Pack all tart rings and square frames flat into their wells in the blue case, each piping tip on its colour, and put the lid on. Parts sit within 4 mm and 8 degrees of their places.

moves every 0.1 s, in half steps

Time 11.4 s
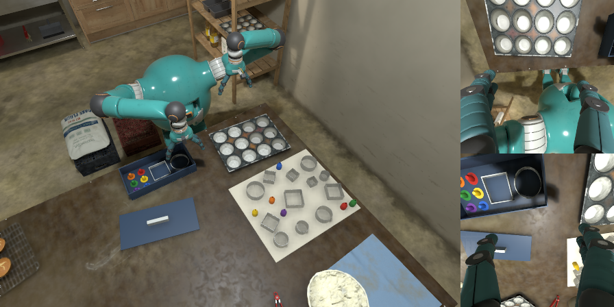C555 R451732421500600500591500540126t500425646i512574647m488574647e378684439 L503716497499600500409500460126t500575645i512426647m488426647e551686547

Rt500501500i500499500m500499500 Lt500499500i500501500m500501500
R481506484500498500500t500509500i500491500m500491500 L521510491500498500500t500491500i500509500m500509500
R447516460500492500500t500512500i500488500m500488500 L553526476500494500500t500488500i500512500m500512500e519532501
R418526440500488500500t500511500i500489500m500489500 L577540462500490500500t500489500i500511500m500511500
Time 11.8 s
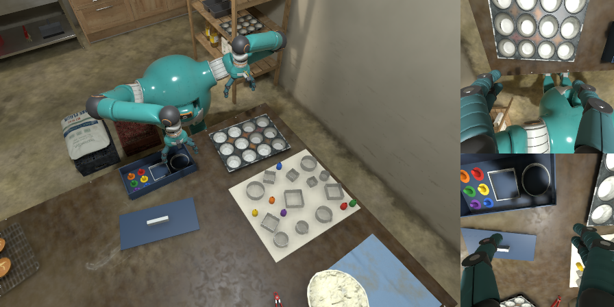C555 R443734416500600500590500544111t500435646i512563647m488563647e374685438 L510720494499600500410499457111t500565646i512436647m488436647e553689547

R406532428500486500500t500508499i500490499m500490499 L591548454500488500500t500492500i500511500m500511500
R401532424500486500500t500506500i500489500m500489500 L598550453500488500500t500494500i500511500m500511500
R400532426499486502500t500506500i500489500m500489500 L600552453500488500500t500494500i500511500m500511500e512524509
R402532427499486502500t500506500i500488500m500488500 L600552453498488499500t500494500i500511500m500511500e509520504
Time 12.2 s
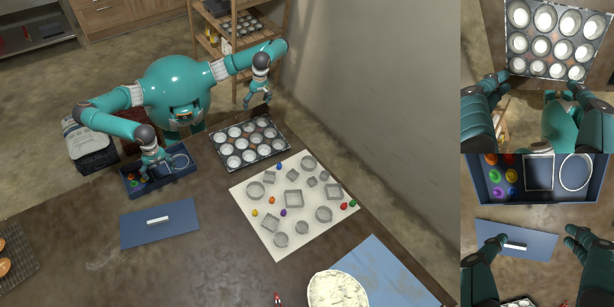C555 R422741400500600500585500553090t500443646i512550647m488550647e359692436 L531731484499600501414499449090t500557646i512449647m488449647e557696549

R400532426500486500500t500507500i500489500m500489500 L600550453499490497500t500493500i500511500m500511500e508518497
R401532424500486500500t500508500i500489500m500489500 L599552451499490497500t500492500i500511500m500511500e508518486
R401532424499484502500t500509500i500488500m500488500 L597550450498488499500t500492500i500511500m500511500e506516479
R403530425499484502500t500509500i500488500m500488500 L599550451498488499500t500491500i500512500m500512500e505512472
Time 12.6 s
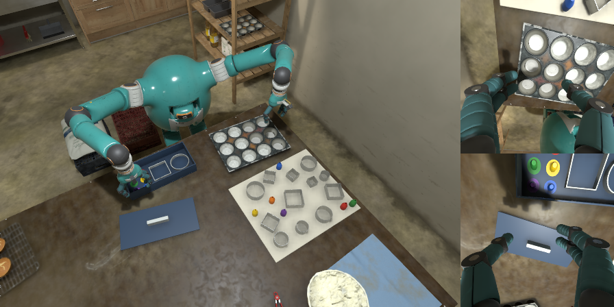C555 R404747386501600500579499561070t500452646i512539647m488539647e349698436 L549740475499600500418499443071t500549646i512461647m488461647e559700547

R400532426499486502500t500509500i500488500m500488500 L601552452501488498500t500491500i500512500m500512500e502512462
R400530426499486502500t500509500i500494500m500494500 L599550451498488499500t500491500i500511500m500511500e500512455
R400532426499486502500t500511500i500494500m500494500 L596550452498490499500t500489500i500506500m500506500
R412526433500486500500t500512500i500496500m500496500 L586544456499490497500t500488500i500504500m500504500
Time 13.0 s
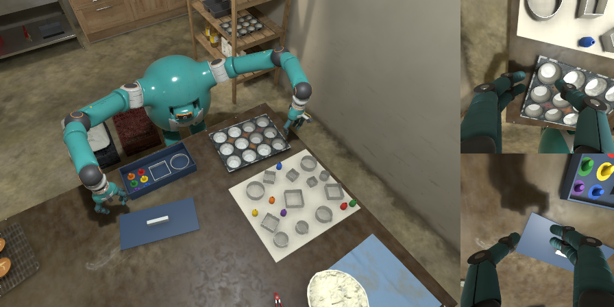C555 R382754370500600500573500569048t500463646i512528647m488528647e346704435 L570751465499600501423500436047t500538646i512473647m488473647e559703537

R428522444500488500500t500505500i500498500m500498500 L573538462499492497500
R452516464499492502500t500508498i500492498m500492498 L547526473498494499500t500493498i500507498m500507498
R480508486t500505500i500499500m500499500 L520510488t500495500i500501500m500501500
R496500499t500509498i500494499m500494499 Lt500497500
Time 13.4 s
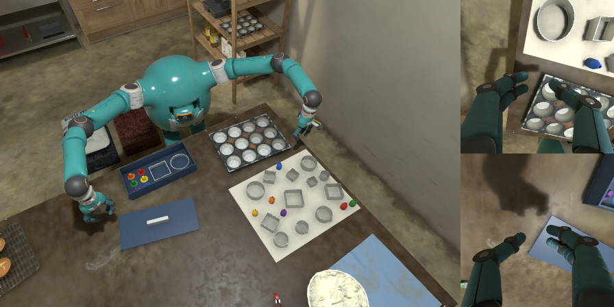C555 R371757362500600501568500573032t500473645i512523646m488523646e348708432 L581757459500600500426500433032t500527645i512477646m488477646e558706530

Rt500515495i500490497m500490497
Rt500499500i500502500m500502500 L500500500
Rt500495502 Li500499500m500499500 B500500503
B501501512
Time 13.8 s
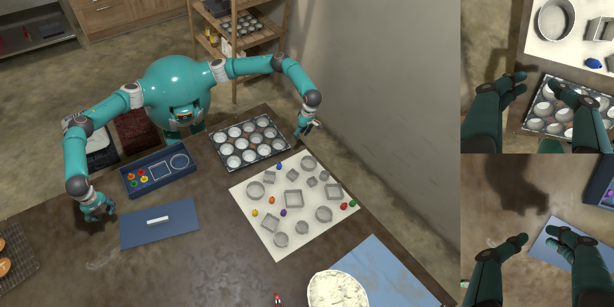C555 R372757361500600500568500573029t500476645i512522646m488522646e348708432 L582757460500600500426500433033t500526646i512476647m488476647e558706530

B503502524
B505504536
B506505547
B506505556
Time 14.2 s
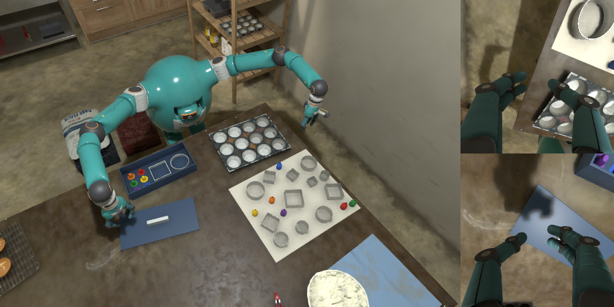C555 R397757356500600500559500581032t500475645i512524646m488524646e362708424 L593757478500600500434500424033t500526646i512475647m488475647e561706543

B507506564
B508507571
B508508576
B509508578
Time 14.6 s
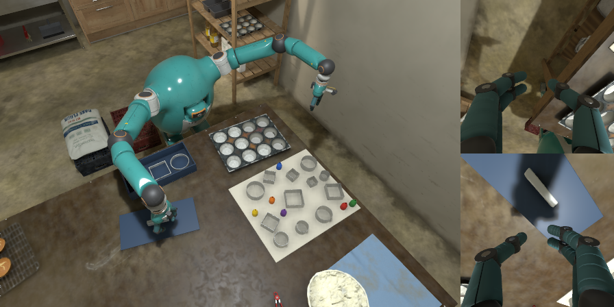C555 R442757353499600500540500591032t500475645i512524646m488524646e392708413 L608757514500600500452500412033t500526646i512475647m488475647e562706569

B509508578
B509507577
B508507575
B507507570
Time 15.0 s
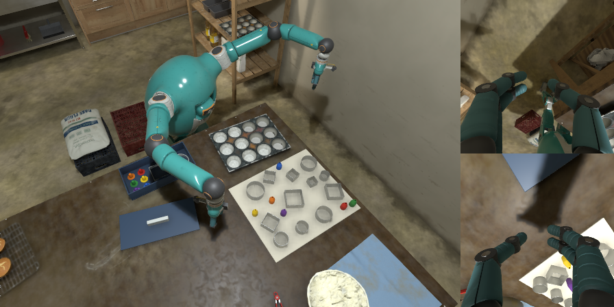C555 R489757360499600500519500598032t500475645i512524646m488524646e428708407 L614757555500600500473500404033t500526646i512475647m488475647e558706599

B507506563
B506505555
B505504545
B504503534
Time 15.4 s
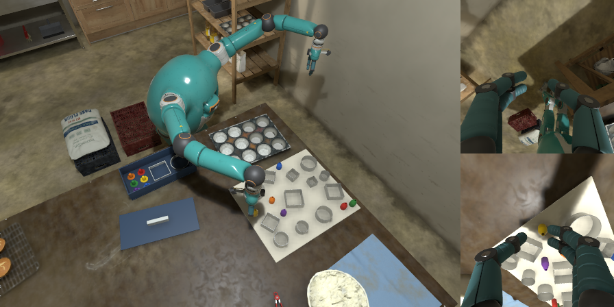C555 R520757371499600500503500600032t500475645i512524646m488524646e454708409 L613757583500600500488500401033t500526646i512475647m488475647e550706619

B503502522
B501501510
hold
hold
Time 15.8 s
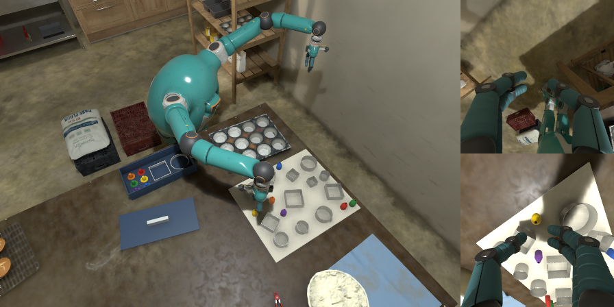C555 R525757374499600500501500600032t500475645i512524646m488524646e460708410 L613757588500600500491500400033t500526646i512475647m488475647e547706624

hold
hold
R497538497
R492576493
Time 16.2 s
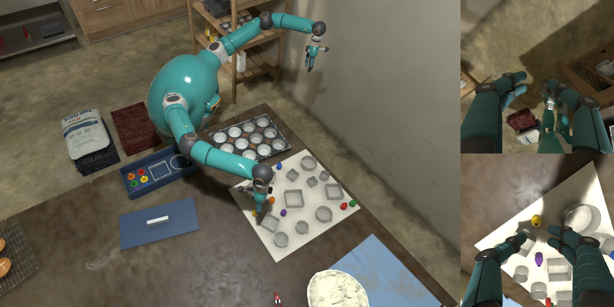C555 R525762373499600500501500600032t500475645i512524646m488524646e460708409 L613757588500600500491500400033t500526646i512475647m488475647e548706624

R492584493
R499566497501500498500
R500548500
R500534500
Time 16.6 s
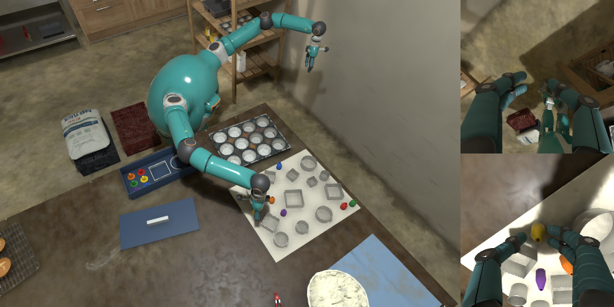C555 R524775372500600500501500600032t500475645i512524646m488524646e457714407 L613757588500600500491500400033t500526646i512475647m488475647e548706624

R500518500
hold
R500500500
hold
Rt500504500i500497500m500497500
Rt500505500i500496500m500496500
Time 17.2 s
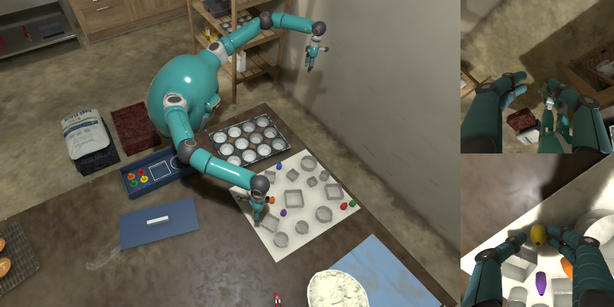C555 R524777372500600500501500600031t500475645i512524646m488524646e457715406 L613757588500600500491500400033t500526646i512475647m488475647e548706624

Rt500505500
Rt500505500i500496500m500496500
Rt500505500i500496500m500496500
Rt500505500i500496500m500496500
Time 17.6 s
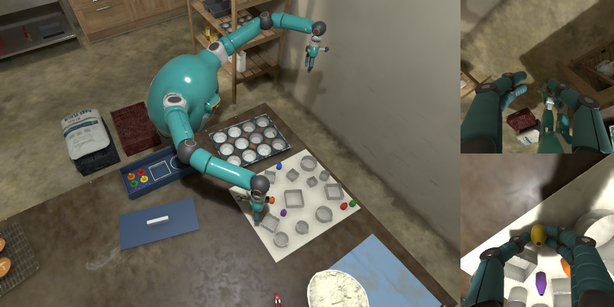C555 R524777372500600500501500600020t500482646i512519646m488519646e457715406 L613757588500600500491500400033t500526646i512475647m488475647e548706624

Rt500501500i500501500m500496500
Rt500499500m500499500
Rt500505498i500497499m500498499
Rt500510496i500493498m500496498
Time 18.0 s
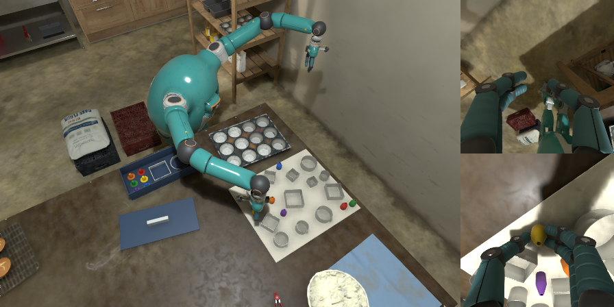C555 R524777372500600500501500600019t500482646i512520646m488517646e457715406 L613757588500600500491500400033t500526646i512475647m488475647e548706624

R500496500t500507498i500495499m500497499 L502500505
R500480500t500507498i500494499m500496499 L514496529
R500456500m500495499 L528492554
R502426505500494500500i500493498 L531492564
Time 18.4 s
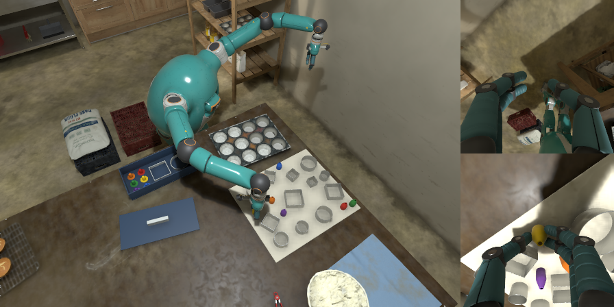C555 R524772372500600500501500600017t500484645i512519647m488517646e457713407 L616756593500600500491500400033t500526646i512475647m488475647e548706624

R508408514500488500500t500507497m500494498 L527494556
R523422550500478500500 L517496534
R539450586500468500500t500508497i500493498
R550478608499462502500e518476515
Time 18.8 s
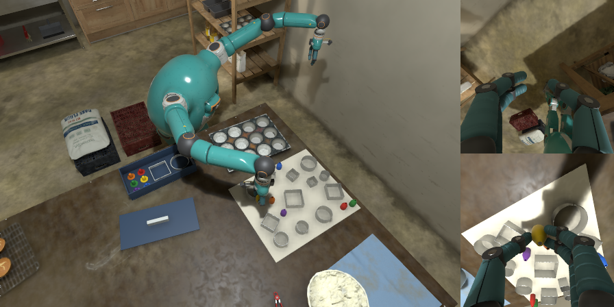C555 R529757382501600500485500599016t500484645i512519647m488517646e459707409 L620755601500600500491500400033t500526646i512475647m488475647e549707623

R553492616500462500500e526480517 L501500498500498500500
R555498618500464500500m500494498e531486519
R555500618502464501500i500492497e541492522
R555498616502464501500t500509497e551492529
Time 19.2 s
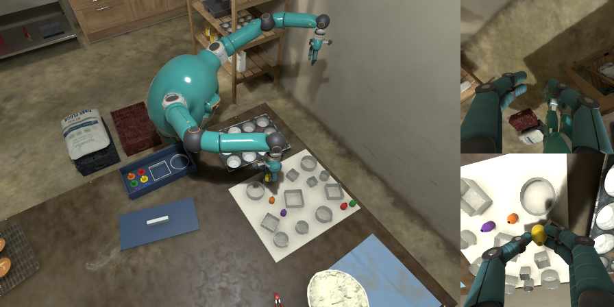C555 R540756407500600499459501591016t500484645i512519646m488517646e466704413 L620755601500600500492500400033t500526646i512475647m488475647e549707622

R555500616502464501500e551494533
R555500618500464500500m500493498
R555498618501462498500
R555500618501462498500
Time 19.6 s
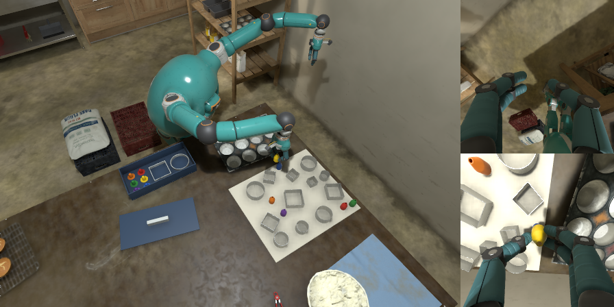C555 R552756433500600499435500576016t500484645i512518646m488517646e478703421 L620755601500600500492500400033t500526646i512475647m488475647e549707622

R553498616502464501500t500510496
R555498616502464501500i500492497
R555500616500464500500
R553498617500464500500
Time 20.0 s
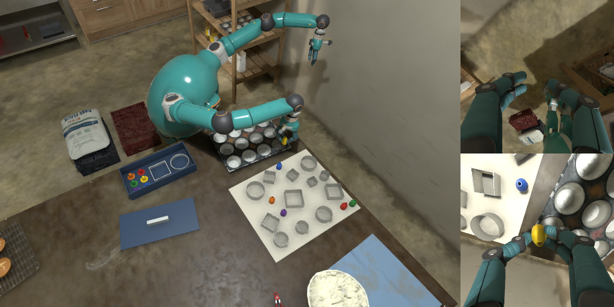C555 R564755457500600500417500556016t500484645i512518646m488517646e493704435 L620755601500600500492500400033t500526646i512475647m488475647e549707622

R550498614501464498500
R545498599501470498500
R536500577500476500500
R520500542500486500500
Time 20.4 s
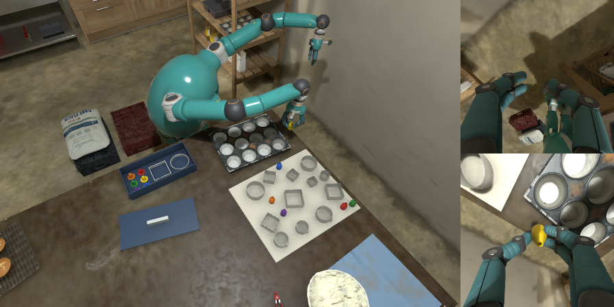C555 R573755477500600500407500538016t500484645i512518646m488517646e504706453 L620755601500600500492500400033t500526646i512475647m488475647e549707622

R508500514
R501498498501500498500
hold
hold
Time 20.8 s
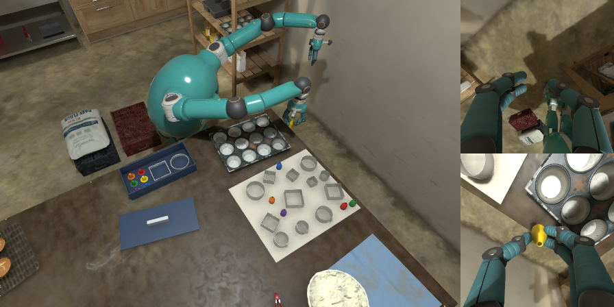C555 R574755480500600500406500534016t500484645i512518646m488517646e504706455 L620755601500600500492500400033t500526646i512475647m488475647e549707622

hold
B500499495
B500498488
B500497479
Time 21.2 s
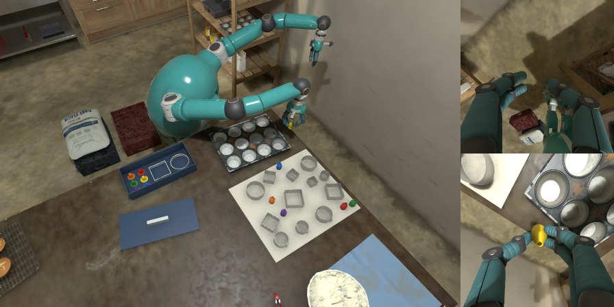C555 R573755478500600500406500535016t500484645i512518646m488517646e503706453 L620755598500600500491500400033t500526646i512475647m488475647e550707620

B500495470
B500494462
B499493454
B499492447
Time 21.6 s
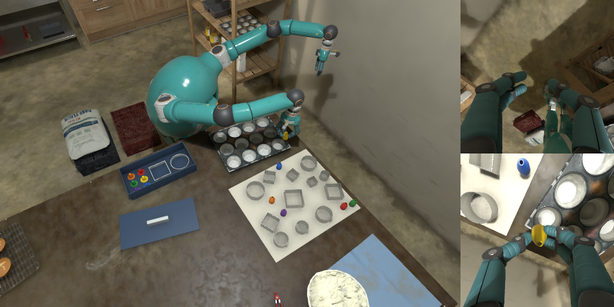C555 R564755462500600500411500545016t500484645i512518646m488517646e492706444 L624755576500600500480500402033t500526646i512475647m488475647e557707606

B499490440
B500489434
B500489429
B499489425
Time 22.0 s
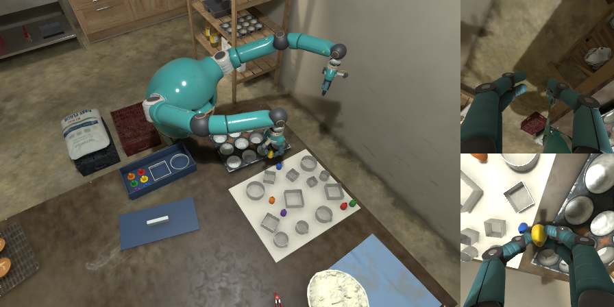C555 R541755431500600500423500564016t500484645i512518646m488517646e470706432 L625755530500600500459500409033t500526646i512475647m488475647e564707578

B499488421
B499487419
B499487418
B499487417
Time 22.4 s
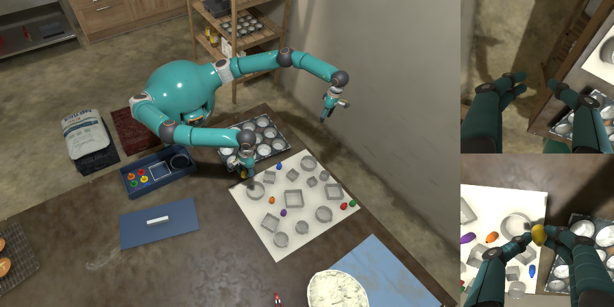C555 R508755405500600500441500580016t500484645i512518646m488517646e439706423 L613755480500600500438500422033t500526646i512475647m488475647e566707542

B499487417
B499487418
B499487420
B499488424
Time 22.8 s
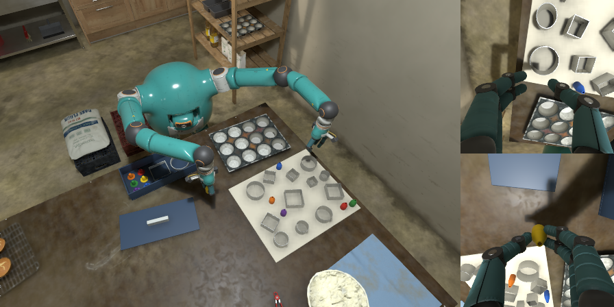C555 R470755388500600500462500592016t500484645i512518646m488517646e407706422 L590755436500600500421500439033t500526646i512475647m488475647e559707506

B499489428
R501500503 B499489433
B499490438
B500491444
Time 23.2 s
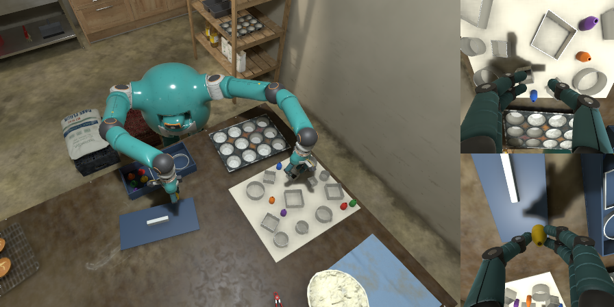C555 R437755381500600500481500598016t500484645i512518646m488517646e381706427 L564755404500600500410500455033t500526646i512475647m488475647e547707479

B500493452
L502500501 B500494460
B500495467
B500496476
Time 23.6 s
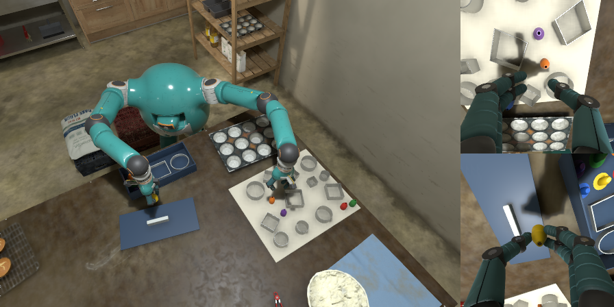C555 R417755380500600500492500600016t500484645i512518646m488517646e366706432 L546755388500600500406500466033t500526646i512475647m488475647e537707463

Rt500509497m500492497 B500497485
B500499493
hold
hold
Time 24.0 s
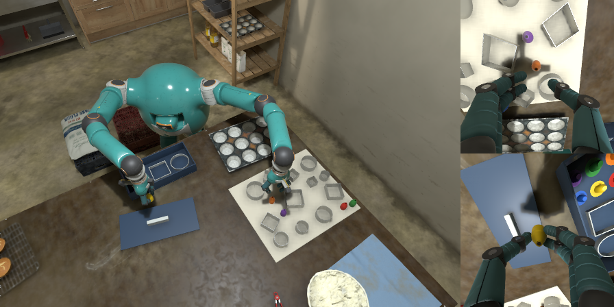C555 R414755380500600500494500600016t500484645i512518646m488516646e362706434 L543755386500600500405500468033t500526646i512475647m488475647e534707459

hold
hold
L498532499
L500566500
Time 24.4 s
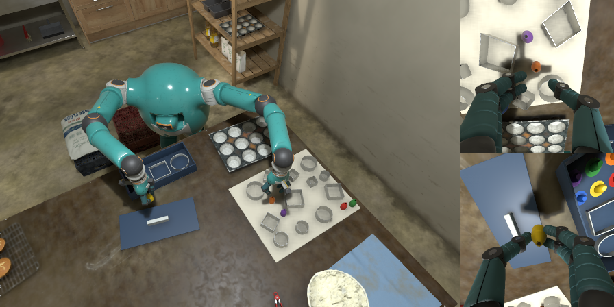C555 R414755380500600500494500600016t500484645i512518646m488516646e362706434 L543760386500600500405500468033t500526646i512475647m488475647e535708460

L502582501
L500576500
L498562499
L498548499
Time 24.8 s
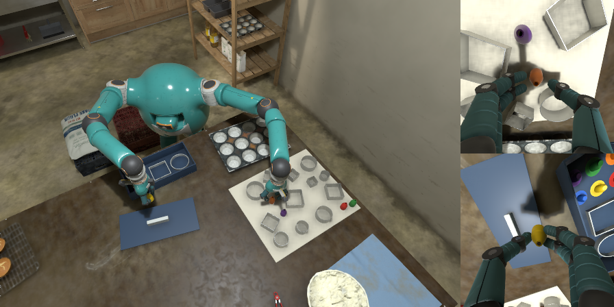C555 R414755380500600500494500600016t500484645i512518646m488516646e362706434 L543775386500600500405500468033t500526646i512475647m488475647e538713461

L500534500
L500524500
L500512500
hold
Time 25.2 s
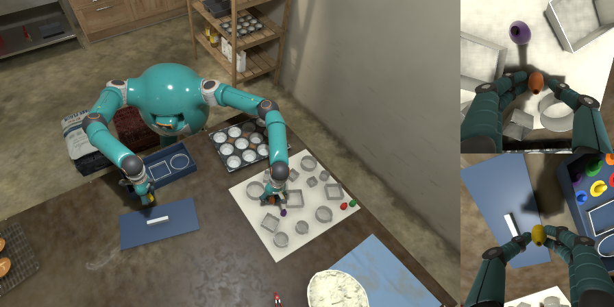C555 R414755380500600500494500600016t500484645i512518646m488516646e362706434 L543779386500600500405500468033t500526646i512475647m488475647e538715461

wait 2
Lt500495500i500506500m500506500
hold
Lt500495500i500506500m500506500
Lt500495500i500506500m500506500
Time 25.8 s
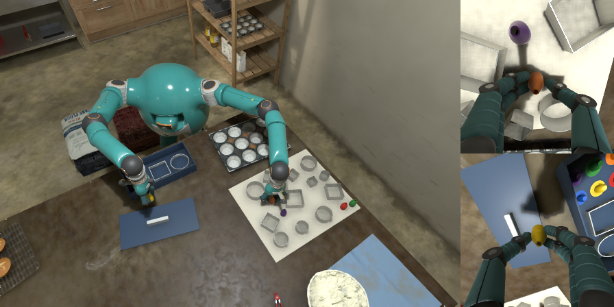C555 R414755380500600500494500600016t500484645i512518646m488516646e362706434 L543779386500600500405500468023t500521646i512481647m488481647e538715461

Lt500495500i500506500m500506500
Lt500495500i500506500m500506500
Lt500500499i500506500m500501500
Lt500496498i500503498m500504498
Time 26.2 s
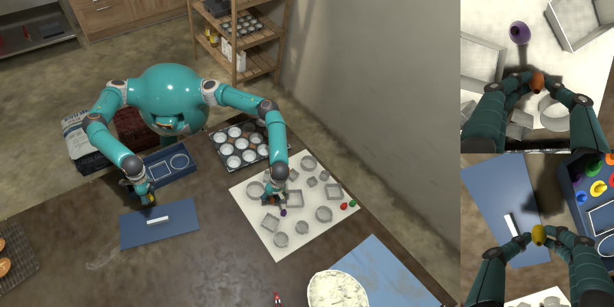C555 R414755380500600500494500600016t500484645i512518646m488516646e362706434 L543779386500600500405500468017t500519646i512485648m488484648e538715461

Lt500491496i500505497m500507497
Lt500490496
R480500503500490500500 L500490500t500490497
R441502509500472500500 L500468500t500491498
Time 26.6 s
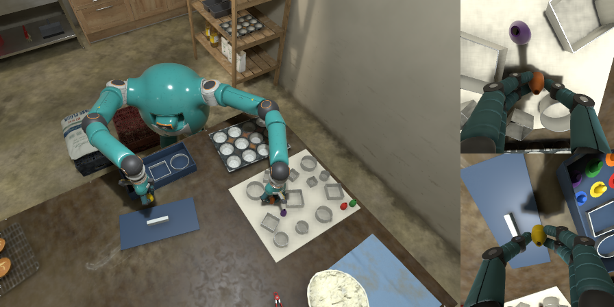C555 R413755380500600500491500600016t500484645i512518646m488516646e361706434 L543778386500600500405500468016t500518645i512486646m488484647e538715461

R407502513500456500500 L496438500t500492498
R388502516500446500500 L490410503500502500500i500506498m500507497
R381504518502442501500 L467412508500506500500
R381504518502442501500 L424438518501508498500e498464516
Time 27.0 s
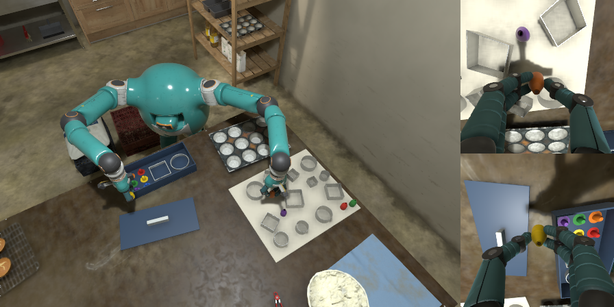C555 R394756383500600499461501592016t500484645i512518646m488516646e338705437 L541764386500600500405500469016t500518646i512485646m488484647e537710461

R381504518502442501500 L392468524501510498500t500491497m500508498
R379504517502442501500 L378488525500512500500i500507498
R381504518502442501500 L376498526500512500500t500489496m500509497
R381502518502440501500 L374500526500510500500i500508497m500510496
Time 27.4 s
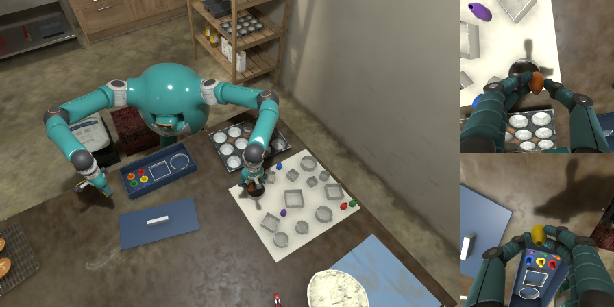C555 R365756387500600500422500563016t500484645i512518646m488516646e318708445 L515758392501600499403501478015t500517646i512486647m488484647e537706464

R381504518502440501500e426506551 L374500526502510501500e479484483
R381504518502442501500e434504553 L374500526502510501500
R393502516502446501500 L373500527500510500500
R411502512500454500500 L373500527499512502500
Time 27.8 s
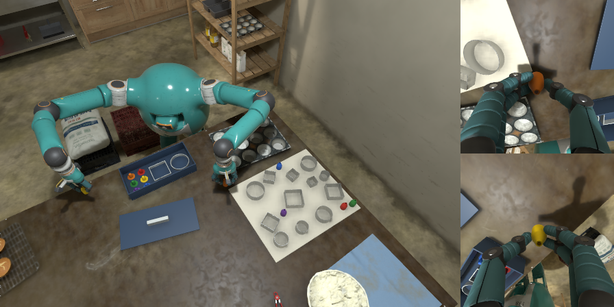C555 R340757391500600500403500526016t500484645i512518646m488516646e304709456 L487758399501600500401501485015t500517646i512486646m488485647e531702459

R439502508500470500500 L374502526501512503500
R473500504500486500500 L375500524502510501500
L374500526500510500500e434482455
L374500526499512502500e428478459
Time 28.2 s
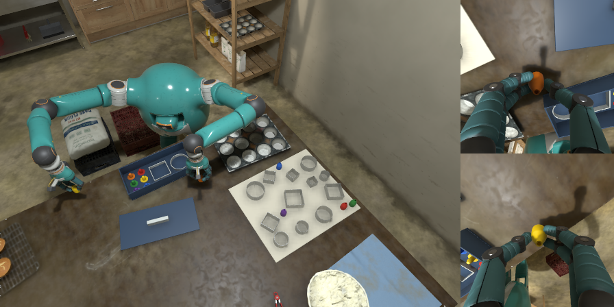C555 R332757392500600500401500512016t500484645i512518646m488516646e300710459 L464758404501600500400501492015t500517646i512486646m488485647e520699450

L373500527499512502500
L373500527500510500500
L374498526500510500500
L374498526500510500500
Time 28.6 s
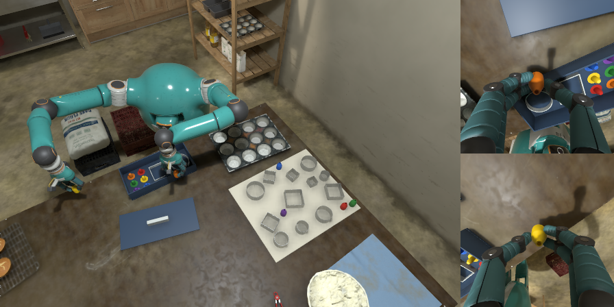C555 R332757392500600500401500512016t500484645i512518646m488516646e300710459 L433758411501600500400501501015t500517646i512486646m488485647e501697441

L373500527499510502500e398492475
L375500528501512503500e395492482
L375500528502512501500
L373500527499510502500
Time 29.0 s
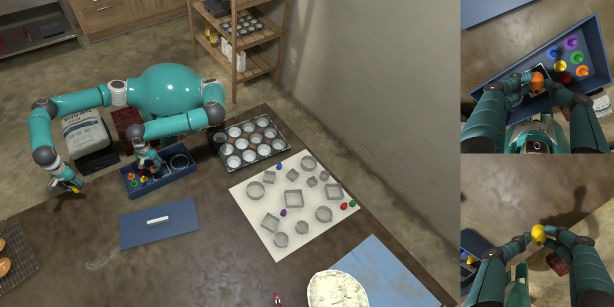C555 R332757392500600500401500512016t500484645i512518646m488516646e300710459 L410758416501600500400501508015t500517646i512486646m488485647e478695437

L373506527499510502500
L376506526499510502500
L399524523500510500500
L437548514500508500500
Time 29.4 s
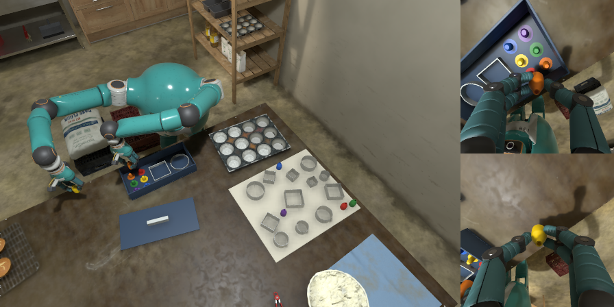C555 R332757392500600500401500512016t500484645i512518646m488516646e300710459 L381761422501600500401501517015t500517646i512486646m488485647e454699439

L470550505499506502500
L491526501
L500506500
hold
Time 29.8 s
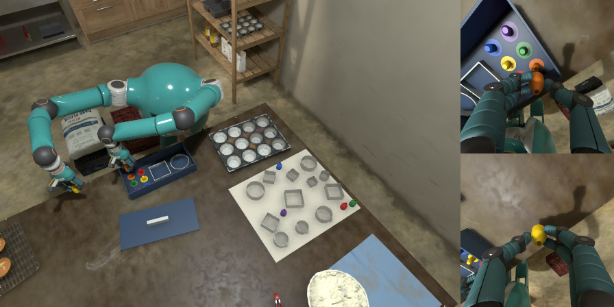C555 R332757392500600500401500512016t500484645i512518646m488516646e300710459 L377767423500600500402500519015t500517646i512486646m488485647e450703438

hold
hold
hold
L501500498
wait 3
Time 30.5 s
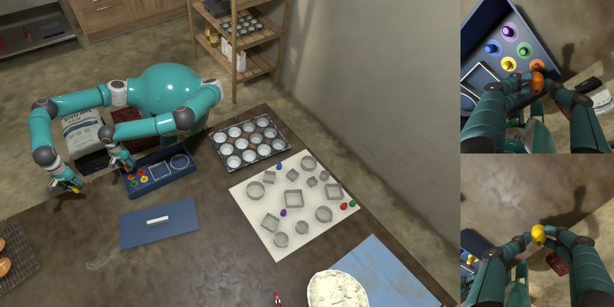C555 R332757392500600500401500512016t500484645i512518646m488516646e300710459 L377767423500600500402500519015t500517646i512486646m488485647e450703438

L506506491503500519500
L508514484506500535500e572514475
L508524484504500527500e557518480
L502532494
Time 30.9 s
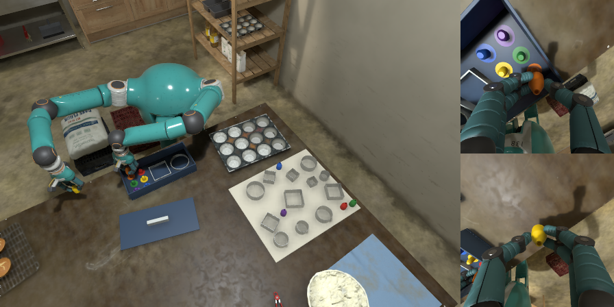C555 R333758392500600500401500512016t500484645i512518646m488516646e300710459 L378770421484599503403484519015t500517646i512486646m488485647e460705434

L497536501
L497536501
L500530500
L500522500
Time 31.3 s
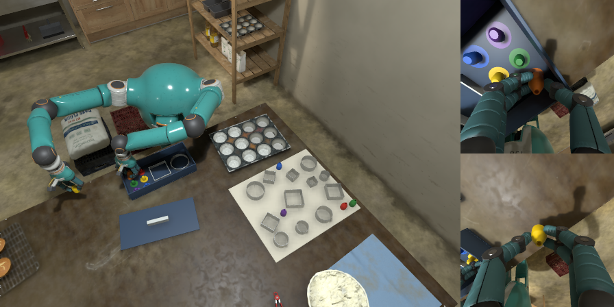C555 R332757392500600500401500512016t500484645i512518646m488516646e300710459 L378777421483599503403483519015t500517646i512486646m488485647e460709433

L500510500
Rt500510496i500493498m500493498
hold
L500500500
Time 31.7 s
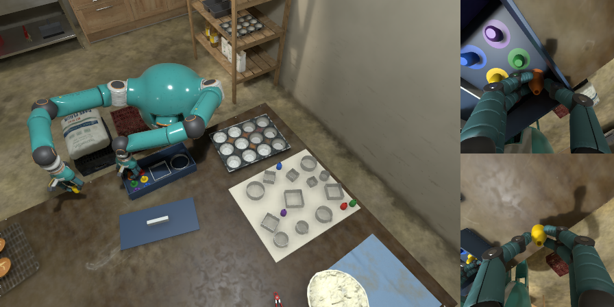C555 R332757392500600500401500512016t500484645i512518646m488516646e300710459 L378779421483599503403483519015t500517646i512486646m488485647e460710433

Lt500491497i500505499m500507498
Lt500497499i500502499m500502499
Lt500501500i500499500m500499500
Lt500502500i500498500m500498500
Lt500503500i500497500m500497500
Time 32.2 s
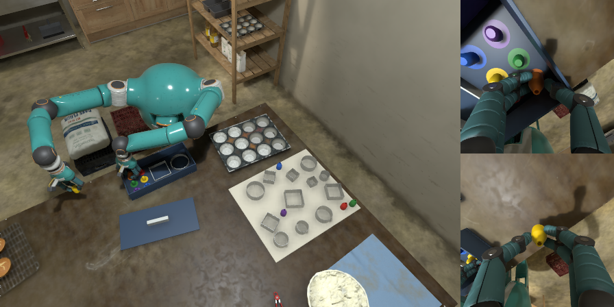C555 R332757392500600500401500512016t500484645i512518646m488516646e300710459 L378779421483599503403483519019t500519646i512484647m488483647e460710433

Lt500504500i500496500m500496500
Lt500505500i500494500m500495500
Lt500505500
Lt500504500m500498500
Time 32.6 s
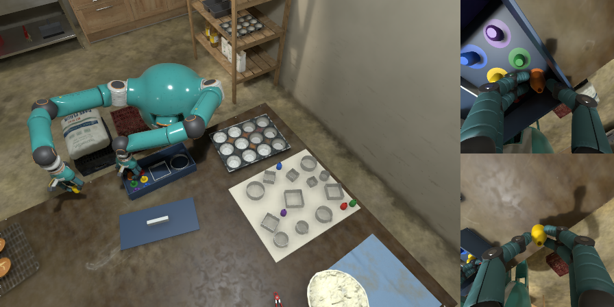C555 R332757392500600500401500512016t500484645i512518646m488516646e300710459 L378779421483599503403483519028t500523646i512479647m488478647e460710433

Lt500504500
L500498500
L500482500
L500460500t500501500
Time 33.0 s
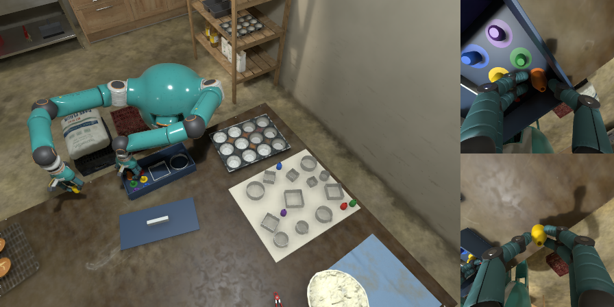C555 R332757392500600500401500512016t500484645i512518646m488516646e300710459 L378777421483599503403483519032t500527646i512478647m488477647e461709433

L502432501500502500500t500498500
L510418497499504497500t500497500
L541424482498510495500
R506500502 L576444465498514493500
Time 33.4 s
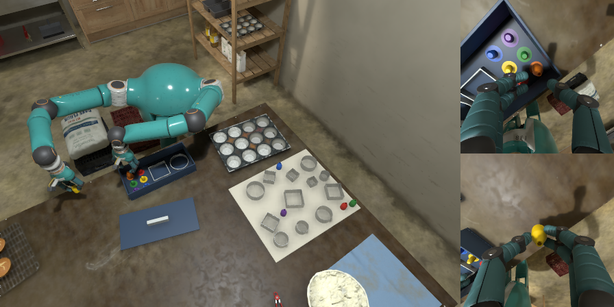C555 R332757392500600500401500512016t500484645i512518646m488516646e300710459 L381762419485599502404485523030t500524646i512478647m488477647e463702435

R540502514 L597470454498516493500
R576502530 L608490450497516492500
R601500540e516488487 L610500449497516492500e577498502
R611500546e524484482 L610500451497516492500
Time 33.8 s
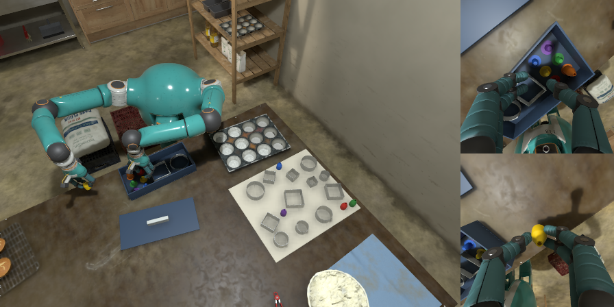C555 R346758398500600500401500512016t500484645i512518646m488516646e302709458 L403758409490599501407490534029t500524646i512478647m488477647e479701435

R615500547 L610498451498516493500
R615504547 L610500449499516491500
R617500546501498498500 L609496448497516490500
R617502546 L604500453499516491500
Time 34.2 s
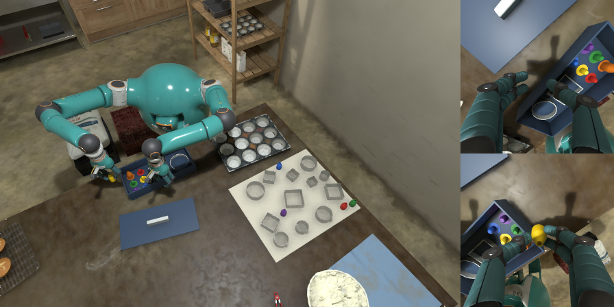C555 R371758408500600500401500511016t500484645i512518646m488516646e310707451 L427758398496600501411496546029t500524646i512478647m488477647e493703436

R613506547e560486461 L590498458498514493500e541502512
R605516544e563488465 L571500468498510495500e532498511
R576538532 L540498481499506497500
R540556518
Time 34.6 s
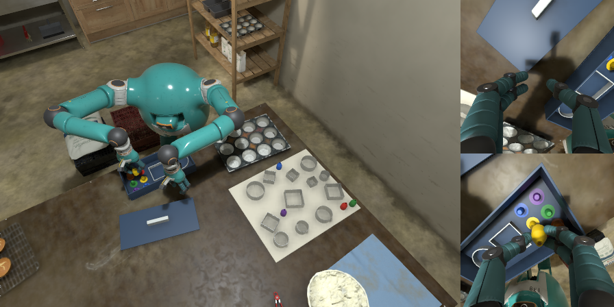C555 R391761416499600500401499511016t500484645i512518646m488516646e322705443 L442758391499600500415499552029t500524646i512478647m488477647e500703438

R515540506
hold
L499500502
hold
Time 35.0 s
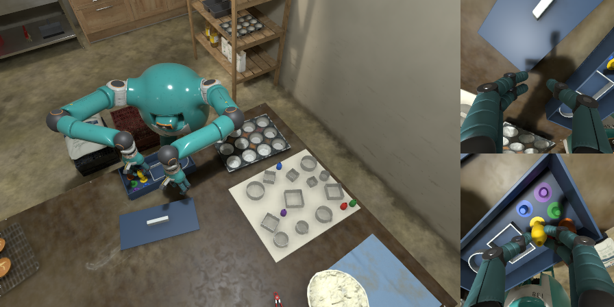C555 R394767417500600500401500511016t500484645i512518646m488516646e323708442 L442757390500600500415500553029t500524646i512478647m488477647e500703438

hold
R500502500
R502508501
R502524501
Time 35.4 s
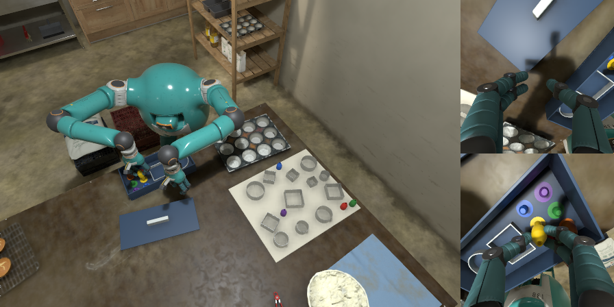C555 R394769417500600500401500511016t500484645i512518646m488516646e323708442 L442757391500600500415500553029t500524646i512478647m488477647e500703438

R502542501
R500544500
R500534500
R500518500
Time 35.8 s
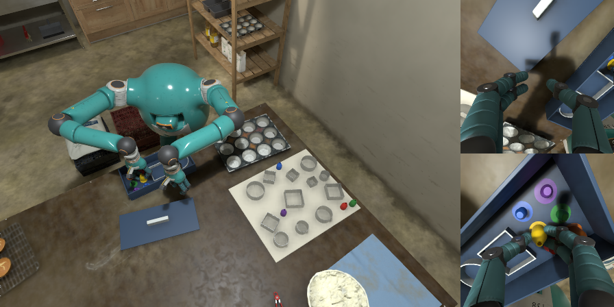C555 R395776417500600500401500511016t500484645i512518646m488516646e323712440 L442758390500600500415500552029t500524646i512478647m488477647e500703438

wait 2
R500500500
Rt500507497i500494498m500494498
Rt500502499i500498499m500498499
Rt500499500i500501500m500501500
Rt500498500i500502500m500502500
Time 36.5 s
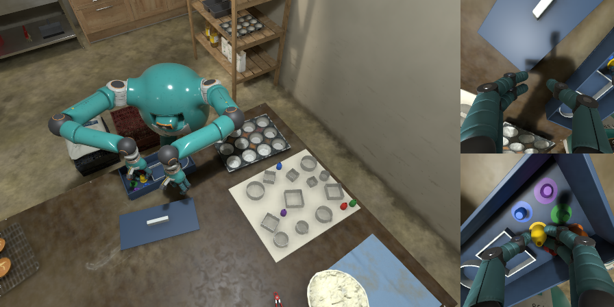C555 R395777417500600500401500511017t500483645i512519646m488517646e323713440 L442757390500600500415500552029t500524646i512478647m488477647e500703438

Rt500497500i500503500m500503500
Rt500496500i500504500m500504500
Rt500496500
Rt500497500i500501500
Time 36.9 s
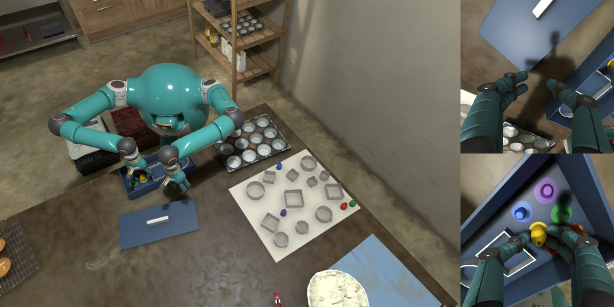C555 R395777417500600500401500511027t500478646i512523646m488521646e323713440 L442757390500600500415500552029t500524646i512478647m488477647e500703438

R500498500t500498500
R500482500m500501500
R500462500t500499500
R500440500
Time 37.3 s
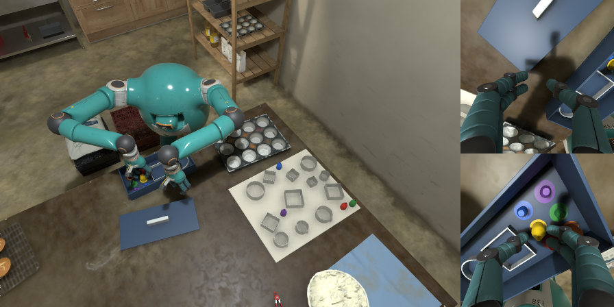C555 R395772417500600500401500511029t500477646i512523646m488522646e323711441 L442757390500600500415500552029t500524646i512478647m488477647e500703438

R500424500e504460512
R500420500
R500430500
R500460500
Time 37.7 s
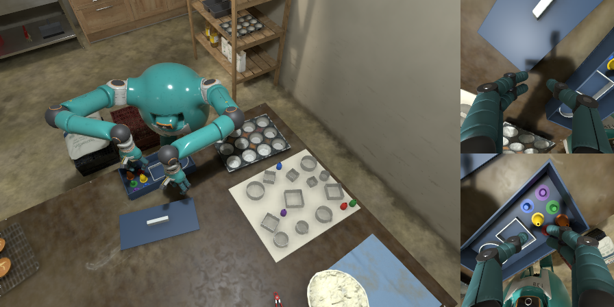C555 R394757418500600500401500511029t500477646i512523646m488522646e324703443 L442757391500600500415500552029t500524646i512478647m488477647e500703438

R501486498
hold
R500500500
R495500496t500498500i500502500m500503500 Lt500502500i500498500m500498500
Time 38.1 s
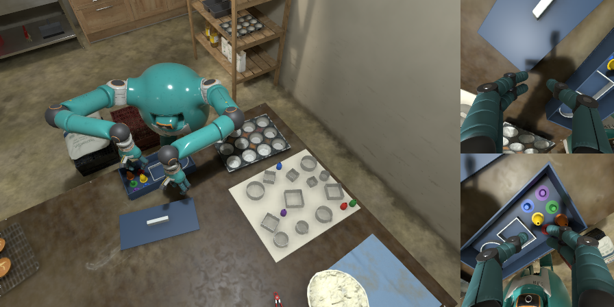C555 R394755417500600500401500511029t500476646i512523646m488522646e324703443 L442758390500600500415500553029t500524646i512478647m488477647e500703438

R472500467498500499500
R445500433t500498500m500502500 L494500500i500498500
R425500412 L467498502
R416502402499500502500 L436494505
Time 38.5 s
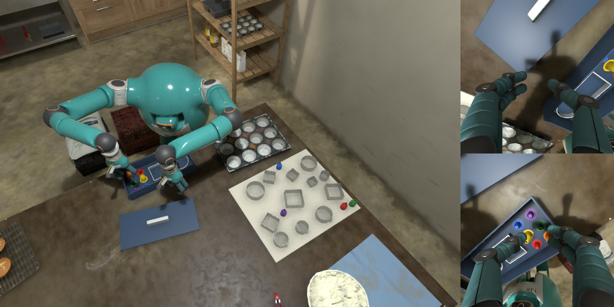C555 R382755403501600500401501511033t500474646i512525646m488525646e320705444 L438757391500600500415499553033t500526646i512476647m488476647e498703437

R413502399 L413492509
R413500399e501510496 L404492509
R415500400e513510488 L414494507
R418500403e524512482 L433496506498502499500
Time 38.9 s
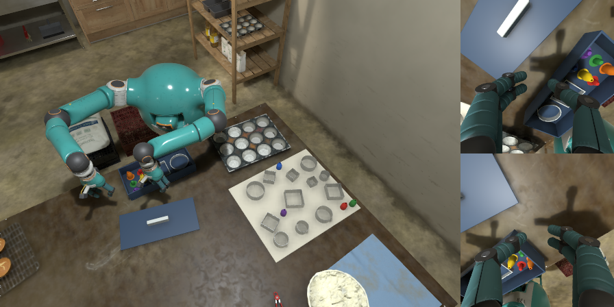C555 R364755381500600500401500511033t500474646i512525646m488525646e321708443 L419755393500600500415500553033t500526646i512475647m488476647e483703434

R429500414499502502500e534508479 L464496503
R444500431 L488502502500500500500
R470498460
L502500501
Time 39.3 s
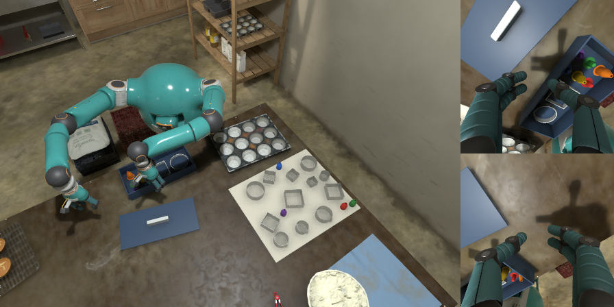C555 R354756370500600500401500512033t500474646i512525646m488525646e327710439 L416756393500600500415500553033t500526646i512475647m488476647e478702434

hold
hold
hold
B499501500
B497504499
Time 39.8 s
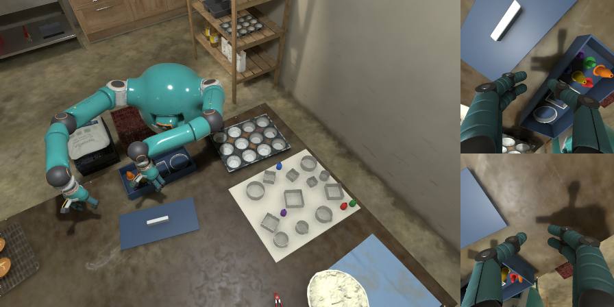C555 R354756370500600500401500512033t500474646i512525646m488525646e327710439 L416756393500600500415500553033t500526646i512475647m488476647e479702434

R500498500 B494507498
B491509498
B488511498
B486514497
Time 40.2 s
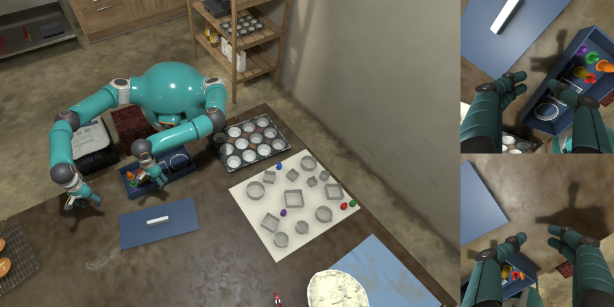C555 R356755373500600500401500512033t500474646i512525646m488525646e331710443 L419756396500600500415500553033t500526646i512475647m488476647e482702437

B484516495
B482519495
B480521495
B477523494
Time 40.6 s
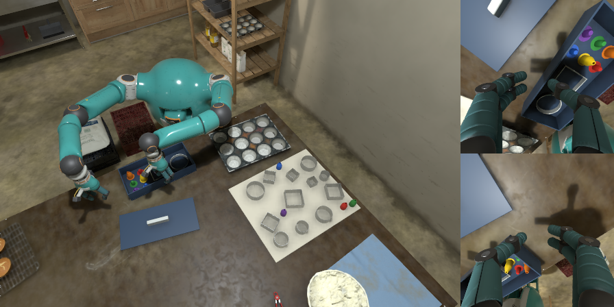C555 R362755382500600500401500514033t500474646i512525646m488525646e337710452 L425756404500600500416500555033t500526646i512475647m488476647e488702444

B475525493
B473527493
B472529493
B470531492
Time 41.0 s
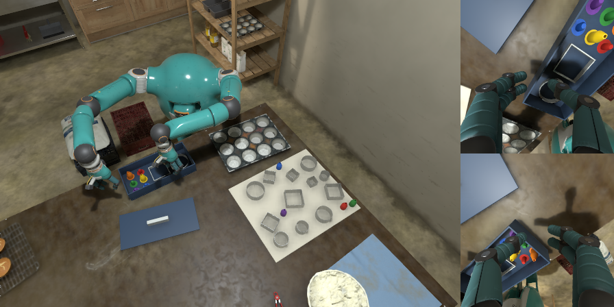C555 R371755394500600500401500516033t500474646i512525646m488525646e347710465 L434755415500600500417500556033t500526646i512475647m488476647e498702454

B468533492
B467534491
B466536491
B464537491
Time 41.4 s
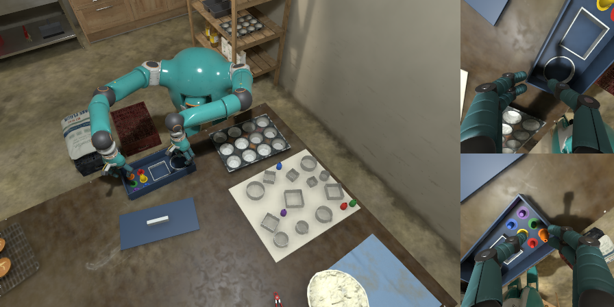C555 R382755410500600499402500519033t500474646i512525646m488525646e360710480 L446755429500600500419500559033t500526646i512475647m488476647e511702465

B463538490
B462539490
B462540490
B461540490
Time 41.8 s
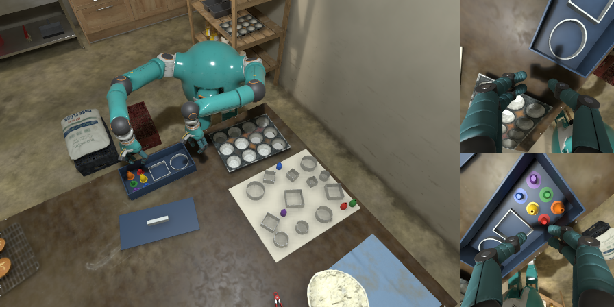C555 R395755427500600499402500521033t500474646i512525646m488525646e376710498 L460755444500600500421500561033t500526646i512475647m488476647e526702479

B460541489
B460541490
B460541490
B460541490
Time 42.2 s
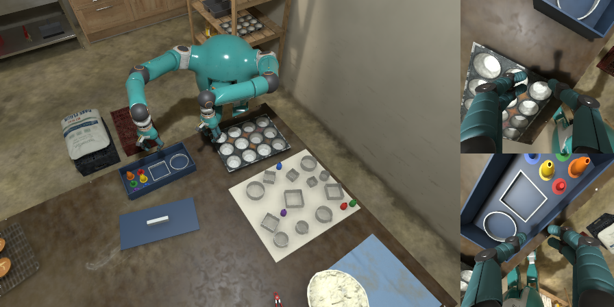C555 R410755444500600499403500524033t500474646i512525646m488525646e393710516 L475755460500600500423500563033t500526646i512475647m488476647e542702492

B460541489
B461540489
B462540490
B462539490
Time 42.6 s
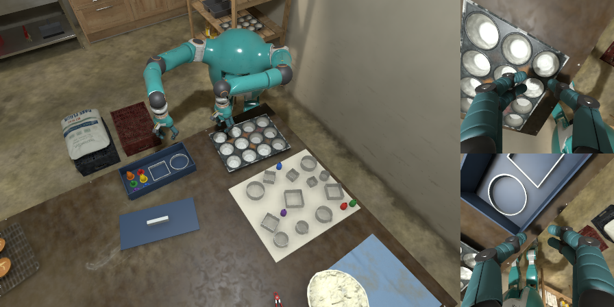C555 R425755461500600499404500527033t500474646i512525646m488525646e410710534 L490755475500600500425500566033t500526646i512475647m488476647e558702505

B463539490
B464537491
B465536491
B466535491
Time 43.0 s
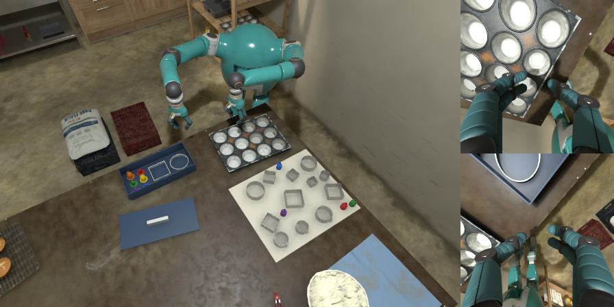C555 R439755476499600500405500530033t500474646i512525646m488525646e426710549 L505755488500600500426500568033t500526646i512475647m488476647e574702516

B467534491
B469532492
B471530493
B473528493
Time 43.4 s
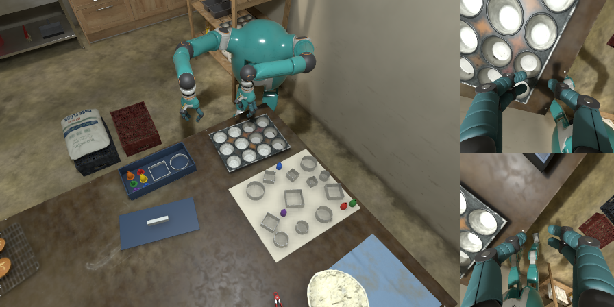C555 R452755489499600499405500532033t500474646i512525646m488525646e441710562 L518755499500600500428500570033t500526646i512475647m488476647e588702526

B474526493
B476524494
B479522495
B481519495
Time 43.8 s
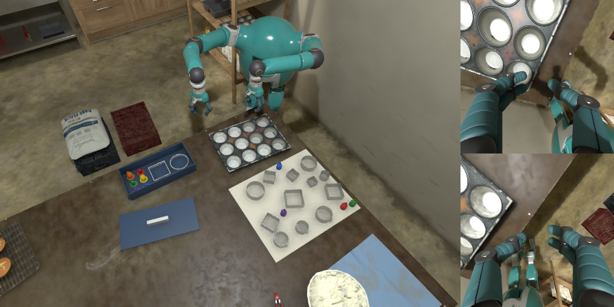C555 R462755499499600499406500534033t500474646i512525646m488525646e452710572 L528755508500600499429500571033t500526646i512475647m488476647e598702533

B483517495
B485515496
B488512497
B491510498
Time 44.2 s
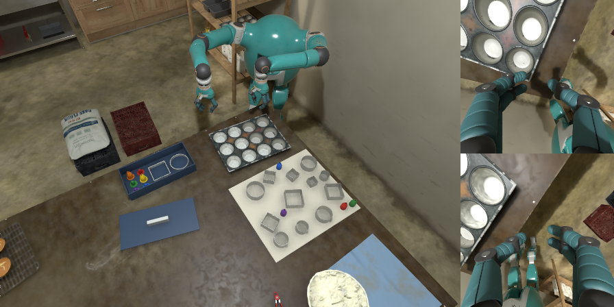C555 R468755505499600499406500535033t500474646i512525646m488525646e459710578 L535755513500600500430500572033t500526646i512475647m488476647e605702537

B493507498
B495505498
hold
B501502500
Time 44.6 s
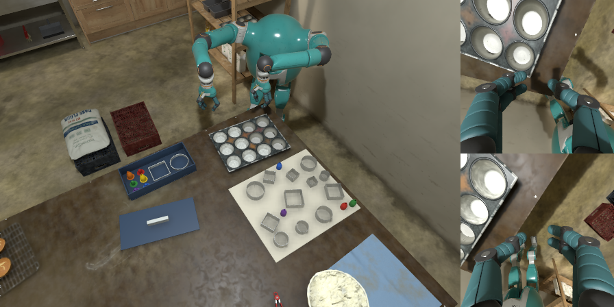C555 R470755507499600500407500536033t500474646i512525646m488525646e462710580 L537755514500600500431500572033t500526646i512475647m488476647e607702539

B504503501
B506506500
B509510500
B512514500
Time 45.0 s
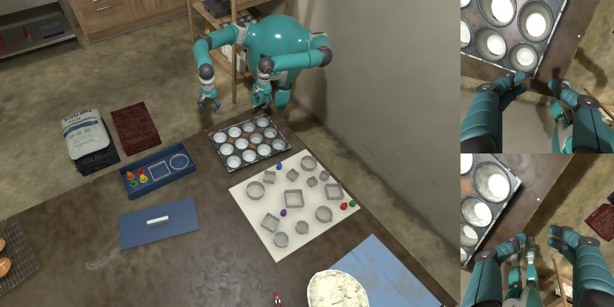C555 R472755504500600499407500536033t500474646i512525646m488525646e463710577 L538755511500600500431500572033t500526646i512475647m488476647e609702536

B516516500
B518519500
B521521500
B523524500
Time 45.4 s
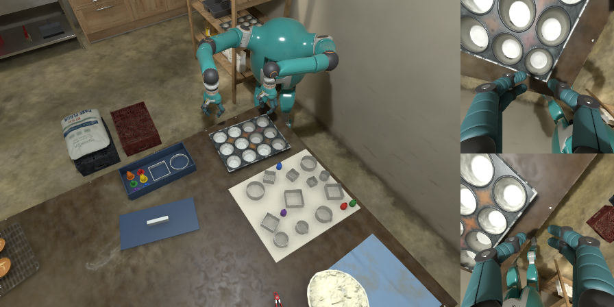C555 R478755494500600500407500536033t500474646i512525646m488525646e469710568 L544755502500600500431500572033t500526646i512475647m488476647e615702526

B526527500
B528529500
B530531500
B531532500
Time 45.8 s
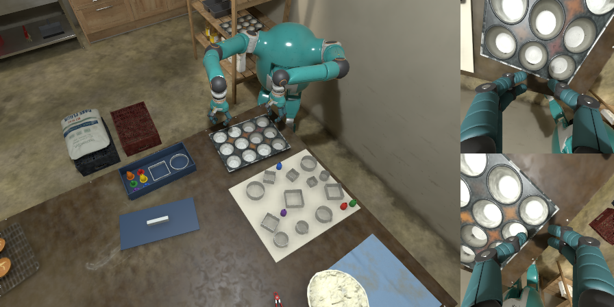C555 R487755480500600500407500536033t500474646i512525646m488525646e478710553 L553755487500600500431500572033t500526646i512475647m488476647e624702512

B533534501
B535536501
B536537500
B537538500
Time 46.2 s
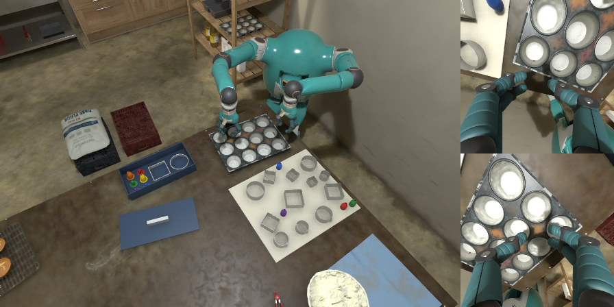C555 R498755462499600500407500536033t500474646i512525646m488525646e489710535 L564755469500600500431500572033t500526646i512475647m488476647e635702494

B538539500
B538540500
L501500498 B539540500
B539540500
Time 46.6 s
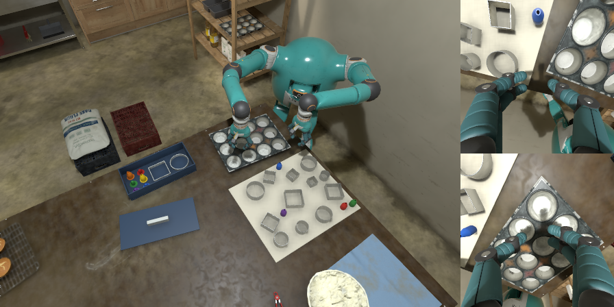C555 R510755442499600500407500536033t500474646i512525646m488525646e502710515 L577755449500600500431500572033t500526646i512475647m488476647e647702474

B539540500
B538540500
B538539501
B537538501
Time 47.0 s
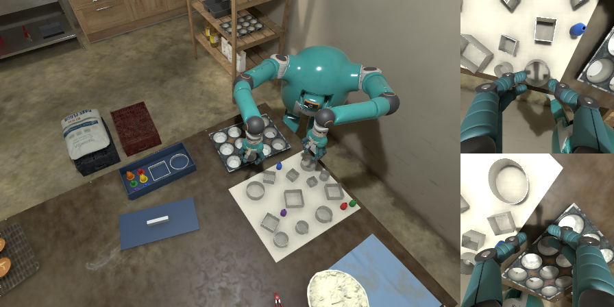C555 R523755421499600500407500535033t500474646i512525646m488525646e514710495 L589755429500600500430500572033t500526646i512475647m488476647e660702454

B536537500
B535536500
B533535500
B531533500
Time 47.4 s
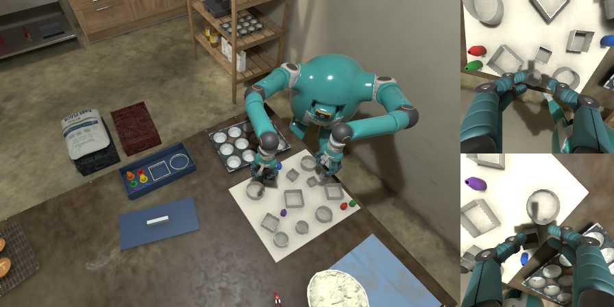C555 R534755402499600500406500535033t500474646i512525646m488525646e526710476 L601755410500600500430500572033t500526646i512475647m488476647e671702435

B530531500
B528528500
B526526500
B523524500
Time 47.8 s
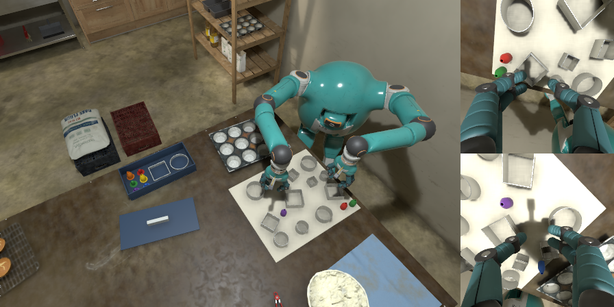C555 R543756388499600500406500535033t500474646i512525646m488525646e535710461 L610756395500600500430500572033t500526646i512475647m488476647e680702420

B520522500
B518519500
B516516500
B513512501
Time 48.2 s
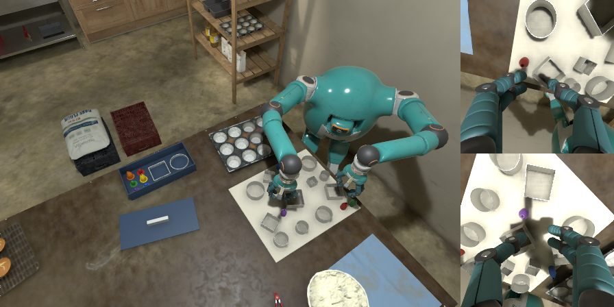C555 R550755378499600500406500535033t500474646i512525646m488525646e541710451 L616755385500600500430500572033t500526646i512475647m488476647e686702410

B509509501
B506507500
B504504499
hold
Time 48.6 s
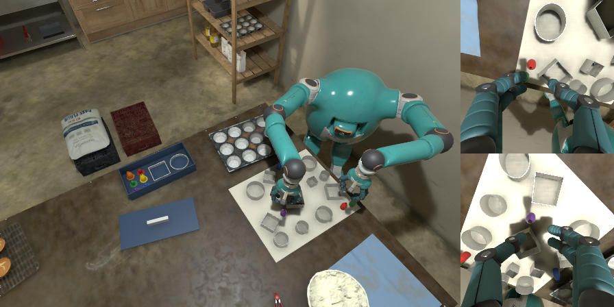C555 R552755374499600500406500535033t500474646i512525646m488525646e543710448 L618755382500600500430500572033t500526646i512475647m488476647e689702407

hold
hold
hold
hold
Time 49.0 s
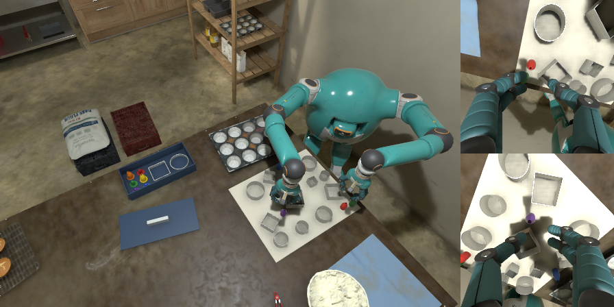C555 R552755374500600500406500535033t500474646i512525646m488525646e543710448 L618755382500600500430500572033t500526646i512475647m488476647e688702407

hold
hold
hold
R512528492 L505532493
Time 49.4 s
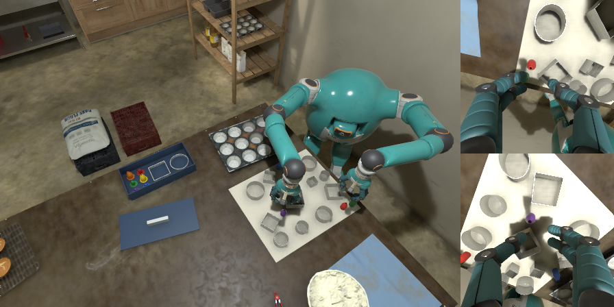C555 R552756374500600499407500536033t500474646i512525646m488525646e543710448 L618756382500600499430500572033t500526646i512475647m488476647e688702407

R523558485 L510566485
R522576483 L511582483
R513570488 L507576488
R508558497501500498500 L504562495
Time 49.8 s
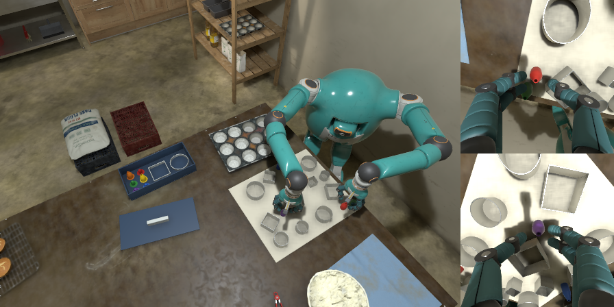C555 R556771371500600500407500535033t500474646i512525646m488525646e544716445 L620772379500600500431500572033t500526646i512475647m488476647e691710404

R502544501 L503548499
R500532500 L500534500
R500524500 L500526500
R500512500 L498514499
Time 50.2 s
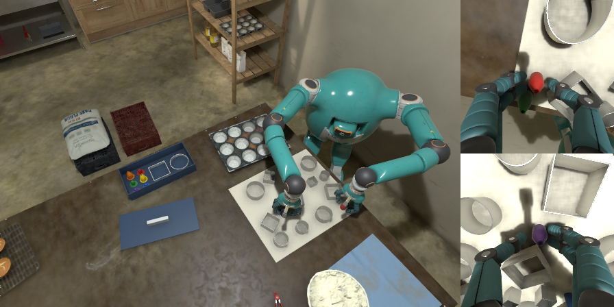C555 R556777371500600500407500536033t500474646i512525646m488525646e543720445 L620779379500600500431500572033t500526646i512475647m488476647e691714403

hold
hold
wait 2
Rt500504500i500497500m500496500 Lt500496500i500505500m500505500
Rt500505500i500496500 Lt500495500m500506500
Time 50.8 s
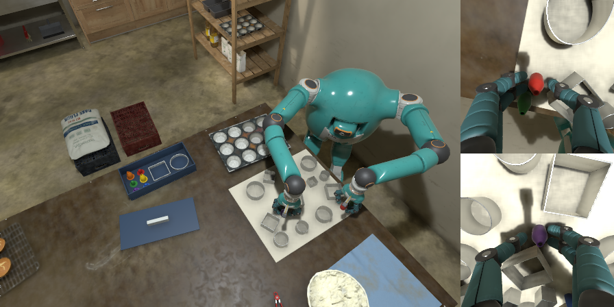C555 R556777371500600500407500536032t500475646i512524646m488524646e543720445 L620779379500600500431500572031t500525646i512476647m488476647e691714402

Rt500505500i500496500m500496500 Lt500495500i500505500m500506500
Rt500505500i500496500m500496500 Lt500495500i500505500m500506500
Rt500505500i500496500m500496500 Lt500495500i500505500m500506500
Rt500505500i500496500m500496500 Lt500497500i500505500m500503500
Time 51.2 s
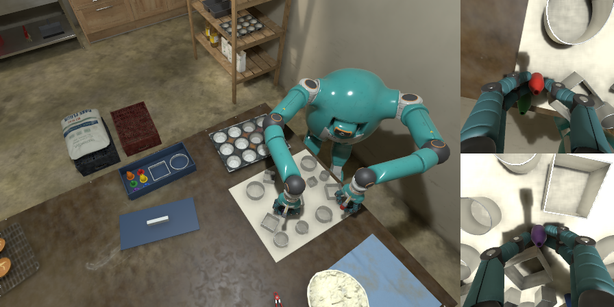C555 R556777371500600500407500536021t500481646i512520646m488519646e543720445 L620779379500600500431500572020t500519646i512483647m488483647e691714403

Rt500505500i500496500m500496500 Lt500500499i500506500m500501499
Rt500500499i500501500m500499500 Li500503500
Rt500504498i500497499m500498499 Lt500494498i500502499m500506498
Rt500509497i500494498m500495498 Lt500489497i500504498m500508498
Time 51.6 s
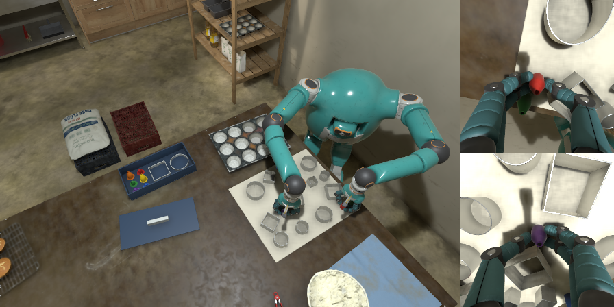C555 R556777371500600500407500536019t500483645i512519647m488518647e543720445 L620779379500600500431500572018t500520645i512485647m488483647e691714403

R500498500t500510497i500492498m500494498 L500498500
R500480500t500507497i500494498m500495498 L502482501i500505498m500508498
R500462500500502500500i500493498 L500462500500498500500m500510497
R500448500500514500500 L499438502500494500500
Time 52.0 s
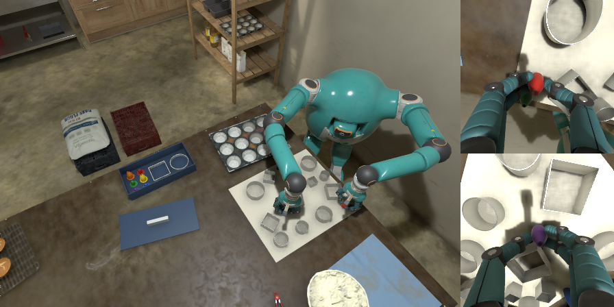C555 R556773371500600500407500536017t500484645i512519647m488517646e543719445 L620775379500600500430500572016t500518645i512486647m488483647e691713403

R498448499500530500500t500507498 L499428504500484500500
R498460499499550502500 L488428508500462500500
R498474499499566502500e504492500 L474440516503442499500i500505498e471460519
R496480499500574500500e508482501 L460460525501432498500t500491497
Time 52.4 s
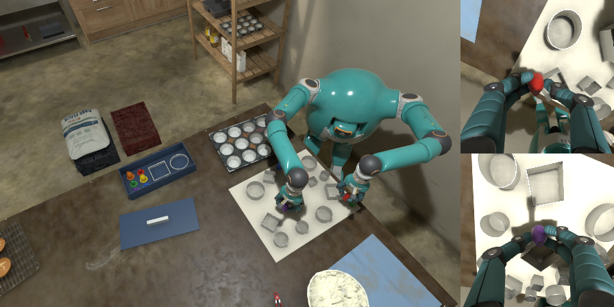C555 R556764371500600500429500570017t500484645i512518647m488517646e545715445 L617760381500600500411500545016t500518645i512486646m488483647e688705406

R494480500500576500500e508480501 L450478530500428500500
R492480499500576500500t500509497i500493498m500494499 L444492534500428500500t500490497i500506498
R492484499500574500500t500510496i500492497m500493498 L442498533500430500500t500489496m500511496
R488484497499574502500i500491497 L442498533500430500500i500507497m500512496
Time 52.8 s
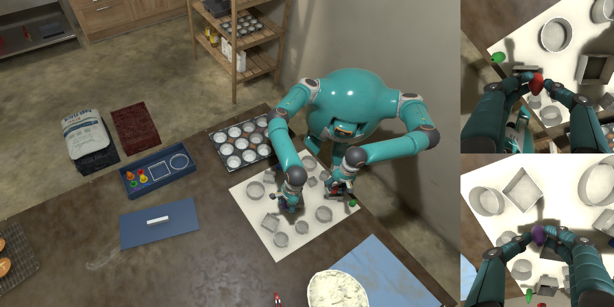C555 R554761371500600500470500595016t500484645i512518646m488517646e546712445 L606758387500600500400500501016t500518645i512486646m488483647e677701410

R486486499499576502500 L447496531500436500500
R483490500500576500500 L469498520500460500500
R481492499500574500500 L489500506
R482494497499574502500
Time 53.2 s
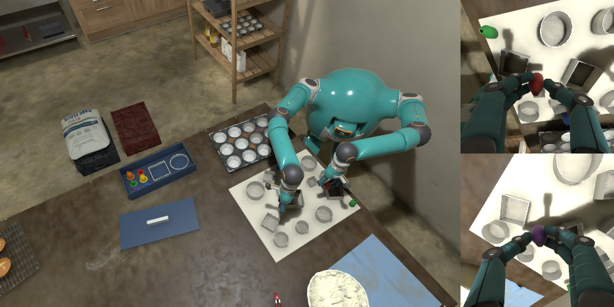C555 R550758371500600500531500595016t500484645i512518646m488517646e547711444 L599757392500600500404500471015t500518645i512487646m488483647e670701413

R484496498499570502500
R487498499500544500500
R496498500500516500500
hold
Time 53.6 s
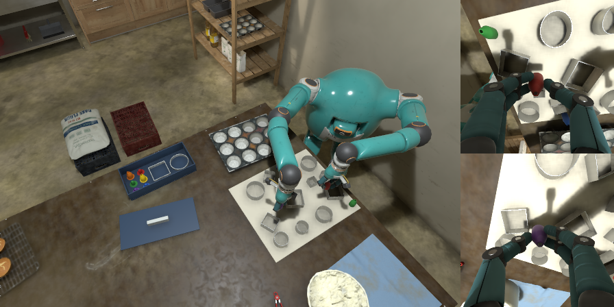C555 R548758370500600501555500583016t500484645i512518646m488517646e548711444 L599757392500600500404500471015t500518645i512487646m488483647e671701413

hold
hold
B495497505
B487493514
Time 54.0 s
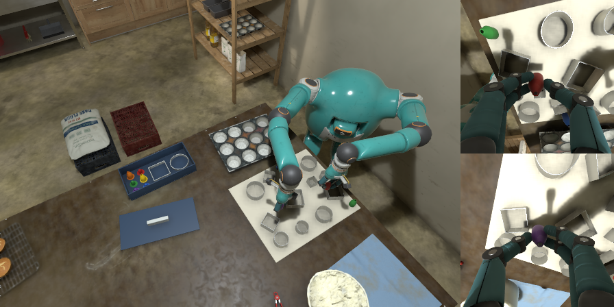C555 R549758370500600501554500584016t500484645i512518646m488517646e548710444 L600758392500600501405500470015t500518645i512487646m488483647e671701414

B477488525
B468483534
Li500505498 B461477542
B454473549
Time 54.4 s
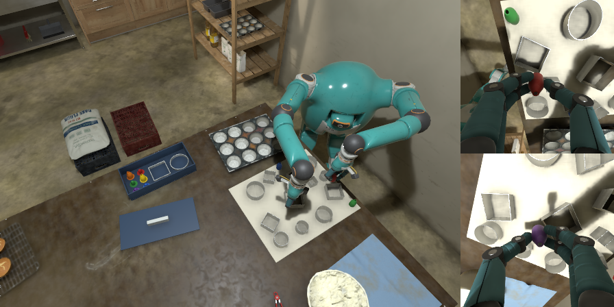C555 R561757376500600501545500589016t500484645i512518646m488517646e551710449 L609758403500600500408500460015t500518645i512486646m488483647e676701430

B449470556
R497500501 B445468561
B443466564
B441465565
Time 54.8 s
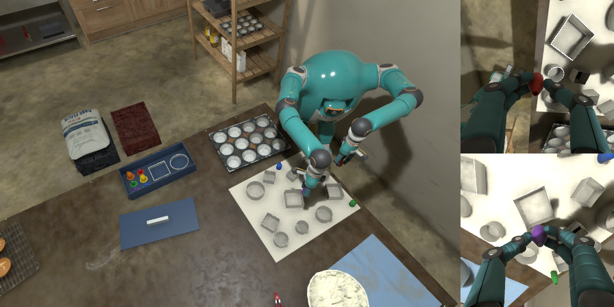C555 R579757388499600500528500596016t500484645i512518646m488517646e556711457 L621757423499600500417500444016t500518645i512486646m488483647e683701461

B441464564
B443465562
B447468559
B451471555
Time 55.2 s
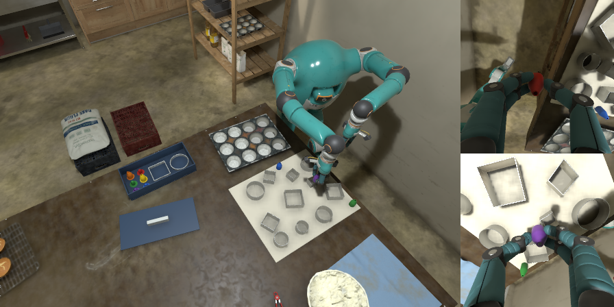C555 R593757404499600500510500599016t500484645i512518646m488517646e559711467 L629757446500600500429500430016t500518645i512486646m488483647e682701495

B457475548
L501502498 B464479540
B472484531
B480489522
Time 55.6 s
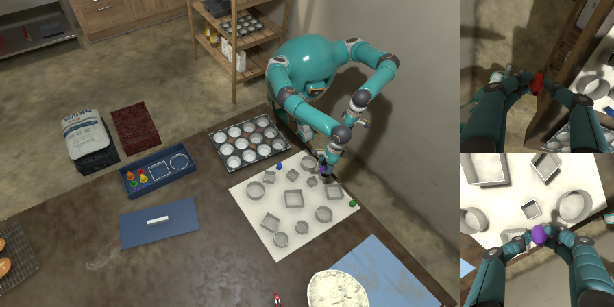C555 R601757414500600500499500600016t500484645i512518646m488517646e560711474 L631757460500600500437500422016t500518645i512486646m488483647e679701517

B489495511
B496498501
B497498490
B493495480
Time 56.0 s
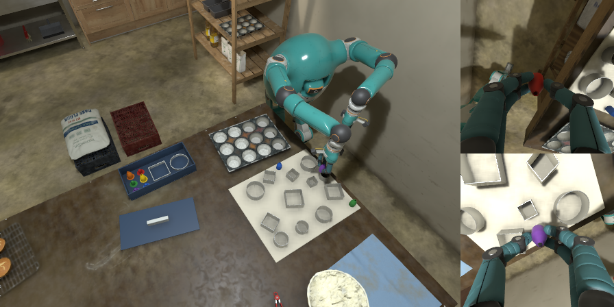C555 R599758415499600500499500600016t500484645i512518646m488517646e558711476 L630758461499600500436500423016t500518645i512486646m488483647e677701520

B488491469
B483488459
B479486450
B476484442
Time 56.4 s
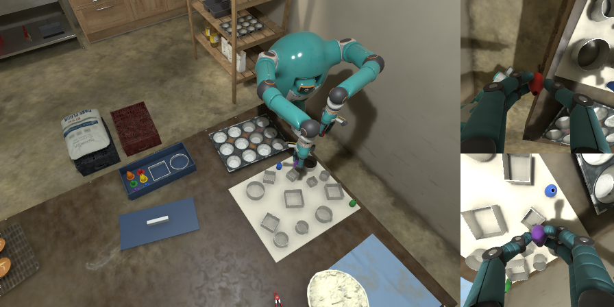C555 R568758423499600500512500599016t500484645i512518646m488517646e539710487 L605758465500600500427500432016t500518645i512486646m488483647e662701517

B474482435
B471481429
B469480424
B468480421
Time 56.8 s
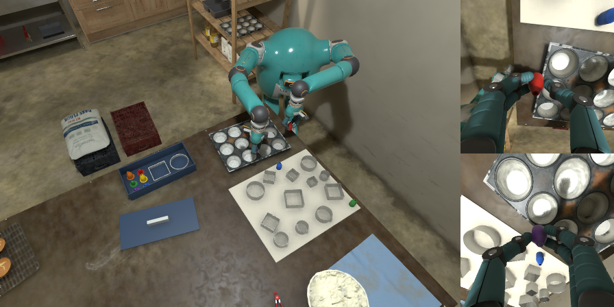C555 R521758444500600500533500594016t500484645i512518646m488517646e507711512 L565758477500600500414500449016t500518645i512486646m488483647e634701516

B468479420
B468479420
B468479420
B468480422
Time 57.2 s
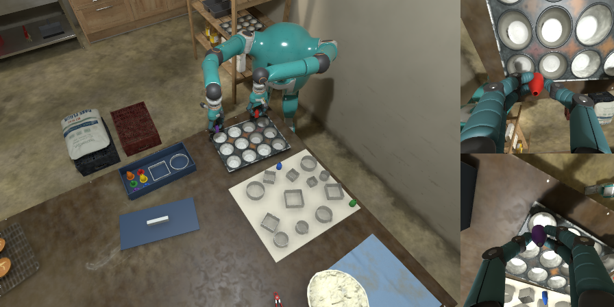C555 R475758479500600500555500584016t500484645i512518646m488517646e478711548 L526758501500600500404500471016t500518645i512486646m488483647e602701522

B470481427
B473482433
B476484439
B479486447
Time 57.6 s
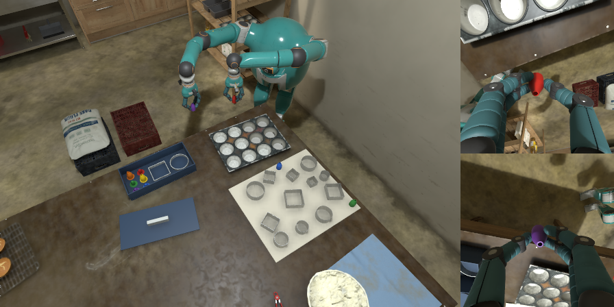C555 R445758515500600500570500571016t500484645i512518646m488517646e460711584 L499758526500600500400500490016t500518645i512486646m488483647e576701533

B483488455
B486490465
B490493475
Rt500509497m500492497 B495496486
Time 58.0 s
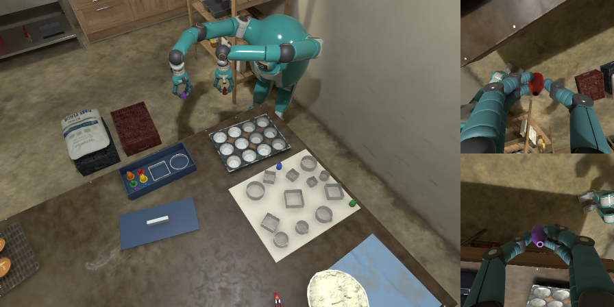C555 R433757535500600500577500564016t500484645i512518646m488517646e454711605 L488757541500600500400500500016t500518645i512486646m488483647e564701541

hold
B504497501
B511494503
B517490505
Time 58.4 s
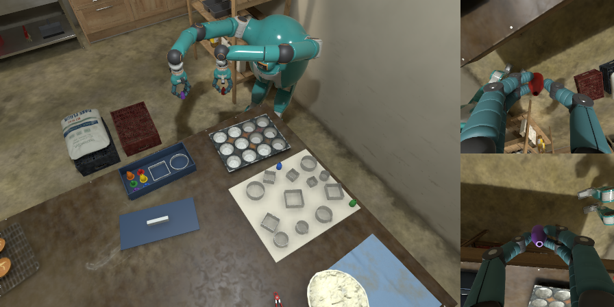C555 R431757533500600500576500564016t500484645i512518646m488516646e452711605 L486757539500600500400500500016t500518645i512486646m488483647e561701540

Li500505499m500513495 B523487506
B529483508
B534480509
B539477511
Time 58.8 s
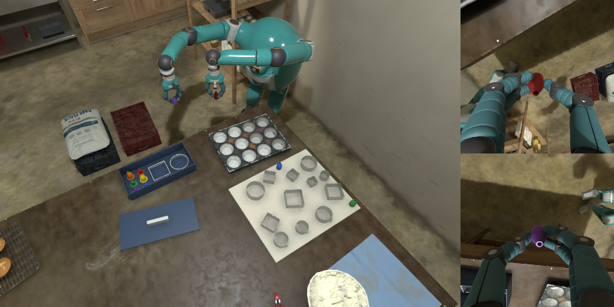C555 R421757522500600500575500566016t500484645i512518646m488516646e441710595 L476757530500600500400500497016t500518645i512486647m488483647e552701533

B544475512
B549472514
B553470514
B556469515
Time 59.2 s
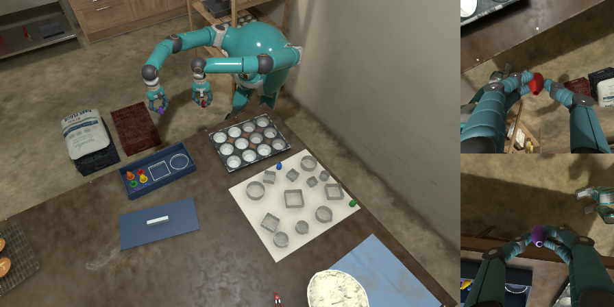C555 R404757504500600500572500569016t500484645i512518646m488516646e423711578 L459758513500600500400500493016t500518645i512486647m488483647e536701521

B559467516
B561466517
B563465517
B564464518
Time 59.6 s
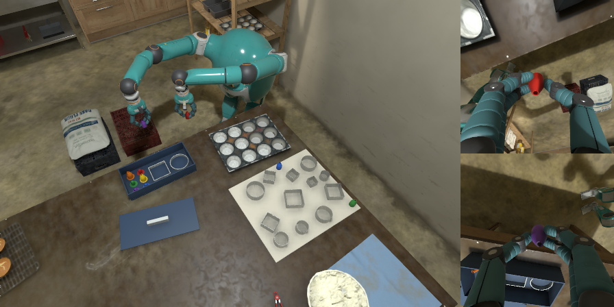C555 R385757480500600500569500573016t500484645i512518646m488516646e400711556 L439758492500600500401500488016t500518645i512486647m488483647e516701504

B564464518
B564464518
B563465517
B561466517
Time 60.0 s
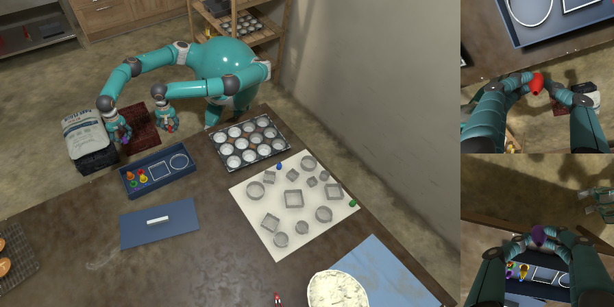C555 R369758458500600500565500576016t500484645i512518646m488516646e378710531 L422758472500600500401500483016t500518645i512486647m488483647e496701485

B559467516
B557468516
B553470515
B549472514
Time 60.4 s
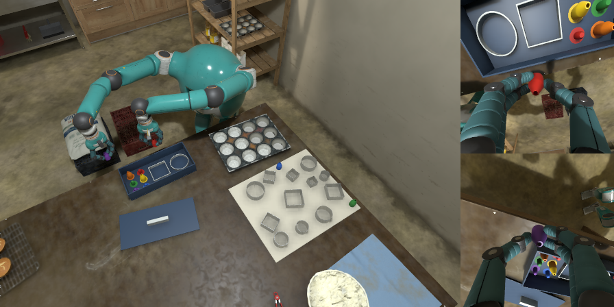C555 R352758431500600501561500579016t500484645i512518646m488516646e359711508 L405758449500600500402500478016t500518645i512486647m488483647e480701468

B545474512
B541477511
B536480510
B530483508
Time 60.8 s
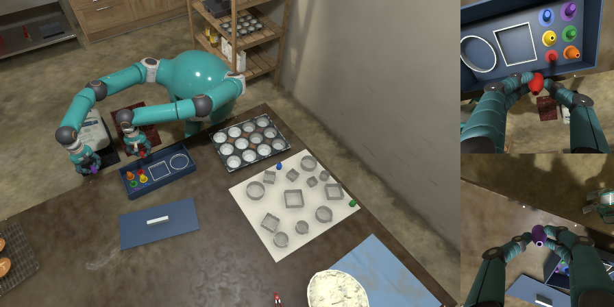C555 R342758414500600501558500581016t500484645i512518646m488516646e346711490 L394758434500600500403500475016t500518645i512486647m488483647e468701454

B524486506
B518490505
B512493504
hold
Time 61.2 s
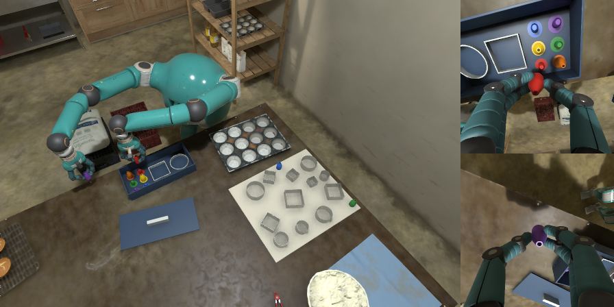C555 R339758408500600501557500582016t500484645i512518646m488516646e340711482 L390758428500600500404500474016t500518645i512486647m488483647e462701448

hold
hold
hold
hold
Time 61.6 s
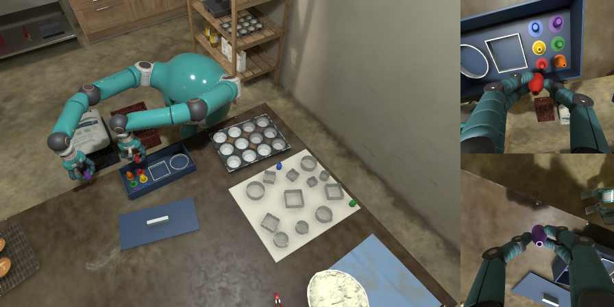C555 R339757408500600500557500582016t500484645i512518646m488516646e340710482 L390758428500600500404500474016t500518645i512486647m488483647e462701448

L487508490
L478518485
L482538491
L493554495
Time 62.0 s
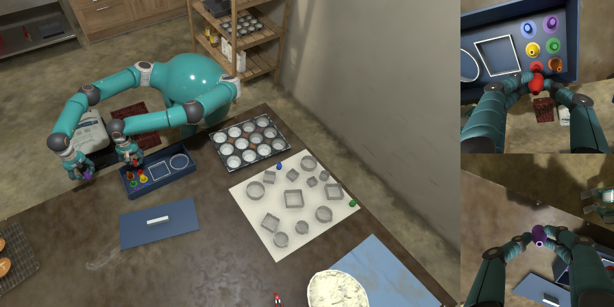C555 R339758408500600500557500582016t500484645i512518646m488516646e340711482 L387763426500600500404500474015t500518645i512486647m488483647e458704449

L499564497
L501564498
L500556500
L500544500
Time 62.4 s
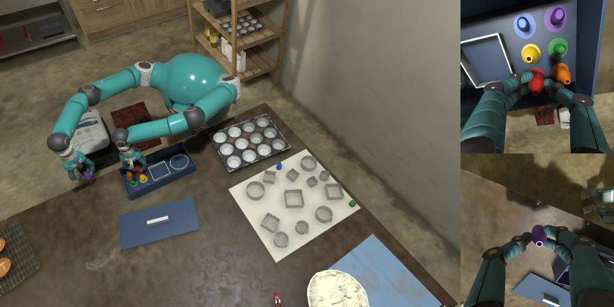C555 R339758408500600500557500582016t500484645i512518646m488516646e340711482 L387776426500600500403500474015t500518645i512486647m488483647e459710446

L498530499
L498520499
hold
hold
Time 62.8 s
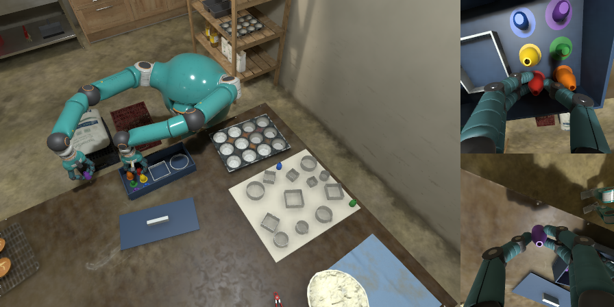C555 R339757408500600500557500582016t500484645i512518646m488516646e340711482 L387779426500600500403500474015t500517645i512486647m488483647e459713445

hold
Lt500495498i500503499m500506498
Lt500499500i500501500m500501500
Lt500502500i500498500m500499500
Lt500503500i500497500m500498500
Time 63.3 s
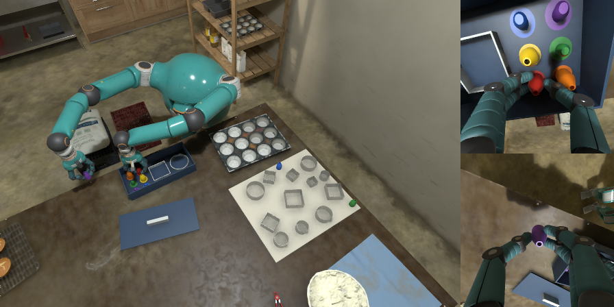C555 R339758408500600500557500582016t500484645i512518646m488516646e340711482 L387779426500600500403500474017t500518646i512486647m488482647e459713445

Lt500504500i500496500m500497500
Lt500505500i500492500m500495500
Lt500503500i500494500m500496499
Lm500498499
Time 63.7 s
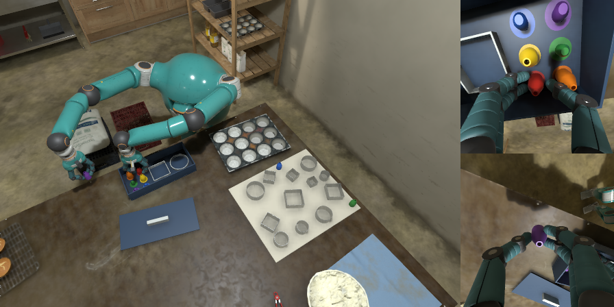C555 R339758408500600500557500582016t500484645i512518646m488516646e340711482 L387779426500600500403500474028t500523646i512479647m488477647e459713445

Lt500501500
hold
L500490500
L500468500
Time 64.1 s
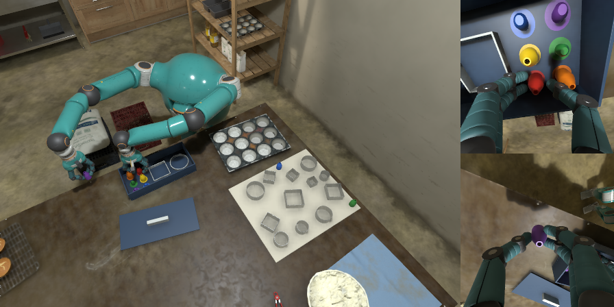C555 R339758408500600500557500582016t500484645i512518646m488516646e340711482 L387778426500600500403500474029t500524646i512477647m488477647e459712446

L502438501m500501500
L508410501500498500500
R520500497500498500500 L536410497
R557500492500494500500i500491496m500494498 L580436493500496500500
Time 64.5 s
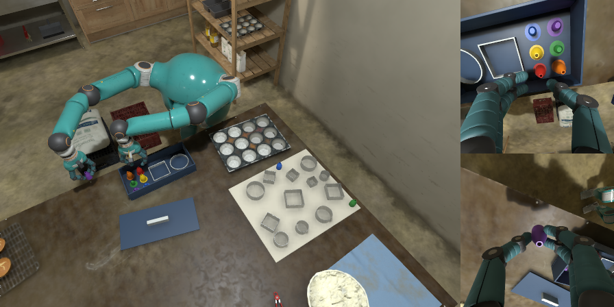C555 R341758408500600500557500582016t500484646i512518646m488516646e341710481 L392761425500600500404500473029t500524646i512477647m488478647e462704447

R591500486500488500500 L616468490500494500500e616456473
R610502483500486500500 L629488488500494500500
R614502483500486500500 L631498489501494498500
R614502484500486500500 L628500490501494498500
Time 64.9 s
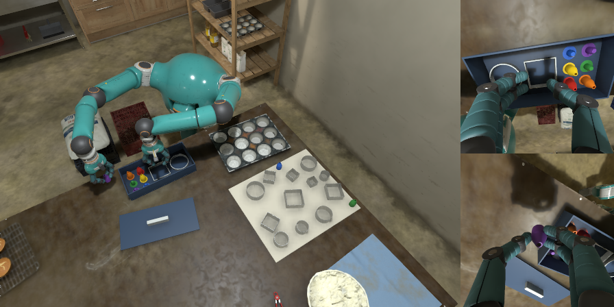C555 R365758404499600500548500588016t500484646i512518646m488516646e348710477 L419758423500600500405500468029t500524646i512477647m488478647e489697441

R614506484499486497500 L628500490501494498500
R612512484499486497500 L631500489
R589528486500488500500 L631500489500496500500e616498522
R555548492500490500500 L631498489500494500500
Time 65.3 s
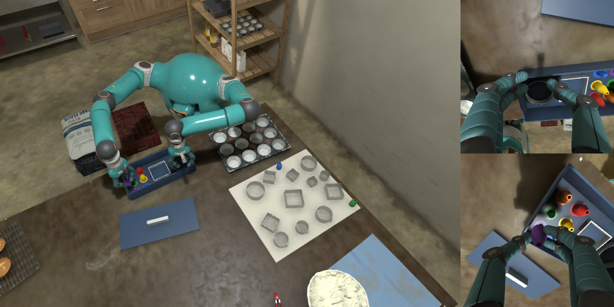C555 R386762401500600500539500592016t500484646i512518646m488516646e360711472 L447758421499600500406499465029t500524646i512477647m488478647e515697443

R522548498500494500500 L628498490501494498500
R506524500 L628500490501494498500
L628500490501494498500
R500500500 L630500491501494498500e591512557
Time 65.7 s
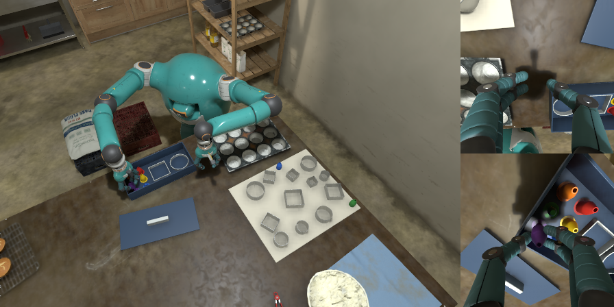C555 R387767401500600500538500593016t500484646i512518646m488516646e361714471 L471758419500600500408500461029t500524646i512477647m488478647e539700452

L630500491500494500500
R498500499 L628498490500494500500
L630500491501494498500
L630500491501494498500
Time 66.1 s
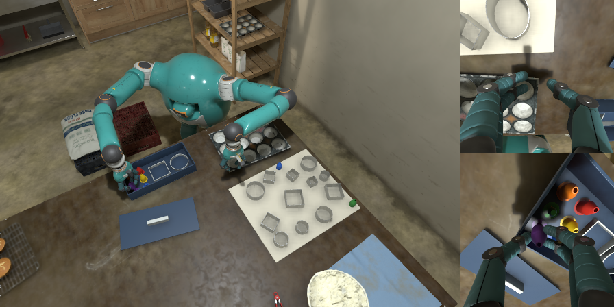C555 R387767401500600500538500593016t500484646i512518646m488516646e361714471 L499758416499600500410499457029t500524646i512477647m488478647e556704466

L631500489
L628498490500496500500
L628500490500494500500
L628500490501494498500
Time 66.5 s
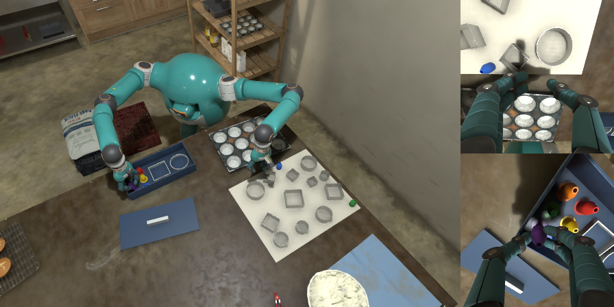C555 R387767401500600500538500593016t500484646i512518646m488516646e361714471 L531758414499600500412499453029t500524646i512477647m488478647e566709478

L628500490501494498500
L628500490500494500500
L628500492498494499500
L628500490498494499500
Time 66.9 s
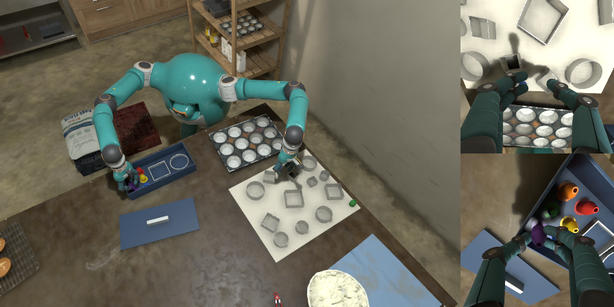C555 R387767401500600500538500593016t500484646i512518646m488516646e361714471 L559757411499600500414499449029t500524646i512477647m488478647e569710484

L628500490500494500500
Rt500510496i500492498m500493498 L627500490500496500500
L615500492499496497500
L595500492499496497500
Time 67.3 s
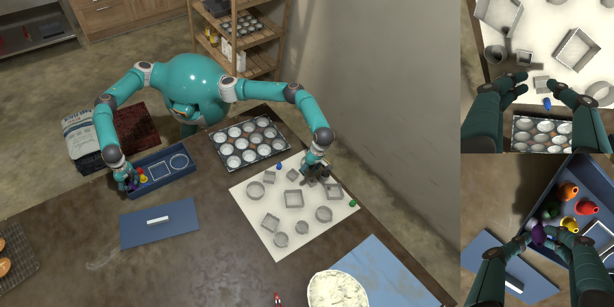C555 R387767401500600500538500593016t500484645i512518646m488517646e361714471 L585757409499600500416499446029t500524646i512477647m488478647e568711482

L565500493
L527500496
hold
L498500499
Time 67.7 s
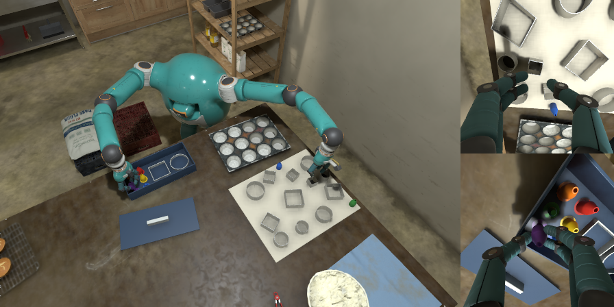C555 R387767401500600500538500593016t500484645i512518646m488517646e361714471 L591757409500600500416500446029t500524646i512477647m488478647e567711478

hold
R504500501490498503500 L500500500500498500500
R509502506476496508500
R512504509466494510500
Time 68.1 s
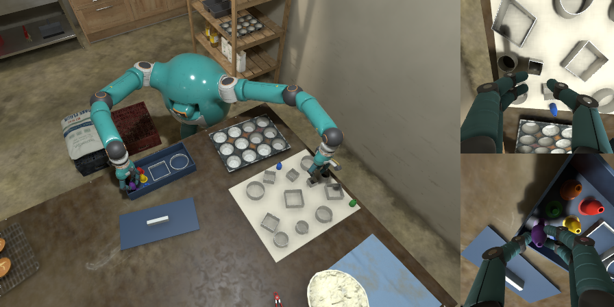C555 R388767401496599488536512593016t500484645i512518646m488517646e356712473 L591757408500600500416500445029t500524646i512477647m488478647e567711479

R510512508474494507500
R505522504
R500532500 L501502498
R500536500
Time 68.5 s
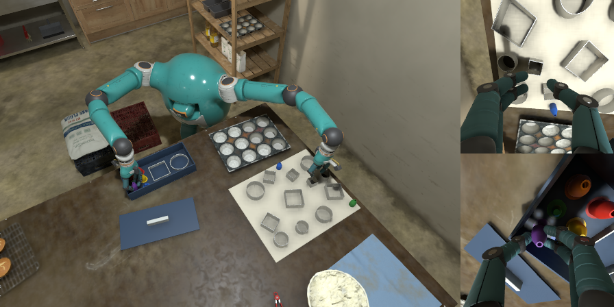C555 R389773402494598480534520592016t500484645i512518646m488517646e350712475 L591757408500600500416500445029t500524646i512477647m488478647e567711479

R500530500
R500522500
R500514500
hold
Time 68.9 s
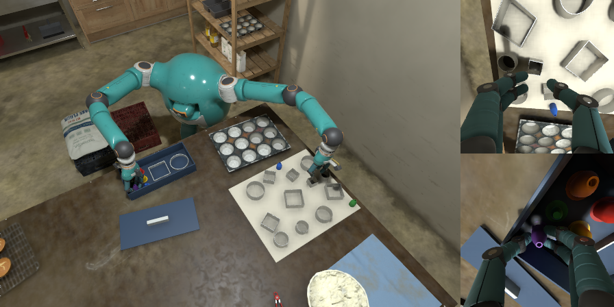C555 R389776402494598480534520592016t500484645i512518646m488516646e350715475 L591757408500600500416500445029t500524646i512477647m488478647e567711478

hold
hold
Rt500506498i500495499m500496499
Rt500501500i500499500m500499500
Rt500499500i500501500m500501500
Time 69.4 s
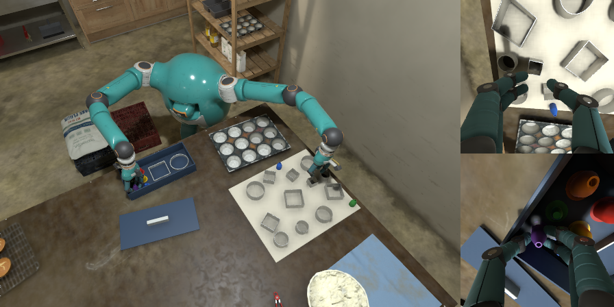C555 R389777402494598480534520592017t500483646i512518646m488517646e350715475 L591757408500600500416500445029t500524646i512477647m488478647e567711478

Rt500498500i500503500m500503500
Rt500497499i500504500m500504500
Rt500497499i500504500m500504500
Ri500502500
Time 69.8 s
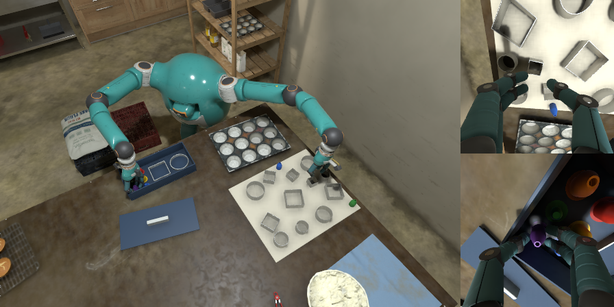C555 R389777402494598480534520592024t500480645i512522646m488520646e350715475 L591757408500600500416500445029t500524646i512477647m488478647e567711478

Rt500497500i500500501
R500492500i500499500m500501500 L508500507
R500472500i500499500 L531498525500496500500
R497446501i500501500m500501500 L556498543500490500500
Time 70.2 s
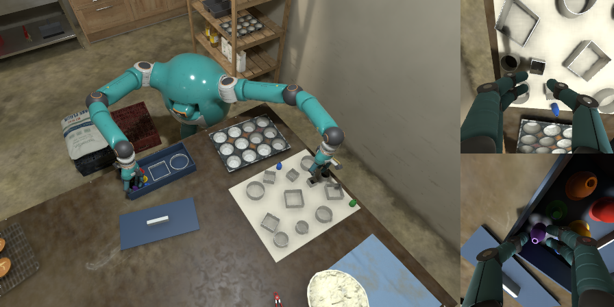C555 R389774402494598480534520592028t500477645i512522647m488522646e350714475 L593757410500600500417500444029t500524646i512477647m488478647e567711480

R492418503500498500500i500501500 L571502556500486500500
R475410514502494501500 L565512553500488500500
R438434532504490500500 L547528538502490501500
R402466547506488500500 L526534521500492500500
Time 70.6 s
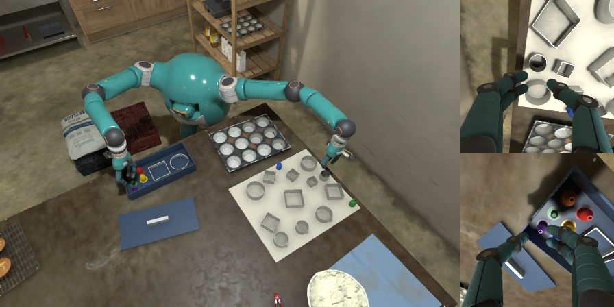C555 R383758405495598481530519594028t500477645i512523647m488522646e346707479 L607760421500600500422500437029t500524646i512477647m488478647e570711485

R386488556508486501500 L508520507
R383496557508486501500
R385500558506488500500e425500571
R387500559506488500500e434500571
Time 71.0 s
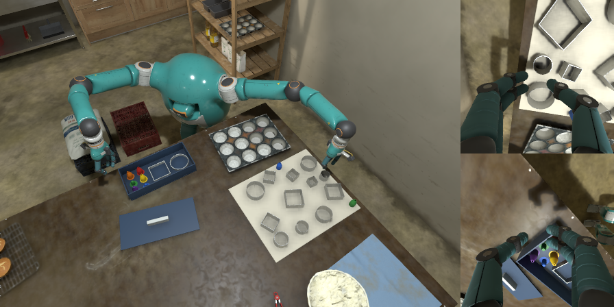C555 R358756417496599485520515597029t500477645i512523647m488522646e328706494 L608763422500600500423500436029t500524646i512477647m488478647e570712486

R385500558506488500500e442500570
R385502558508486501500
R385498558506486500500
R385498558506488500500
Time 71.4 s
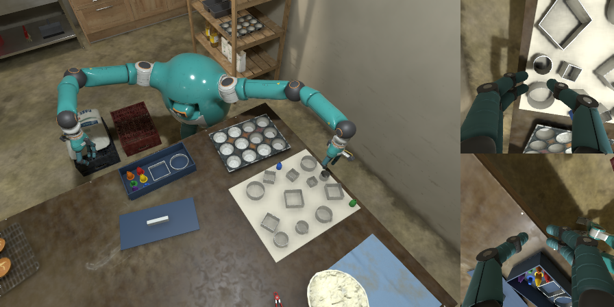C555 R334756430497599489510511599029t500477645i512523647m488522646e317707509 L608763422500600500423500436029t500524646i512477647m488478647e570711486

R385500558506488500500
R385500558506486500500
R385498558506486500500
R385498558506488500500
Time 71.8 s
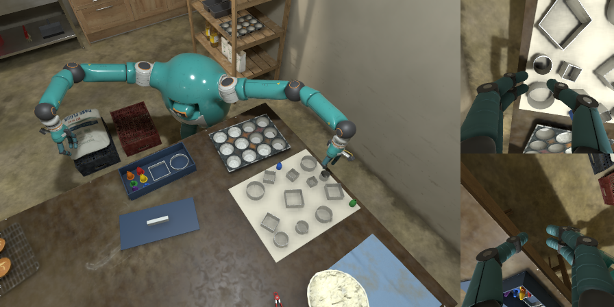C555 R309756443499600493501507600029t500477645i512523647m488522646e311709521 L608763422500600500423500436029t500524646i512477647m488478647e570711486

R385500558507488498500
R385500558507486498500
R385498558506486500500e496500516
R393498554506488500500
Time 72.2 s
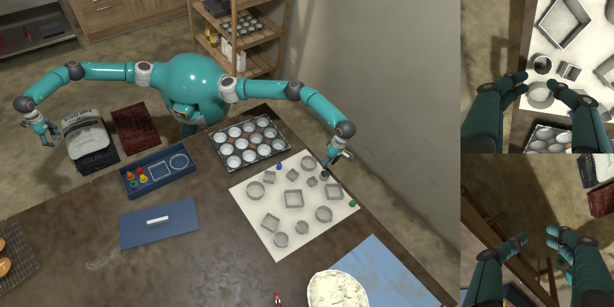C555 R284756455500600498491502600029t500477645i512523647m488522646e309711526 L608763422500600500423500436029t500524646i512477647m488478647e570711486

R411498547504490500500
R436500533502492501500
R468500515
hold
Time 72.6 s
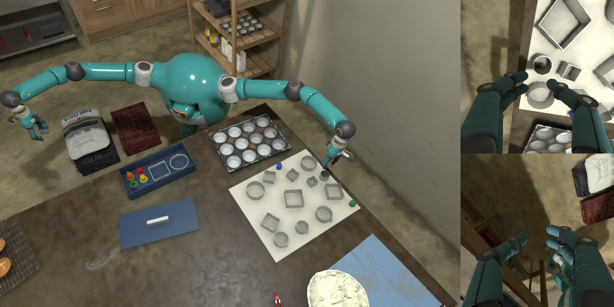C555 R270756463501600499486501599029t500477645i512523647m488522646e309711525 L608762422500600500423500436029t500524646i512477647m488478647e570711486

hold
R500500500502500501500
hold
hold
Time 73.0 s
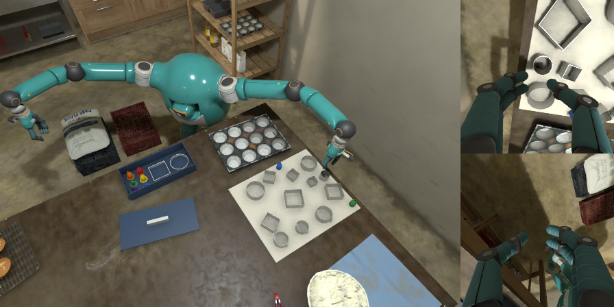C555 R270756463500600500486500599029t500477645i512523647m488522646e309711525 L608763422500600500423500436029t500524646i512477647m488478647e570711486

hold
hold
hold
L499500502
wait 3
Lt500506500i500494500m500493500
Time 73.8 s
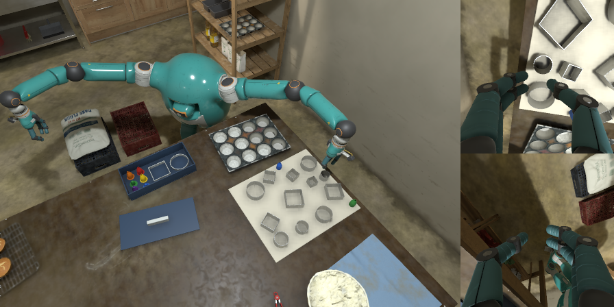C555 R270756463500600500486500599029t500477645i512523647m488522646e309711525 L608763422500600500423500436030t500524646i512477647m488478647e571711487

Lt500511500i500489500m500488500
hold
hold
hold
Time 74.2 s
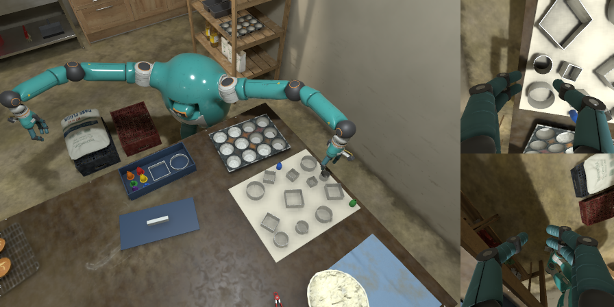C555 R270756463500600500486500599029t500477645i512523647m488522646e309711525 L608763422500600500423500436051t500535646i512467647m488466647e571711487

hold
L501510492502496501500
L499532474502488501500
L498548463500484500500
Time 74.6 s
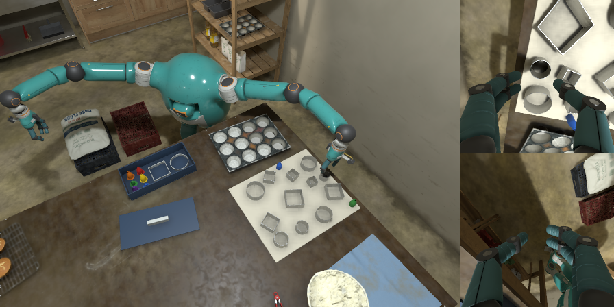C555 R270756463500600500486500599029t500477645i512523647m488522646e309711525 L608767419500600501427500432051t500535646i512466647m488466647e569712483

L499552476
L501546492500496500500
L500536500
L500524500
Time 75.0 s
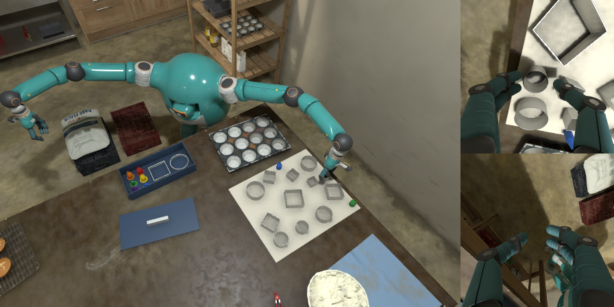C555 R270756463500600500486500599029t500477645i512523647m488522646e309711525 L608776417500600501429500429051t500535646i512466647m488466647e568714480

L500512500
hold
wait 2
Rt500493500i500507500m500507500 Lt500495500i500506500m500505500
Rt500490500i500509500m500509500
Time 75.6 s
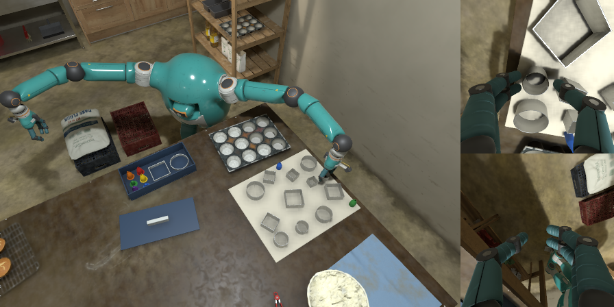C555 R270756463500600500486500599031t500475645i512524647m488524646e309711525 L608777417500600501429500429050t500534646i512467647m488467647e568714480

Rt500492500 Lt500495500i500506500m500505500
Lt500495500i500506500m500505500
Lt500495500i500506500m500505500
Lt500495500i500506500m500505500
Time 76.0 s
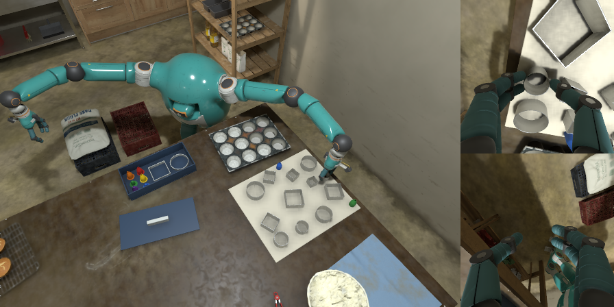C555 R270756463500600500486500599046t500468645i512531647m488531646e309711525 L608777417500600500429500429038t500528646i512474647m488472647e568714480

Lt500498499i500502499m500501499
Lt500493498i500505498m500504499
Lt500489496i500507497m500507498
Lt500488497i500509498m500508498
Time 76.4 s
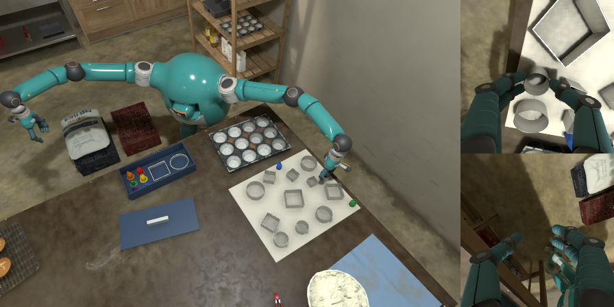C555 R270756463500600500486500599047t500467645i512532647m488531646e309711525 L608777417500600500429500429035t500527645i512475646m488473647e568714480

L500492500i500509498m500509498
R499506497 L500472500
R499508497 L497446503
L489420506
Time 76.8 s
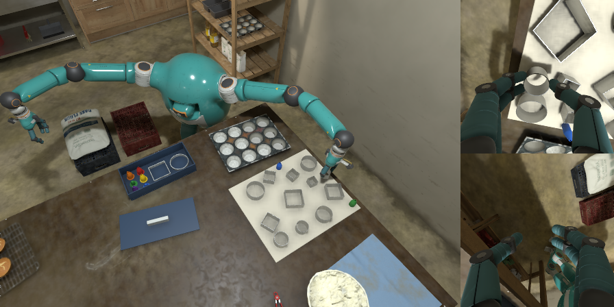C555 R270757462500600500486500599047t500467645i512532647m488531646e309712525 L607769417500600500429500429035t500527645i512476647m488473646e568713480

L472416511
L444444517
L425472522e522498560
L408488526
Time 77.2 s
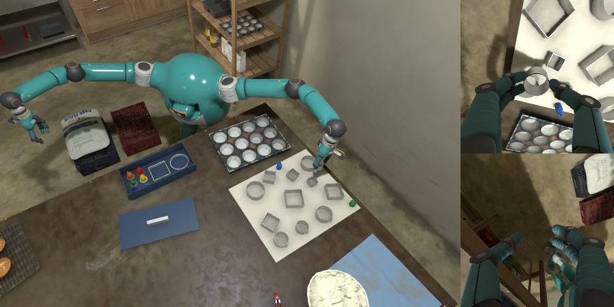C555 R270757463500600500486500599047t500467645i512532647m488531646e309712525 L594758421500600500429500429035t500527645i512476647m488473646e571711489

R500500500 L390496528500500500500
L380498532
L375498535502502501500
L375500535502502501500e506506524
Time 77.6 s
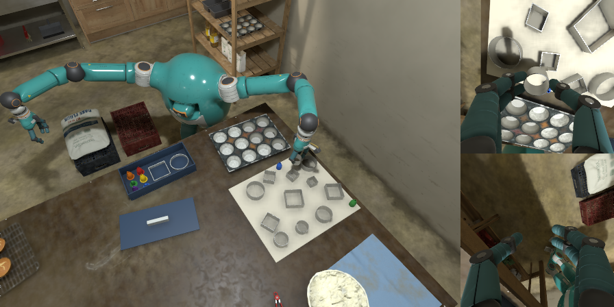C555 R270757463500600500486500599047t500467645i512532647m488531646e309712525 L569757428501600500429500430035t500527645i512476647m488473646e574711501

L375502535e504508512
L375502533e501504503
L374500532e497498490
L374500532e495496479
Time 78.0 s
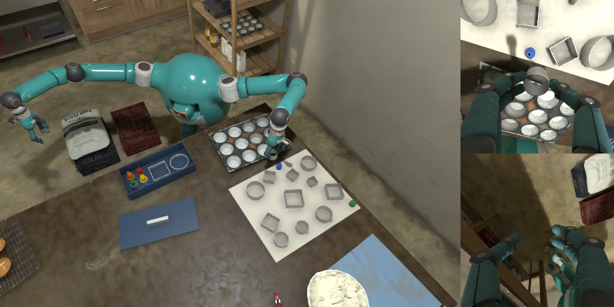C555 R270757463500600500486500599047t500467645i512532647m488531646e309712525 L542757435501600500429500430035t500527645i512476647m488473646e575712502

L374500532502502501500e492494465
L373500517
L374500493
L373500478501500503500
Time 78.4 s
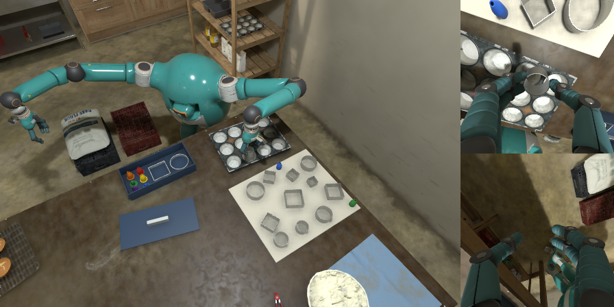C555 R270757463500600500486500599047t500467645i512532647m488531646e309712525 L519757438501600500428501430035t500527645i512476647m488473646e571710490

L371500477
L370500486
L370500496e430478404
L372500510499502502500
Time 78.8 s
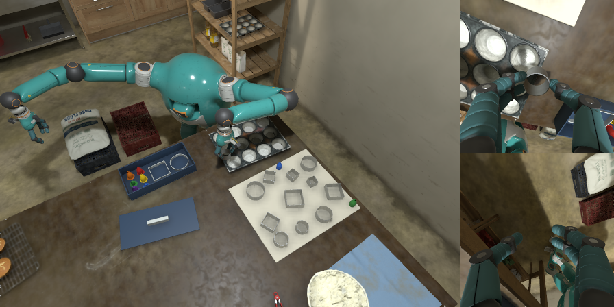C555 R270757462500600500486500599047t500467645i512532647m488531646e309712525 L488757436501600500428501431035t500527645i512476647m488473646e558706467

L373498521
L375500533
L379500540
L383500551e399476445
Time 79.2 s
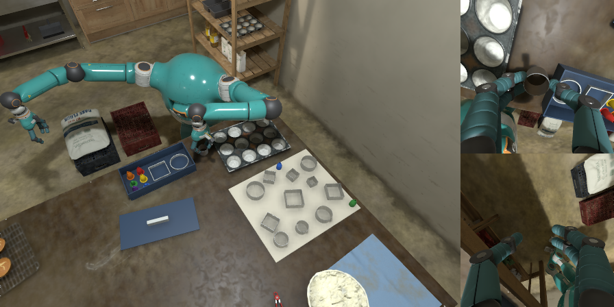C555 R270757462500600500486500599047t500467645i512532647m488531646e309712525 L462757444500600500428501431035t500527645i512476647m488473646e539702451

L387498563e395472456
L392498572e391472466
L398500578e387474475
L394498568499502502500
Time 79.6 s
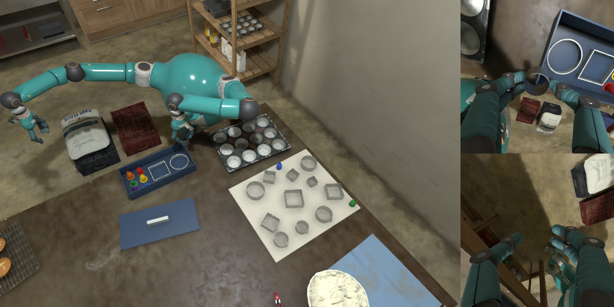C555 R270757462500600500486500599047t500467645i512532647m488531646e309712525 L439757459501600500427500431035t500527645i512476647m488473646e515696444

L386500545
L378498532
L377500535
L379500545
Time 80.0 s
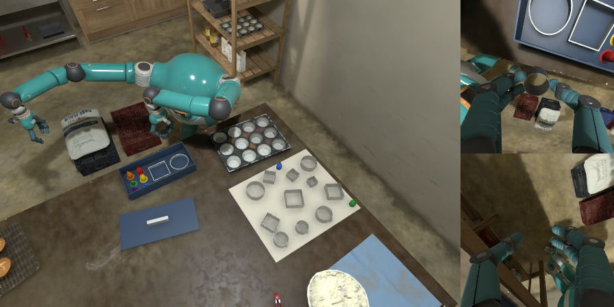C555 R270757462500600500486500599047t500467645i512532647m488531646e309712525 L416757466501600500427500432035t500527645i512476647m488473646e487694443

L384498553e379492534
L396498551e394492540
L413500541
L441500524
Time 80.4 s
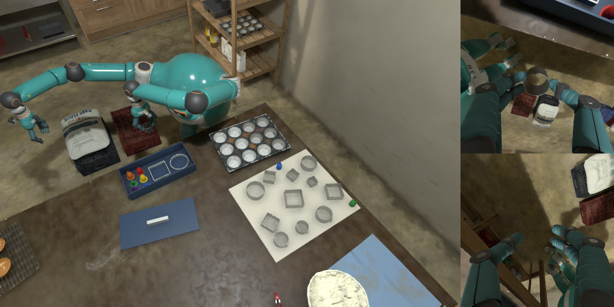C555 R270757463500600500486500599047t500467645i512532647m488531646e309712525 L392757478501600499427500432035t500527645i512476647m488473646e464693451

R500502500500498500500 L473502509502502501500
hold
hold
hold
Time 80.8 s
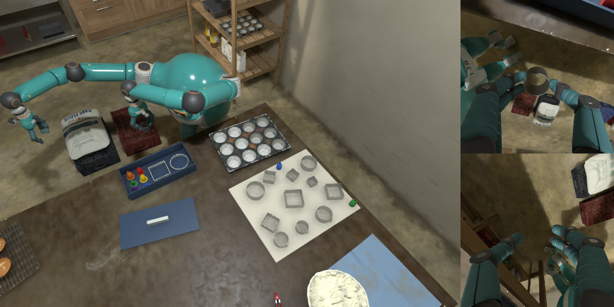C555 R270757463500600500485500599047t500467645i512532647m488531646e309712525 L391757478500600500426500432035t500527645i512476647m488473646e460694452

B500500501
B500501505
B500501511
B500501518
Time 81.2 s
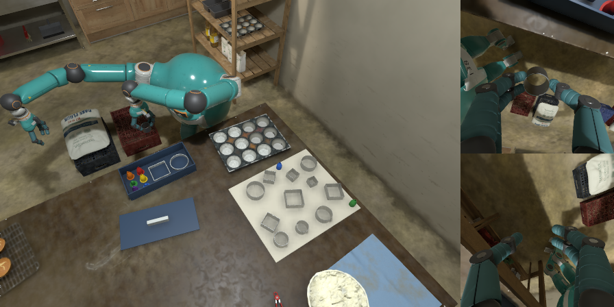C555 R272757459500600500483500599047t500467645i512532647m488531646e310712523 L393757477500600500428500431035t500527645i512476647m488473646e462694452

B500501524
B500502529
B500503535
B501503540
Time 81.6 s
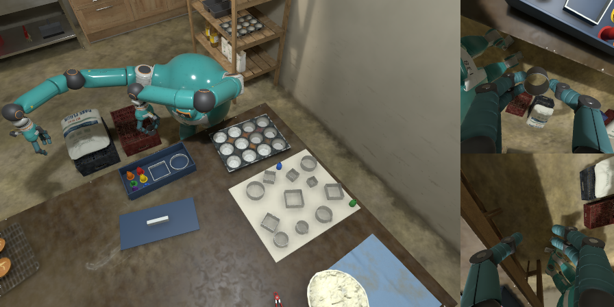C555 R282757443500600500474500597047t500467645i512532647m488531646e313712511 L400757472500600500435500424035t500527645i512476647m488473646e471694454

B501503546
R501500498 L500500500 B501503551
B501504556
B501504560
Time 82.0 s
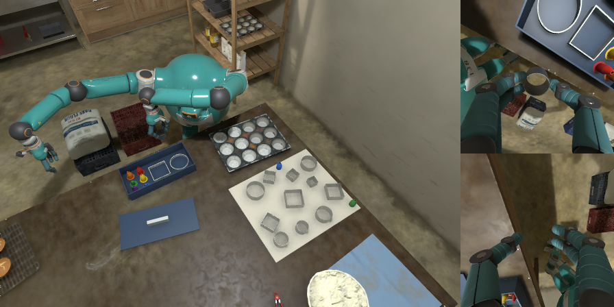C555 R299757421500600500461500592047t500467645i512532647m488531646e322712491 L412757466500600500445500416035t500527645i512476647m488473646e486694458

B500504564
B500505568
B501505572
B501505575
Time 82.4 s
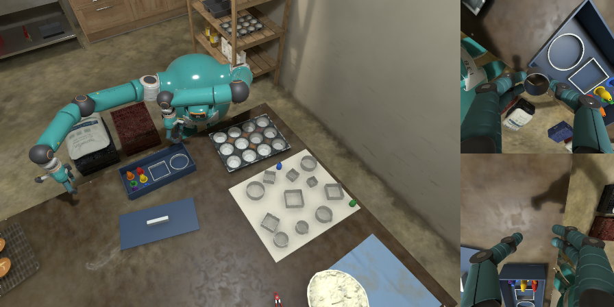C555 R334757390500600500441500581047t500467645i512532647m488531646e338712466 L434757459500600500466500406035t500527645i512476647m488473646e506694467

B501505578
B501506581
B501506583
B501506584
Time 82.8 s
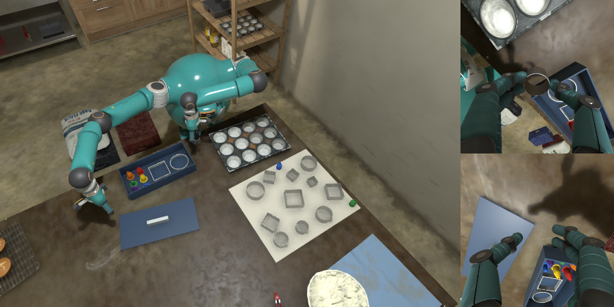C555 R372757369500600500425500567047t500467645i512532647m488531646e363712442 L455757458500600500487500401035t500527645i512476647m488473646e526694483

B501506585
B501506586
B501506587
B501506587
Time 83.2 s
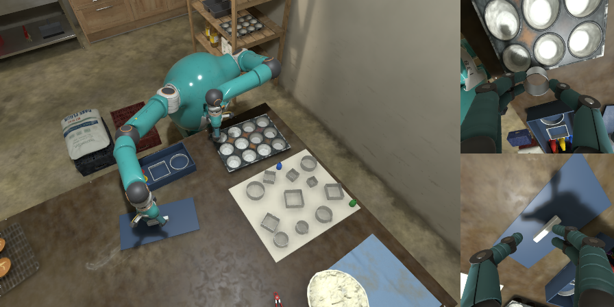C555 R430757354500600500409500542047t500467645i512532647m488531646e395712423 L484757463500600500515500401035t500527645i512476647m488473646e542694504

B501506587
B501506586
B501506585
B500505583
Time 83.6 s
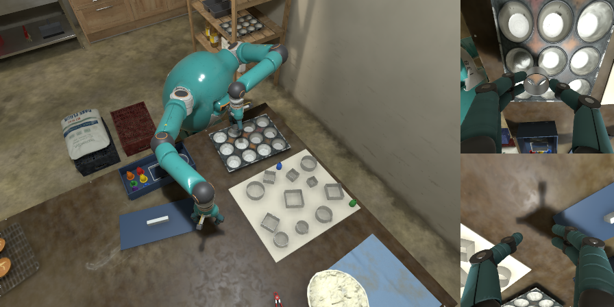C555 R476757354500600500402500521047t500467645i512532647m488531646e432712413 L504757473500600500537500407035t500527645i512476647m488473646e553694529

B500505581
B501505578
B501505575
B501505572
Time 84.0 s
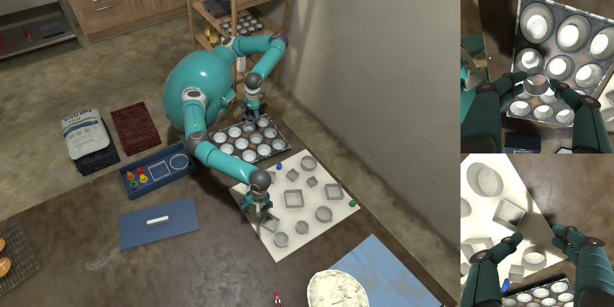C555 R528757368500600500400500495047t500467645i512532647m488531646e466712413 L524757489500600500560500420035t500527645i512476647m488473646e557694554

B501505569
B501505565
B501504561
B501504556
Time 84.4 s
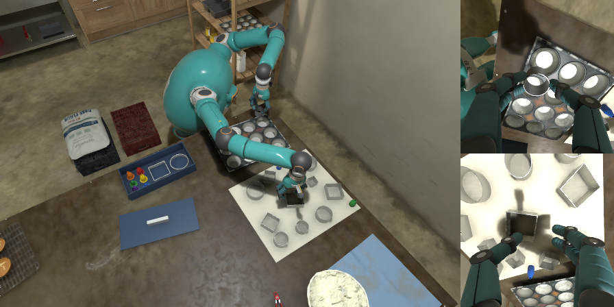C555 R563757386500600500403500476047t500467645i512532647m488531646e494712418 L536757505500600500574500433035t500527645i512476647m488473646e556694574

B501503551
B500503546
B500503541
B500503536
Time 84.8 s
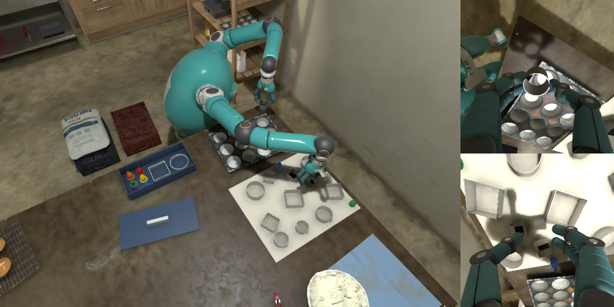C555 R582757400500600500406500465047t500467645i512532647m488531646e513712426 L541757515500600500582500442035t500527645i512476647m488473646e552694589

B501502530
B501501524
B500501518
B500501512
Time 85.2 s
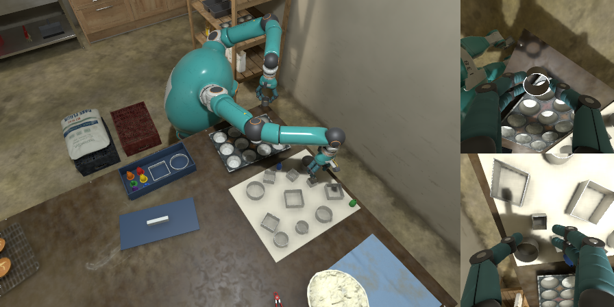C555 R595757411500600500410500457047t500467645i512532647m488531646e523712431 L545757523500600500586500449035t500527645i512476647m488473646e549694596

B500501507
hold
hold
hold
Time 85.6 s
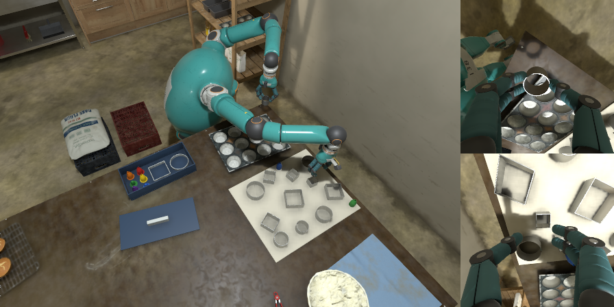C555 R596757413500600500410500457047t500467645i512532647m488531646e524712432 L545757523500600500586500450035t500527645i512476647m488473646e549694598

hold
hold
R498506499
R490534492500502500500
R482564485
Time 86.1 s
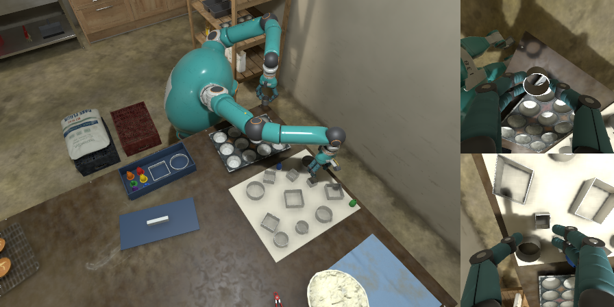C555 R595760412500600500410500457047t500467645i512532647m488531646e523713431 L545757524500600500586500450035t500527645i512476647m488473646e549694598

R485572488500502500500
R494562493
R498546499
R499532502
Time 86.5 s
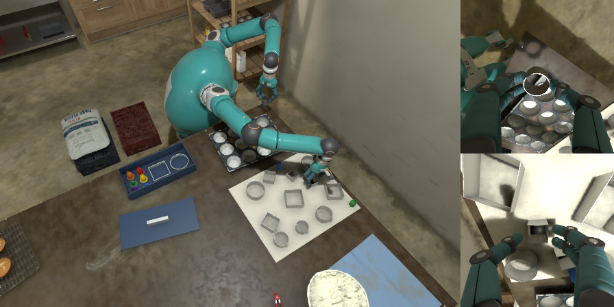C555 R593773410500600500409500458047t500467645i512532647m488531646e520716428 L545757523500600500586500450035t500527645i512476647m488473646e549694598

R500516500
R500506500
hold
hold
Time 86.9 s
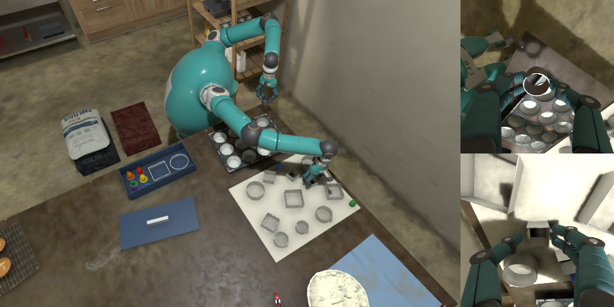C555 R593775410500600500409500458047t500467645i512532647m488531646e520717428 L545757523500600500586500450035t500527645i512476647m488473646e549694598

Rt500504500i500496500m500496500
Rt500505500i500495500m500495500
Rt500505500i500495500
Rt500505500i500495500m500495500
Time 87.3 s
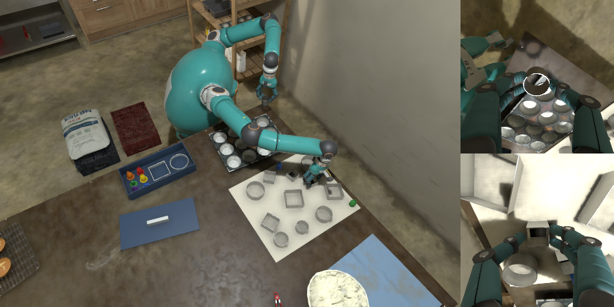C555 R593775410500600500409500458038t500472645i512527647m488527646e520717428 L545757523500600500586500450035t500527645i512476647m488473646e549694598

Rt500505500i500495500m500495500
Rt500505500i500495500m500495500
Rt500501500i500499500m500499500
Rt500505498i500496499m500497499
Rt500509497i500493498m500494498
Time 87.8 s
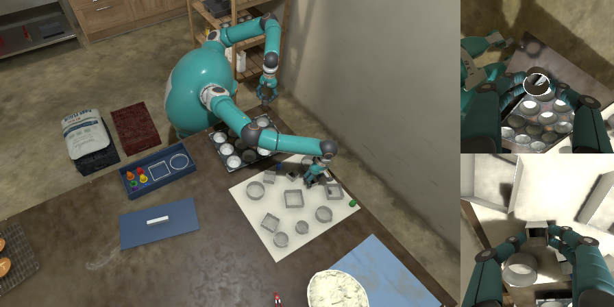C555 R593775410500600500409500458033t500475645i512525647m488524647e520717428 L545757523500600500586500450035t500527645i512476647m488473646e549694598

Rt500511496i500492497m500492497
R500496500m500492498 L506500496
R500480500t500511497i500491498m500492498 L536498475
R500460500 L570498454500502500500
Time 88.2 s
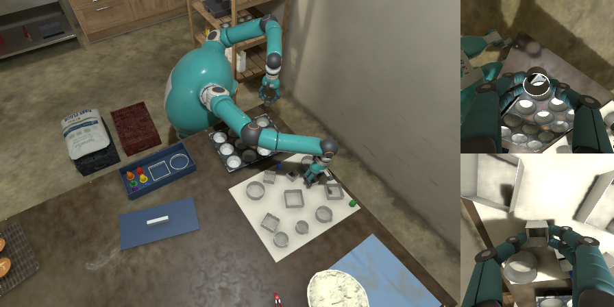C555 R593772411500600500409500458031t500476645i512524646m488524646e520716428 L550756520500600500586500450035t500527645i512476647m488473646e549695596

R497440503500504500500 L587498442500504500500
R493426506500510500500 L591496439
R475432525500516500500 L583496442498502499500
R449454553500522500500 L572498449498502499500
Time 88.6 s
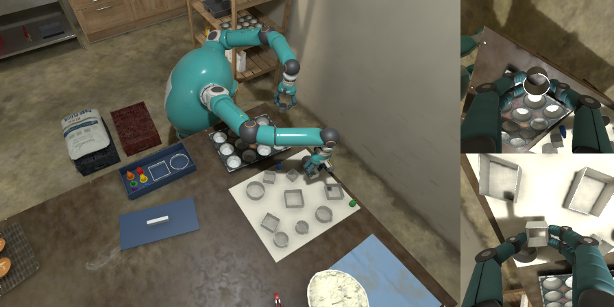C555 R591760413500600500407500464031t500476645i512524647m488524646e517712428 L566756509499600500585501448035t500527645i512476647m488473646e546702580

R428474573500526500500 L553498463
R417488581500528500500 L524498482501502498500
R414494589502528501500
R412498592502530501500 L502500501
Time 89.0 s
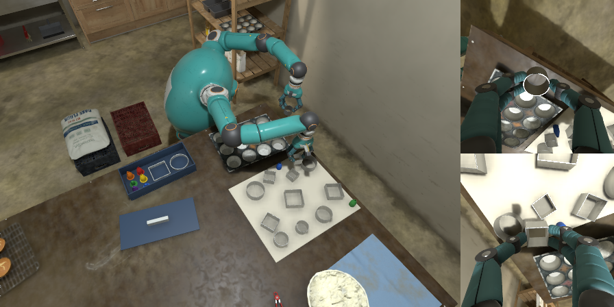C555 R572756432501600499401501486031t500476645i512524647m488524646e500710422 L573756504500600500585501447035t500527645i512476647m488473646e542705571

R413498590502530501500
R413500590502530501500
R418500584502528501500
R429500571502524501500e465504497
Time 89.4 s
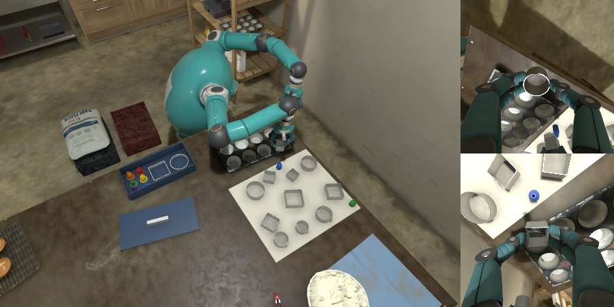C555 R556756448501600499400501505031t500476645i512524647m488524646e487709420 L574756504500600500585500447035t500527645i512476647m488473646e542705571

R452500550503516503500e480506496
R478500524e494504498
R495500507
hold
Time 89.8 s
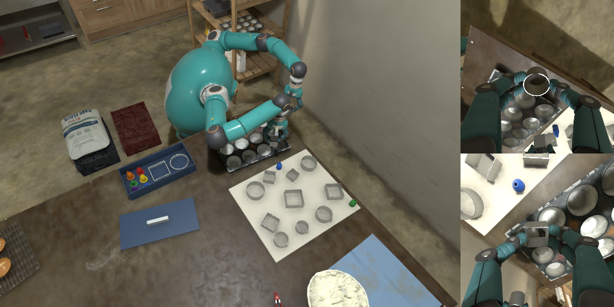C555 R549755454500600500401500512031t500476645i512524647m488524646e484710420 L574756504500600500585500447035t500527645i512476647m488473646e542705571

hold
B500500498
B499500493
B498499485
B497499476
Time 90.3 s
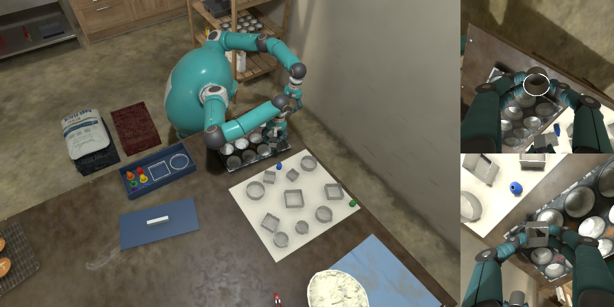C555 R548756453499600500401499513031t500476645i512524647m488524646e481710419 L573756502500600500584500446035t500527645i512476647m488473646e542705569

B496499467
B495498459
B494498451
B494498444
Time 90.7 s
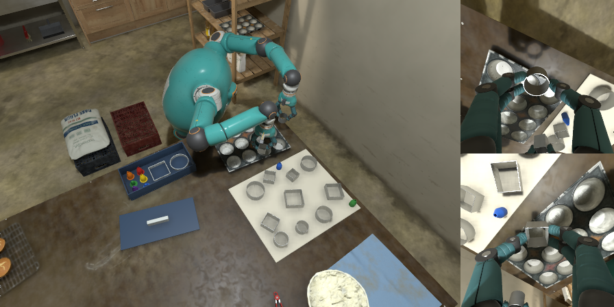C555 R532755442499600500403499525031t500476645i512524647m488524646e463710417 L563756488500600500577500436035t500527645i512476647m488473646e541705559

B493498438
B492497433
B491497428
B491497424
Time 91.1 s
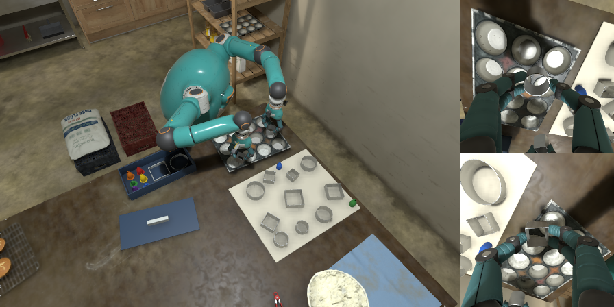C555 R505756430500600500410499544031t500476645i512524647m488524646e432710418 L544756468500600500563500422035t500527645i512476647m488473646e537705542

B490497420
B490497418
B490498417
B490498417
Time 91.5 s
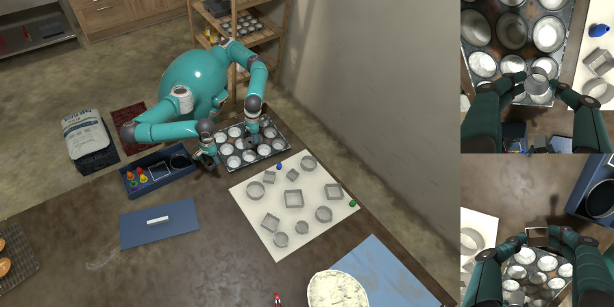C555 R474756422500600500421500562031t500476645i512524647m488524646e396710428 L520756451500600500545500411035t500527645i512476647m488473646e527705523

B490497417
B490497418
B490497421
B491497424
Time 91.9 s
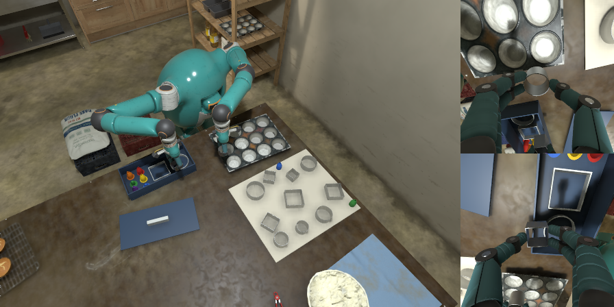C555 R432756422500600500441500581031t500476645i512524647m488524646e362710447 L485756438500600500519500402035t500527645i512476647m488473646e513705507

B492497428
L500500500499500502500 B492498433
B493498440
B493498446
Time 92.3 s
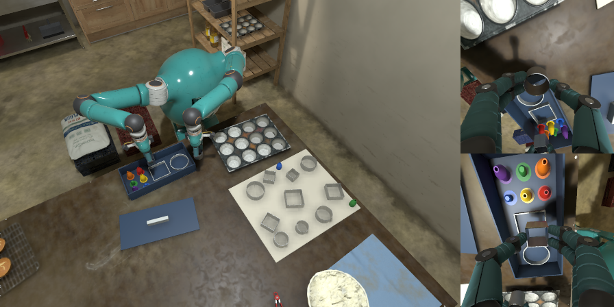C555 R402756430500600500459500591031t500476645i512524647m488524646e339710468 L457756435500600500499500400035t500527645i512476647m488473646e499705496

B494498453
B495498460
B497499469
B498499477
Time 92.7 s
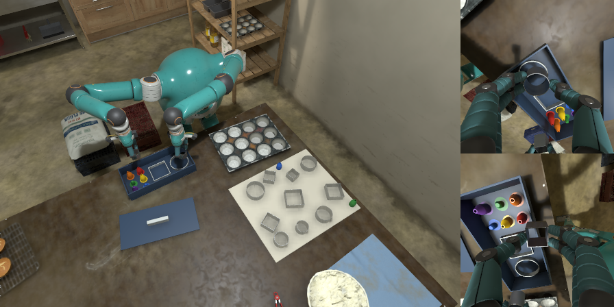C555 R385755437500600500470500595031t500476645i512524647m488524646e327710483 L440756436500600500486500401035t500527645i512476647m488473646e489705491

L503500499 B498500486
B499500494
hold
hold
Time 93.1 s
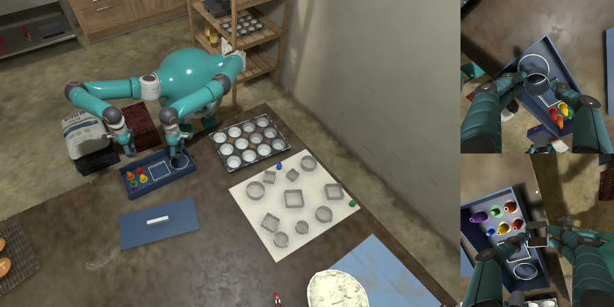C555 R382755439500600500473500596031t500476645i512524647m488524646e325710486 L437756436500600500484500401035t500527645i512476647m488473646e487705491

hold
hold
hold
R525500491500494500500 L520498525500498500500
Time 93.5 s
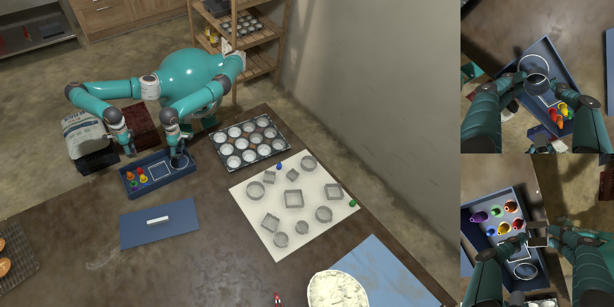C555 R382755439500600500472500596031t500476645i512524647m488524646e325710486 L437756436500600500484500401035t500527645i512476647m488473646e487705491

R550502481500490500500 L540498550500496500500
R571502472500486500500 L559498568498492499500
R584502466500482500500 L567498580500492500500
R591506465498480499500 L565498581500492500500
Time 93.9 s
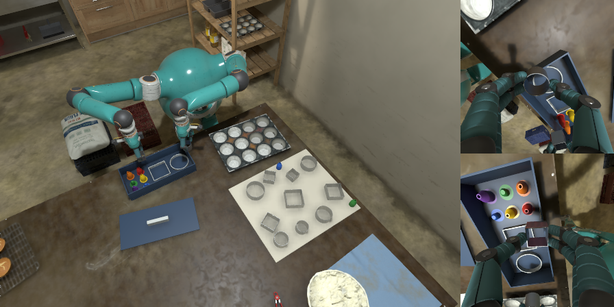C555 R396756434500600501463499593031t500476645i512524647m488524646e333708473 L448755449500600499488499401035t500527645i512476647m488473646e510699492

R591512465498480499500 L556498571500494500500
R571524472500482500500 L535498548503496499500
R543540483500486500500 L515500521503498499500
R518536492499492497500
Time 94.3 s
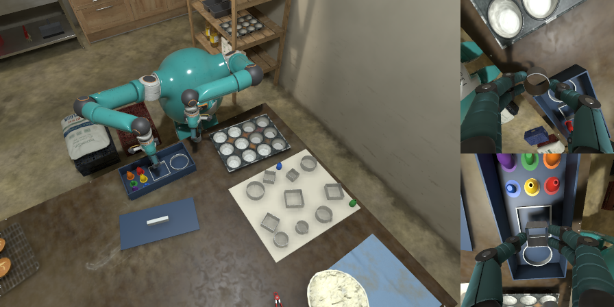C555 R411761428499600501451499587031t500476645i512524647m488524646e344709460 L456755460500600500492500400035t500527645i512476647m488473646e522696495

R505518498499496497500
hold
R499500502
hold
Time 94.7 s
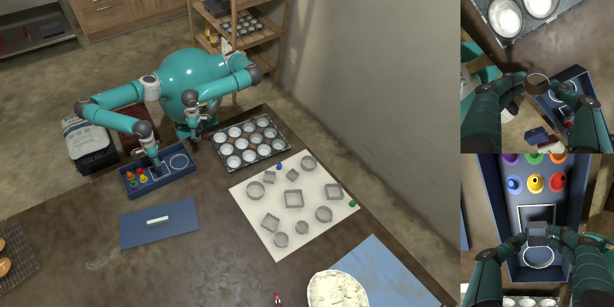C555 R412763428500600500449500586031t500476645i512524647m488524646e344709460 L456755460500600500492500400035t500527645i512476647m488473646e522696495

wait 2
L499498497
hold
L500500500
hold
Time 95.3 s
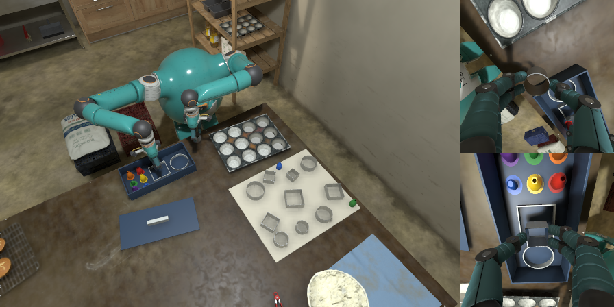C555 R412763428500600500449500586031t500476645i512524647m488524646e344709460 L456755460500600500492500400035t500527645i512476647m488473646e522696495

hold
R501504498501500503500
R500512496502500505500
R499528497
R500540500
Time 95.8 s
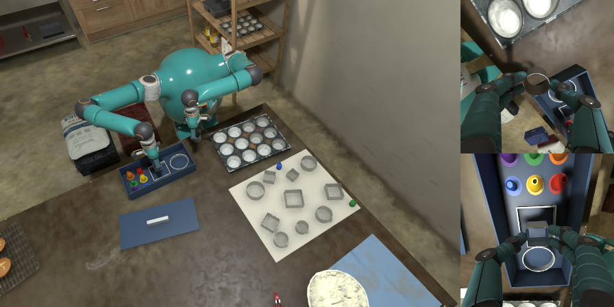C555 R412766427498600501450498586031t500476645i512524647m488524646e345710459 L456755460500600500492500400035t500527645i512476647m488473646e522696495

R500542500
R500536500e500500500
R500526500
R500516500
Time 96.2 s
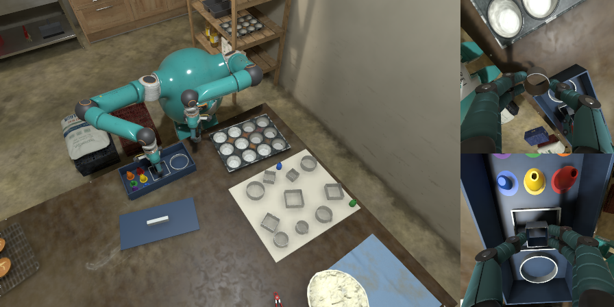C555 R412774427498600501450498586031t500476645i512524647m488524646e345711459 L456755460500600500492500400035t500527645i512476647m488473646e522696495

R500510500
hold
hold
Rt500510497i500490497
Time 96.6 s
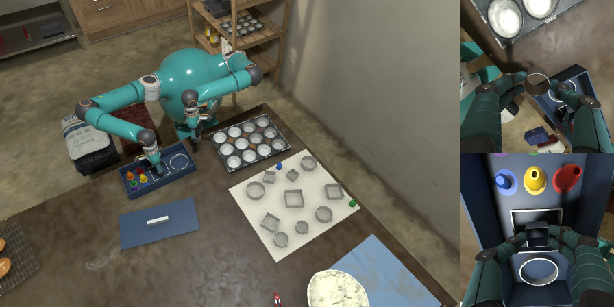C555 R412775427498600501450498586031t500476645i512524647m488524646e345711459 L456755460500600500492500400035t500527645i512476647m488473646e522696495

R500496500
R500484500
R500468500
R500454500
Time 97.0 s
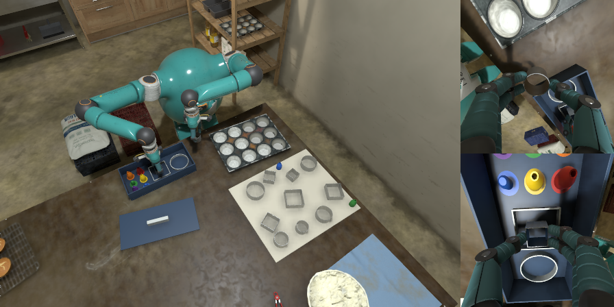C555 R412772427498600501450498586031t500476645i512524647m488524646e345710459 L456755460500600500492500400035t500527645i512476647m488473646e522696495

R500450500
R500466500 Li500508498m500510497
hold
hold
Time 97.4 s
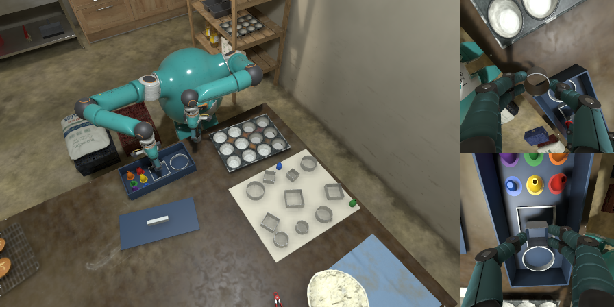C555 R412765427498600501450498586031t500476645i512524647m488524646e345709459 L456755460500600500492500400035t500527645i512476647m488474646e522696495

hold
R500502500500502500500
R500506500
R500520500
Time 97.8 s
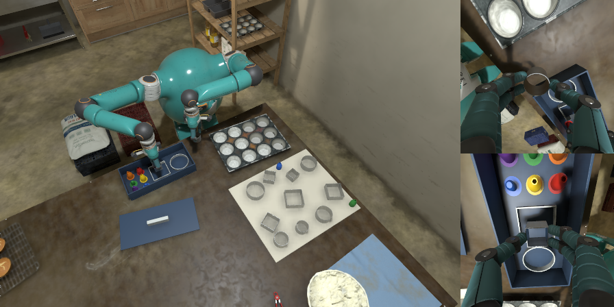C555 R412765427498600501450498587031t500476645i512524647m488524646e345709459 L456755460500600500492500400035t500527645i512476647m488474646e522696495

R500534500
R500540500
R500536500
R500528500
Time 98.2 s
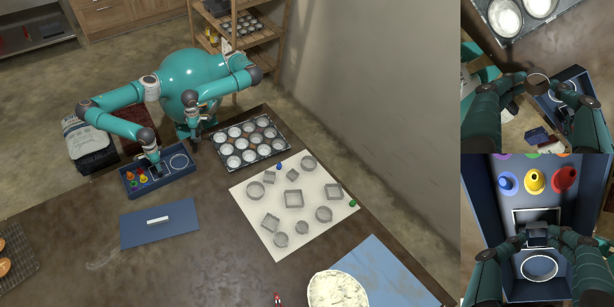C555 R412774427498600501450498587031t500476645i512524647m488524646e345711459 L456755460500600500492500400035t500527645i512476647m488474646e522696495

R500518500
hold
R500502500
hold
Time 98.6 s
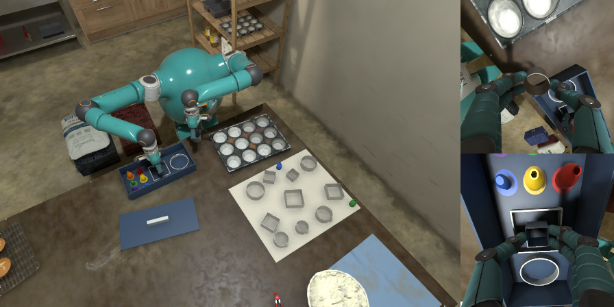C555 R412775427498600501450498587031t500476645i512524647m488524646e345712459 L456755460500600500492500400035t500527645i512476647m488474646e522696495

hold
Rt500505499i500495499m500496499
Rt500500501i500499500m500499500
Rt500499500i500502500m500502500
Rt500498500i500503500m500503500
Rt500497499i500504500m500504500
hold
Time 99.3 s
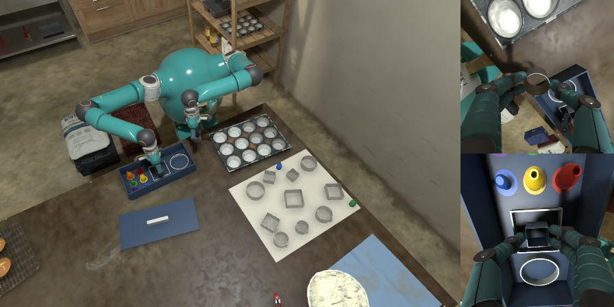C555 R412775427498600501450498587037t500473645i512527647m488527646e345712459 L456755460500600500492500400035t500527645i512476647m488474646e522696495

Rt500497500
hold
R500490500i500501500
R500472500
R501446498500498500500m500501500
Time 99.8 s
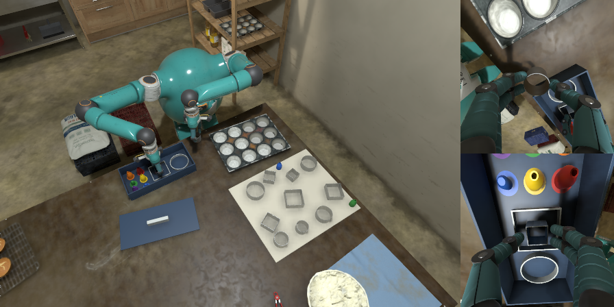C555 R412774427498600501450498587041t500470645i512529647m488529646e345711459 L456755460500600500492500400035t500527645i512476647m488474646e522696495

R502422494500494500500
R504422469500484500500
R507442428501476498500e535488477
R509468396501472498500e550494466 L483502483
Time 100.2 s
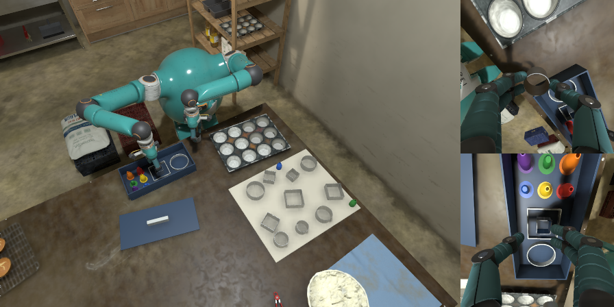C555 R412758420499600501441499581042t500470645i512529647m488529646e349708457 L456755460500600500492500400035t500527645i512476647m488474646e522696495

R510486381498470499500e562502458 L453504456
R508498381498470499500e569506456 L429506435
R508500387498472499500 L417506427500500500500
R508500398498474499500 L424516431
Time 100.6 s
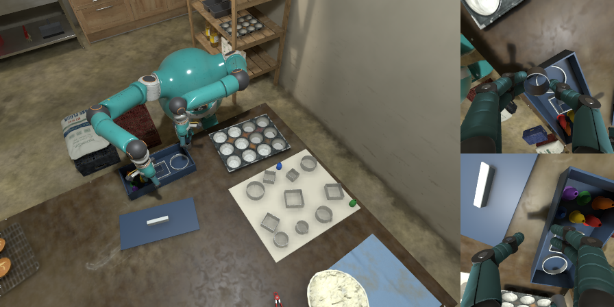C555 R414756395500600501425499567042t500470645i512529647m488529646e363709448 L443756448500600500492500400035t500527645i512476647m488474646e504700491

R508500409498476499500 L443536448
R507500428497482501500 L466548467
R505500461497490501500 L485532483
L495510496499500502500
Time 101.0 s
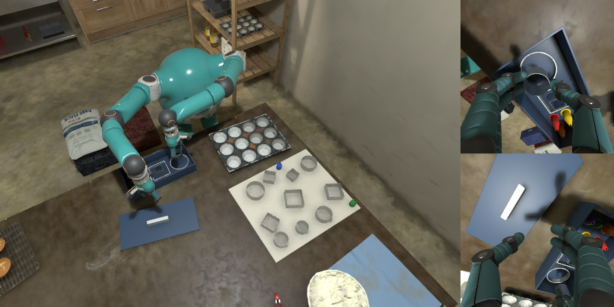C555 R416755380500600501417500556042t500470645i512529647m488529646e376711442 L434764440501600500492500400035t500527645i512476647m488474646e490707489

R498500499
hold
L501502498
L500514496
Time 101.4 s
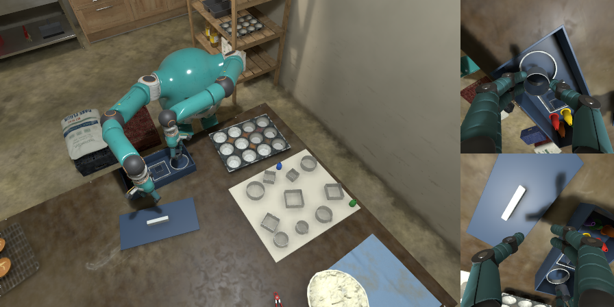C555 R416755380500600500417500556042t500470645i512529647m488529646e376711442 L434764440500600500492500400035t500527645i512476647m488474646e490707489

L500526496
L499538497
L501544498
L501542498
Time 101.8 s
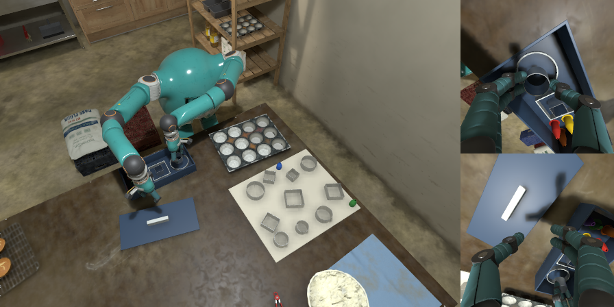C555 R416755380500600500417500556042t500470645i512529647m488529646e376711442 L434771439500600500492500400035t500527645i512476647m488474646e491711488

L500534500
L500526500
L500516500
L500508500
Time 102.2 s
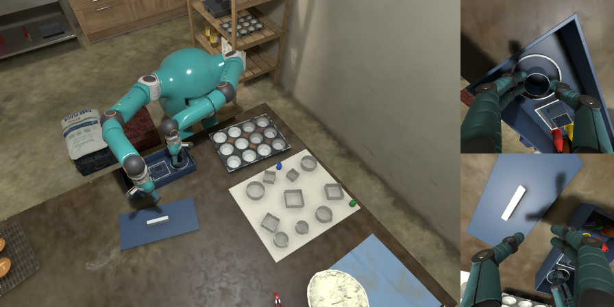C555 R416755380500600500417500556042t500470645i512529647m488529646e376711442 L434777439500600500492500400035t500527645i512476647m488474646e491714487

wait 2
Lt500490497i500507498m500508498
Lt500495499i500503499m500504499
Lt500501500i500499500m500499500
Lt500502500i500498500m500498500
Lt500503500i500497500m500497500
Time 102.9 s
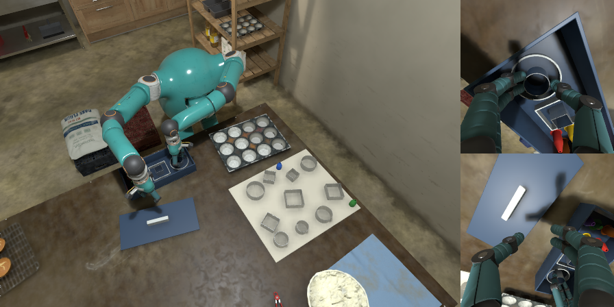C555 R416755380500600500417500556042t500470645i512529647m488529646e376711442 L434777439500600500492500400039t500529646i512474647m488472646e491714487

Lt500504500i500496500m500496500
hold
Li500496500m500499500
hold
L500484500
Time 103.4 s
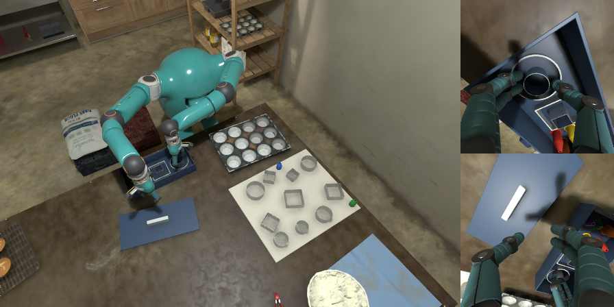C555 R416755380500600500417500556042t500470645i512529647m488529646e376711442 L434777439500600500492500400046t500532646i512469647m488469646e491714487

R502500501 L500464500m500499500
R524500510 L506434502500502500500
R558502521 L516412504500504500500
R586502532 L551420507500508500500
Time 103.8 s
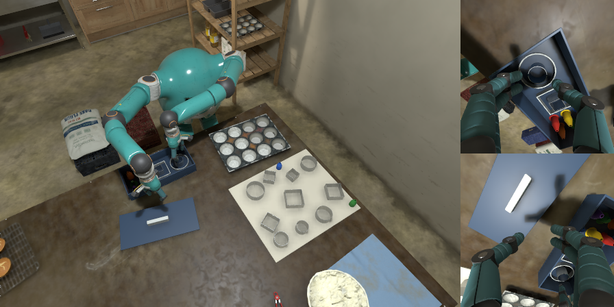C555 R421756382500600500417500556042t500470645i512529647m488529646e378711442 L435764439500600500490500400047t500532646i512468647m488468646e492708489

R600502535 L592452512500512500500
R608504538 L618480516500516500500
R609504539 L626494517500516500500
R607502540 L628498518500514500500e619490525
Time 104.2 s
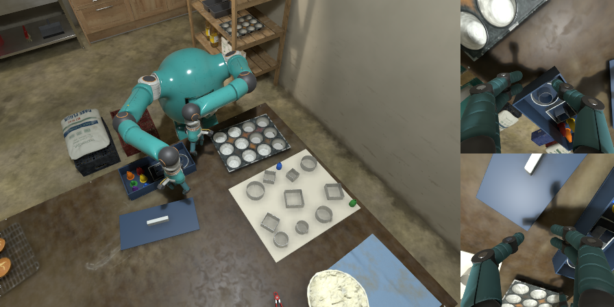C555 R443756390500600500417500556042t500470645i512529647m488529646e389711440 L458758442500600499480499402047t500532646i512468647m488468646e515702491

R605502539 L626498517500514500500e611490535
R603502538 L626498519501514498500e602496540
R603504538 L628502520503514499500
R593500532498500499500 L626498517502514501500
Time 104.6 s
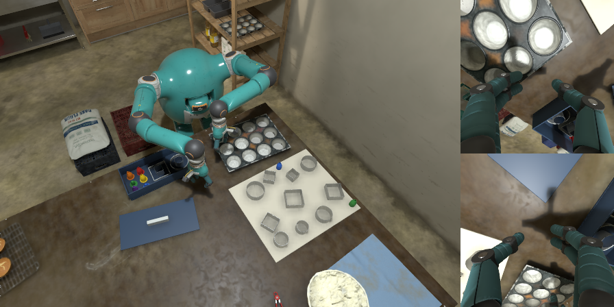C555 R468757399500600500417500556042t500470645i512529647m488529646e405711440 L489758447500600500469500405047t500532646i512468647m488468646e538702499

R575502527 L626498517500514500500
R545502518 L626500517501514498500
R519500507 L626500519501516498500
L626498519500516500500
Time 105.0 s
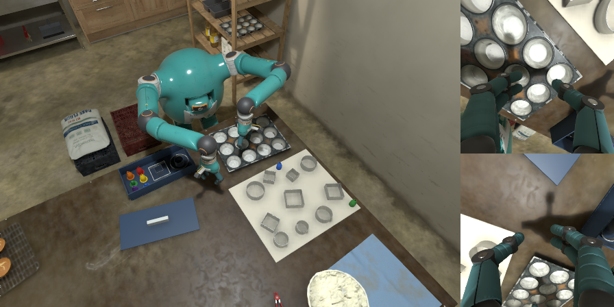C555 R477757402500600500417500556042t500470645i512529647m488529646e414711442 L512757450500600500460500409047t500532646i512468647m488468646e556704511

L626498519500514500500e553506555
L626500517501514498500e546504557
L626500517501514498500
L626500517500514500500
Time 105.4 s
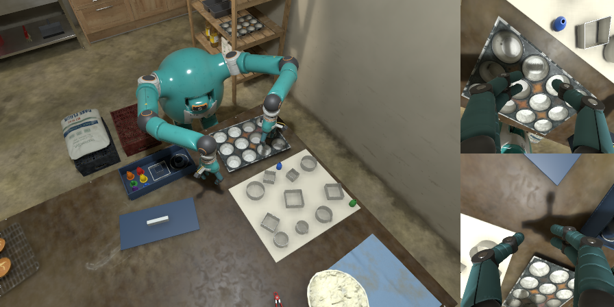C555 R477757402500600500417500556042t500470645i512529647m488529646e414711442 L543757454500600500449500414047t500532646i512468647m488468646e567706523

L626500519500514500500
L626498519500514500500
L624498519500516500500
L624500519500516500500
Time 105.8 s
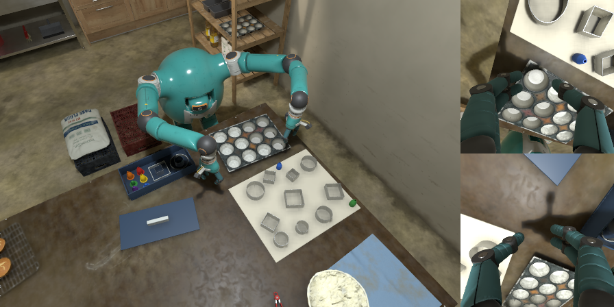C555 R477757402500600500417500556042t500470645i512529647m488529646e414711442 L570757458499600500440500420047t500532646i512468647m488468646e572709531

L624500519500514500500
L612500516501512498500
L589500514499512497500
L555500509
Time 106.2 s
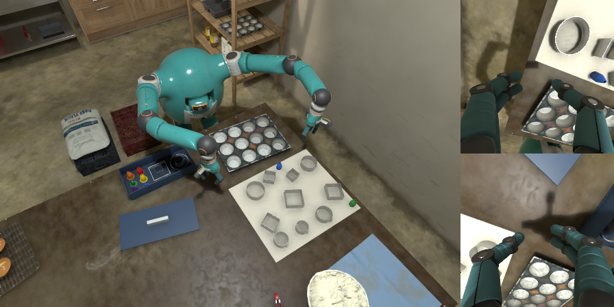C555 R477757402500600500417500556042t500470645i512529647m488529646e414711442 L592757461499600500433500426047t500532646i512468647m488468646e574711532

L523500502
Le497494497
hold
L500500500500500500500
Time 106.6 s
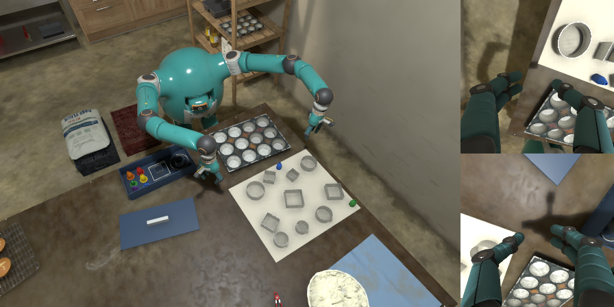C555 R477757402500600500417501556042t500470645i512529647m488529646e414710442 L593756461500600500433500426047t500532646i512468647m488468646e573711532

hold
hold
B502500506
B505501519
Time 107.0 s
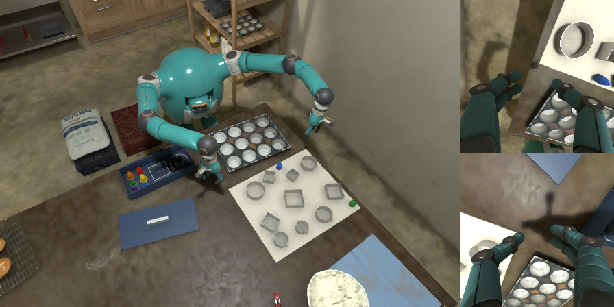C555 R478757402500600500417500555042t500470645i512529647m488529646e414711442 L595757463500600500434500425047t500532646i512468647m488468646e574711532

B510502536
L503502499 B514502551
B517503562
B518504568
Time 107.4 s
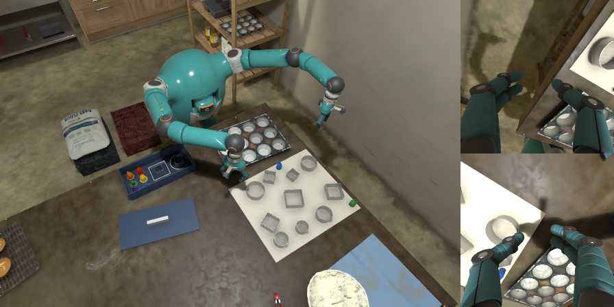C555 R502757404500600500410500544042t500470645i512529647m488529646e434711435 L609757479500600500444500417047t500532646i512468647m488468646e579711547

B518504568
B517503564
B515502555
B511502542
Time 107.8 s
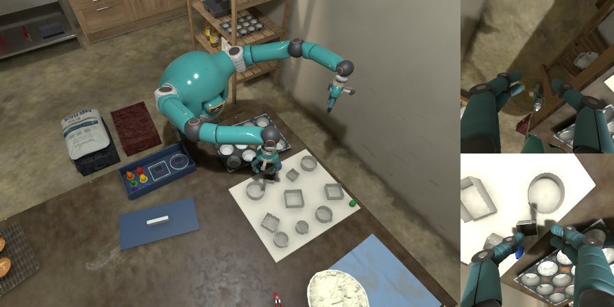C555 R538757414500600500403500524042t500470645i512529647m488529646e463711430 L627757509500600500463500407047t500532646i512468647m488468646e584711567

B507501526
hold
hold
hold
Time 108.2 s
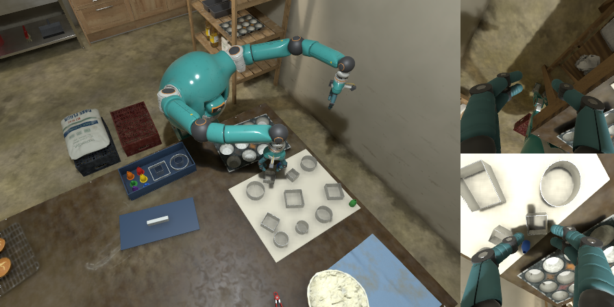C555 R543757416500600500402500521042t500470645i512529647m488529646e470710429 L629757513500600500465500406047t500532646i512468647m488468646e584711572

hold
hold
hold
hold
Rt500498500i500501500m500501500
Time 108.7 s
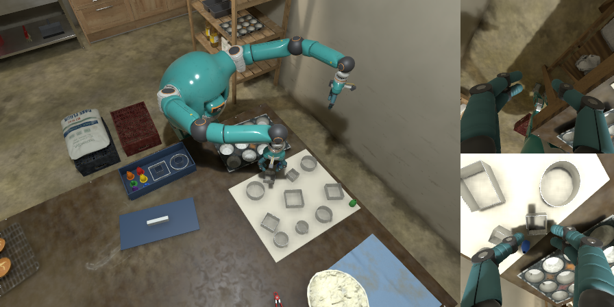C555 R542757416500600500402500521042t500470645i512529647m488529646e469711429 L629757513500600500465500406047t500532646i512468647m488468646e584711572

Rt500490500i500510500m500510500
Rt500490500
Rt500492500
hold
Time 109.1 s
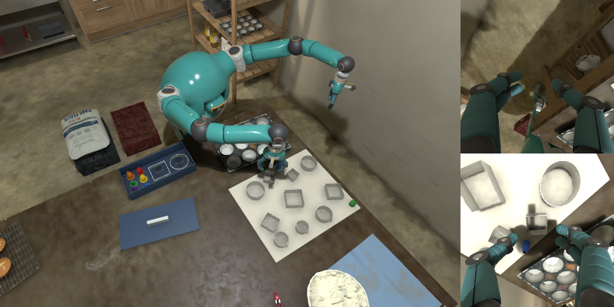C555 R542757416500600500402500521062t500460645i512539647m488539646e469711429 L629757513500600500465500406047t500532646i512468647m488468646e584711572

hold
hold
R502526505500498500500
R506560511500496500500
R505576509500496500500
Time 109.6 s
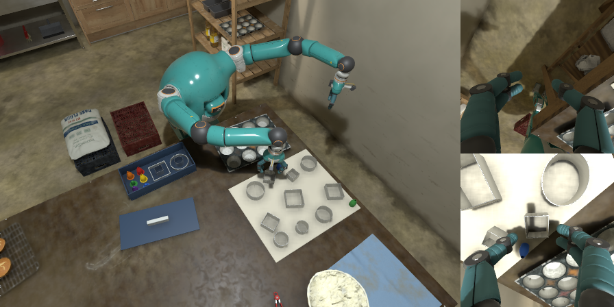C555 R543765417500600500402500520062t500459645i512539647m488539646e469713428 L629757513500600500465500406047t500532646i512468647m488468646e584711572

R502566505
R499550502
R500538500
R500522500
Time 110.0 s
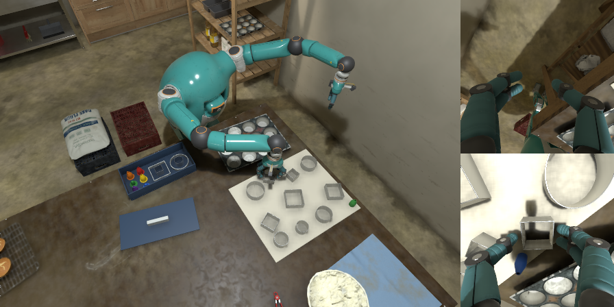C555 R543775417500600500402500519062t500459645i512539647m488539646e469719427 L629757513500600500465500406047t500532646i512468647m488468646e584711572

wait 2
Rt500502500i500498500m500498500 Lt500502500i500498500m500499500
Rt500505500i500495500m500495500 Lt500504500i500496500m500496500
Rt500505500 Lt500504500
Rt500505500i500495500m500495500
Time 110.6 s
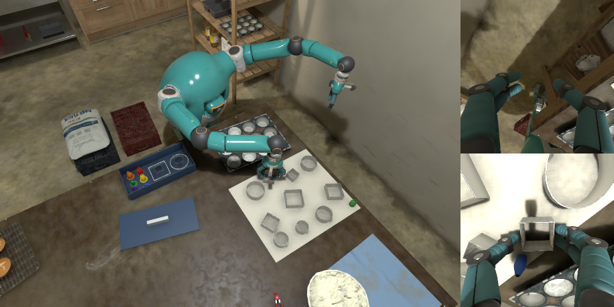C555 R543776417500600500402500519055t500463646i512535647m488536646e468719426 L629757513500600500465500406053t500535646i512466647m488466646e584711572

Rt500505500i500495500m500495500
Rt500505500i500495500m500495500
Rt500501500i500499500m500495500
Rt500503499i500497499m500498500
Rt500508498i500494498m500496499
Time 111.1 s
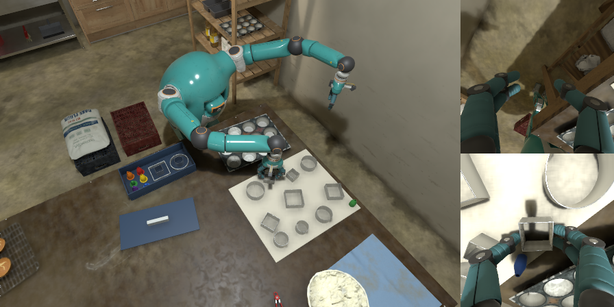C555 R543776417500600500402500519049t500465646i512532647m488532647e468719426 L629757513500600500465500406055t500536646i512465647m488464646e584711572

Rt500513497i500491498m500493498
Rm500492498
R500490500 L491498490
R500472500 L478494474
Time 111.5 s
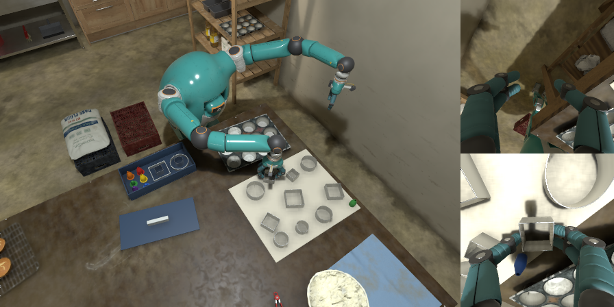C555 R543774417500600500402500519047t500467645i512532646m488531646e468719426 L628757512500600500465500406055t500536646i512465647m488464646e584711571

R500448500500494500500 L478494474
R500432500502488501500 L490496487
R502426505502480501500
R505430510499472502500
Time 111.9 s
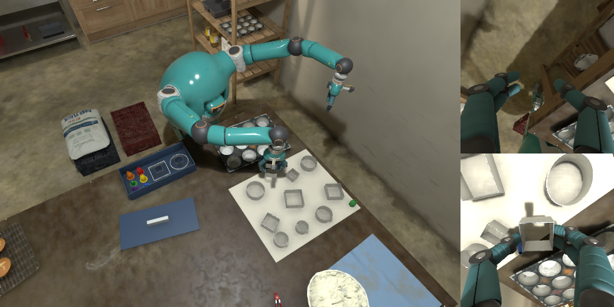C555 R543760418500600500400500508047t500467645i512532646m488531646e470713429 L626756509500600500465500406055t500536646i512465647m488464646e584710570

R503454508499478502500
R501480503
hold
hold
L500500500
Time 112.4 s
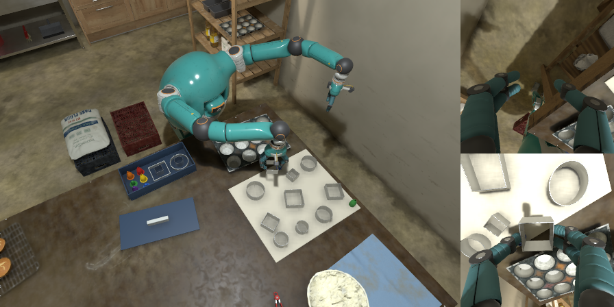C555 R544756419499600500400499501047t500467645i512532646m488531646e471710430 L626756509500600500465500406055t500536646i512465647m488464646e584710570

B500499495
B500498484
B499495469
B499493455
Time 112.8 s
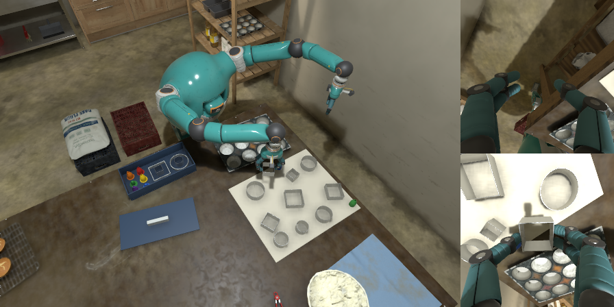C555 R537756414499600500400499506047t500467645i512532646m488531646e465710429 L623756501500600500461500408055t500536646i512465647m488464646e584710563

B499491443
B499490435
B499489429
B499488426
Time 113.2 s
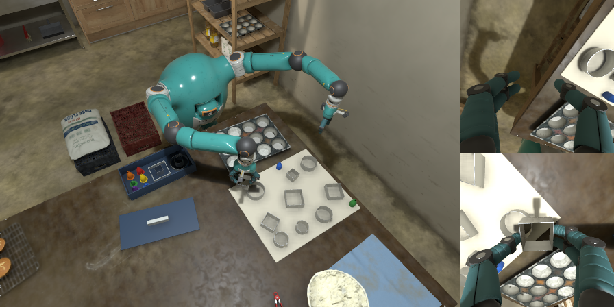C555 R507756398500600500403499524047t500467645i512532646m488531646e439710426 L608756467500600500445500417055t500536646i512465647m488464646e581710536

B498488426
B498489430
B499490437
B499492447
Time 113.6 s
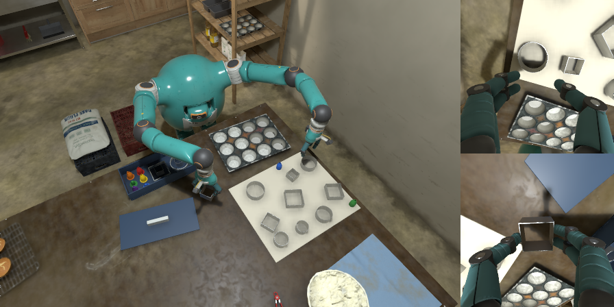C555 R474756387500600500409500542047t500467645i512532646m488531646e410710428 L586756437500600500430500429055t500536646i512465647m488464646e571710506

B499494459
B500496472
B500498487
hold
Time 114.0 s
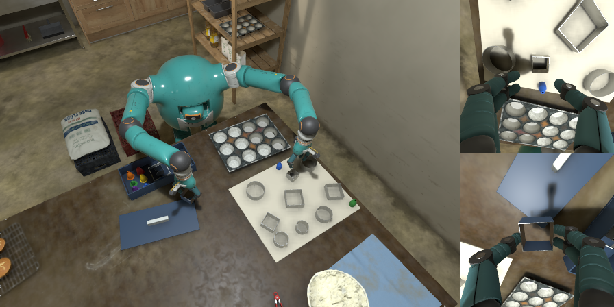C555 R454756384500600501415500552047t500467645i512532646m488531646e398710431 L571756421500600500422500437055t500536646i512465647m488464646e566710494

hold
hold
hold
hold
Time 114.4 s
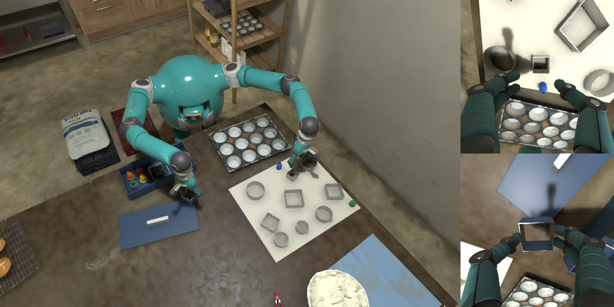C555 R455756385500600500414499552047t500467645i512532646m488531646e398710431 L571756421500600500423500437055t500536646i512465647m488464646e566710495

hold
hold
L498540488500498500500
L495578479
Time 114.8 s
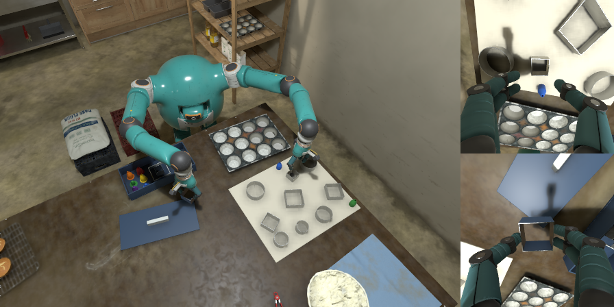C555 R455756385500600500414500552047t500467645i512532646m488531646e398710431 L571762420500600500423500436055t500536646i512465647m488464646e566712494

L496588483
L499572491500498500500
L499552497
L500536500
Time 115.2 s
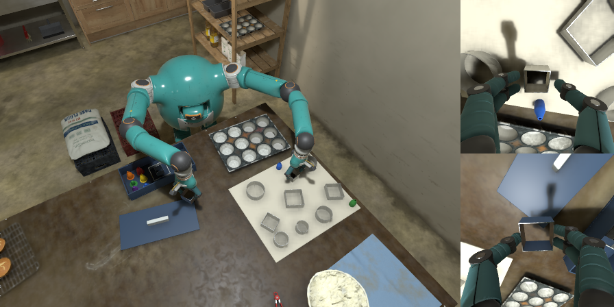C555 R455756384500600500414499552047t500467645i512532646m488531646e398710431 L570775418500600500424500436055t500536646i512465647m488464646e566718492

L500518500
hold
hold
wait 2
L500500500t500495500i500505500m500505500
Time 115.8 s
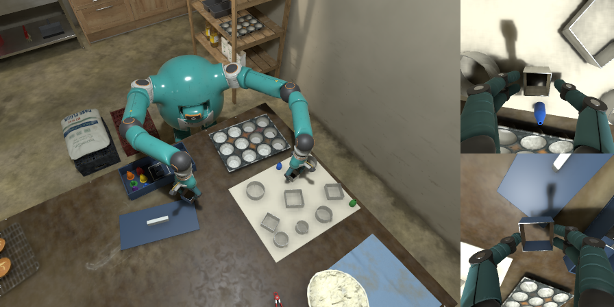C555 R455756384500600500414499552047t500467645i512532646m488531646e398710431 L570777418500600500424500436054t500536646i512465647m488465646e567719493

hold
Lt500495500i500505500
Lt500495500i500505500m500505500
Lt500495500i500505500
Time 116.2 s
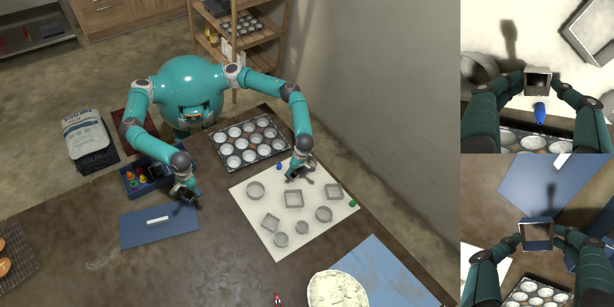C555 R455756384500600500414499552047t500467645i512532646m488531646e398710431 L570777418500600500424500436042t500530646i512471647m488470646e567719493

Lt500495500i500505500m500505500
Lt500499500i500501500m500500501
Lt500495499i500504499m500503500
Lt500490497i500507498m500506498
Lt500488496i500509497m500509497
R478500502500504500500 L500488500m500508498
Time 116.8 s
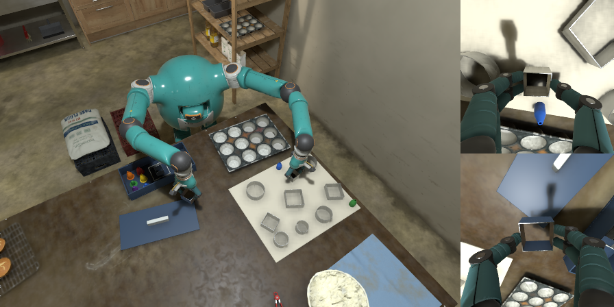C555 R454756385500600500414499552047t500467645i512532646m488531646e398710431 L570777418500600500424500435039t500528645i512472646m488472646e567719493

R437500507500512500500 L500468500t500488497i500510498m500509498
R401502512500518500500 L493440502
R380502515500520500500 L481414503500502500500
R375502517500522500500 L455416504500504500500
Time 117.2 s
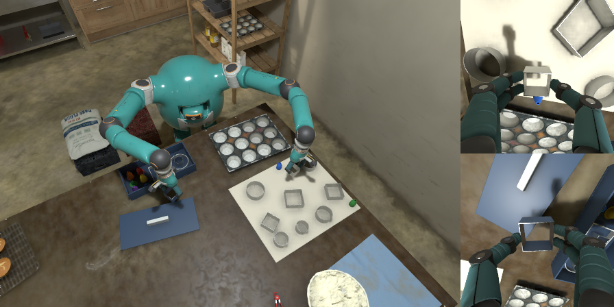C555 R433756387500600500422500563047t500467645i512532646m488531646e378710432 L568763418500600500423499436039t500528645i512472647m488472646e566715492

R375502517501522498500 L414448505501504498500
R376502516503522499500 L384480506501504498500
R374502515502522501500 L372492508500504500500e488482491
R374502515499522502500 L370498507500504500500
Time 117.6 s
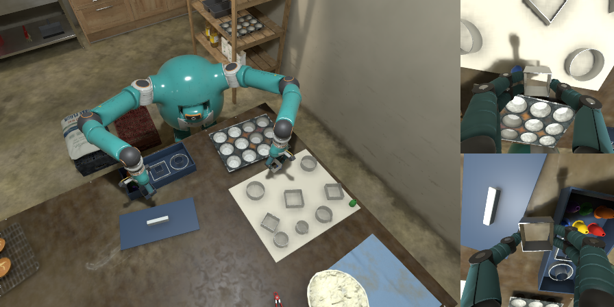C555 R406756391500600500433500575047t500467645i512532646m488531646e354710440 L543758420500600499421500438039t500528645i512472647m488472646e564710492

R376502516500522500500 L370500507500506500500
R376504516502524501500 L370504507502506501500
R376500516502524501500 L370498507
R385502515500520500500 L372500508500504500500
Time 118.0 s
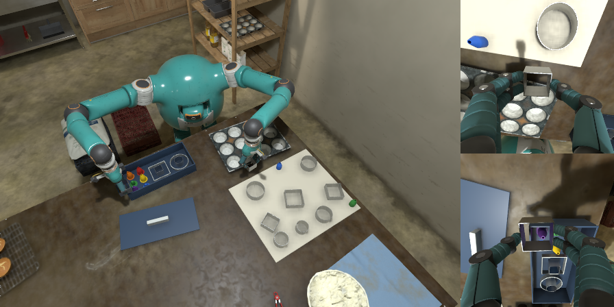C555 R379757394500600500447500585047t500467645i512532646m488531646e336710452 L515758422501600500419501441039t500528645i512472647m488472646e557708485

R402502513500516500500 L372500508500506500500e450488459
R436500509500512500500 L370500507e438486454
R471500504e490494515 L370500507500504500500e432490454
L370498507499506502500e427490456
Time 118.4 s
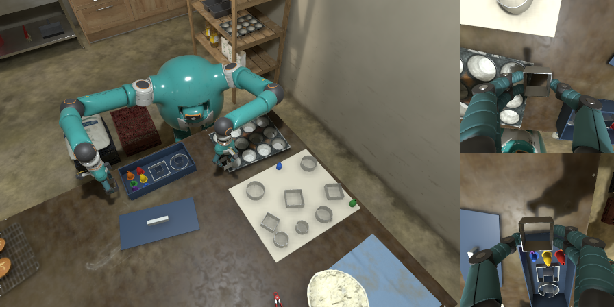C555 R368757396501600500453500588047t500467645i512532646m488531646e329710460 L488758424501600500417501444039t500528645i512472647m488472646e544706476

L372500508499506502500
L372500508
L370500507502504501500
L370500507500506500500
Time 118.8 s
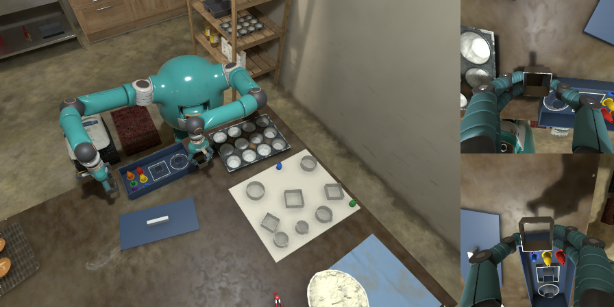C555 R368757396500600500453500588047t500467645i512532646m488531646e329709460 L463758426501600500415500447039t500528645i512472647m488472646e525705467

L370500509500506500500
L372500510
L372500508499504502500
L372502508499506502500
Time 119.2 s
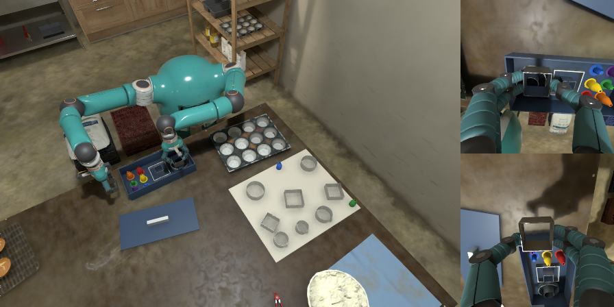C555 R368757396500600500453500588047t500467645i512532646m488531646e330709460 L432758428501600500413501450039t500528645i512472647m488472646e501705464

L372504508
L389518508500504500500
L424540507
L461542502499502502500
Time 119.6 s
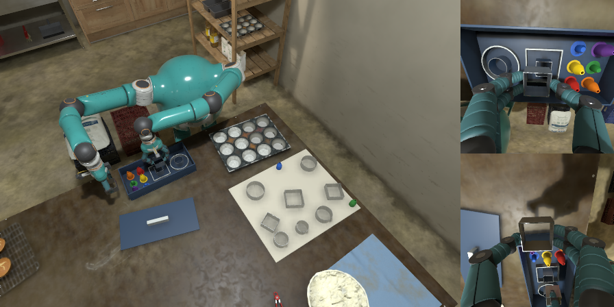C555 R368757396500600500453500588047t500467645i512532646m488531646e330709460 L412764430501600500412501452039t500528645i512472647m488472646e477709466

L487522499
hold
hold
hold
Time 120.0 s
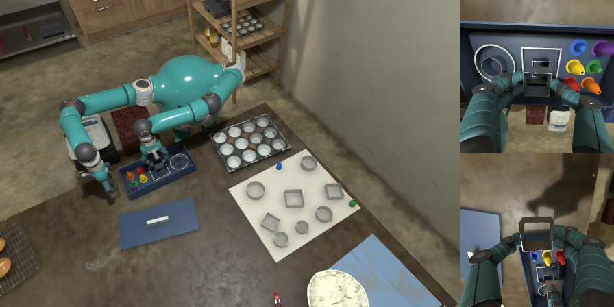C555 R368757396500600500453500588047t500467645i512532646m488531646e330709460 L411765430500600500412500453039t500528645i512472647m488472646e476710466

L499500487498498499500
L498500478498496499500
L498500482
hold
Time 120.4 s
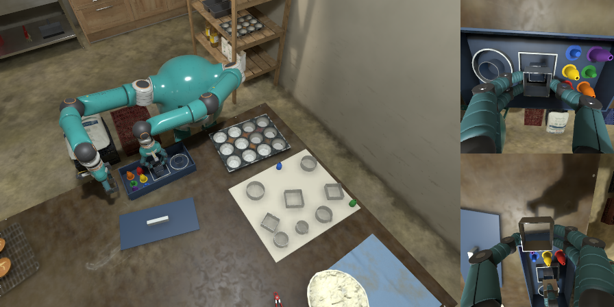C555 R368757396500600500453500588047t500467645i512532646m488531646e330709460 L411765426500600499413500451039t500528645i512472647m488472646e473711467

hold
hold
L499506502497500501500
L499514502
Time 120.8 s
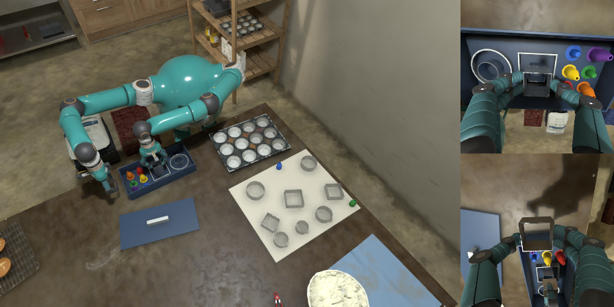C555 R368757396500600500453500588047t500467645i512532646m488531646e330709460 L411766426500600499413500451039t500528645i512472647m488472646e474711467

L500526500500498500500
L501538498
L500542500
L500538500
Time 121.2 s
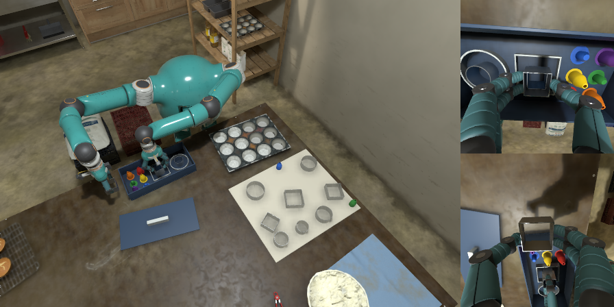C555 R368757396500600500453500588047t500467645i512532646m488531646e330709460 L411774426500600499413500450039t500528645i512472647m488472646e475715466

L500528500
L500518500
hold
L500502500
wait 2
Lt500494499i500505499m500505499
Rm500491498 Lt500500501i500501500m500501500
Lt500501500i500498500m500498500
Lt500502500i500497500m500497500
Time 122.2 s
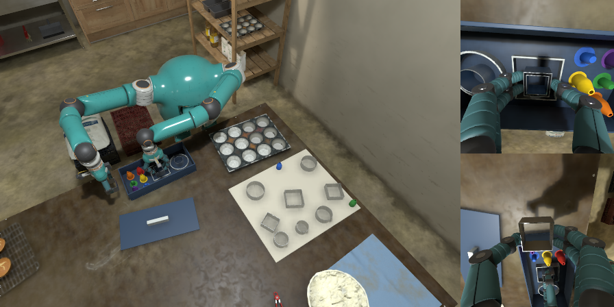C555 R368757396500600500453500588047t500467645i512532646m488531646e330709460 L411777426500600499413499451042t500530646i512470647m488470646e475717465

Lt500503499i500496500m500496500
Lt500503500
Lt500503500
hold
L500488500i500499500
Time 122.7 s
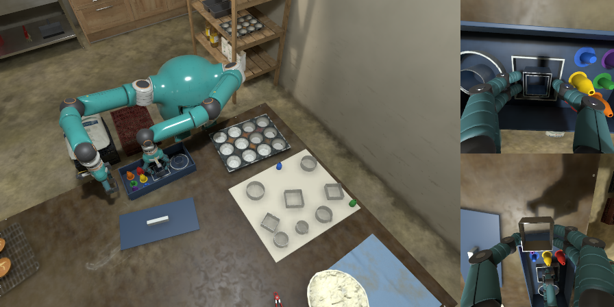C555 R368757396500600500453500588047t500467645i512532646m488531646e330709460 L411777426500600499413499450049t500533646i512467647m488467646e475717465

L500468500t500501500
L504438500
L515412500
R518500514 L546414497500502500500
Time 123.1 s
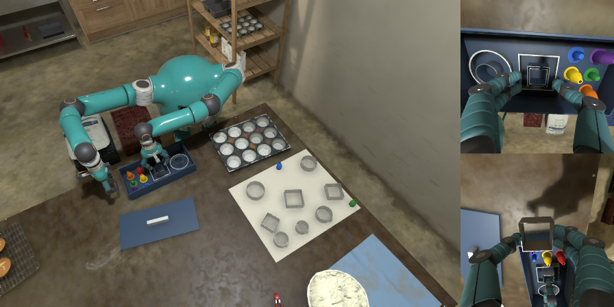C555 R368757396500600500453500588047t500467645i512532646m488531646e330709460 L412765426500600498413499450050t500534646i512467647m488467646e476711466

R548500536 L589446492
R576500553 L624476486
R593500564 L635492484502500501500
R597502570502498501500 L634496486
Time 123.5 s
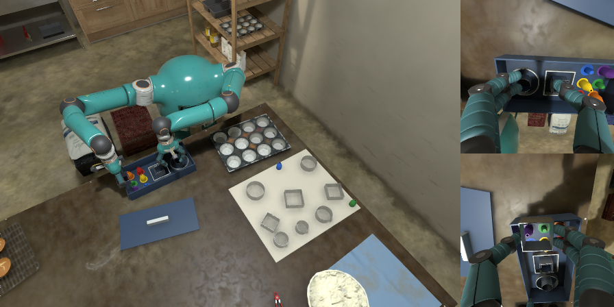C555 R380758404500600500453500588047t500467645i512532646m488531646e330709459 L432758424500600498413499451050t500534646i512467647m488467646e499705463

R596502572 L632498487e615494509
R596502572 L621498487503502499500
R597504570 L603498489
R580520559500500500500 L571502494
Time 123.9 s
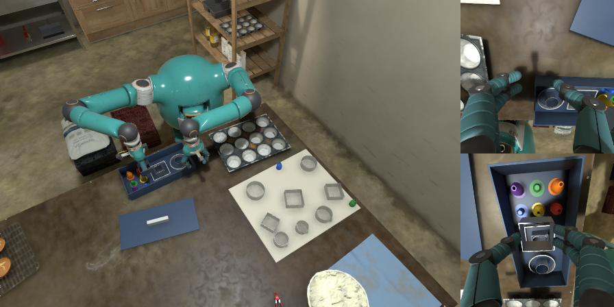C555 R403758421499600500452500588047t500467645i512532646m488531646e336707453 L461757421500600500412500452050t500534646i512467647m488467646e520705466

R553540540 L531498497
R526542521 L506500500
R508524507 L498500499
R502506501
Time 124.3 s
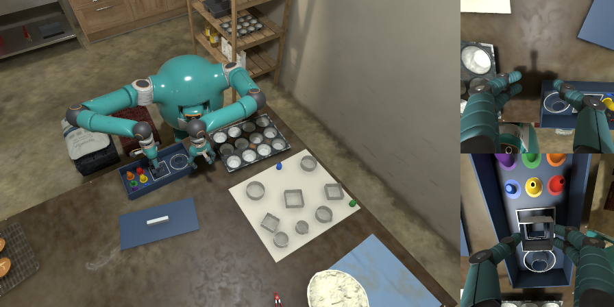C555 R410765427499600500452500588047t500467645i512532646m488531646e339709450 L465757421500600500412500452050t500534646i512467647m488467646e524705466

hold
hold
hold
R504500501500496500500
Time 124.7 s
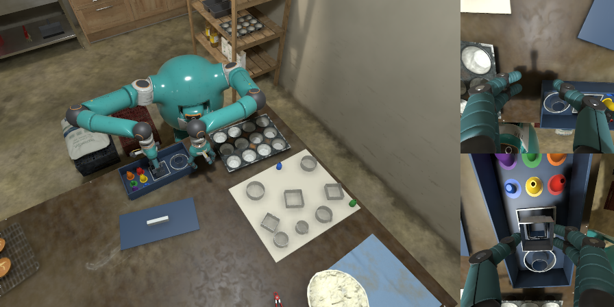C555 R411765427499600500452500588047t500467645i512532646m488531646e339709449 L465757420500600500412500452050t500534646i512467647m488467646e524705466

R507506503500494500500
R506522502e503502497
R502536501500498500500e501504498
R499540502
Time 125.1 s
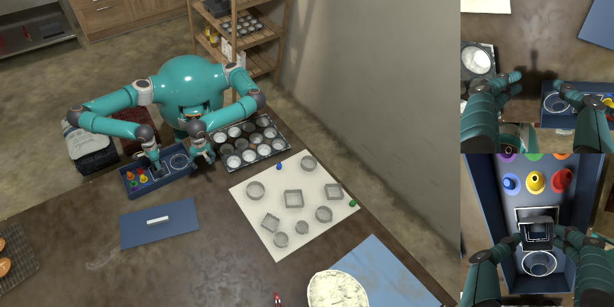C555 R412770427499600500450500586047t500467645i512532646m488531646e340710449 L465757420500600500412500452050t500534646i512467647m488467646e524706466

R499536502
R500528500
R500518500 L500500500
R500508500
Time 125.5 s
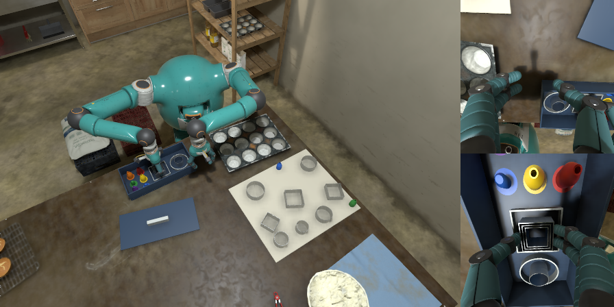C555 R412776427499600500450500586047t500467645i512532646m488531646e340712448 L465757420500600500412500452050t500534646i512467647m488467646e524705466

hold
hold
Rt500509499i500494500m500493499
Rt500503500i500498500m500498500
Rt500499500i500501500m500501500
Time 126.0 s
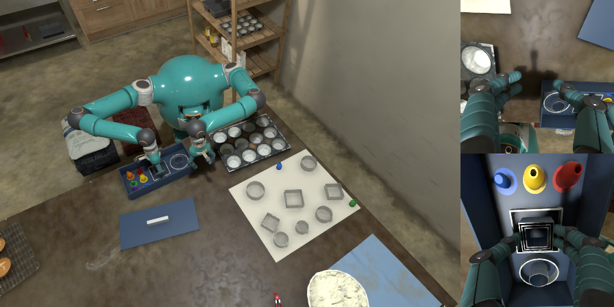C555 R412776427499600500450500586048t500467645i512532647m488531646e340712448 L465757420500600500412500452050t500534646i512467647m488467646e524705466

Rt500498500i500502500m500502500
Rt500497500i500503500m500503500
Rt500497500i500504500m500504500
hold
Rt500498500
R500498500
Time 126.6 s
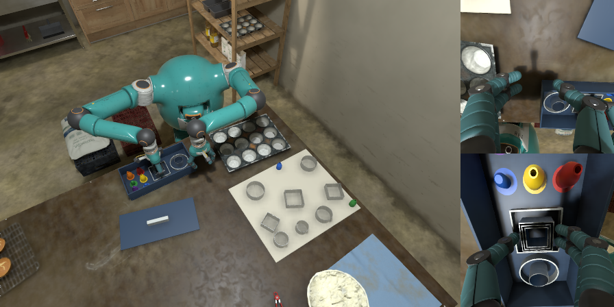C555 R412776427499600500450500586057t500463645i512537647m488536646e340712448 L465757421500600500412500452050t500534646i512467647m488467646e524705466

R500484500
R500466500
R501442498
R501428498501500498500
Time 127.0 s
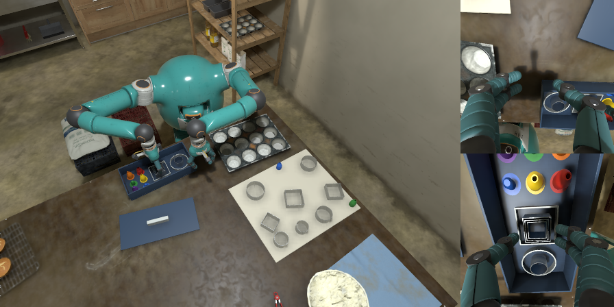C555 R412767427500600500450500586058t500462646i512537647m488537646e340710449 L465757421500600500412500452050t500534646i512467647m488467646e524705466

R500424500
R500434500
R500460500
R500486500
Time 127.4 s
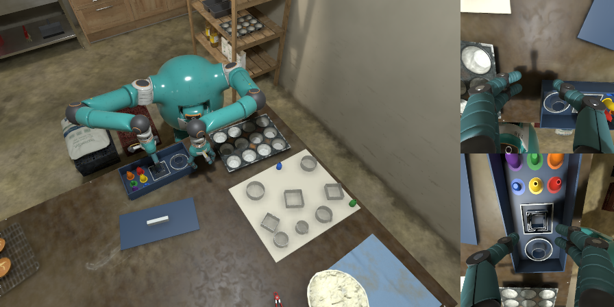C555 R412755427500600500450500586058t500462646i512537647m488537646e340706450 L465757421500600500412500452050t500534646i512467647m488467646e524705466

hold
hold
R472502467500488500500t500493500i500507500m500507500 L465496491t500495500i500505500m500505500
R445502433500476500500 L430492481
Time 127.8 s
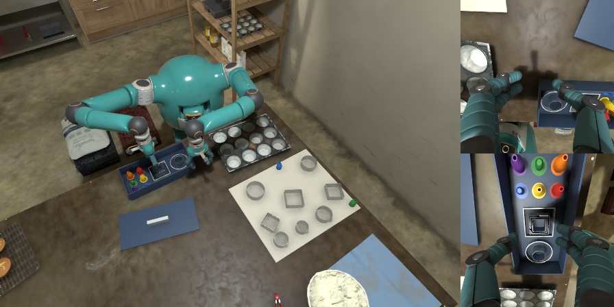C555 R408755423500600500445500583064t500459646i512540647m488540647e340707450 L461757419500600500412500452046t500532646i512469647m488469646e521705466

R423502412500468500500e478506517 L418492479500500500500t500495500i500505500
R419500406500464500500t500498500 L430494481t500495500i500505500m500505500
R420498404500462500500 L461496489t500497500i500502500m500501500
R418500403499462502500 Lt500494499i500505499m500504500
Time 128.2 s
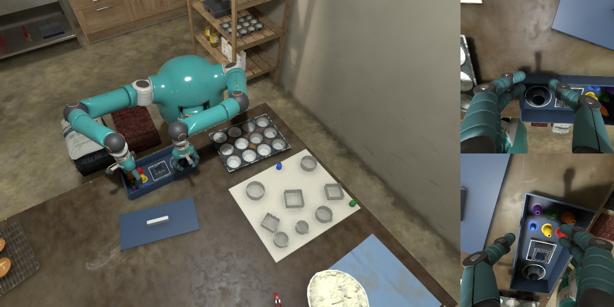C555 R391755403501600501425500566071t500455646i512544647m488543646e336709453 L449755416500600500412500452036t500527646i512473647m488473646e506706463

R418502401497462501500 Lt500498500i500502500m500501500
R418502401497462501500 L500502500t500495499i500505499m500504499
R418500401499462502500 Lt500501500i500500501m500501500
R421500405499464502500 Li500499500
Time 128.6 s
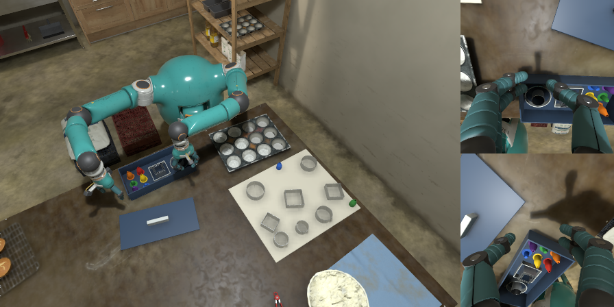C555 R373755382500600501410500543071t500455646i512544647m488543646e340712449 L449755416500600500412500452030t500524645i512476647m488476646e506706463

R432500417497468501500 Lm500499501
R447500434497474501500
R470500462
R492500486499494502500
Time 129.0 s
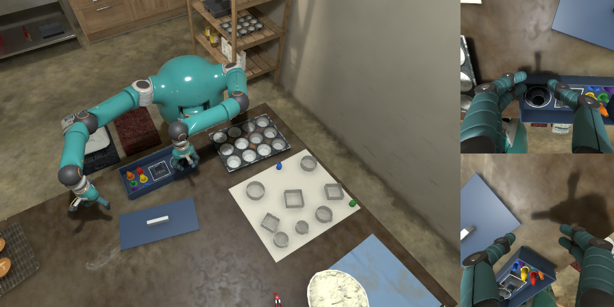C555 R364756371501600500405500530071t500455646i512544647m488543646e348713442 L449755416500600500412500452033t500525645i512475646m488475647e506706463

hold
hold
hold
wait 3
R501500498
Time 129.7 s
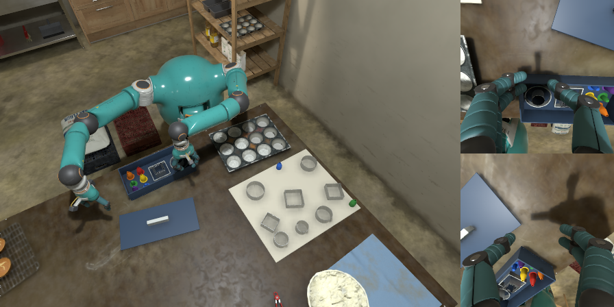C555 R364756371500600500404500529071t500455646i512544647m488543646e348713442 L449755416500600500412500452033t500525645i512475646m488475647e506706463

hold
hold
hold
hold
B499502500
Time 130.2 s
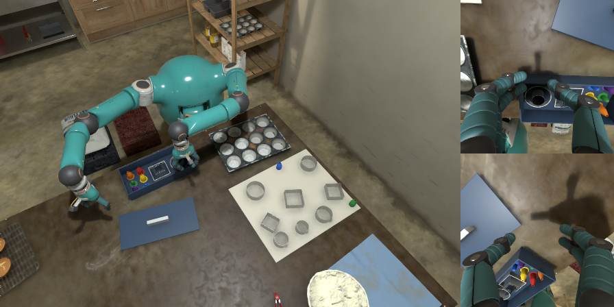C555 R364756370500600500404500529071t500455646i512544647m488543646e348713442 L449755416500600500412500452033t500525645i512475646m488475647e506706463

B497505499
B496508498
B495510497
B493512497
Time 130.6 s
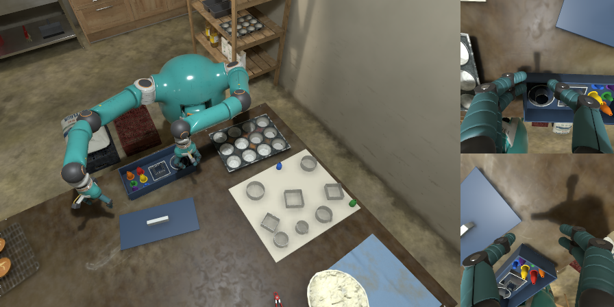C555 R365755373500600500404500529071t500455646i512544647m488543646e350713445 L450755418500600500412500452033t500525645i512475646m488475647e508706465

B492514497
B491516496
B490519495
B488521494
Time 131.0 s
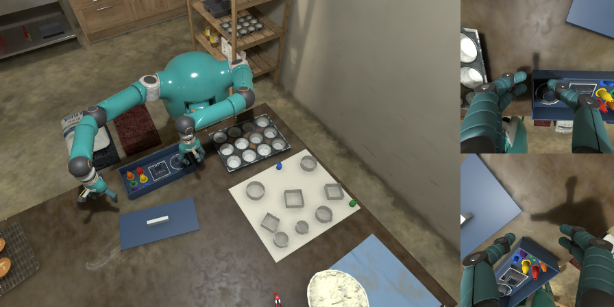C555 R369756380500600500405500531071t500455646i512544647m488543646e354713451 L455755424500600500411500454033t500525645i512475646m488475647e513706470

B487523494
B486525494
B485527493
B485529493
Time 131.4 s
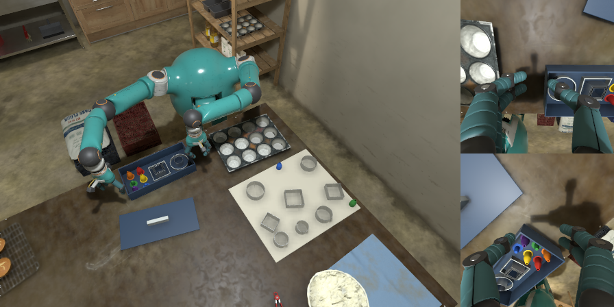C555 R374756389500600500405500532071t500455646i512544647m488543646e361713461 L461755432500600500411500455033t500525645i512475646m488475647e520706477

B484530492
B482532492
B481533491
B481535491
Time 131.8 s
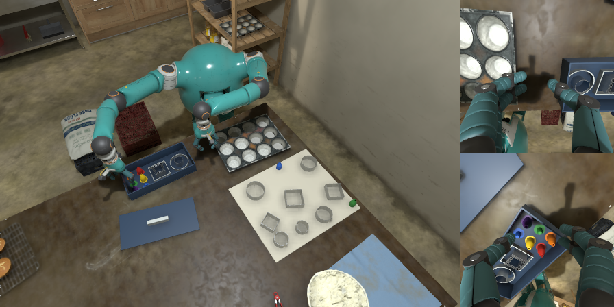C555 R383756404500600500406500535071t500455646i512544647m488543646e371713474 L470755444500600500409500458033t500525645i512475646m488475647e529706486

B481536491
B480537491
B479538490
B478539490
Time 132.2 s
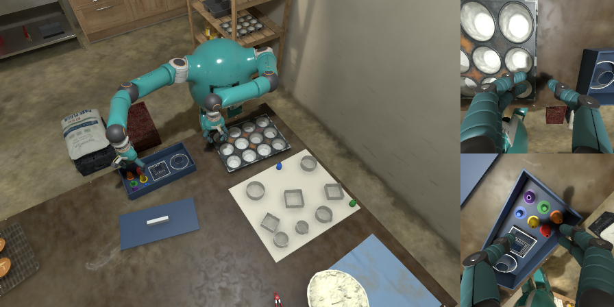C555 R392756418500600500407500538071t500455646i512544647m488543646e382713488 L481755455500600500408500460033t500525645i512475646m488475647e541706496

B478540490
B478541490
B478541490
B478541489
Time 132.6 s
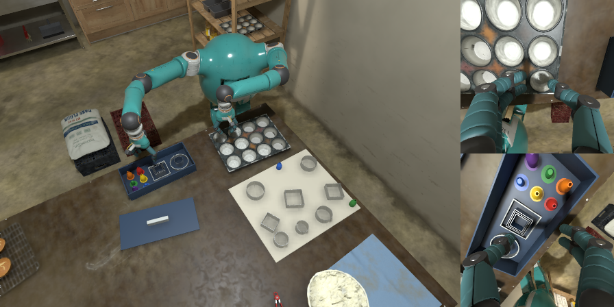C555 R403756433500600500408500540071t500455646i512544647m488543646e394713504 L493755468500600500407500463033t500525645i512475646m488475647e554706507

B477541489
B477541489
B478541490
B478541490
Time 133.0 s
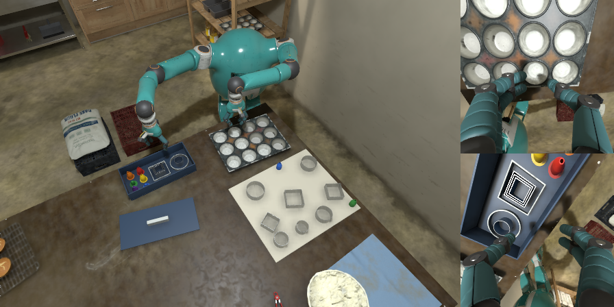C555 R414755448500600500410500543071t500455646i512544647m488543646e408713519 L505755480500600500406500466033t500525645i512475646m488475647e567706517

B478540490
B478539490
B479539490
B480538490
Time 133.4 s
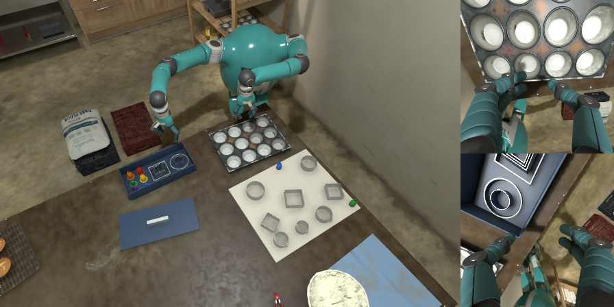C555 R424755461500600500411500546071t500455646i512544647m488543646e421713534 L515755491500600500405500468033t500525645i512475646m488475647e580706527

B480537491
B480535491
B481534491
B482533492
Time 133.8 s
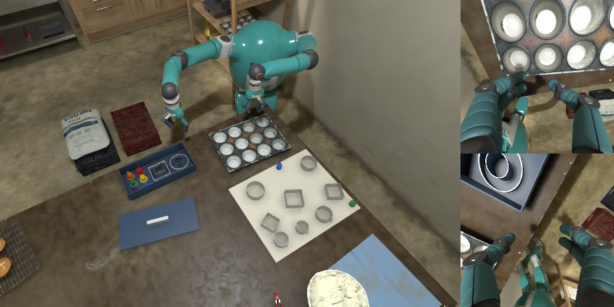C555 R435755475500600500412500548071t500455646i512544647m488543646e433713547 L528755502500600500404500471033t500525645i512475646m488475647e592706535

B483532492
B484530492
R500500500 B485528493
B486526494
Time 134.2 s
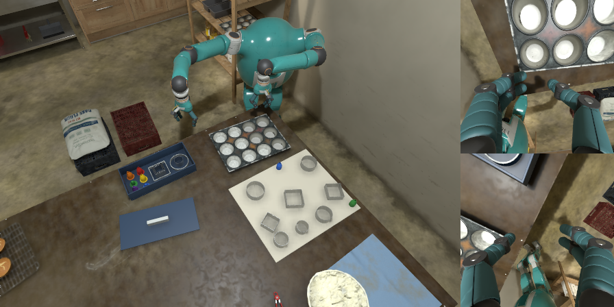C555 R444755485500600500414500550071t500455646i512544647m488543646e444713557 L537755510500600500404500473033t500525645i512475646m488475647e603706542

B487524494
B488522494
B489519495
B490517496
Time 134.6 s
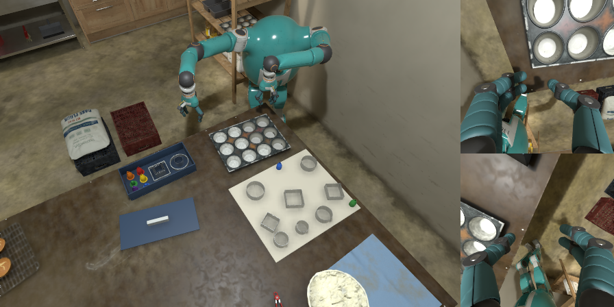C555 R451755492500600500414500552071t500455646i512544647m488543646e452713564 L544755515500600500403500475033t500525645i512475646m488475647e611706546

B491515496
B493513496
B494511497
B495509498
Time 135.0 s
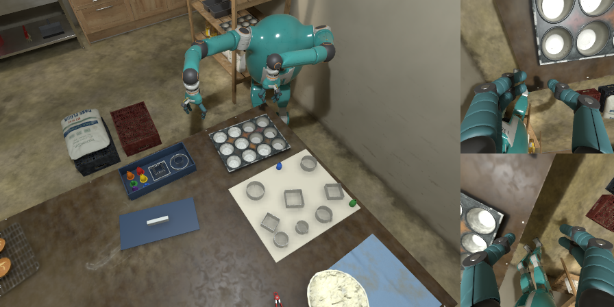C555 R455755496500600500415500552071t500455646i512544647m488543646e457713569 L548755519500600500403500476033t500525645i512475646m488475647e615706549

B497506499
B498503499
B500502500
B504503500
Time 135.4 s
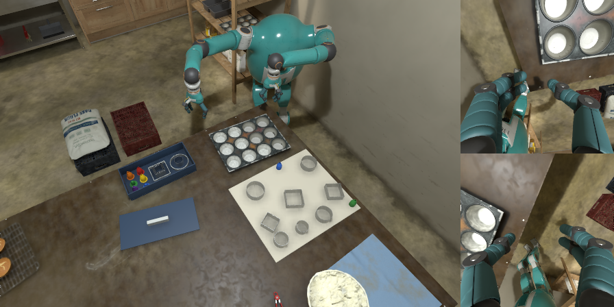C555 R456755497500600500415500553071t500455646i512544647m488543646e459713570 L549755519500600500403500476033t500525645i512475646m488475647e617706550

B509505500
B516509500
B522513500
B528517500
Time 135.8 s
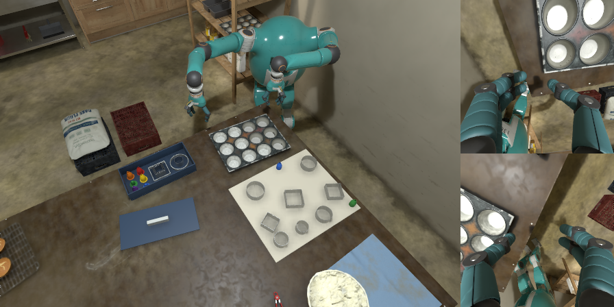C555 R460755490500600500415500553071t500455646i512544647m488543646e462713564 L554755512500600500403500476033t500525645i512475646m488475647e620706544

B533520500
B538523500
B543525500
B548528500
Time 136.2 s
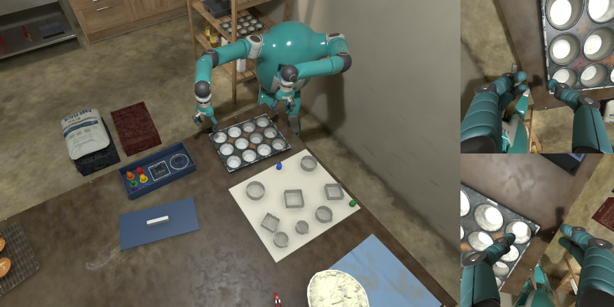C555 R470755473500600500415500553071t500455646i512544647m488543646e472713548 L564755495500600500403500476033t500525645i512475646m488475647e630706528

B551530500
B554532500
B557534500
B560535500
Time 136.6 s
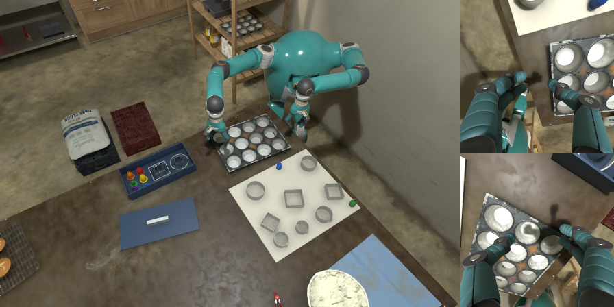C555 R484755449500600500415500553071t500455646i512544647m488543646e486713525 L578755471500600500403500476033t500525645i512475646m488475647e644706505

B562536500
B563537500
B563538500
B563538500
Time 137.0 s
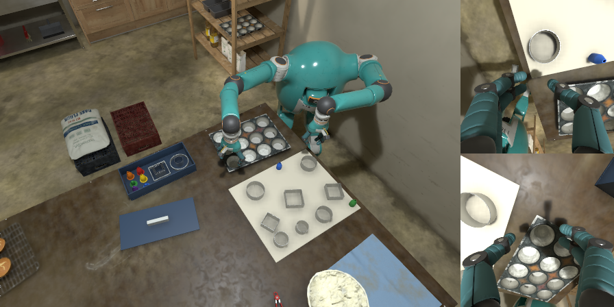C555 R501756422500600500415500553071t500455646i512544647m488543646e502713499 L594755444500600500403500476033t500525645i512475646m488475647e660706478

B563537500
B562536500
B560535500
B557534500
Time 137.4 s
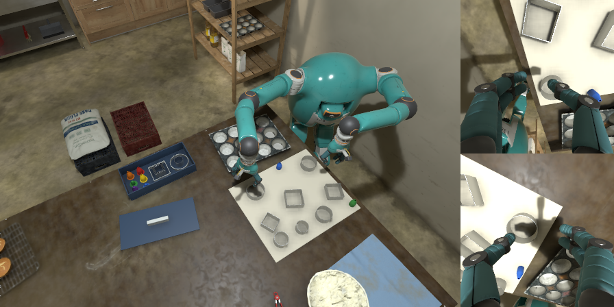C555 R516756396500600500415500553071t500455646i512544647m488543646e518713472 L610756418500600500403500476033t500525645i512475646m488475647e676706452

B554532500
B550530500
B547527500
B543525500
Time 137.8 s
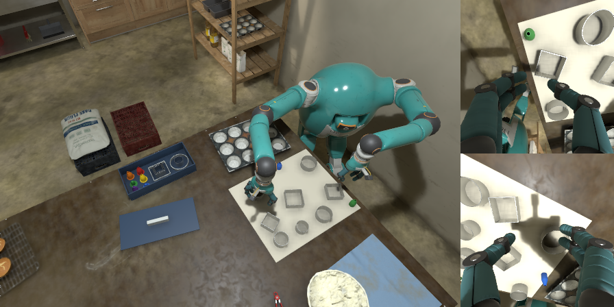C555 R529755375500600500415500553071t500455646i512544647m488543646e531713450 L623755397500600500403500476033t500525645i512475646m488475647e689706430

B538522500
B532519500
B527516500
B521513500
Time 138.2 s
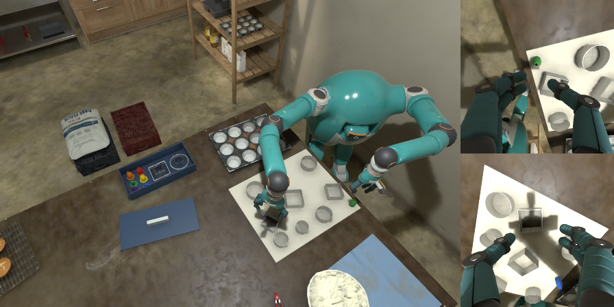C555 R537756361500600500415500553071t500455646i512544647m488543646e539713436 L631755383500600500403500476033t500525645i512475646m488475647e697706416

B515509500
B509505500
hold
hold
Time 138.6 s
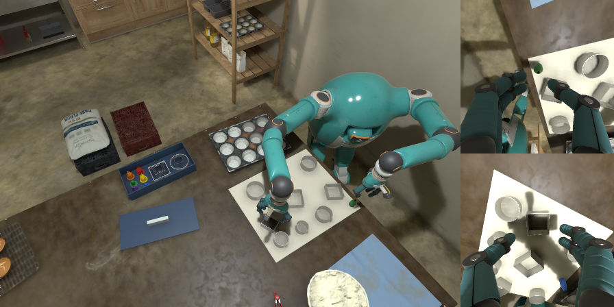C555 R539756358500600500415500553071t500455646i512544647m488543646e542713431 L633756380500600500403500476033t500525645i512475646m488475647e700706411

hold
hold
hold
R503538503 L496532500
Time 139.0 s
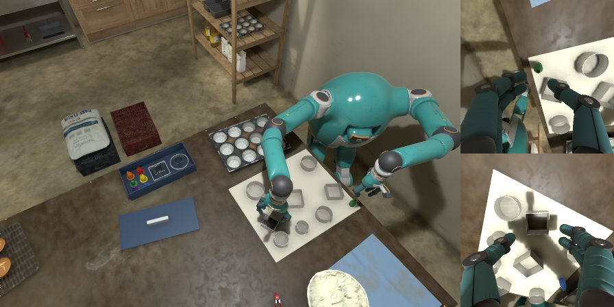C555 R539756358500600500415500553071t500455646i512544647m488543646e542713432 L632756380500600500403500476033t500525645i512475646m488475647e700706411

R506576507 L492564503
R504584506500502500500 L492582503
R501566503 L496576500
R502548501 L498562499
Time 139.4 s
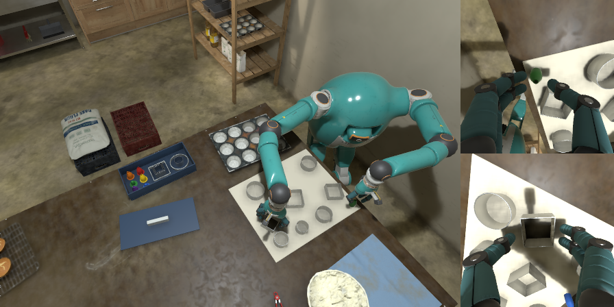C555 R540772359500600500415500553071t500455646i512544647m488543646e538719434 L631772381500600500403500476033t500525645i512475646m488475647e700713409

R502534501 L500546500
R500518500 L500532500
L500524500
L500514500
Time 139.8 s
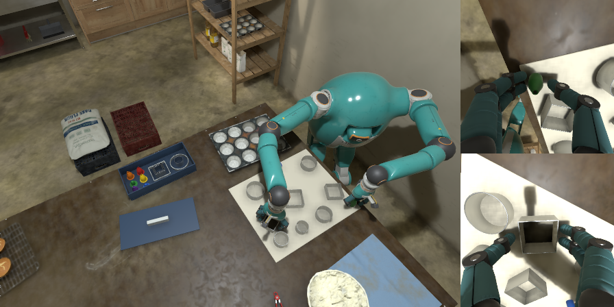C555 R540775359500600500415500553071t500455646i512544647m488543646e538721434 L631779381500600500403500476033t500525645i512475646m488475647e701717408

hold
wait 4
R499500502
hold
R499500502
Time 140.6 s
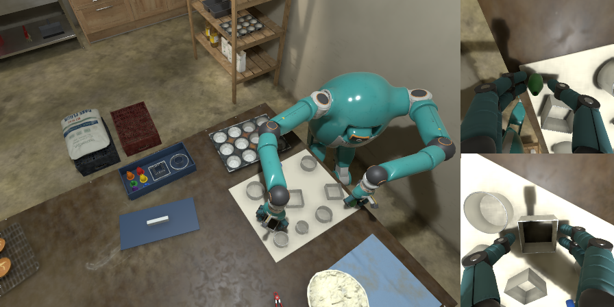C555 R540775359500600500415500553071t500455646i512544647m488543646e537721434 L631779381500600500403500476033t500525645i512475646m488475647e701718408

hold
hold
Rt500504500i500496500m500496500 Lt500497500i500504500m500505500
Rt500505500i500495500m500495500 Lt500496500i500505500
Rt500505500i500495500m500495500 Lt500496500m500506499
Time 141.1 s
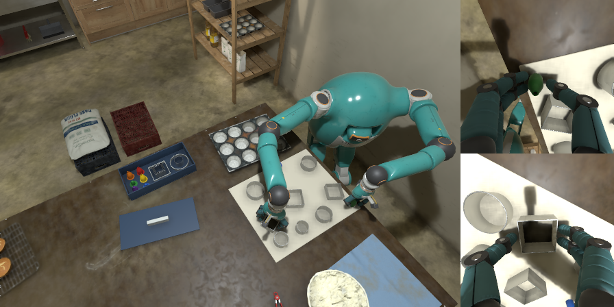C555 R540775360500600500415500553064t500459646i512540647m488540646e537721435 L631779381500600500403500476026t500522645i512479646m488479647e701718408

Rt500505500i500495500m500495500 Lt500496500i500505500m500506499
Rt500505500i500495500m500495500 Lt500496500i500505500m500505500
Rt500505500i500495500m500495500 Lt500496500i500505500m500504500
Rt500501500i500499500m500499500 Lt500501500i500505500m500499500
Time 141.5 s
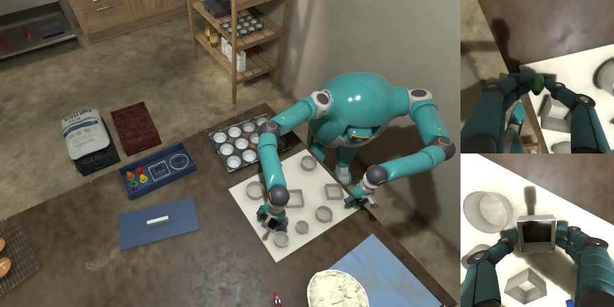C555 R540775360500600500415500553057t500462646i512537647m488536647e537721435 L631779381500600500403500476019t500520646i512484646m488482647e701718408

Rt500505499i500497499m500497499 Li500505500
Rt500509498i500494499m500494499 Li500505500
Rt500512498i500491499m500492499 Li500505500
Rm500492499 Li500505500
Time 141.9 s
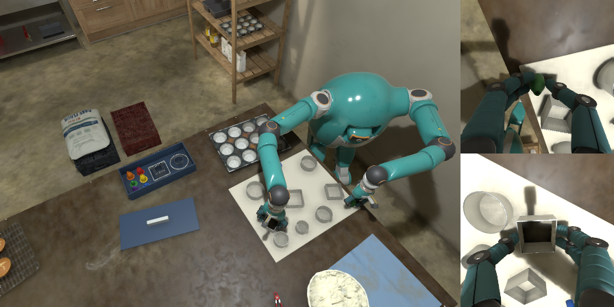C555 R540775360500600500415500553055t500464645i512536647m488536646e537721435 L631779381500600500403500476019t500521645i512489647m488481647e701718408

Rt500512498i500490499m500490499 Li500505500
Lt500498500i500501500m500501500
Rm500491499 Lt500494498i500502498m500504499
R500496500 L500498500
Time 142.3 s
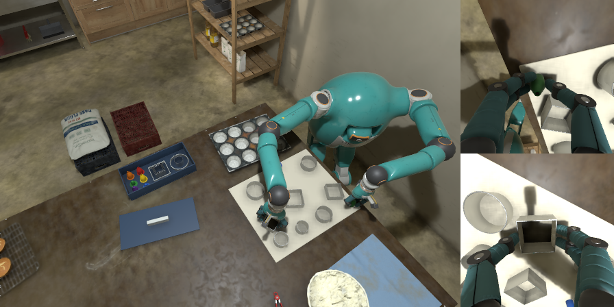C555 R540775360500600500415500553055t500464645i512536647m488536646e537721435 L631779381500600500403500476017t500521645i512490647m488482647e701718408

R500480500 L500482500i500504498m500504499
R500460500 L500460500500498500500t500495499i500505499m500505499
R507434498500504500500 L502436501500492500500t500494498i500506498m500506498
R524418494500510500500 L504422500500480500500t500493498
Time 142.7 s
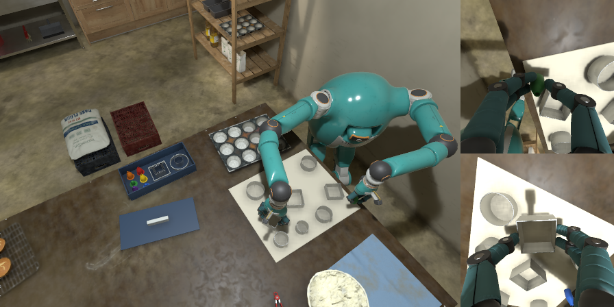C555 R541765359500600500417500555055t500464645i512536647m488536646e538718434 L631769381500600500404500472016t500520645i512491646m488482646e700714409

R562434486500516500500 L517424490500458500500
R597464478500520500500 L532440478500440500500
R617488475500522500500 L550464466500430500500
R620496474500522500500e545488462 L561484460500428500500
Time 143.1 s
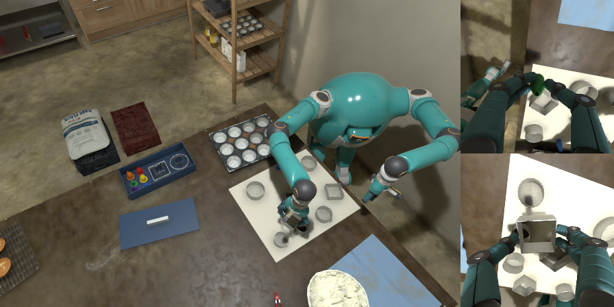C555 R561758355500600500426500567055t500464645i512536647m488536646e545715428 L639758376500600500425500433015t500520645i512491646m488483646e704706410

R620498474500522500500e553490458 L564496457502428501500
R622496475500522500500 L564498457500426500500
R622500475500522500500 L564500457501426498500
R620498474498522499500 L563498456501428498500
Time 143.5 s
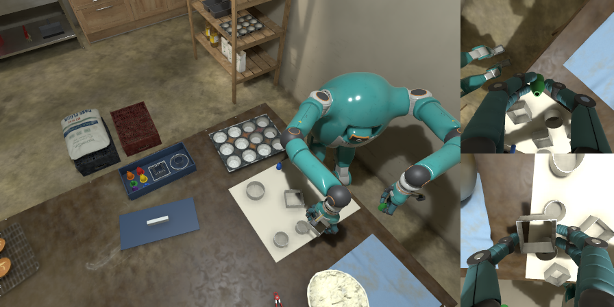C555 R587757349500600500437499578055t500464645i512536647m488536646e558713419 L653758366500600500471500404015t500520645i512491646m488483646e712706410

R620498474499522497500 L564498457500428500500
R615498474499522497500 L564498457500428500500
R601500479500518500500 L562500458500430500500
R579498484500514500500 L556498462500438500500
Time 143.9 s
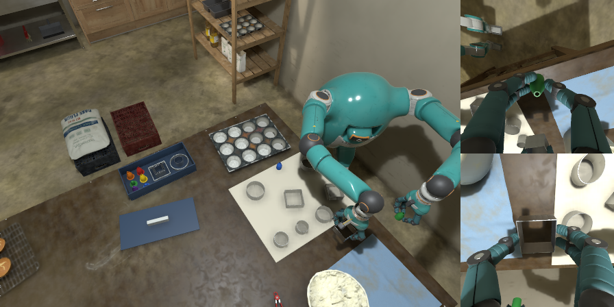C555 R610757344500600500449500586055t500464645i512536647m488536646e575713411 L666757357499600500522500403015t500520645i512491646m488483646e718706409

R542500491500508500500 L532498478498462499500
R514500497 L511500494
hold
hold
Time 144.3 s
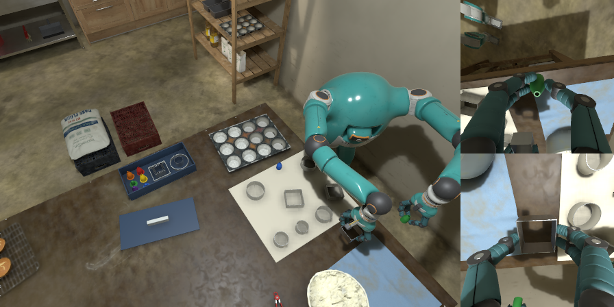C555 R614757344500600500452500587055t500464645i512536647m488536646e580713409 L669757355500600500533500406015t500520645i512491646m488483646e720706410

hold
hold
B498499500
B494497500
B489493500
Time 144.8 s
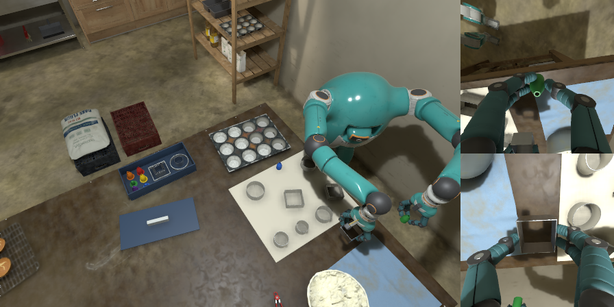C555 R614757344500600500451500587055t500464645i512536647m488536646e580713410 L669757355500600500533500406015t500520645i512491646m488483646e719706411

B483489500
R497498503 B476485499
L497498501 B470482499
B465479499
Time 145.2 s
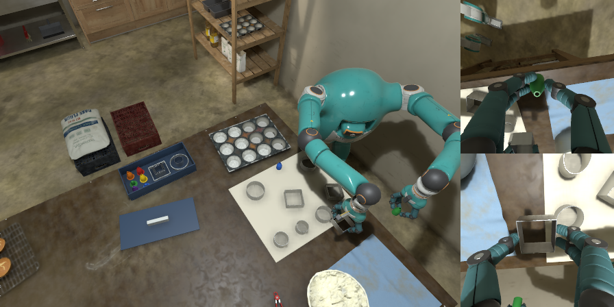C555 R607757354500600500452500587055t500464645i512536647m488536646e573713420 L662757365500600500533500405015t500520645i512491646m488483646e713706420

B460476500
B456473500
B452471499
B448469499
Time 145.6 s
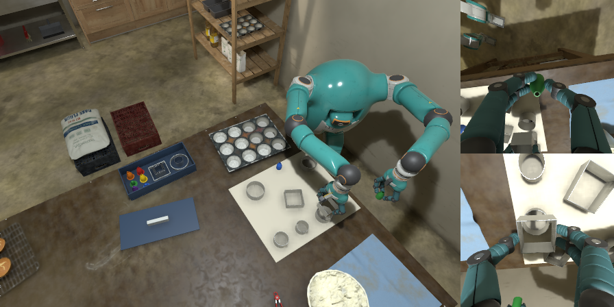C555 R597757370500600500452500588055t500464645i512536647m488536646e562713438 L653757381500600500533500405015t500520645i512491646m488483646e701706438

B445467499
B442465499
B440463499
B438462499
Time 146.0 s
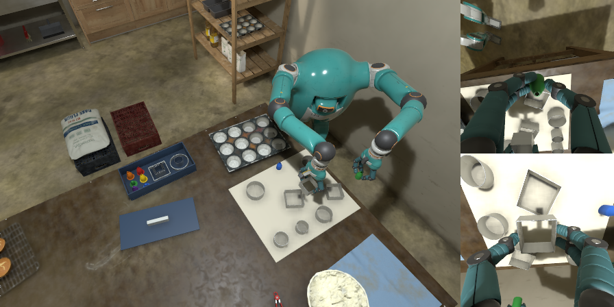C555 R580757397500600500452500588055t500464645i512536647m488536646e547713463 L635757408500600500532500405015t500520645i512491646m488483646e686706463

B437462499
B437462499
B438462499
B438463499
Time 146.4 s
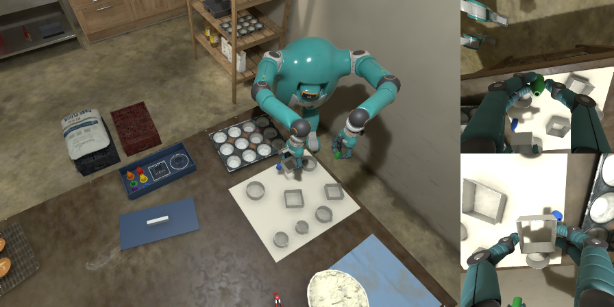C555 R563757425500600500452500588055t500464645i512536647m488536646e530713490 L618757435500600499532500405015t500520645i512491646m488483646e669706489

B440464499
B441464499
B444466500
B447468500
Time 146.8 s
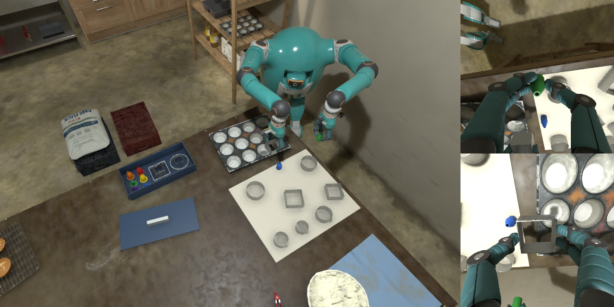C555 R547757450500600500452500588055t500464645i512536647m488536646e514713516 L603757461500600499532500405015t500520645i512491646m488483646e654706515

B451470499
B455473499
B460476499
L501502498502500501500 B465478499
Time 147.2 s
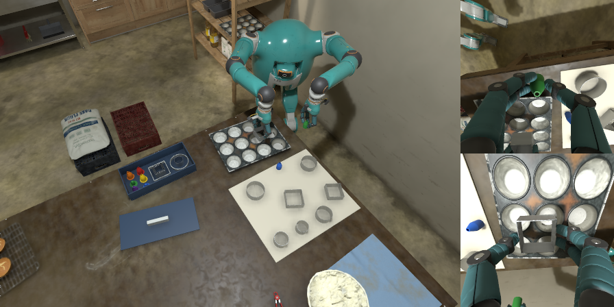C555 R536757468500600500453500588055t500464645i512536647m488536646e502713536 L592757478500600499532499405015t500520645i512491646m488483646e642706534

B470481500
L501502498 B475485500
B481489500
B487492500
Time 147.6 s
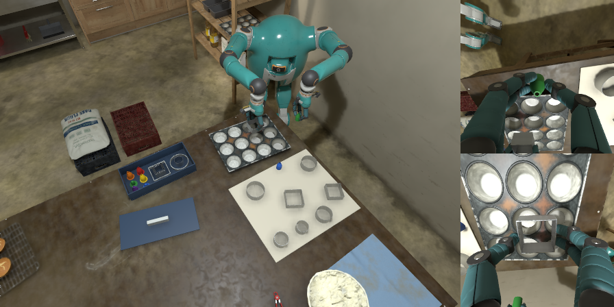C555 R528757481500600500453500588055t500464645i512536647m488536646e496713547 L584757492500600500531500405015t500520645i512491646m488483646e635706545

B493496500
B499498497
B504497490
B509494479
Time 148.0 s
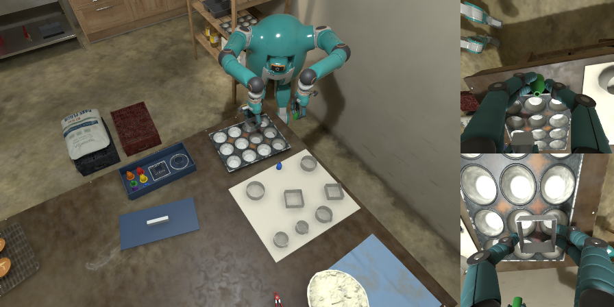C555 R525757483500600500454500589055t500464645i512536647m488536646e493713549 L581757493499600500530500405015t500520645i512491646m488483646e633706546

B513490468
B517486458
B520483448
B523480440
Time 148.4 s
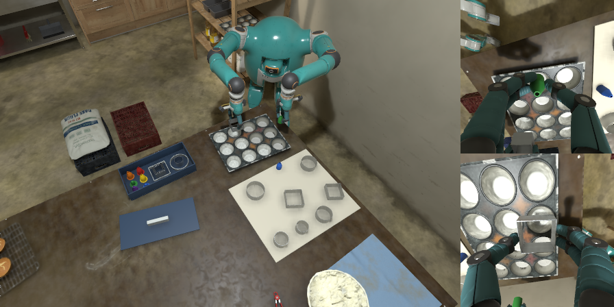C555 R505757483500600500463500593055t500464645i512536647m488536646e477713553 L561757487499600500521500402015t500520645i512491646m488483646e615706533

B526478433
B528476428
B530475423
B531474421
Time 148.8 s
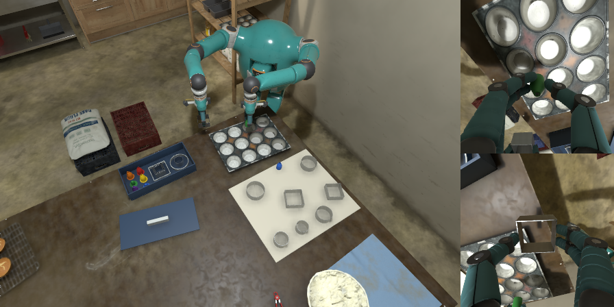C555 R458757491500600500485500599055t500464645i512536647m488536646e449713564 L514757482500600501498501400015t500520645i512491646m488483646e580706515

B531473419
B531473420
B530474423
B528476427
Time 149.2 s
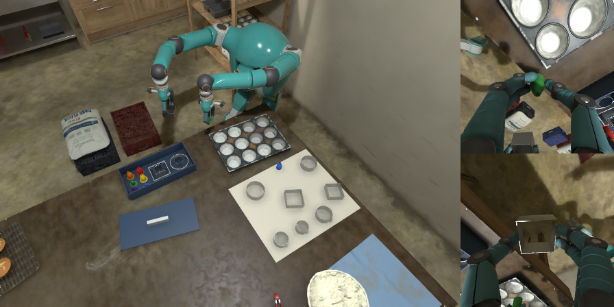C555 R418757507500600500506500600055t500464645i512536647m488536646e421713583 L470757486500600501477501403015t500520645i512491646m488483646e537706505

B526478432
B524480438
B521483446
B517486456
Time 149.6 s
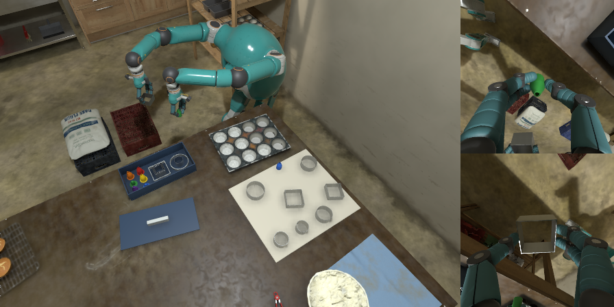C555 R381757532501600500527500596055t500464645i512536647m488536646e404713603 L428757501500600500456500410015t500520645i512491646m488483646e503706504

B514489466
B510492476
B505496487
B503499497
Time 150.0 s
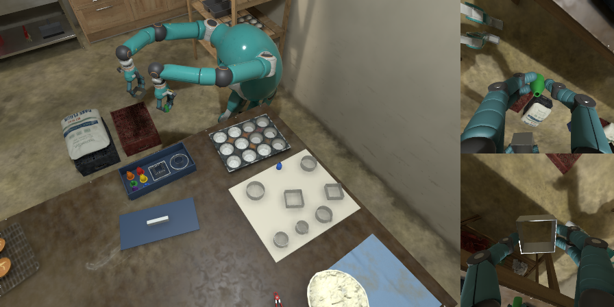C555 R369757543501600500535500594055t500464645i512536647m488536646e397713611 L414757508500600500450500414015t500520645i512491646m488483646e488706506

B508499505
B518498510
B529497514
B539496518
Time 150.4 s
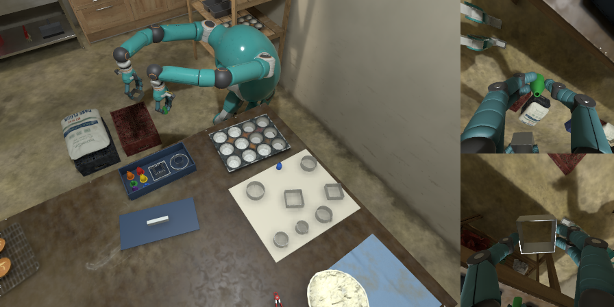C555 R368756538500600500533500594055t500464645i512536647m488536646e392713604 L413756504499600500451500413015t500520645i512491646m488483646e486706501

B547495522
B554494526
B559493529
B564493531
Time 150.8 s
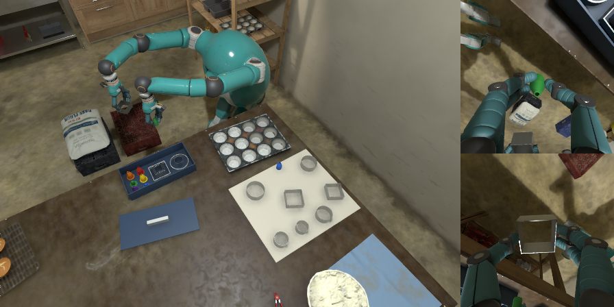C555 R354757511500600500525500597055t500464645i512536647m488536646e375713582 L402757481500600500459500409015t500520645i512491646m488483646e476706485

B567493533
B569494534
B569494534
B568493533
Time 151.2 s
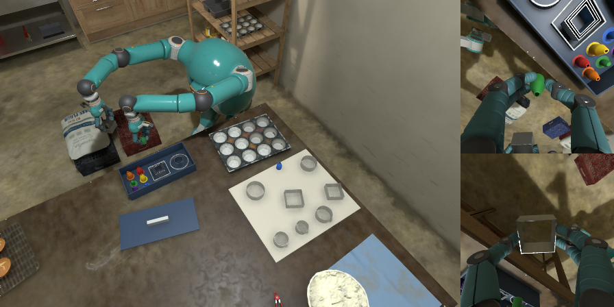C555 R342757477500600500515500599055t500464645i512536647m488536646e355713549 L392757452500600500468500405015t500520645i512491646m488483646e466706464

B566493532
B562494531
B557494528
B550495525
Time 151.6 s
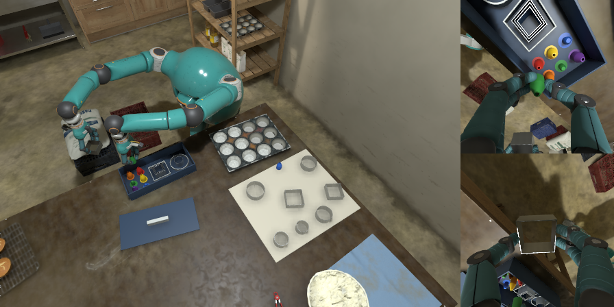C555 R333757445500600500506500600055t500464645i512536647m488536646e340713519 L386757424500600501477501403015t500520645i512491646m488483646e458706444

B542495521
B534496517
B525497512
B515498507
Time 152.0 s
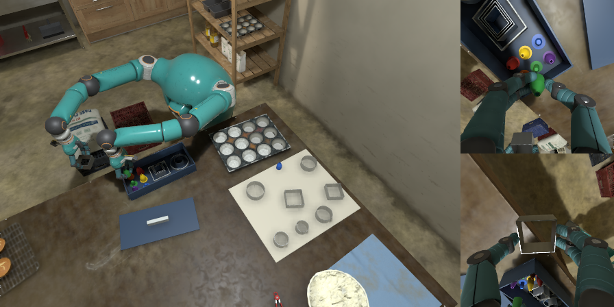C555 R329757426501600500501500600055t500464645i512536647m488536646e333713500 L383757409500600501482501402015t500520645i512491646m488483646e454706432

Li500504499m500506498
hold
hold
hold
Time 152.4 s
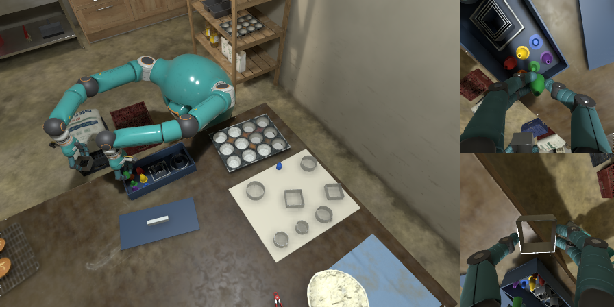C555 R330757426500600500501500600055t500464645i512536647m488536646e332713499 L383757408500600500482500402015t500519645i512491647m488483646e454706431

hold
hold
hold
L501500503
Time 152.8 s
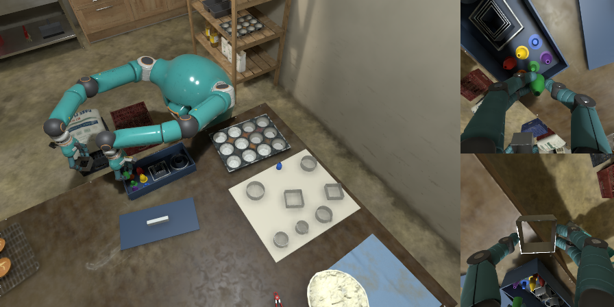C555 R329757425500600500501500600055t500464645i512536647m488536646e332713499 L383757408500600500482500402015t500519645i512491647m488483646e454706431

L502508512
L501518520
L500536515
L500554506
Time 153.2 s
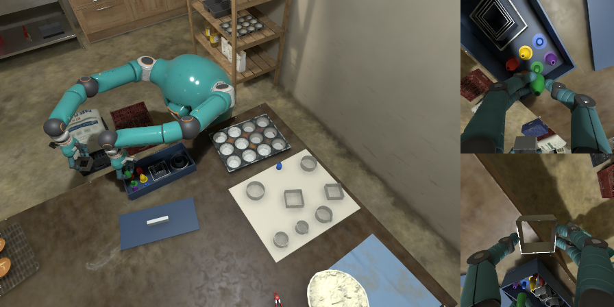C555 R329757425500600500501500600055t500464645i512536647m488536646e332713499 L383761411500600500482500402015t500519645i512491647m488483646e456707429

L500564500
L498564499
L498554499
L500544500
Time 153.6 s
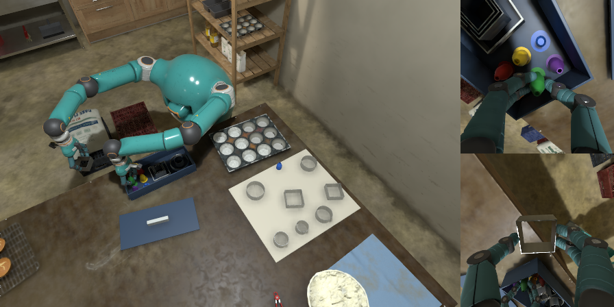C555 R329757425500600500501500600055t500464645i512536647m488536646e332713499 L383774411500600501482501402015t500519645i512491647m488483646e456714427

L500530500
L500520500
L500508500
hold
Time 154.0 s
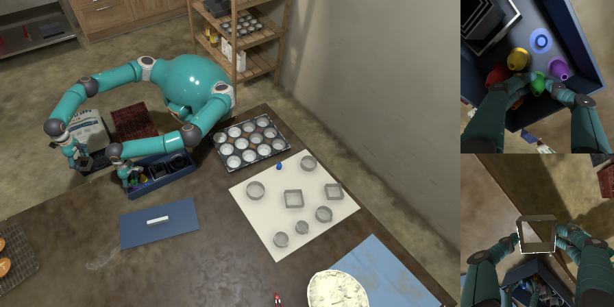C555 R329757425500600500500500600055t500464645i512536647m488536646e332713499 L383779411500600501482501402015t500519645i512491647m488483646e456716427

hold
Lt500495499m500505498
Lt500498500i500501500m500502500
Lt500501500i500499500m500499500
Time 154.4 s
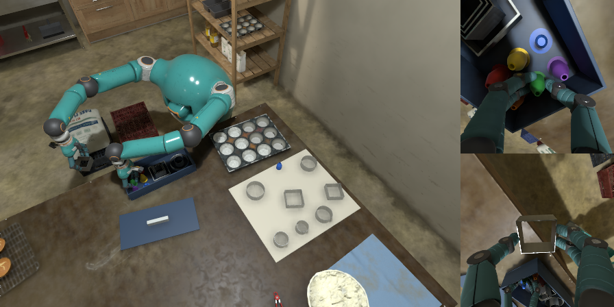C555 R329757425500600500501500600055t500464645i512536647m488536646e332713499 L383779411500600501482501402016t500520645i512491647m488482646e456716427

Lt500502500i500498500m500498500
Lt500503500i500497500m500497500
Li500497500
Lm500499500
Lm500501500
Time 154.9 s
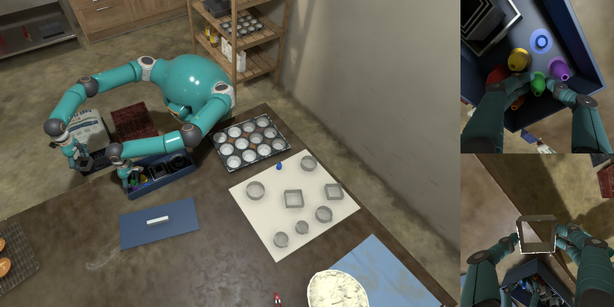C555 R329757425500600500500500600055t500464645i512536647m488536646e332713499 L383779411500600501482501402022t500523646i512487647m488479647e456716427

L500498500t500501499m500501500
L500482500
L500460500i500499500
L502432501t500498501i500492500
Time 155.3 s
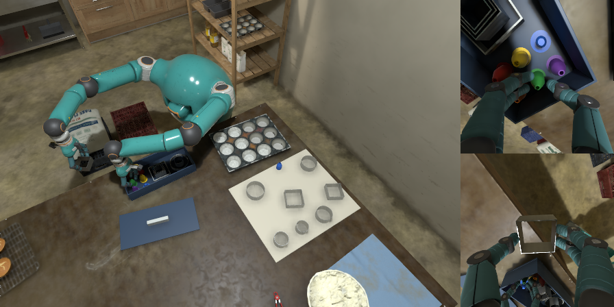C555 R329757425500600500500500600055t500464645i512536647m488536646e332713499 L383773411500600501482500402023t500524645i512486647m488480647e456714427

R506500500 L510416502500502500500m500499500
R542500502500494500500 L544422509500508500500
R581502502500486500500 L580442514500512500500t500499500
R611502503500480500500 L607468516500512500500
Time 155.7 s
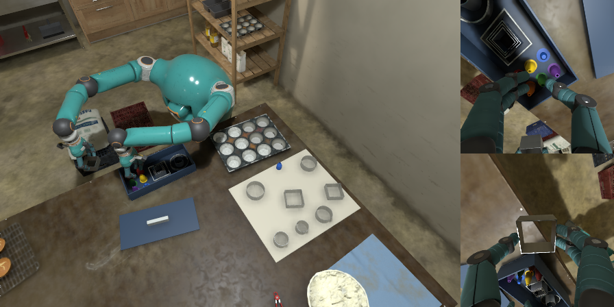C555 R338757425500600500496500600055t500464645i512536647m488536646e332713499 L392759412500600500477500403025t500522646i512480647m488479647e466706426

R624500502500478500500 L617488518500512500500
R626500502500480500500 L619500519501512498500
R624502502500480500500 L619502519501512498500e620488502
R623502503501478498500 L621500520501512498500e620492511
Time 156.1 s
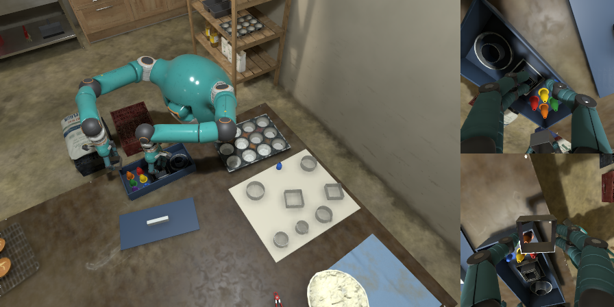C555 R368758426500600500478500598055t500464645i512536647m488536646e337712495 L421758417499600500468500405025t500522646i512479647m488479647e492703423

R625500504501478498500 L620498522500512500500e619498519
R626500502500480500500 L619500521500512500500
R626502502500480500500 L619500521501512498500
R623504503501480498500 L619500519501512498500
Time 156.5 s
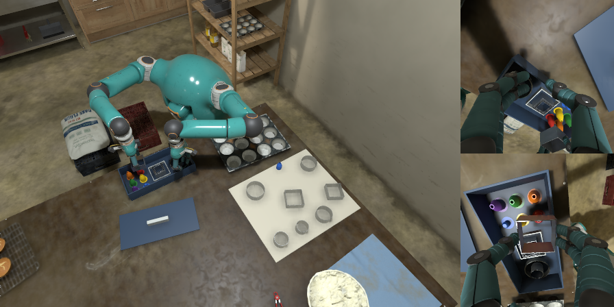C555 R395758427500600500463500593055t500464645i512536647m488536646e349712487 L446757421499600500459499409025t500522646i512479647m488479647e518703429

R617510503501480498500 L617498520501512498500
R587530502500482500500 L600500518501510498500
R553544502498486499500 L577498513501508498500
R522536500499492497500 L542500508
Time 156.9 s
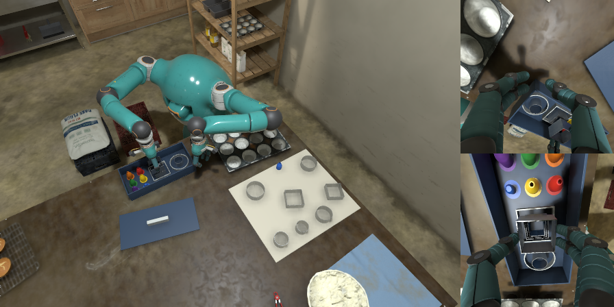C555 R411764427500600500453500588055t500464645i512536647m488536646e360714482 L465757424499600500454499411025t500522646i512479647m488479647e538706440

L512500503
hold
R500498500500500500500
R500500500
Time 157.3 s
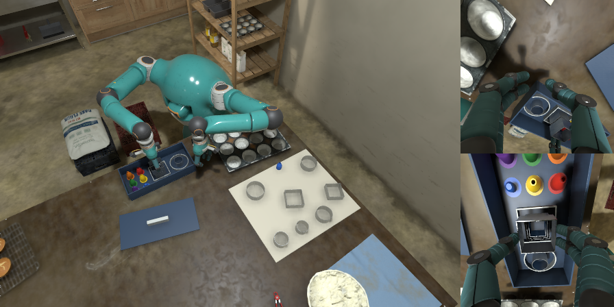C555 R411765427501600500452500588055t500464645i512536647m488536646e360715481 L466757424500600500453500412025t500522646i512479647m488479647e539706441

R502502501500496500500
R501506503
R501518503500496500500
R500530500
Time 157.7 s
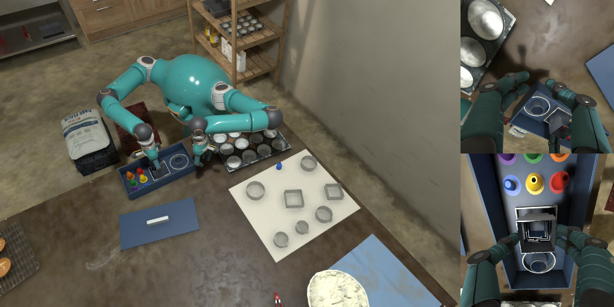C555 R411768427501600500450500586055t500464645i512536647m488536646e359716481 L466757424500600500453500412025t500522646i512479647m488479647e539706441

R500536500
R500536500
R500528500
R500518500
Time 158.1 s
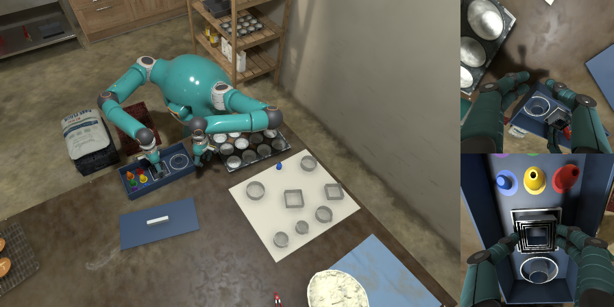C555 R412775427501600500450500586055t500464645i512536647m488536646e359720481 L466757424500600500453500412025t500522646i512479647m488479647e539706441

R500508500
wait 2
R500500500t500506499i500495499m500495499
Rt500499500i500499500m500499500
Rt500498500i500502500m500502500
Rt500498500i500503500m500503500
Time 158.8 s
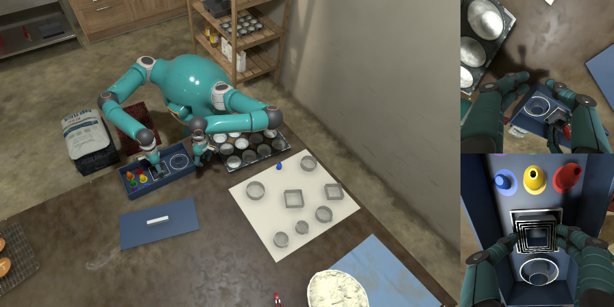C555 R412775427501600500450500586058t500461645i512537647m488536646e359720481 L466757424500600500453500412025t500522646i512479647m488479647e539706441

Rt500497500i500504500m500504500
Rt500497500i500504500m500504500
Rt500497500
hold
R500492500
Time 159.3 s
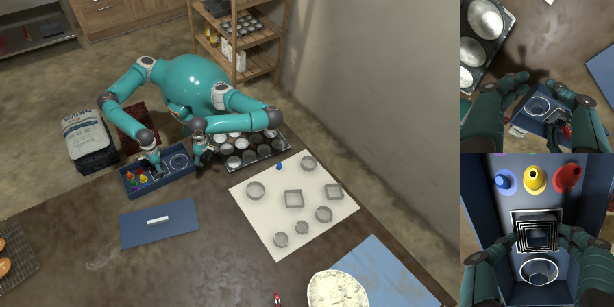C555 R412775427501600500450500586066t500458645i512541647m488541646e359720481 L466757424500600500453500412025t500522646i512479647m488479647e539706441

R500476500
R500454500499500502500
R500434500
R500426500
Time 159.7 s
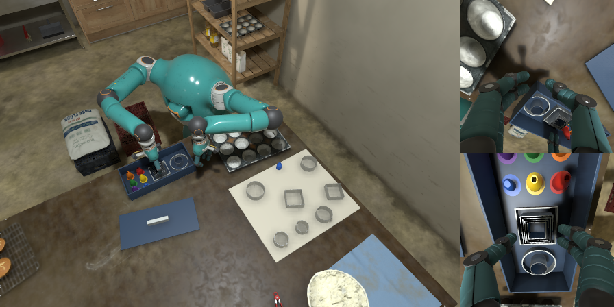C555 R412768427500600500450500586066t500458645i512541647m488541646e360715481 L466757424500600500453500412025t500522646i512479647m488479647e539706441

R500428500
R500446500
R500474500
hold
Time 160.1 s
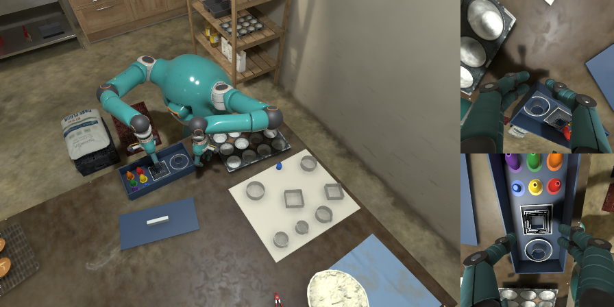C555 R411755427500600500450500586066t500458645i512541647m488541646e361710482 L466757424500600500453500412025t500522646i512479647m488479647e539706441

R500502500502500501500
hold
hold
R456500502t500502500i500499500m500499500 L461498511t500508500i500492500m500492500
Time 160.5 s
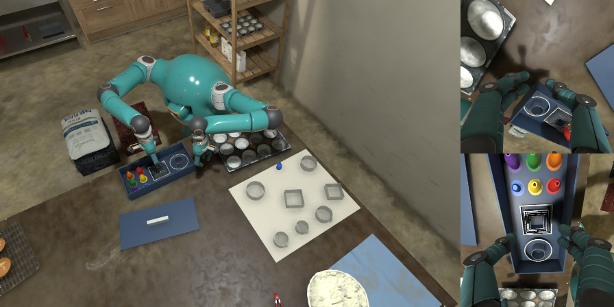C555 R411755427499600500450499586066t500458645i512541647m488541646e362710482 L466757424500600500453500412025t500522646i512479647m488479647e539706441

R410500505500498500500t500506500i500496500m500496500 L422498523500498500500t500517500i500484500m500484500e435484457
R377502507t500502500i500499500m500499500 L394498529500496500500t500523500i500477500m500477500e409482447
R370500509500496500500t500506500i500495500m500495500 L384498532t500520500i500480499m500480500e396482448
R370500509500496500500t500499500i500499500m500499500 L384498534500496500500e387484453
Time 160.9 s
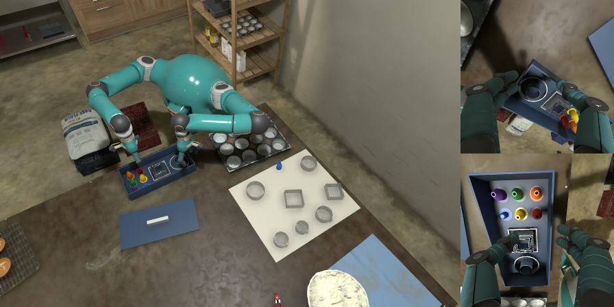C555 R389755429500600500448500586060t500462645i512539647m488539646e346711489 L446757430500600500455500411068t500543646i512458647m488459647e521703431

R370500509t500499500 L385496534e383482465
R369500511500498500500 L385498534499496502500e385484476
R369500511500496500500 L384498534i500499500
R369500511 L384498534499496502500
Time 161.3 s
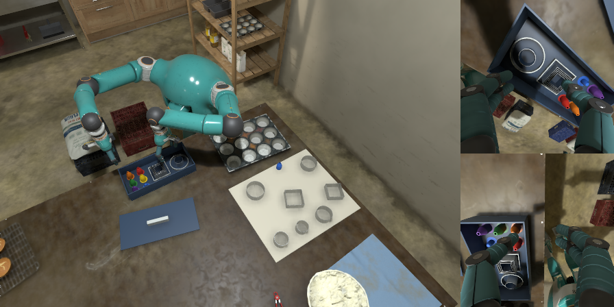C555 R361755431500600500446500584060t500461645i512538647m488538646e332713499 L422756438500600500457500410079t500549646i512453646m488453647e495699425

R370500509500496500500 L385496534
R370500509 L385498534500498500500
R370500509502498501500 L385498534500496500500
R369500511501496503500 L385498534
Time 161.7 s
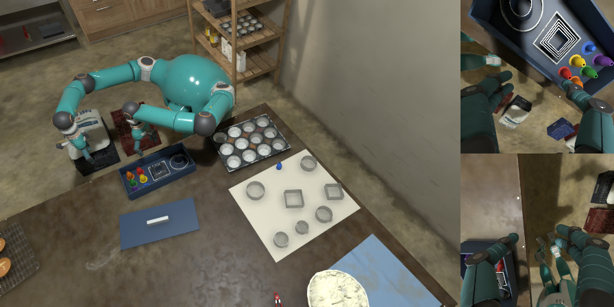C555 R333755433501600500445500583060t500461645i512538647m488538646e326714506 L397756445501600500460500408079t500549646i512452646m488453647e469699428

R373500510499496502500 L385498534501496503500e391498541
R389500508 L385498534
R412500506499498502500 L390498534499498502500
R452502503 L405500529500498500500
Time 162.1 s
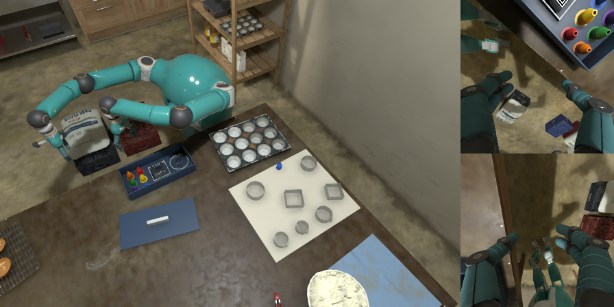C555 R311755435501600500443500582060t500461645i512538647m488538646e325714506 L376756452501600500461500408079t500549646i512452646m488453647e446699439

R485500500 L427498523499498502500
L459500512499498502500
R503498499500500500500 L486500503
hold
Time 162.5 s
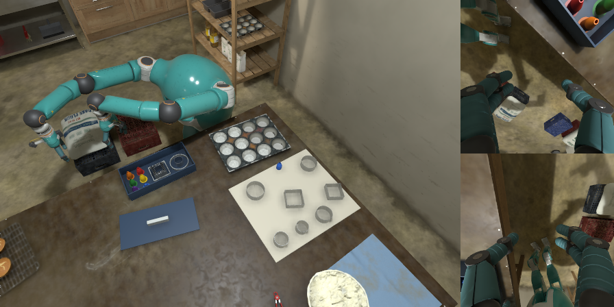C555 R307755435500600500443500582060t500461645i512538647m488538646e325714506 L362755456501600500463500407079t500549646i512452646m488453647e436701446

hold
hold
hold
B498500499
B491501496
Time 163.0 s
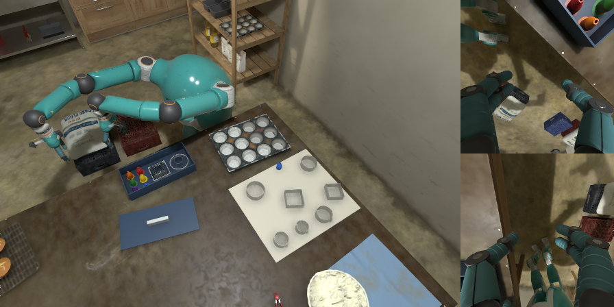C555 R307756435500600500443500582060t500461645i512538647m488538646e326714506 L362756456500600500463500407079t500549646i512452646m488453647e436701446

B481503491
B471505486
B463506481
B455508477
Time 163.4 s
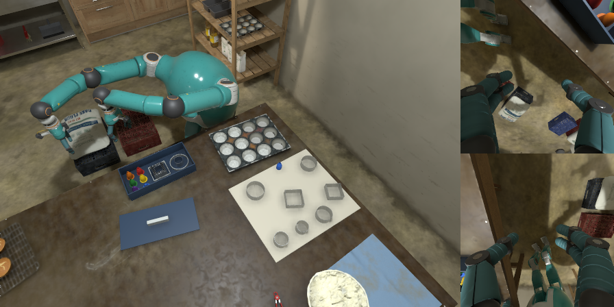C555 R310755449500600500446500584060t500461645i512538647m488538646e331714519 L366755468500600500459500409079t500549646i512452646m488453647e439701455

B447509474
B441510471
B437511468
B434512466
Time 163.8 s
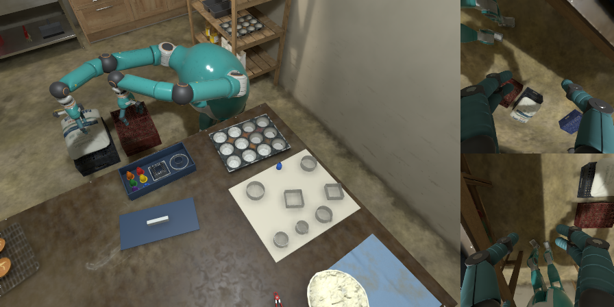C555 R316756476500600500452500588060t500461645i512538647m488538646e345714549 L374756491500600500453500412079t500549646i512452646m488453647e448701475

B432512466
B431512466
B432512466
B435512467
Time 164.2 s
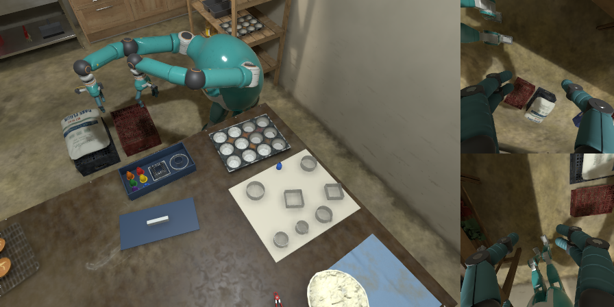C555 R331755517500600500462500593060t500461645i512538647m488538646e365714582 L390755525500600499443500418079t500549646i512452646m488453647e460701498

B439511469
B444510471
B450508474
B457507478
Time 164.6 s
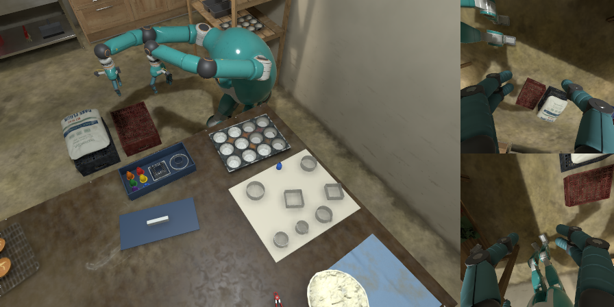C555 R346755547500600500471500596060t500461645i512538647m488538646e385714608 L405755550500600499436500423079t500549646i512452646m488453647e472701517

B465506483
B474504488
B484502492
hold
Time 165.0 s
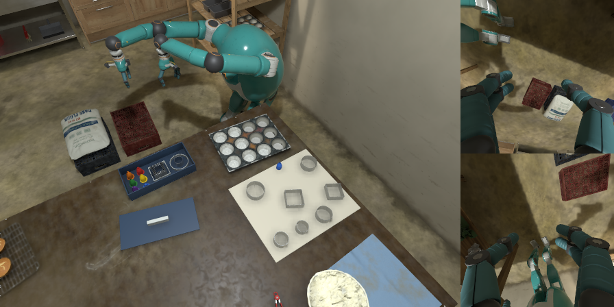C555 R354755560500600500475500597060t500461645i512538647m488538646e395714620 L413755561500600499433499426079t500549646i512452646m488453647e478701525

L496502499 B498502505
B495504515
B490507526
B485510536
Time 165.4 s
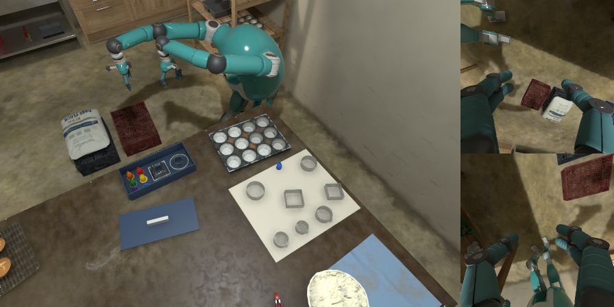C555 R357756554500600500471500596060t500461645i512538647m488538646e398714615 L417756556500600500436500423079t500549646i512452646m488453647e484701524

B480513546
B477516555
B474517563
B471518569
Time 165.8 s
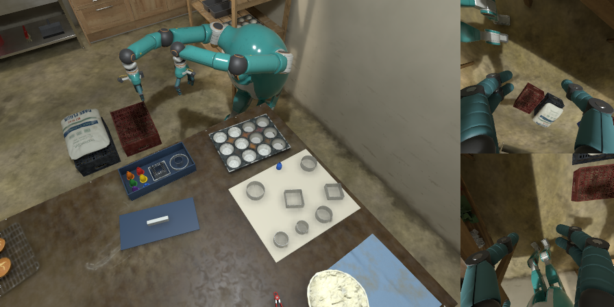C555 R380756530500600500456500590060t500461645i512538647m488538646e410714597 L439756542500600500449500414079t500549646i512452646m488453647e510701520

B469520574
B468521578
B467521580
B467521581
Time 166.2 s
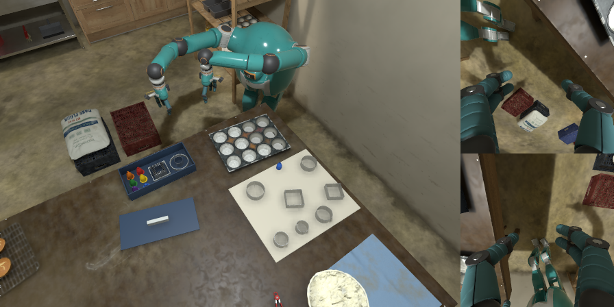C555 R419755503500600500437500577060t500461645i512538647m488538646e433714575 L473755528500600500469500405079t500549646i512452646m488453647e548701523

B467521580
B468520577
B470519573
B472518568
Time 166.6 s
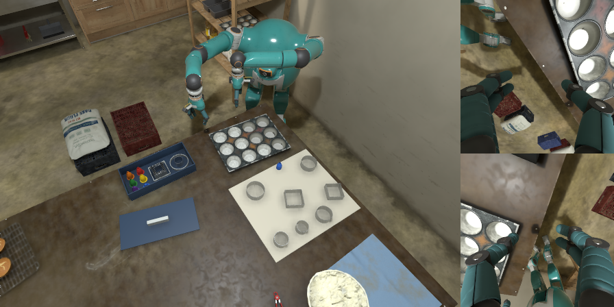C555 R464755485500600500421500561060t500461645i512538647m488538646e461714558 L511755522500600500492500400079t500549646i512452646m488453647e584701534

B475516562
B478514554
B482512545
B486510536
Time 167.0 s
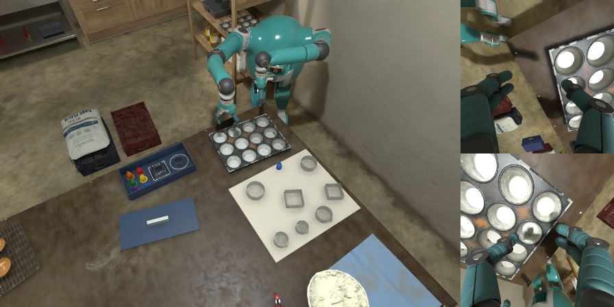C555 R497755479500600500412500547060t500461645i512538647m488538646e482714550 L537755523500600500509500400079t500549646i512452646m488453647e608701547

B490507526
B494504515
B499502505
B505503500
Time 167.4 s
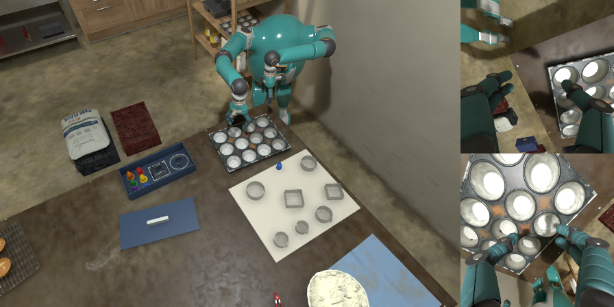C555 R508755478500600500409500542060t500461645i512538647m488538646e489714548 L546755524500600500514500401079t500549646i512452646m488453647e615701552

B511506499
B517510500
B523514500
B530518501
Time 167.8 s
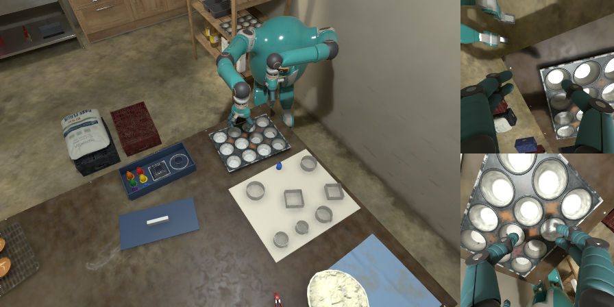C555 R511755472500600500409500542060t500461645i512538647m488538646e492714542 L549755518501600500514500401079t500549646i512452646m488453647e618701545

B535521501
B540524501
B544527500
B549529500
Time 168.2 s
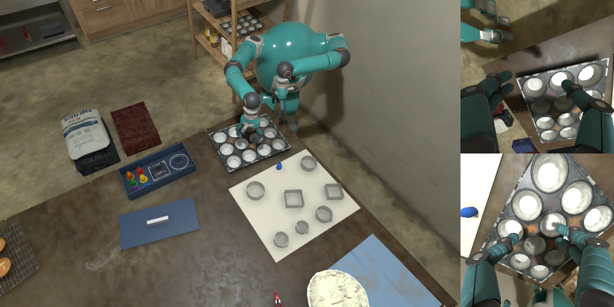C555 R522755455500600500409500542060t500461645i512538647m488538646e503714525 L560755501501600500514500401079t500549646i512452646m488453647e629701529

B553531501
B556533501
B559535501
B561536501
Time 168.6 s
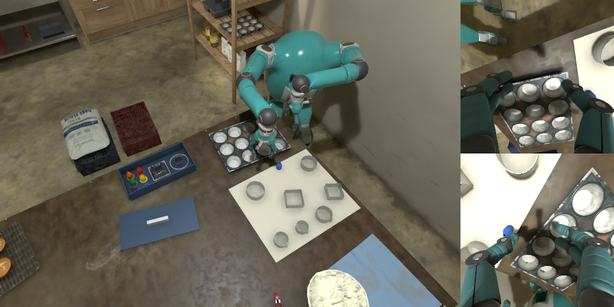C555 R537755431500600500409500542060t500461645i512538647m488538646e518714502 L574755477500600500514500401079t500549646i512452646m488453647e644701505

B562537501
B562537500
B563537500
B563537501
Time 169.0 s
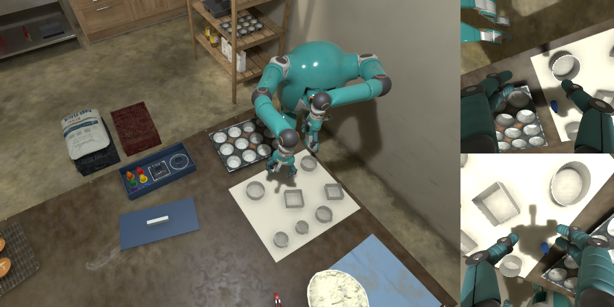C555 R551755408500600500409500542060t500461645i512538647m488538646e534714475 L589755454500600500514500401079t500549646i512452646m488453647e660701479

B561537501
B559535501
B557534501
B554532501
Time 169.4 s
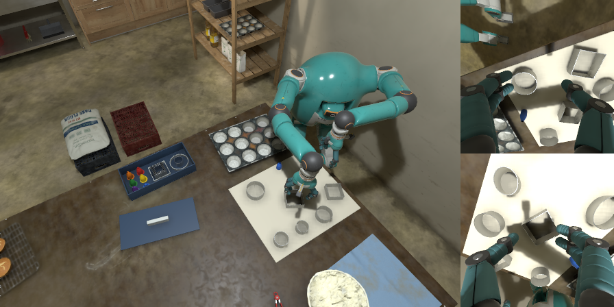C555 R568755382500600500409500542060t500461645i512538647m488538646e551714449 L606755428500600500515500401079t500549646i512452646m488453647e676701453

B551530500
B547527500
B542525501
B536522501
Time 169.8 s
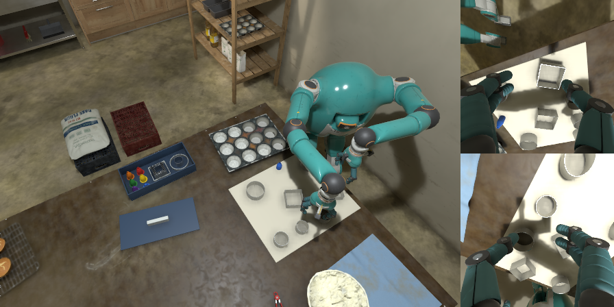C555 R583756358500600500409500541060t500461645i512538647m488538646e563714429 L620756405500600500515500401079t500549646i512452646m488453647e689701433

B531519500
B526515500
B520511500
B513508500
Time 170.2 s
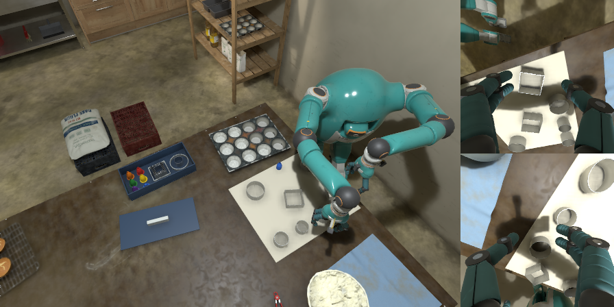C555 R590756347500600500409500541060t500461645i512538647m488538646e570714418 L628756393500600500515500401079t500549646i512452646m488453647e696701422

B507504500
hold
hold
hold
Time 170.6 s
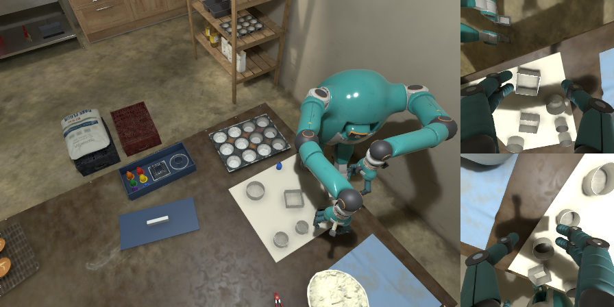C555 R591755346500600500409500541060t500461645i512538647m488538646e571714416 L628755392500600500515500401079t500549646i512452646m488453647e697701420

hold
hold
R473502513 L463506511500506500500
R445504526 L429514522500512500500
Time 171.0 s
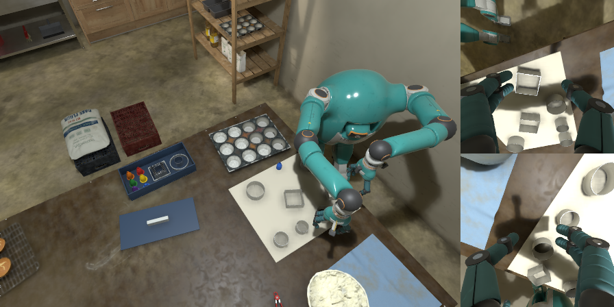C555 R591755346500600500409500541060t500461645i512538647m488538646e569714417 L628755392500600500515500401079t500549646i512452646m488453647e695701421

R422510534 L427532523500514500500
R421516536500502500500 L451542515500512500500
R442530527 L478532506
R468538515 L495512502499502502500
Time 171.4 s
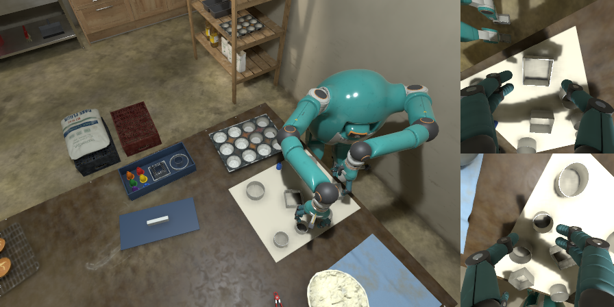C555 R574759353500600499409500542060t500461645i512538647m488538646e554716424 L615763396501600500505500400079t500549646i512452646m488453647e684706423

R487528506
hold
hold
R502524501 L496528499502504501500
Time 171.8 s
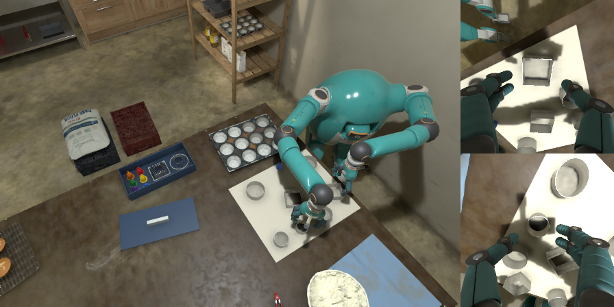C555 R573763354500600500409500542060t500461645i512538647m488538646e552718425 L615763396500600500505500400079t500549646i512452646m488453647e685706423

R499546502 L493554497503506499500
R497552501503500499500 L494560498501504498500
R498538499 L499546497
R502528501500500500500 L500534500
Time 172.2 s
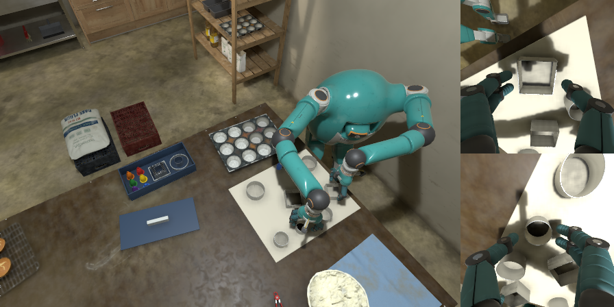C555 R572771354500600501409500542060t500461645i512538647m488538646e551722425 L614773396501600501502501400079t500549646i512452646m488453647e684712421

R501522503 L500524500
L500514500
R500504500
hold
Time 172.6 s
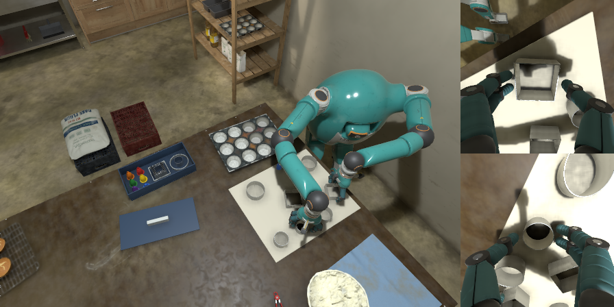C555 R573775354500600500409500542060t500461645i512538647m488538646e550723426 L614777396500600500502500400079t500549646i512452646m488453647e684714421

hold
Rt500504500i500496500m500496500 Lt500496500i500504500m500504500
Rt500505500i500495500m500495500 Lt500495500i500505500m500505500
Rt500505500i500495500m500495500 Li500505500
Rt500505500i500495500m500495500 Lt500497500i500505500m500505500
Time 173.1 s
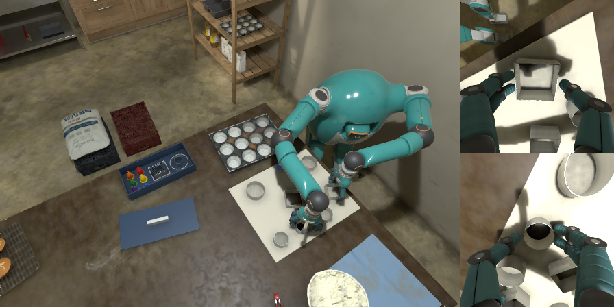C555 R573775354500600500409500542053t500464645i512535647m488534646e550723426 L614777396500600500502500400072t500545646i512456646m488456647e684714421

Rt500505500i500495500m500495500 Lt500496500i500505500m500505500
Rt500505500i500495500m500495500 Lt500496500i500505500m500505500
Rt500501500i500499500m500499500 Lt500500499i500505500m500505500
Rt500504499i500497499m500497499 Lt500498500i500502500m500502500
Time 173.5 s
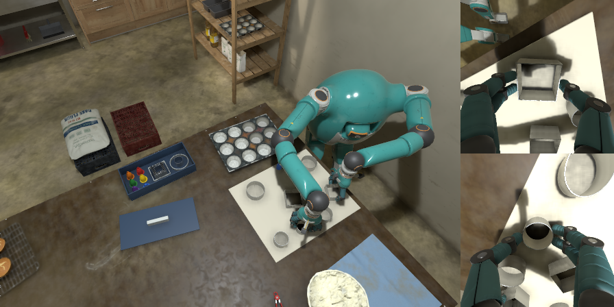C555 R573775354500600500409500542046t500468646i512531647m488531647e550723426 L614777396500600500502500400066t500544645i512461647m488461647e684714421

Rt500509498i500494499m500494499 Lt500492499i500504499m500504499
Rt500512497i500491498m500492498 Lt500487499i500506499m500506499
R500496500 L500496500i500507499m500507499
R500480500t500511497i500490498m500491498 L500480500t500488498i500510499m500510499
R502458501 L502460501500502500500
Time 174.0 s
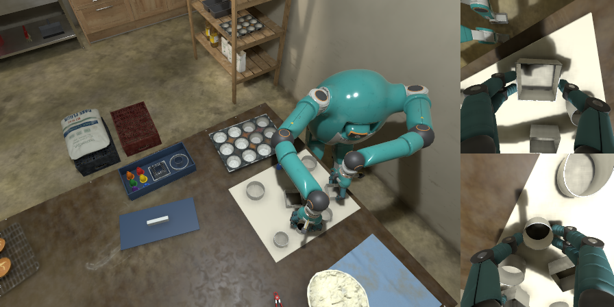C555 R573773354500600500409500542044t500469645i512530647m488530646e551723425 L614775396500600500502500400063t500541645i512461646m488461647e684713421

R513430499500498500500i500491498 L504434500500504500500t500488499
R531416497 L514418497500506500500
R573436494500496500500 L548426482500510500500
R609470491500494500500 L584452466500516500500
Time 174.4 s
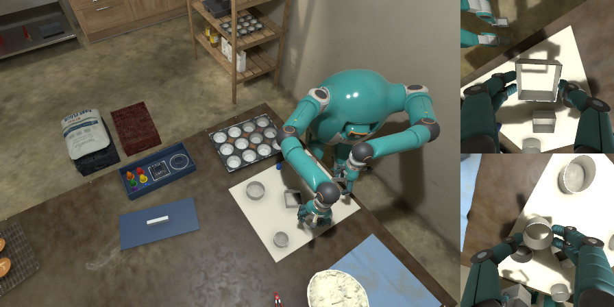C555 R580759354501600500409500541044t500469645i512530647m488530646e556716423 L618760394500600500497500400063t500541645i512461646m488461647e687705422

R630492487 L606478456502518501500
R632496487500496500500 L613492452502516501500
R629498488500494500500 L613498454500516500500
R627498490500494500500 L613498454498518499500
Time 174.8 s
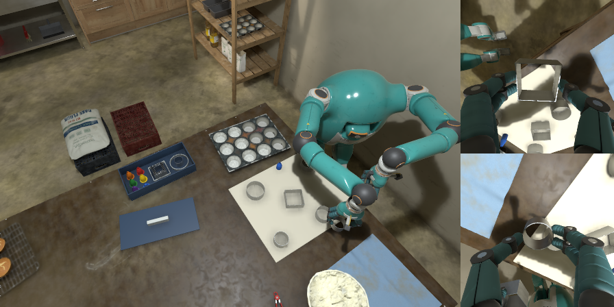C555 R608757351500600500407500537044t500469645i512530647m488530646e573716415 L641757385500600500485500401063t500541646i512461646m488461647e708704417

R629498488500494500500 L613498454500518500500
R625500489 L614498455500516500500
R609498489498496499500 L614500455500516500500
R586498493498496499500 L612498456500516500500
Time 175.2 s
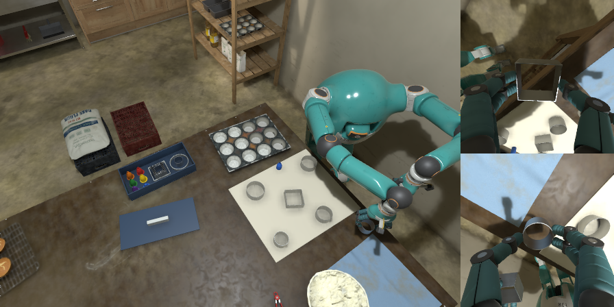C555 R634757349500600501406500534044t500469645i512530647m488530646e595715411 L666757374500600500472500404063t500541646i512461646m488461647e727706417

R548498497 L610498455500516500500
R515500500 L607498456500516500500
L593500461501514498500
L572498470501512498500e528498511
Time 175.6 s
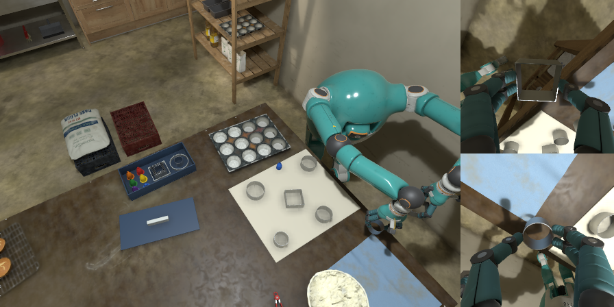C555 R640757348500600500406500533044t500469645i512530647m488530646e602715411 L688757365500600501461500408063t500541646i512461646m488461647e738708419

L541500484
L513498494498502499500
L500500500
hold
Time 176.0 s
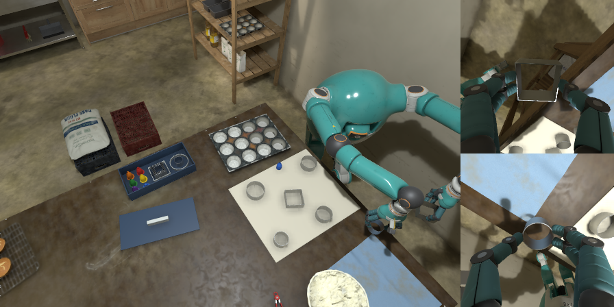C555 R640757348500600500406500533044t500469645i512530647m488530646e602715411 L693757363500600500459500409063t500541646i512461646m488461647e740707420

B499500500
B497498500
B492495500
B485491500
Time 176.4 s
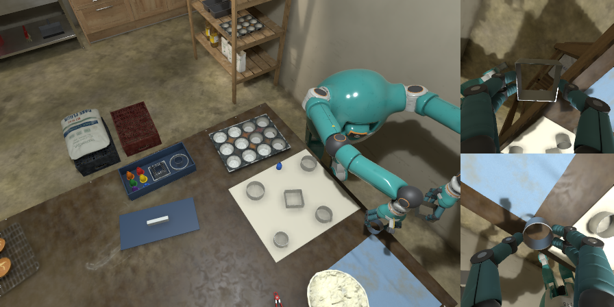C555 R640757349500600500406500533044t500469645i512530647m488530646e601715412 L693757364500600500459500409063t500541646i512461646m488461647e740707422

B478487500
B472484499
B467481499
B462478499
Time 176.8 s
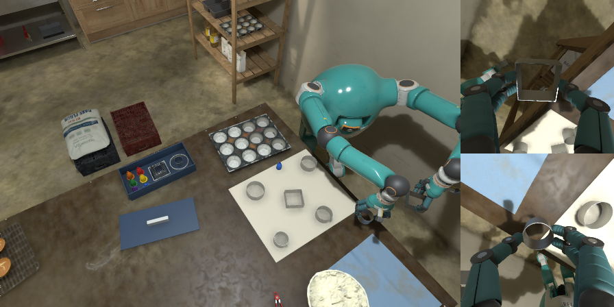C555 R633757359500600500406500533044t500469645i512530647m488530646e594715424 L687757373500600500459500409063t500541646i512461646m488461647e733707433

B457475500
B453472500
B449469499
B445468499
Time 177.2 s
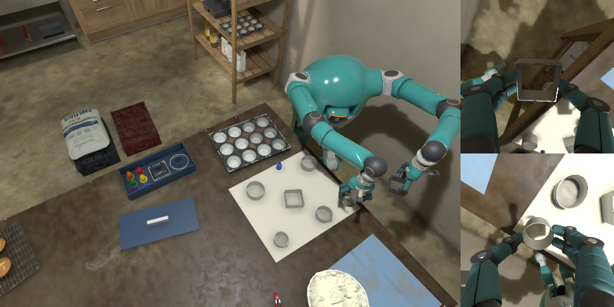C555 R620757380500600500406500533044t500469645i512530647m488530646e581715443 L673757395500600500458500409063t500541646i512461646m488461647e720707452

B442466499
B440465499
B438464499
B437463499
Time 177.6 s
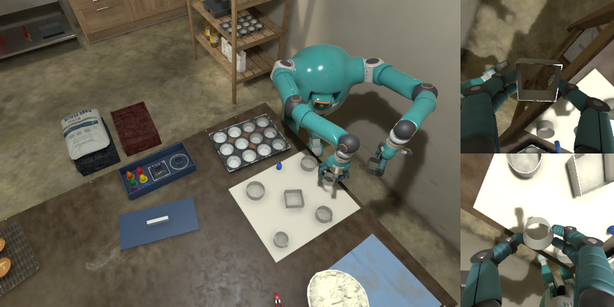C555 R603757406500600500406500533044t500469645i512530647m488530646e566715469 L657757420500600500458500409063t500541646i512461646m488461647e704707477

B437463500
B438463500
B438463499
B439464499
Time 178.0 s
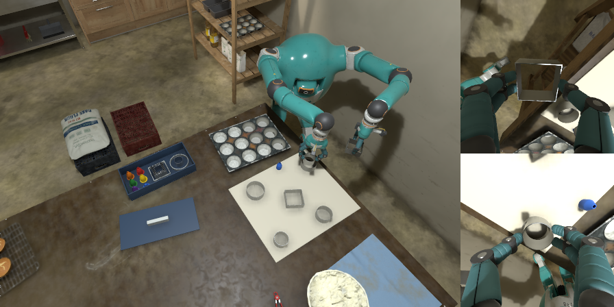C555 R587757432500600500406500534044t500469645i512530647m488530646e549715495 L640757447500600500458500409063t500541646i512461646m488461647e688707503

B441466499
B444467499
B447469499
B451471499
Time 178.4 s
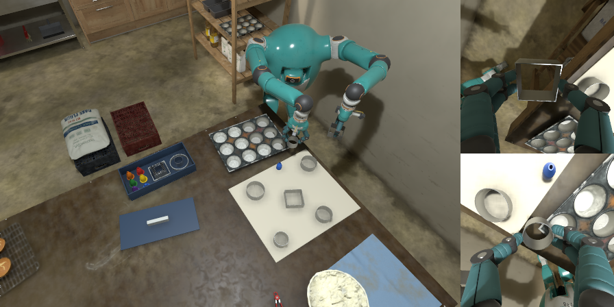C555 R571757457500600500406500534044t500469645i512530647m488530646e534715520 L625757471500600500458500409063t500541646i512461646m488461647e673707527

B455474500
B460477500
B465480500
B471483499
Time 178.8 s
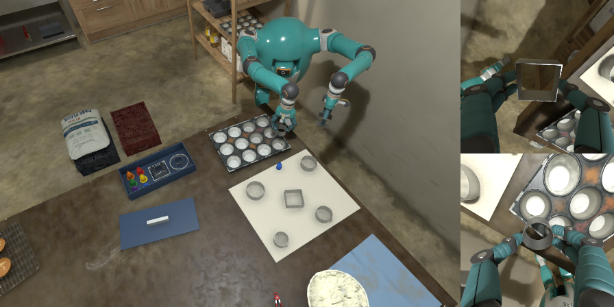C555 R562757473500600500406500534044t500469645i512530647m488530646e523715537 L615757487500600500458500409063t500541646i512461646m488461647e662707545

B477486499
B482489500
B488493500
hold
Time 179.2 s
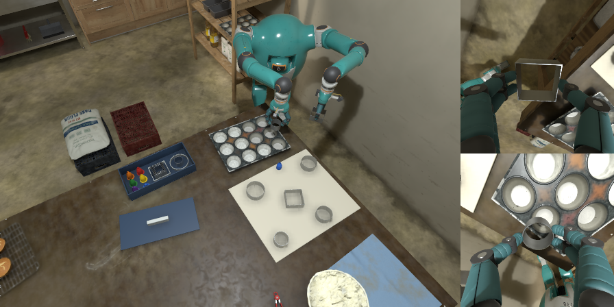C555 R555757483500600500406500534044t500469645i512530647m488530646e518715545 L609757497500600500458500409063t500541646i512461646m488461647e657707553

B501498496
B506496487
B510493476
B514489465
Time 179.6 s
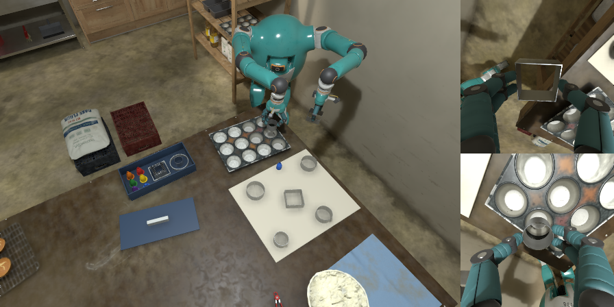C555 R549757481500600500407500537044t500469645i512530647m488530646e513715545 L603757493500600500454500411063t500541646i512461646m488461647e652707548

B517486456
B521483447
B524480439
B527478432
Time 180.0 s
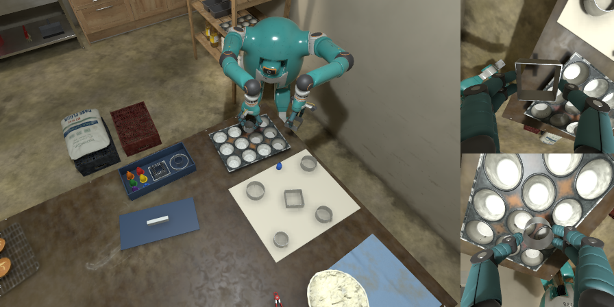C555 R517757478500600500414500551044t500469645i512530647m488530646e492715547 L572757482500600500441500419063t500541646i512461646m488461647e629707528

B529476427
B530474423
B531474420
B531474419
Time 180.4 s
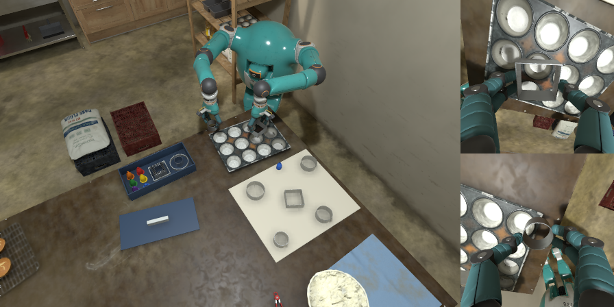C555 R469757483500600500428500569044t500469645i512530647m488530646e461715556 L524757474500600500425500434063t500541646i512461646m488461647e590707507

B531474420
B530474423
B529476427
B527478431
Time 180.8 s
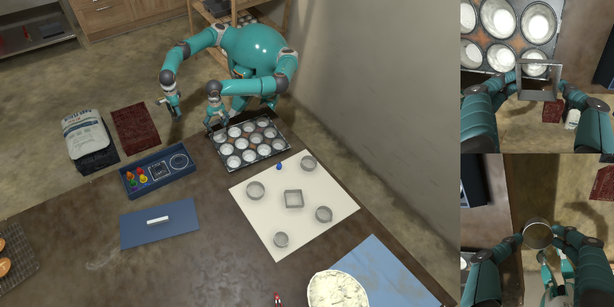C555 R423757499500600500446500584044t500469645i512530647m488530646e432715572 L474757478501600500411500454063t500541646i512461646m488461647e547707494

B524480438
B521482445
B518486454
B514489464
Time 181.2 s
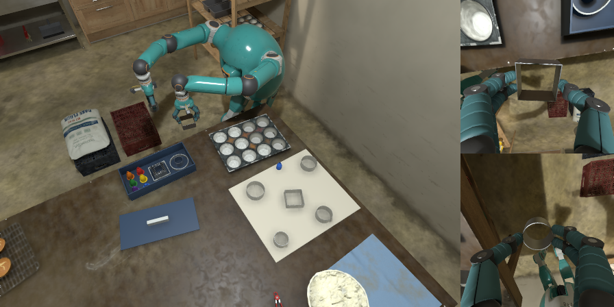C555 R393757517501600500461501592044t500469645i512530647m488530646e414715588 L440757488501600500405501469063t500541646i512461646m488461647e514707491

B510492475
L504498500501500503500 B506496486
B504499496
B509499506
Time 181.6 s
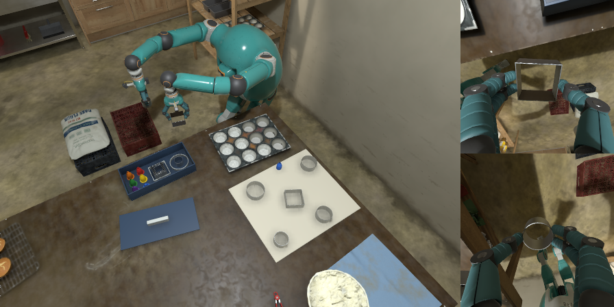C555 R385757523500600500465501594044t500469645i512530647m488530646e409715593 L430757492500600500403500474063t500541646i512461646m488461647e505707491

B520498515
R495504496502500501500 B533496523
L491506494501500498500 B545495530
R495504496 B554495536
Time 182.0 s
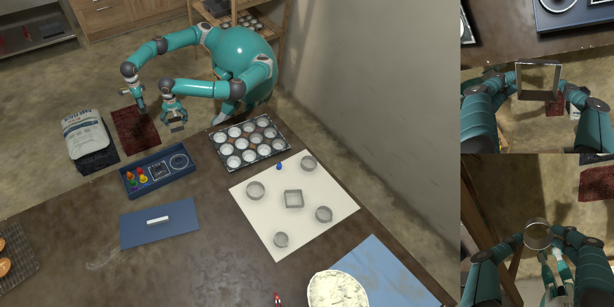C555 R382757511500600500461500592044t500469645i512530647m488530646e401715578 L429757482499600500405499469063t500541646i512461646m488461647e502707483

B560495541
B564495544
B566495545
B565495545
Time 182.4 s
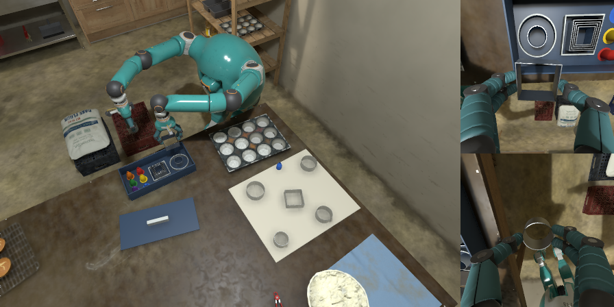C555 R375757479500600500449500586044t500469645i512530647m488530646e385715546 L425757455500600500410500457063t500541646i512461646m488461647e498707465

B561495543
B556495539
B548496533
B538496527
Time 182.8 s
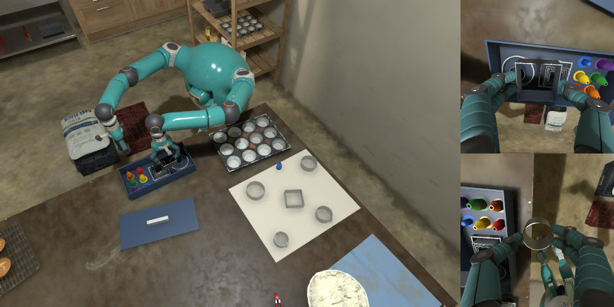C555 R372757442500600501438499579044t500469645i512530647m488530646e375715516 L425757426500600500416500446063t500541646i512461646m488461647e496707449

B527497519
R502496505498500499500 B515498511
R502496505
hold
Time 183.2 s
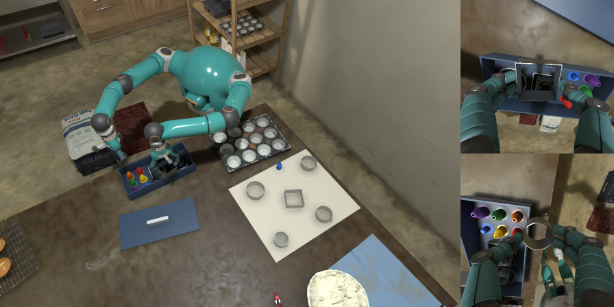C555 R372757432500600500435500576044t500469645i512530647m488530646e371715506 L426757418500600500418500442063t500541646i512461646m488461647e496707443

hold
hold
hold
hold
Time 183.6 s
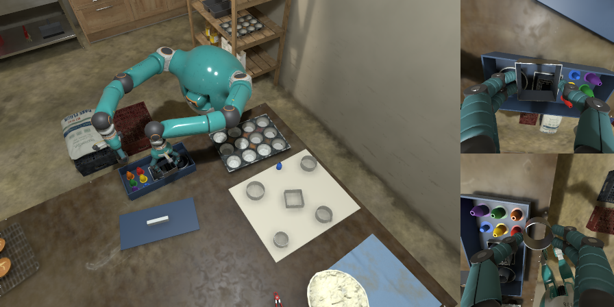C555 R372757433500600500435500576044t500469645i512530647m488530646e371715506 L426757418500600500418500443063t500541646i512461646m488461647e496707444

hold
hold
hold
L475502514500504500500
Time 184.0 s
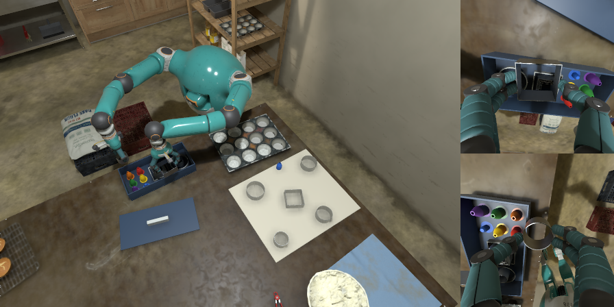C555 R372757433500600500435500576044t500469645i512530647m488530646e371715506 L426757418500600500418500443063t500541646i512461646m488461647e496707443

L447504531500508500500
L430510541500510500500
L431518539498510499500
L456534526498510499500
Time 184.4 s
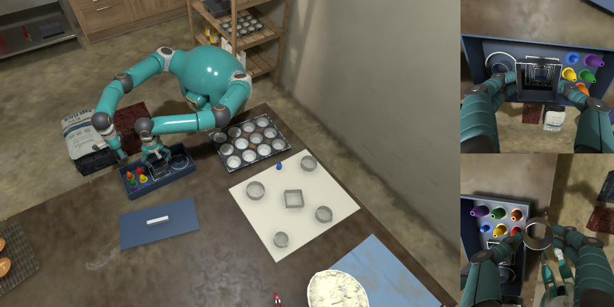C555 R372757433500600500435500576044t500469645i512530647m488530646e371715506 L415759425500600500415500447063t500541646i512461646m488461647e485708446

L484544509500508500500
L498534499
hold
hold
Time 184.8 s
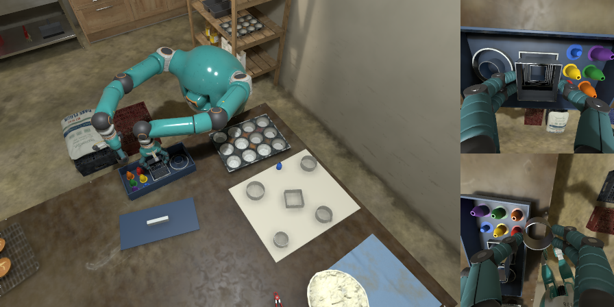C555 R373757433500600500435500576044t500469645i512530647m488530646e371715506 L411766427500600500413500451063t500541646i512461646m488461647e483712446

hold
L500504500
L500510500
L500526500
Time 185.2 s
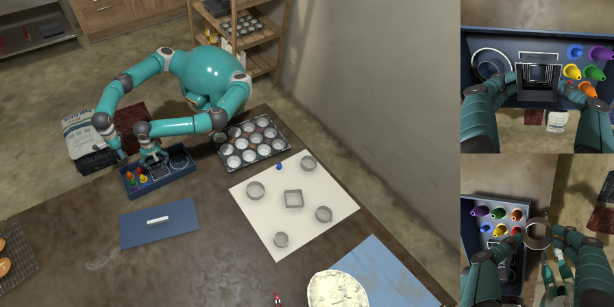C555 R372757433500600500435500576044t500469645i512530647m488530646e371715506 L411766427500600500413500451063t500541646i512461646m488461647e483712446

L500538500
L500544500
L501538498
L500528500
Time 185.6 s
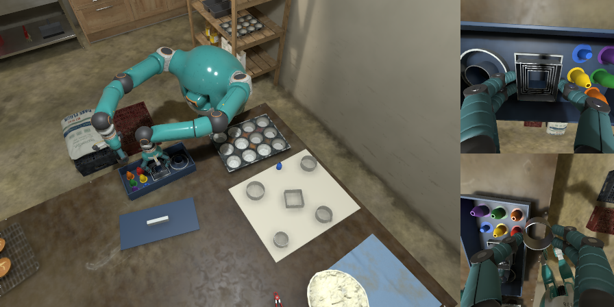C555 R372757433500600500435500576044t500469645i512530647m488530646e371715506 L411774427500600500413500451063t500541646i512461646m488461647e483716445

L500516500
L500508500
hold
hold
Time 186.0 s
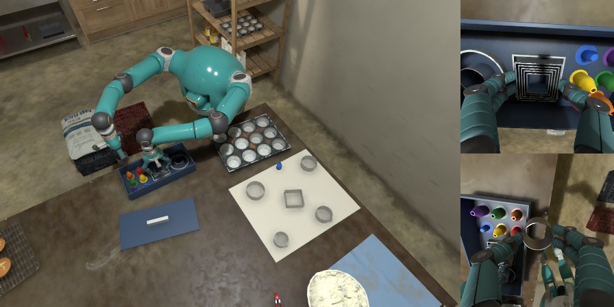C555 R372757433500600500435500576044t500469645i512530647m488530646e371715506 L411777427500600500413500451064t500542646i512461646m488461647e484717444

hold
Lt500494500i500505500m500505500
Lt500501500i500501500m500501500
Lt500501500i500498500m500498500
Lt500502500i500497500m500497500
Lt500503500i500496500m500496500
Lt500504500i500496500m500496500
Lt500502500m500496500
Li500498500
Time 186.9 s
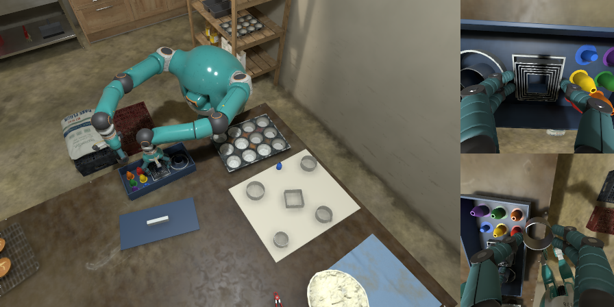C555 R372757433500600500435500576044t500469645i512530647m488530646e371715506 L411777427500600500413500451073t500546646i512456646m488456647e484717444

L500490500
L500470500
L504440501
L511414504
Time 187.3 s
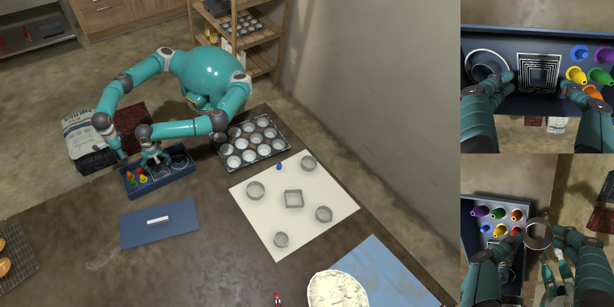C555 R372757433500600500435500576044t500469645i512530647m488530646e371715506 L411768427500600500413500451074t500546646i512455646m488455647e484714445

R520500504 L539418509
R555502507 L581444519498500499500
R587502508 L613474525
R606500509500502500500 L625490527
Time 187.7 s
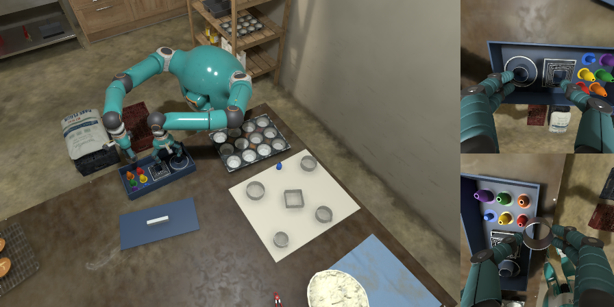C555 R385757434500600500436500576044t500469645i512530647m488530646e371715506 L429758431500600499413499451074t500546646i512455646m488455647e500707443

R614502510 L626498528e631488500
R613502512 L626500528e629486512
R615502513 L626500528
R615502513500502500500 L628500529
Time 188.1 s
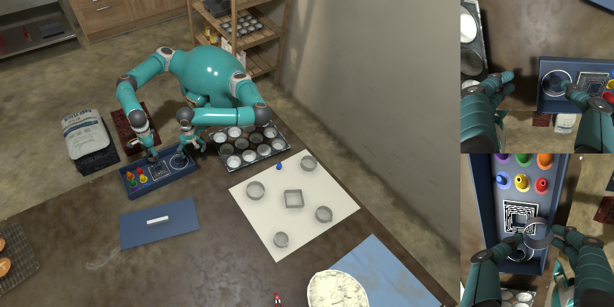C555 R410758437500600500436500577044t500469645i512530647m488530646e377715504 L456757437500600499413499451074t500546646i512455646m488455647e527705444

R614504510 L628500529
R611506512501502498500 L626500528
R593520511 L615498526
R560540506 L594498522
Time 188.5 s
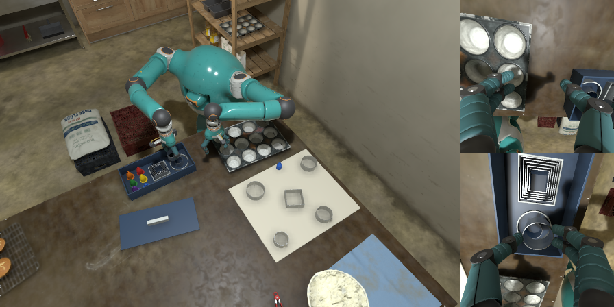C555 R431761439500600500437500578044t500469645i512530647m488530646e388715500 L482757443500600499413499451074t500546646i512455646m488455647e553706455

R529542503 L562500516
R508524501 L528502507
hold
hold
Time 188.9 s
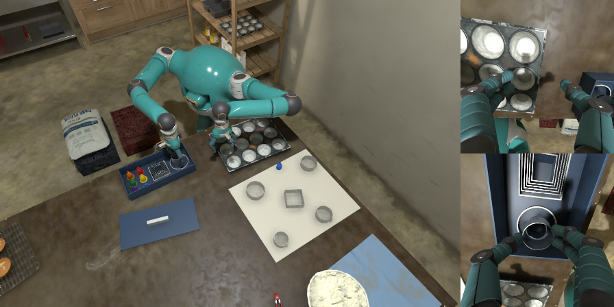C555 R434765439500600500437500578044t500469645i512530647m488530646e389718499 L488757444500600500413500451074t500546646i512455646m488455647e561707460

L500500500
R502500501
R506502500
R508510501
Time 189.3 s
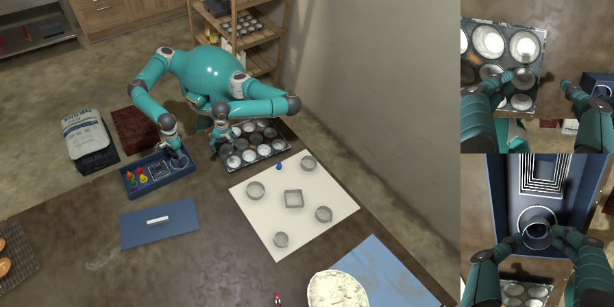C555 R434766439500600500437500578044t500469645i512530647m488530646e389718499 L488757444500600500413500451074t500546646i512455646m488455647e561707460

R504524500
R500534500
R497536501
R500530500
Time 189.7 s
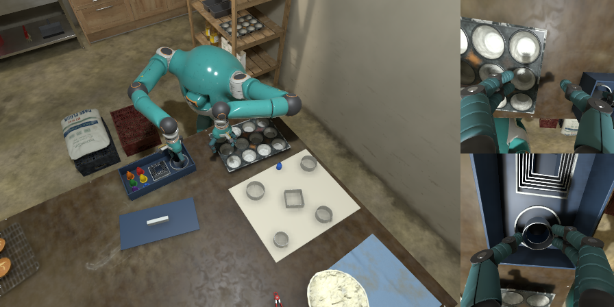C555 R434773440500600501437500578044t500469645i512530647m488530646e389721498 L488757444500600500413500451074t500546646i512455646m488455647e560707460

R500522500
R500514500
hold
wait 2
Rt500505499i500495499m500495499
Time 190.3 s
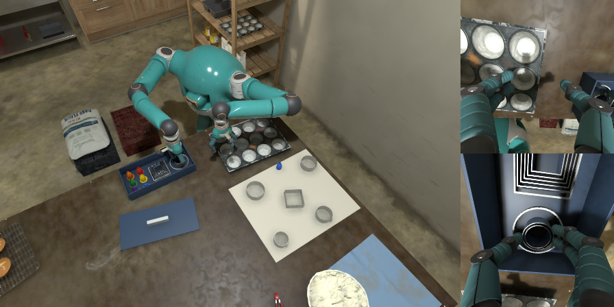C555 R435775439500600500437500578044t500469645i512530647m488530646e388723498 L488757444500600500413500451074t500546646i512455646m488455647e560707460

Rt500500501i500499500m500499500
Rt500499500i500502500m500502500
Rt500498500i500503500m500503500
Rt500497499i500504500m500504500
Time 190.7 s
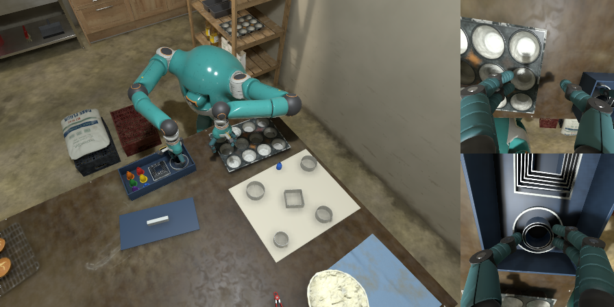C555 R435775439500600500437500578049t500467646i512533647m488533646e388723498 L488757444500600500413500451074t500546646i512455646m488455647e560707460

Ri500504500m500504500
Rt500497500m500502500
Rm500501500
R500492500m500501500
R500476500499500502500
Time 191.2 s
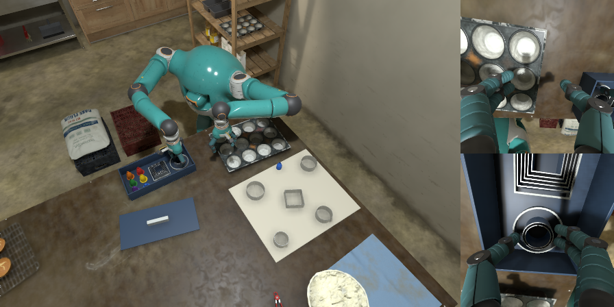C555 R435774439500600500437500578055t500463645i512536647m488535646e388723498 L488757444500600500413500451074t500546646i512455646m488455647e560707460

R500456500
R500436500
R500426500
R500428500
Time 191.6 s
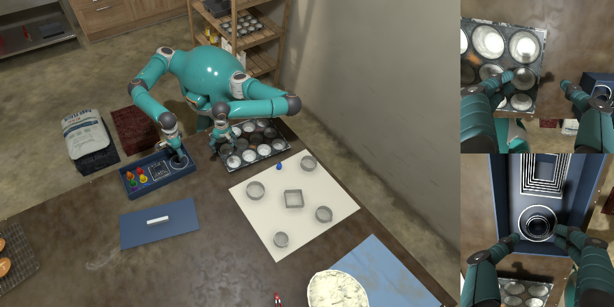C555 R435762439500600500437500578055t500463645i512536647m488536646e390716499 L488757444500600500413500451074t500546646i512455646m488455647e560707460

R500448500
R502476501
hold
hold
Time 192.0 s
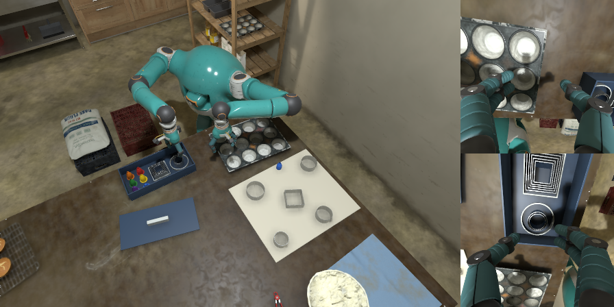C555 R435755440500600500437500578055t500463645i512536647m488536646e392712499 L488757444500600500413500451074t500546646i512455646m488455647e560707460

hold
R500500500
R479500505t500493500i500506500m500507500 L479498505t500501500i500499500m500499500
R439500513 L440498515
R402502520 L405498523e419488449
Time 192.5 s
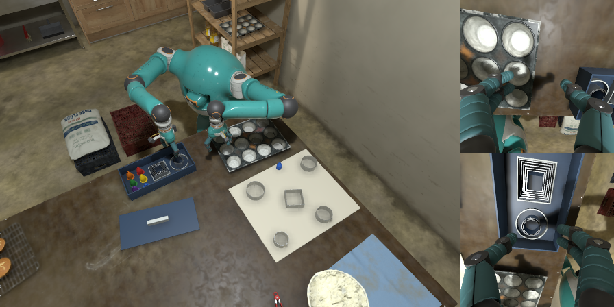C555 R427755441499600500437500578066t500458645i512540647m488541646e387713500 L480757446500600500413500451075t500547646i512455646m488454647e556706457

R383502525t500498500i500503500 L384498527i500499500e396482446
R378500527 L379498530e388482452
R378500527500500500500i500501500 L380498532
R379498528 L380496532
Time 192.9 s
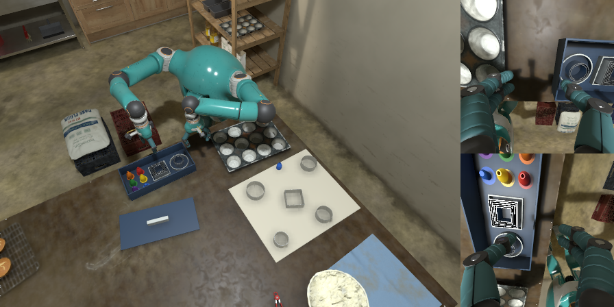C555 R401755447500600499437500578068t500457645i512542647m488542646e366714509 L455757453501600500413501451076t500547646i512454646m488454647e532703446

R379502528 L380498532499500502500
R378500527 L378498532
R378500527 L379498530e376492503
R378500527 L381498530e378490514
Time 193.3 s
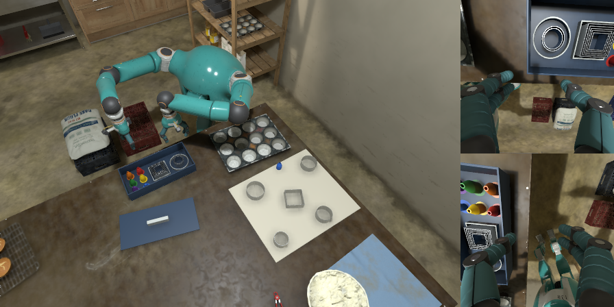C555 R378755452500600499437500578068t500457645i512542647m488542646e352715521 L432756459501600500413500451076t500547646i512454646m488454647e505701444

R379500528 L382498533e384494523
R379500528 L382498533
R378502527 L382500531
R378500525 L381496530
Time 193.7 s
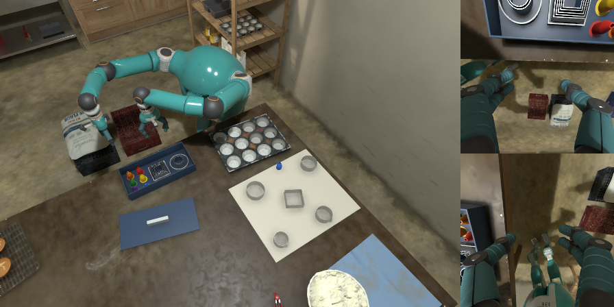C555 R348756459500600499437501578068t500457645i512542647m488542646e344716531 L403756467501600499413500451076t500547646i512454646m488454647e479701451

R380500526 L381498530
R391500526500498500500 L392500528
R408500522 L411500525501500503500
R437500514 L440498515
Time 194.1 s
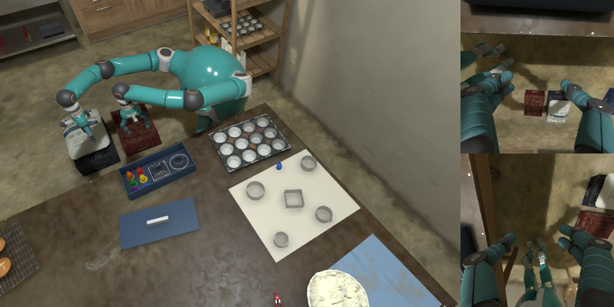C555 R328756464501600499437501577068t500457645i512542647m488542646e341716535 L383756472500600500413500451076t500547646i512454646m488454647e457704465

L474498507
R496498500
L501500498500500500500
hold
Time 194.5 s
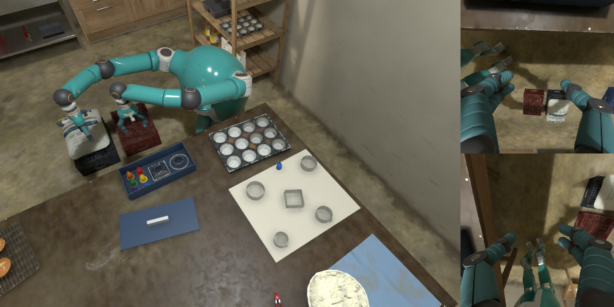C555 R325755464500600499437501577068t500457645i512542647m488542646e340716536 L380755473500600500413500451076t500547646i512454646m488454647e454705468

hold
hold
B497501501
B490504504
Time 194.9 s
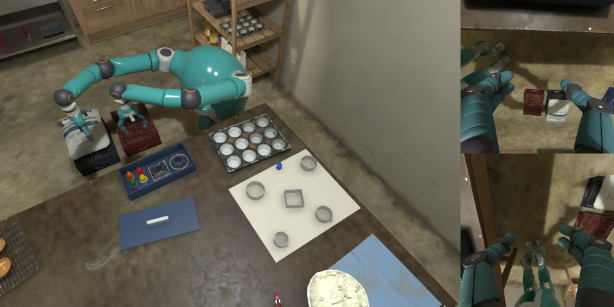C555 R325756464500600499436501577068t500457645i512542647m488542646e341716536 L380756473500600500413500451076t500547646i512454646m488454647e454705468

B479508507
R506496502 B467513511
B457517515
B450519518
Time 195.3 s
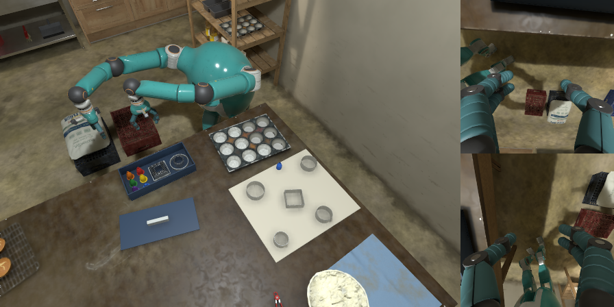C555 R342756469500600499434501575068t500457645i512542647m488542646e352716540 L396756480500600500415500448076t500547646i512454646m488454647e468705477

B444521520
B440523521
B438524521
B439523521
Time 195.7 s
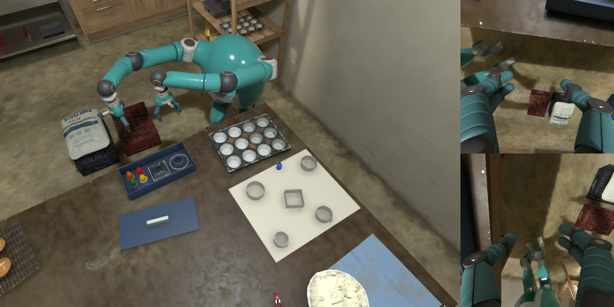C555 R369755480500600499429501571068t500457645i512542647m488542646e374716551 L423755494500600500418500442076t500547646i512454646m488454647e494705494

B442522520
B447520519
B454517516
B463514513
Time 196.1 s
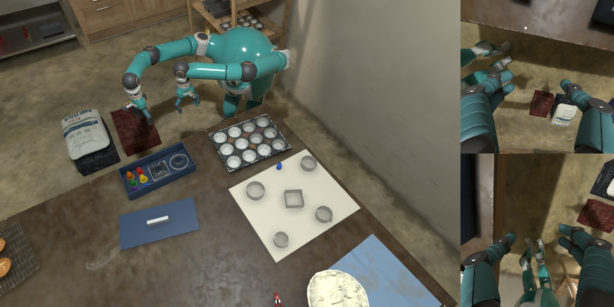C555 R391755490500600499425501567068t500457645i512542647m488542646e394716562 L444755507500600500421500438076t500547646i512454646m488454647e516705512

B473510510
B484506506
B494503503
B499504507
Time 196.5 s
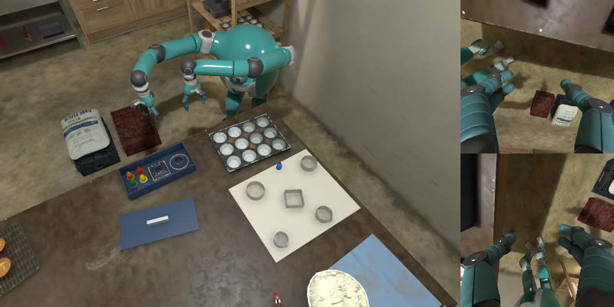C555 R397755493500600499424501565068t500457645i512542647m488542646e401716566 L450755511500600500423500437076t500547646i512454646m488454647e524705518

B498507517
B494512528
B491518538
B489522548
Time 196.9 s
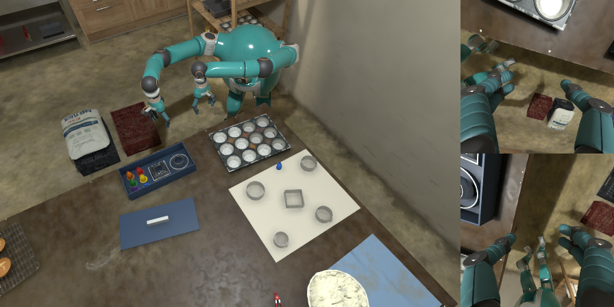C555 R415755482500600499419501558068t500457645i512542647m488542646e410716557 L466755505500600500429500430076t500547646i512454646m488454647e536705519

B487525557
B485528564
B484531570
B483533575
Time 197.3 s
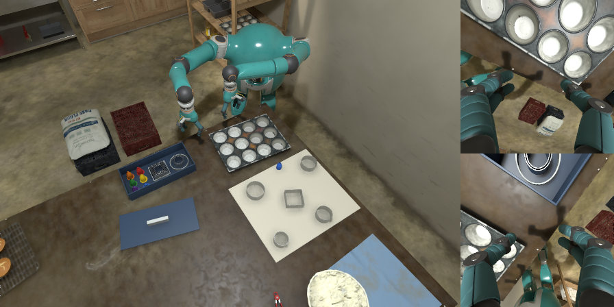C555 R457756466501600499409501541068t500457645i512542647m488542646e436716539 L503755498500600500444500417076t500547646i512454646m488454647e567705526

B482535579
B481535580
B481535581
B481535580
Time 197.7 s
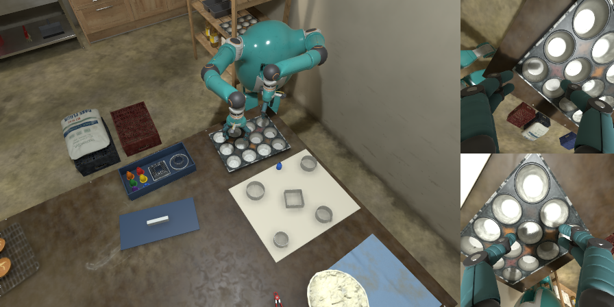C555 R505756458500600500402501521068t500457645i512542647m488542646e473716524 L543756499500600500462500407076t500547646i512454646m488454647e604705542

B482534577
B483532573
B485529568
B486527561
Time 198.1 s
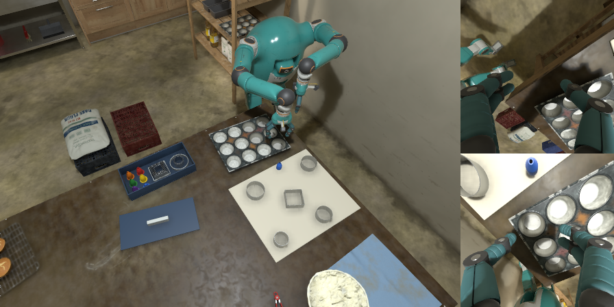C555 R561755462500600500400500497068t500457645i512542647m488542646e510716518 L587755511500600500486500401076t500547646i512454646m488454647e633705564

B488524553
B490520544
R498500499500500500500 B493515535
R496502499 B495510524
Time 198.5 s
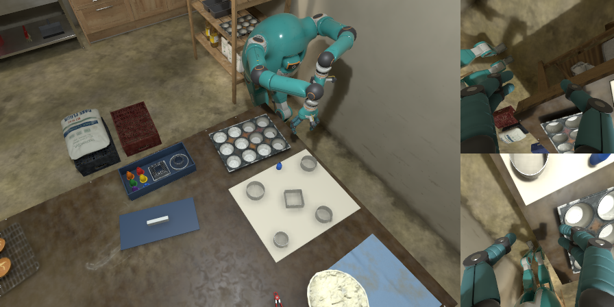C555 R588755470500600499401500485068t500457645i512542647m488542646e533716519 L608755522500600500498500400076t500547646i512454646m488454647e649705582

B497506514
B500502504
B505501497
B512503493
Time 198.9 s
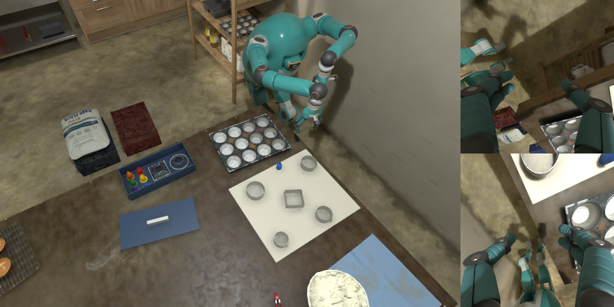C555 R590755470501600499401500484068t500457645i512542647m488542646e537716519 L610755522500600500499500400076t500547646i512454646m488454647e652705584

B518505490
B524506487
B530508483
B535509480
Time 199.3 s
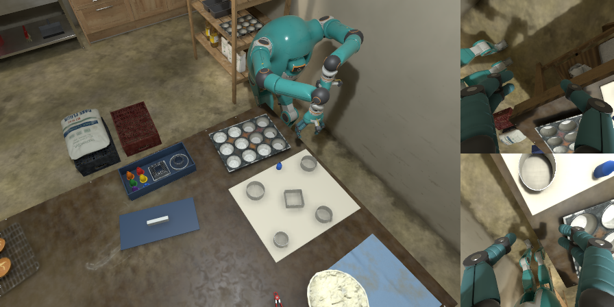C555 R591755461501600499401501488068t500457645i512542647m488542646e539716513 L613755512500600500495500400076t500547646i512454646m488454647e656705574

B541511477
B546512474
B550513471
B555513468
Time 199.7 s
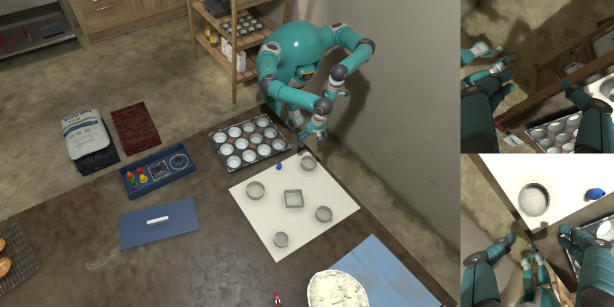C555 R591755446501600499400500496068t500457645i512542647m488542646e543716503 L617755495500600500487500401076t500547646i512454646m488454647e665705554

B559514466
B563515465
B565515463
B568516461
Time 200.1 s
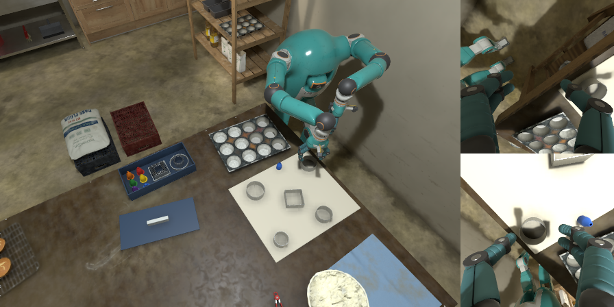C555 R589755425500600499400500507068t500457645i512542647m488542646e547716487 L620755471500600500476500403076t500547646i512454646m488454647e673705526

B570517460
B571517460
B572517459
B573517459
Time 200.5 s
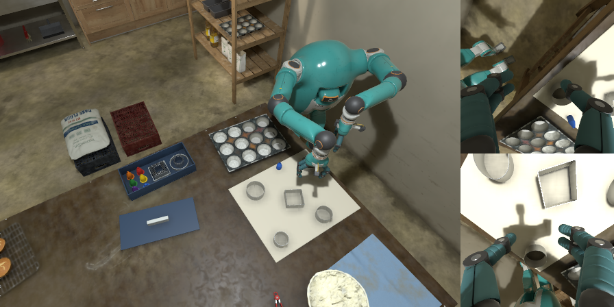C555 R583755402500600499402500519068t500457645i512542647m488542646e550716469 L620755444500600500464500407076t500547646i512454646m488454647e679705492

B572517459
B571516459
B570516460
B568516461
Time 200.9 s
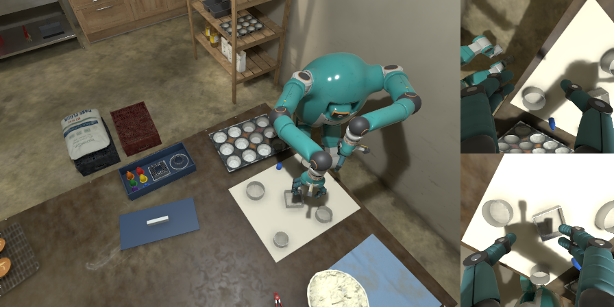C555 R576755382500600499404500529068t500457645i512542647m488542646e550716450 L617755420500600500455500411076t500547646i512454646m488454647e681705457

B566516463
B563515464
B559514466
B555514468
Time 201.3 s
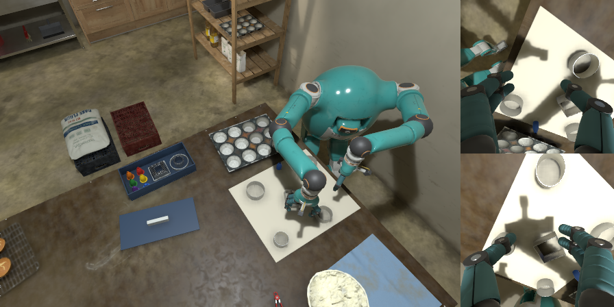C555 R566756361500600499409500540068t500457645i512542647m488542646e548716434 L611756394500600500444500417076t500547646i512454646m488454647e680705427

B551513471
B547512474
B541510477
B536509479
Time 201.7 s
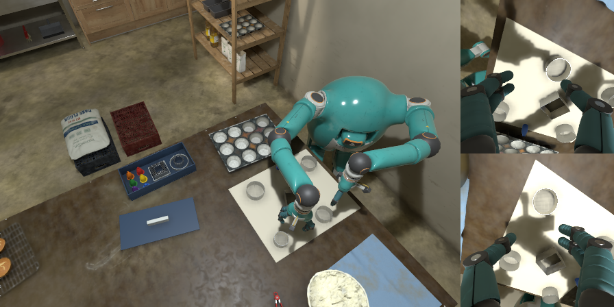C555 R558756348500600499412500547068t500457645i512542647m488542646e546716422 L606756378500600500438500421076t500547646i512454646m488454647e676705404

B530508482
B524506486
B518505490
B512503493
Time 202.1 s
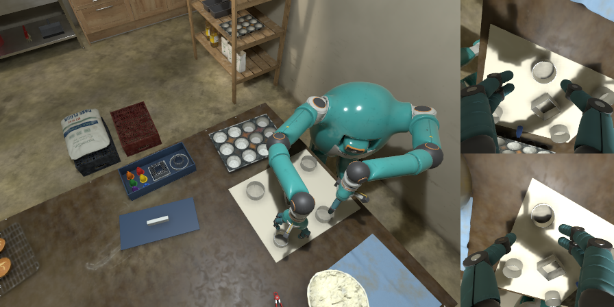C555 R554756342500600499414500551068t500457645i512542647m488542646e544716415 L602756370500600500435500424076t500547646i512454646m488454647e674705392

B506502497
hold
hold
hold
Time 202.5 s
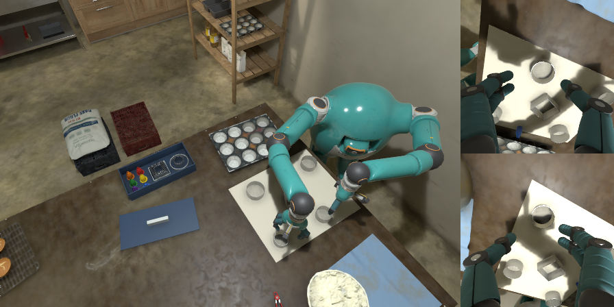C555 R553755342500600499414500551068t500457645i512542647m488542646e544716414 L602755370500600500435500424076t500547646i512454646m488454647e673705390

hold
hold
hold
hold
R486538499 L486528499
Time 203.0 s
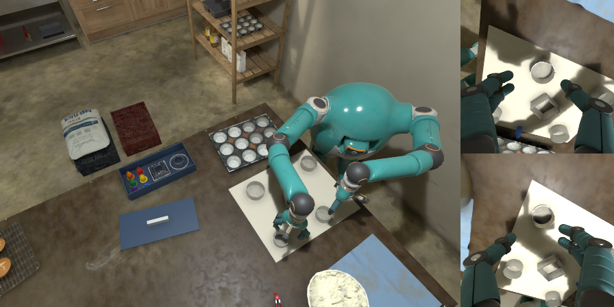C555 R553755342500600499414500551068t500457645i512542647m488542646e544716414 L602755369500600500435500424076t500547646i512454646m488454647e674705390

R474574496502500501500 L472558495
R476584495 L470574495
R489566496 L478568496
R498548499 L488556497
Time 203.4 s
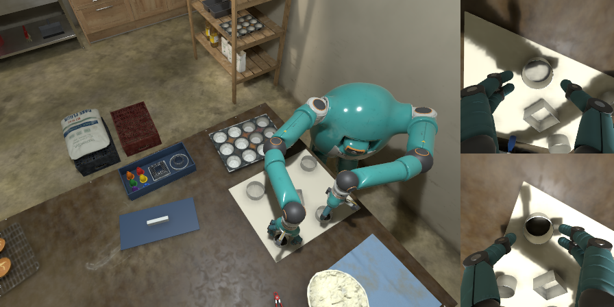C555 R549771341500600500414500551068t500457645i512542647m488542646e541723415 L597769369500600500435500424076t500547646i512454646m488454647e668712391

R500534500 L496544499
R500518500 L500532500
L500524500
L500512500
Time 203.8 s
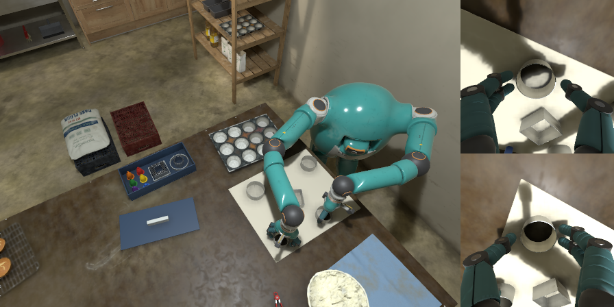C555 R549775341500600500414500551068t500457645i512542647m488542646e541726415 L596776369500600500435500424076t500547646i512454646m488454647e668716390

hold
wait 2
Rt500505500i500495500m500495500 Lt500495500i500505500m500505500
hold
Rt500505500i500495500m500495500 Li500505500m500505500
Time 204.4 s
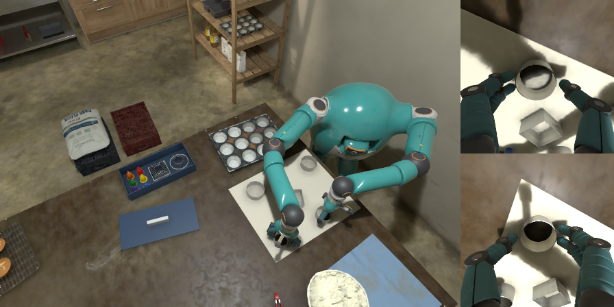C555 R549775341500600500414500551064t500459645i512540647m488540646e541726415 L596777369500600500435500424072t500545646i512456646m488456647e668716390

Rt500505500i500495500m500495500 Lt500496500i500505500m500505500
Rt500505500i500495500m500495500 Lt500496500i500505500m500505500
Rt500505500i500495500m500495500 Lt500495500i500505500m500505500
Rt500501500i500499500m500499500 Lt500500499i500505500m500500499
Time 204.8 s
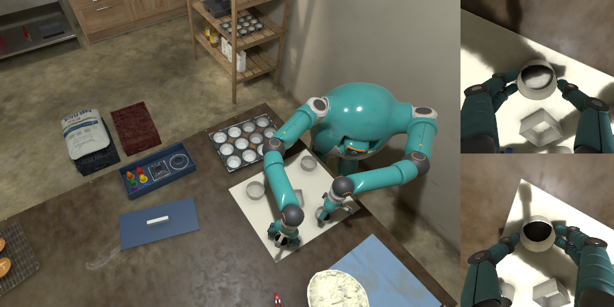C555 R549775341500600500414500551054t500464646i512535647m488535646e541726415 L596777369500600500435500424062t500541646i512462646m488461647e668716390

Rt500505499i500497499m500497500 Lt500497500i500502500m500502500
Rt500510498i500493499m500494499 Lt500492499i500504500m500505500
Rt500512498i500491499m500492499 Lt500487498i500507499m500508499
R500490500 L500492500i500508499m500509499
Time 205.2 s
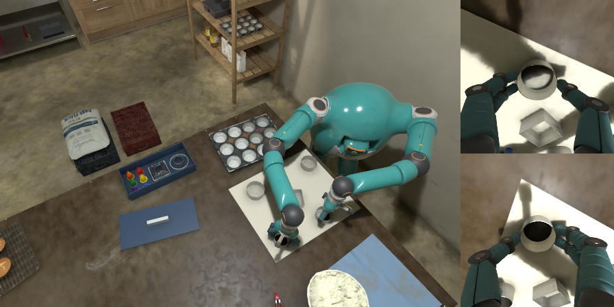C555 R549775341500600500414500551052t500465645i512534647m488535646e541726415 L596777369500600500435500424060t500539645i512462647m488461647e668716390

R500472500t500512498i500490499m500490499 L500474500t500488499i500510499m500510499
R501444503500502500500 L500448500
R503420510500506500500 L501426503
R507420533500510500500 L510422519t500488498
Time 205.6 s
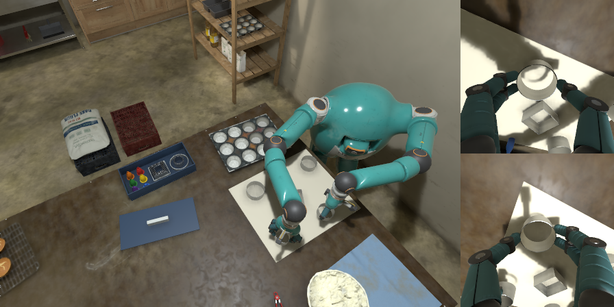C555 R549765342500600500415500553052t500465645i512534647m488535647e542721415 L596767368500600500435500424060t500539646i512463647m488462647e668711391

R514444568500514500500 L525432546
R518470597500516500500 L539452569500502500500
R522486614500518500500 L549472588
R525496622501520498500 L554490598
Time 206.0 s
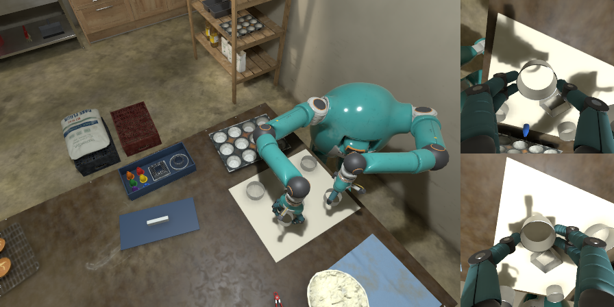C555 R553756360499600499421500562052t500465645i512534647m488535647e530717429 L604756382500600500434499425059t500539646i512463647m488462647e679702389

R526498624501520498500 L555498601
R524498624503520499500 L553498596501502498500
R525500622503520499500e466476592 L546498580
R524500615501518498500 L533500558
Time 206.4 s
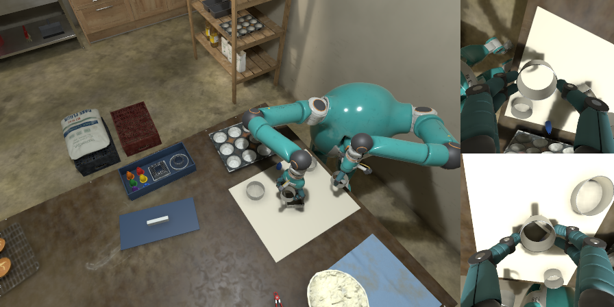C555 R559756387499600499431500573052t500465645i512534647m488535647e520713449 L615755402500600499434499425059t500539646i512463647m488462647e688698387

R520500598501516498500 L516502530
R515500572503512497500
R508500535 L498500499
R503500510
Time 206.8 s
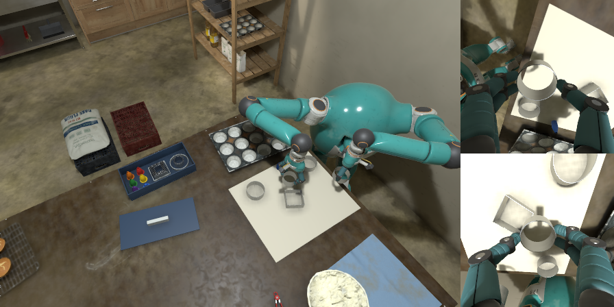C555 R562756402500600500438500578052t500465645i512534647m488535647e518711461 L617756406500600500434500425059t500539646i512463647m488462647e690697387

R500500500500500500500
hold
hold
B499500501
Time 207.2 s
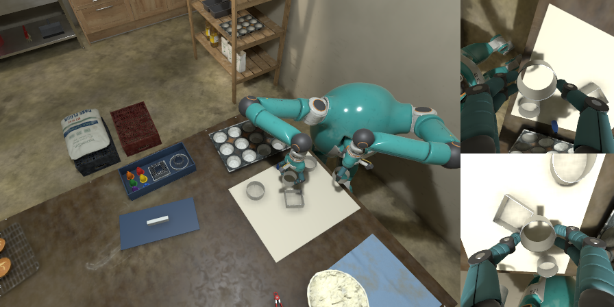C555 R562756402500600500438500578052t500465645i512534647m488535647e518711461 L617756406500600500434500425059t500539646i512463647m488462647e689697387

B495499504
B489496510
B481494517
B474492523
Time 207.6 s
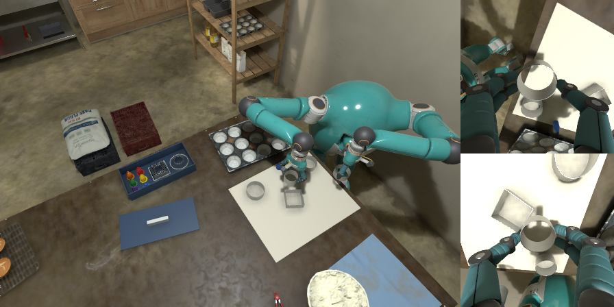C555 R564756404500600500435500576052t500465645i512534647m488535647e518711462 L619756410500600501436501423059t500539646i512463647m488462647e692697392

B468490528
B463488533
B457486539
B452484544
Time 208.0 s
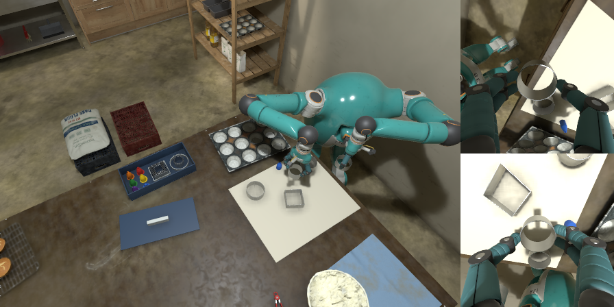C555 R569756411500600500429500570052t500465645i512534647m488535647e518711465 L624756422500600501443501418059t500539646i512463647m488462647e698697412

B447483548
R499500502 B443481551
B439479554
B436478558
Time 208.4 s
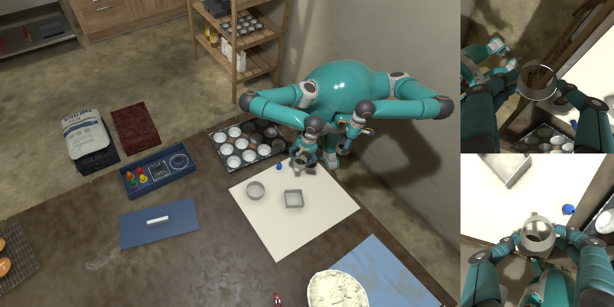C555 R577756426500600500418500557052t500465645i512534647m488535647e518711469 L630756446500600500458500409059t500539646i512463647m488462647e703697445

B434477560
B433476562
B432476563
B431476563
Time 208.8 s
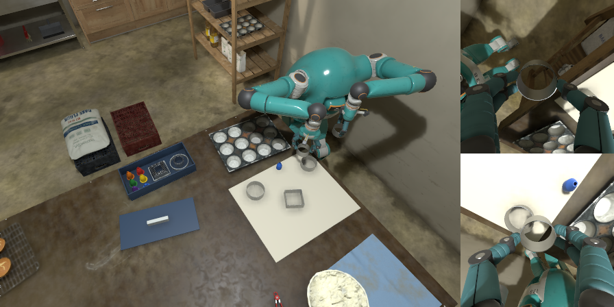C555 R583756441500600500410500543052t500465645i512534647m488535647e517711474 L631756469500600500474500404059t500539646i512463647m488462647e704697484

B431476563
B431476562
B433477561
B435478559
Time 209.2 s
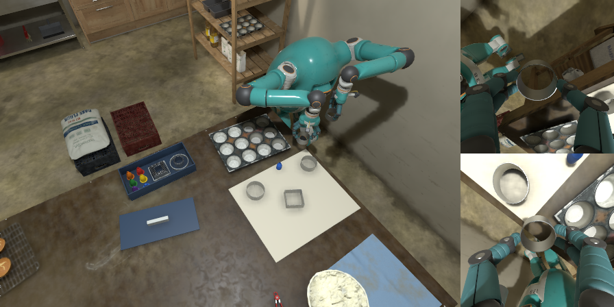C555 R586756461500600500403500523052t500465645i512534647m488535647e515711479 L627755498500600500494500400059t500539646i512463647m488462647e697697524

B438479556
B441480553
B445481550
B449483546
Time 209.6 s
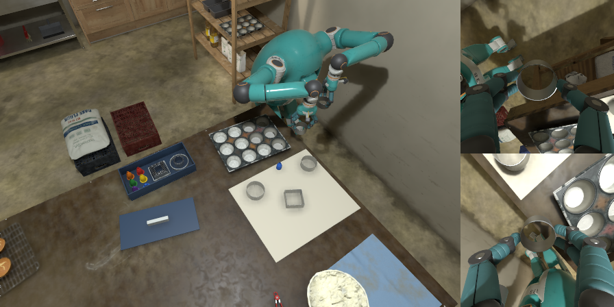C555 R585756476500600500400500507052t500465645i512534647m488535647e512711483 L620755519500600500510500400059t500539646i512463647m488462647e685697556

B454485541
B460487536
B466489531
B472491526
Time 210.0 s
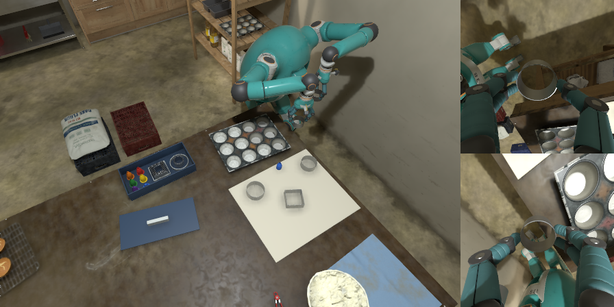C555 R583756486500600500400500497052t500465645i512534647m488535647e510711486 L614755533500600500520500402059t500539646i512463647m488462647e673697577

B478493520
B485496514
B492498507
B497498501
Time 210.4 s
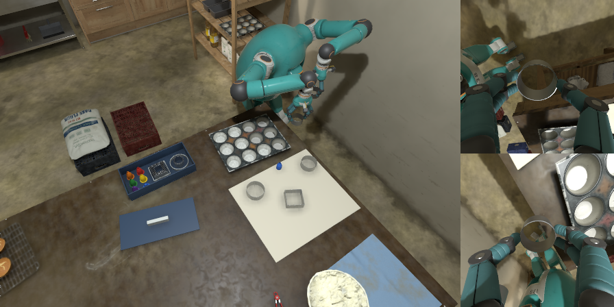C555 R583756489500600500400500494052t500465645i512534647m488535647e509711487 L611755537500600500524500403059t500539646i512463647m488462647e668697585

B496495493
B491489484
B485481474
B481475467
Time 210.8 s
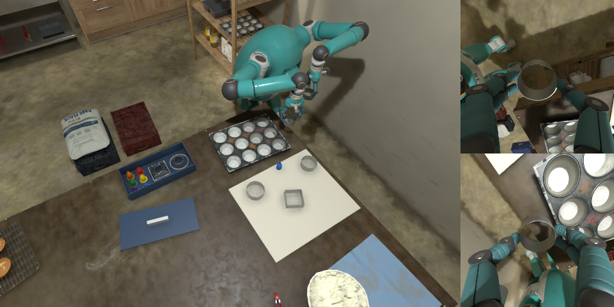C555 R573756488500600500400500498052t500465645i512534647m488535647e498711488 L604756534500600500519500402059t500539646i512463647m488462647e662697580

B477471461
B475469457
B473467454
B473466453
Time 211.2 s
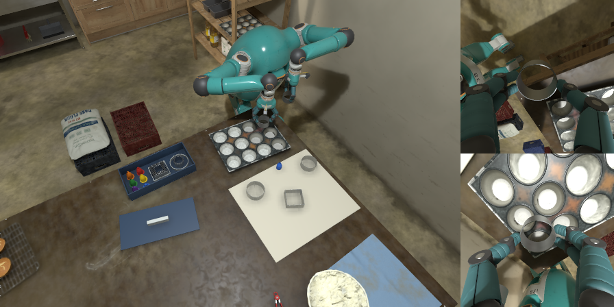C555 R540756486500600500401500510052t500465645i512534647m488535647e466711496 L576756528500600501507501400059t500539646i512463647m488462647e640697567

B473467454
B475469457
B478473462
B482477468
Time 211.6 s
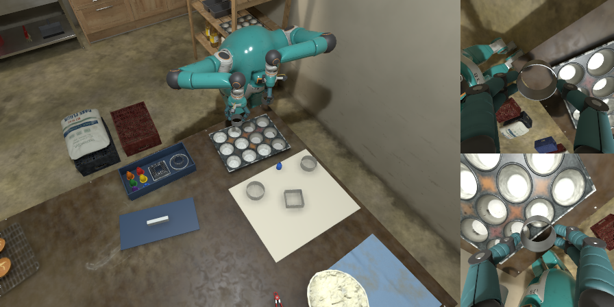C555 R506756489500600500403500523052t500465645i512534647m488535647e435711508 L547756526500600500494501400059t500539646i512463647m488462647e616697556

B486483476
L504500500499500502500 B491489484
L504500500 B496495493
B501497497
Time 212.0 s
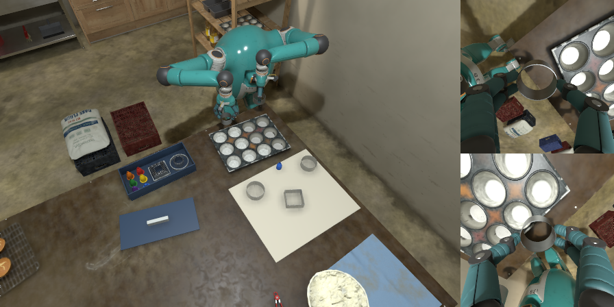C555 R493756492500600500404500528052t500465645i512534647m488535647e423711515 L536755527500600500489500401059t500539646i512463647m488462647e607697553

B503495497
B505490493
B507485490
B509481487
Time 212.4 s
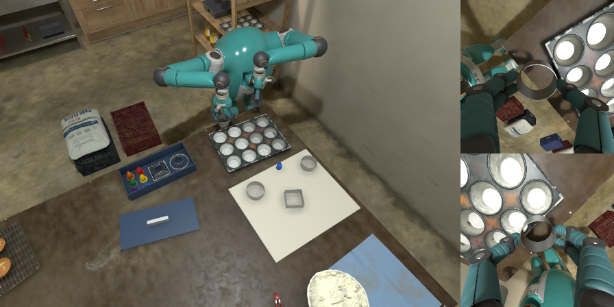C555 R487756488500600500405500530052t500465645i512534647m488535647e419711513 L531755522500600500487500401059t500539646i512463647m488462647e603697548

B510477484
B512474482
B513471480
B514468478
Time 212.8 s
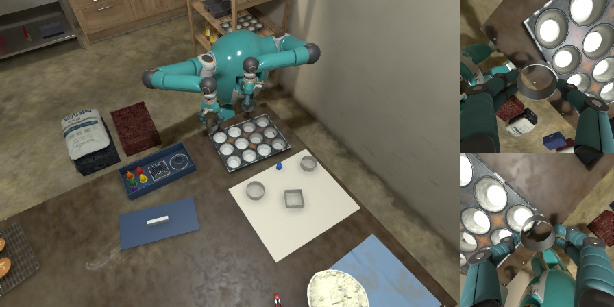C555 R472756480500600500407500536052t500465645i512534647m488535647e406711509 L518756512500600500481500402059t500539646i512463647m488462647e592697535

B515465476
B517464475
B517462474
B517461473
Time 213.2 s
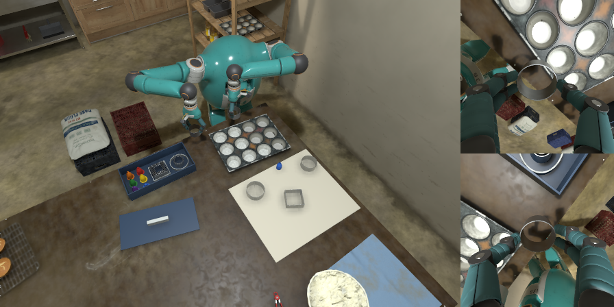C555 R451756471500600500410500543052t500465645i512534647m488535647e388711505 L499756499500600500474500404059t500539646i512463647m488462647e575697517

B518461472
B518462473
B517462473
B517463474
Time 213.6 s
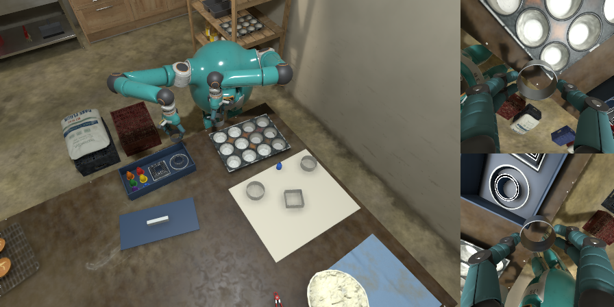C555 R428756463500600500413500550052t500465645i512534647m488535647e367711503 L478756487500600500466500406059t500539646i512463647m488462647e555697499

B516464475
B515466477
B514469479
B513472481
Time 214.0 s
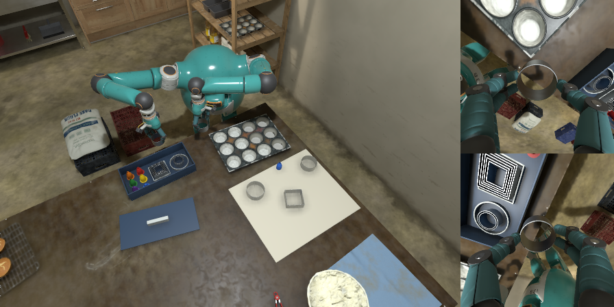C555 R408756458500600500417500556052t500465645i512534647m488535647e349711501 L459756479500600500460500409059t500539646i512463647m488462647e536697484

B511476483
B510479485
B508483488
B506487491
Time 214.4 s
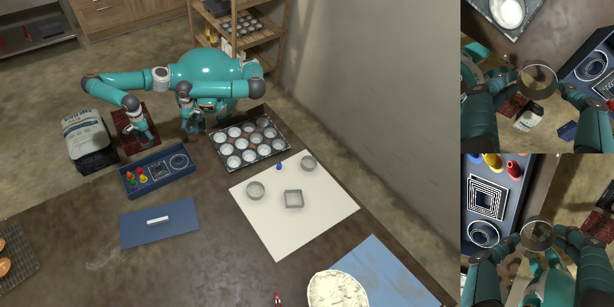C555 R395756456500600500419500559052t500465645i512534647m488535647e338711501 L448756474500600500456500410059t500539646i512463647m488462647e524697476

B504492494
B502496497
hold
hold
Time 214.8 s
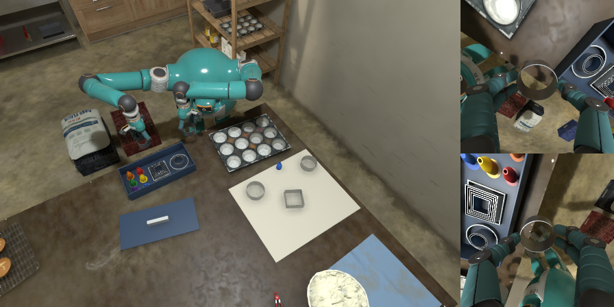C555 R393756456500600500420500560052t500465645i512534647m488535647e335711501 L446756473500600500455500411059t500539646i512463647m488462647e521697474

hold
hold
L530500473500488500500
R507500498 L562500445500478500500
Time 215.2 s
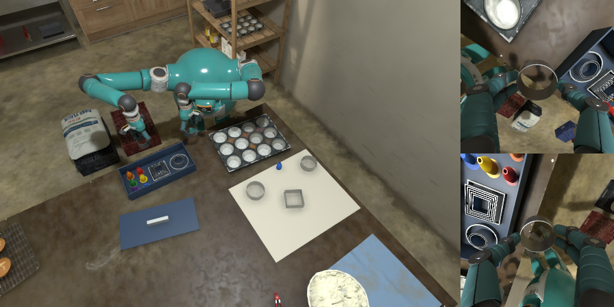C555 R393756456500600500420500560052t500465645i512534647m488535647e335711501 L450755470500600500460500408059t500539646i512463647m488462647e523698474

R543500485 L585500426500470500500
R582500468500498500500 L592500420500468500500
R609502459 L593498416500466500500
R621504455500498500500 L592498418500466500500
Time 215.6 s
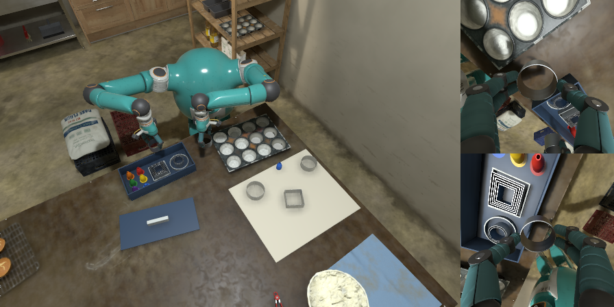C555 R411756449500600500419500559052t500465645i512534647m488535647e344713486 L469755452499600500483500401059t500539646i512463647m488462647e539700475

R623504454500496500500e597506401 L592498420500466500500
R617508458 L589500421501468498500
R590528469 L578500432501472498500
R556548479498498499500 L562500447498476499500
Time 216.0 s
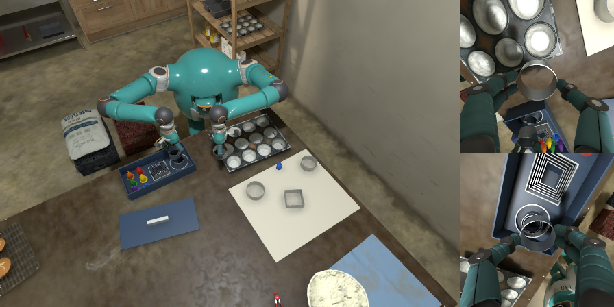C555 R432759441500600501418499557052t500465645i512534647m488535647e363715468 L485755438500600501503501400059t500539646i512463647m488462647e548703477

R523536490 L533498470
R507512498 L508498490498496499500
hold
hold
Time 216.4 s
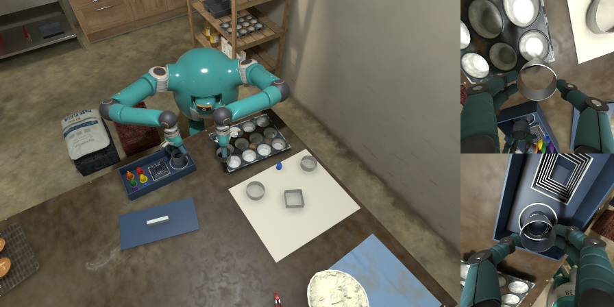C555 R435763440500600500418500557052t500465645i512534647m488535647e366718466 L489755434500600500509500400059t500539646i512463647m488462647e550703477

R496506499502500501500
R495514496
R495528496502500501500
R498540499
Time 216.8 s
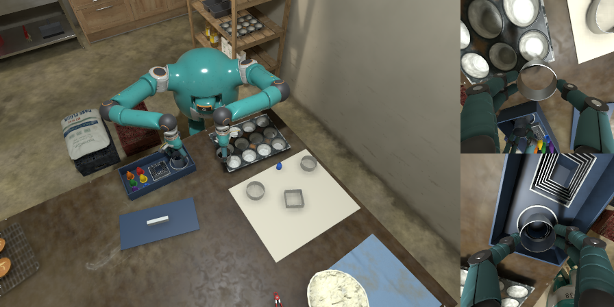C555 R434767439499600501418499557052t500465645i512534647m488535647e365719466 L489755434500600500509500400059t500539646i512463647m488462647e550703477

R499542502
R500536500
R500528500
R500518500
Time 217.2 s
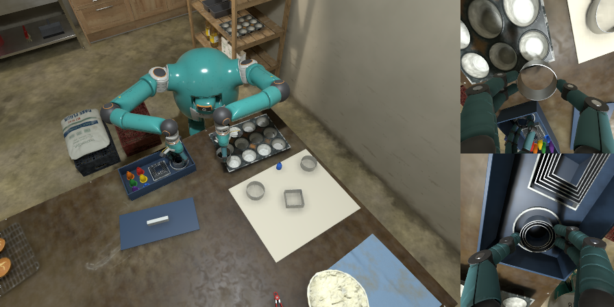C555 R434774439500600501418499557052t500465645i512534647m488535647e365723466 L489755434500600500509500400059t500539646i512463647m488462647e550703477

R500508500
R500502500
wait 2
Rt500505499i500495499m500495499
Rt500501500i500499500m500499500
Rt500499500i500502500m500502500
Rt500498500i500503500m500503500
Rt500497500i500504500m500504500
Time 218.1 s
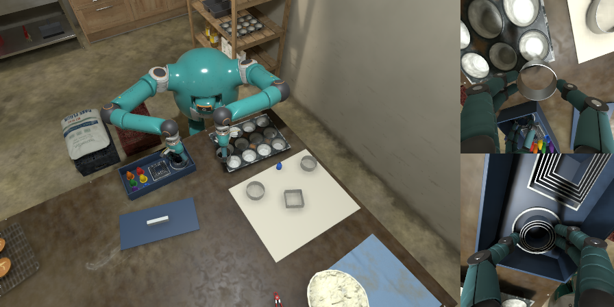C555 R434775440500600501418499557056t500463646i512536647m488536647e365724466 L489755434500600500509500400059t500539646i512463647m488462647e550703477

Rt500495500i500505500m500504500
Rt500496500i500503500
Rt500498500
R500490500
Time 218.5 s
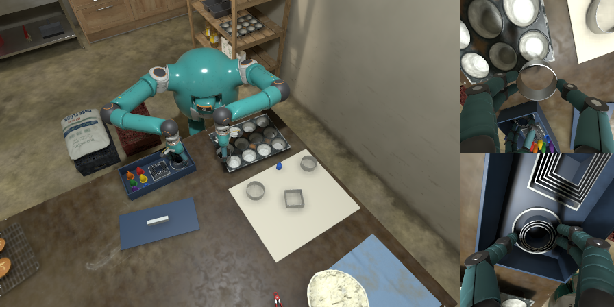C555 R434775440500600501418499557063t500459646i512540647m488540647e365724466 L489755434500600500509500400059t500539646i512463647m488462647e550703477

R500474500
R499448497
R498424495
R481420477
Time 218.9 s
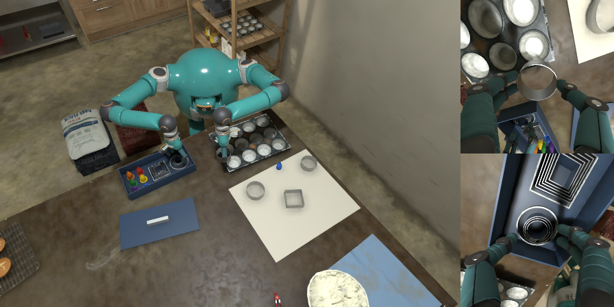C555 R434765439500600501418499557064t500459646i512540647m488540647e365719466 L489755434500600500509500400059t500539646i512463647m488462647e550703477

R457440446e494474509
R439466420500502500500e492482510 L478502502e483496495
R429486408 L438502506e454492486
R425494406 L402500509e423490478
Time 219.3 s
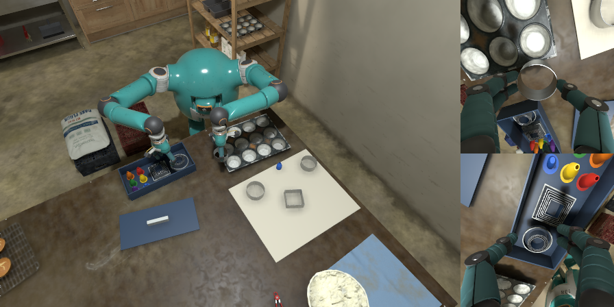C555 R423756424500600501418499557064t500459646i512540647m488540647e364715468 L484755435500600500509500400059t500539646i512463647m488462647e546702476

R425500406 L384502510
R426502404 L377504512
R426502404 L375504511
R433498413497500501500 L375504511502500501500
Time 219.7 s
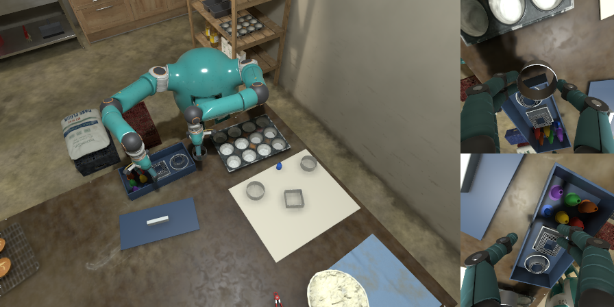C555 R408756407500600502418499557064t500459646i512540647m488540647e368716465 L461756437500600500509500400059t500539646i512463647m488462647e524702472

R444498429 L377506512
R463500451 L397520511
R485502477 L428540508
L463542502
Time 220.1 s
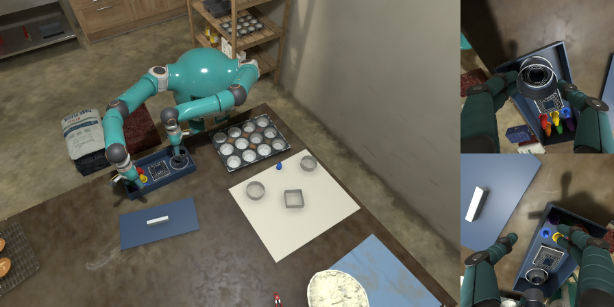C555 R398755394500600501418500558064t500459646i512540647m488540647e375716462 L437759439500600501509501400059t500539646i512463647m488462647e503706473

R503500499 L487524501
hold
hold
hold
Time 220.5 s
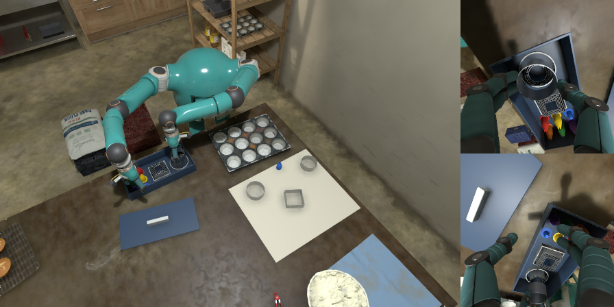C555 R398755393500600500418500558064t500459646i512540647m488540647e375715462 L434764440500600500509500400059t500539646i512463647m488462647e501707473

hold
hold
R502502501 Lt500489499i500510498m500510498
hold
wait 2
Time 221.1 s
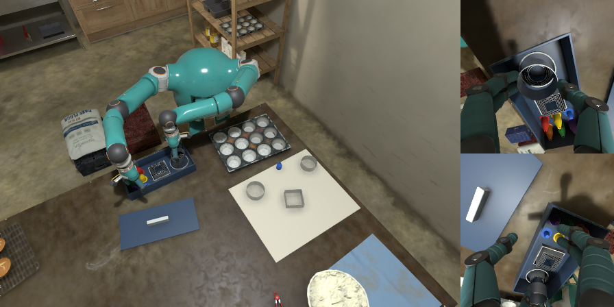C555 R398756393500600500418500558064t500459646i512540647m488540647e375716462 L434764440500600500509500400059t500540646i512464646m488463646e501707473

L496510499
L495524496
L495536496
L498542499
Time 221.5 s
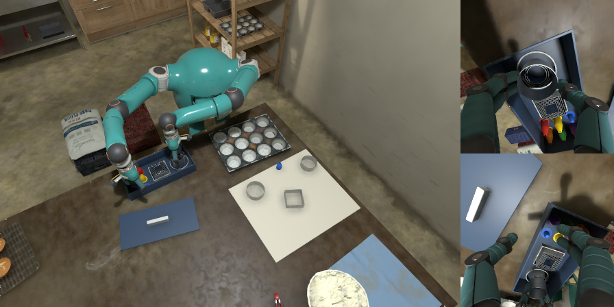C555 R398756393500600500418500558064t500459646i512540647m488540647e375716462 L434767439500600500509500400059t500540646i512464646m488463646e501710472

L499542502
L500538500
L500528500
L500518500
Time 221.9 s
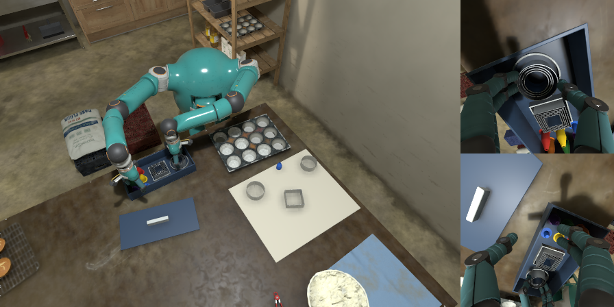C555 R398756393500600500418500558064t500459646i512540647m488540647e375716462 L434776439500600501509501400059t500540646i512464646m488463646e501714471

L500508500
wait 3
Lt500491499i500506499m500507499
Lt500497500i500502500m500502500
Lt500501500i500499500m500499500
Lt500502500i500498500m500498500
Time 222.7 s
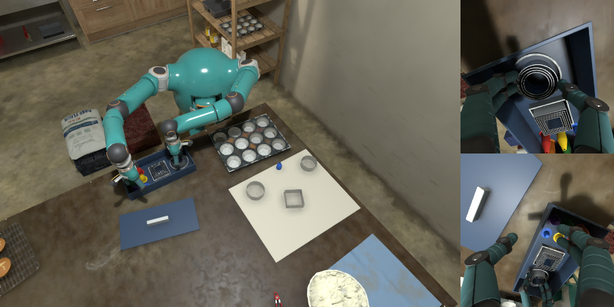C555 R398756393500600500418500558064t500459646i512540647m488540647e375716462 L434777439500600500509500400061t500541646i512463646m488462646e501714471

Lt500503500i500497500m500497500
Lt500504500i500496500m500496500
Li500495500m500496500
hold
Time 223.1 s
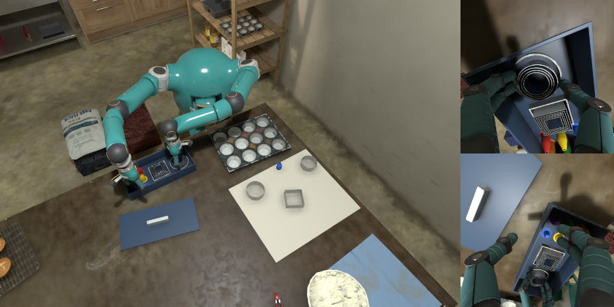C555 R398756393500600500418500558064t500459646i512540647m488540647e375716462 L434777439500600500509500400069t500545646i512459646m488458646e501714471

L500498500i500497500m500498500
L500484500
L500466500
L500444500
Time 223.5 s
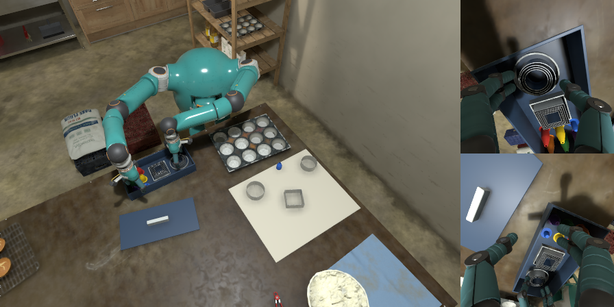C555 R398756393500600500418500558064t500459646i512540647m488540647e375716462 L434772439500600500509501400072t500545646i512456646m488456646e501712472

L499430502
L499426502498500499500
L499436502
L500462500
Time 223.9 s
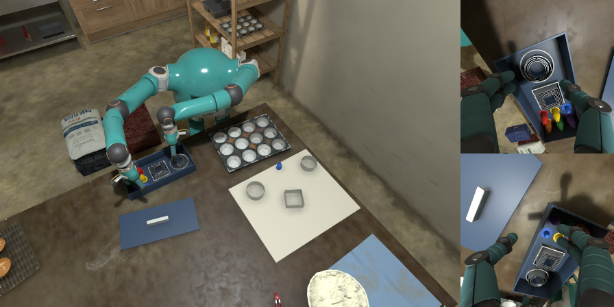C555 R398756393500600500418500558064t500459646i512540647m488540647e375716462 L434758439500600499509499400072t500545646i512456646m488456646e500705474

L500488500
hold
hold
L546500499t500504499i500495500m500495500
L592500495500502500500t500506499i500493500m500493500
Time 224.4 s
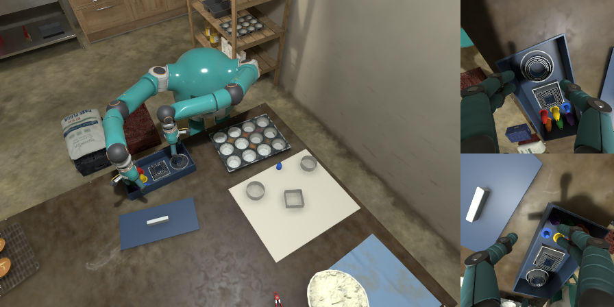C555 R398756393500600500418500558064t500459646i512540647m488540647e375716462 L434757440500600500509500400072t500546646i512456646m488456646e503704474

L623500493t500505500
L629500495i500497500
L632500498
L630500497e617494518
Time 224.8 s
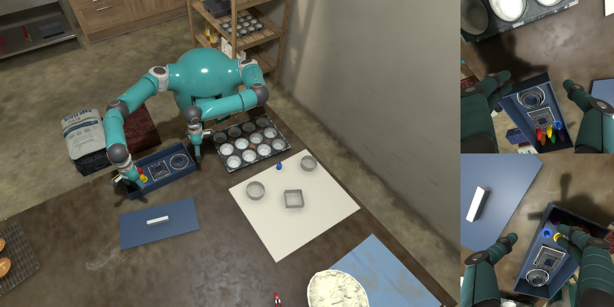C555 R398756393500600500418500557064t500459646i512540647m488540647e375716462 L460757438500600499508500400084t500551646i512450646m488450646e530703472

L633502496
L633500496
L633502496
L631500496501502498500
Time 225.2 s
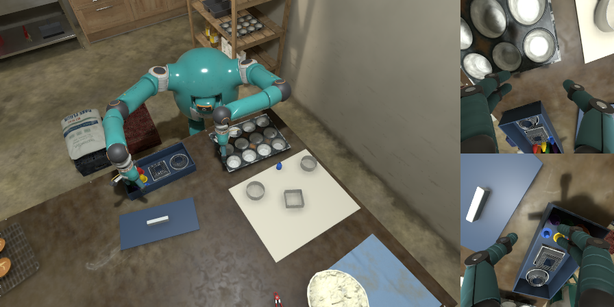C555 R398756393500600500418500558064t500459646i512540647m488540647e375716462 L492757437500600500508500400084t500551646i512450646m488450646e554703479

L633502496
L632500498
L632500498e574506557
L631500496e565504558
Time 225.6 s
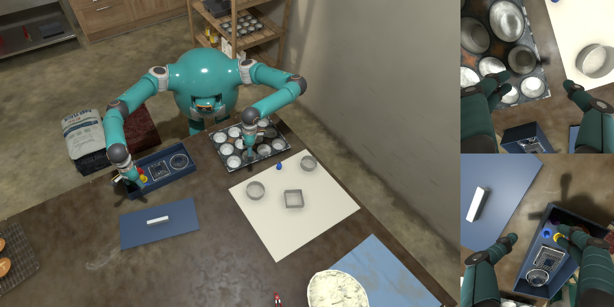C555 R398756393500600500418500558064t500459646i512540647m488540647e375716462 L520758436500600500508500400084t500551646i512450646m488450646e572705490

L631500496e556506554
L631498496
L632504498
L630502497500502500500
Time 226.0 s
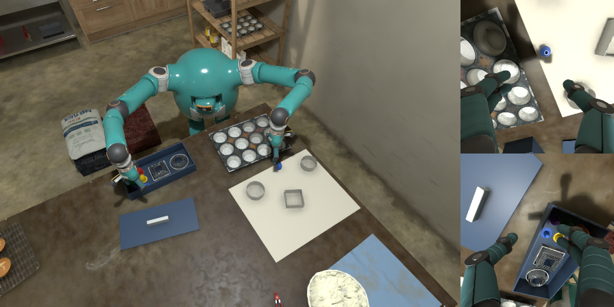C555 R398756393500600500418500558064t500459646i512540647m488540647e375716462 L549758435500600500508500400084t500551646i512450646m488450646e583707501

L630500497
L630500497
L630502497
L624508497500500500500e509504510
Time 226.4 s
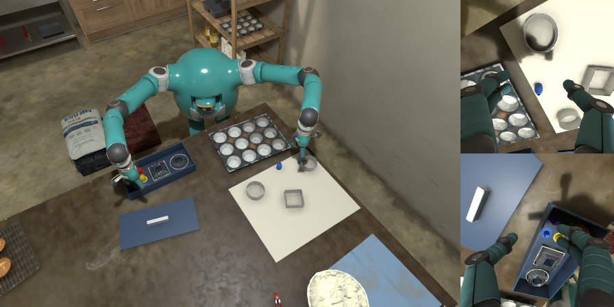C555 R398756393500600500418500558064t500459646i512540647m488540647e375716462 L577758434500600500507500400084t500551646i512450646m488450646e589710507

L596526497
L563540497
L530532499
L509512499
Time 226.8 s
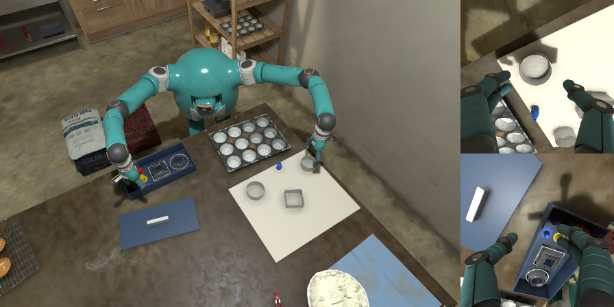C555 R398756393500600500418500558064t500459646i512540647m488540647e375716462 L592764434500600500507500400084t500551646i512450646m488450646e590712508

hold
hold
L497524501
L499548504
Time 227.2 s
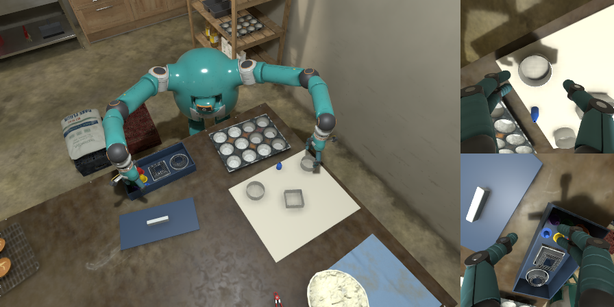C555 R398756393500600500418500558064t500459646i512540647m488540647e375716462 L592766434500600500507500400084t500551646i512450646m488450646e590713508

L499554504
L500542500
L500532500
L500524500
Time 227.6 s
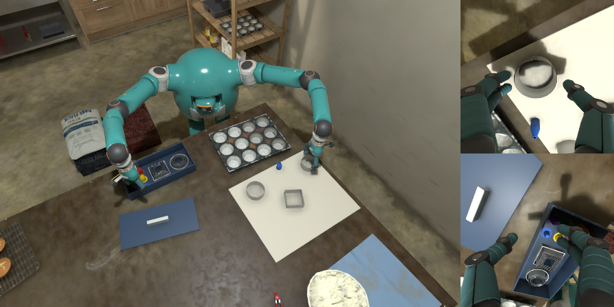C555 R398756393500600500418500558064t500459646i512540647m488540647e375716462 L592776434500600500506500400084t500551646i512450646m488450646e591716509

L500514500
hold
hold
hold
Lt500493500i500505500m500506500
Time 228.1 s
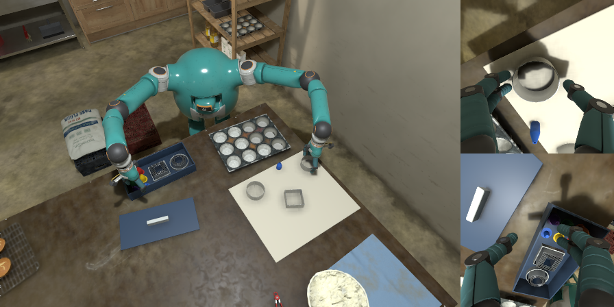C555 R398756393500600500418500558064t500459646i512540647m488540647e375716462 L592777434500600500506500400084t500551646i512450646m488450646e592716509

hold
Lt500495500i500505500m500506500
Li500505500m500505500
Li500505500m500505500
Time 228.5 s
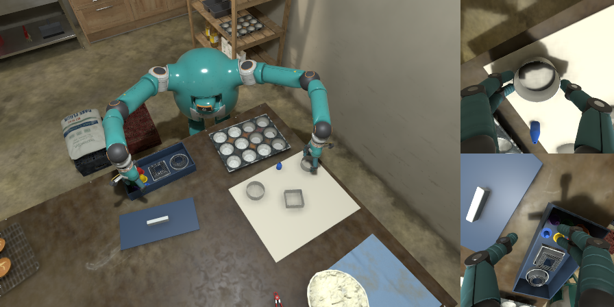C555 R398756393500600500418500558064t500459646i512540647m488540647e375716462 L592777434500600500507500400072t500545646i512456646m488457646e592716509

Lt500499500i500505500m500505500
Lt500502500i500505500m500505500
Lt500498500i500502500m500502500
Lt500493500i500504500m500504500
Lt500487499i500506500m500506500
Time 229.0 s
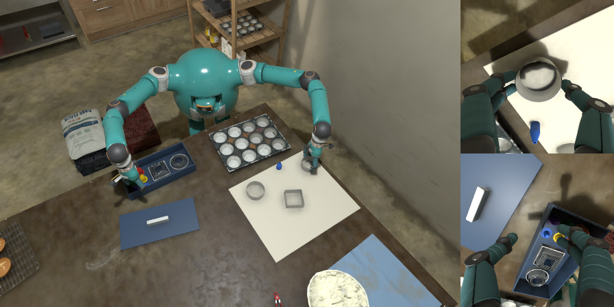C555 R398756393500600500418500558064t500459646i512540647m488540647e375716462 L592777434500600500507500400070t500546646i512459647m488460646e592716509

R523500502 L500488500i500507500m500507500
R563502510 L500468500t500488499i500510499m500509499
R602502514 L496438500m500511499
R620504517 L487412501
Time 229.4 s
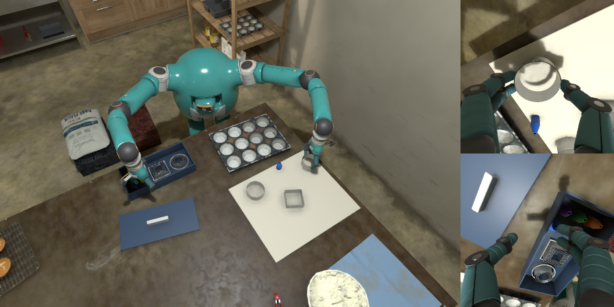C555 R407756395500600500418500558064t500459646i512540647m488540647e379716461 L591773434500600500506500400068t500544646i512459647m488459647e591714509

R628504520 L455414504500498500500m500510499
R628504520 L412446506e490472498
R617504518498502499500 L381476507501498498500
R599504515 L370492507500496500500
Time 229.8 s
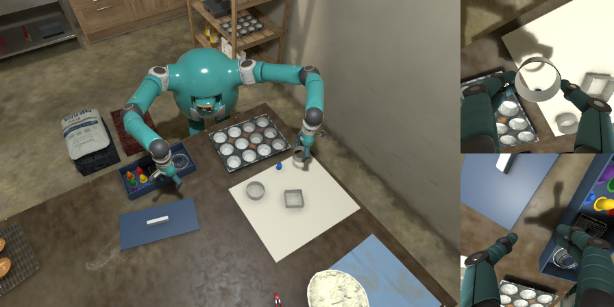C555 R437757399500600500419500558064t500459646i512540647m488540647e393716457 L575758436501600500508500400068t500544646i512459647m488460647e589709508

R567502511 L369498506500496500500
R533500504 L366498507500496500500
R506500500 L366498507
L366498507499496502500e461482457
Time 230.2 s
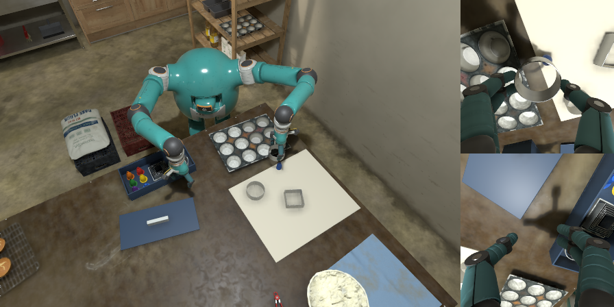C555 R446757400500600500419500558064t500459646i512540647m488540647e399716456 L546757438501600499510499401068t500544646i512459647m488460647e584708502

L368500508
L368498508500496500500
L369500506
L369498506502496501500
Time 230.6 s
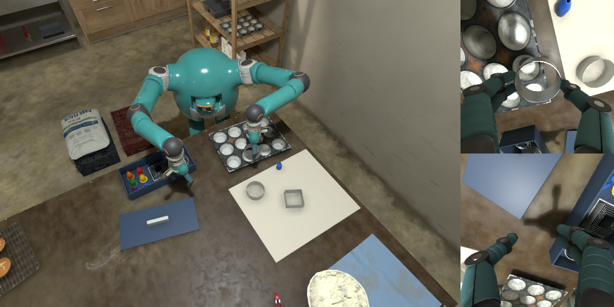C555 R446757400500600500419500558064t500459646i512540647m488540647e398716456 L518757440501600499513499401068t500544646i512459647m488460647e572704490

L368498508
L368498508499496502500e415486449
L379498508e415484458
L396498507
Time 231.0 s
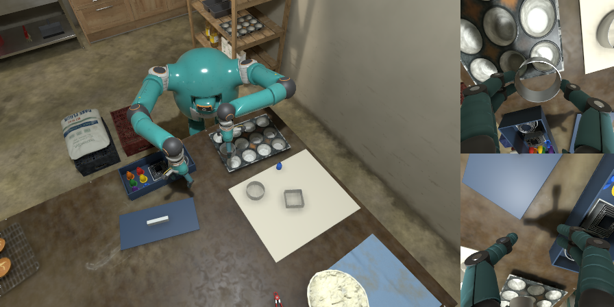C555 R446757400500600500419500558064t500459646i512540647m488540647e398716456 L490757442501600500516500401068t500544646i512459647m488460647e554702480

R500502500 L431502505500498500500
L470500501
hold
hold
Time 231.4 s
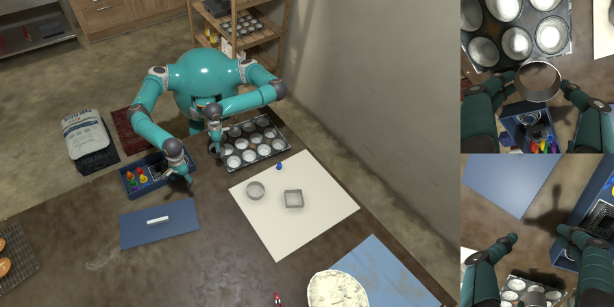C555 R446757400500600500419500558064t500459646i512540647m488540647e398716456 L481757442501600500517500401068t500544646i512459647m488460647e547701477

hold
hold
B500500501
B500502507
B499505519
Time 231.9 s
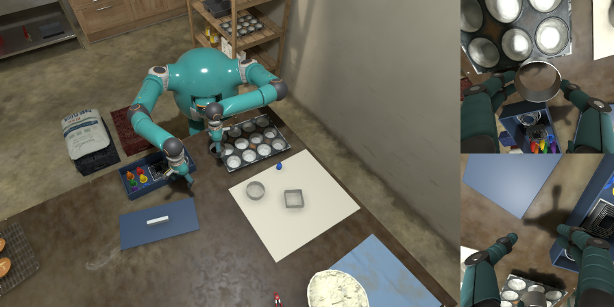C555 R447757400500600500418500558064t500459646i512540647m488540647e399716456 L482757442501600500517499402068t500544646i512459647m488460647e548701477

B498509533
L504500501 B497512546
B497515557
B496517566
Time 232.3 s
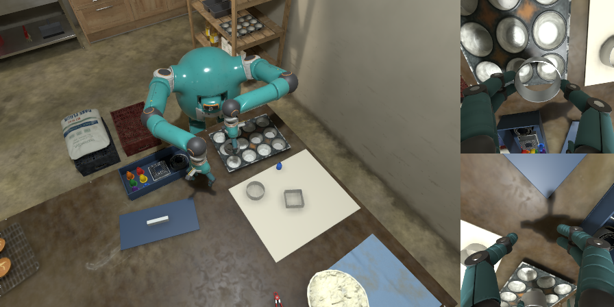C555 R467757401500600500413500549064t500459646i512540647m488540647e418716450 L498757447501600500527500404068t500544646i512459647m488460647e563701491

B496519572
B495520575
B495520576
B495519574
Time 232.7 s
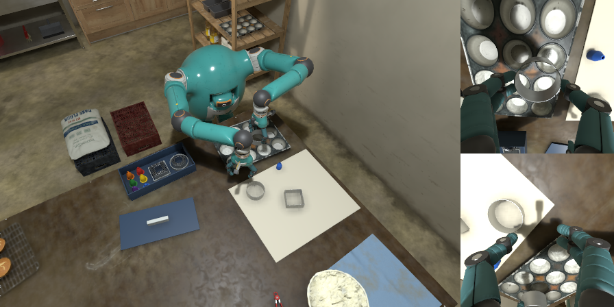C555 R515757411500600500404500526064t500459646i512540647m488540647e451716447 L534757462501600500550500413068t500544646i512459647m488460647e584701518

B496517568
B496515560
B497513551
B498510540
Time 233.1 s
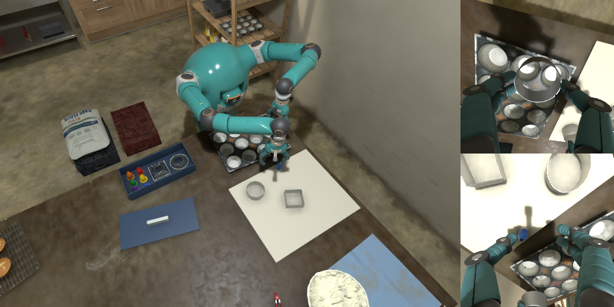C555 R548757426500600500400500508064t500459646i512540647m488540647e479716449 L557757480501600500565500424068t500544646i512459647m488460647e596701544

B499507526
B499503512
hold
hold
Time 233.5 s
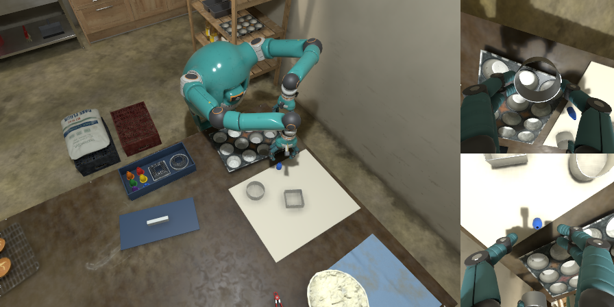C555 R556757431500600499400500503064t500459646i512540647m488540647e486716451 L563757485501600500569500427068t500544646i512459647m488460647e598701551

hold
hold
hold
hold
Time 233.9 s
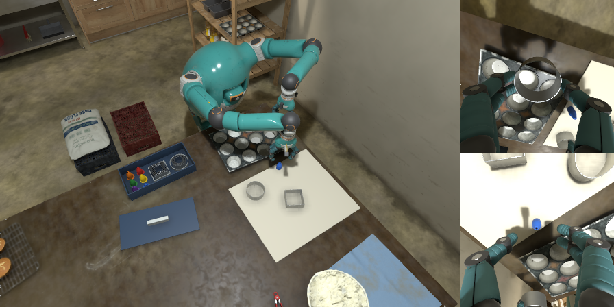C555 R556757430500600500400500503064t500459646i512540647m488540647e486716451 L562757485501600500569500427068t500544646i512459647m488460647e598701550

hold
Rt500507500i500493500m500493500
Rt500512500i500488500m500488500
Rt500512500i500488500m500488500
Rt500502500i500498500m500499500
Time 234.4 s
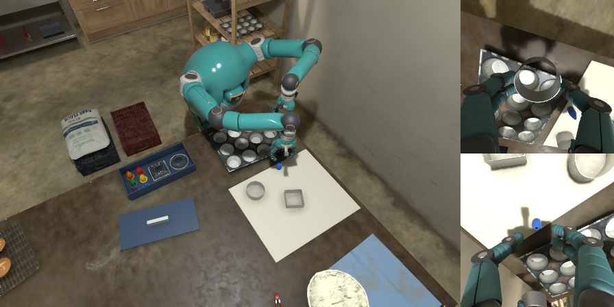C555 R556757430500600500400500503042t500470646i512529647m488530647e486716451 L562757485501600500569500427068t500544646i512459647m488460647e598701550

Rt500505499i500495499m500496499
Rt500504500m500495500
Rt500505499m500496499
Rt500501500i500499500m500499500
Rt500502500i500499500m500499500
Rt500506499i500496499m500496499
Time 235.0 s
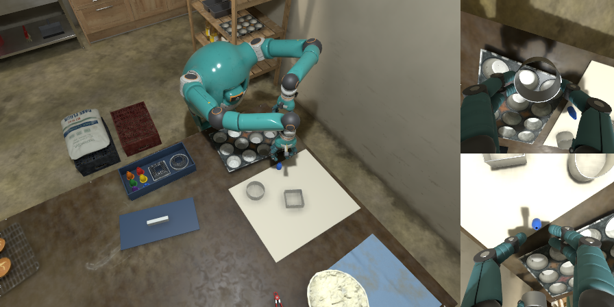C555 R556757430500600500400500503035t500474645i512526646m488526646e486716451 L562757485501600500569500427068t500544646i512459647m488460647e598701550

R501514503t500501500i500499500m500499500
R506552511t500498501m500499501
R507580516t500497501
R505582510
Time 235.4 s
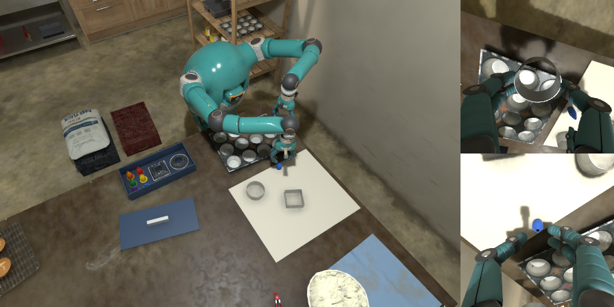C555 R557764432500600500400500503032t500475645i512524646m488525647e485721449 L562757485501600500569499427068t500544646i512459647m488460647e598701550

R501566503
R500548500
R500530500
R502514501
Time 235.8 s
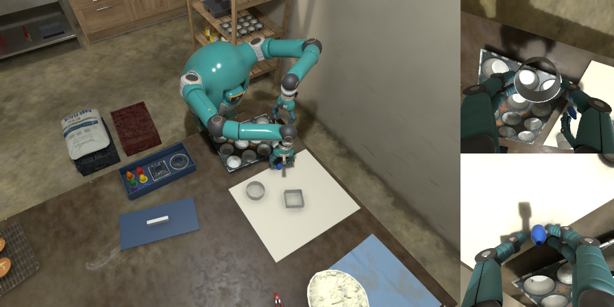C555 R557777433500600500400500503033t500474646i512524646m488525647e484726448 L562757485501600500569500427068t500544646i512459647m488460647e598701550

hold
R500500500
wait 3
R498498499
hold
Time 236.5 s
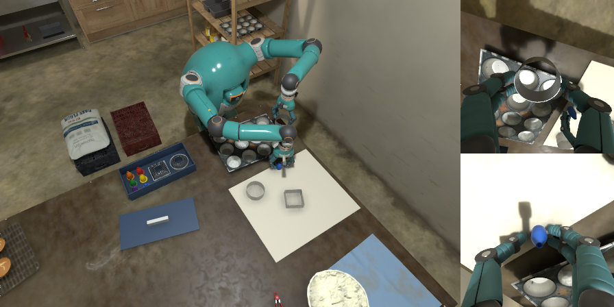C555 R557778433500600500400500503033t500474646i512524646m488525647e484727448 L562757485501600500569500427068t500544646i512459647m488460647e598701550

hold
hold
Rt500505500i500496501m500494500
hold
Rt500505500i500495500m500494500
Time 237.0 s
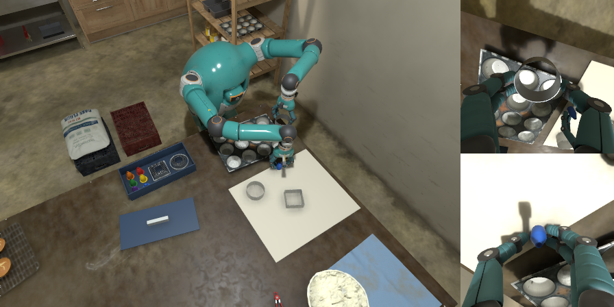C555 R557778433500600500400500503025t500479646i512522647m488520647e484727448 L562757485501600500569500427068t500544646i512459647m488460647e598701550

Rt500505500i500494500m500494500
Rt500505500i500494500m500494500
Rt500505500i500494500m500494500
Rt500502499i500498499m500497499
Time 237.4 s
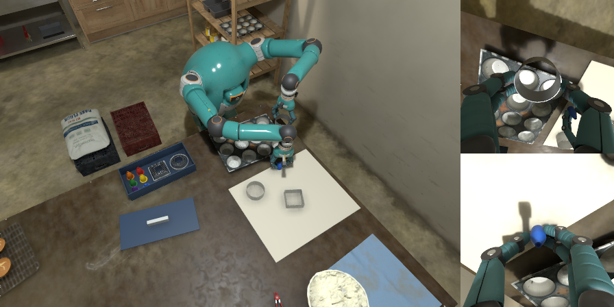C555 R557778433500600500400500503018t500481646i512517647m488516648e484727448 L562757485501600500569499427068t500544646i512459647m488460647e598701550

Rt500506497i500496498m500495497
Rt500511496i500493497m500492497
Rt500512495i500492497m500491496
R500492500m500491497
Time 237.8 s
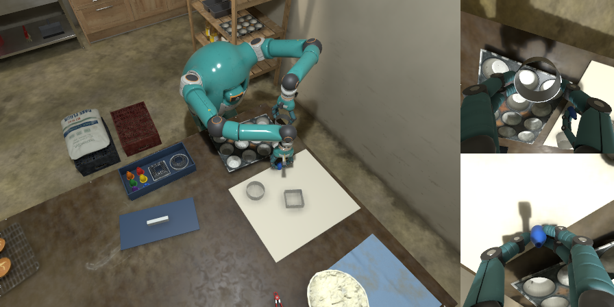C555 R557778433500600500400500503017t500482645i512517647m488516647e484727448 L562757485501600500569500427068t500544646i512459647m488460647e598701550

R500474500
R500450500500504500500i500491497
R498428499500514500500
R492420493500530500500
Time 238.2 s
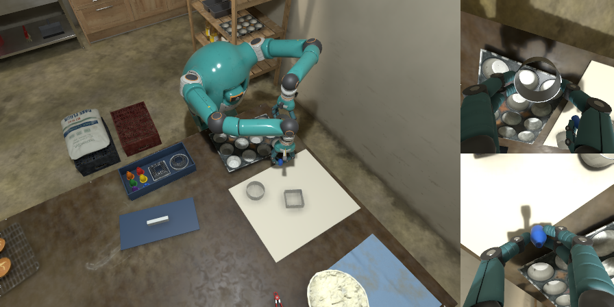C555 R557766432500600500401500511016t500483645i512517647m488516647e484722449 L562757485501600500569500427068t500544646i512459647m488460647e598701550

R478430479500552500500
R465450465500568500500
R452474453501574498500
R446490446500576500500 L489500489
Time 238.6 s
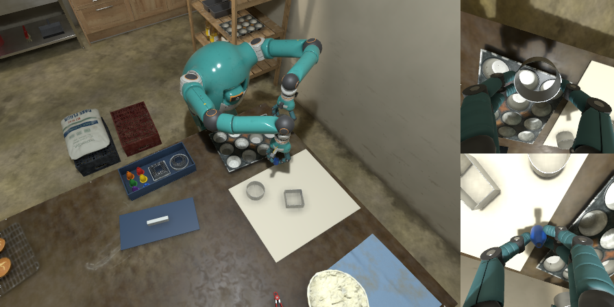C555 R550757426500600500414500551016t500483645i512517647m488516647e480716448 L562757485501600500569500427068t500544646i512459647m488460647e598701550

R443498443500576500500 L465498463500504500500
R443500443500574500500 L441498436500506500500
R441500442500574500500 L426498419500506500500
R443498443500576500500 L420498413500506500500
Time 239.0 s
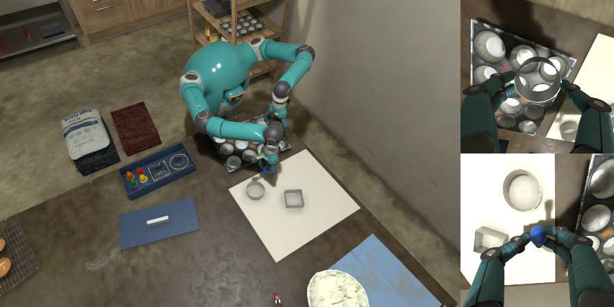C555 R536757412500600500460500592016t500483645i512517647m488516647e471716445 L549757471501600500566500425068t500544646i512459647m488460647e588702538

R442498445500576500500 L420498413499508502500
R444498446500574500500 L425498419499508502500
R446498446497570501500 L437498430500506500500
R457500457497558501500 L453498449498504499500
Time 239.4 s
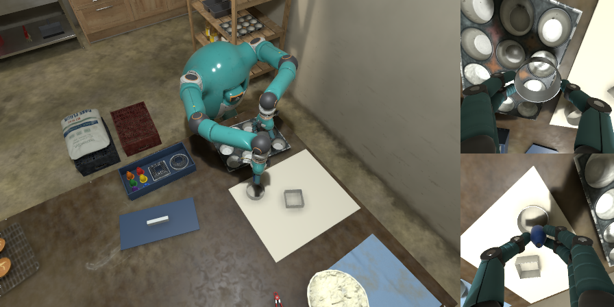C555 R524756401500600500512500599016t500483645i512517647m488516647e465716443 L534756455500600501562501421068t500544646i512459647m488460647e566705524

R476500478500532500500 L478500474
hold
hold
hold
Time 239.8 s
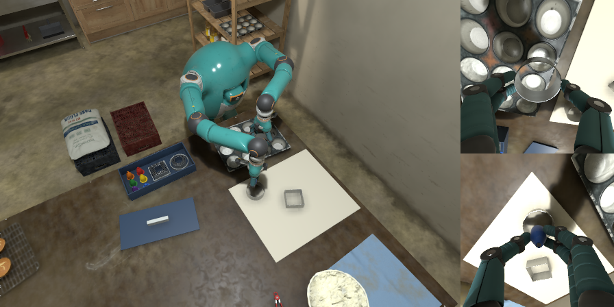C555 R523756399500600500521500598016t500483645i512517647m488516647e464716443 L533756453500600500561500421068t500544646i512459647m488460647e561706522

hold
hold
R500500500 B500499495
B499496484
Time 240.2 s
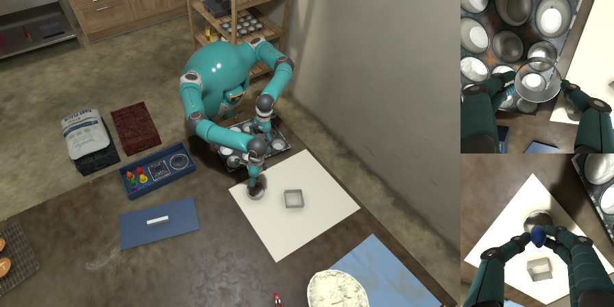C555 R521756399500600500521500598016t500483645i512517647m488516647e464716443 L532756452500600500561500421068t500544646i512459647m488460647e561706521

B498492470
B497489456
B496486445
B495484436
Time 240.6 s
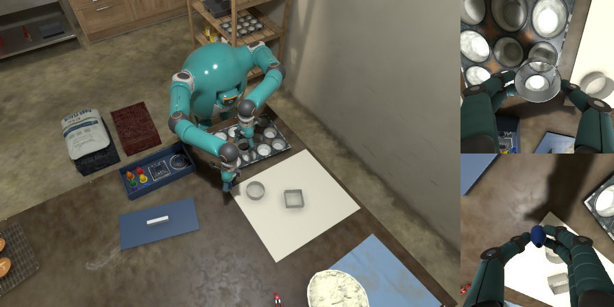C555 R492756393500600500535500594016t500483645i512517647m488516647e444716444 L510756444500600500549500413068t500544646i512459647m488460647e550706510

B494483430
B494482426
B494481424
B494481425
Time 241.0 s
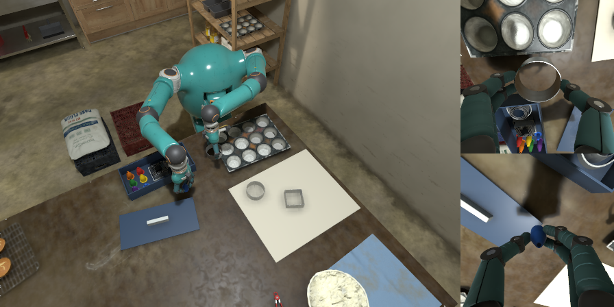C555 R444756392500600500554500584016t500483645i512517647m488516647e409716452 L473756438500600500529500404068t500544646i512459647m488460647e527706494

B494483429
B495485436
B496486445
B497489456
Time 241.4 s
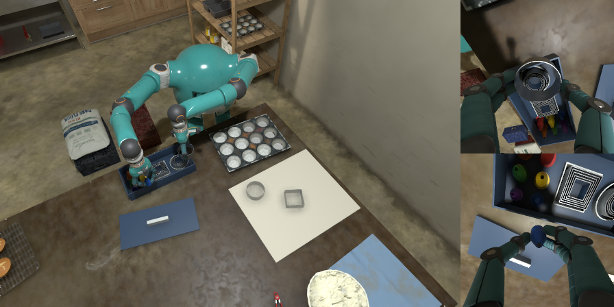C555 R405756399501600500569500573016t500483645i512517647m488516647e380716466 L442756440501600500511500401068t500544646i512459647m488460647e504706484

B498492468
B499495481
hold
hold
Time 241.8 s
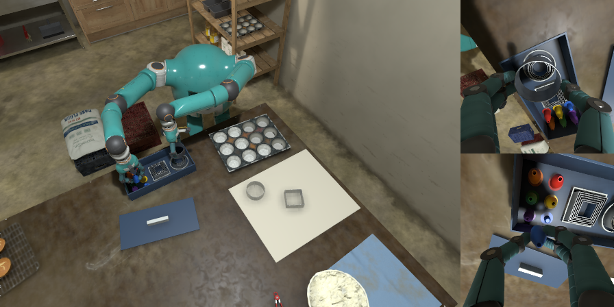C555 R395756403501600500572500569016t500483645i512517647m488516647e371716472 L434756441501600500506500400068t500544646i512459647m488460647e496706482

hold
hold
hold
L493518495
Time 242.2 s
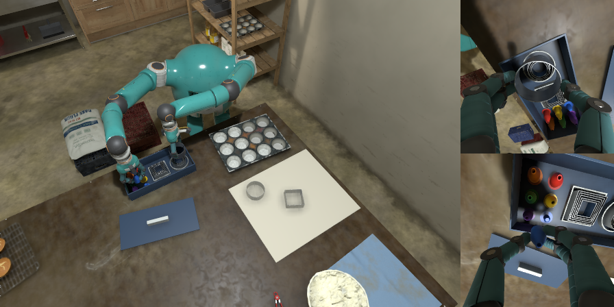C555 R395756402500600500572500569016t500483645i512517647m488516647e372716471 L434756441500600500506500400068t500544646i512459647m488460647e496706482

L491536490
L492544493
L497540497
L500524500
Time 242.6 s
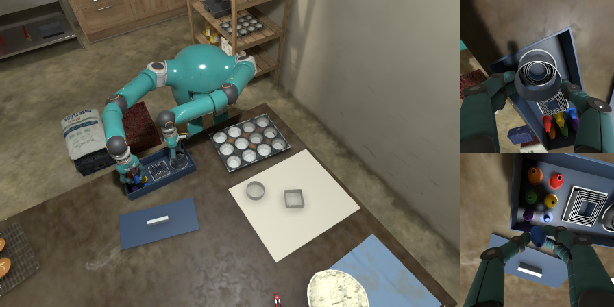C555 R395756402500600500572500569016t500483645i512517647m488516647e372716471 L433764440500600500506500400068t500544646i512459647m488460647e495710481

hold
L500500500
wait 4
L502500501
hold
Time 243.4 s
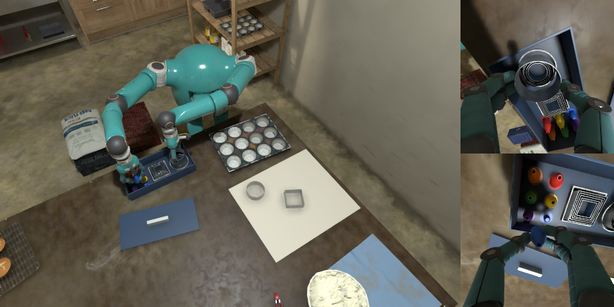C555 R395756402500600500572500569016t500483645i512517647m488516647e372716471 L433765440500600500506500400068t500544646i512459647m488460647e495710481

hold
hold
L501504498
L501512498
L500528500
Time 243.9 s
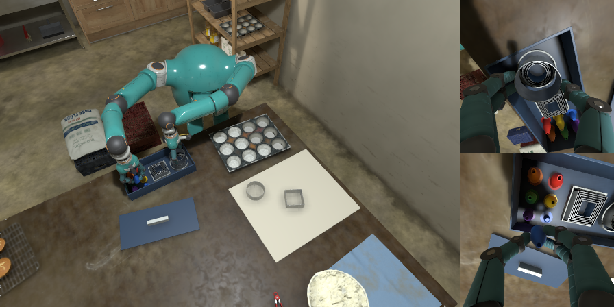C555 R395756402500600500572500569016t500483645i512517647m488516647e372716471 L433766439500600500506500400068t500544646i512459647m488460647e496711480

L500540500
L500542500
L500538500
L500526500
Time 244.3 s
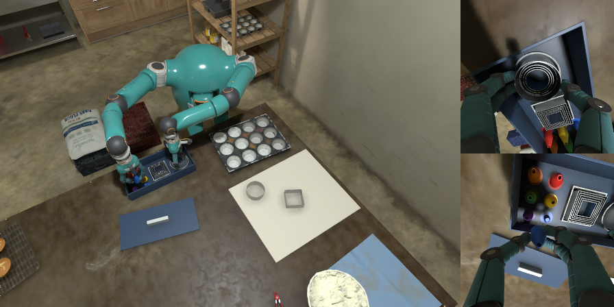C555 R395756402500600500572500569016t500483645i512517647m488516647e372716471 L433775439500600500506500400068t500544646i512459647m488460647e497715479

L500516500
L500508500
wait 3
L500500500t500494500i500505500m500505500
Lt500501500i500501500m500501500
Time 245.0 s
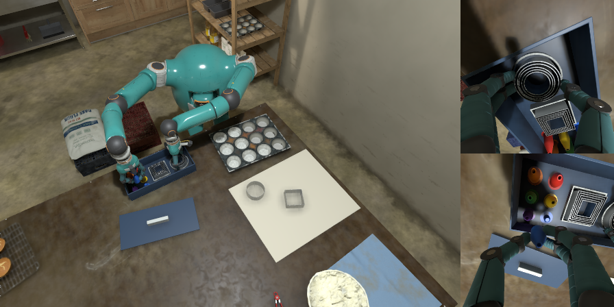C555 R395756402500600500572500569016t500483645i512517647m488516647e372716471 L433777439500600500506500400068t500545646i512459647m488459647e497716479

Rt500510497i500490496 Lt500501500i500498500m500498500
Lt500502500i500497500m500497500
Lt500503500i500496500m500496500
Lt500504500i500495500m500494500
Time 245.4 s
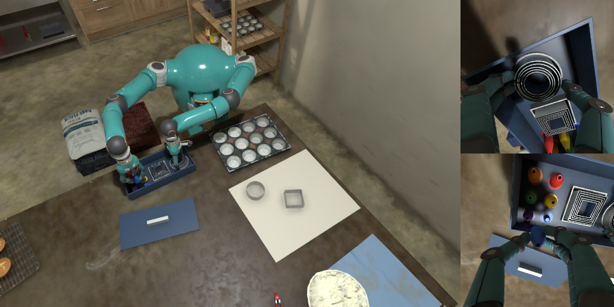C555 R395756402500600500572500569017t500482646i512516646m488515647e372716471 L433777439500600500506500400074t500547646i512456647m488457647e497716479

Lt500502500
hold
L500488500
L500466500
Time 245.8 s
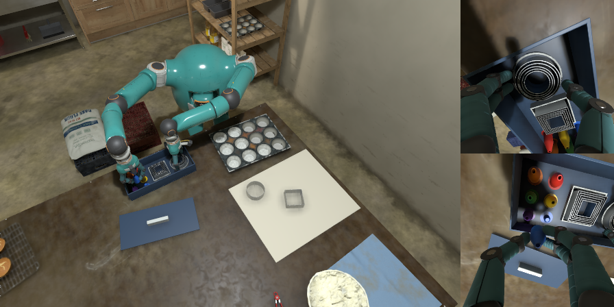C555 R395756402500600500572500569017t500482646i512516646m488515647e372716471 L433775439500600500506500400080t500549646i512452647m488452647e497716479

R505510509 L506436502500498500500
R512528524 L517410505500496500500
R512544529 L549414513500494500500
R509550521 L587448524500492500500
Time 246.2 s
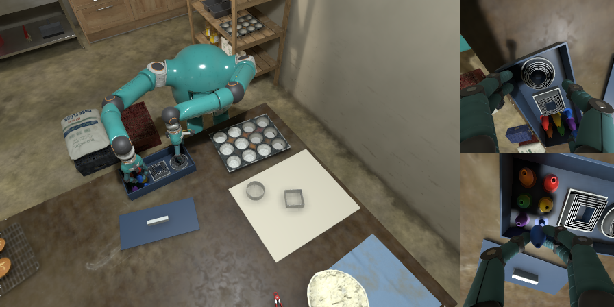C555 R397763407500600500572500569017t500482646i512516646m488515647e367718473 L440759441500600499509499400080t500549646i512452647m488452647e502707480

R505542509 L618480529500490500500
R504520501 L631496532500490500500
L632500535501490498500
L632502537501490498500
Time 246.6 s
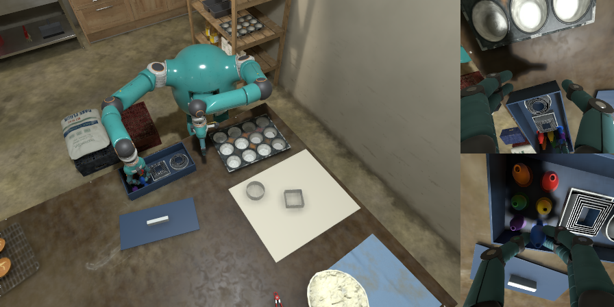C555 R398767407500600500572500569017t500482646i512516646m488515647e365721474 L468758448500600499517499401080t500549646i512452647m488452647e531703481

L630500536503490499500
L632502535502490501500e621494552
L632500535502490501500
L631500534501490498500
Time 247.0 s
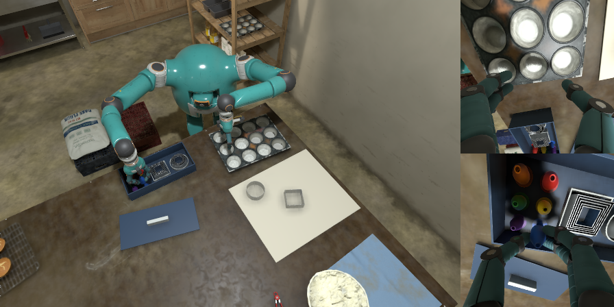C555 R398767407500600500572500569017t500482646i512516646m488515647e365721474 L492758455499600499523499403080t500549646i512452647m488452647e558702491

L631500534501490498500
L631500534501490498500
L632500535503490499500
L631500534503492499500
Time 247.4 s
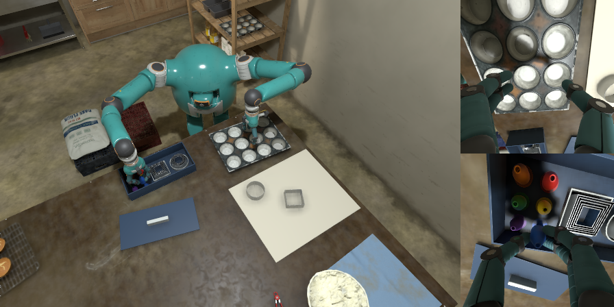C555 R398767407500600500572500569017t500482646i512516646m488515647e365721474 L524758463500600500531500405080t500549646i512452647m488452647e579704509

Ri500492497m500492497 L630500536500490500500e565506603
L630500536500490500500
L630498536501490498500
R500500500 L631500534501490498500
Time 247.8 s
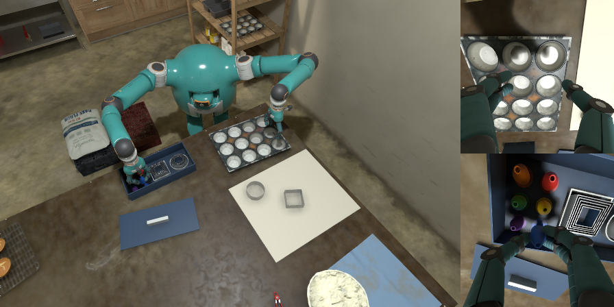C555 R398767407500600500572500569017t500482646i512516646m488515647e365721474 L552757470500600499538499407080t500549646i512452647m488452647e591707530

L631500534500490500500
L630500536502490501500
L629498538501490498500
L628498535501490498500
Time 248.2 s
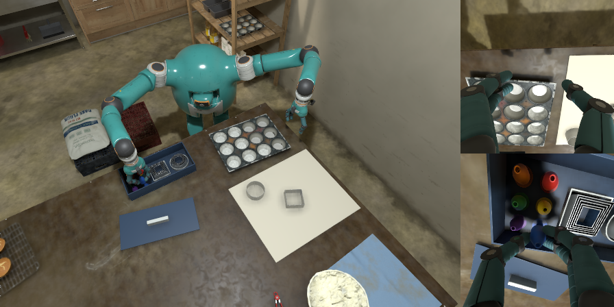C555 R398767407500600500572500569017t500482646i512516646m488515647e365721474 L577757477500600500544500410080t500549646i512452647m488452647e596709548

L629500533500490500500
L628500535500490500500
L630500536501490498500
L630500536501490498500
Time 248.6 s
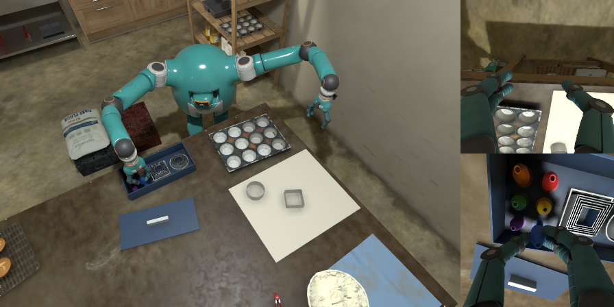C555 R398767407500600500572500569017t500482646i512516646m488515647e365721474 L608757485500600500551500414080t500549646i512452647m488452647e596709557

L629500533500490500500
Rt500512495 L627500533498490499500
L619500532499492497500
L599500526501492498500
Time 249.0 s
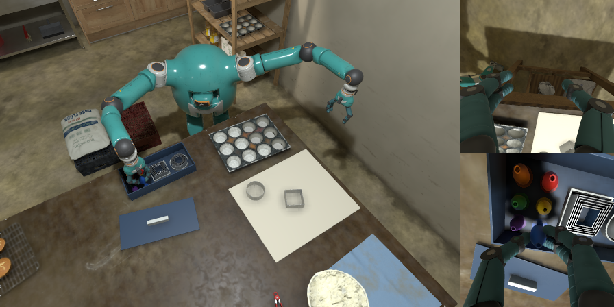C555 R398767407500600500572500569016t500482645i512517646m488515647e365721474 L632757491500600500556500417080t500549646i512452647m488452647e596710556

L569502516
L532502506
L508500501
hold
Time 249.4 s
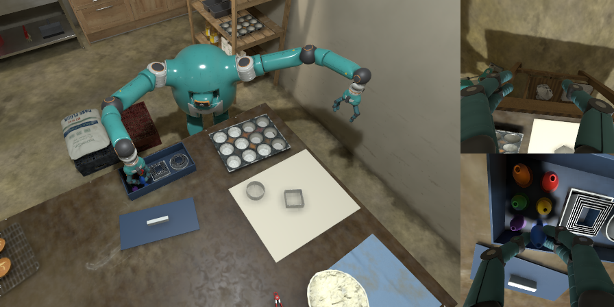C555 R398767407500600500572500569016t500483645i512517646m488515647e365721474 L641757494500600500558500419080t500549646i512452647m488452647e596710552

hold
hold
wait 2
R503500499
hold
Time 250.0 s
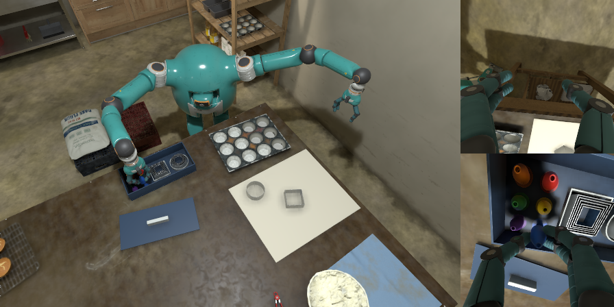C555 R398767407500600500572500569016t500483645i512517646m488515647e365721473 L641757493500600500558500419080t500549646i512452647m488452647e596710552

hold
hold
R502502501
R506508502
R506528502
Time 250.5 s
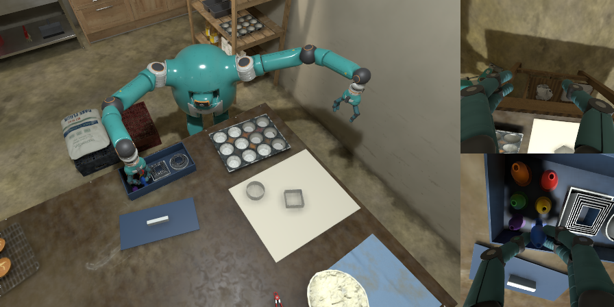C555 R399768407500600500572500569016t500483645i512517646m488515647e365721473 L641757493500600500558500419080t500549646i512452647m488452647e596710552

R502546501
R500546500
R500536500
R500520500
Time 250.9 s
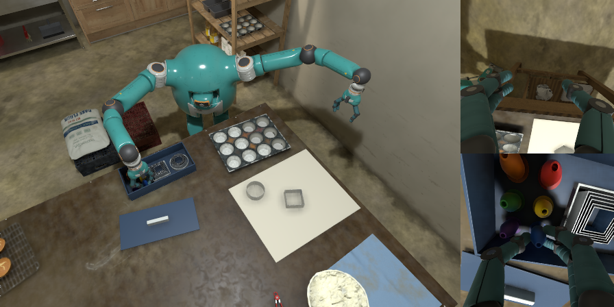C555 R399775407500600500572500569016t500483645i512517646m488515647e364725473 L641757493500600500558500419080t500549646i512452647m488452647e596710552

hold
R499500502
hold
Rt500508497i500493498m500494498 Lt500503500i500496500m500496500
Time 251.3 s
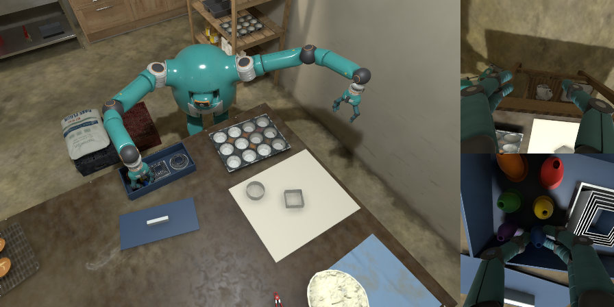C555 R399777407500600500572500569016t500482645i512517646m488515647e364726473 L641757493500600500558500419080t500549646i512452647m488452647e596710552

Rt500503499i500498499m500498499
Rt500499500i500501500m500501500 Lt500503500
Rt500498500i500502500m500502500
Rt500497500i500503500m500503500
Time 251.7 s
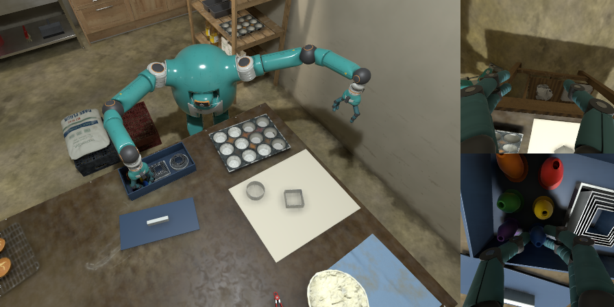C555 R399777407500600500572500569020t500480645i512518646m488517647e364726473 L641757493500600500558500419086t500552646i512449647m488449647e596710552

Rt500496500i500504500m500504500
Rt500497500i500503500
Rm500504500
R500496500i500501500 L498500495
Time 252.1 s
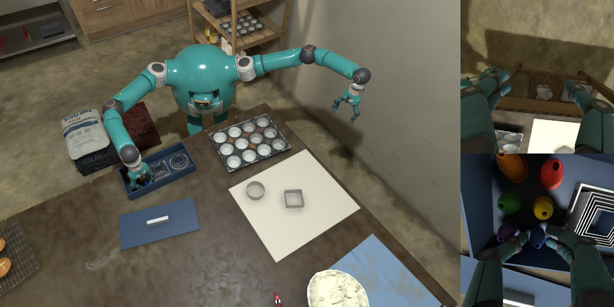C555 R399777407500600500572500569027t500477646i512521646m488520647e364726473 L641757493500600500558500419087t500553646i512449647m488449647e596710552

R500480500 L485498466500506500500
R501458498 L468496434500512500500
R503430497500496500500 L456494410500516500500
R513412499500490500500 L454494404500518500500
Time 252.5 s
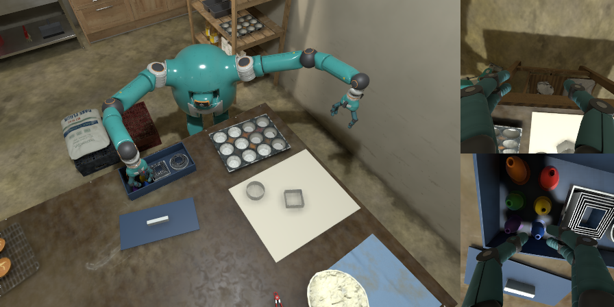C555 R399769407500600500571500570029t500477646i512522647m488523647e365722473 L635756481500600500552500415087t500553646i512449647m488449647e596711543

R548420497500480500500 L458494415499516502500
R585444497501470503500 L468496434499512502500
R597470495501470503500 L483498461
R583488496500476500500
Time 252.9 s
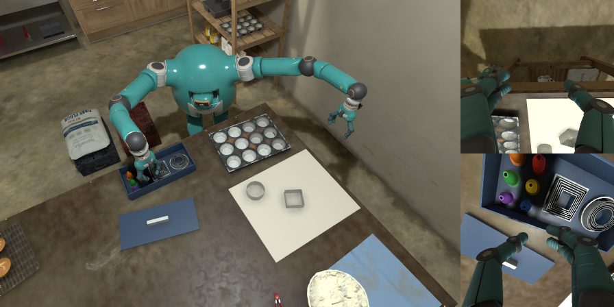C555 R414756406500600500557500582029t500477646i512522647m488523647e377716469 L628755467499600500544500410087t500553646i512449647m488449647e593713531

R548498499500486500500 L500500500
hold
hold
L500500500500502500500
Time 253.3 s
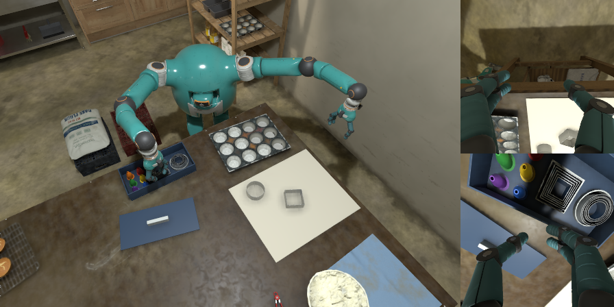C555 R420755406499600500552500585029t500477646i512522647m488523647e382716468 L628755467499600500544500410087t500553646i512449647m488449647e593713531

hold
hold
R500500500
hold
B501500496
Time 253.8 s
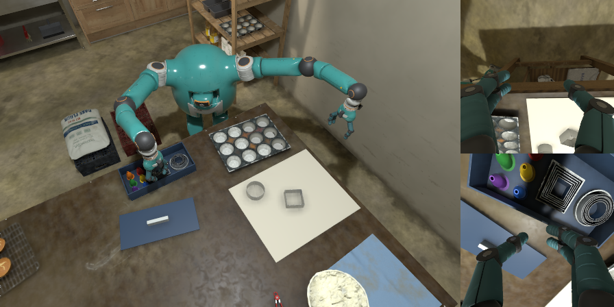C555 R420755406500600500552500585029t500477646i512522647m488523647e382716468 L628755467499600500543500410087t500553646i512449647m488449647e593713531

B504500485
B509500470
B514500454
B517500442
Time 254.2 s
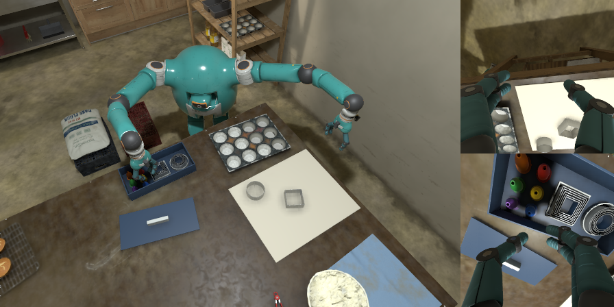C555 R404755407499600500561500579029t500477646i512522647m488523647e374716471 L617755446499600500534500406087t500553646i512449647m488449647e590713517

B519500433
B520500430
B520499430
B518499435
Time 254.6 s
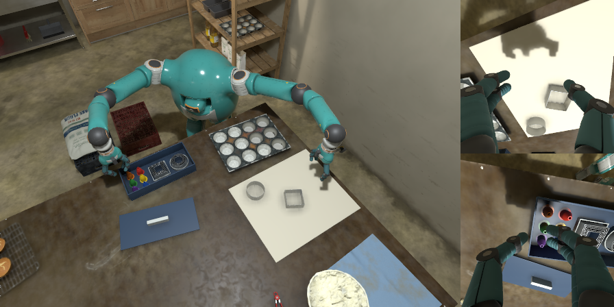C555 R372755413500600500576500565029t500477646i512522647m488523647e356716482 L589756407499600500514500401087t500553646i512449647m488449647e577713483

B516500444
B513500456
B508500471
B503500487
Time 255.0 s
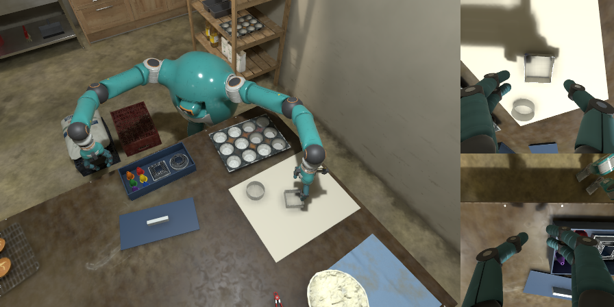C555 R354756419500600500583500556029t500477646i512522647m488523647e345716491 L569756388500600500502500400087t500553646i512449647m488449647e564713462

hold
hold
hold
hold
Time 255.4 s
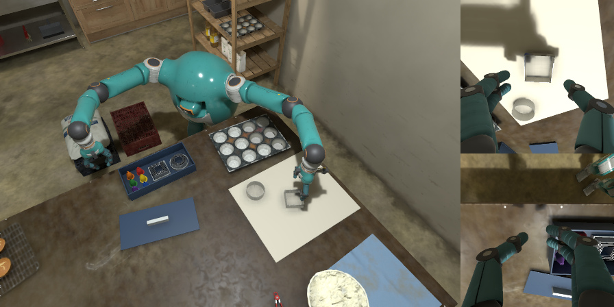C555 R355755420500600500583500556029t500477646i512522647m488523647e345716492 L569755389499600500502500400087t500553646i512449647m488449647e564713461

hold
hold
hold
L495542496
L492580493501502498500
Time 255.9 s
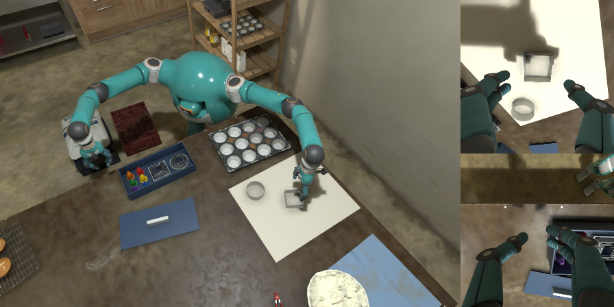C555 R355755420500600500583500556029t500477646i512522647m488523647e345716491 L569758388499600500502500400087t500553646i512449647m488449647e564713462

L494588493
L497572497
L498554499
L500536500
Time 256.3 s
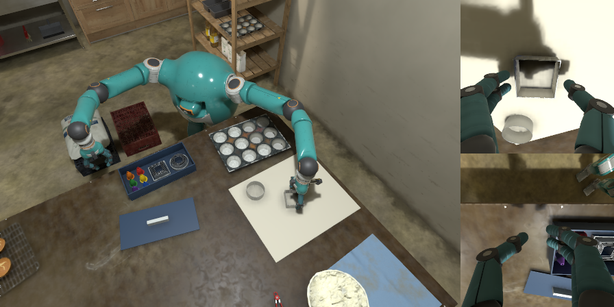C555 R355755419500600500583500556029t500477646i512522647m488523647e345716491 L568773388500600501501501400087t500553646i512449647m488449647e566717462

L500518500
hold
hold
hold
Lt500493500i500505500m500505500
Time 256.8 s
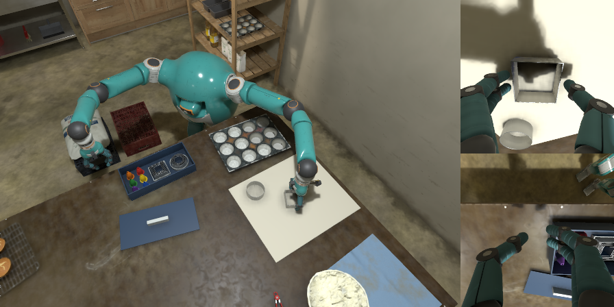C555 R355755420500600500583500556029t500477646i512522647m488523647e345716491 L568777388500600501501501400086t500552646i512449647m488449647e566718462

hold
Li500505500m500505500
Lt500499500i500505500m500505500
Li500505500m500505500
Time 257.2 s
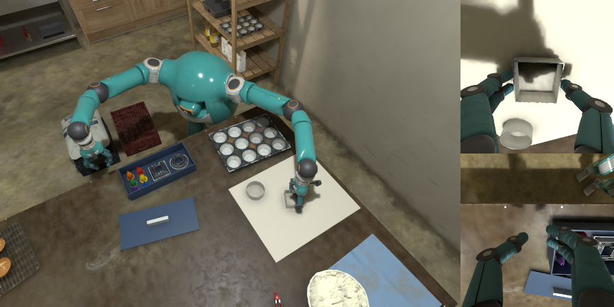C555 R355755420500600500583500556029t500477646i512522647m488523647e345716491 L568777388500600501501501400075t500546646i512454647m488454647e566718462

Lt500499500i500505500m500505500
Lt500503500i500500499m500505500
Lt500498500i500502500m500502500
Lt500492500i500505500m500504500
Lt500487499i500509500m500506500
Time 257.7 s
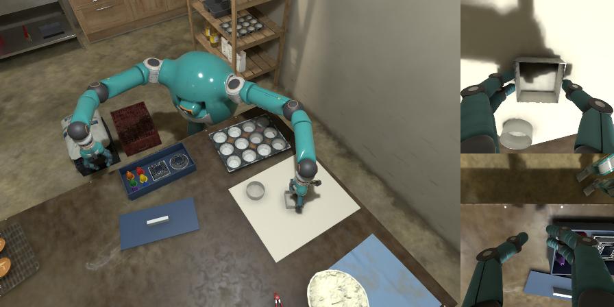C555 R355755420500600500583500556029t500477646i512522647m488523647e345716491 L568777388500600500501500400074t500548646i512457646m488457647e566718462

R501504498 L500488500i500508500
R505510493 L500466500t500488499i500510499m500509499
R506512491 L492438503m500510499
L482412508i500511499
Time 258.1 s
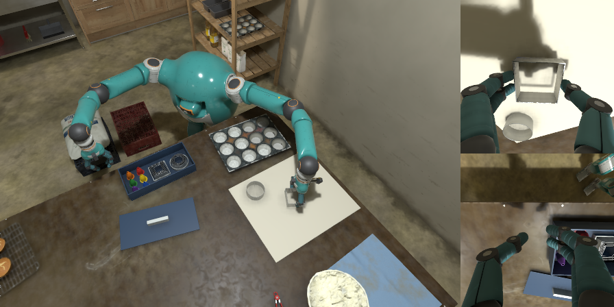C555 R355757418500600500583500556029t500477646i512522647m488523647e346716491 L567770388500600500501500400071t500546646i512457646m488457647e566716462

L454416523500502500500
R499500502 L414448539
L389480553500504500500
L379496556
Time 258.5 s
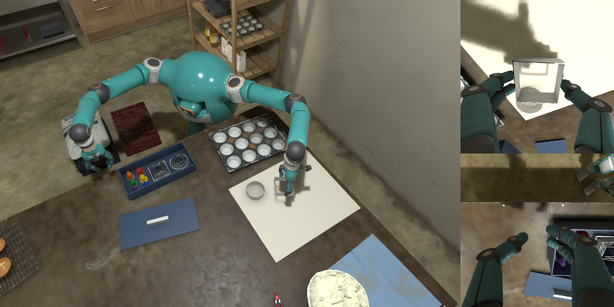C555 R355757418500600500583500556029t500477646i512522647m488523647e346716491 L552758395500600500500500400071t500546646i512457646m488457647e568712467

L377500557500502500500
L377500557500502500500
L377500555e489492489
L376500554502502501500e481492477
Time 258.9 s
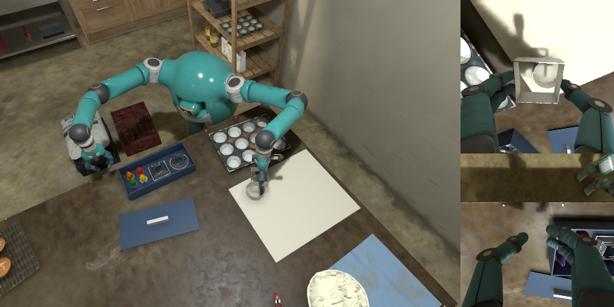C555 R355757418500600500583500556029t500477646i512522647m488523647e346716491 L526758408501600499498499400071t500546646i512457646m488457647e569711468

L375500556502504501500e474496468
L375500556e468498462
L377500555
L377498555499502502500
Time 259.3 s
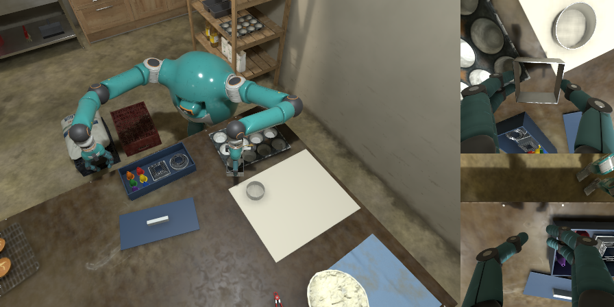C555 R355757418500600500583500556029t500477646i512522647m488523647e346716491 L502757419501600499496499400071t500546646i512457646m488457647e561710460

L377502555
L376500554500504500500
L377498555e411488443
L377498557501502503500
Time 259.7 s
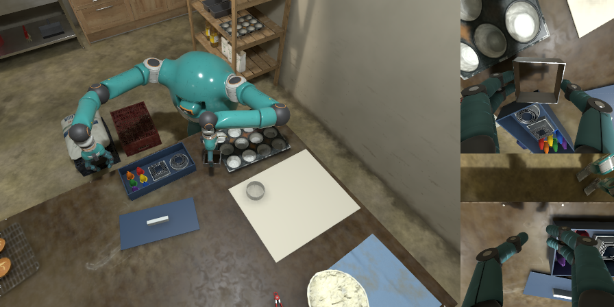C555 R355757418500600500583500556029t500477646i512522647m488523647e346717491 L473757432501600499494499400071t500546646i512457646m488457647e545709447

L377498557501502503500
L377500555
L377500555500502500500
L377500557500504500500
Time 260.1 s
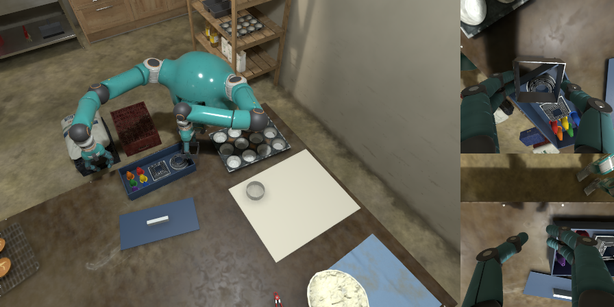C555 R355757418500600500583500556029t500477646i512522647m488523647e346717491 L450757443500600500493500400071t500546646i512457646m488457647e520707439

R500500500 L377498557e374484493
L379498558501502503500
L389498553499502502500
L405500544
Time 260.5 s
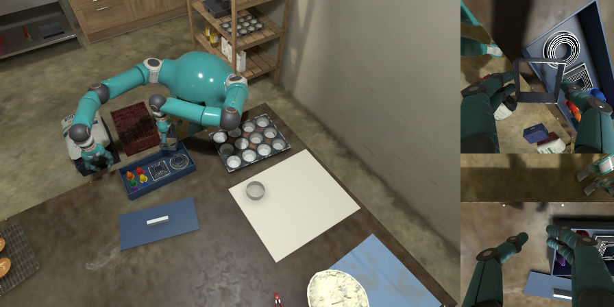C555 R355757418500600500583500556029t500477646i512522647m488523647e346717490 L421757457501600499491500400071t500546646i512457646m488457647e493705439

L437500529499502502500
L471500512
hold
hold
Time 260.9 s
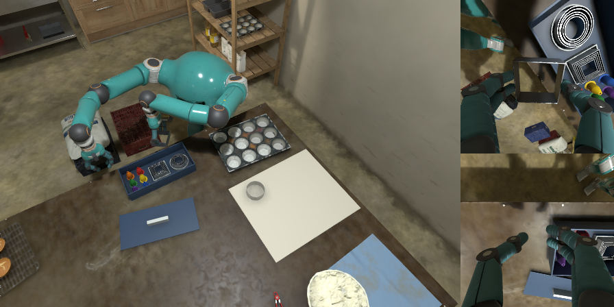C555 R355757418500600500583500556029t500477646i512522647m488523647e346717490 L413757461500600499490499401071t500546646i512457646m488457647e484704441

hold
hold
hold
R499500502
hold
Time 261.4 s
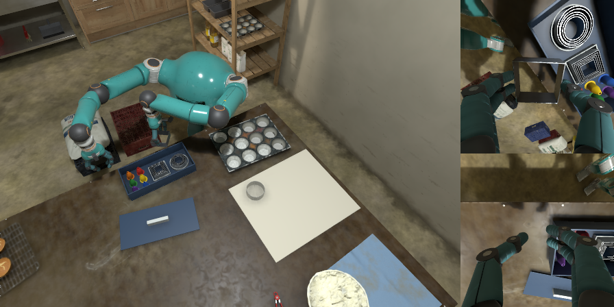C555 R355757419500600500583500556029t500477646i512522647m488523647e346717491 L413757461500600499490499401071t500546646i512457646m488457647e485704441

hold
hold
B500500502
B500499508
B500499517
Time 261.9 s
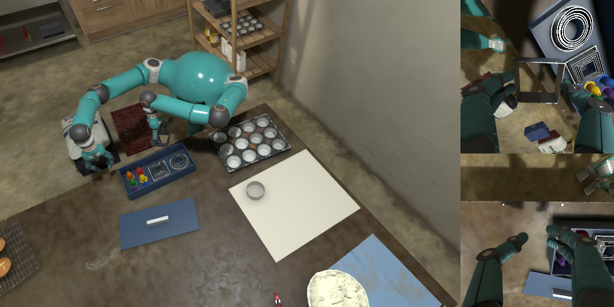C555 R356757418500600500582500557029t500477646i512522647m488523647e346717490 L414757460500600499491499400071t500546646i512457646m488457647e486704442

B501498527
B501498535
B501497543
B501496551
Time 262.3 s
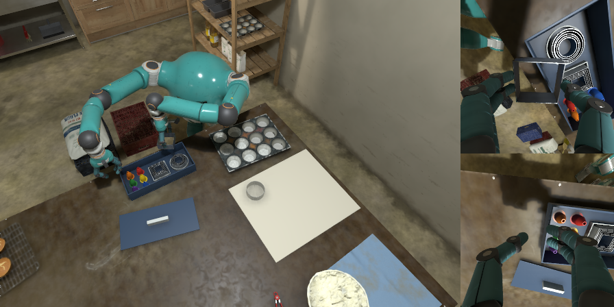C555 R369757408500600500576500565029t500477646i512522647m488523647e352717479 L422757456500600499501499400071t500546646i512457646m488457647e495704445

B501496559
B501496565
B502495570
B502495574
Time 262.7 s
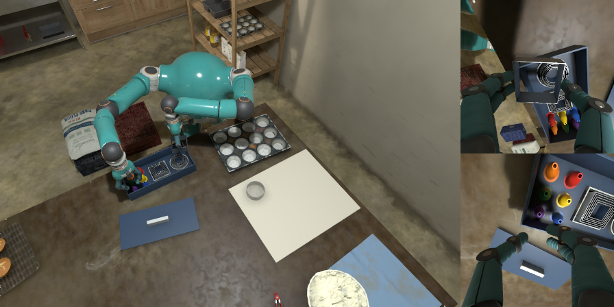C555 R392757396500600500565500576029t500477646i512522647m488523647e366717461 L436757452500600499517499401071t500546646i512457646m488457647e513704454

B502495578
B502495580
B502494582
B502494583
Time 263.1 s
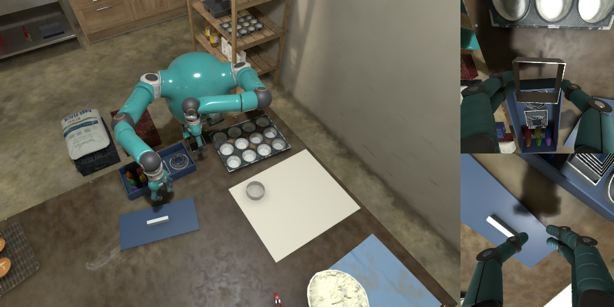C555 R433757384499600500543500591029t500477646i512522647m488523647e388717441 L461757450500600499542499409071t500546646i512457646m488457647e532704470

B502494583
B501495581
B501495579
B502495575
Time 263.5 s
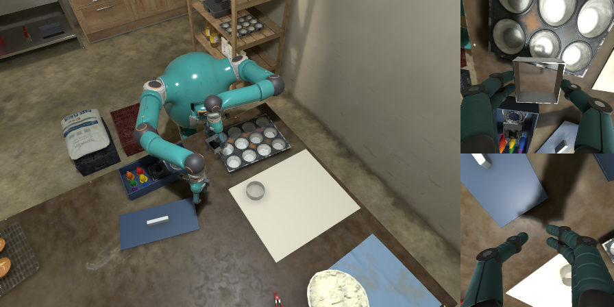C555 R471757383499600500519500598029t500477646i512522647m488523647e414717428 L483757454500600499563499422071t500546646i512457646m488457647e547704491

B502495571
B502495565
B501496559
B501497552
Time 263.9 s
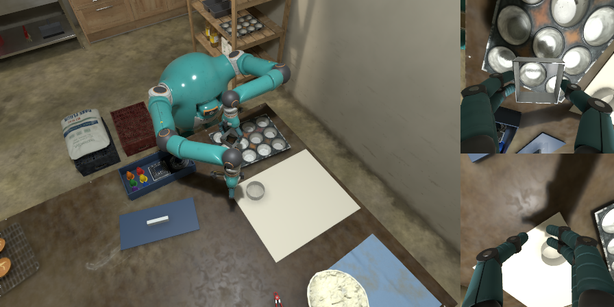C555 R502757389499600500500500600029t500477646i512522647m488523647e437717422 L499757460501600499577499436071t500546646i512457646m488457647e556704509

B501497544
B501497536
B500498528
B500499519
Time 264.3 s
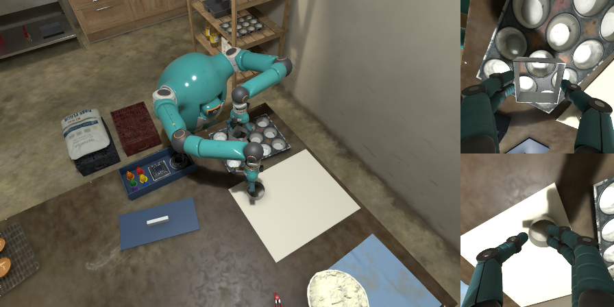C555 R519757395499600500488500599029t500477646i512522647m488523647e451717420 L508757466501600499584499445071t500546646i512457646m488457647e559704521

B500499509
hold
hold
hold
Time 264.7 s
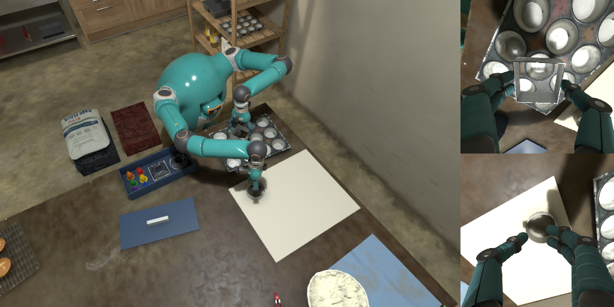C555 R521757396500600500487500599029t500477646i512522647m488523647e453717420 L509757467501600499584499446071t500546646i512457646m488457647e559704522

hold
Rt500499500i500501500
Rt500491500i500509500m500509500
Rt500483500i500518500m500517500
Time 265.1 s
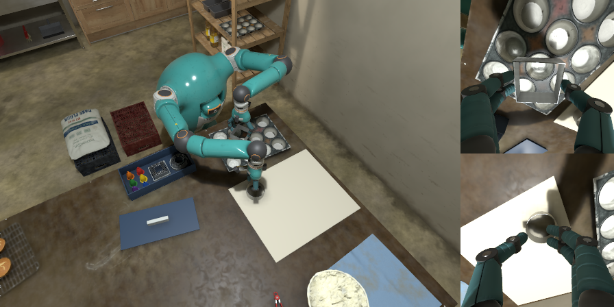C555 R521757396500600500487500599033t500474646i512524647m488524647e453717420 L509757467501600499584499446071t500546646i512457646m488457647e559704522

Rt500476500i500524500m500524500
Rt500476500i500524500m500524500
hold
Rm500509499
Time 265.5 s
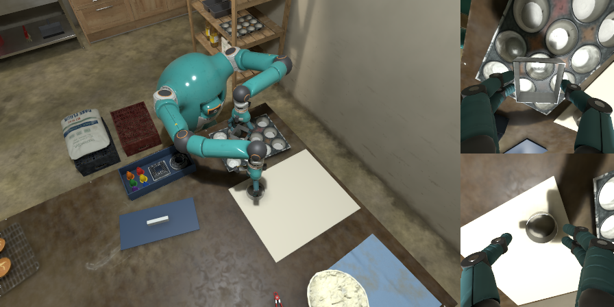C555 R521757396500600500487500599086t500447646i512551647m488551647e453717420 L509757467501600499584499446071t500546646i512457646m488457647e559704522

hold
Ri500502500
hold
hold
R510520506
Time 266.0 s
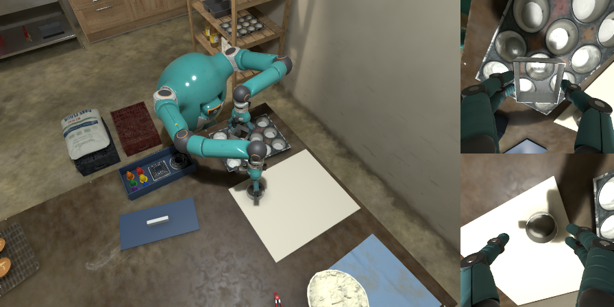C555 R521757396500600500487500599092t500445646i512554647m488554647e453717420 L509757467501600499584499446071t500546646i512457646m488457647e559704522

R525552518
R527570519
R515568510
R503552503
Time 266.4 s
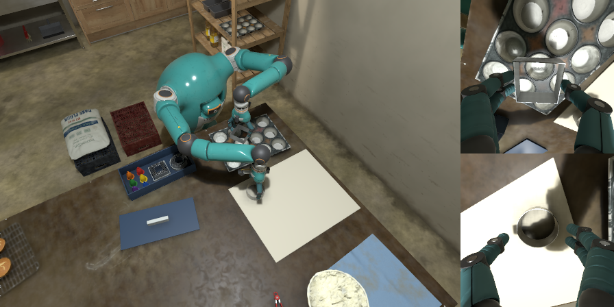C555 R526768399499600500487500599092t500445646i512554647m488554646e455723420 L509757467501600499584499447071t500546646i512457646m488457647e559704522

R499538502
R500522500
R500510500
hold
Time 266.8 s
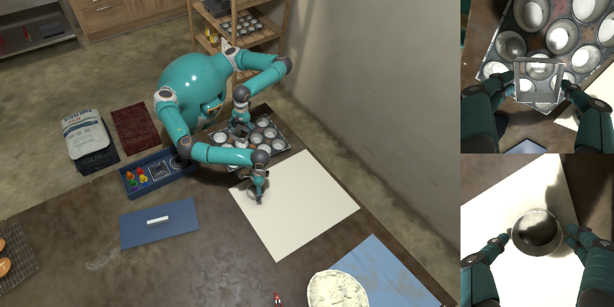C555 R526775400500600500487500599092t500445646i512554647m488554646e454725419 L509757467501600499584499446071t500546646i512457646m488457647e559704522

hold
Rt500502500m500499500
Rt500506500i500496500m500495500
hold
Rt500503500i500496500m500495500
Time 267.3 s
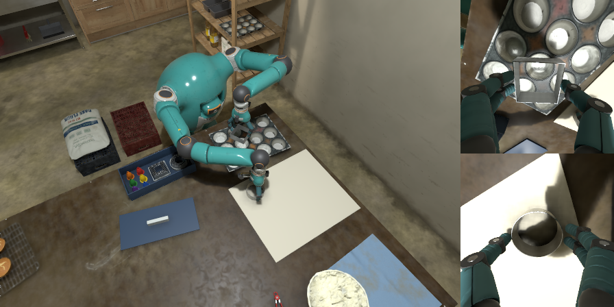C555 R526775400500600500487500599087t500448646i512553647m488552646e454725419 L509757467501600499584499446071t500546646i512457646m488457647e559704522

Rt500501500i500496500m500495500
Rt500501500i500496500m500495500
Rt500502500i500496500m500495500
Rt500503500i500496500m500495500
Rt500499500i500496500m500500501
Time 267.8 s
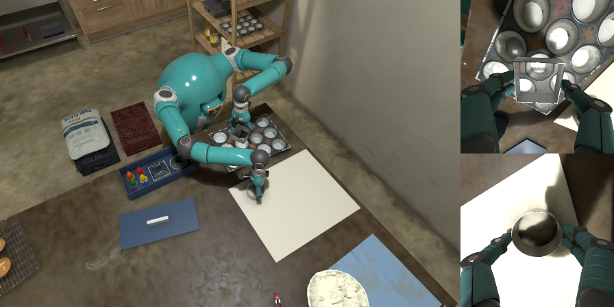C555 R526775400500600500487500599079t500450646i512546647m488546646e454725419 L509757467501600499584499446071t500546646i512457646m488457647e559704522

Ri500495500
Rt500501500i500500499m500499500
Rt500507500i500498500m500495500
Rt500512500i500495500m500492499
Rt500513499i500492500m500491499
Ri500491500m500490500
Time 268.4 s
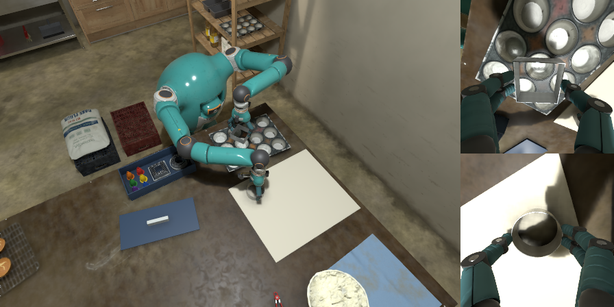C555 R526775400500600500487500599076t500452646i512545647m488545647e454725419 L509757467501600499584499446071t500546646i512457646m488457647e559704522

R500490500t500512499i500490499m500489499
R500472500
R500446500500496500500 L490496481
R499424497500490500500 L476488452
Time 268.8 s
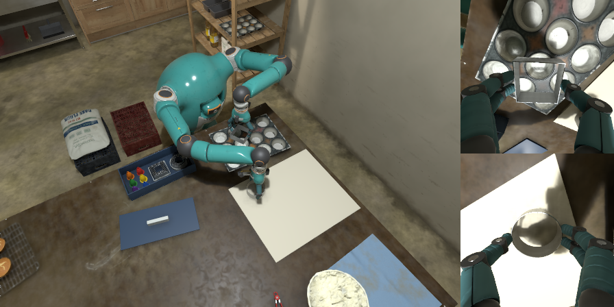C555 R526769400500600500486500599076t500451645i512544646m488545646e454723420 L509757465501600499585499447071t500546646i512457646m488457647e558704521

R478422485500476500500 L463488425
R445434465502458501500 L456492410502500501500
R417458448502448501500 L452496404
R406482439500446500500 L451498401
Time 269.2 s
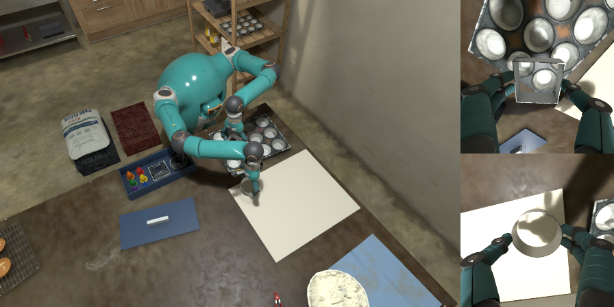C555 R518756395500600500464500593076t500451645i512544646m488545646e448716418 L501755450500600501584500447071t500546646i512457646m488457647e542705508

R402496438500446500500 L455500411499498502500
R401498440502444501500 L464500428
R412496446502450501500 L478498453
R428498454502460501500
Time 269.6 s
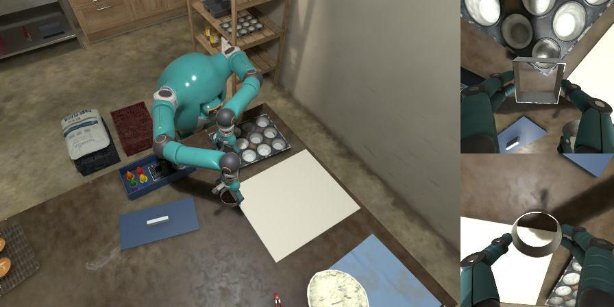C555 R495755380500600500428500569076t500451645i512544646m488545646e431716414 L492755432500600501585501447071t500546646i512457646m488457647e522707499

R453498471500474500500 L500500496
R481500488500488500500
hold
hold
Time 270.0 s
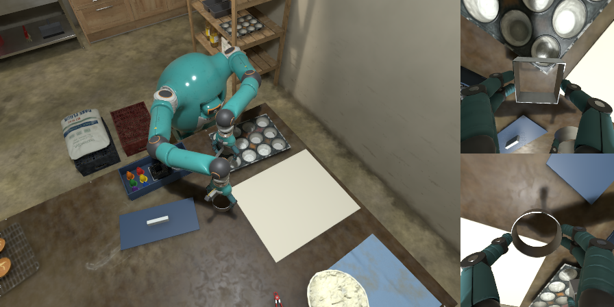C555 R489755377500600501420500560076t500451645i512544646m488545646e427717413 L492755431500600500585500447071t500546646i512457646m488457647e521707499

hold
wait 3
L498498499
hold
hold
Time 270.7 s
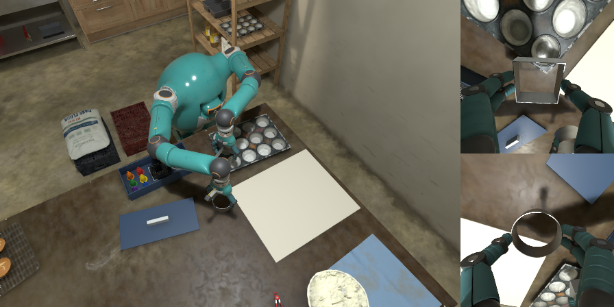C555 R489754377500600501420500560076t500451645i512544646m488545646e427717413 L492754431500600500585500447071t500546646i512457646m488457647e521707499

hold
B500500499
B498498491
B496496477
B493493462
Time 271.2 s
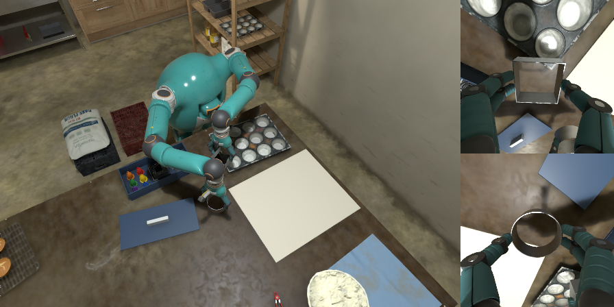C555 R480755375500600501423500564076t500451645i512544646m488545646e422717414 L486754429500600500583500444071t500546646i512457646m488457647e519707497

L496500500 B490490449
B488488439
B487487431
B486487427
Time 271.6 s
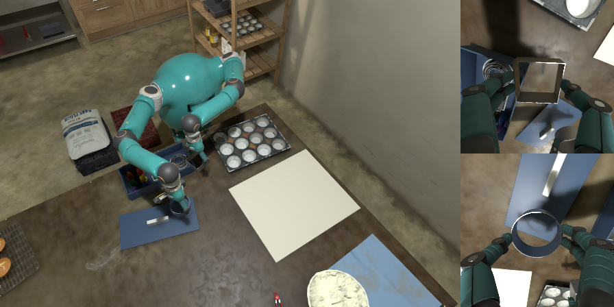C555 R446755372500600501434500575076t500451645i512544646m488545646e392717421 L460754425500600500573500431071t500546646i512457646m488457647e502707486

B486487426
B487487429
B488488436
B490489445
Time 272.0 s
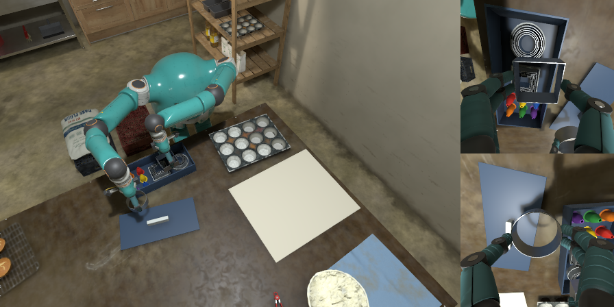C555 R397755378501600500453500588076t500451645i512544646m488545646e359717435 L422754426500600500555500416071t500546646i512457646m488457647e480707476

B492492456
B494495470
B497497486
hold
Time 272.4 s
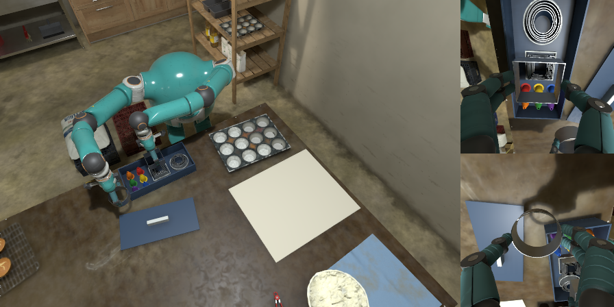C555 R381754383501600500460500592076t500451645i512544646m488545646e345717445 L410754429500600500548500412071t500546646i512457646m488457647e469707473

hold
hold
hold
R497498501
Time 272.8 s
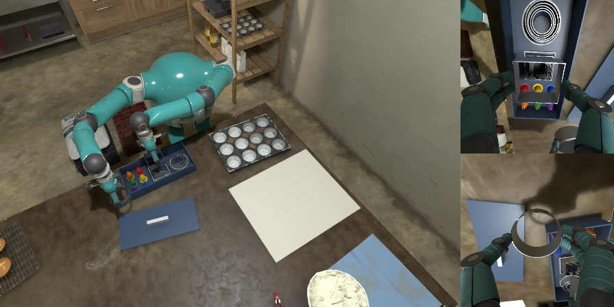C555 R382754382500600500460500592076t500451645i512544646m488545646e345717444 L411754428500600500548500413071t500546646i512457646m488457647e470707473

hold
hold
hold
L501522498
L500544496
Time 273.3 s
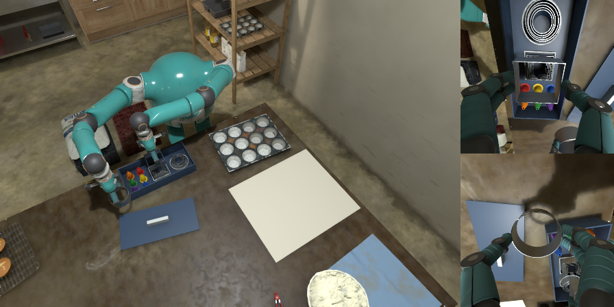C555 R382754382500600500460500592076t500451645i512544646m488545646e345716444 L411756428500600500548500413071t500546646i512457646m488457647e470708473

L500550494
L500542494
L501526496
hold
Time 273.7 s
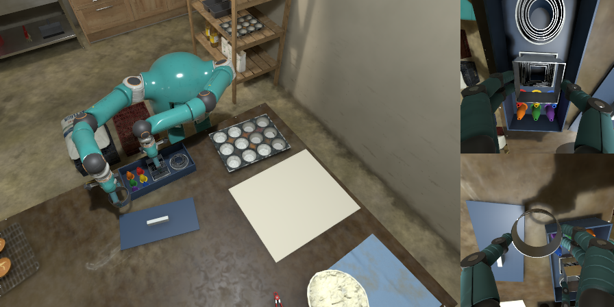C555 R382754382500600500460500592076t500451645i512544646m488545646e345717444 L411765427500600500548500412071t500546646i512457646m488457647e471712471

hold
hold
R500510494
R501518487
R502516490499500502500
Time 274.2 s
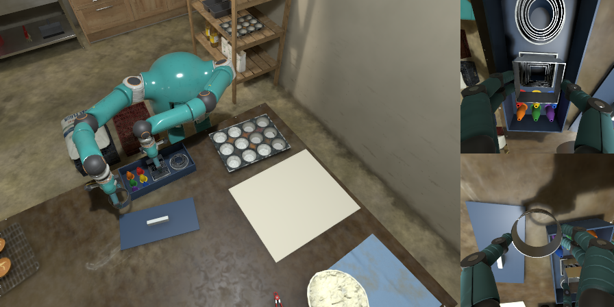C555 R381756381500600501460500592076t500451645i512544646m488545646e346717444 L411765427500600500548500412071t500546646i512457646m488457647e471712471

hold
hold
hold
L499506502
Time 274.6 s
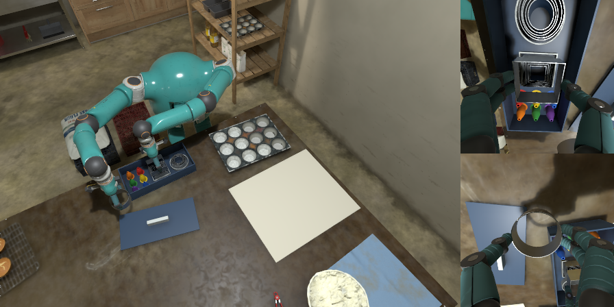C555 R382757380500600500460500592076t500451645i512544646m488545646e346718444 L411765427500600500548500412071t500546646i512457646m488457647e471712471

L499514502
L500528500
L500538500
L500542500
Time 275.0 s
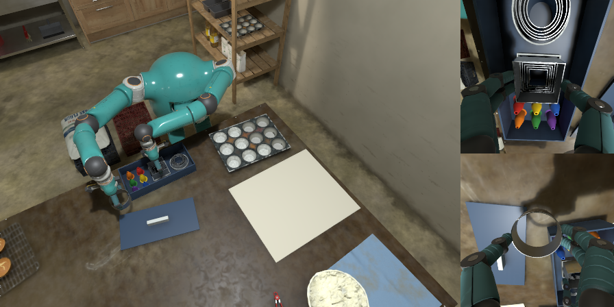C555 R382757380500600500460500592076t500451645i512544646m488545646e346718444 L411771427500600500548500412071t500546646i512457646m488457647e472715471

L500538500
L500528500
L500516500
L500508500
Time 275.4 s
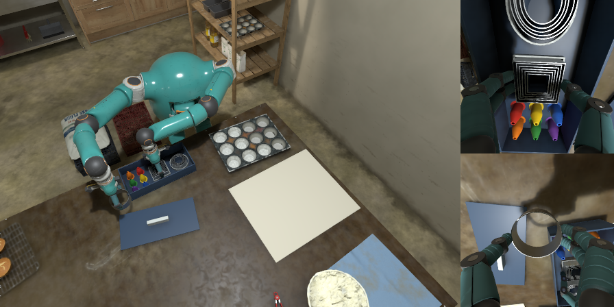C555 R382757380500600500460500592076t500451645i512544646m488545646e346718444 L411777427500600500548500412071t500546646i512457646m488457647e472718470

L500504500500498500500
L500500500
hold
Lt500491499i500508499m500507499
Lt500497500i500503500m500502500
Lt500501500i500499500m500499500
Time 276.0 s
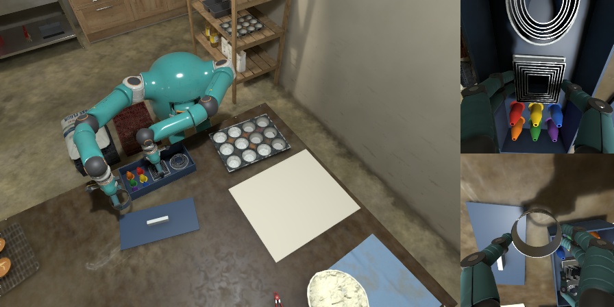C555 R382757380500600500460500592076t500451645i512544646m488545646e346718444 L411777427500600500549500413071t500546645i512457646m488458647e472718470

Lt500502500i500497500m500498500
Lt500503500i500496500m500497500
Lt500504500i500496500m500496500
Lt500503500i500496500m500495500
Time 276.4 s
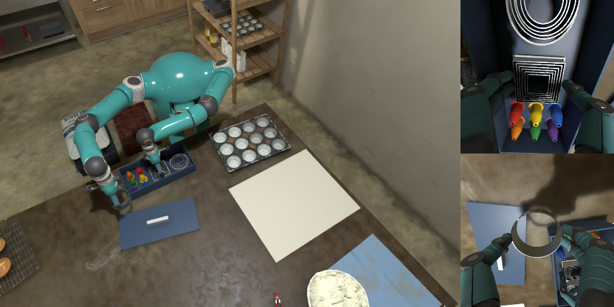C555 R382757380500600500460500592076t500451645i512544646m488545646e346718444 L411777427500600500549500413080t500550646i512453646m488454647e472718470

Lt500501500
hold
hold
L500498500
L500482500
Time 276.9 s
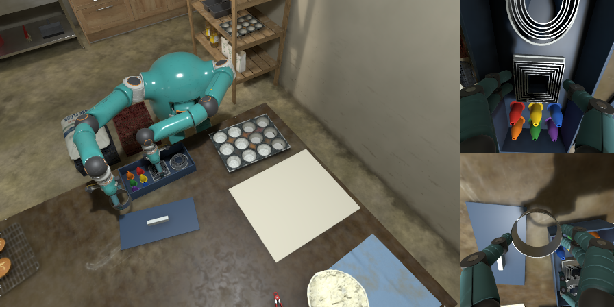C555 R382757380500600500460500592076t500451645i512544646m488545646e346718444 L411777427500600500549500413082t500551646i512451646m488451647e472718470

L500460500
L504432500
L515416500
L552428493
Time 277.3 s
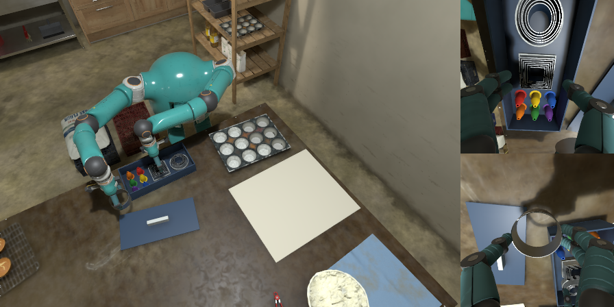C555 R382757380500600500460500592076t500451645i512544646m488545646e346718444 L413762427500600500549500413082t500551646i512451646m488451647e472711471

R504500506 L590454484
R527500530 L614480478
R553500557 L620492479
R568500578 L622498479
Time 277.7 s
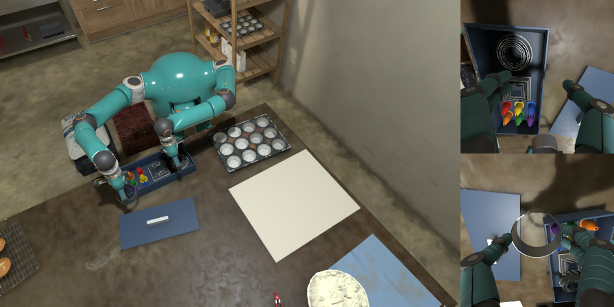C555 R387757387500600500460500592076t500451645i512544646m488545646e344718445 L434757423500600500549500413082t500551646i512451646m488451647e491708470

R575500588501500498500 L620498479
R579502589 L620500479
R581502590 L620498479
R582502592 L620498479
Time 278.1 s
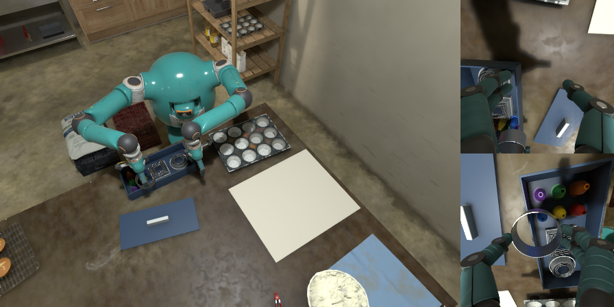C555 R406757408500600500460500592076t500451645i512544646m488545646e343718445 L463757418500600500549500413082t500551646i512451646m488451647e510709473

R582500592 L616498479
R580500592e537490487 L601500484
R579502589 L578500488
R577504588501500498500 L544500492498500499500
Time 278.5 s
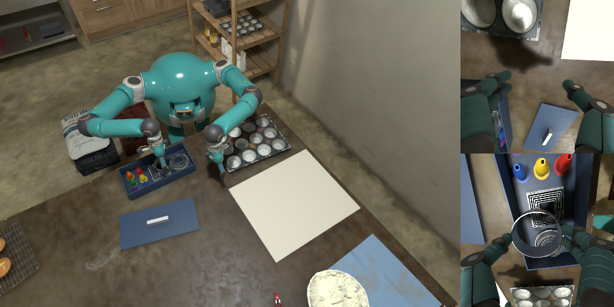C555 R423758427500600500460500592076t500451645i512544646m488545646e350716442 L483757414500600500549500413082t500551646i512451646m488451647e521710476

R574510585
R555528562 L500498500
R532546538
R513536516
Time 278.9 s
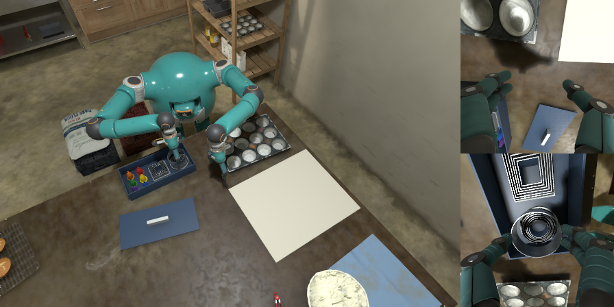C555 R433765439500600500460500592076t500451645i512544646m488545646e359718439 L483757414500600500549500413082t500551646i512451646m488451647e522710477

R505512504
hold
hold
R501502503
R500506504
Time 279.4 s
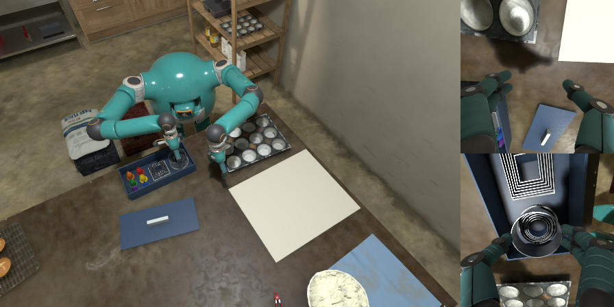C555 R434765440500600500460500592076t500451645i512544646m488545646e359719439 L483757414500600500549500413082t500551646i512451646m488451647e522710477

R500520504
R501532503
R500538500
R500536500
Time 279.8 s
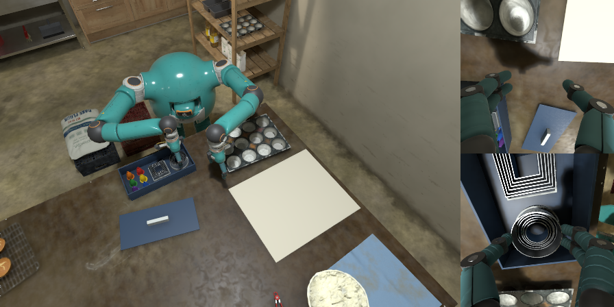C555 R434772440500600500460500592076t500451645i512544646m488545646e359722439 L483757414500600500549500413082t500551646i512451646m488451647e522710477

R500528500
R500518500
hold
hold
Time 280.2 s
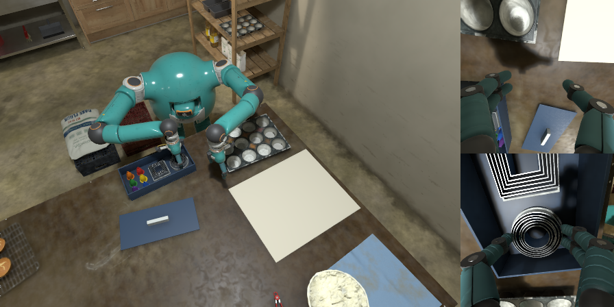C555 R434775440501600500460500592076t500451645i512544646m488545646e359724439 L483757414500600500549500413082t500551646i512451646m488451647e522710477

hold
R500488500
R500474500
R500460500
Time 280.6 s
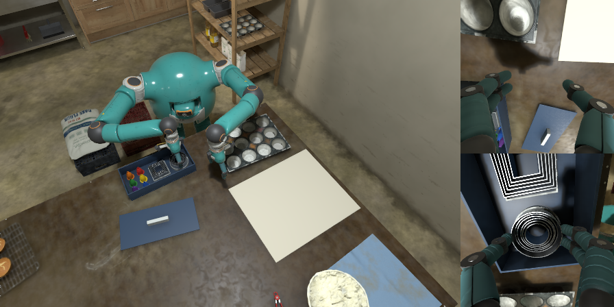C555 R434772440500600500460500592076t500451645i512544646m488545646e359723439 L483757414500600500549500413082t500551646i512451646m488451647e522710477

R500452500
R500446500e502464505
R500450500e507468505
R500470500 L500500500
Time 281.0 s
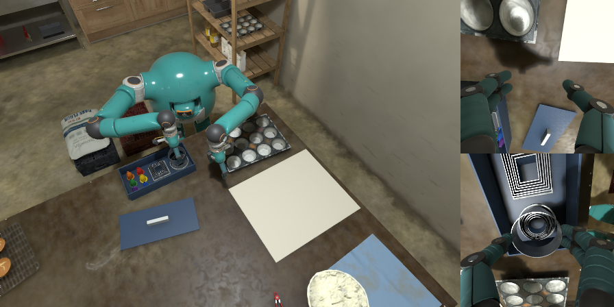C555 R434761440501600500460500592076t500451645i512544646m488545646e360717440 L483757414500600500549500413082t500551646i512451646m488451647e522710477

R500490500
hold
hold
R503510499500496500500
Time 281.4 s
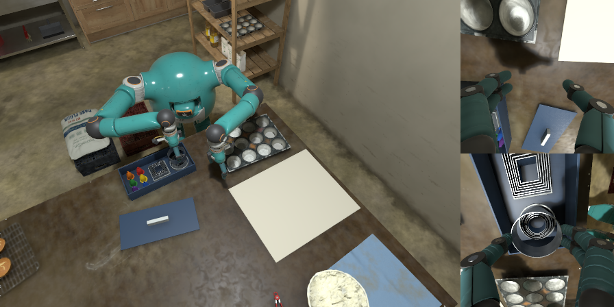C555 R434761440500600500459500591076t500451645i512544646m488545646e360717440 L483757414500600500549500413082t500551646i512451646m488451647e522710477

R504518500499494502500
R503516499
hold
hold
hold
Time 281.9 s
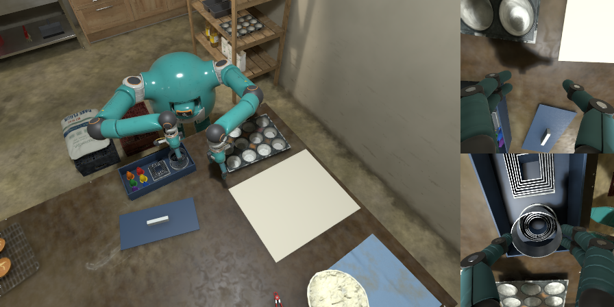C555 R434763440500600500457500590076t500451645i512544646m488545646e360718439 L483757414500600500549500413082t500551646i512451646m488451647e522710477

R497506501
R497512501
R497526501
R499538502
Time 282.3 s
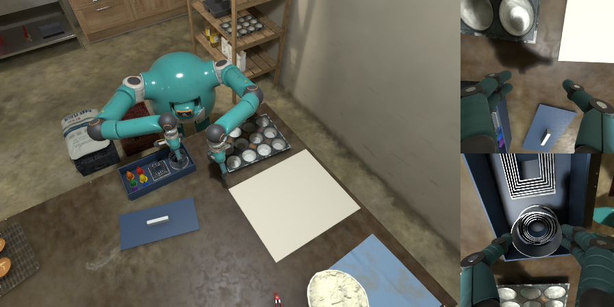C555 R434766440500600500457500590076t500451645i512544646m488545646e360719439 L483757414500600500549500413082t500551646i512451646m488451647e522710477

R499544502
R500538500
R500528500
R500518500
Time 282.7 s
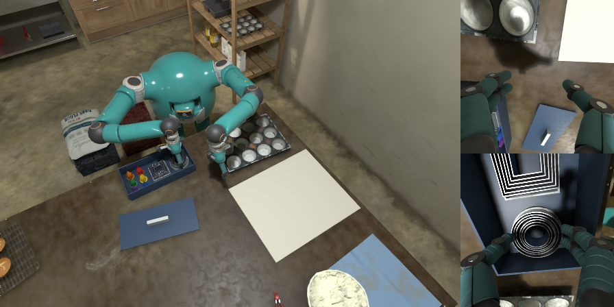C555 R434775440500600500457500590076t500451645i512544646m488545646e359724439 L483757414500600500549500413082t500551646i512451646m488451647e522710477

R500508500
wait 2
Rt500506500i500496500m500495500
Rt500501500i500500501m500500501
Rt500499500i500501500m500502500
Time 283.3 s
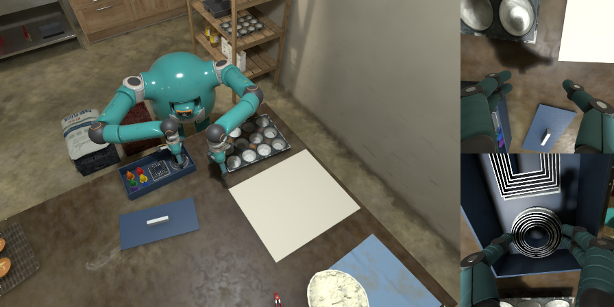C555 R434775440500600500457500590077t500451645i512545647m488546647e359724439 L483757414500600500549500413082t500551646i512451646m488451647e522710477

Rt500497500i500502500m500502500
Rt500496500i500503500m500503500
Rt500495500i500506500m500505500
Rt500498500
hold
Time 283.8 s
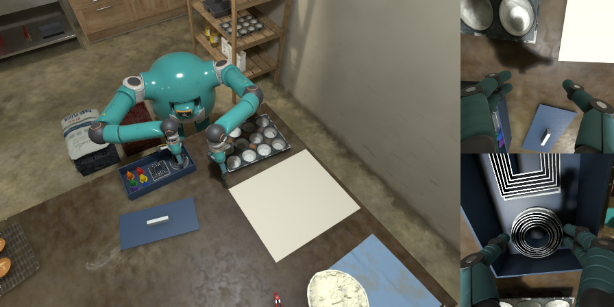C555 R434775440500600500457500590088t500446645i512551647m488551647e359724439 L483757414500600500549500413082t500551646i512451646m488451647e522710477

Rt500501500
hold
R500492500
R500476500
R500454500
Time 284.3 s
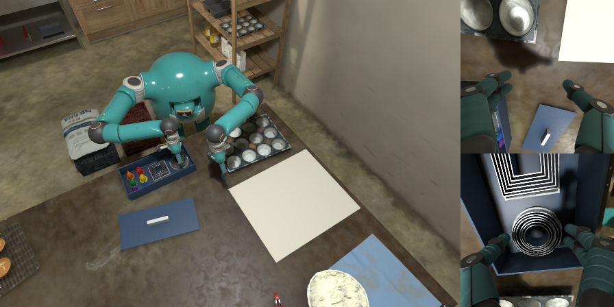C555 R434773440500600500457500590088t500447645i512552647m488551647e359723439 L483757414500600500549500413082t500551646i512451646m488451647e522710477

R502436501
R500428500
R500428500501500498500
R500446500
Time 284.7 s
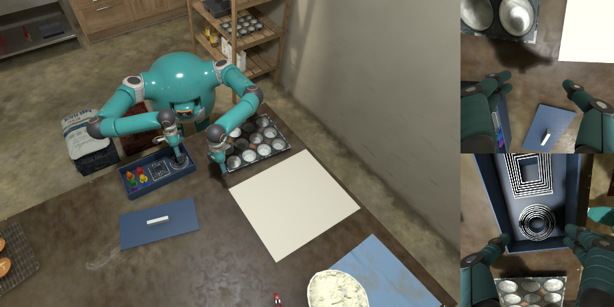C555 R434759440500600500457500590088t500447645i512552647m488552647e360716440 L483757414500600500549500413082t500551646i512451646m488451647e522710477

R500474500
hold
hold
hold
hold
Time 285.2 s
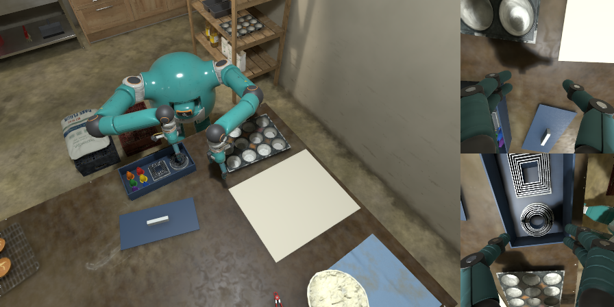C555 R434755440501600500457500590088t500447645i512552647m488552647e360715440 L483757414500600500549500413082t500551646i512451646m488451647e522710477

R500476500e504474506 L538498491500490500500t500490500i500509500m500508500
R501454498499500502500e502450512 L578496483502480501500t500486500i500512500m500512500
R503460499e501458513 L604496481502472501500t500489500i500512500m500512500
L608496478500470500500t500493500i500512500m500512500
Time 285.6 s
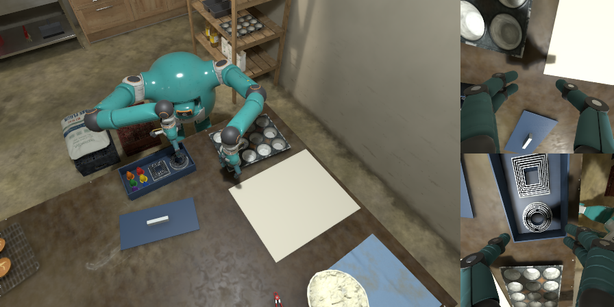C555 R434749440500600500457500590088t500447645i512552647m488552647e361708442 L500756410500600501562501421059t500538646i512463646m488462647e526710478

L597496478500472500500t500489500i500512500m500512500
L576496482500478500500t500489500i500512500m500512500
L542498491500488500500t500499500i500501500m500501500
Lt500495499i500504499m500505499
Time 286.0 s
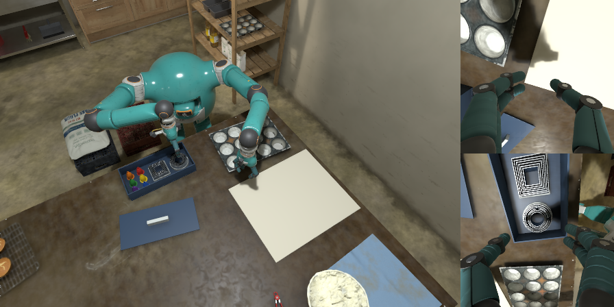C555 R434749440500600500457500590088t500447645i512552647m488552647e361708442 L513755407499600501572501430040t500530646i512473646m488472647e527711479

L500500500t500498500i500501500m500501500
Lt500493498i500505499m500505499
Lt500491498i500507499m500507499
Lt500499500i500501500m500501500 B500500499
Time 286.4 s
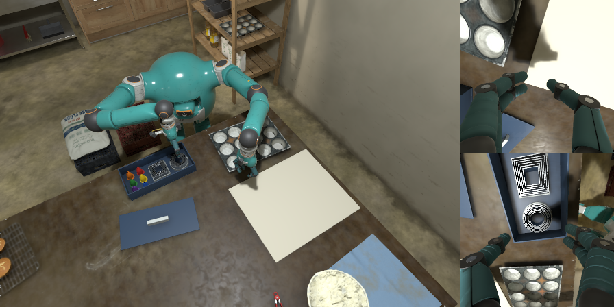C555 R434749440500600500457500590088t500447645i512552647m488552647e361708442 L513755407500600500572501430028t500522644i512478646m488477646e527711479

Lt500496500i500502500m500503500 B503499491
Lt500503501i500498501m500498501 B507496478
Lt500502501 B511493463
B514490450
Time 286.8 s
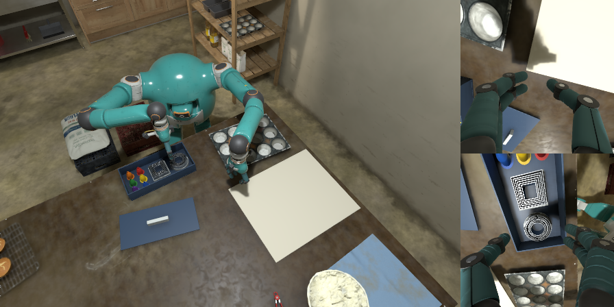C555 R424749437499600500465500593088t500447645i512552647m488552647e354708443 L501755397499600500566501425031t500524645i512477646m488476647e522711470

B517488439
B520487431
B521487427
B521486427
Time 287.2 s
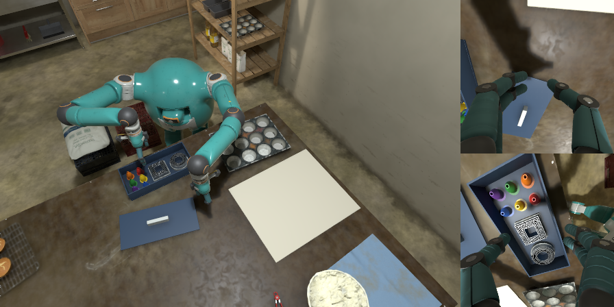C555 R397749430500600500484500599088t500447645i512552647m488552647e331708451 L464755376500600501549501413032t500525645i512476646m488476647e501711444

B520486429
B518488435
B515490444
B512492456
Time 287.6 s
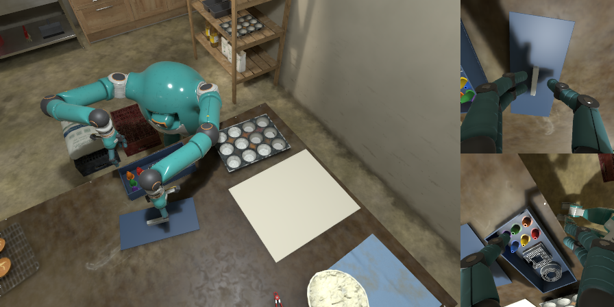C555 R372749430500600500503500600088t500447645i512552647m488552647e309708463 L428755364500600501532501405032t500525645i512476646m488476647e475711424

B509494469
B505497484
hold
hold
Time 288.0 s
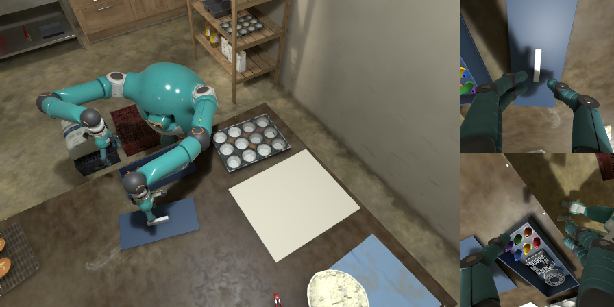C555 R366749430500600500507500600088t500447645i512552647m488552647e303708467 L419755362500600501528501404032t500525645i512476646m488476647e466711418

hold
hold
hold
hold
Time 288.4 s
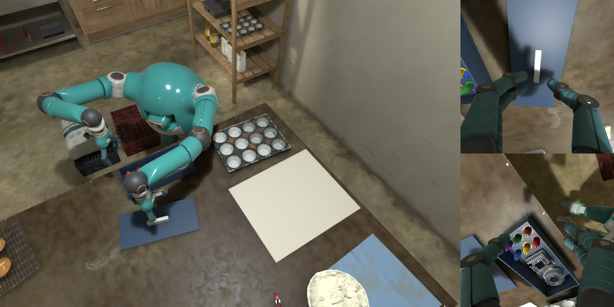C555 R367749430500600500507500600088t500447645i512552647m488552647e304708467 L419755363500600501528501404032t500525645i512476646m488476647e467711418

L502500501
hold
hold
L500506500
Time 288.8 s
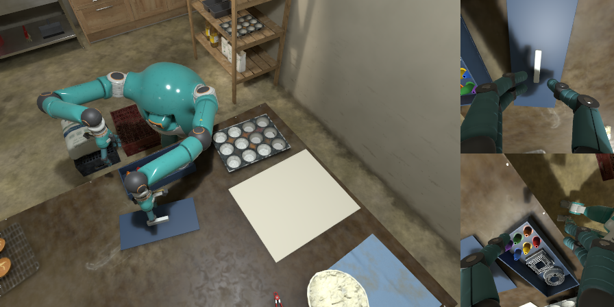C555 R367749430500600500507500600088t500447645i512552647m488552647e304708467 L420755363500600501528501404032t500525645i512476646m488476647e467711418

L498532499500502500500
L499562497500504500500
L499576497498504499500
L501574498
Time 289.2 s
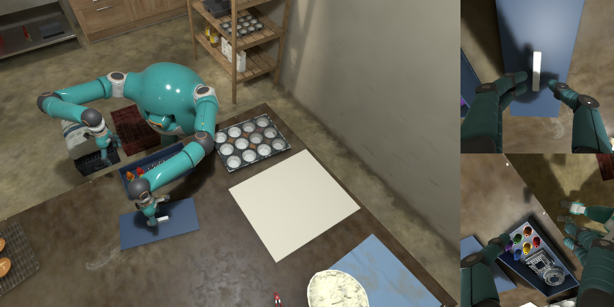C555 R367749430500600500507500600088t500447645i512552647m488552647e304708467 L419766362500600500526500403032t500525645i512476646m488476647e469716417

L500562500500502500500
L500548500
L498534499
L500524500
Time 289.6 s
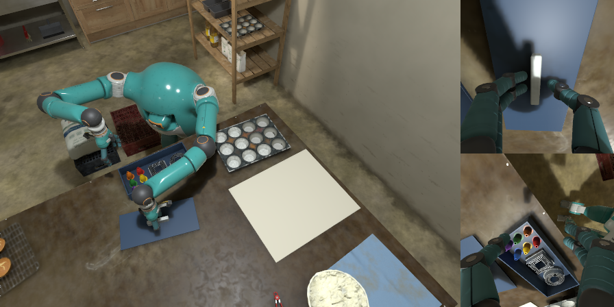C555 R367749430500600500507500600088t500447645i512552647m488552647e304708467 L419778362500600500525500403032t500525645i512476646m488476647e471721416

L500512500
L500504500
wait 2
Lt500495500i500505500m500505500
hold
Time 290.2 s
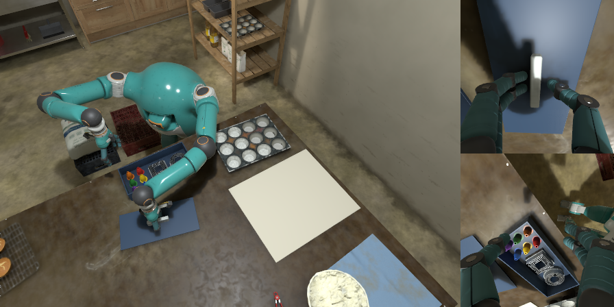C555 R367749430500600500507500600088t500447645i512552647m488552647e304708467 L419779362500600500525500403030t500524645i512477646m488477647e471722416

Lt500495500i500505500m500505500
Lt500495500i500505500m500505500
Lt500495500i500505500m500505500
Lt500495500i500505500m500505500
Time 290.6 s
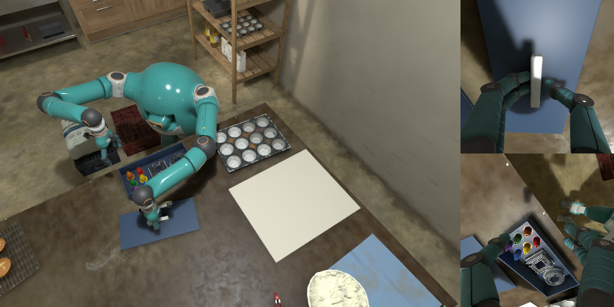C555 R367749430500600500507500600088t500447645i512552647m488552647e304708467 L419779362500600500525500403019t500518645i512482647m488482647e471722416

Lt500495500i500499500m500506500
Lt500498500i500498500m500506500
Lt500493497i500507498m500506498
Lt500485493i500513496m500512495
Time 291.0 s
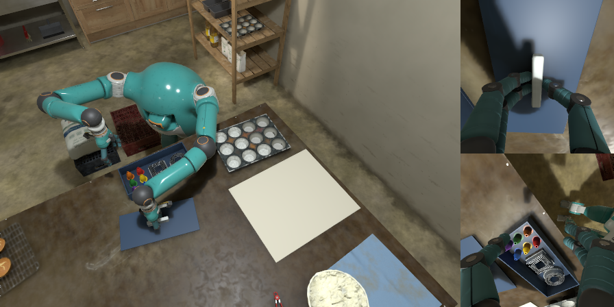C555 R367749430500600500507500600088t500447645i512552647m488552647e304708467 L419779362500600500525500403012t500515646i512485646m488486647e471722416

Lt500479489i500517493m500516492
Li500515494m500516492
R481502505 L500490500t500479490i500516494m500517493
R444506517 L500476500m500517493
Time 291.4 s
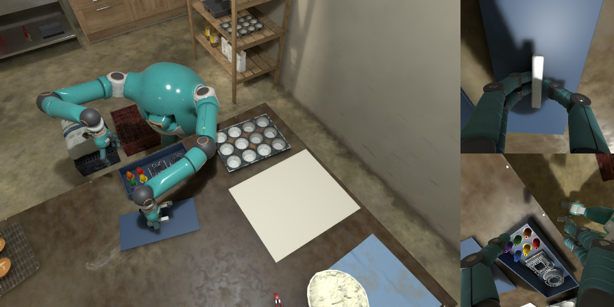C555 R364749431499600500507500600088t500447645i512552647m488552647e303708468 L420778362500600501525500403010t500513645i512486646m488486647e471722416

R420510522 L498452499t500480490
R420510524 L497432501
R441508518 L499424502
R473504509 L501428503
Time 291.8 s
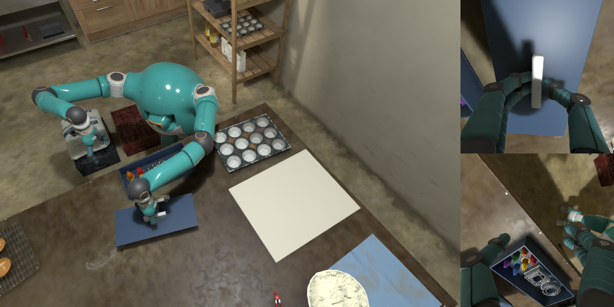C555 R349751435500600500507500600088t500447645i512552647m488552647e292710479 L419764362500600500525500403010t500513645i512486646m488486647e469716417

L505440515500498500500
L509458542500494500500
L513474570500488500500
L518488591498482499500
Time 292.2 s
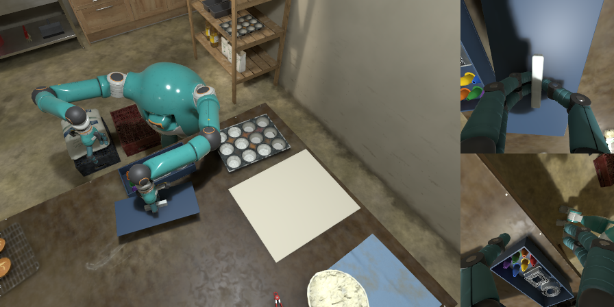C555 R349751435500600500507500600088t500447645i512552647m488552647e291710480 L421757371500600500530500405010t500513645i512486646m488486647e477711419

L521496601498480499500
L520500602500480500500
L518500591502480501500
L513500576502484501500e540486518
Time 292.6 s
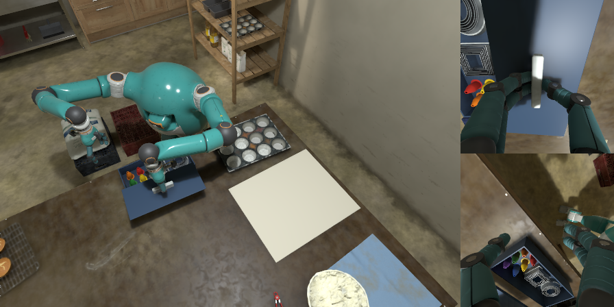C555 R349751435500600500507500600088t500447645i512552647m488552647e291710480 L426757393500600499545499411010t500513645i512486646m488486647e492709423

L509498553502488501500
L503498525
hold
hold
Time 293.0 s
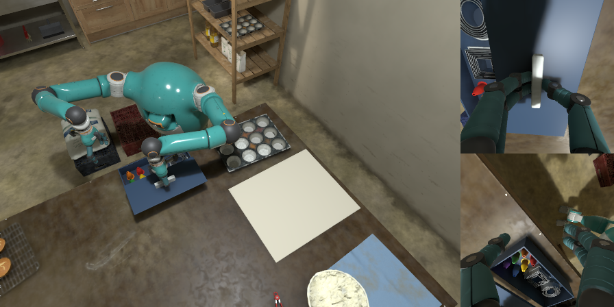C555 R349751435500600500507500600088t500447645i512552647m488552647e291710480 L426757398500600499548500412010t500513645i512486646m488486647e496707425

hold
L477502536503500499500
L454506574
L438506598503500499500
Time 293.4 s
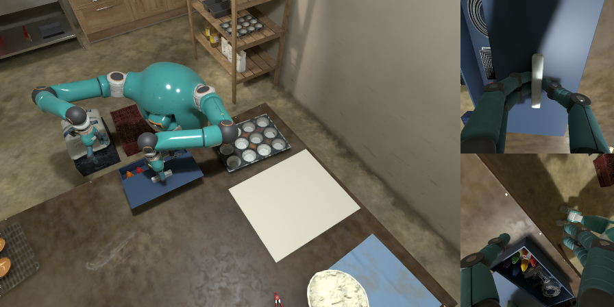C555 R349751435500600500507500600088t500447645i512552647m488552647e291710480 L420758408500600501548501412010t500513645i512486647m488486647e494707424

L439506601504500500500
L450510583
L463512561503500499500
L477516536
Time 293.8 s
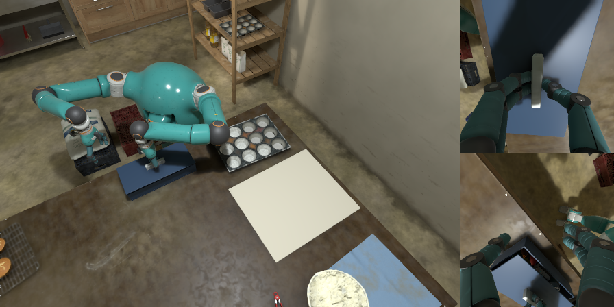C555 R349751435500600500507500600088t500447645i512552647m488552647e291710480 L411760425501600503548502412010t500513645i512486647m488486647e485706422

L487518521
L494512509
hold
hold
L500506500502500501500
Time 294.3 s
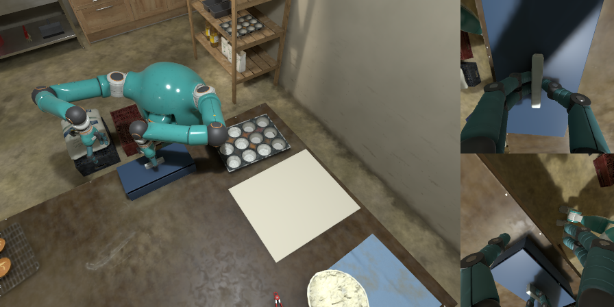C555 R349751435500600500507500600088t500447645i512552647m488552647e291710480 L409763427501600503548502412010t500513645i512486647m488486647e483707421

L502512501
L502516501501500503500
L500514500
L499514502
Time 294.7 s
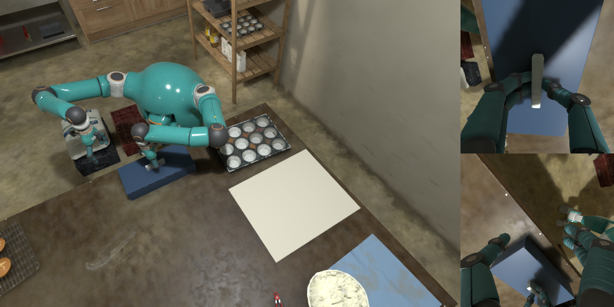C555 R349751435500600500507500600088t500447645i512552647m488552647e291710480 L410766427500600504548504412010t500513645i512486647m488486647e484709421

L499514502e498500499
L500512500
L500508500
hold
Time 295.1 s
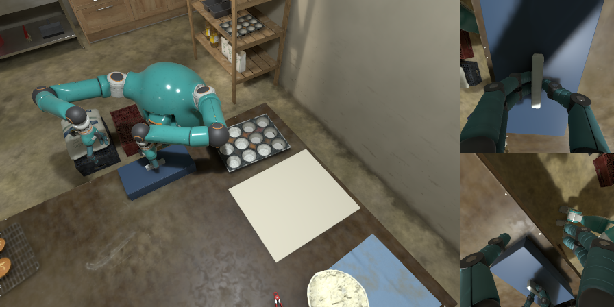C555 R349751435500600500507500600088t500447645i512552647m488552647e291710480 L410766427499600504548504412010t500513645i512486646m488486647e485708421

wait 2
Lt500490496i500509497m500509497
Lt500499500i500501500m500501500
Lt500501500i500499500m500499500
Lt500502500i500497500m500497500
Lt500503500i500496500m500496500
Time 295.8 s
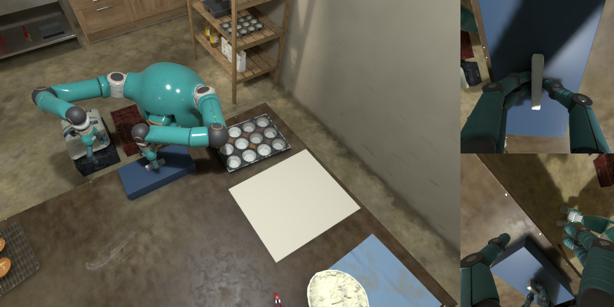C555 R349751435500600500507500600088t500447645i512552647m488552647e291710480 L409767427500600504548504412015t500516645i512484647m488484647e484709421

Lt500508500i500492500m500492500
Lt500510500i500491500m500490500
hold
Lt500505500m500496500
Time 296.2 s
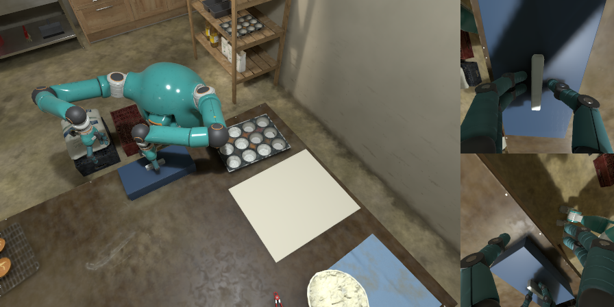C555 R349751435500600500507500600088t500447645i512552647m488552647e291710480 L410767427500600504548504412034t500526645i512475647m488475647e484709421

hold
L500486500
L500462500
L502432501
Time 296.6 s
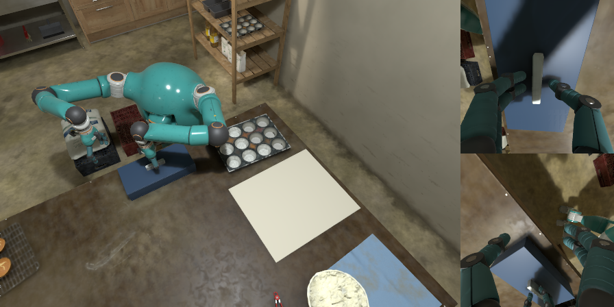C555 R349751435500600500507500600088t500447645i512552647m488552647e291710480 L410762427500600504548504412036t500527645i512474647m488474647e484707421

L502406501
L502394501
L501400503
L499430502
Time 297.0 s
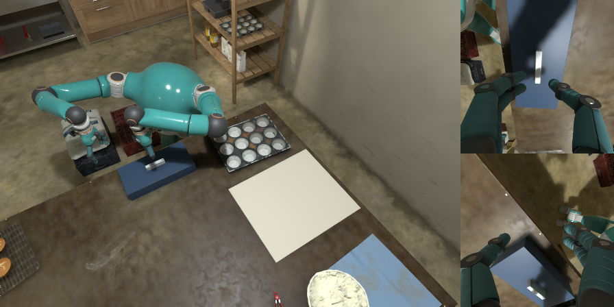C555 R349751435500600500507500600088t500447645i512552647m488552647e291710480 L410741427499600504548504413036t500527645i512474647m488474647e483698424

L500468500
hold
L500500500
hold
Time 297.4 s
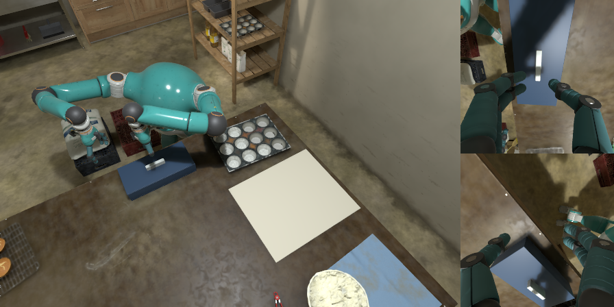C555 R349751435500600500507500600088t500447645i512552647m488552647e291710480 L410739427500600504548504413036t500527645i512474647m488474647e483697425

hold
hold
hold
hold
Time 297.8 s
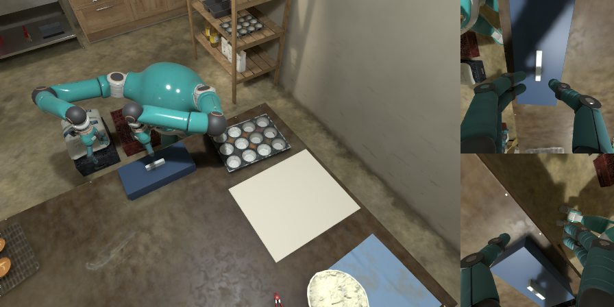C555 R349751435500600500507500600088t500447645i512552647m488552647e291710480 L410739427500600504548504413036t500527645i512474647m488474647e483696425

hold
hold
hold
hold
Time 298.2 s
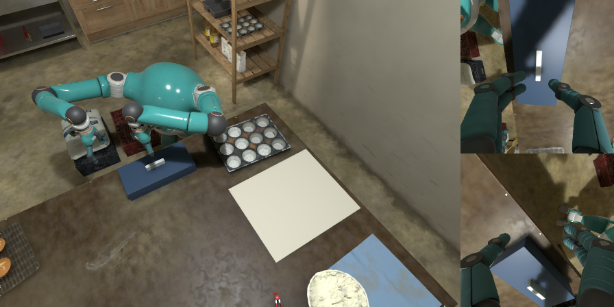C555 R349751435500600500507500600088t500447645i512552647m488552647e291710480 L410739427500600504548504413036t500527645i512474647m488474647e483696425

done
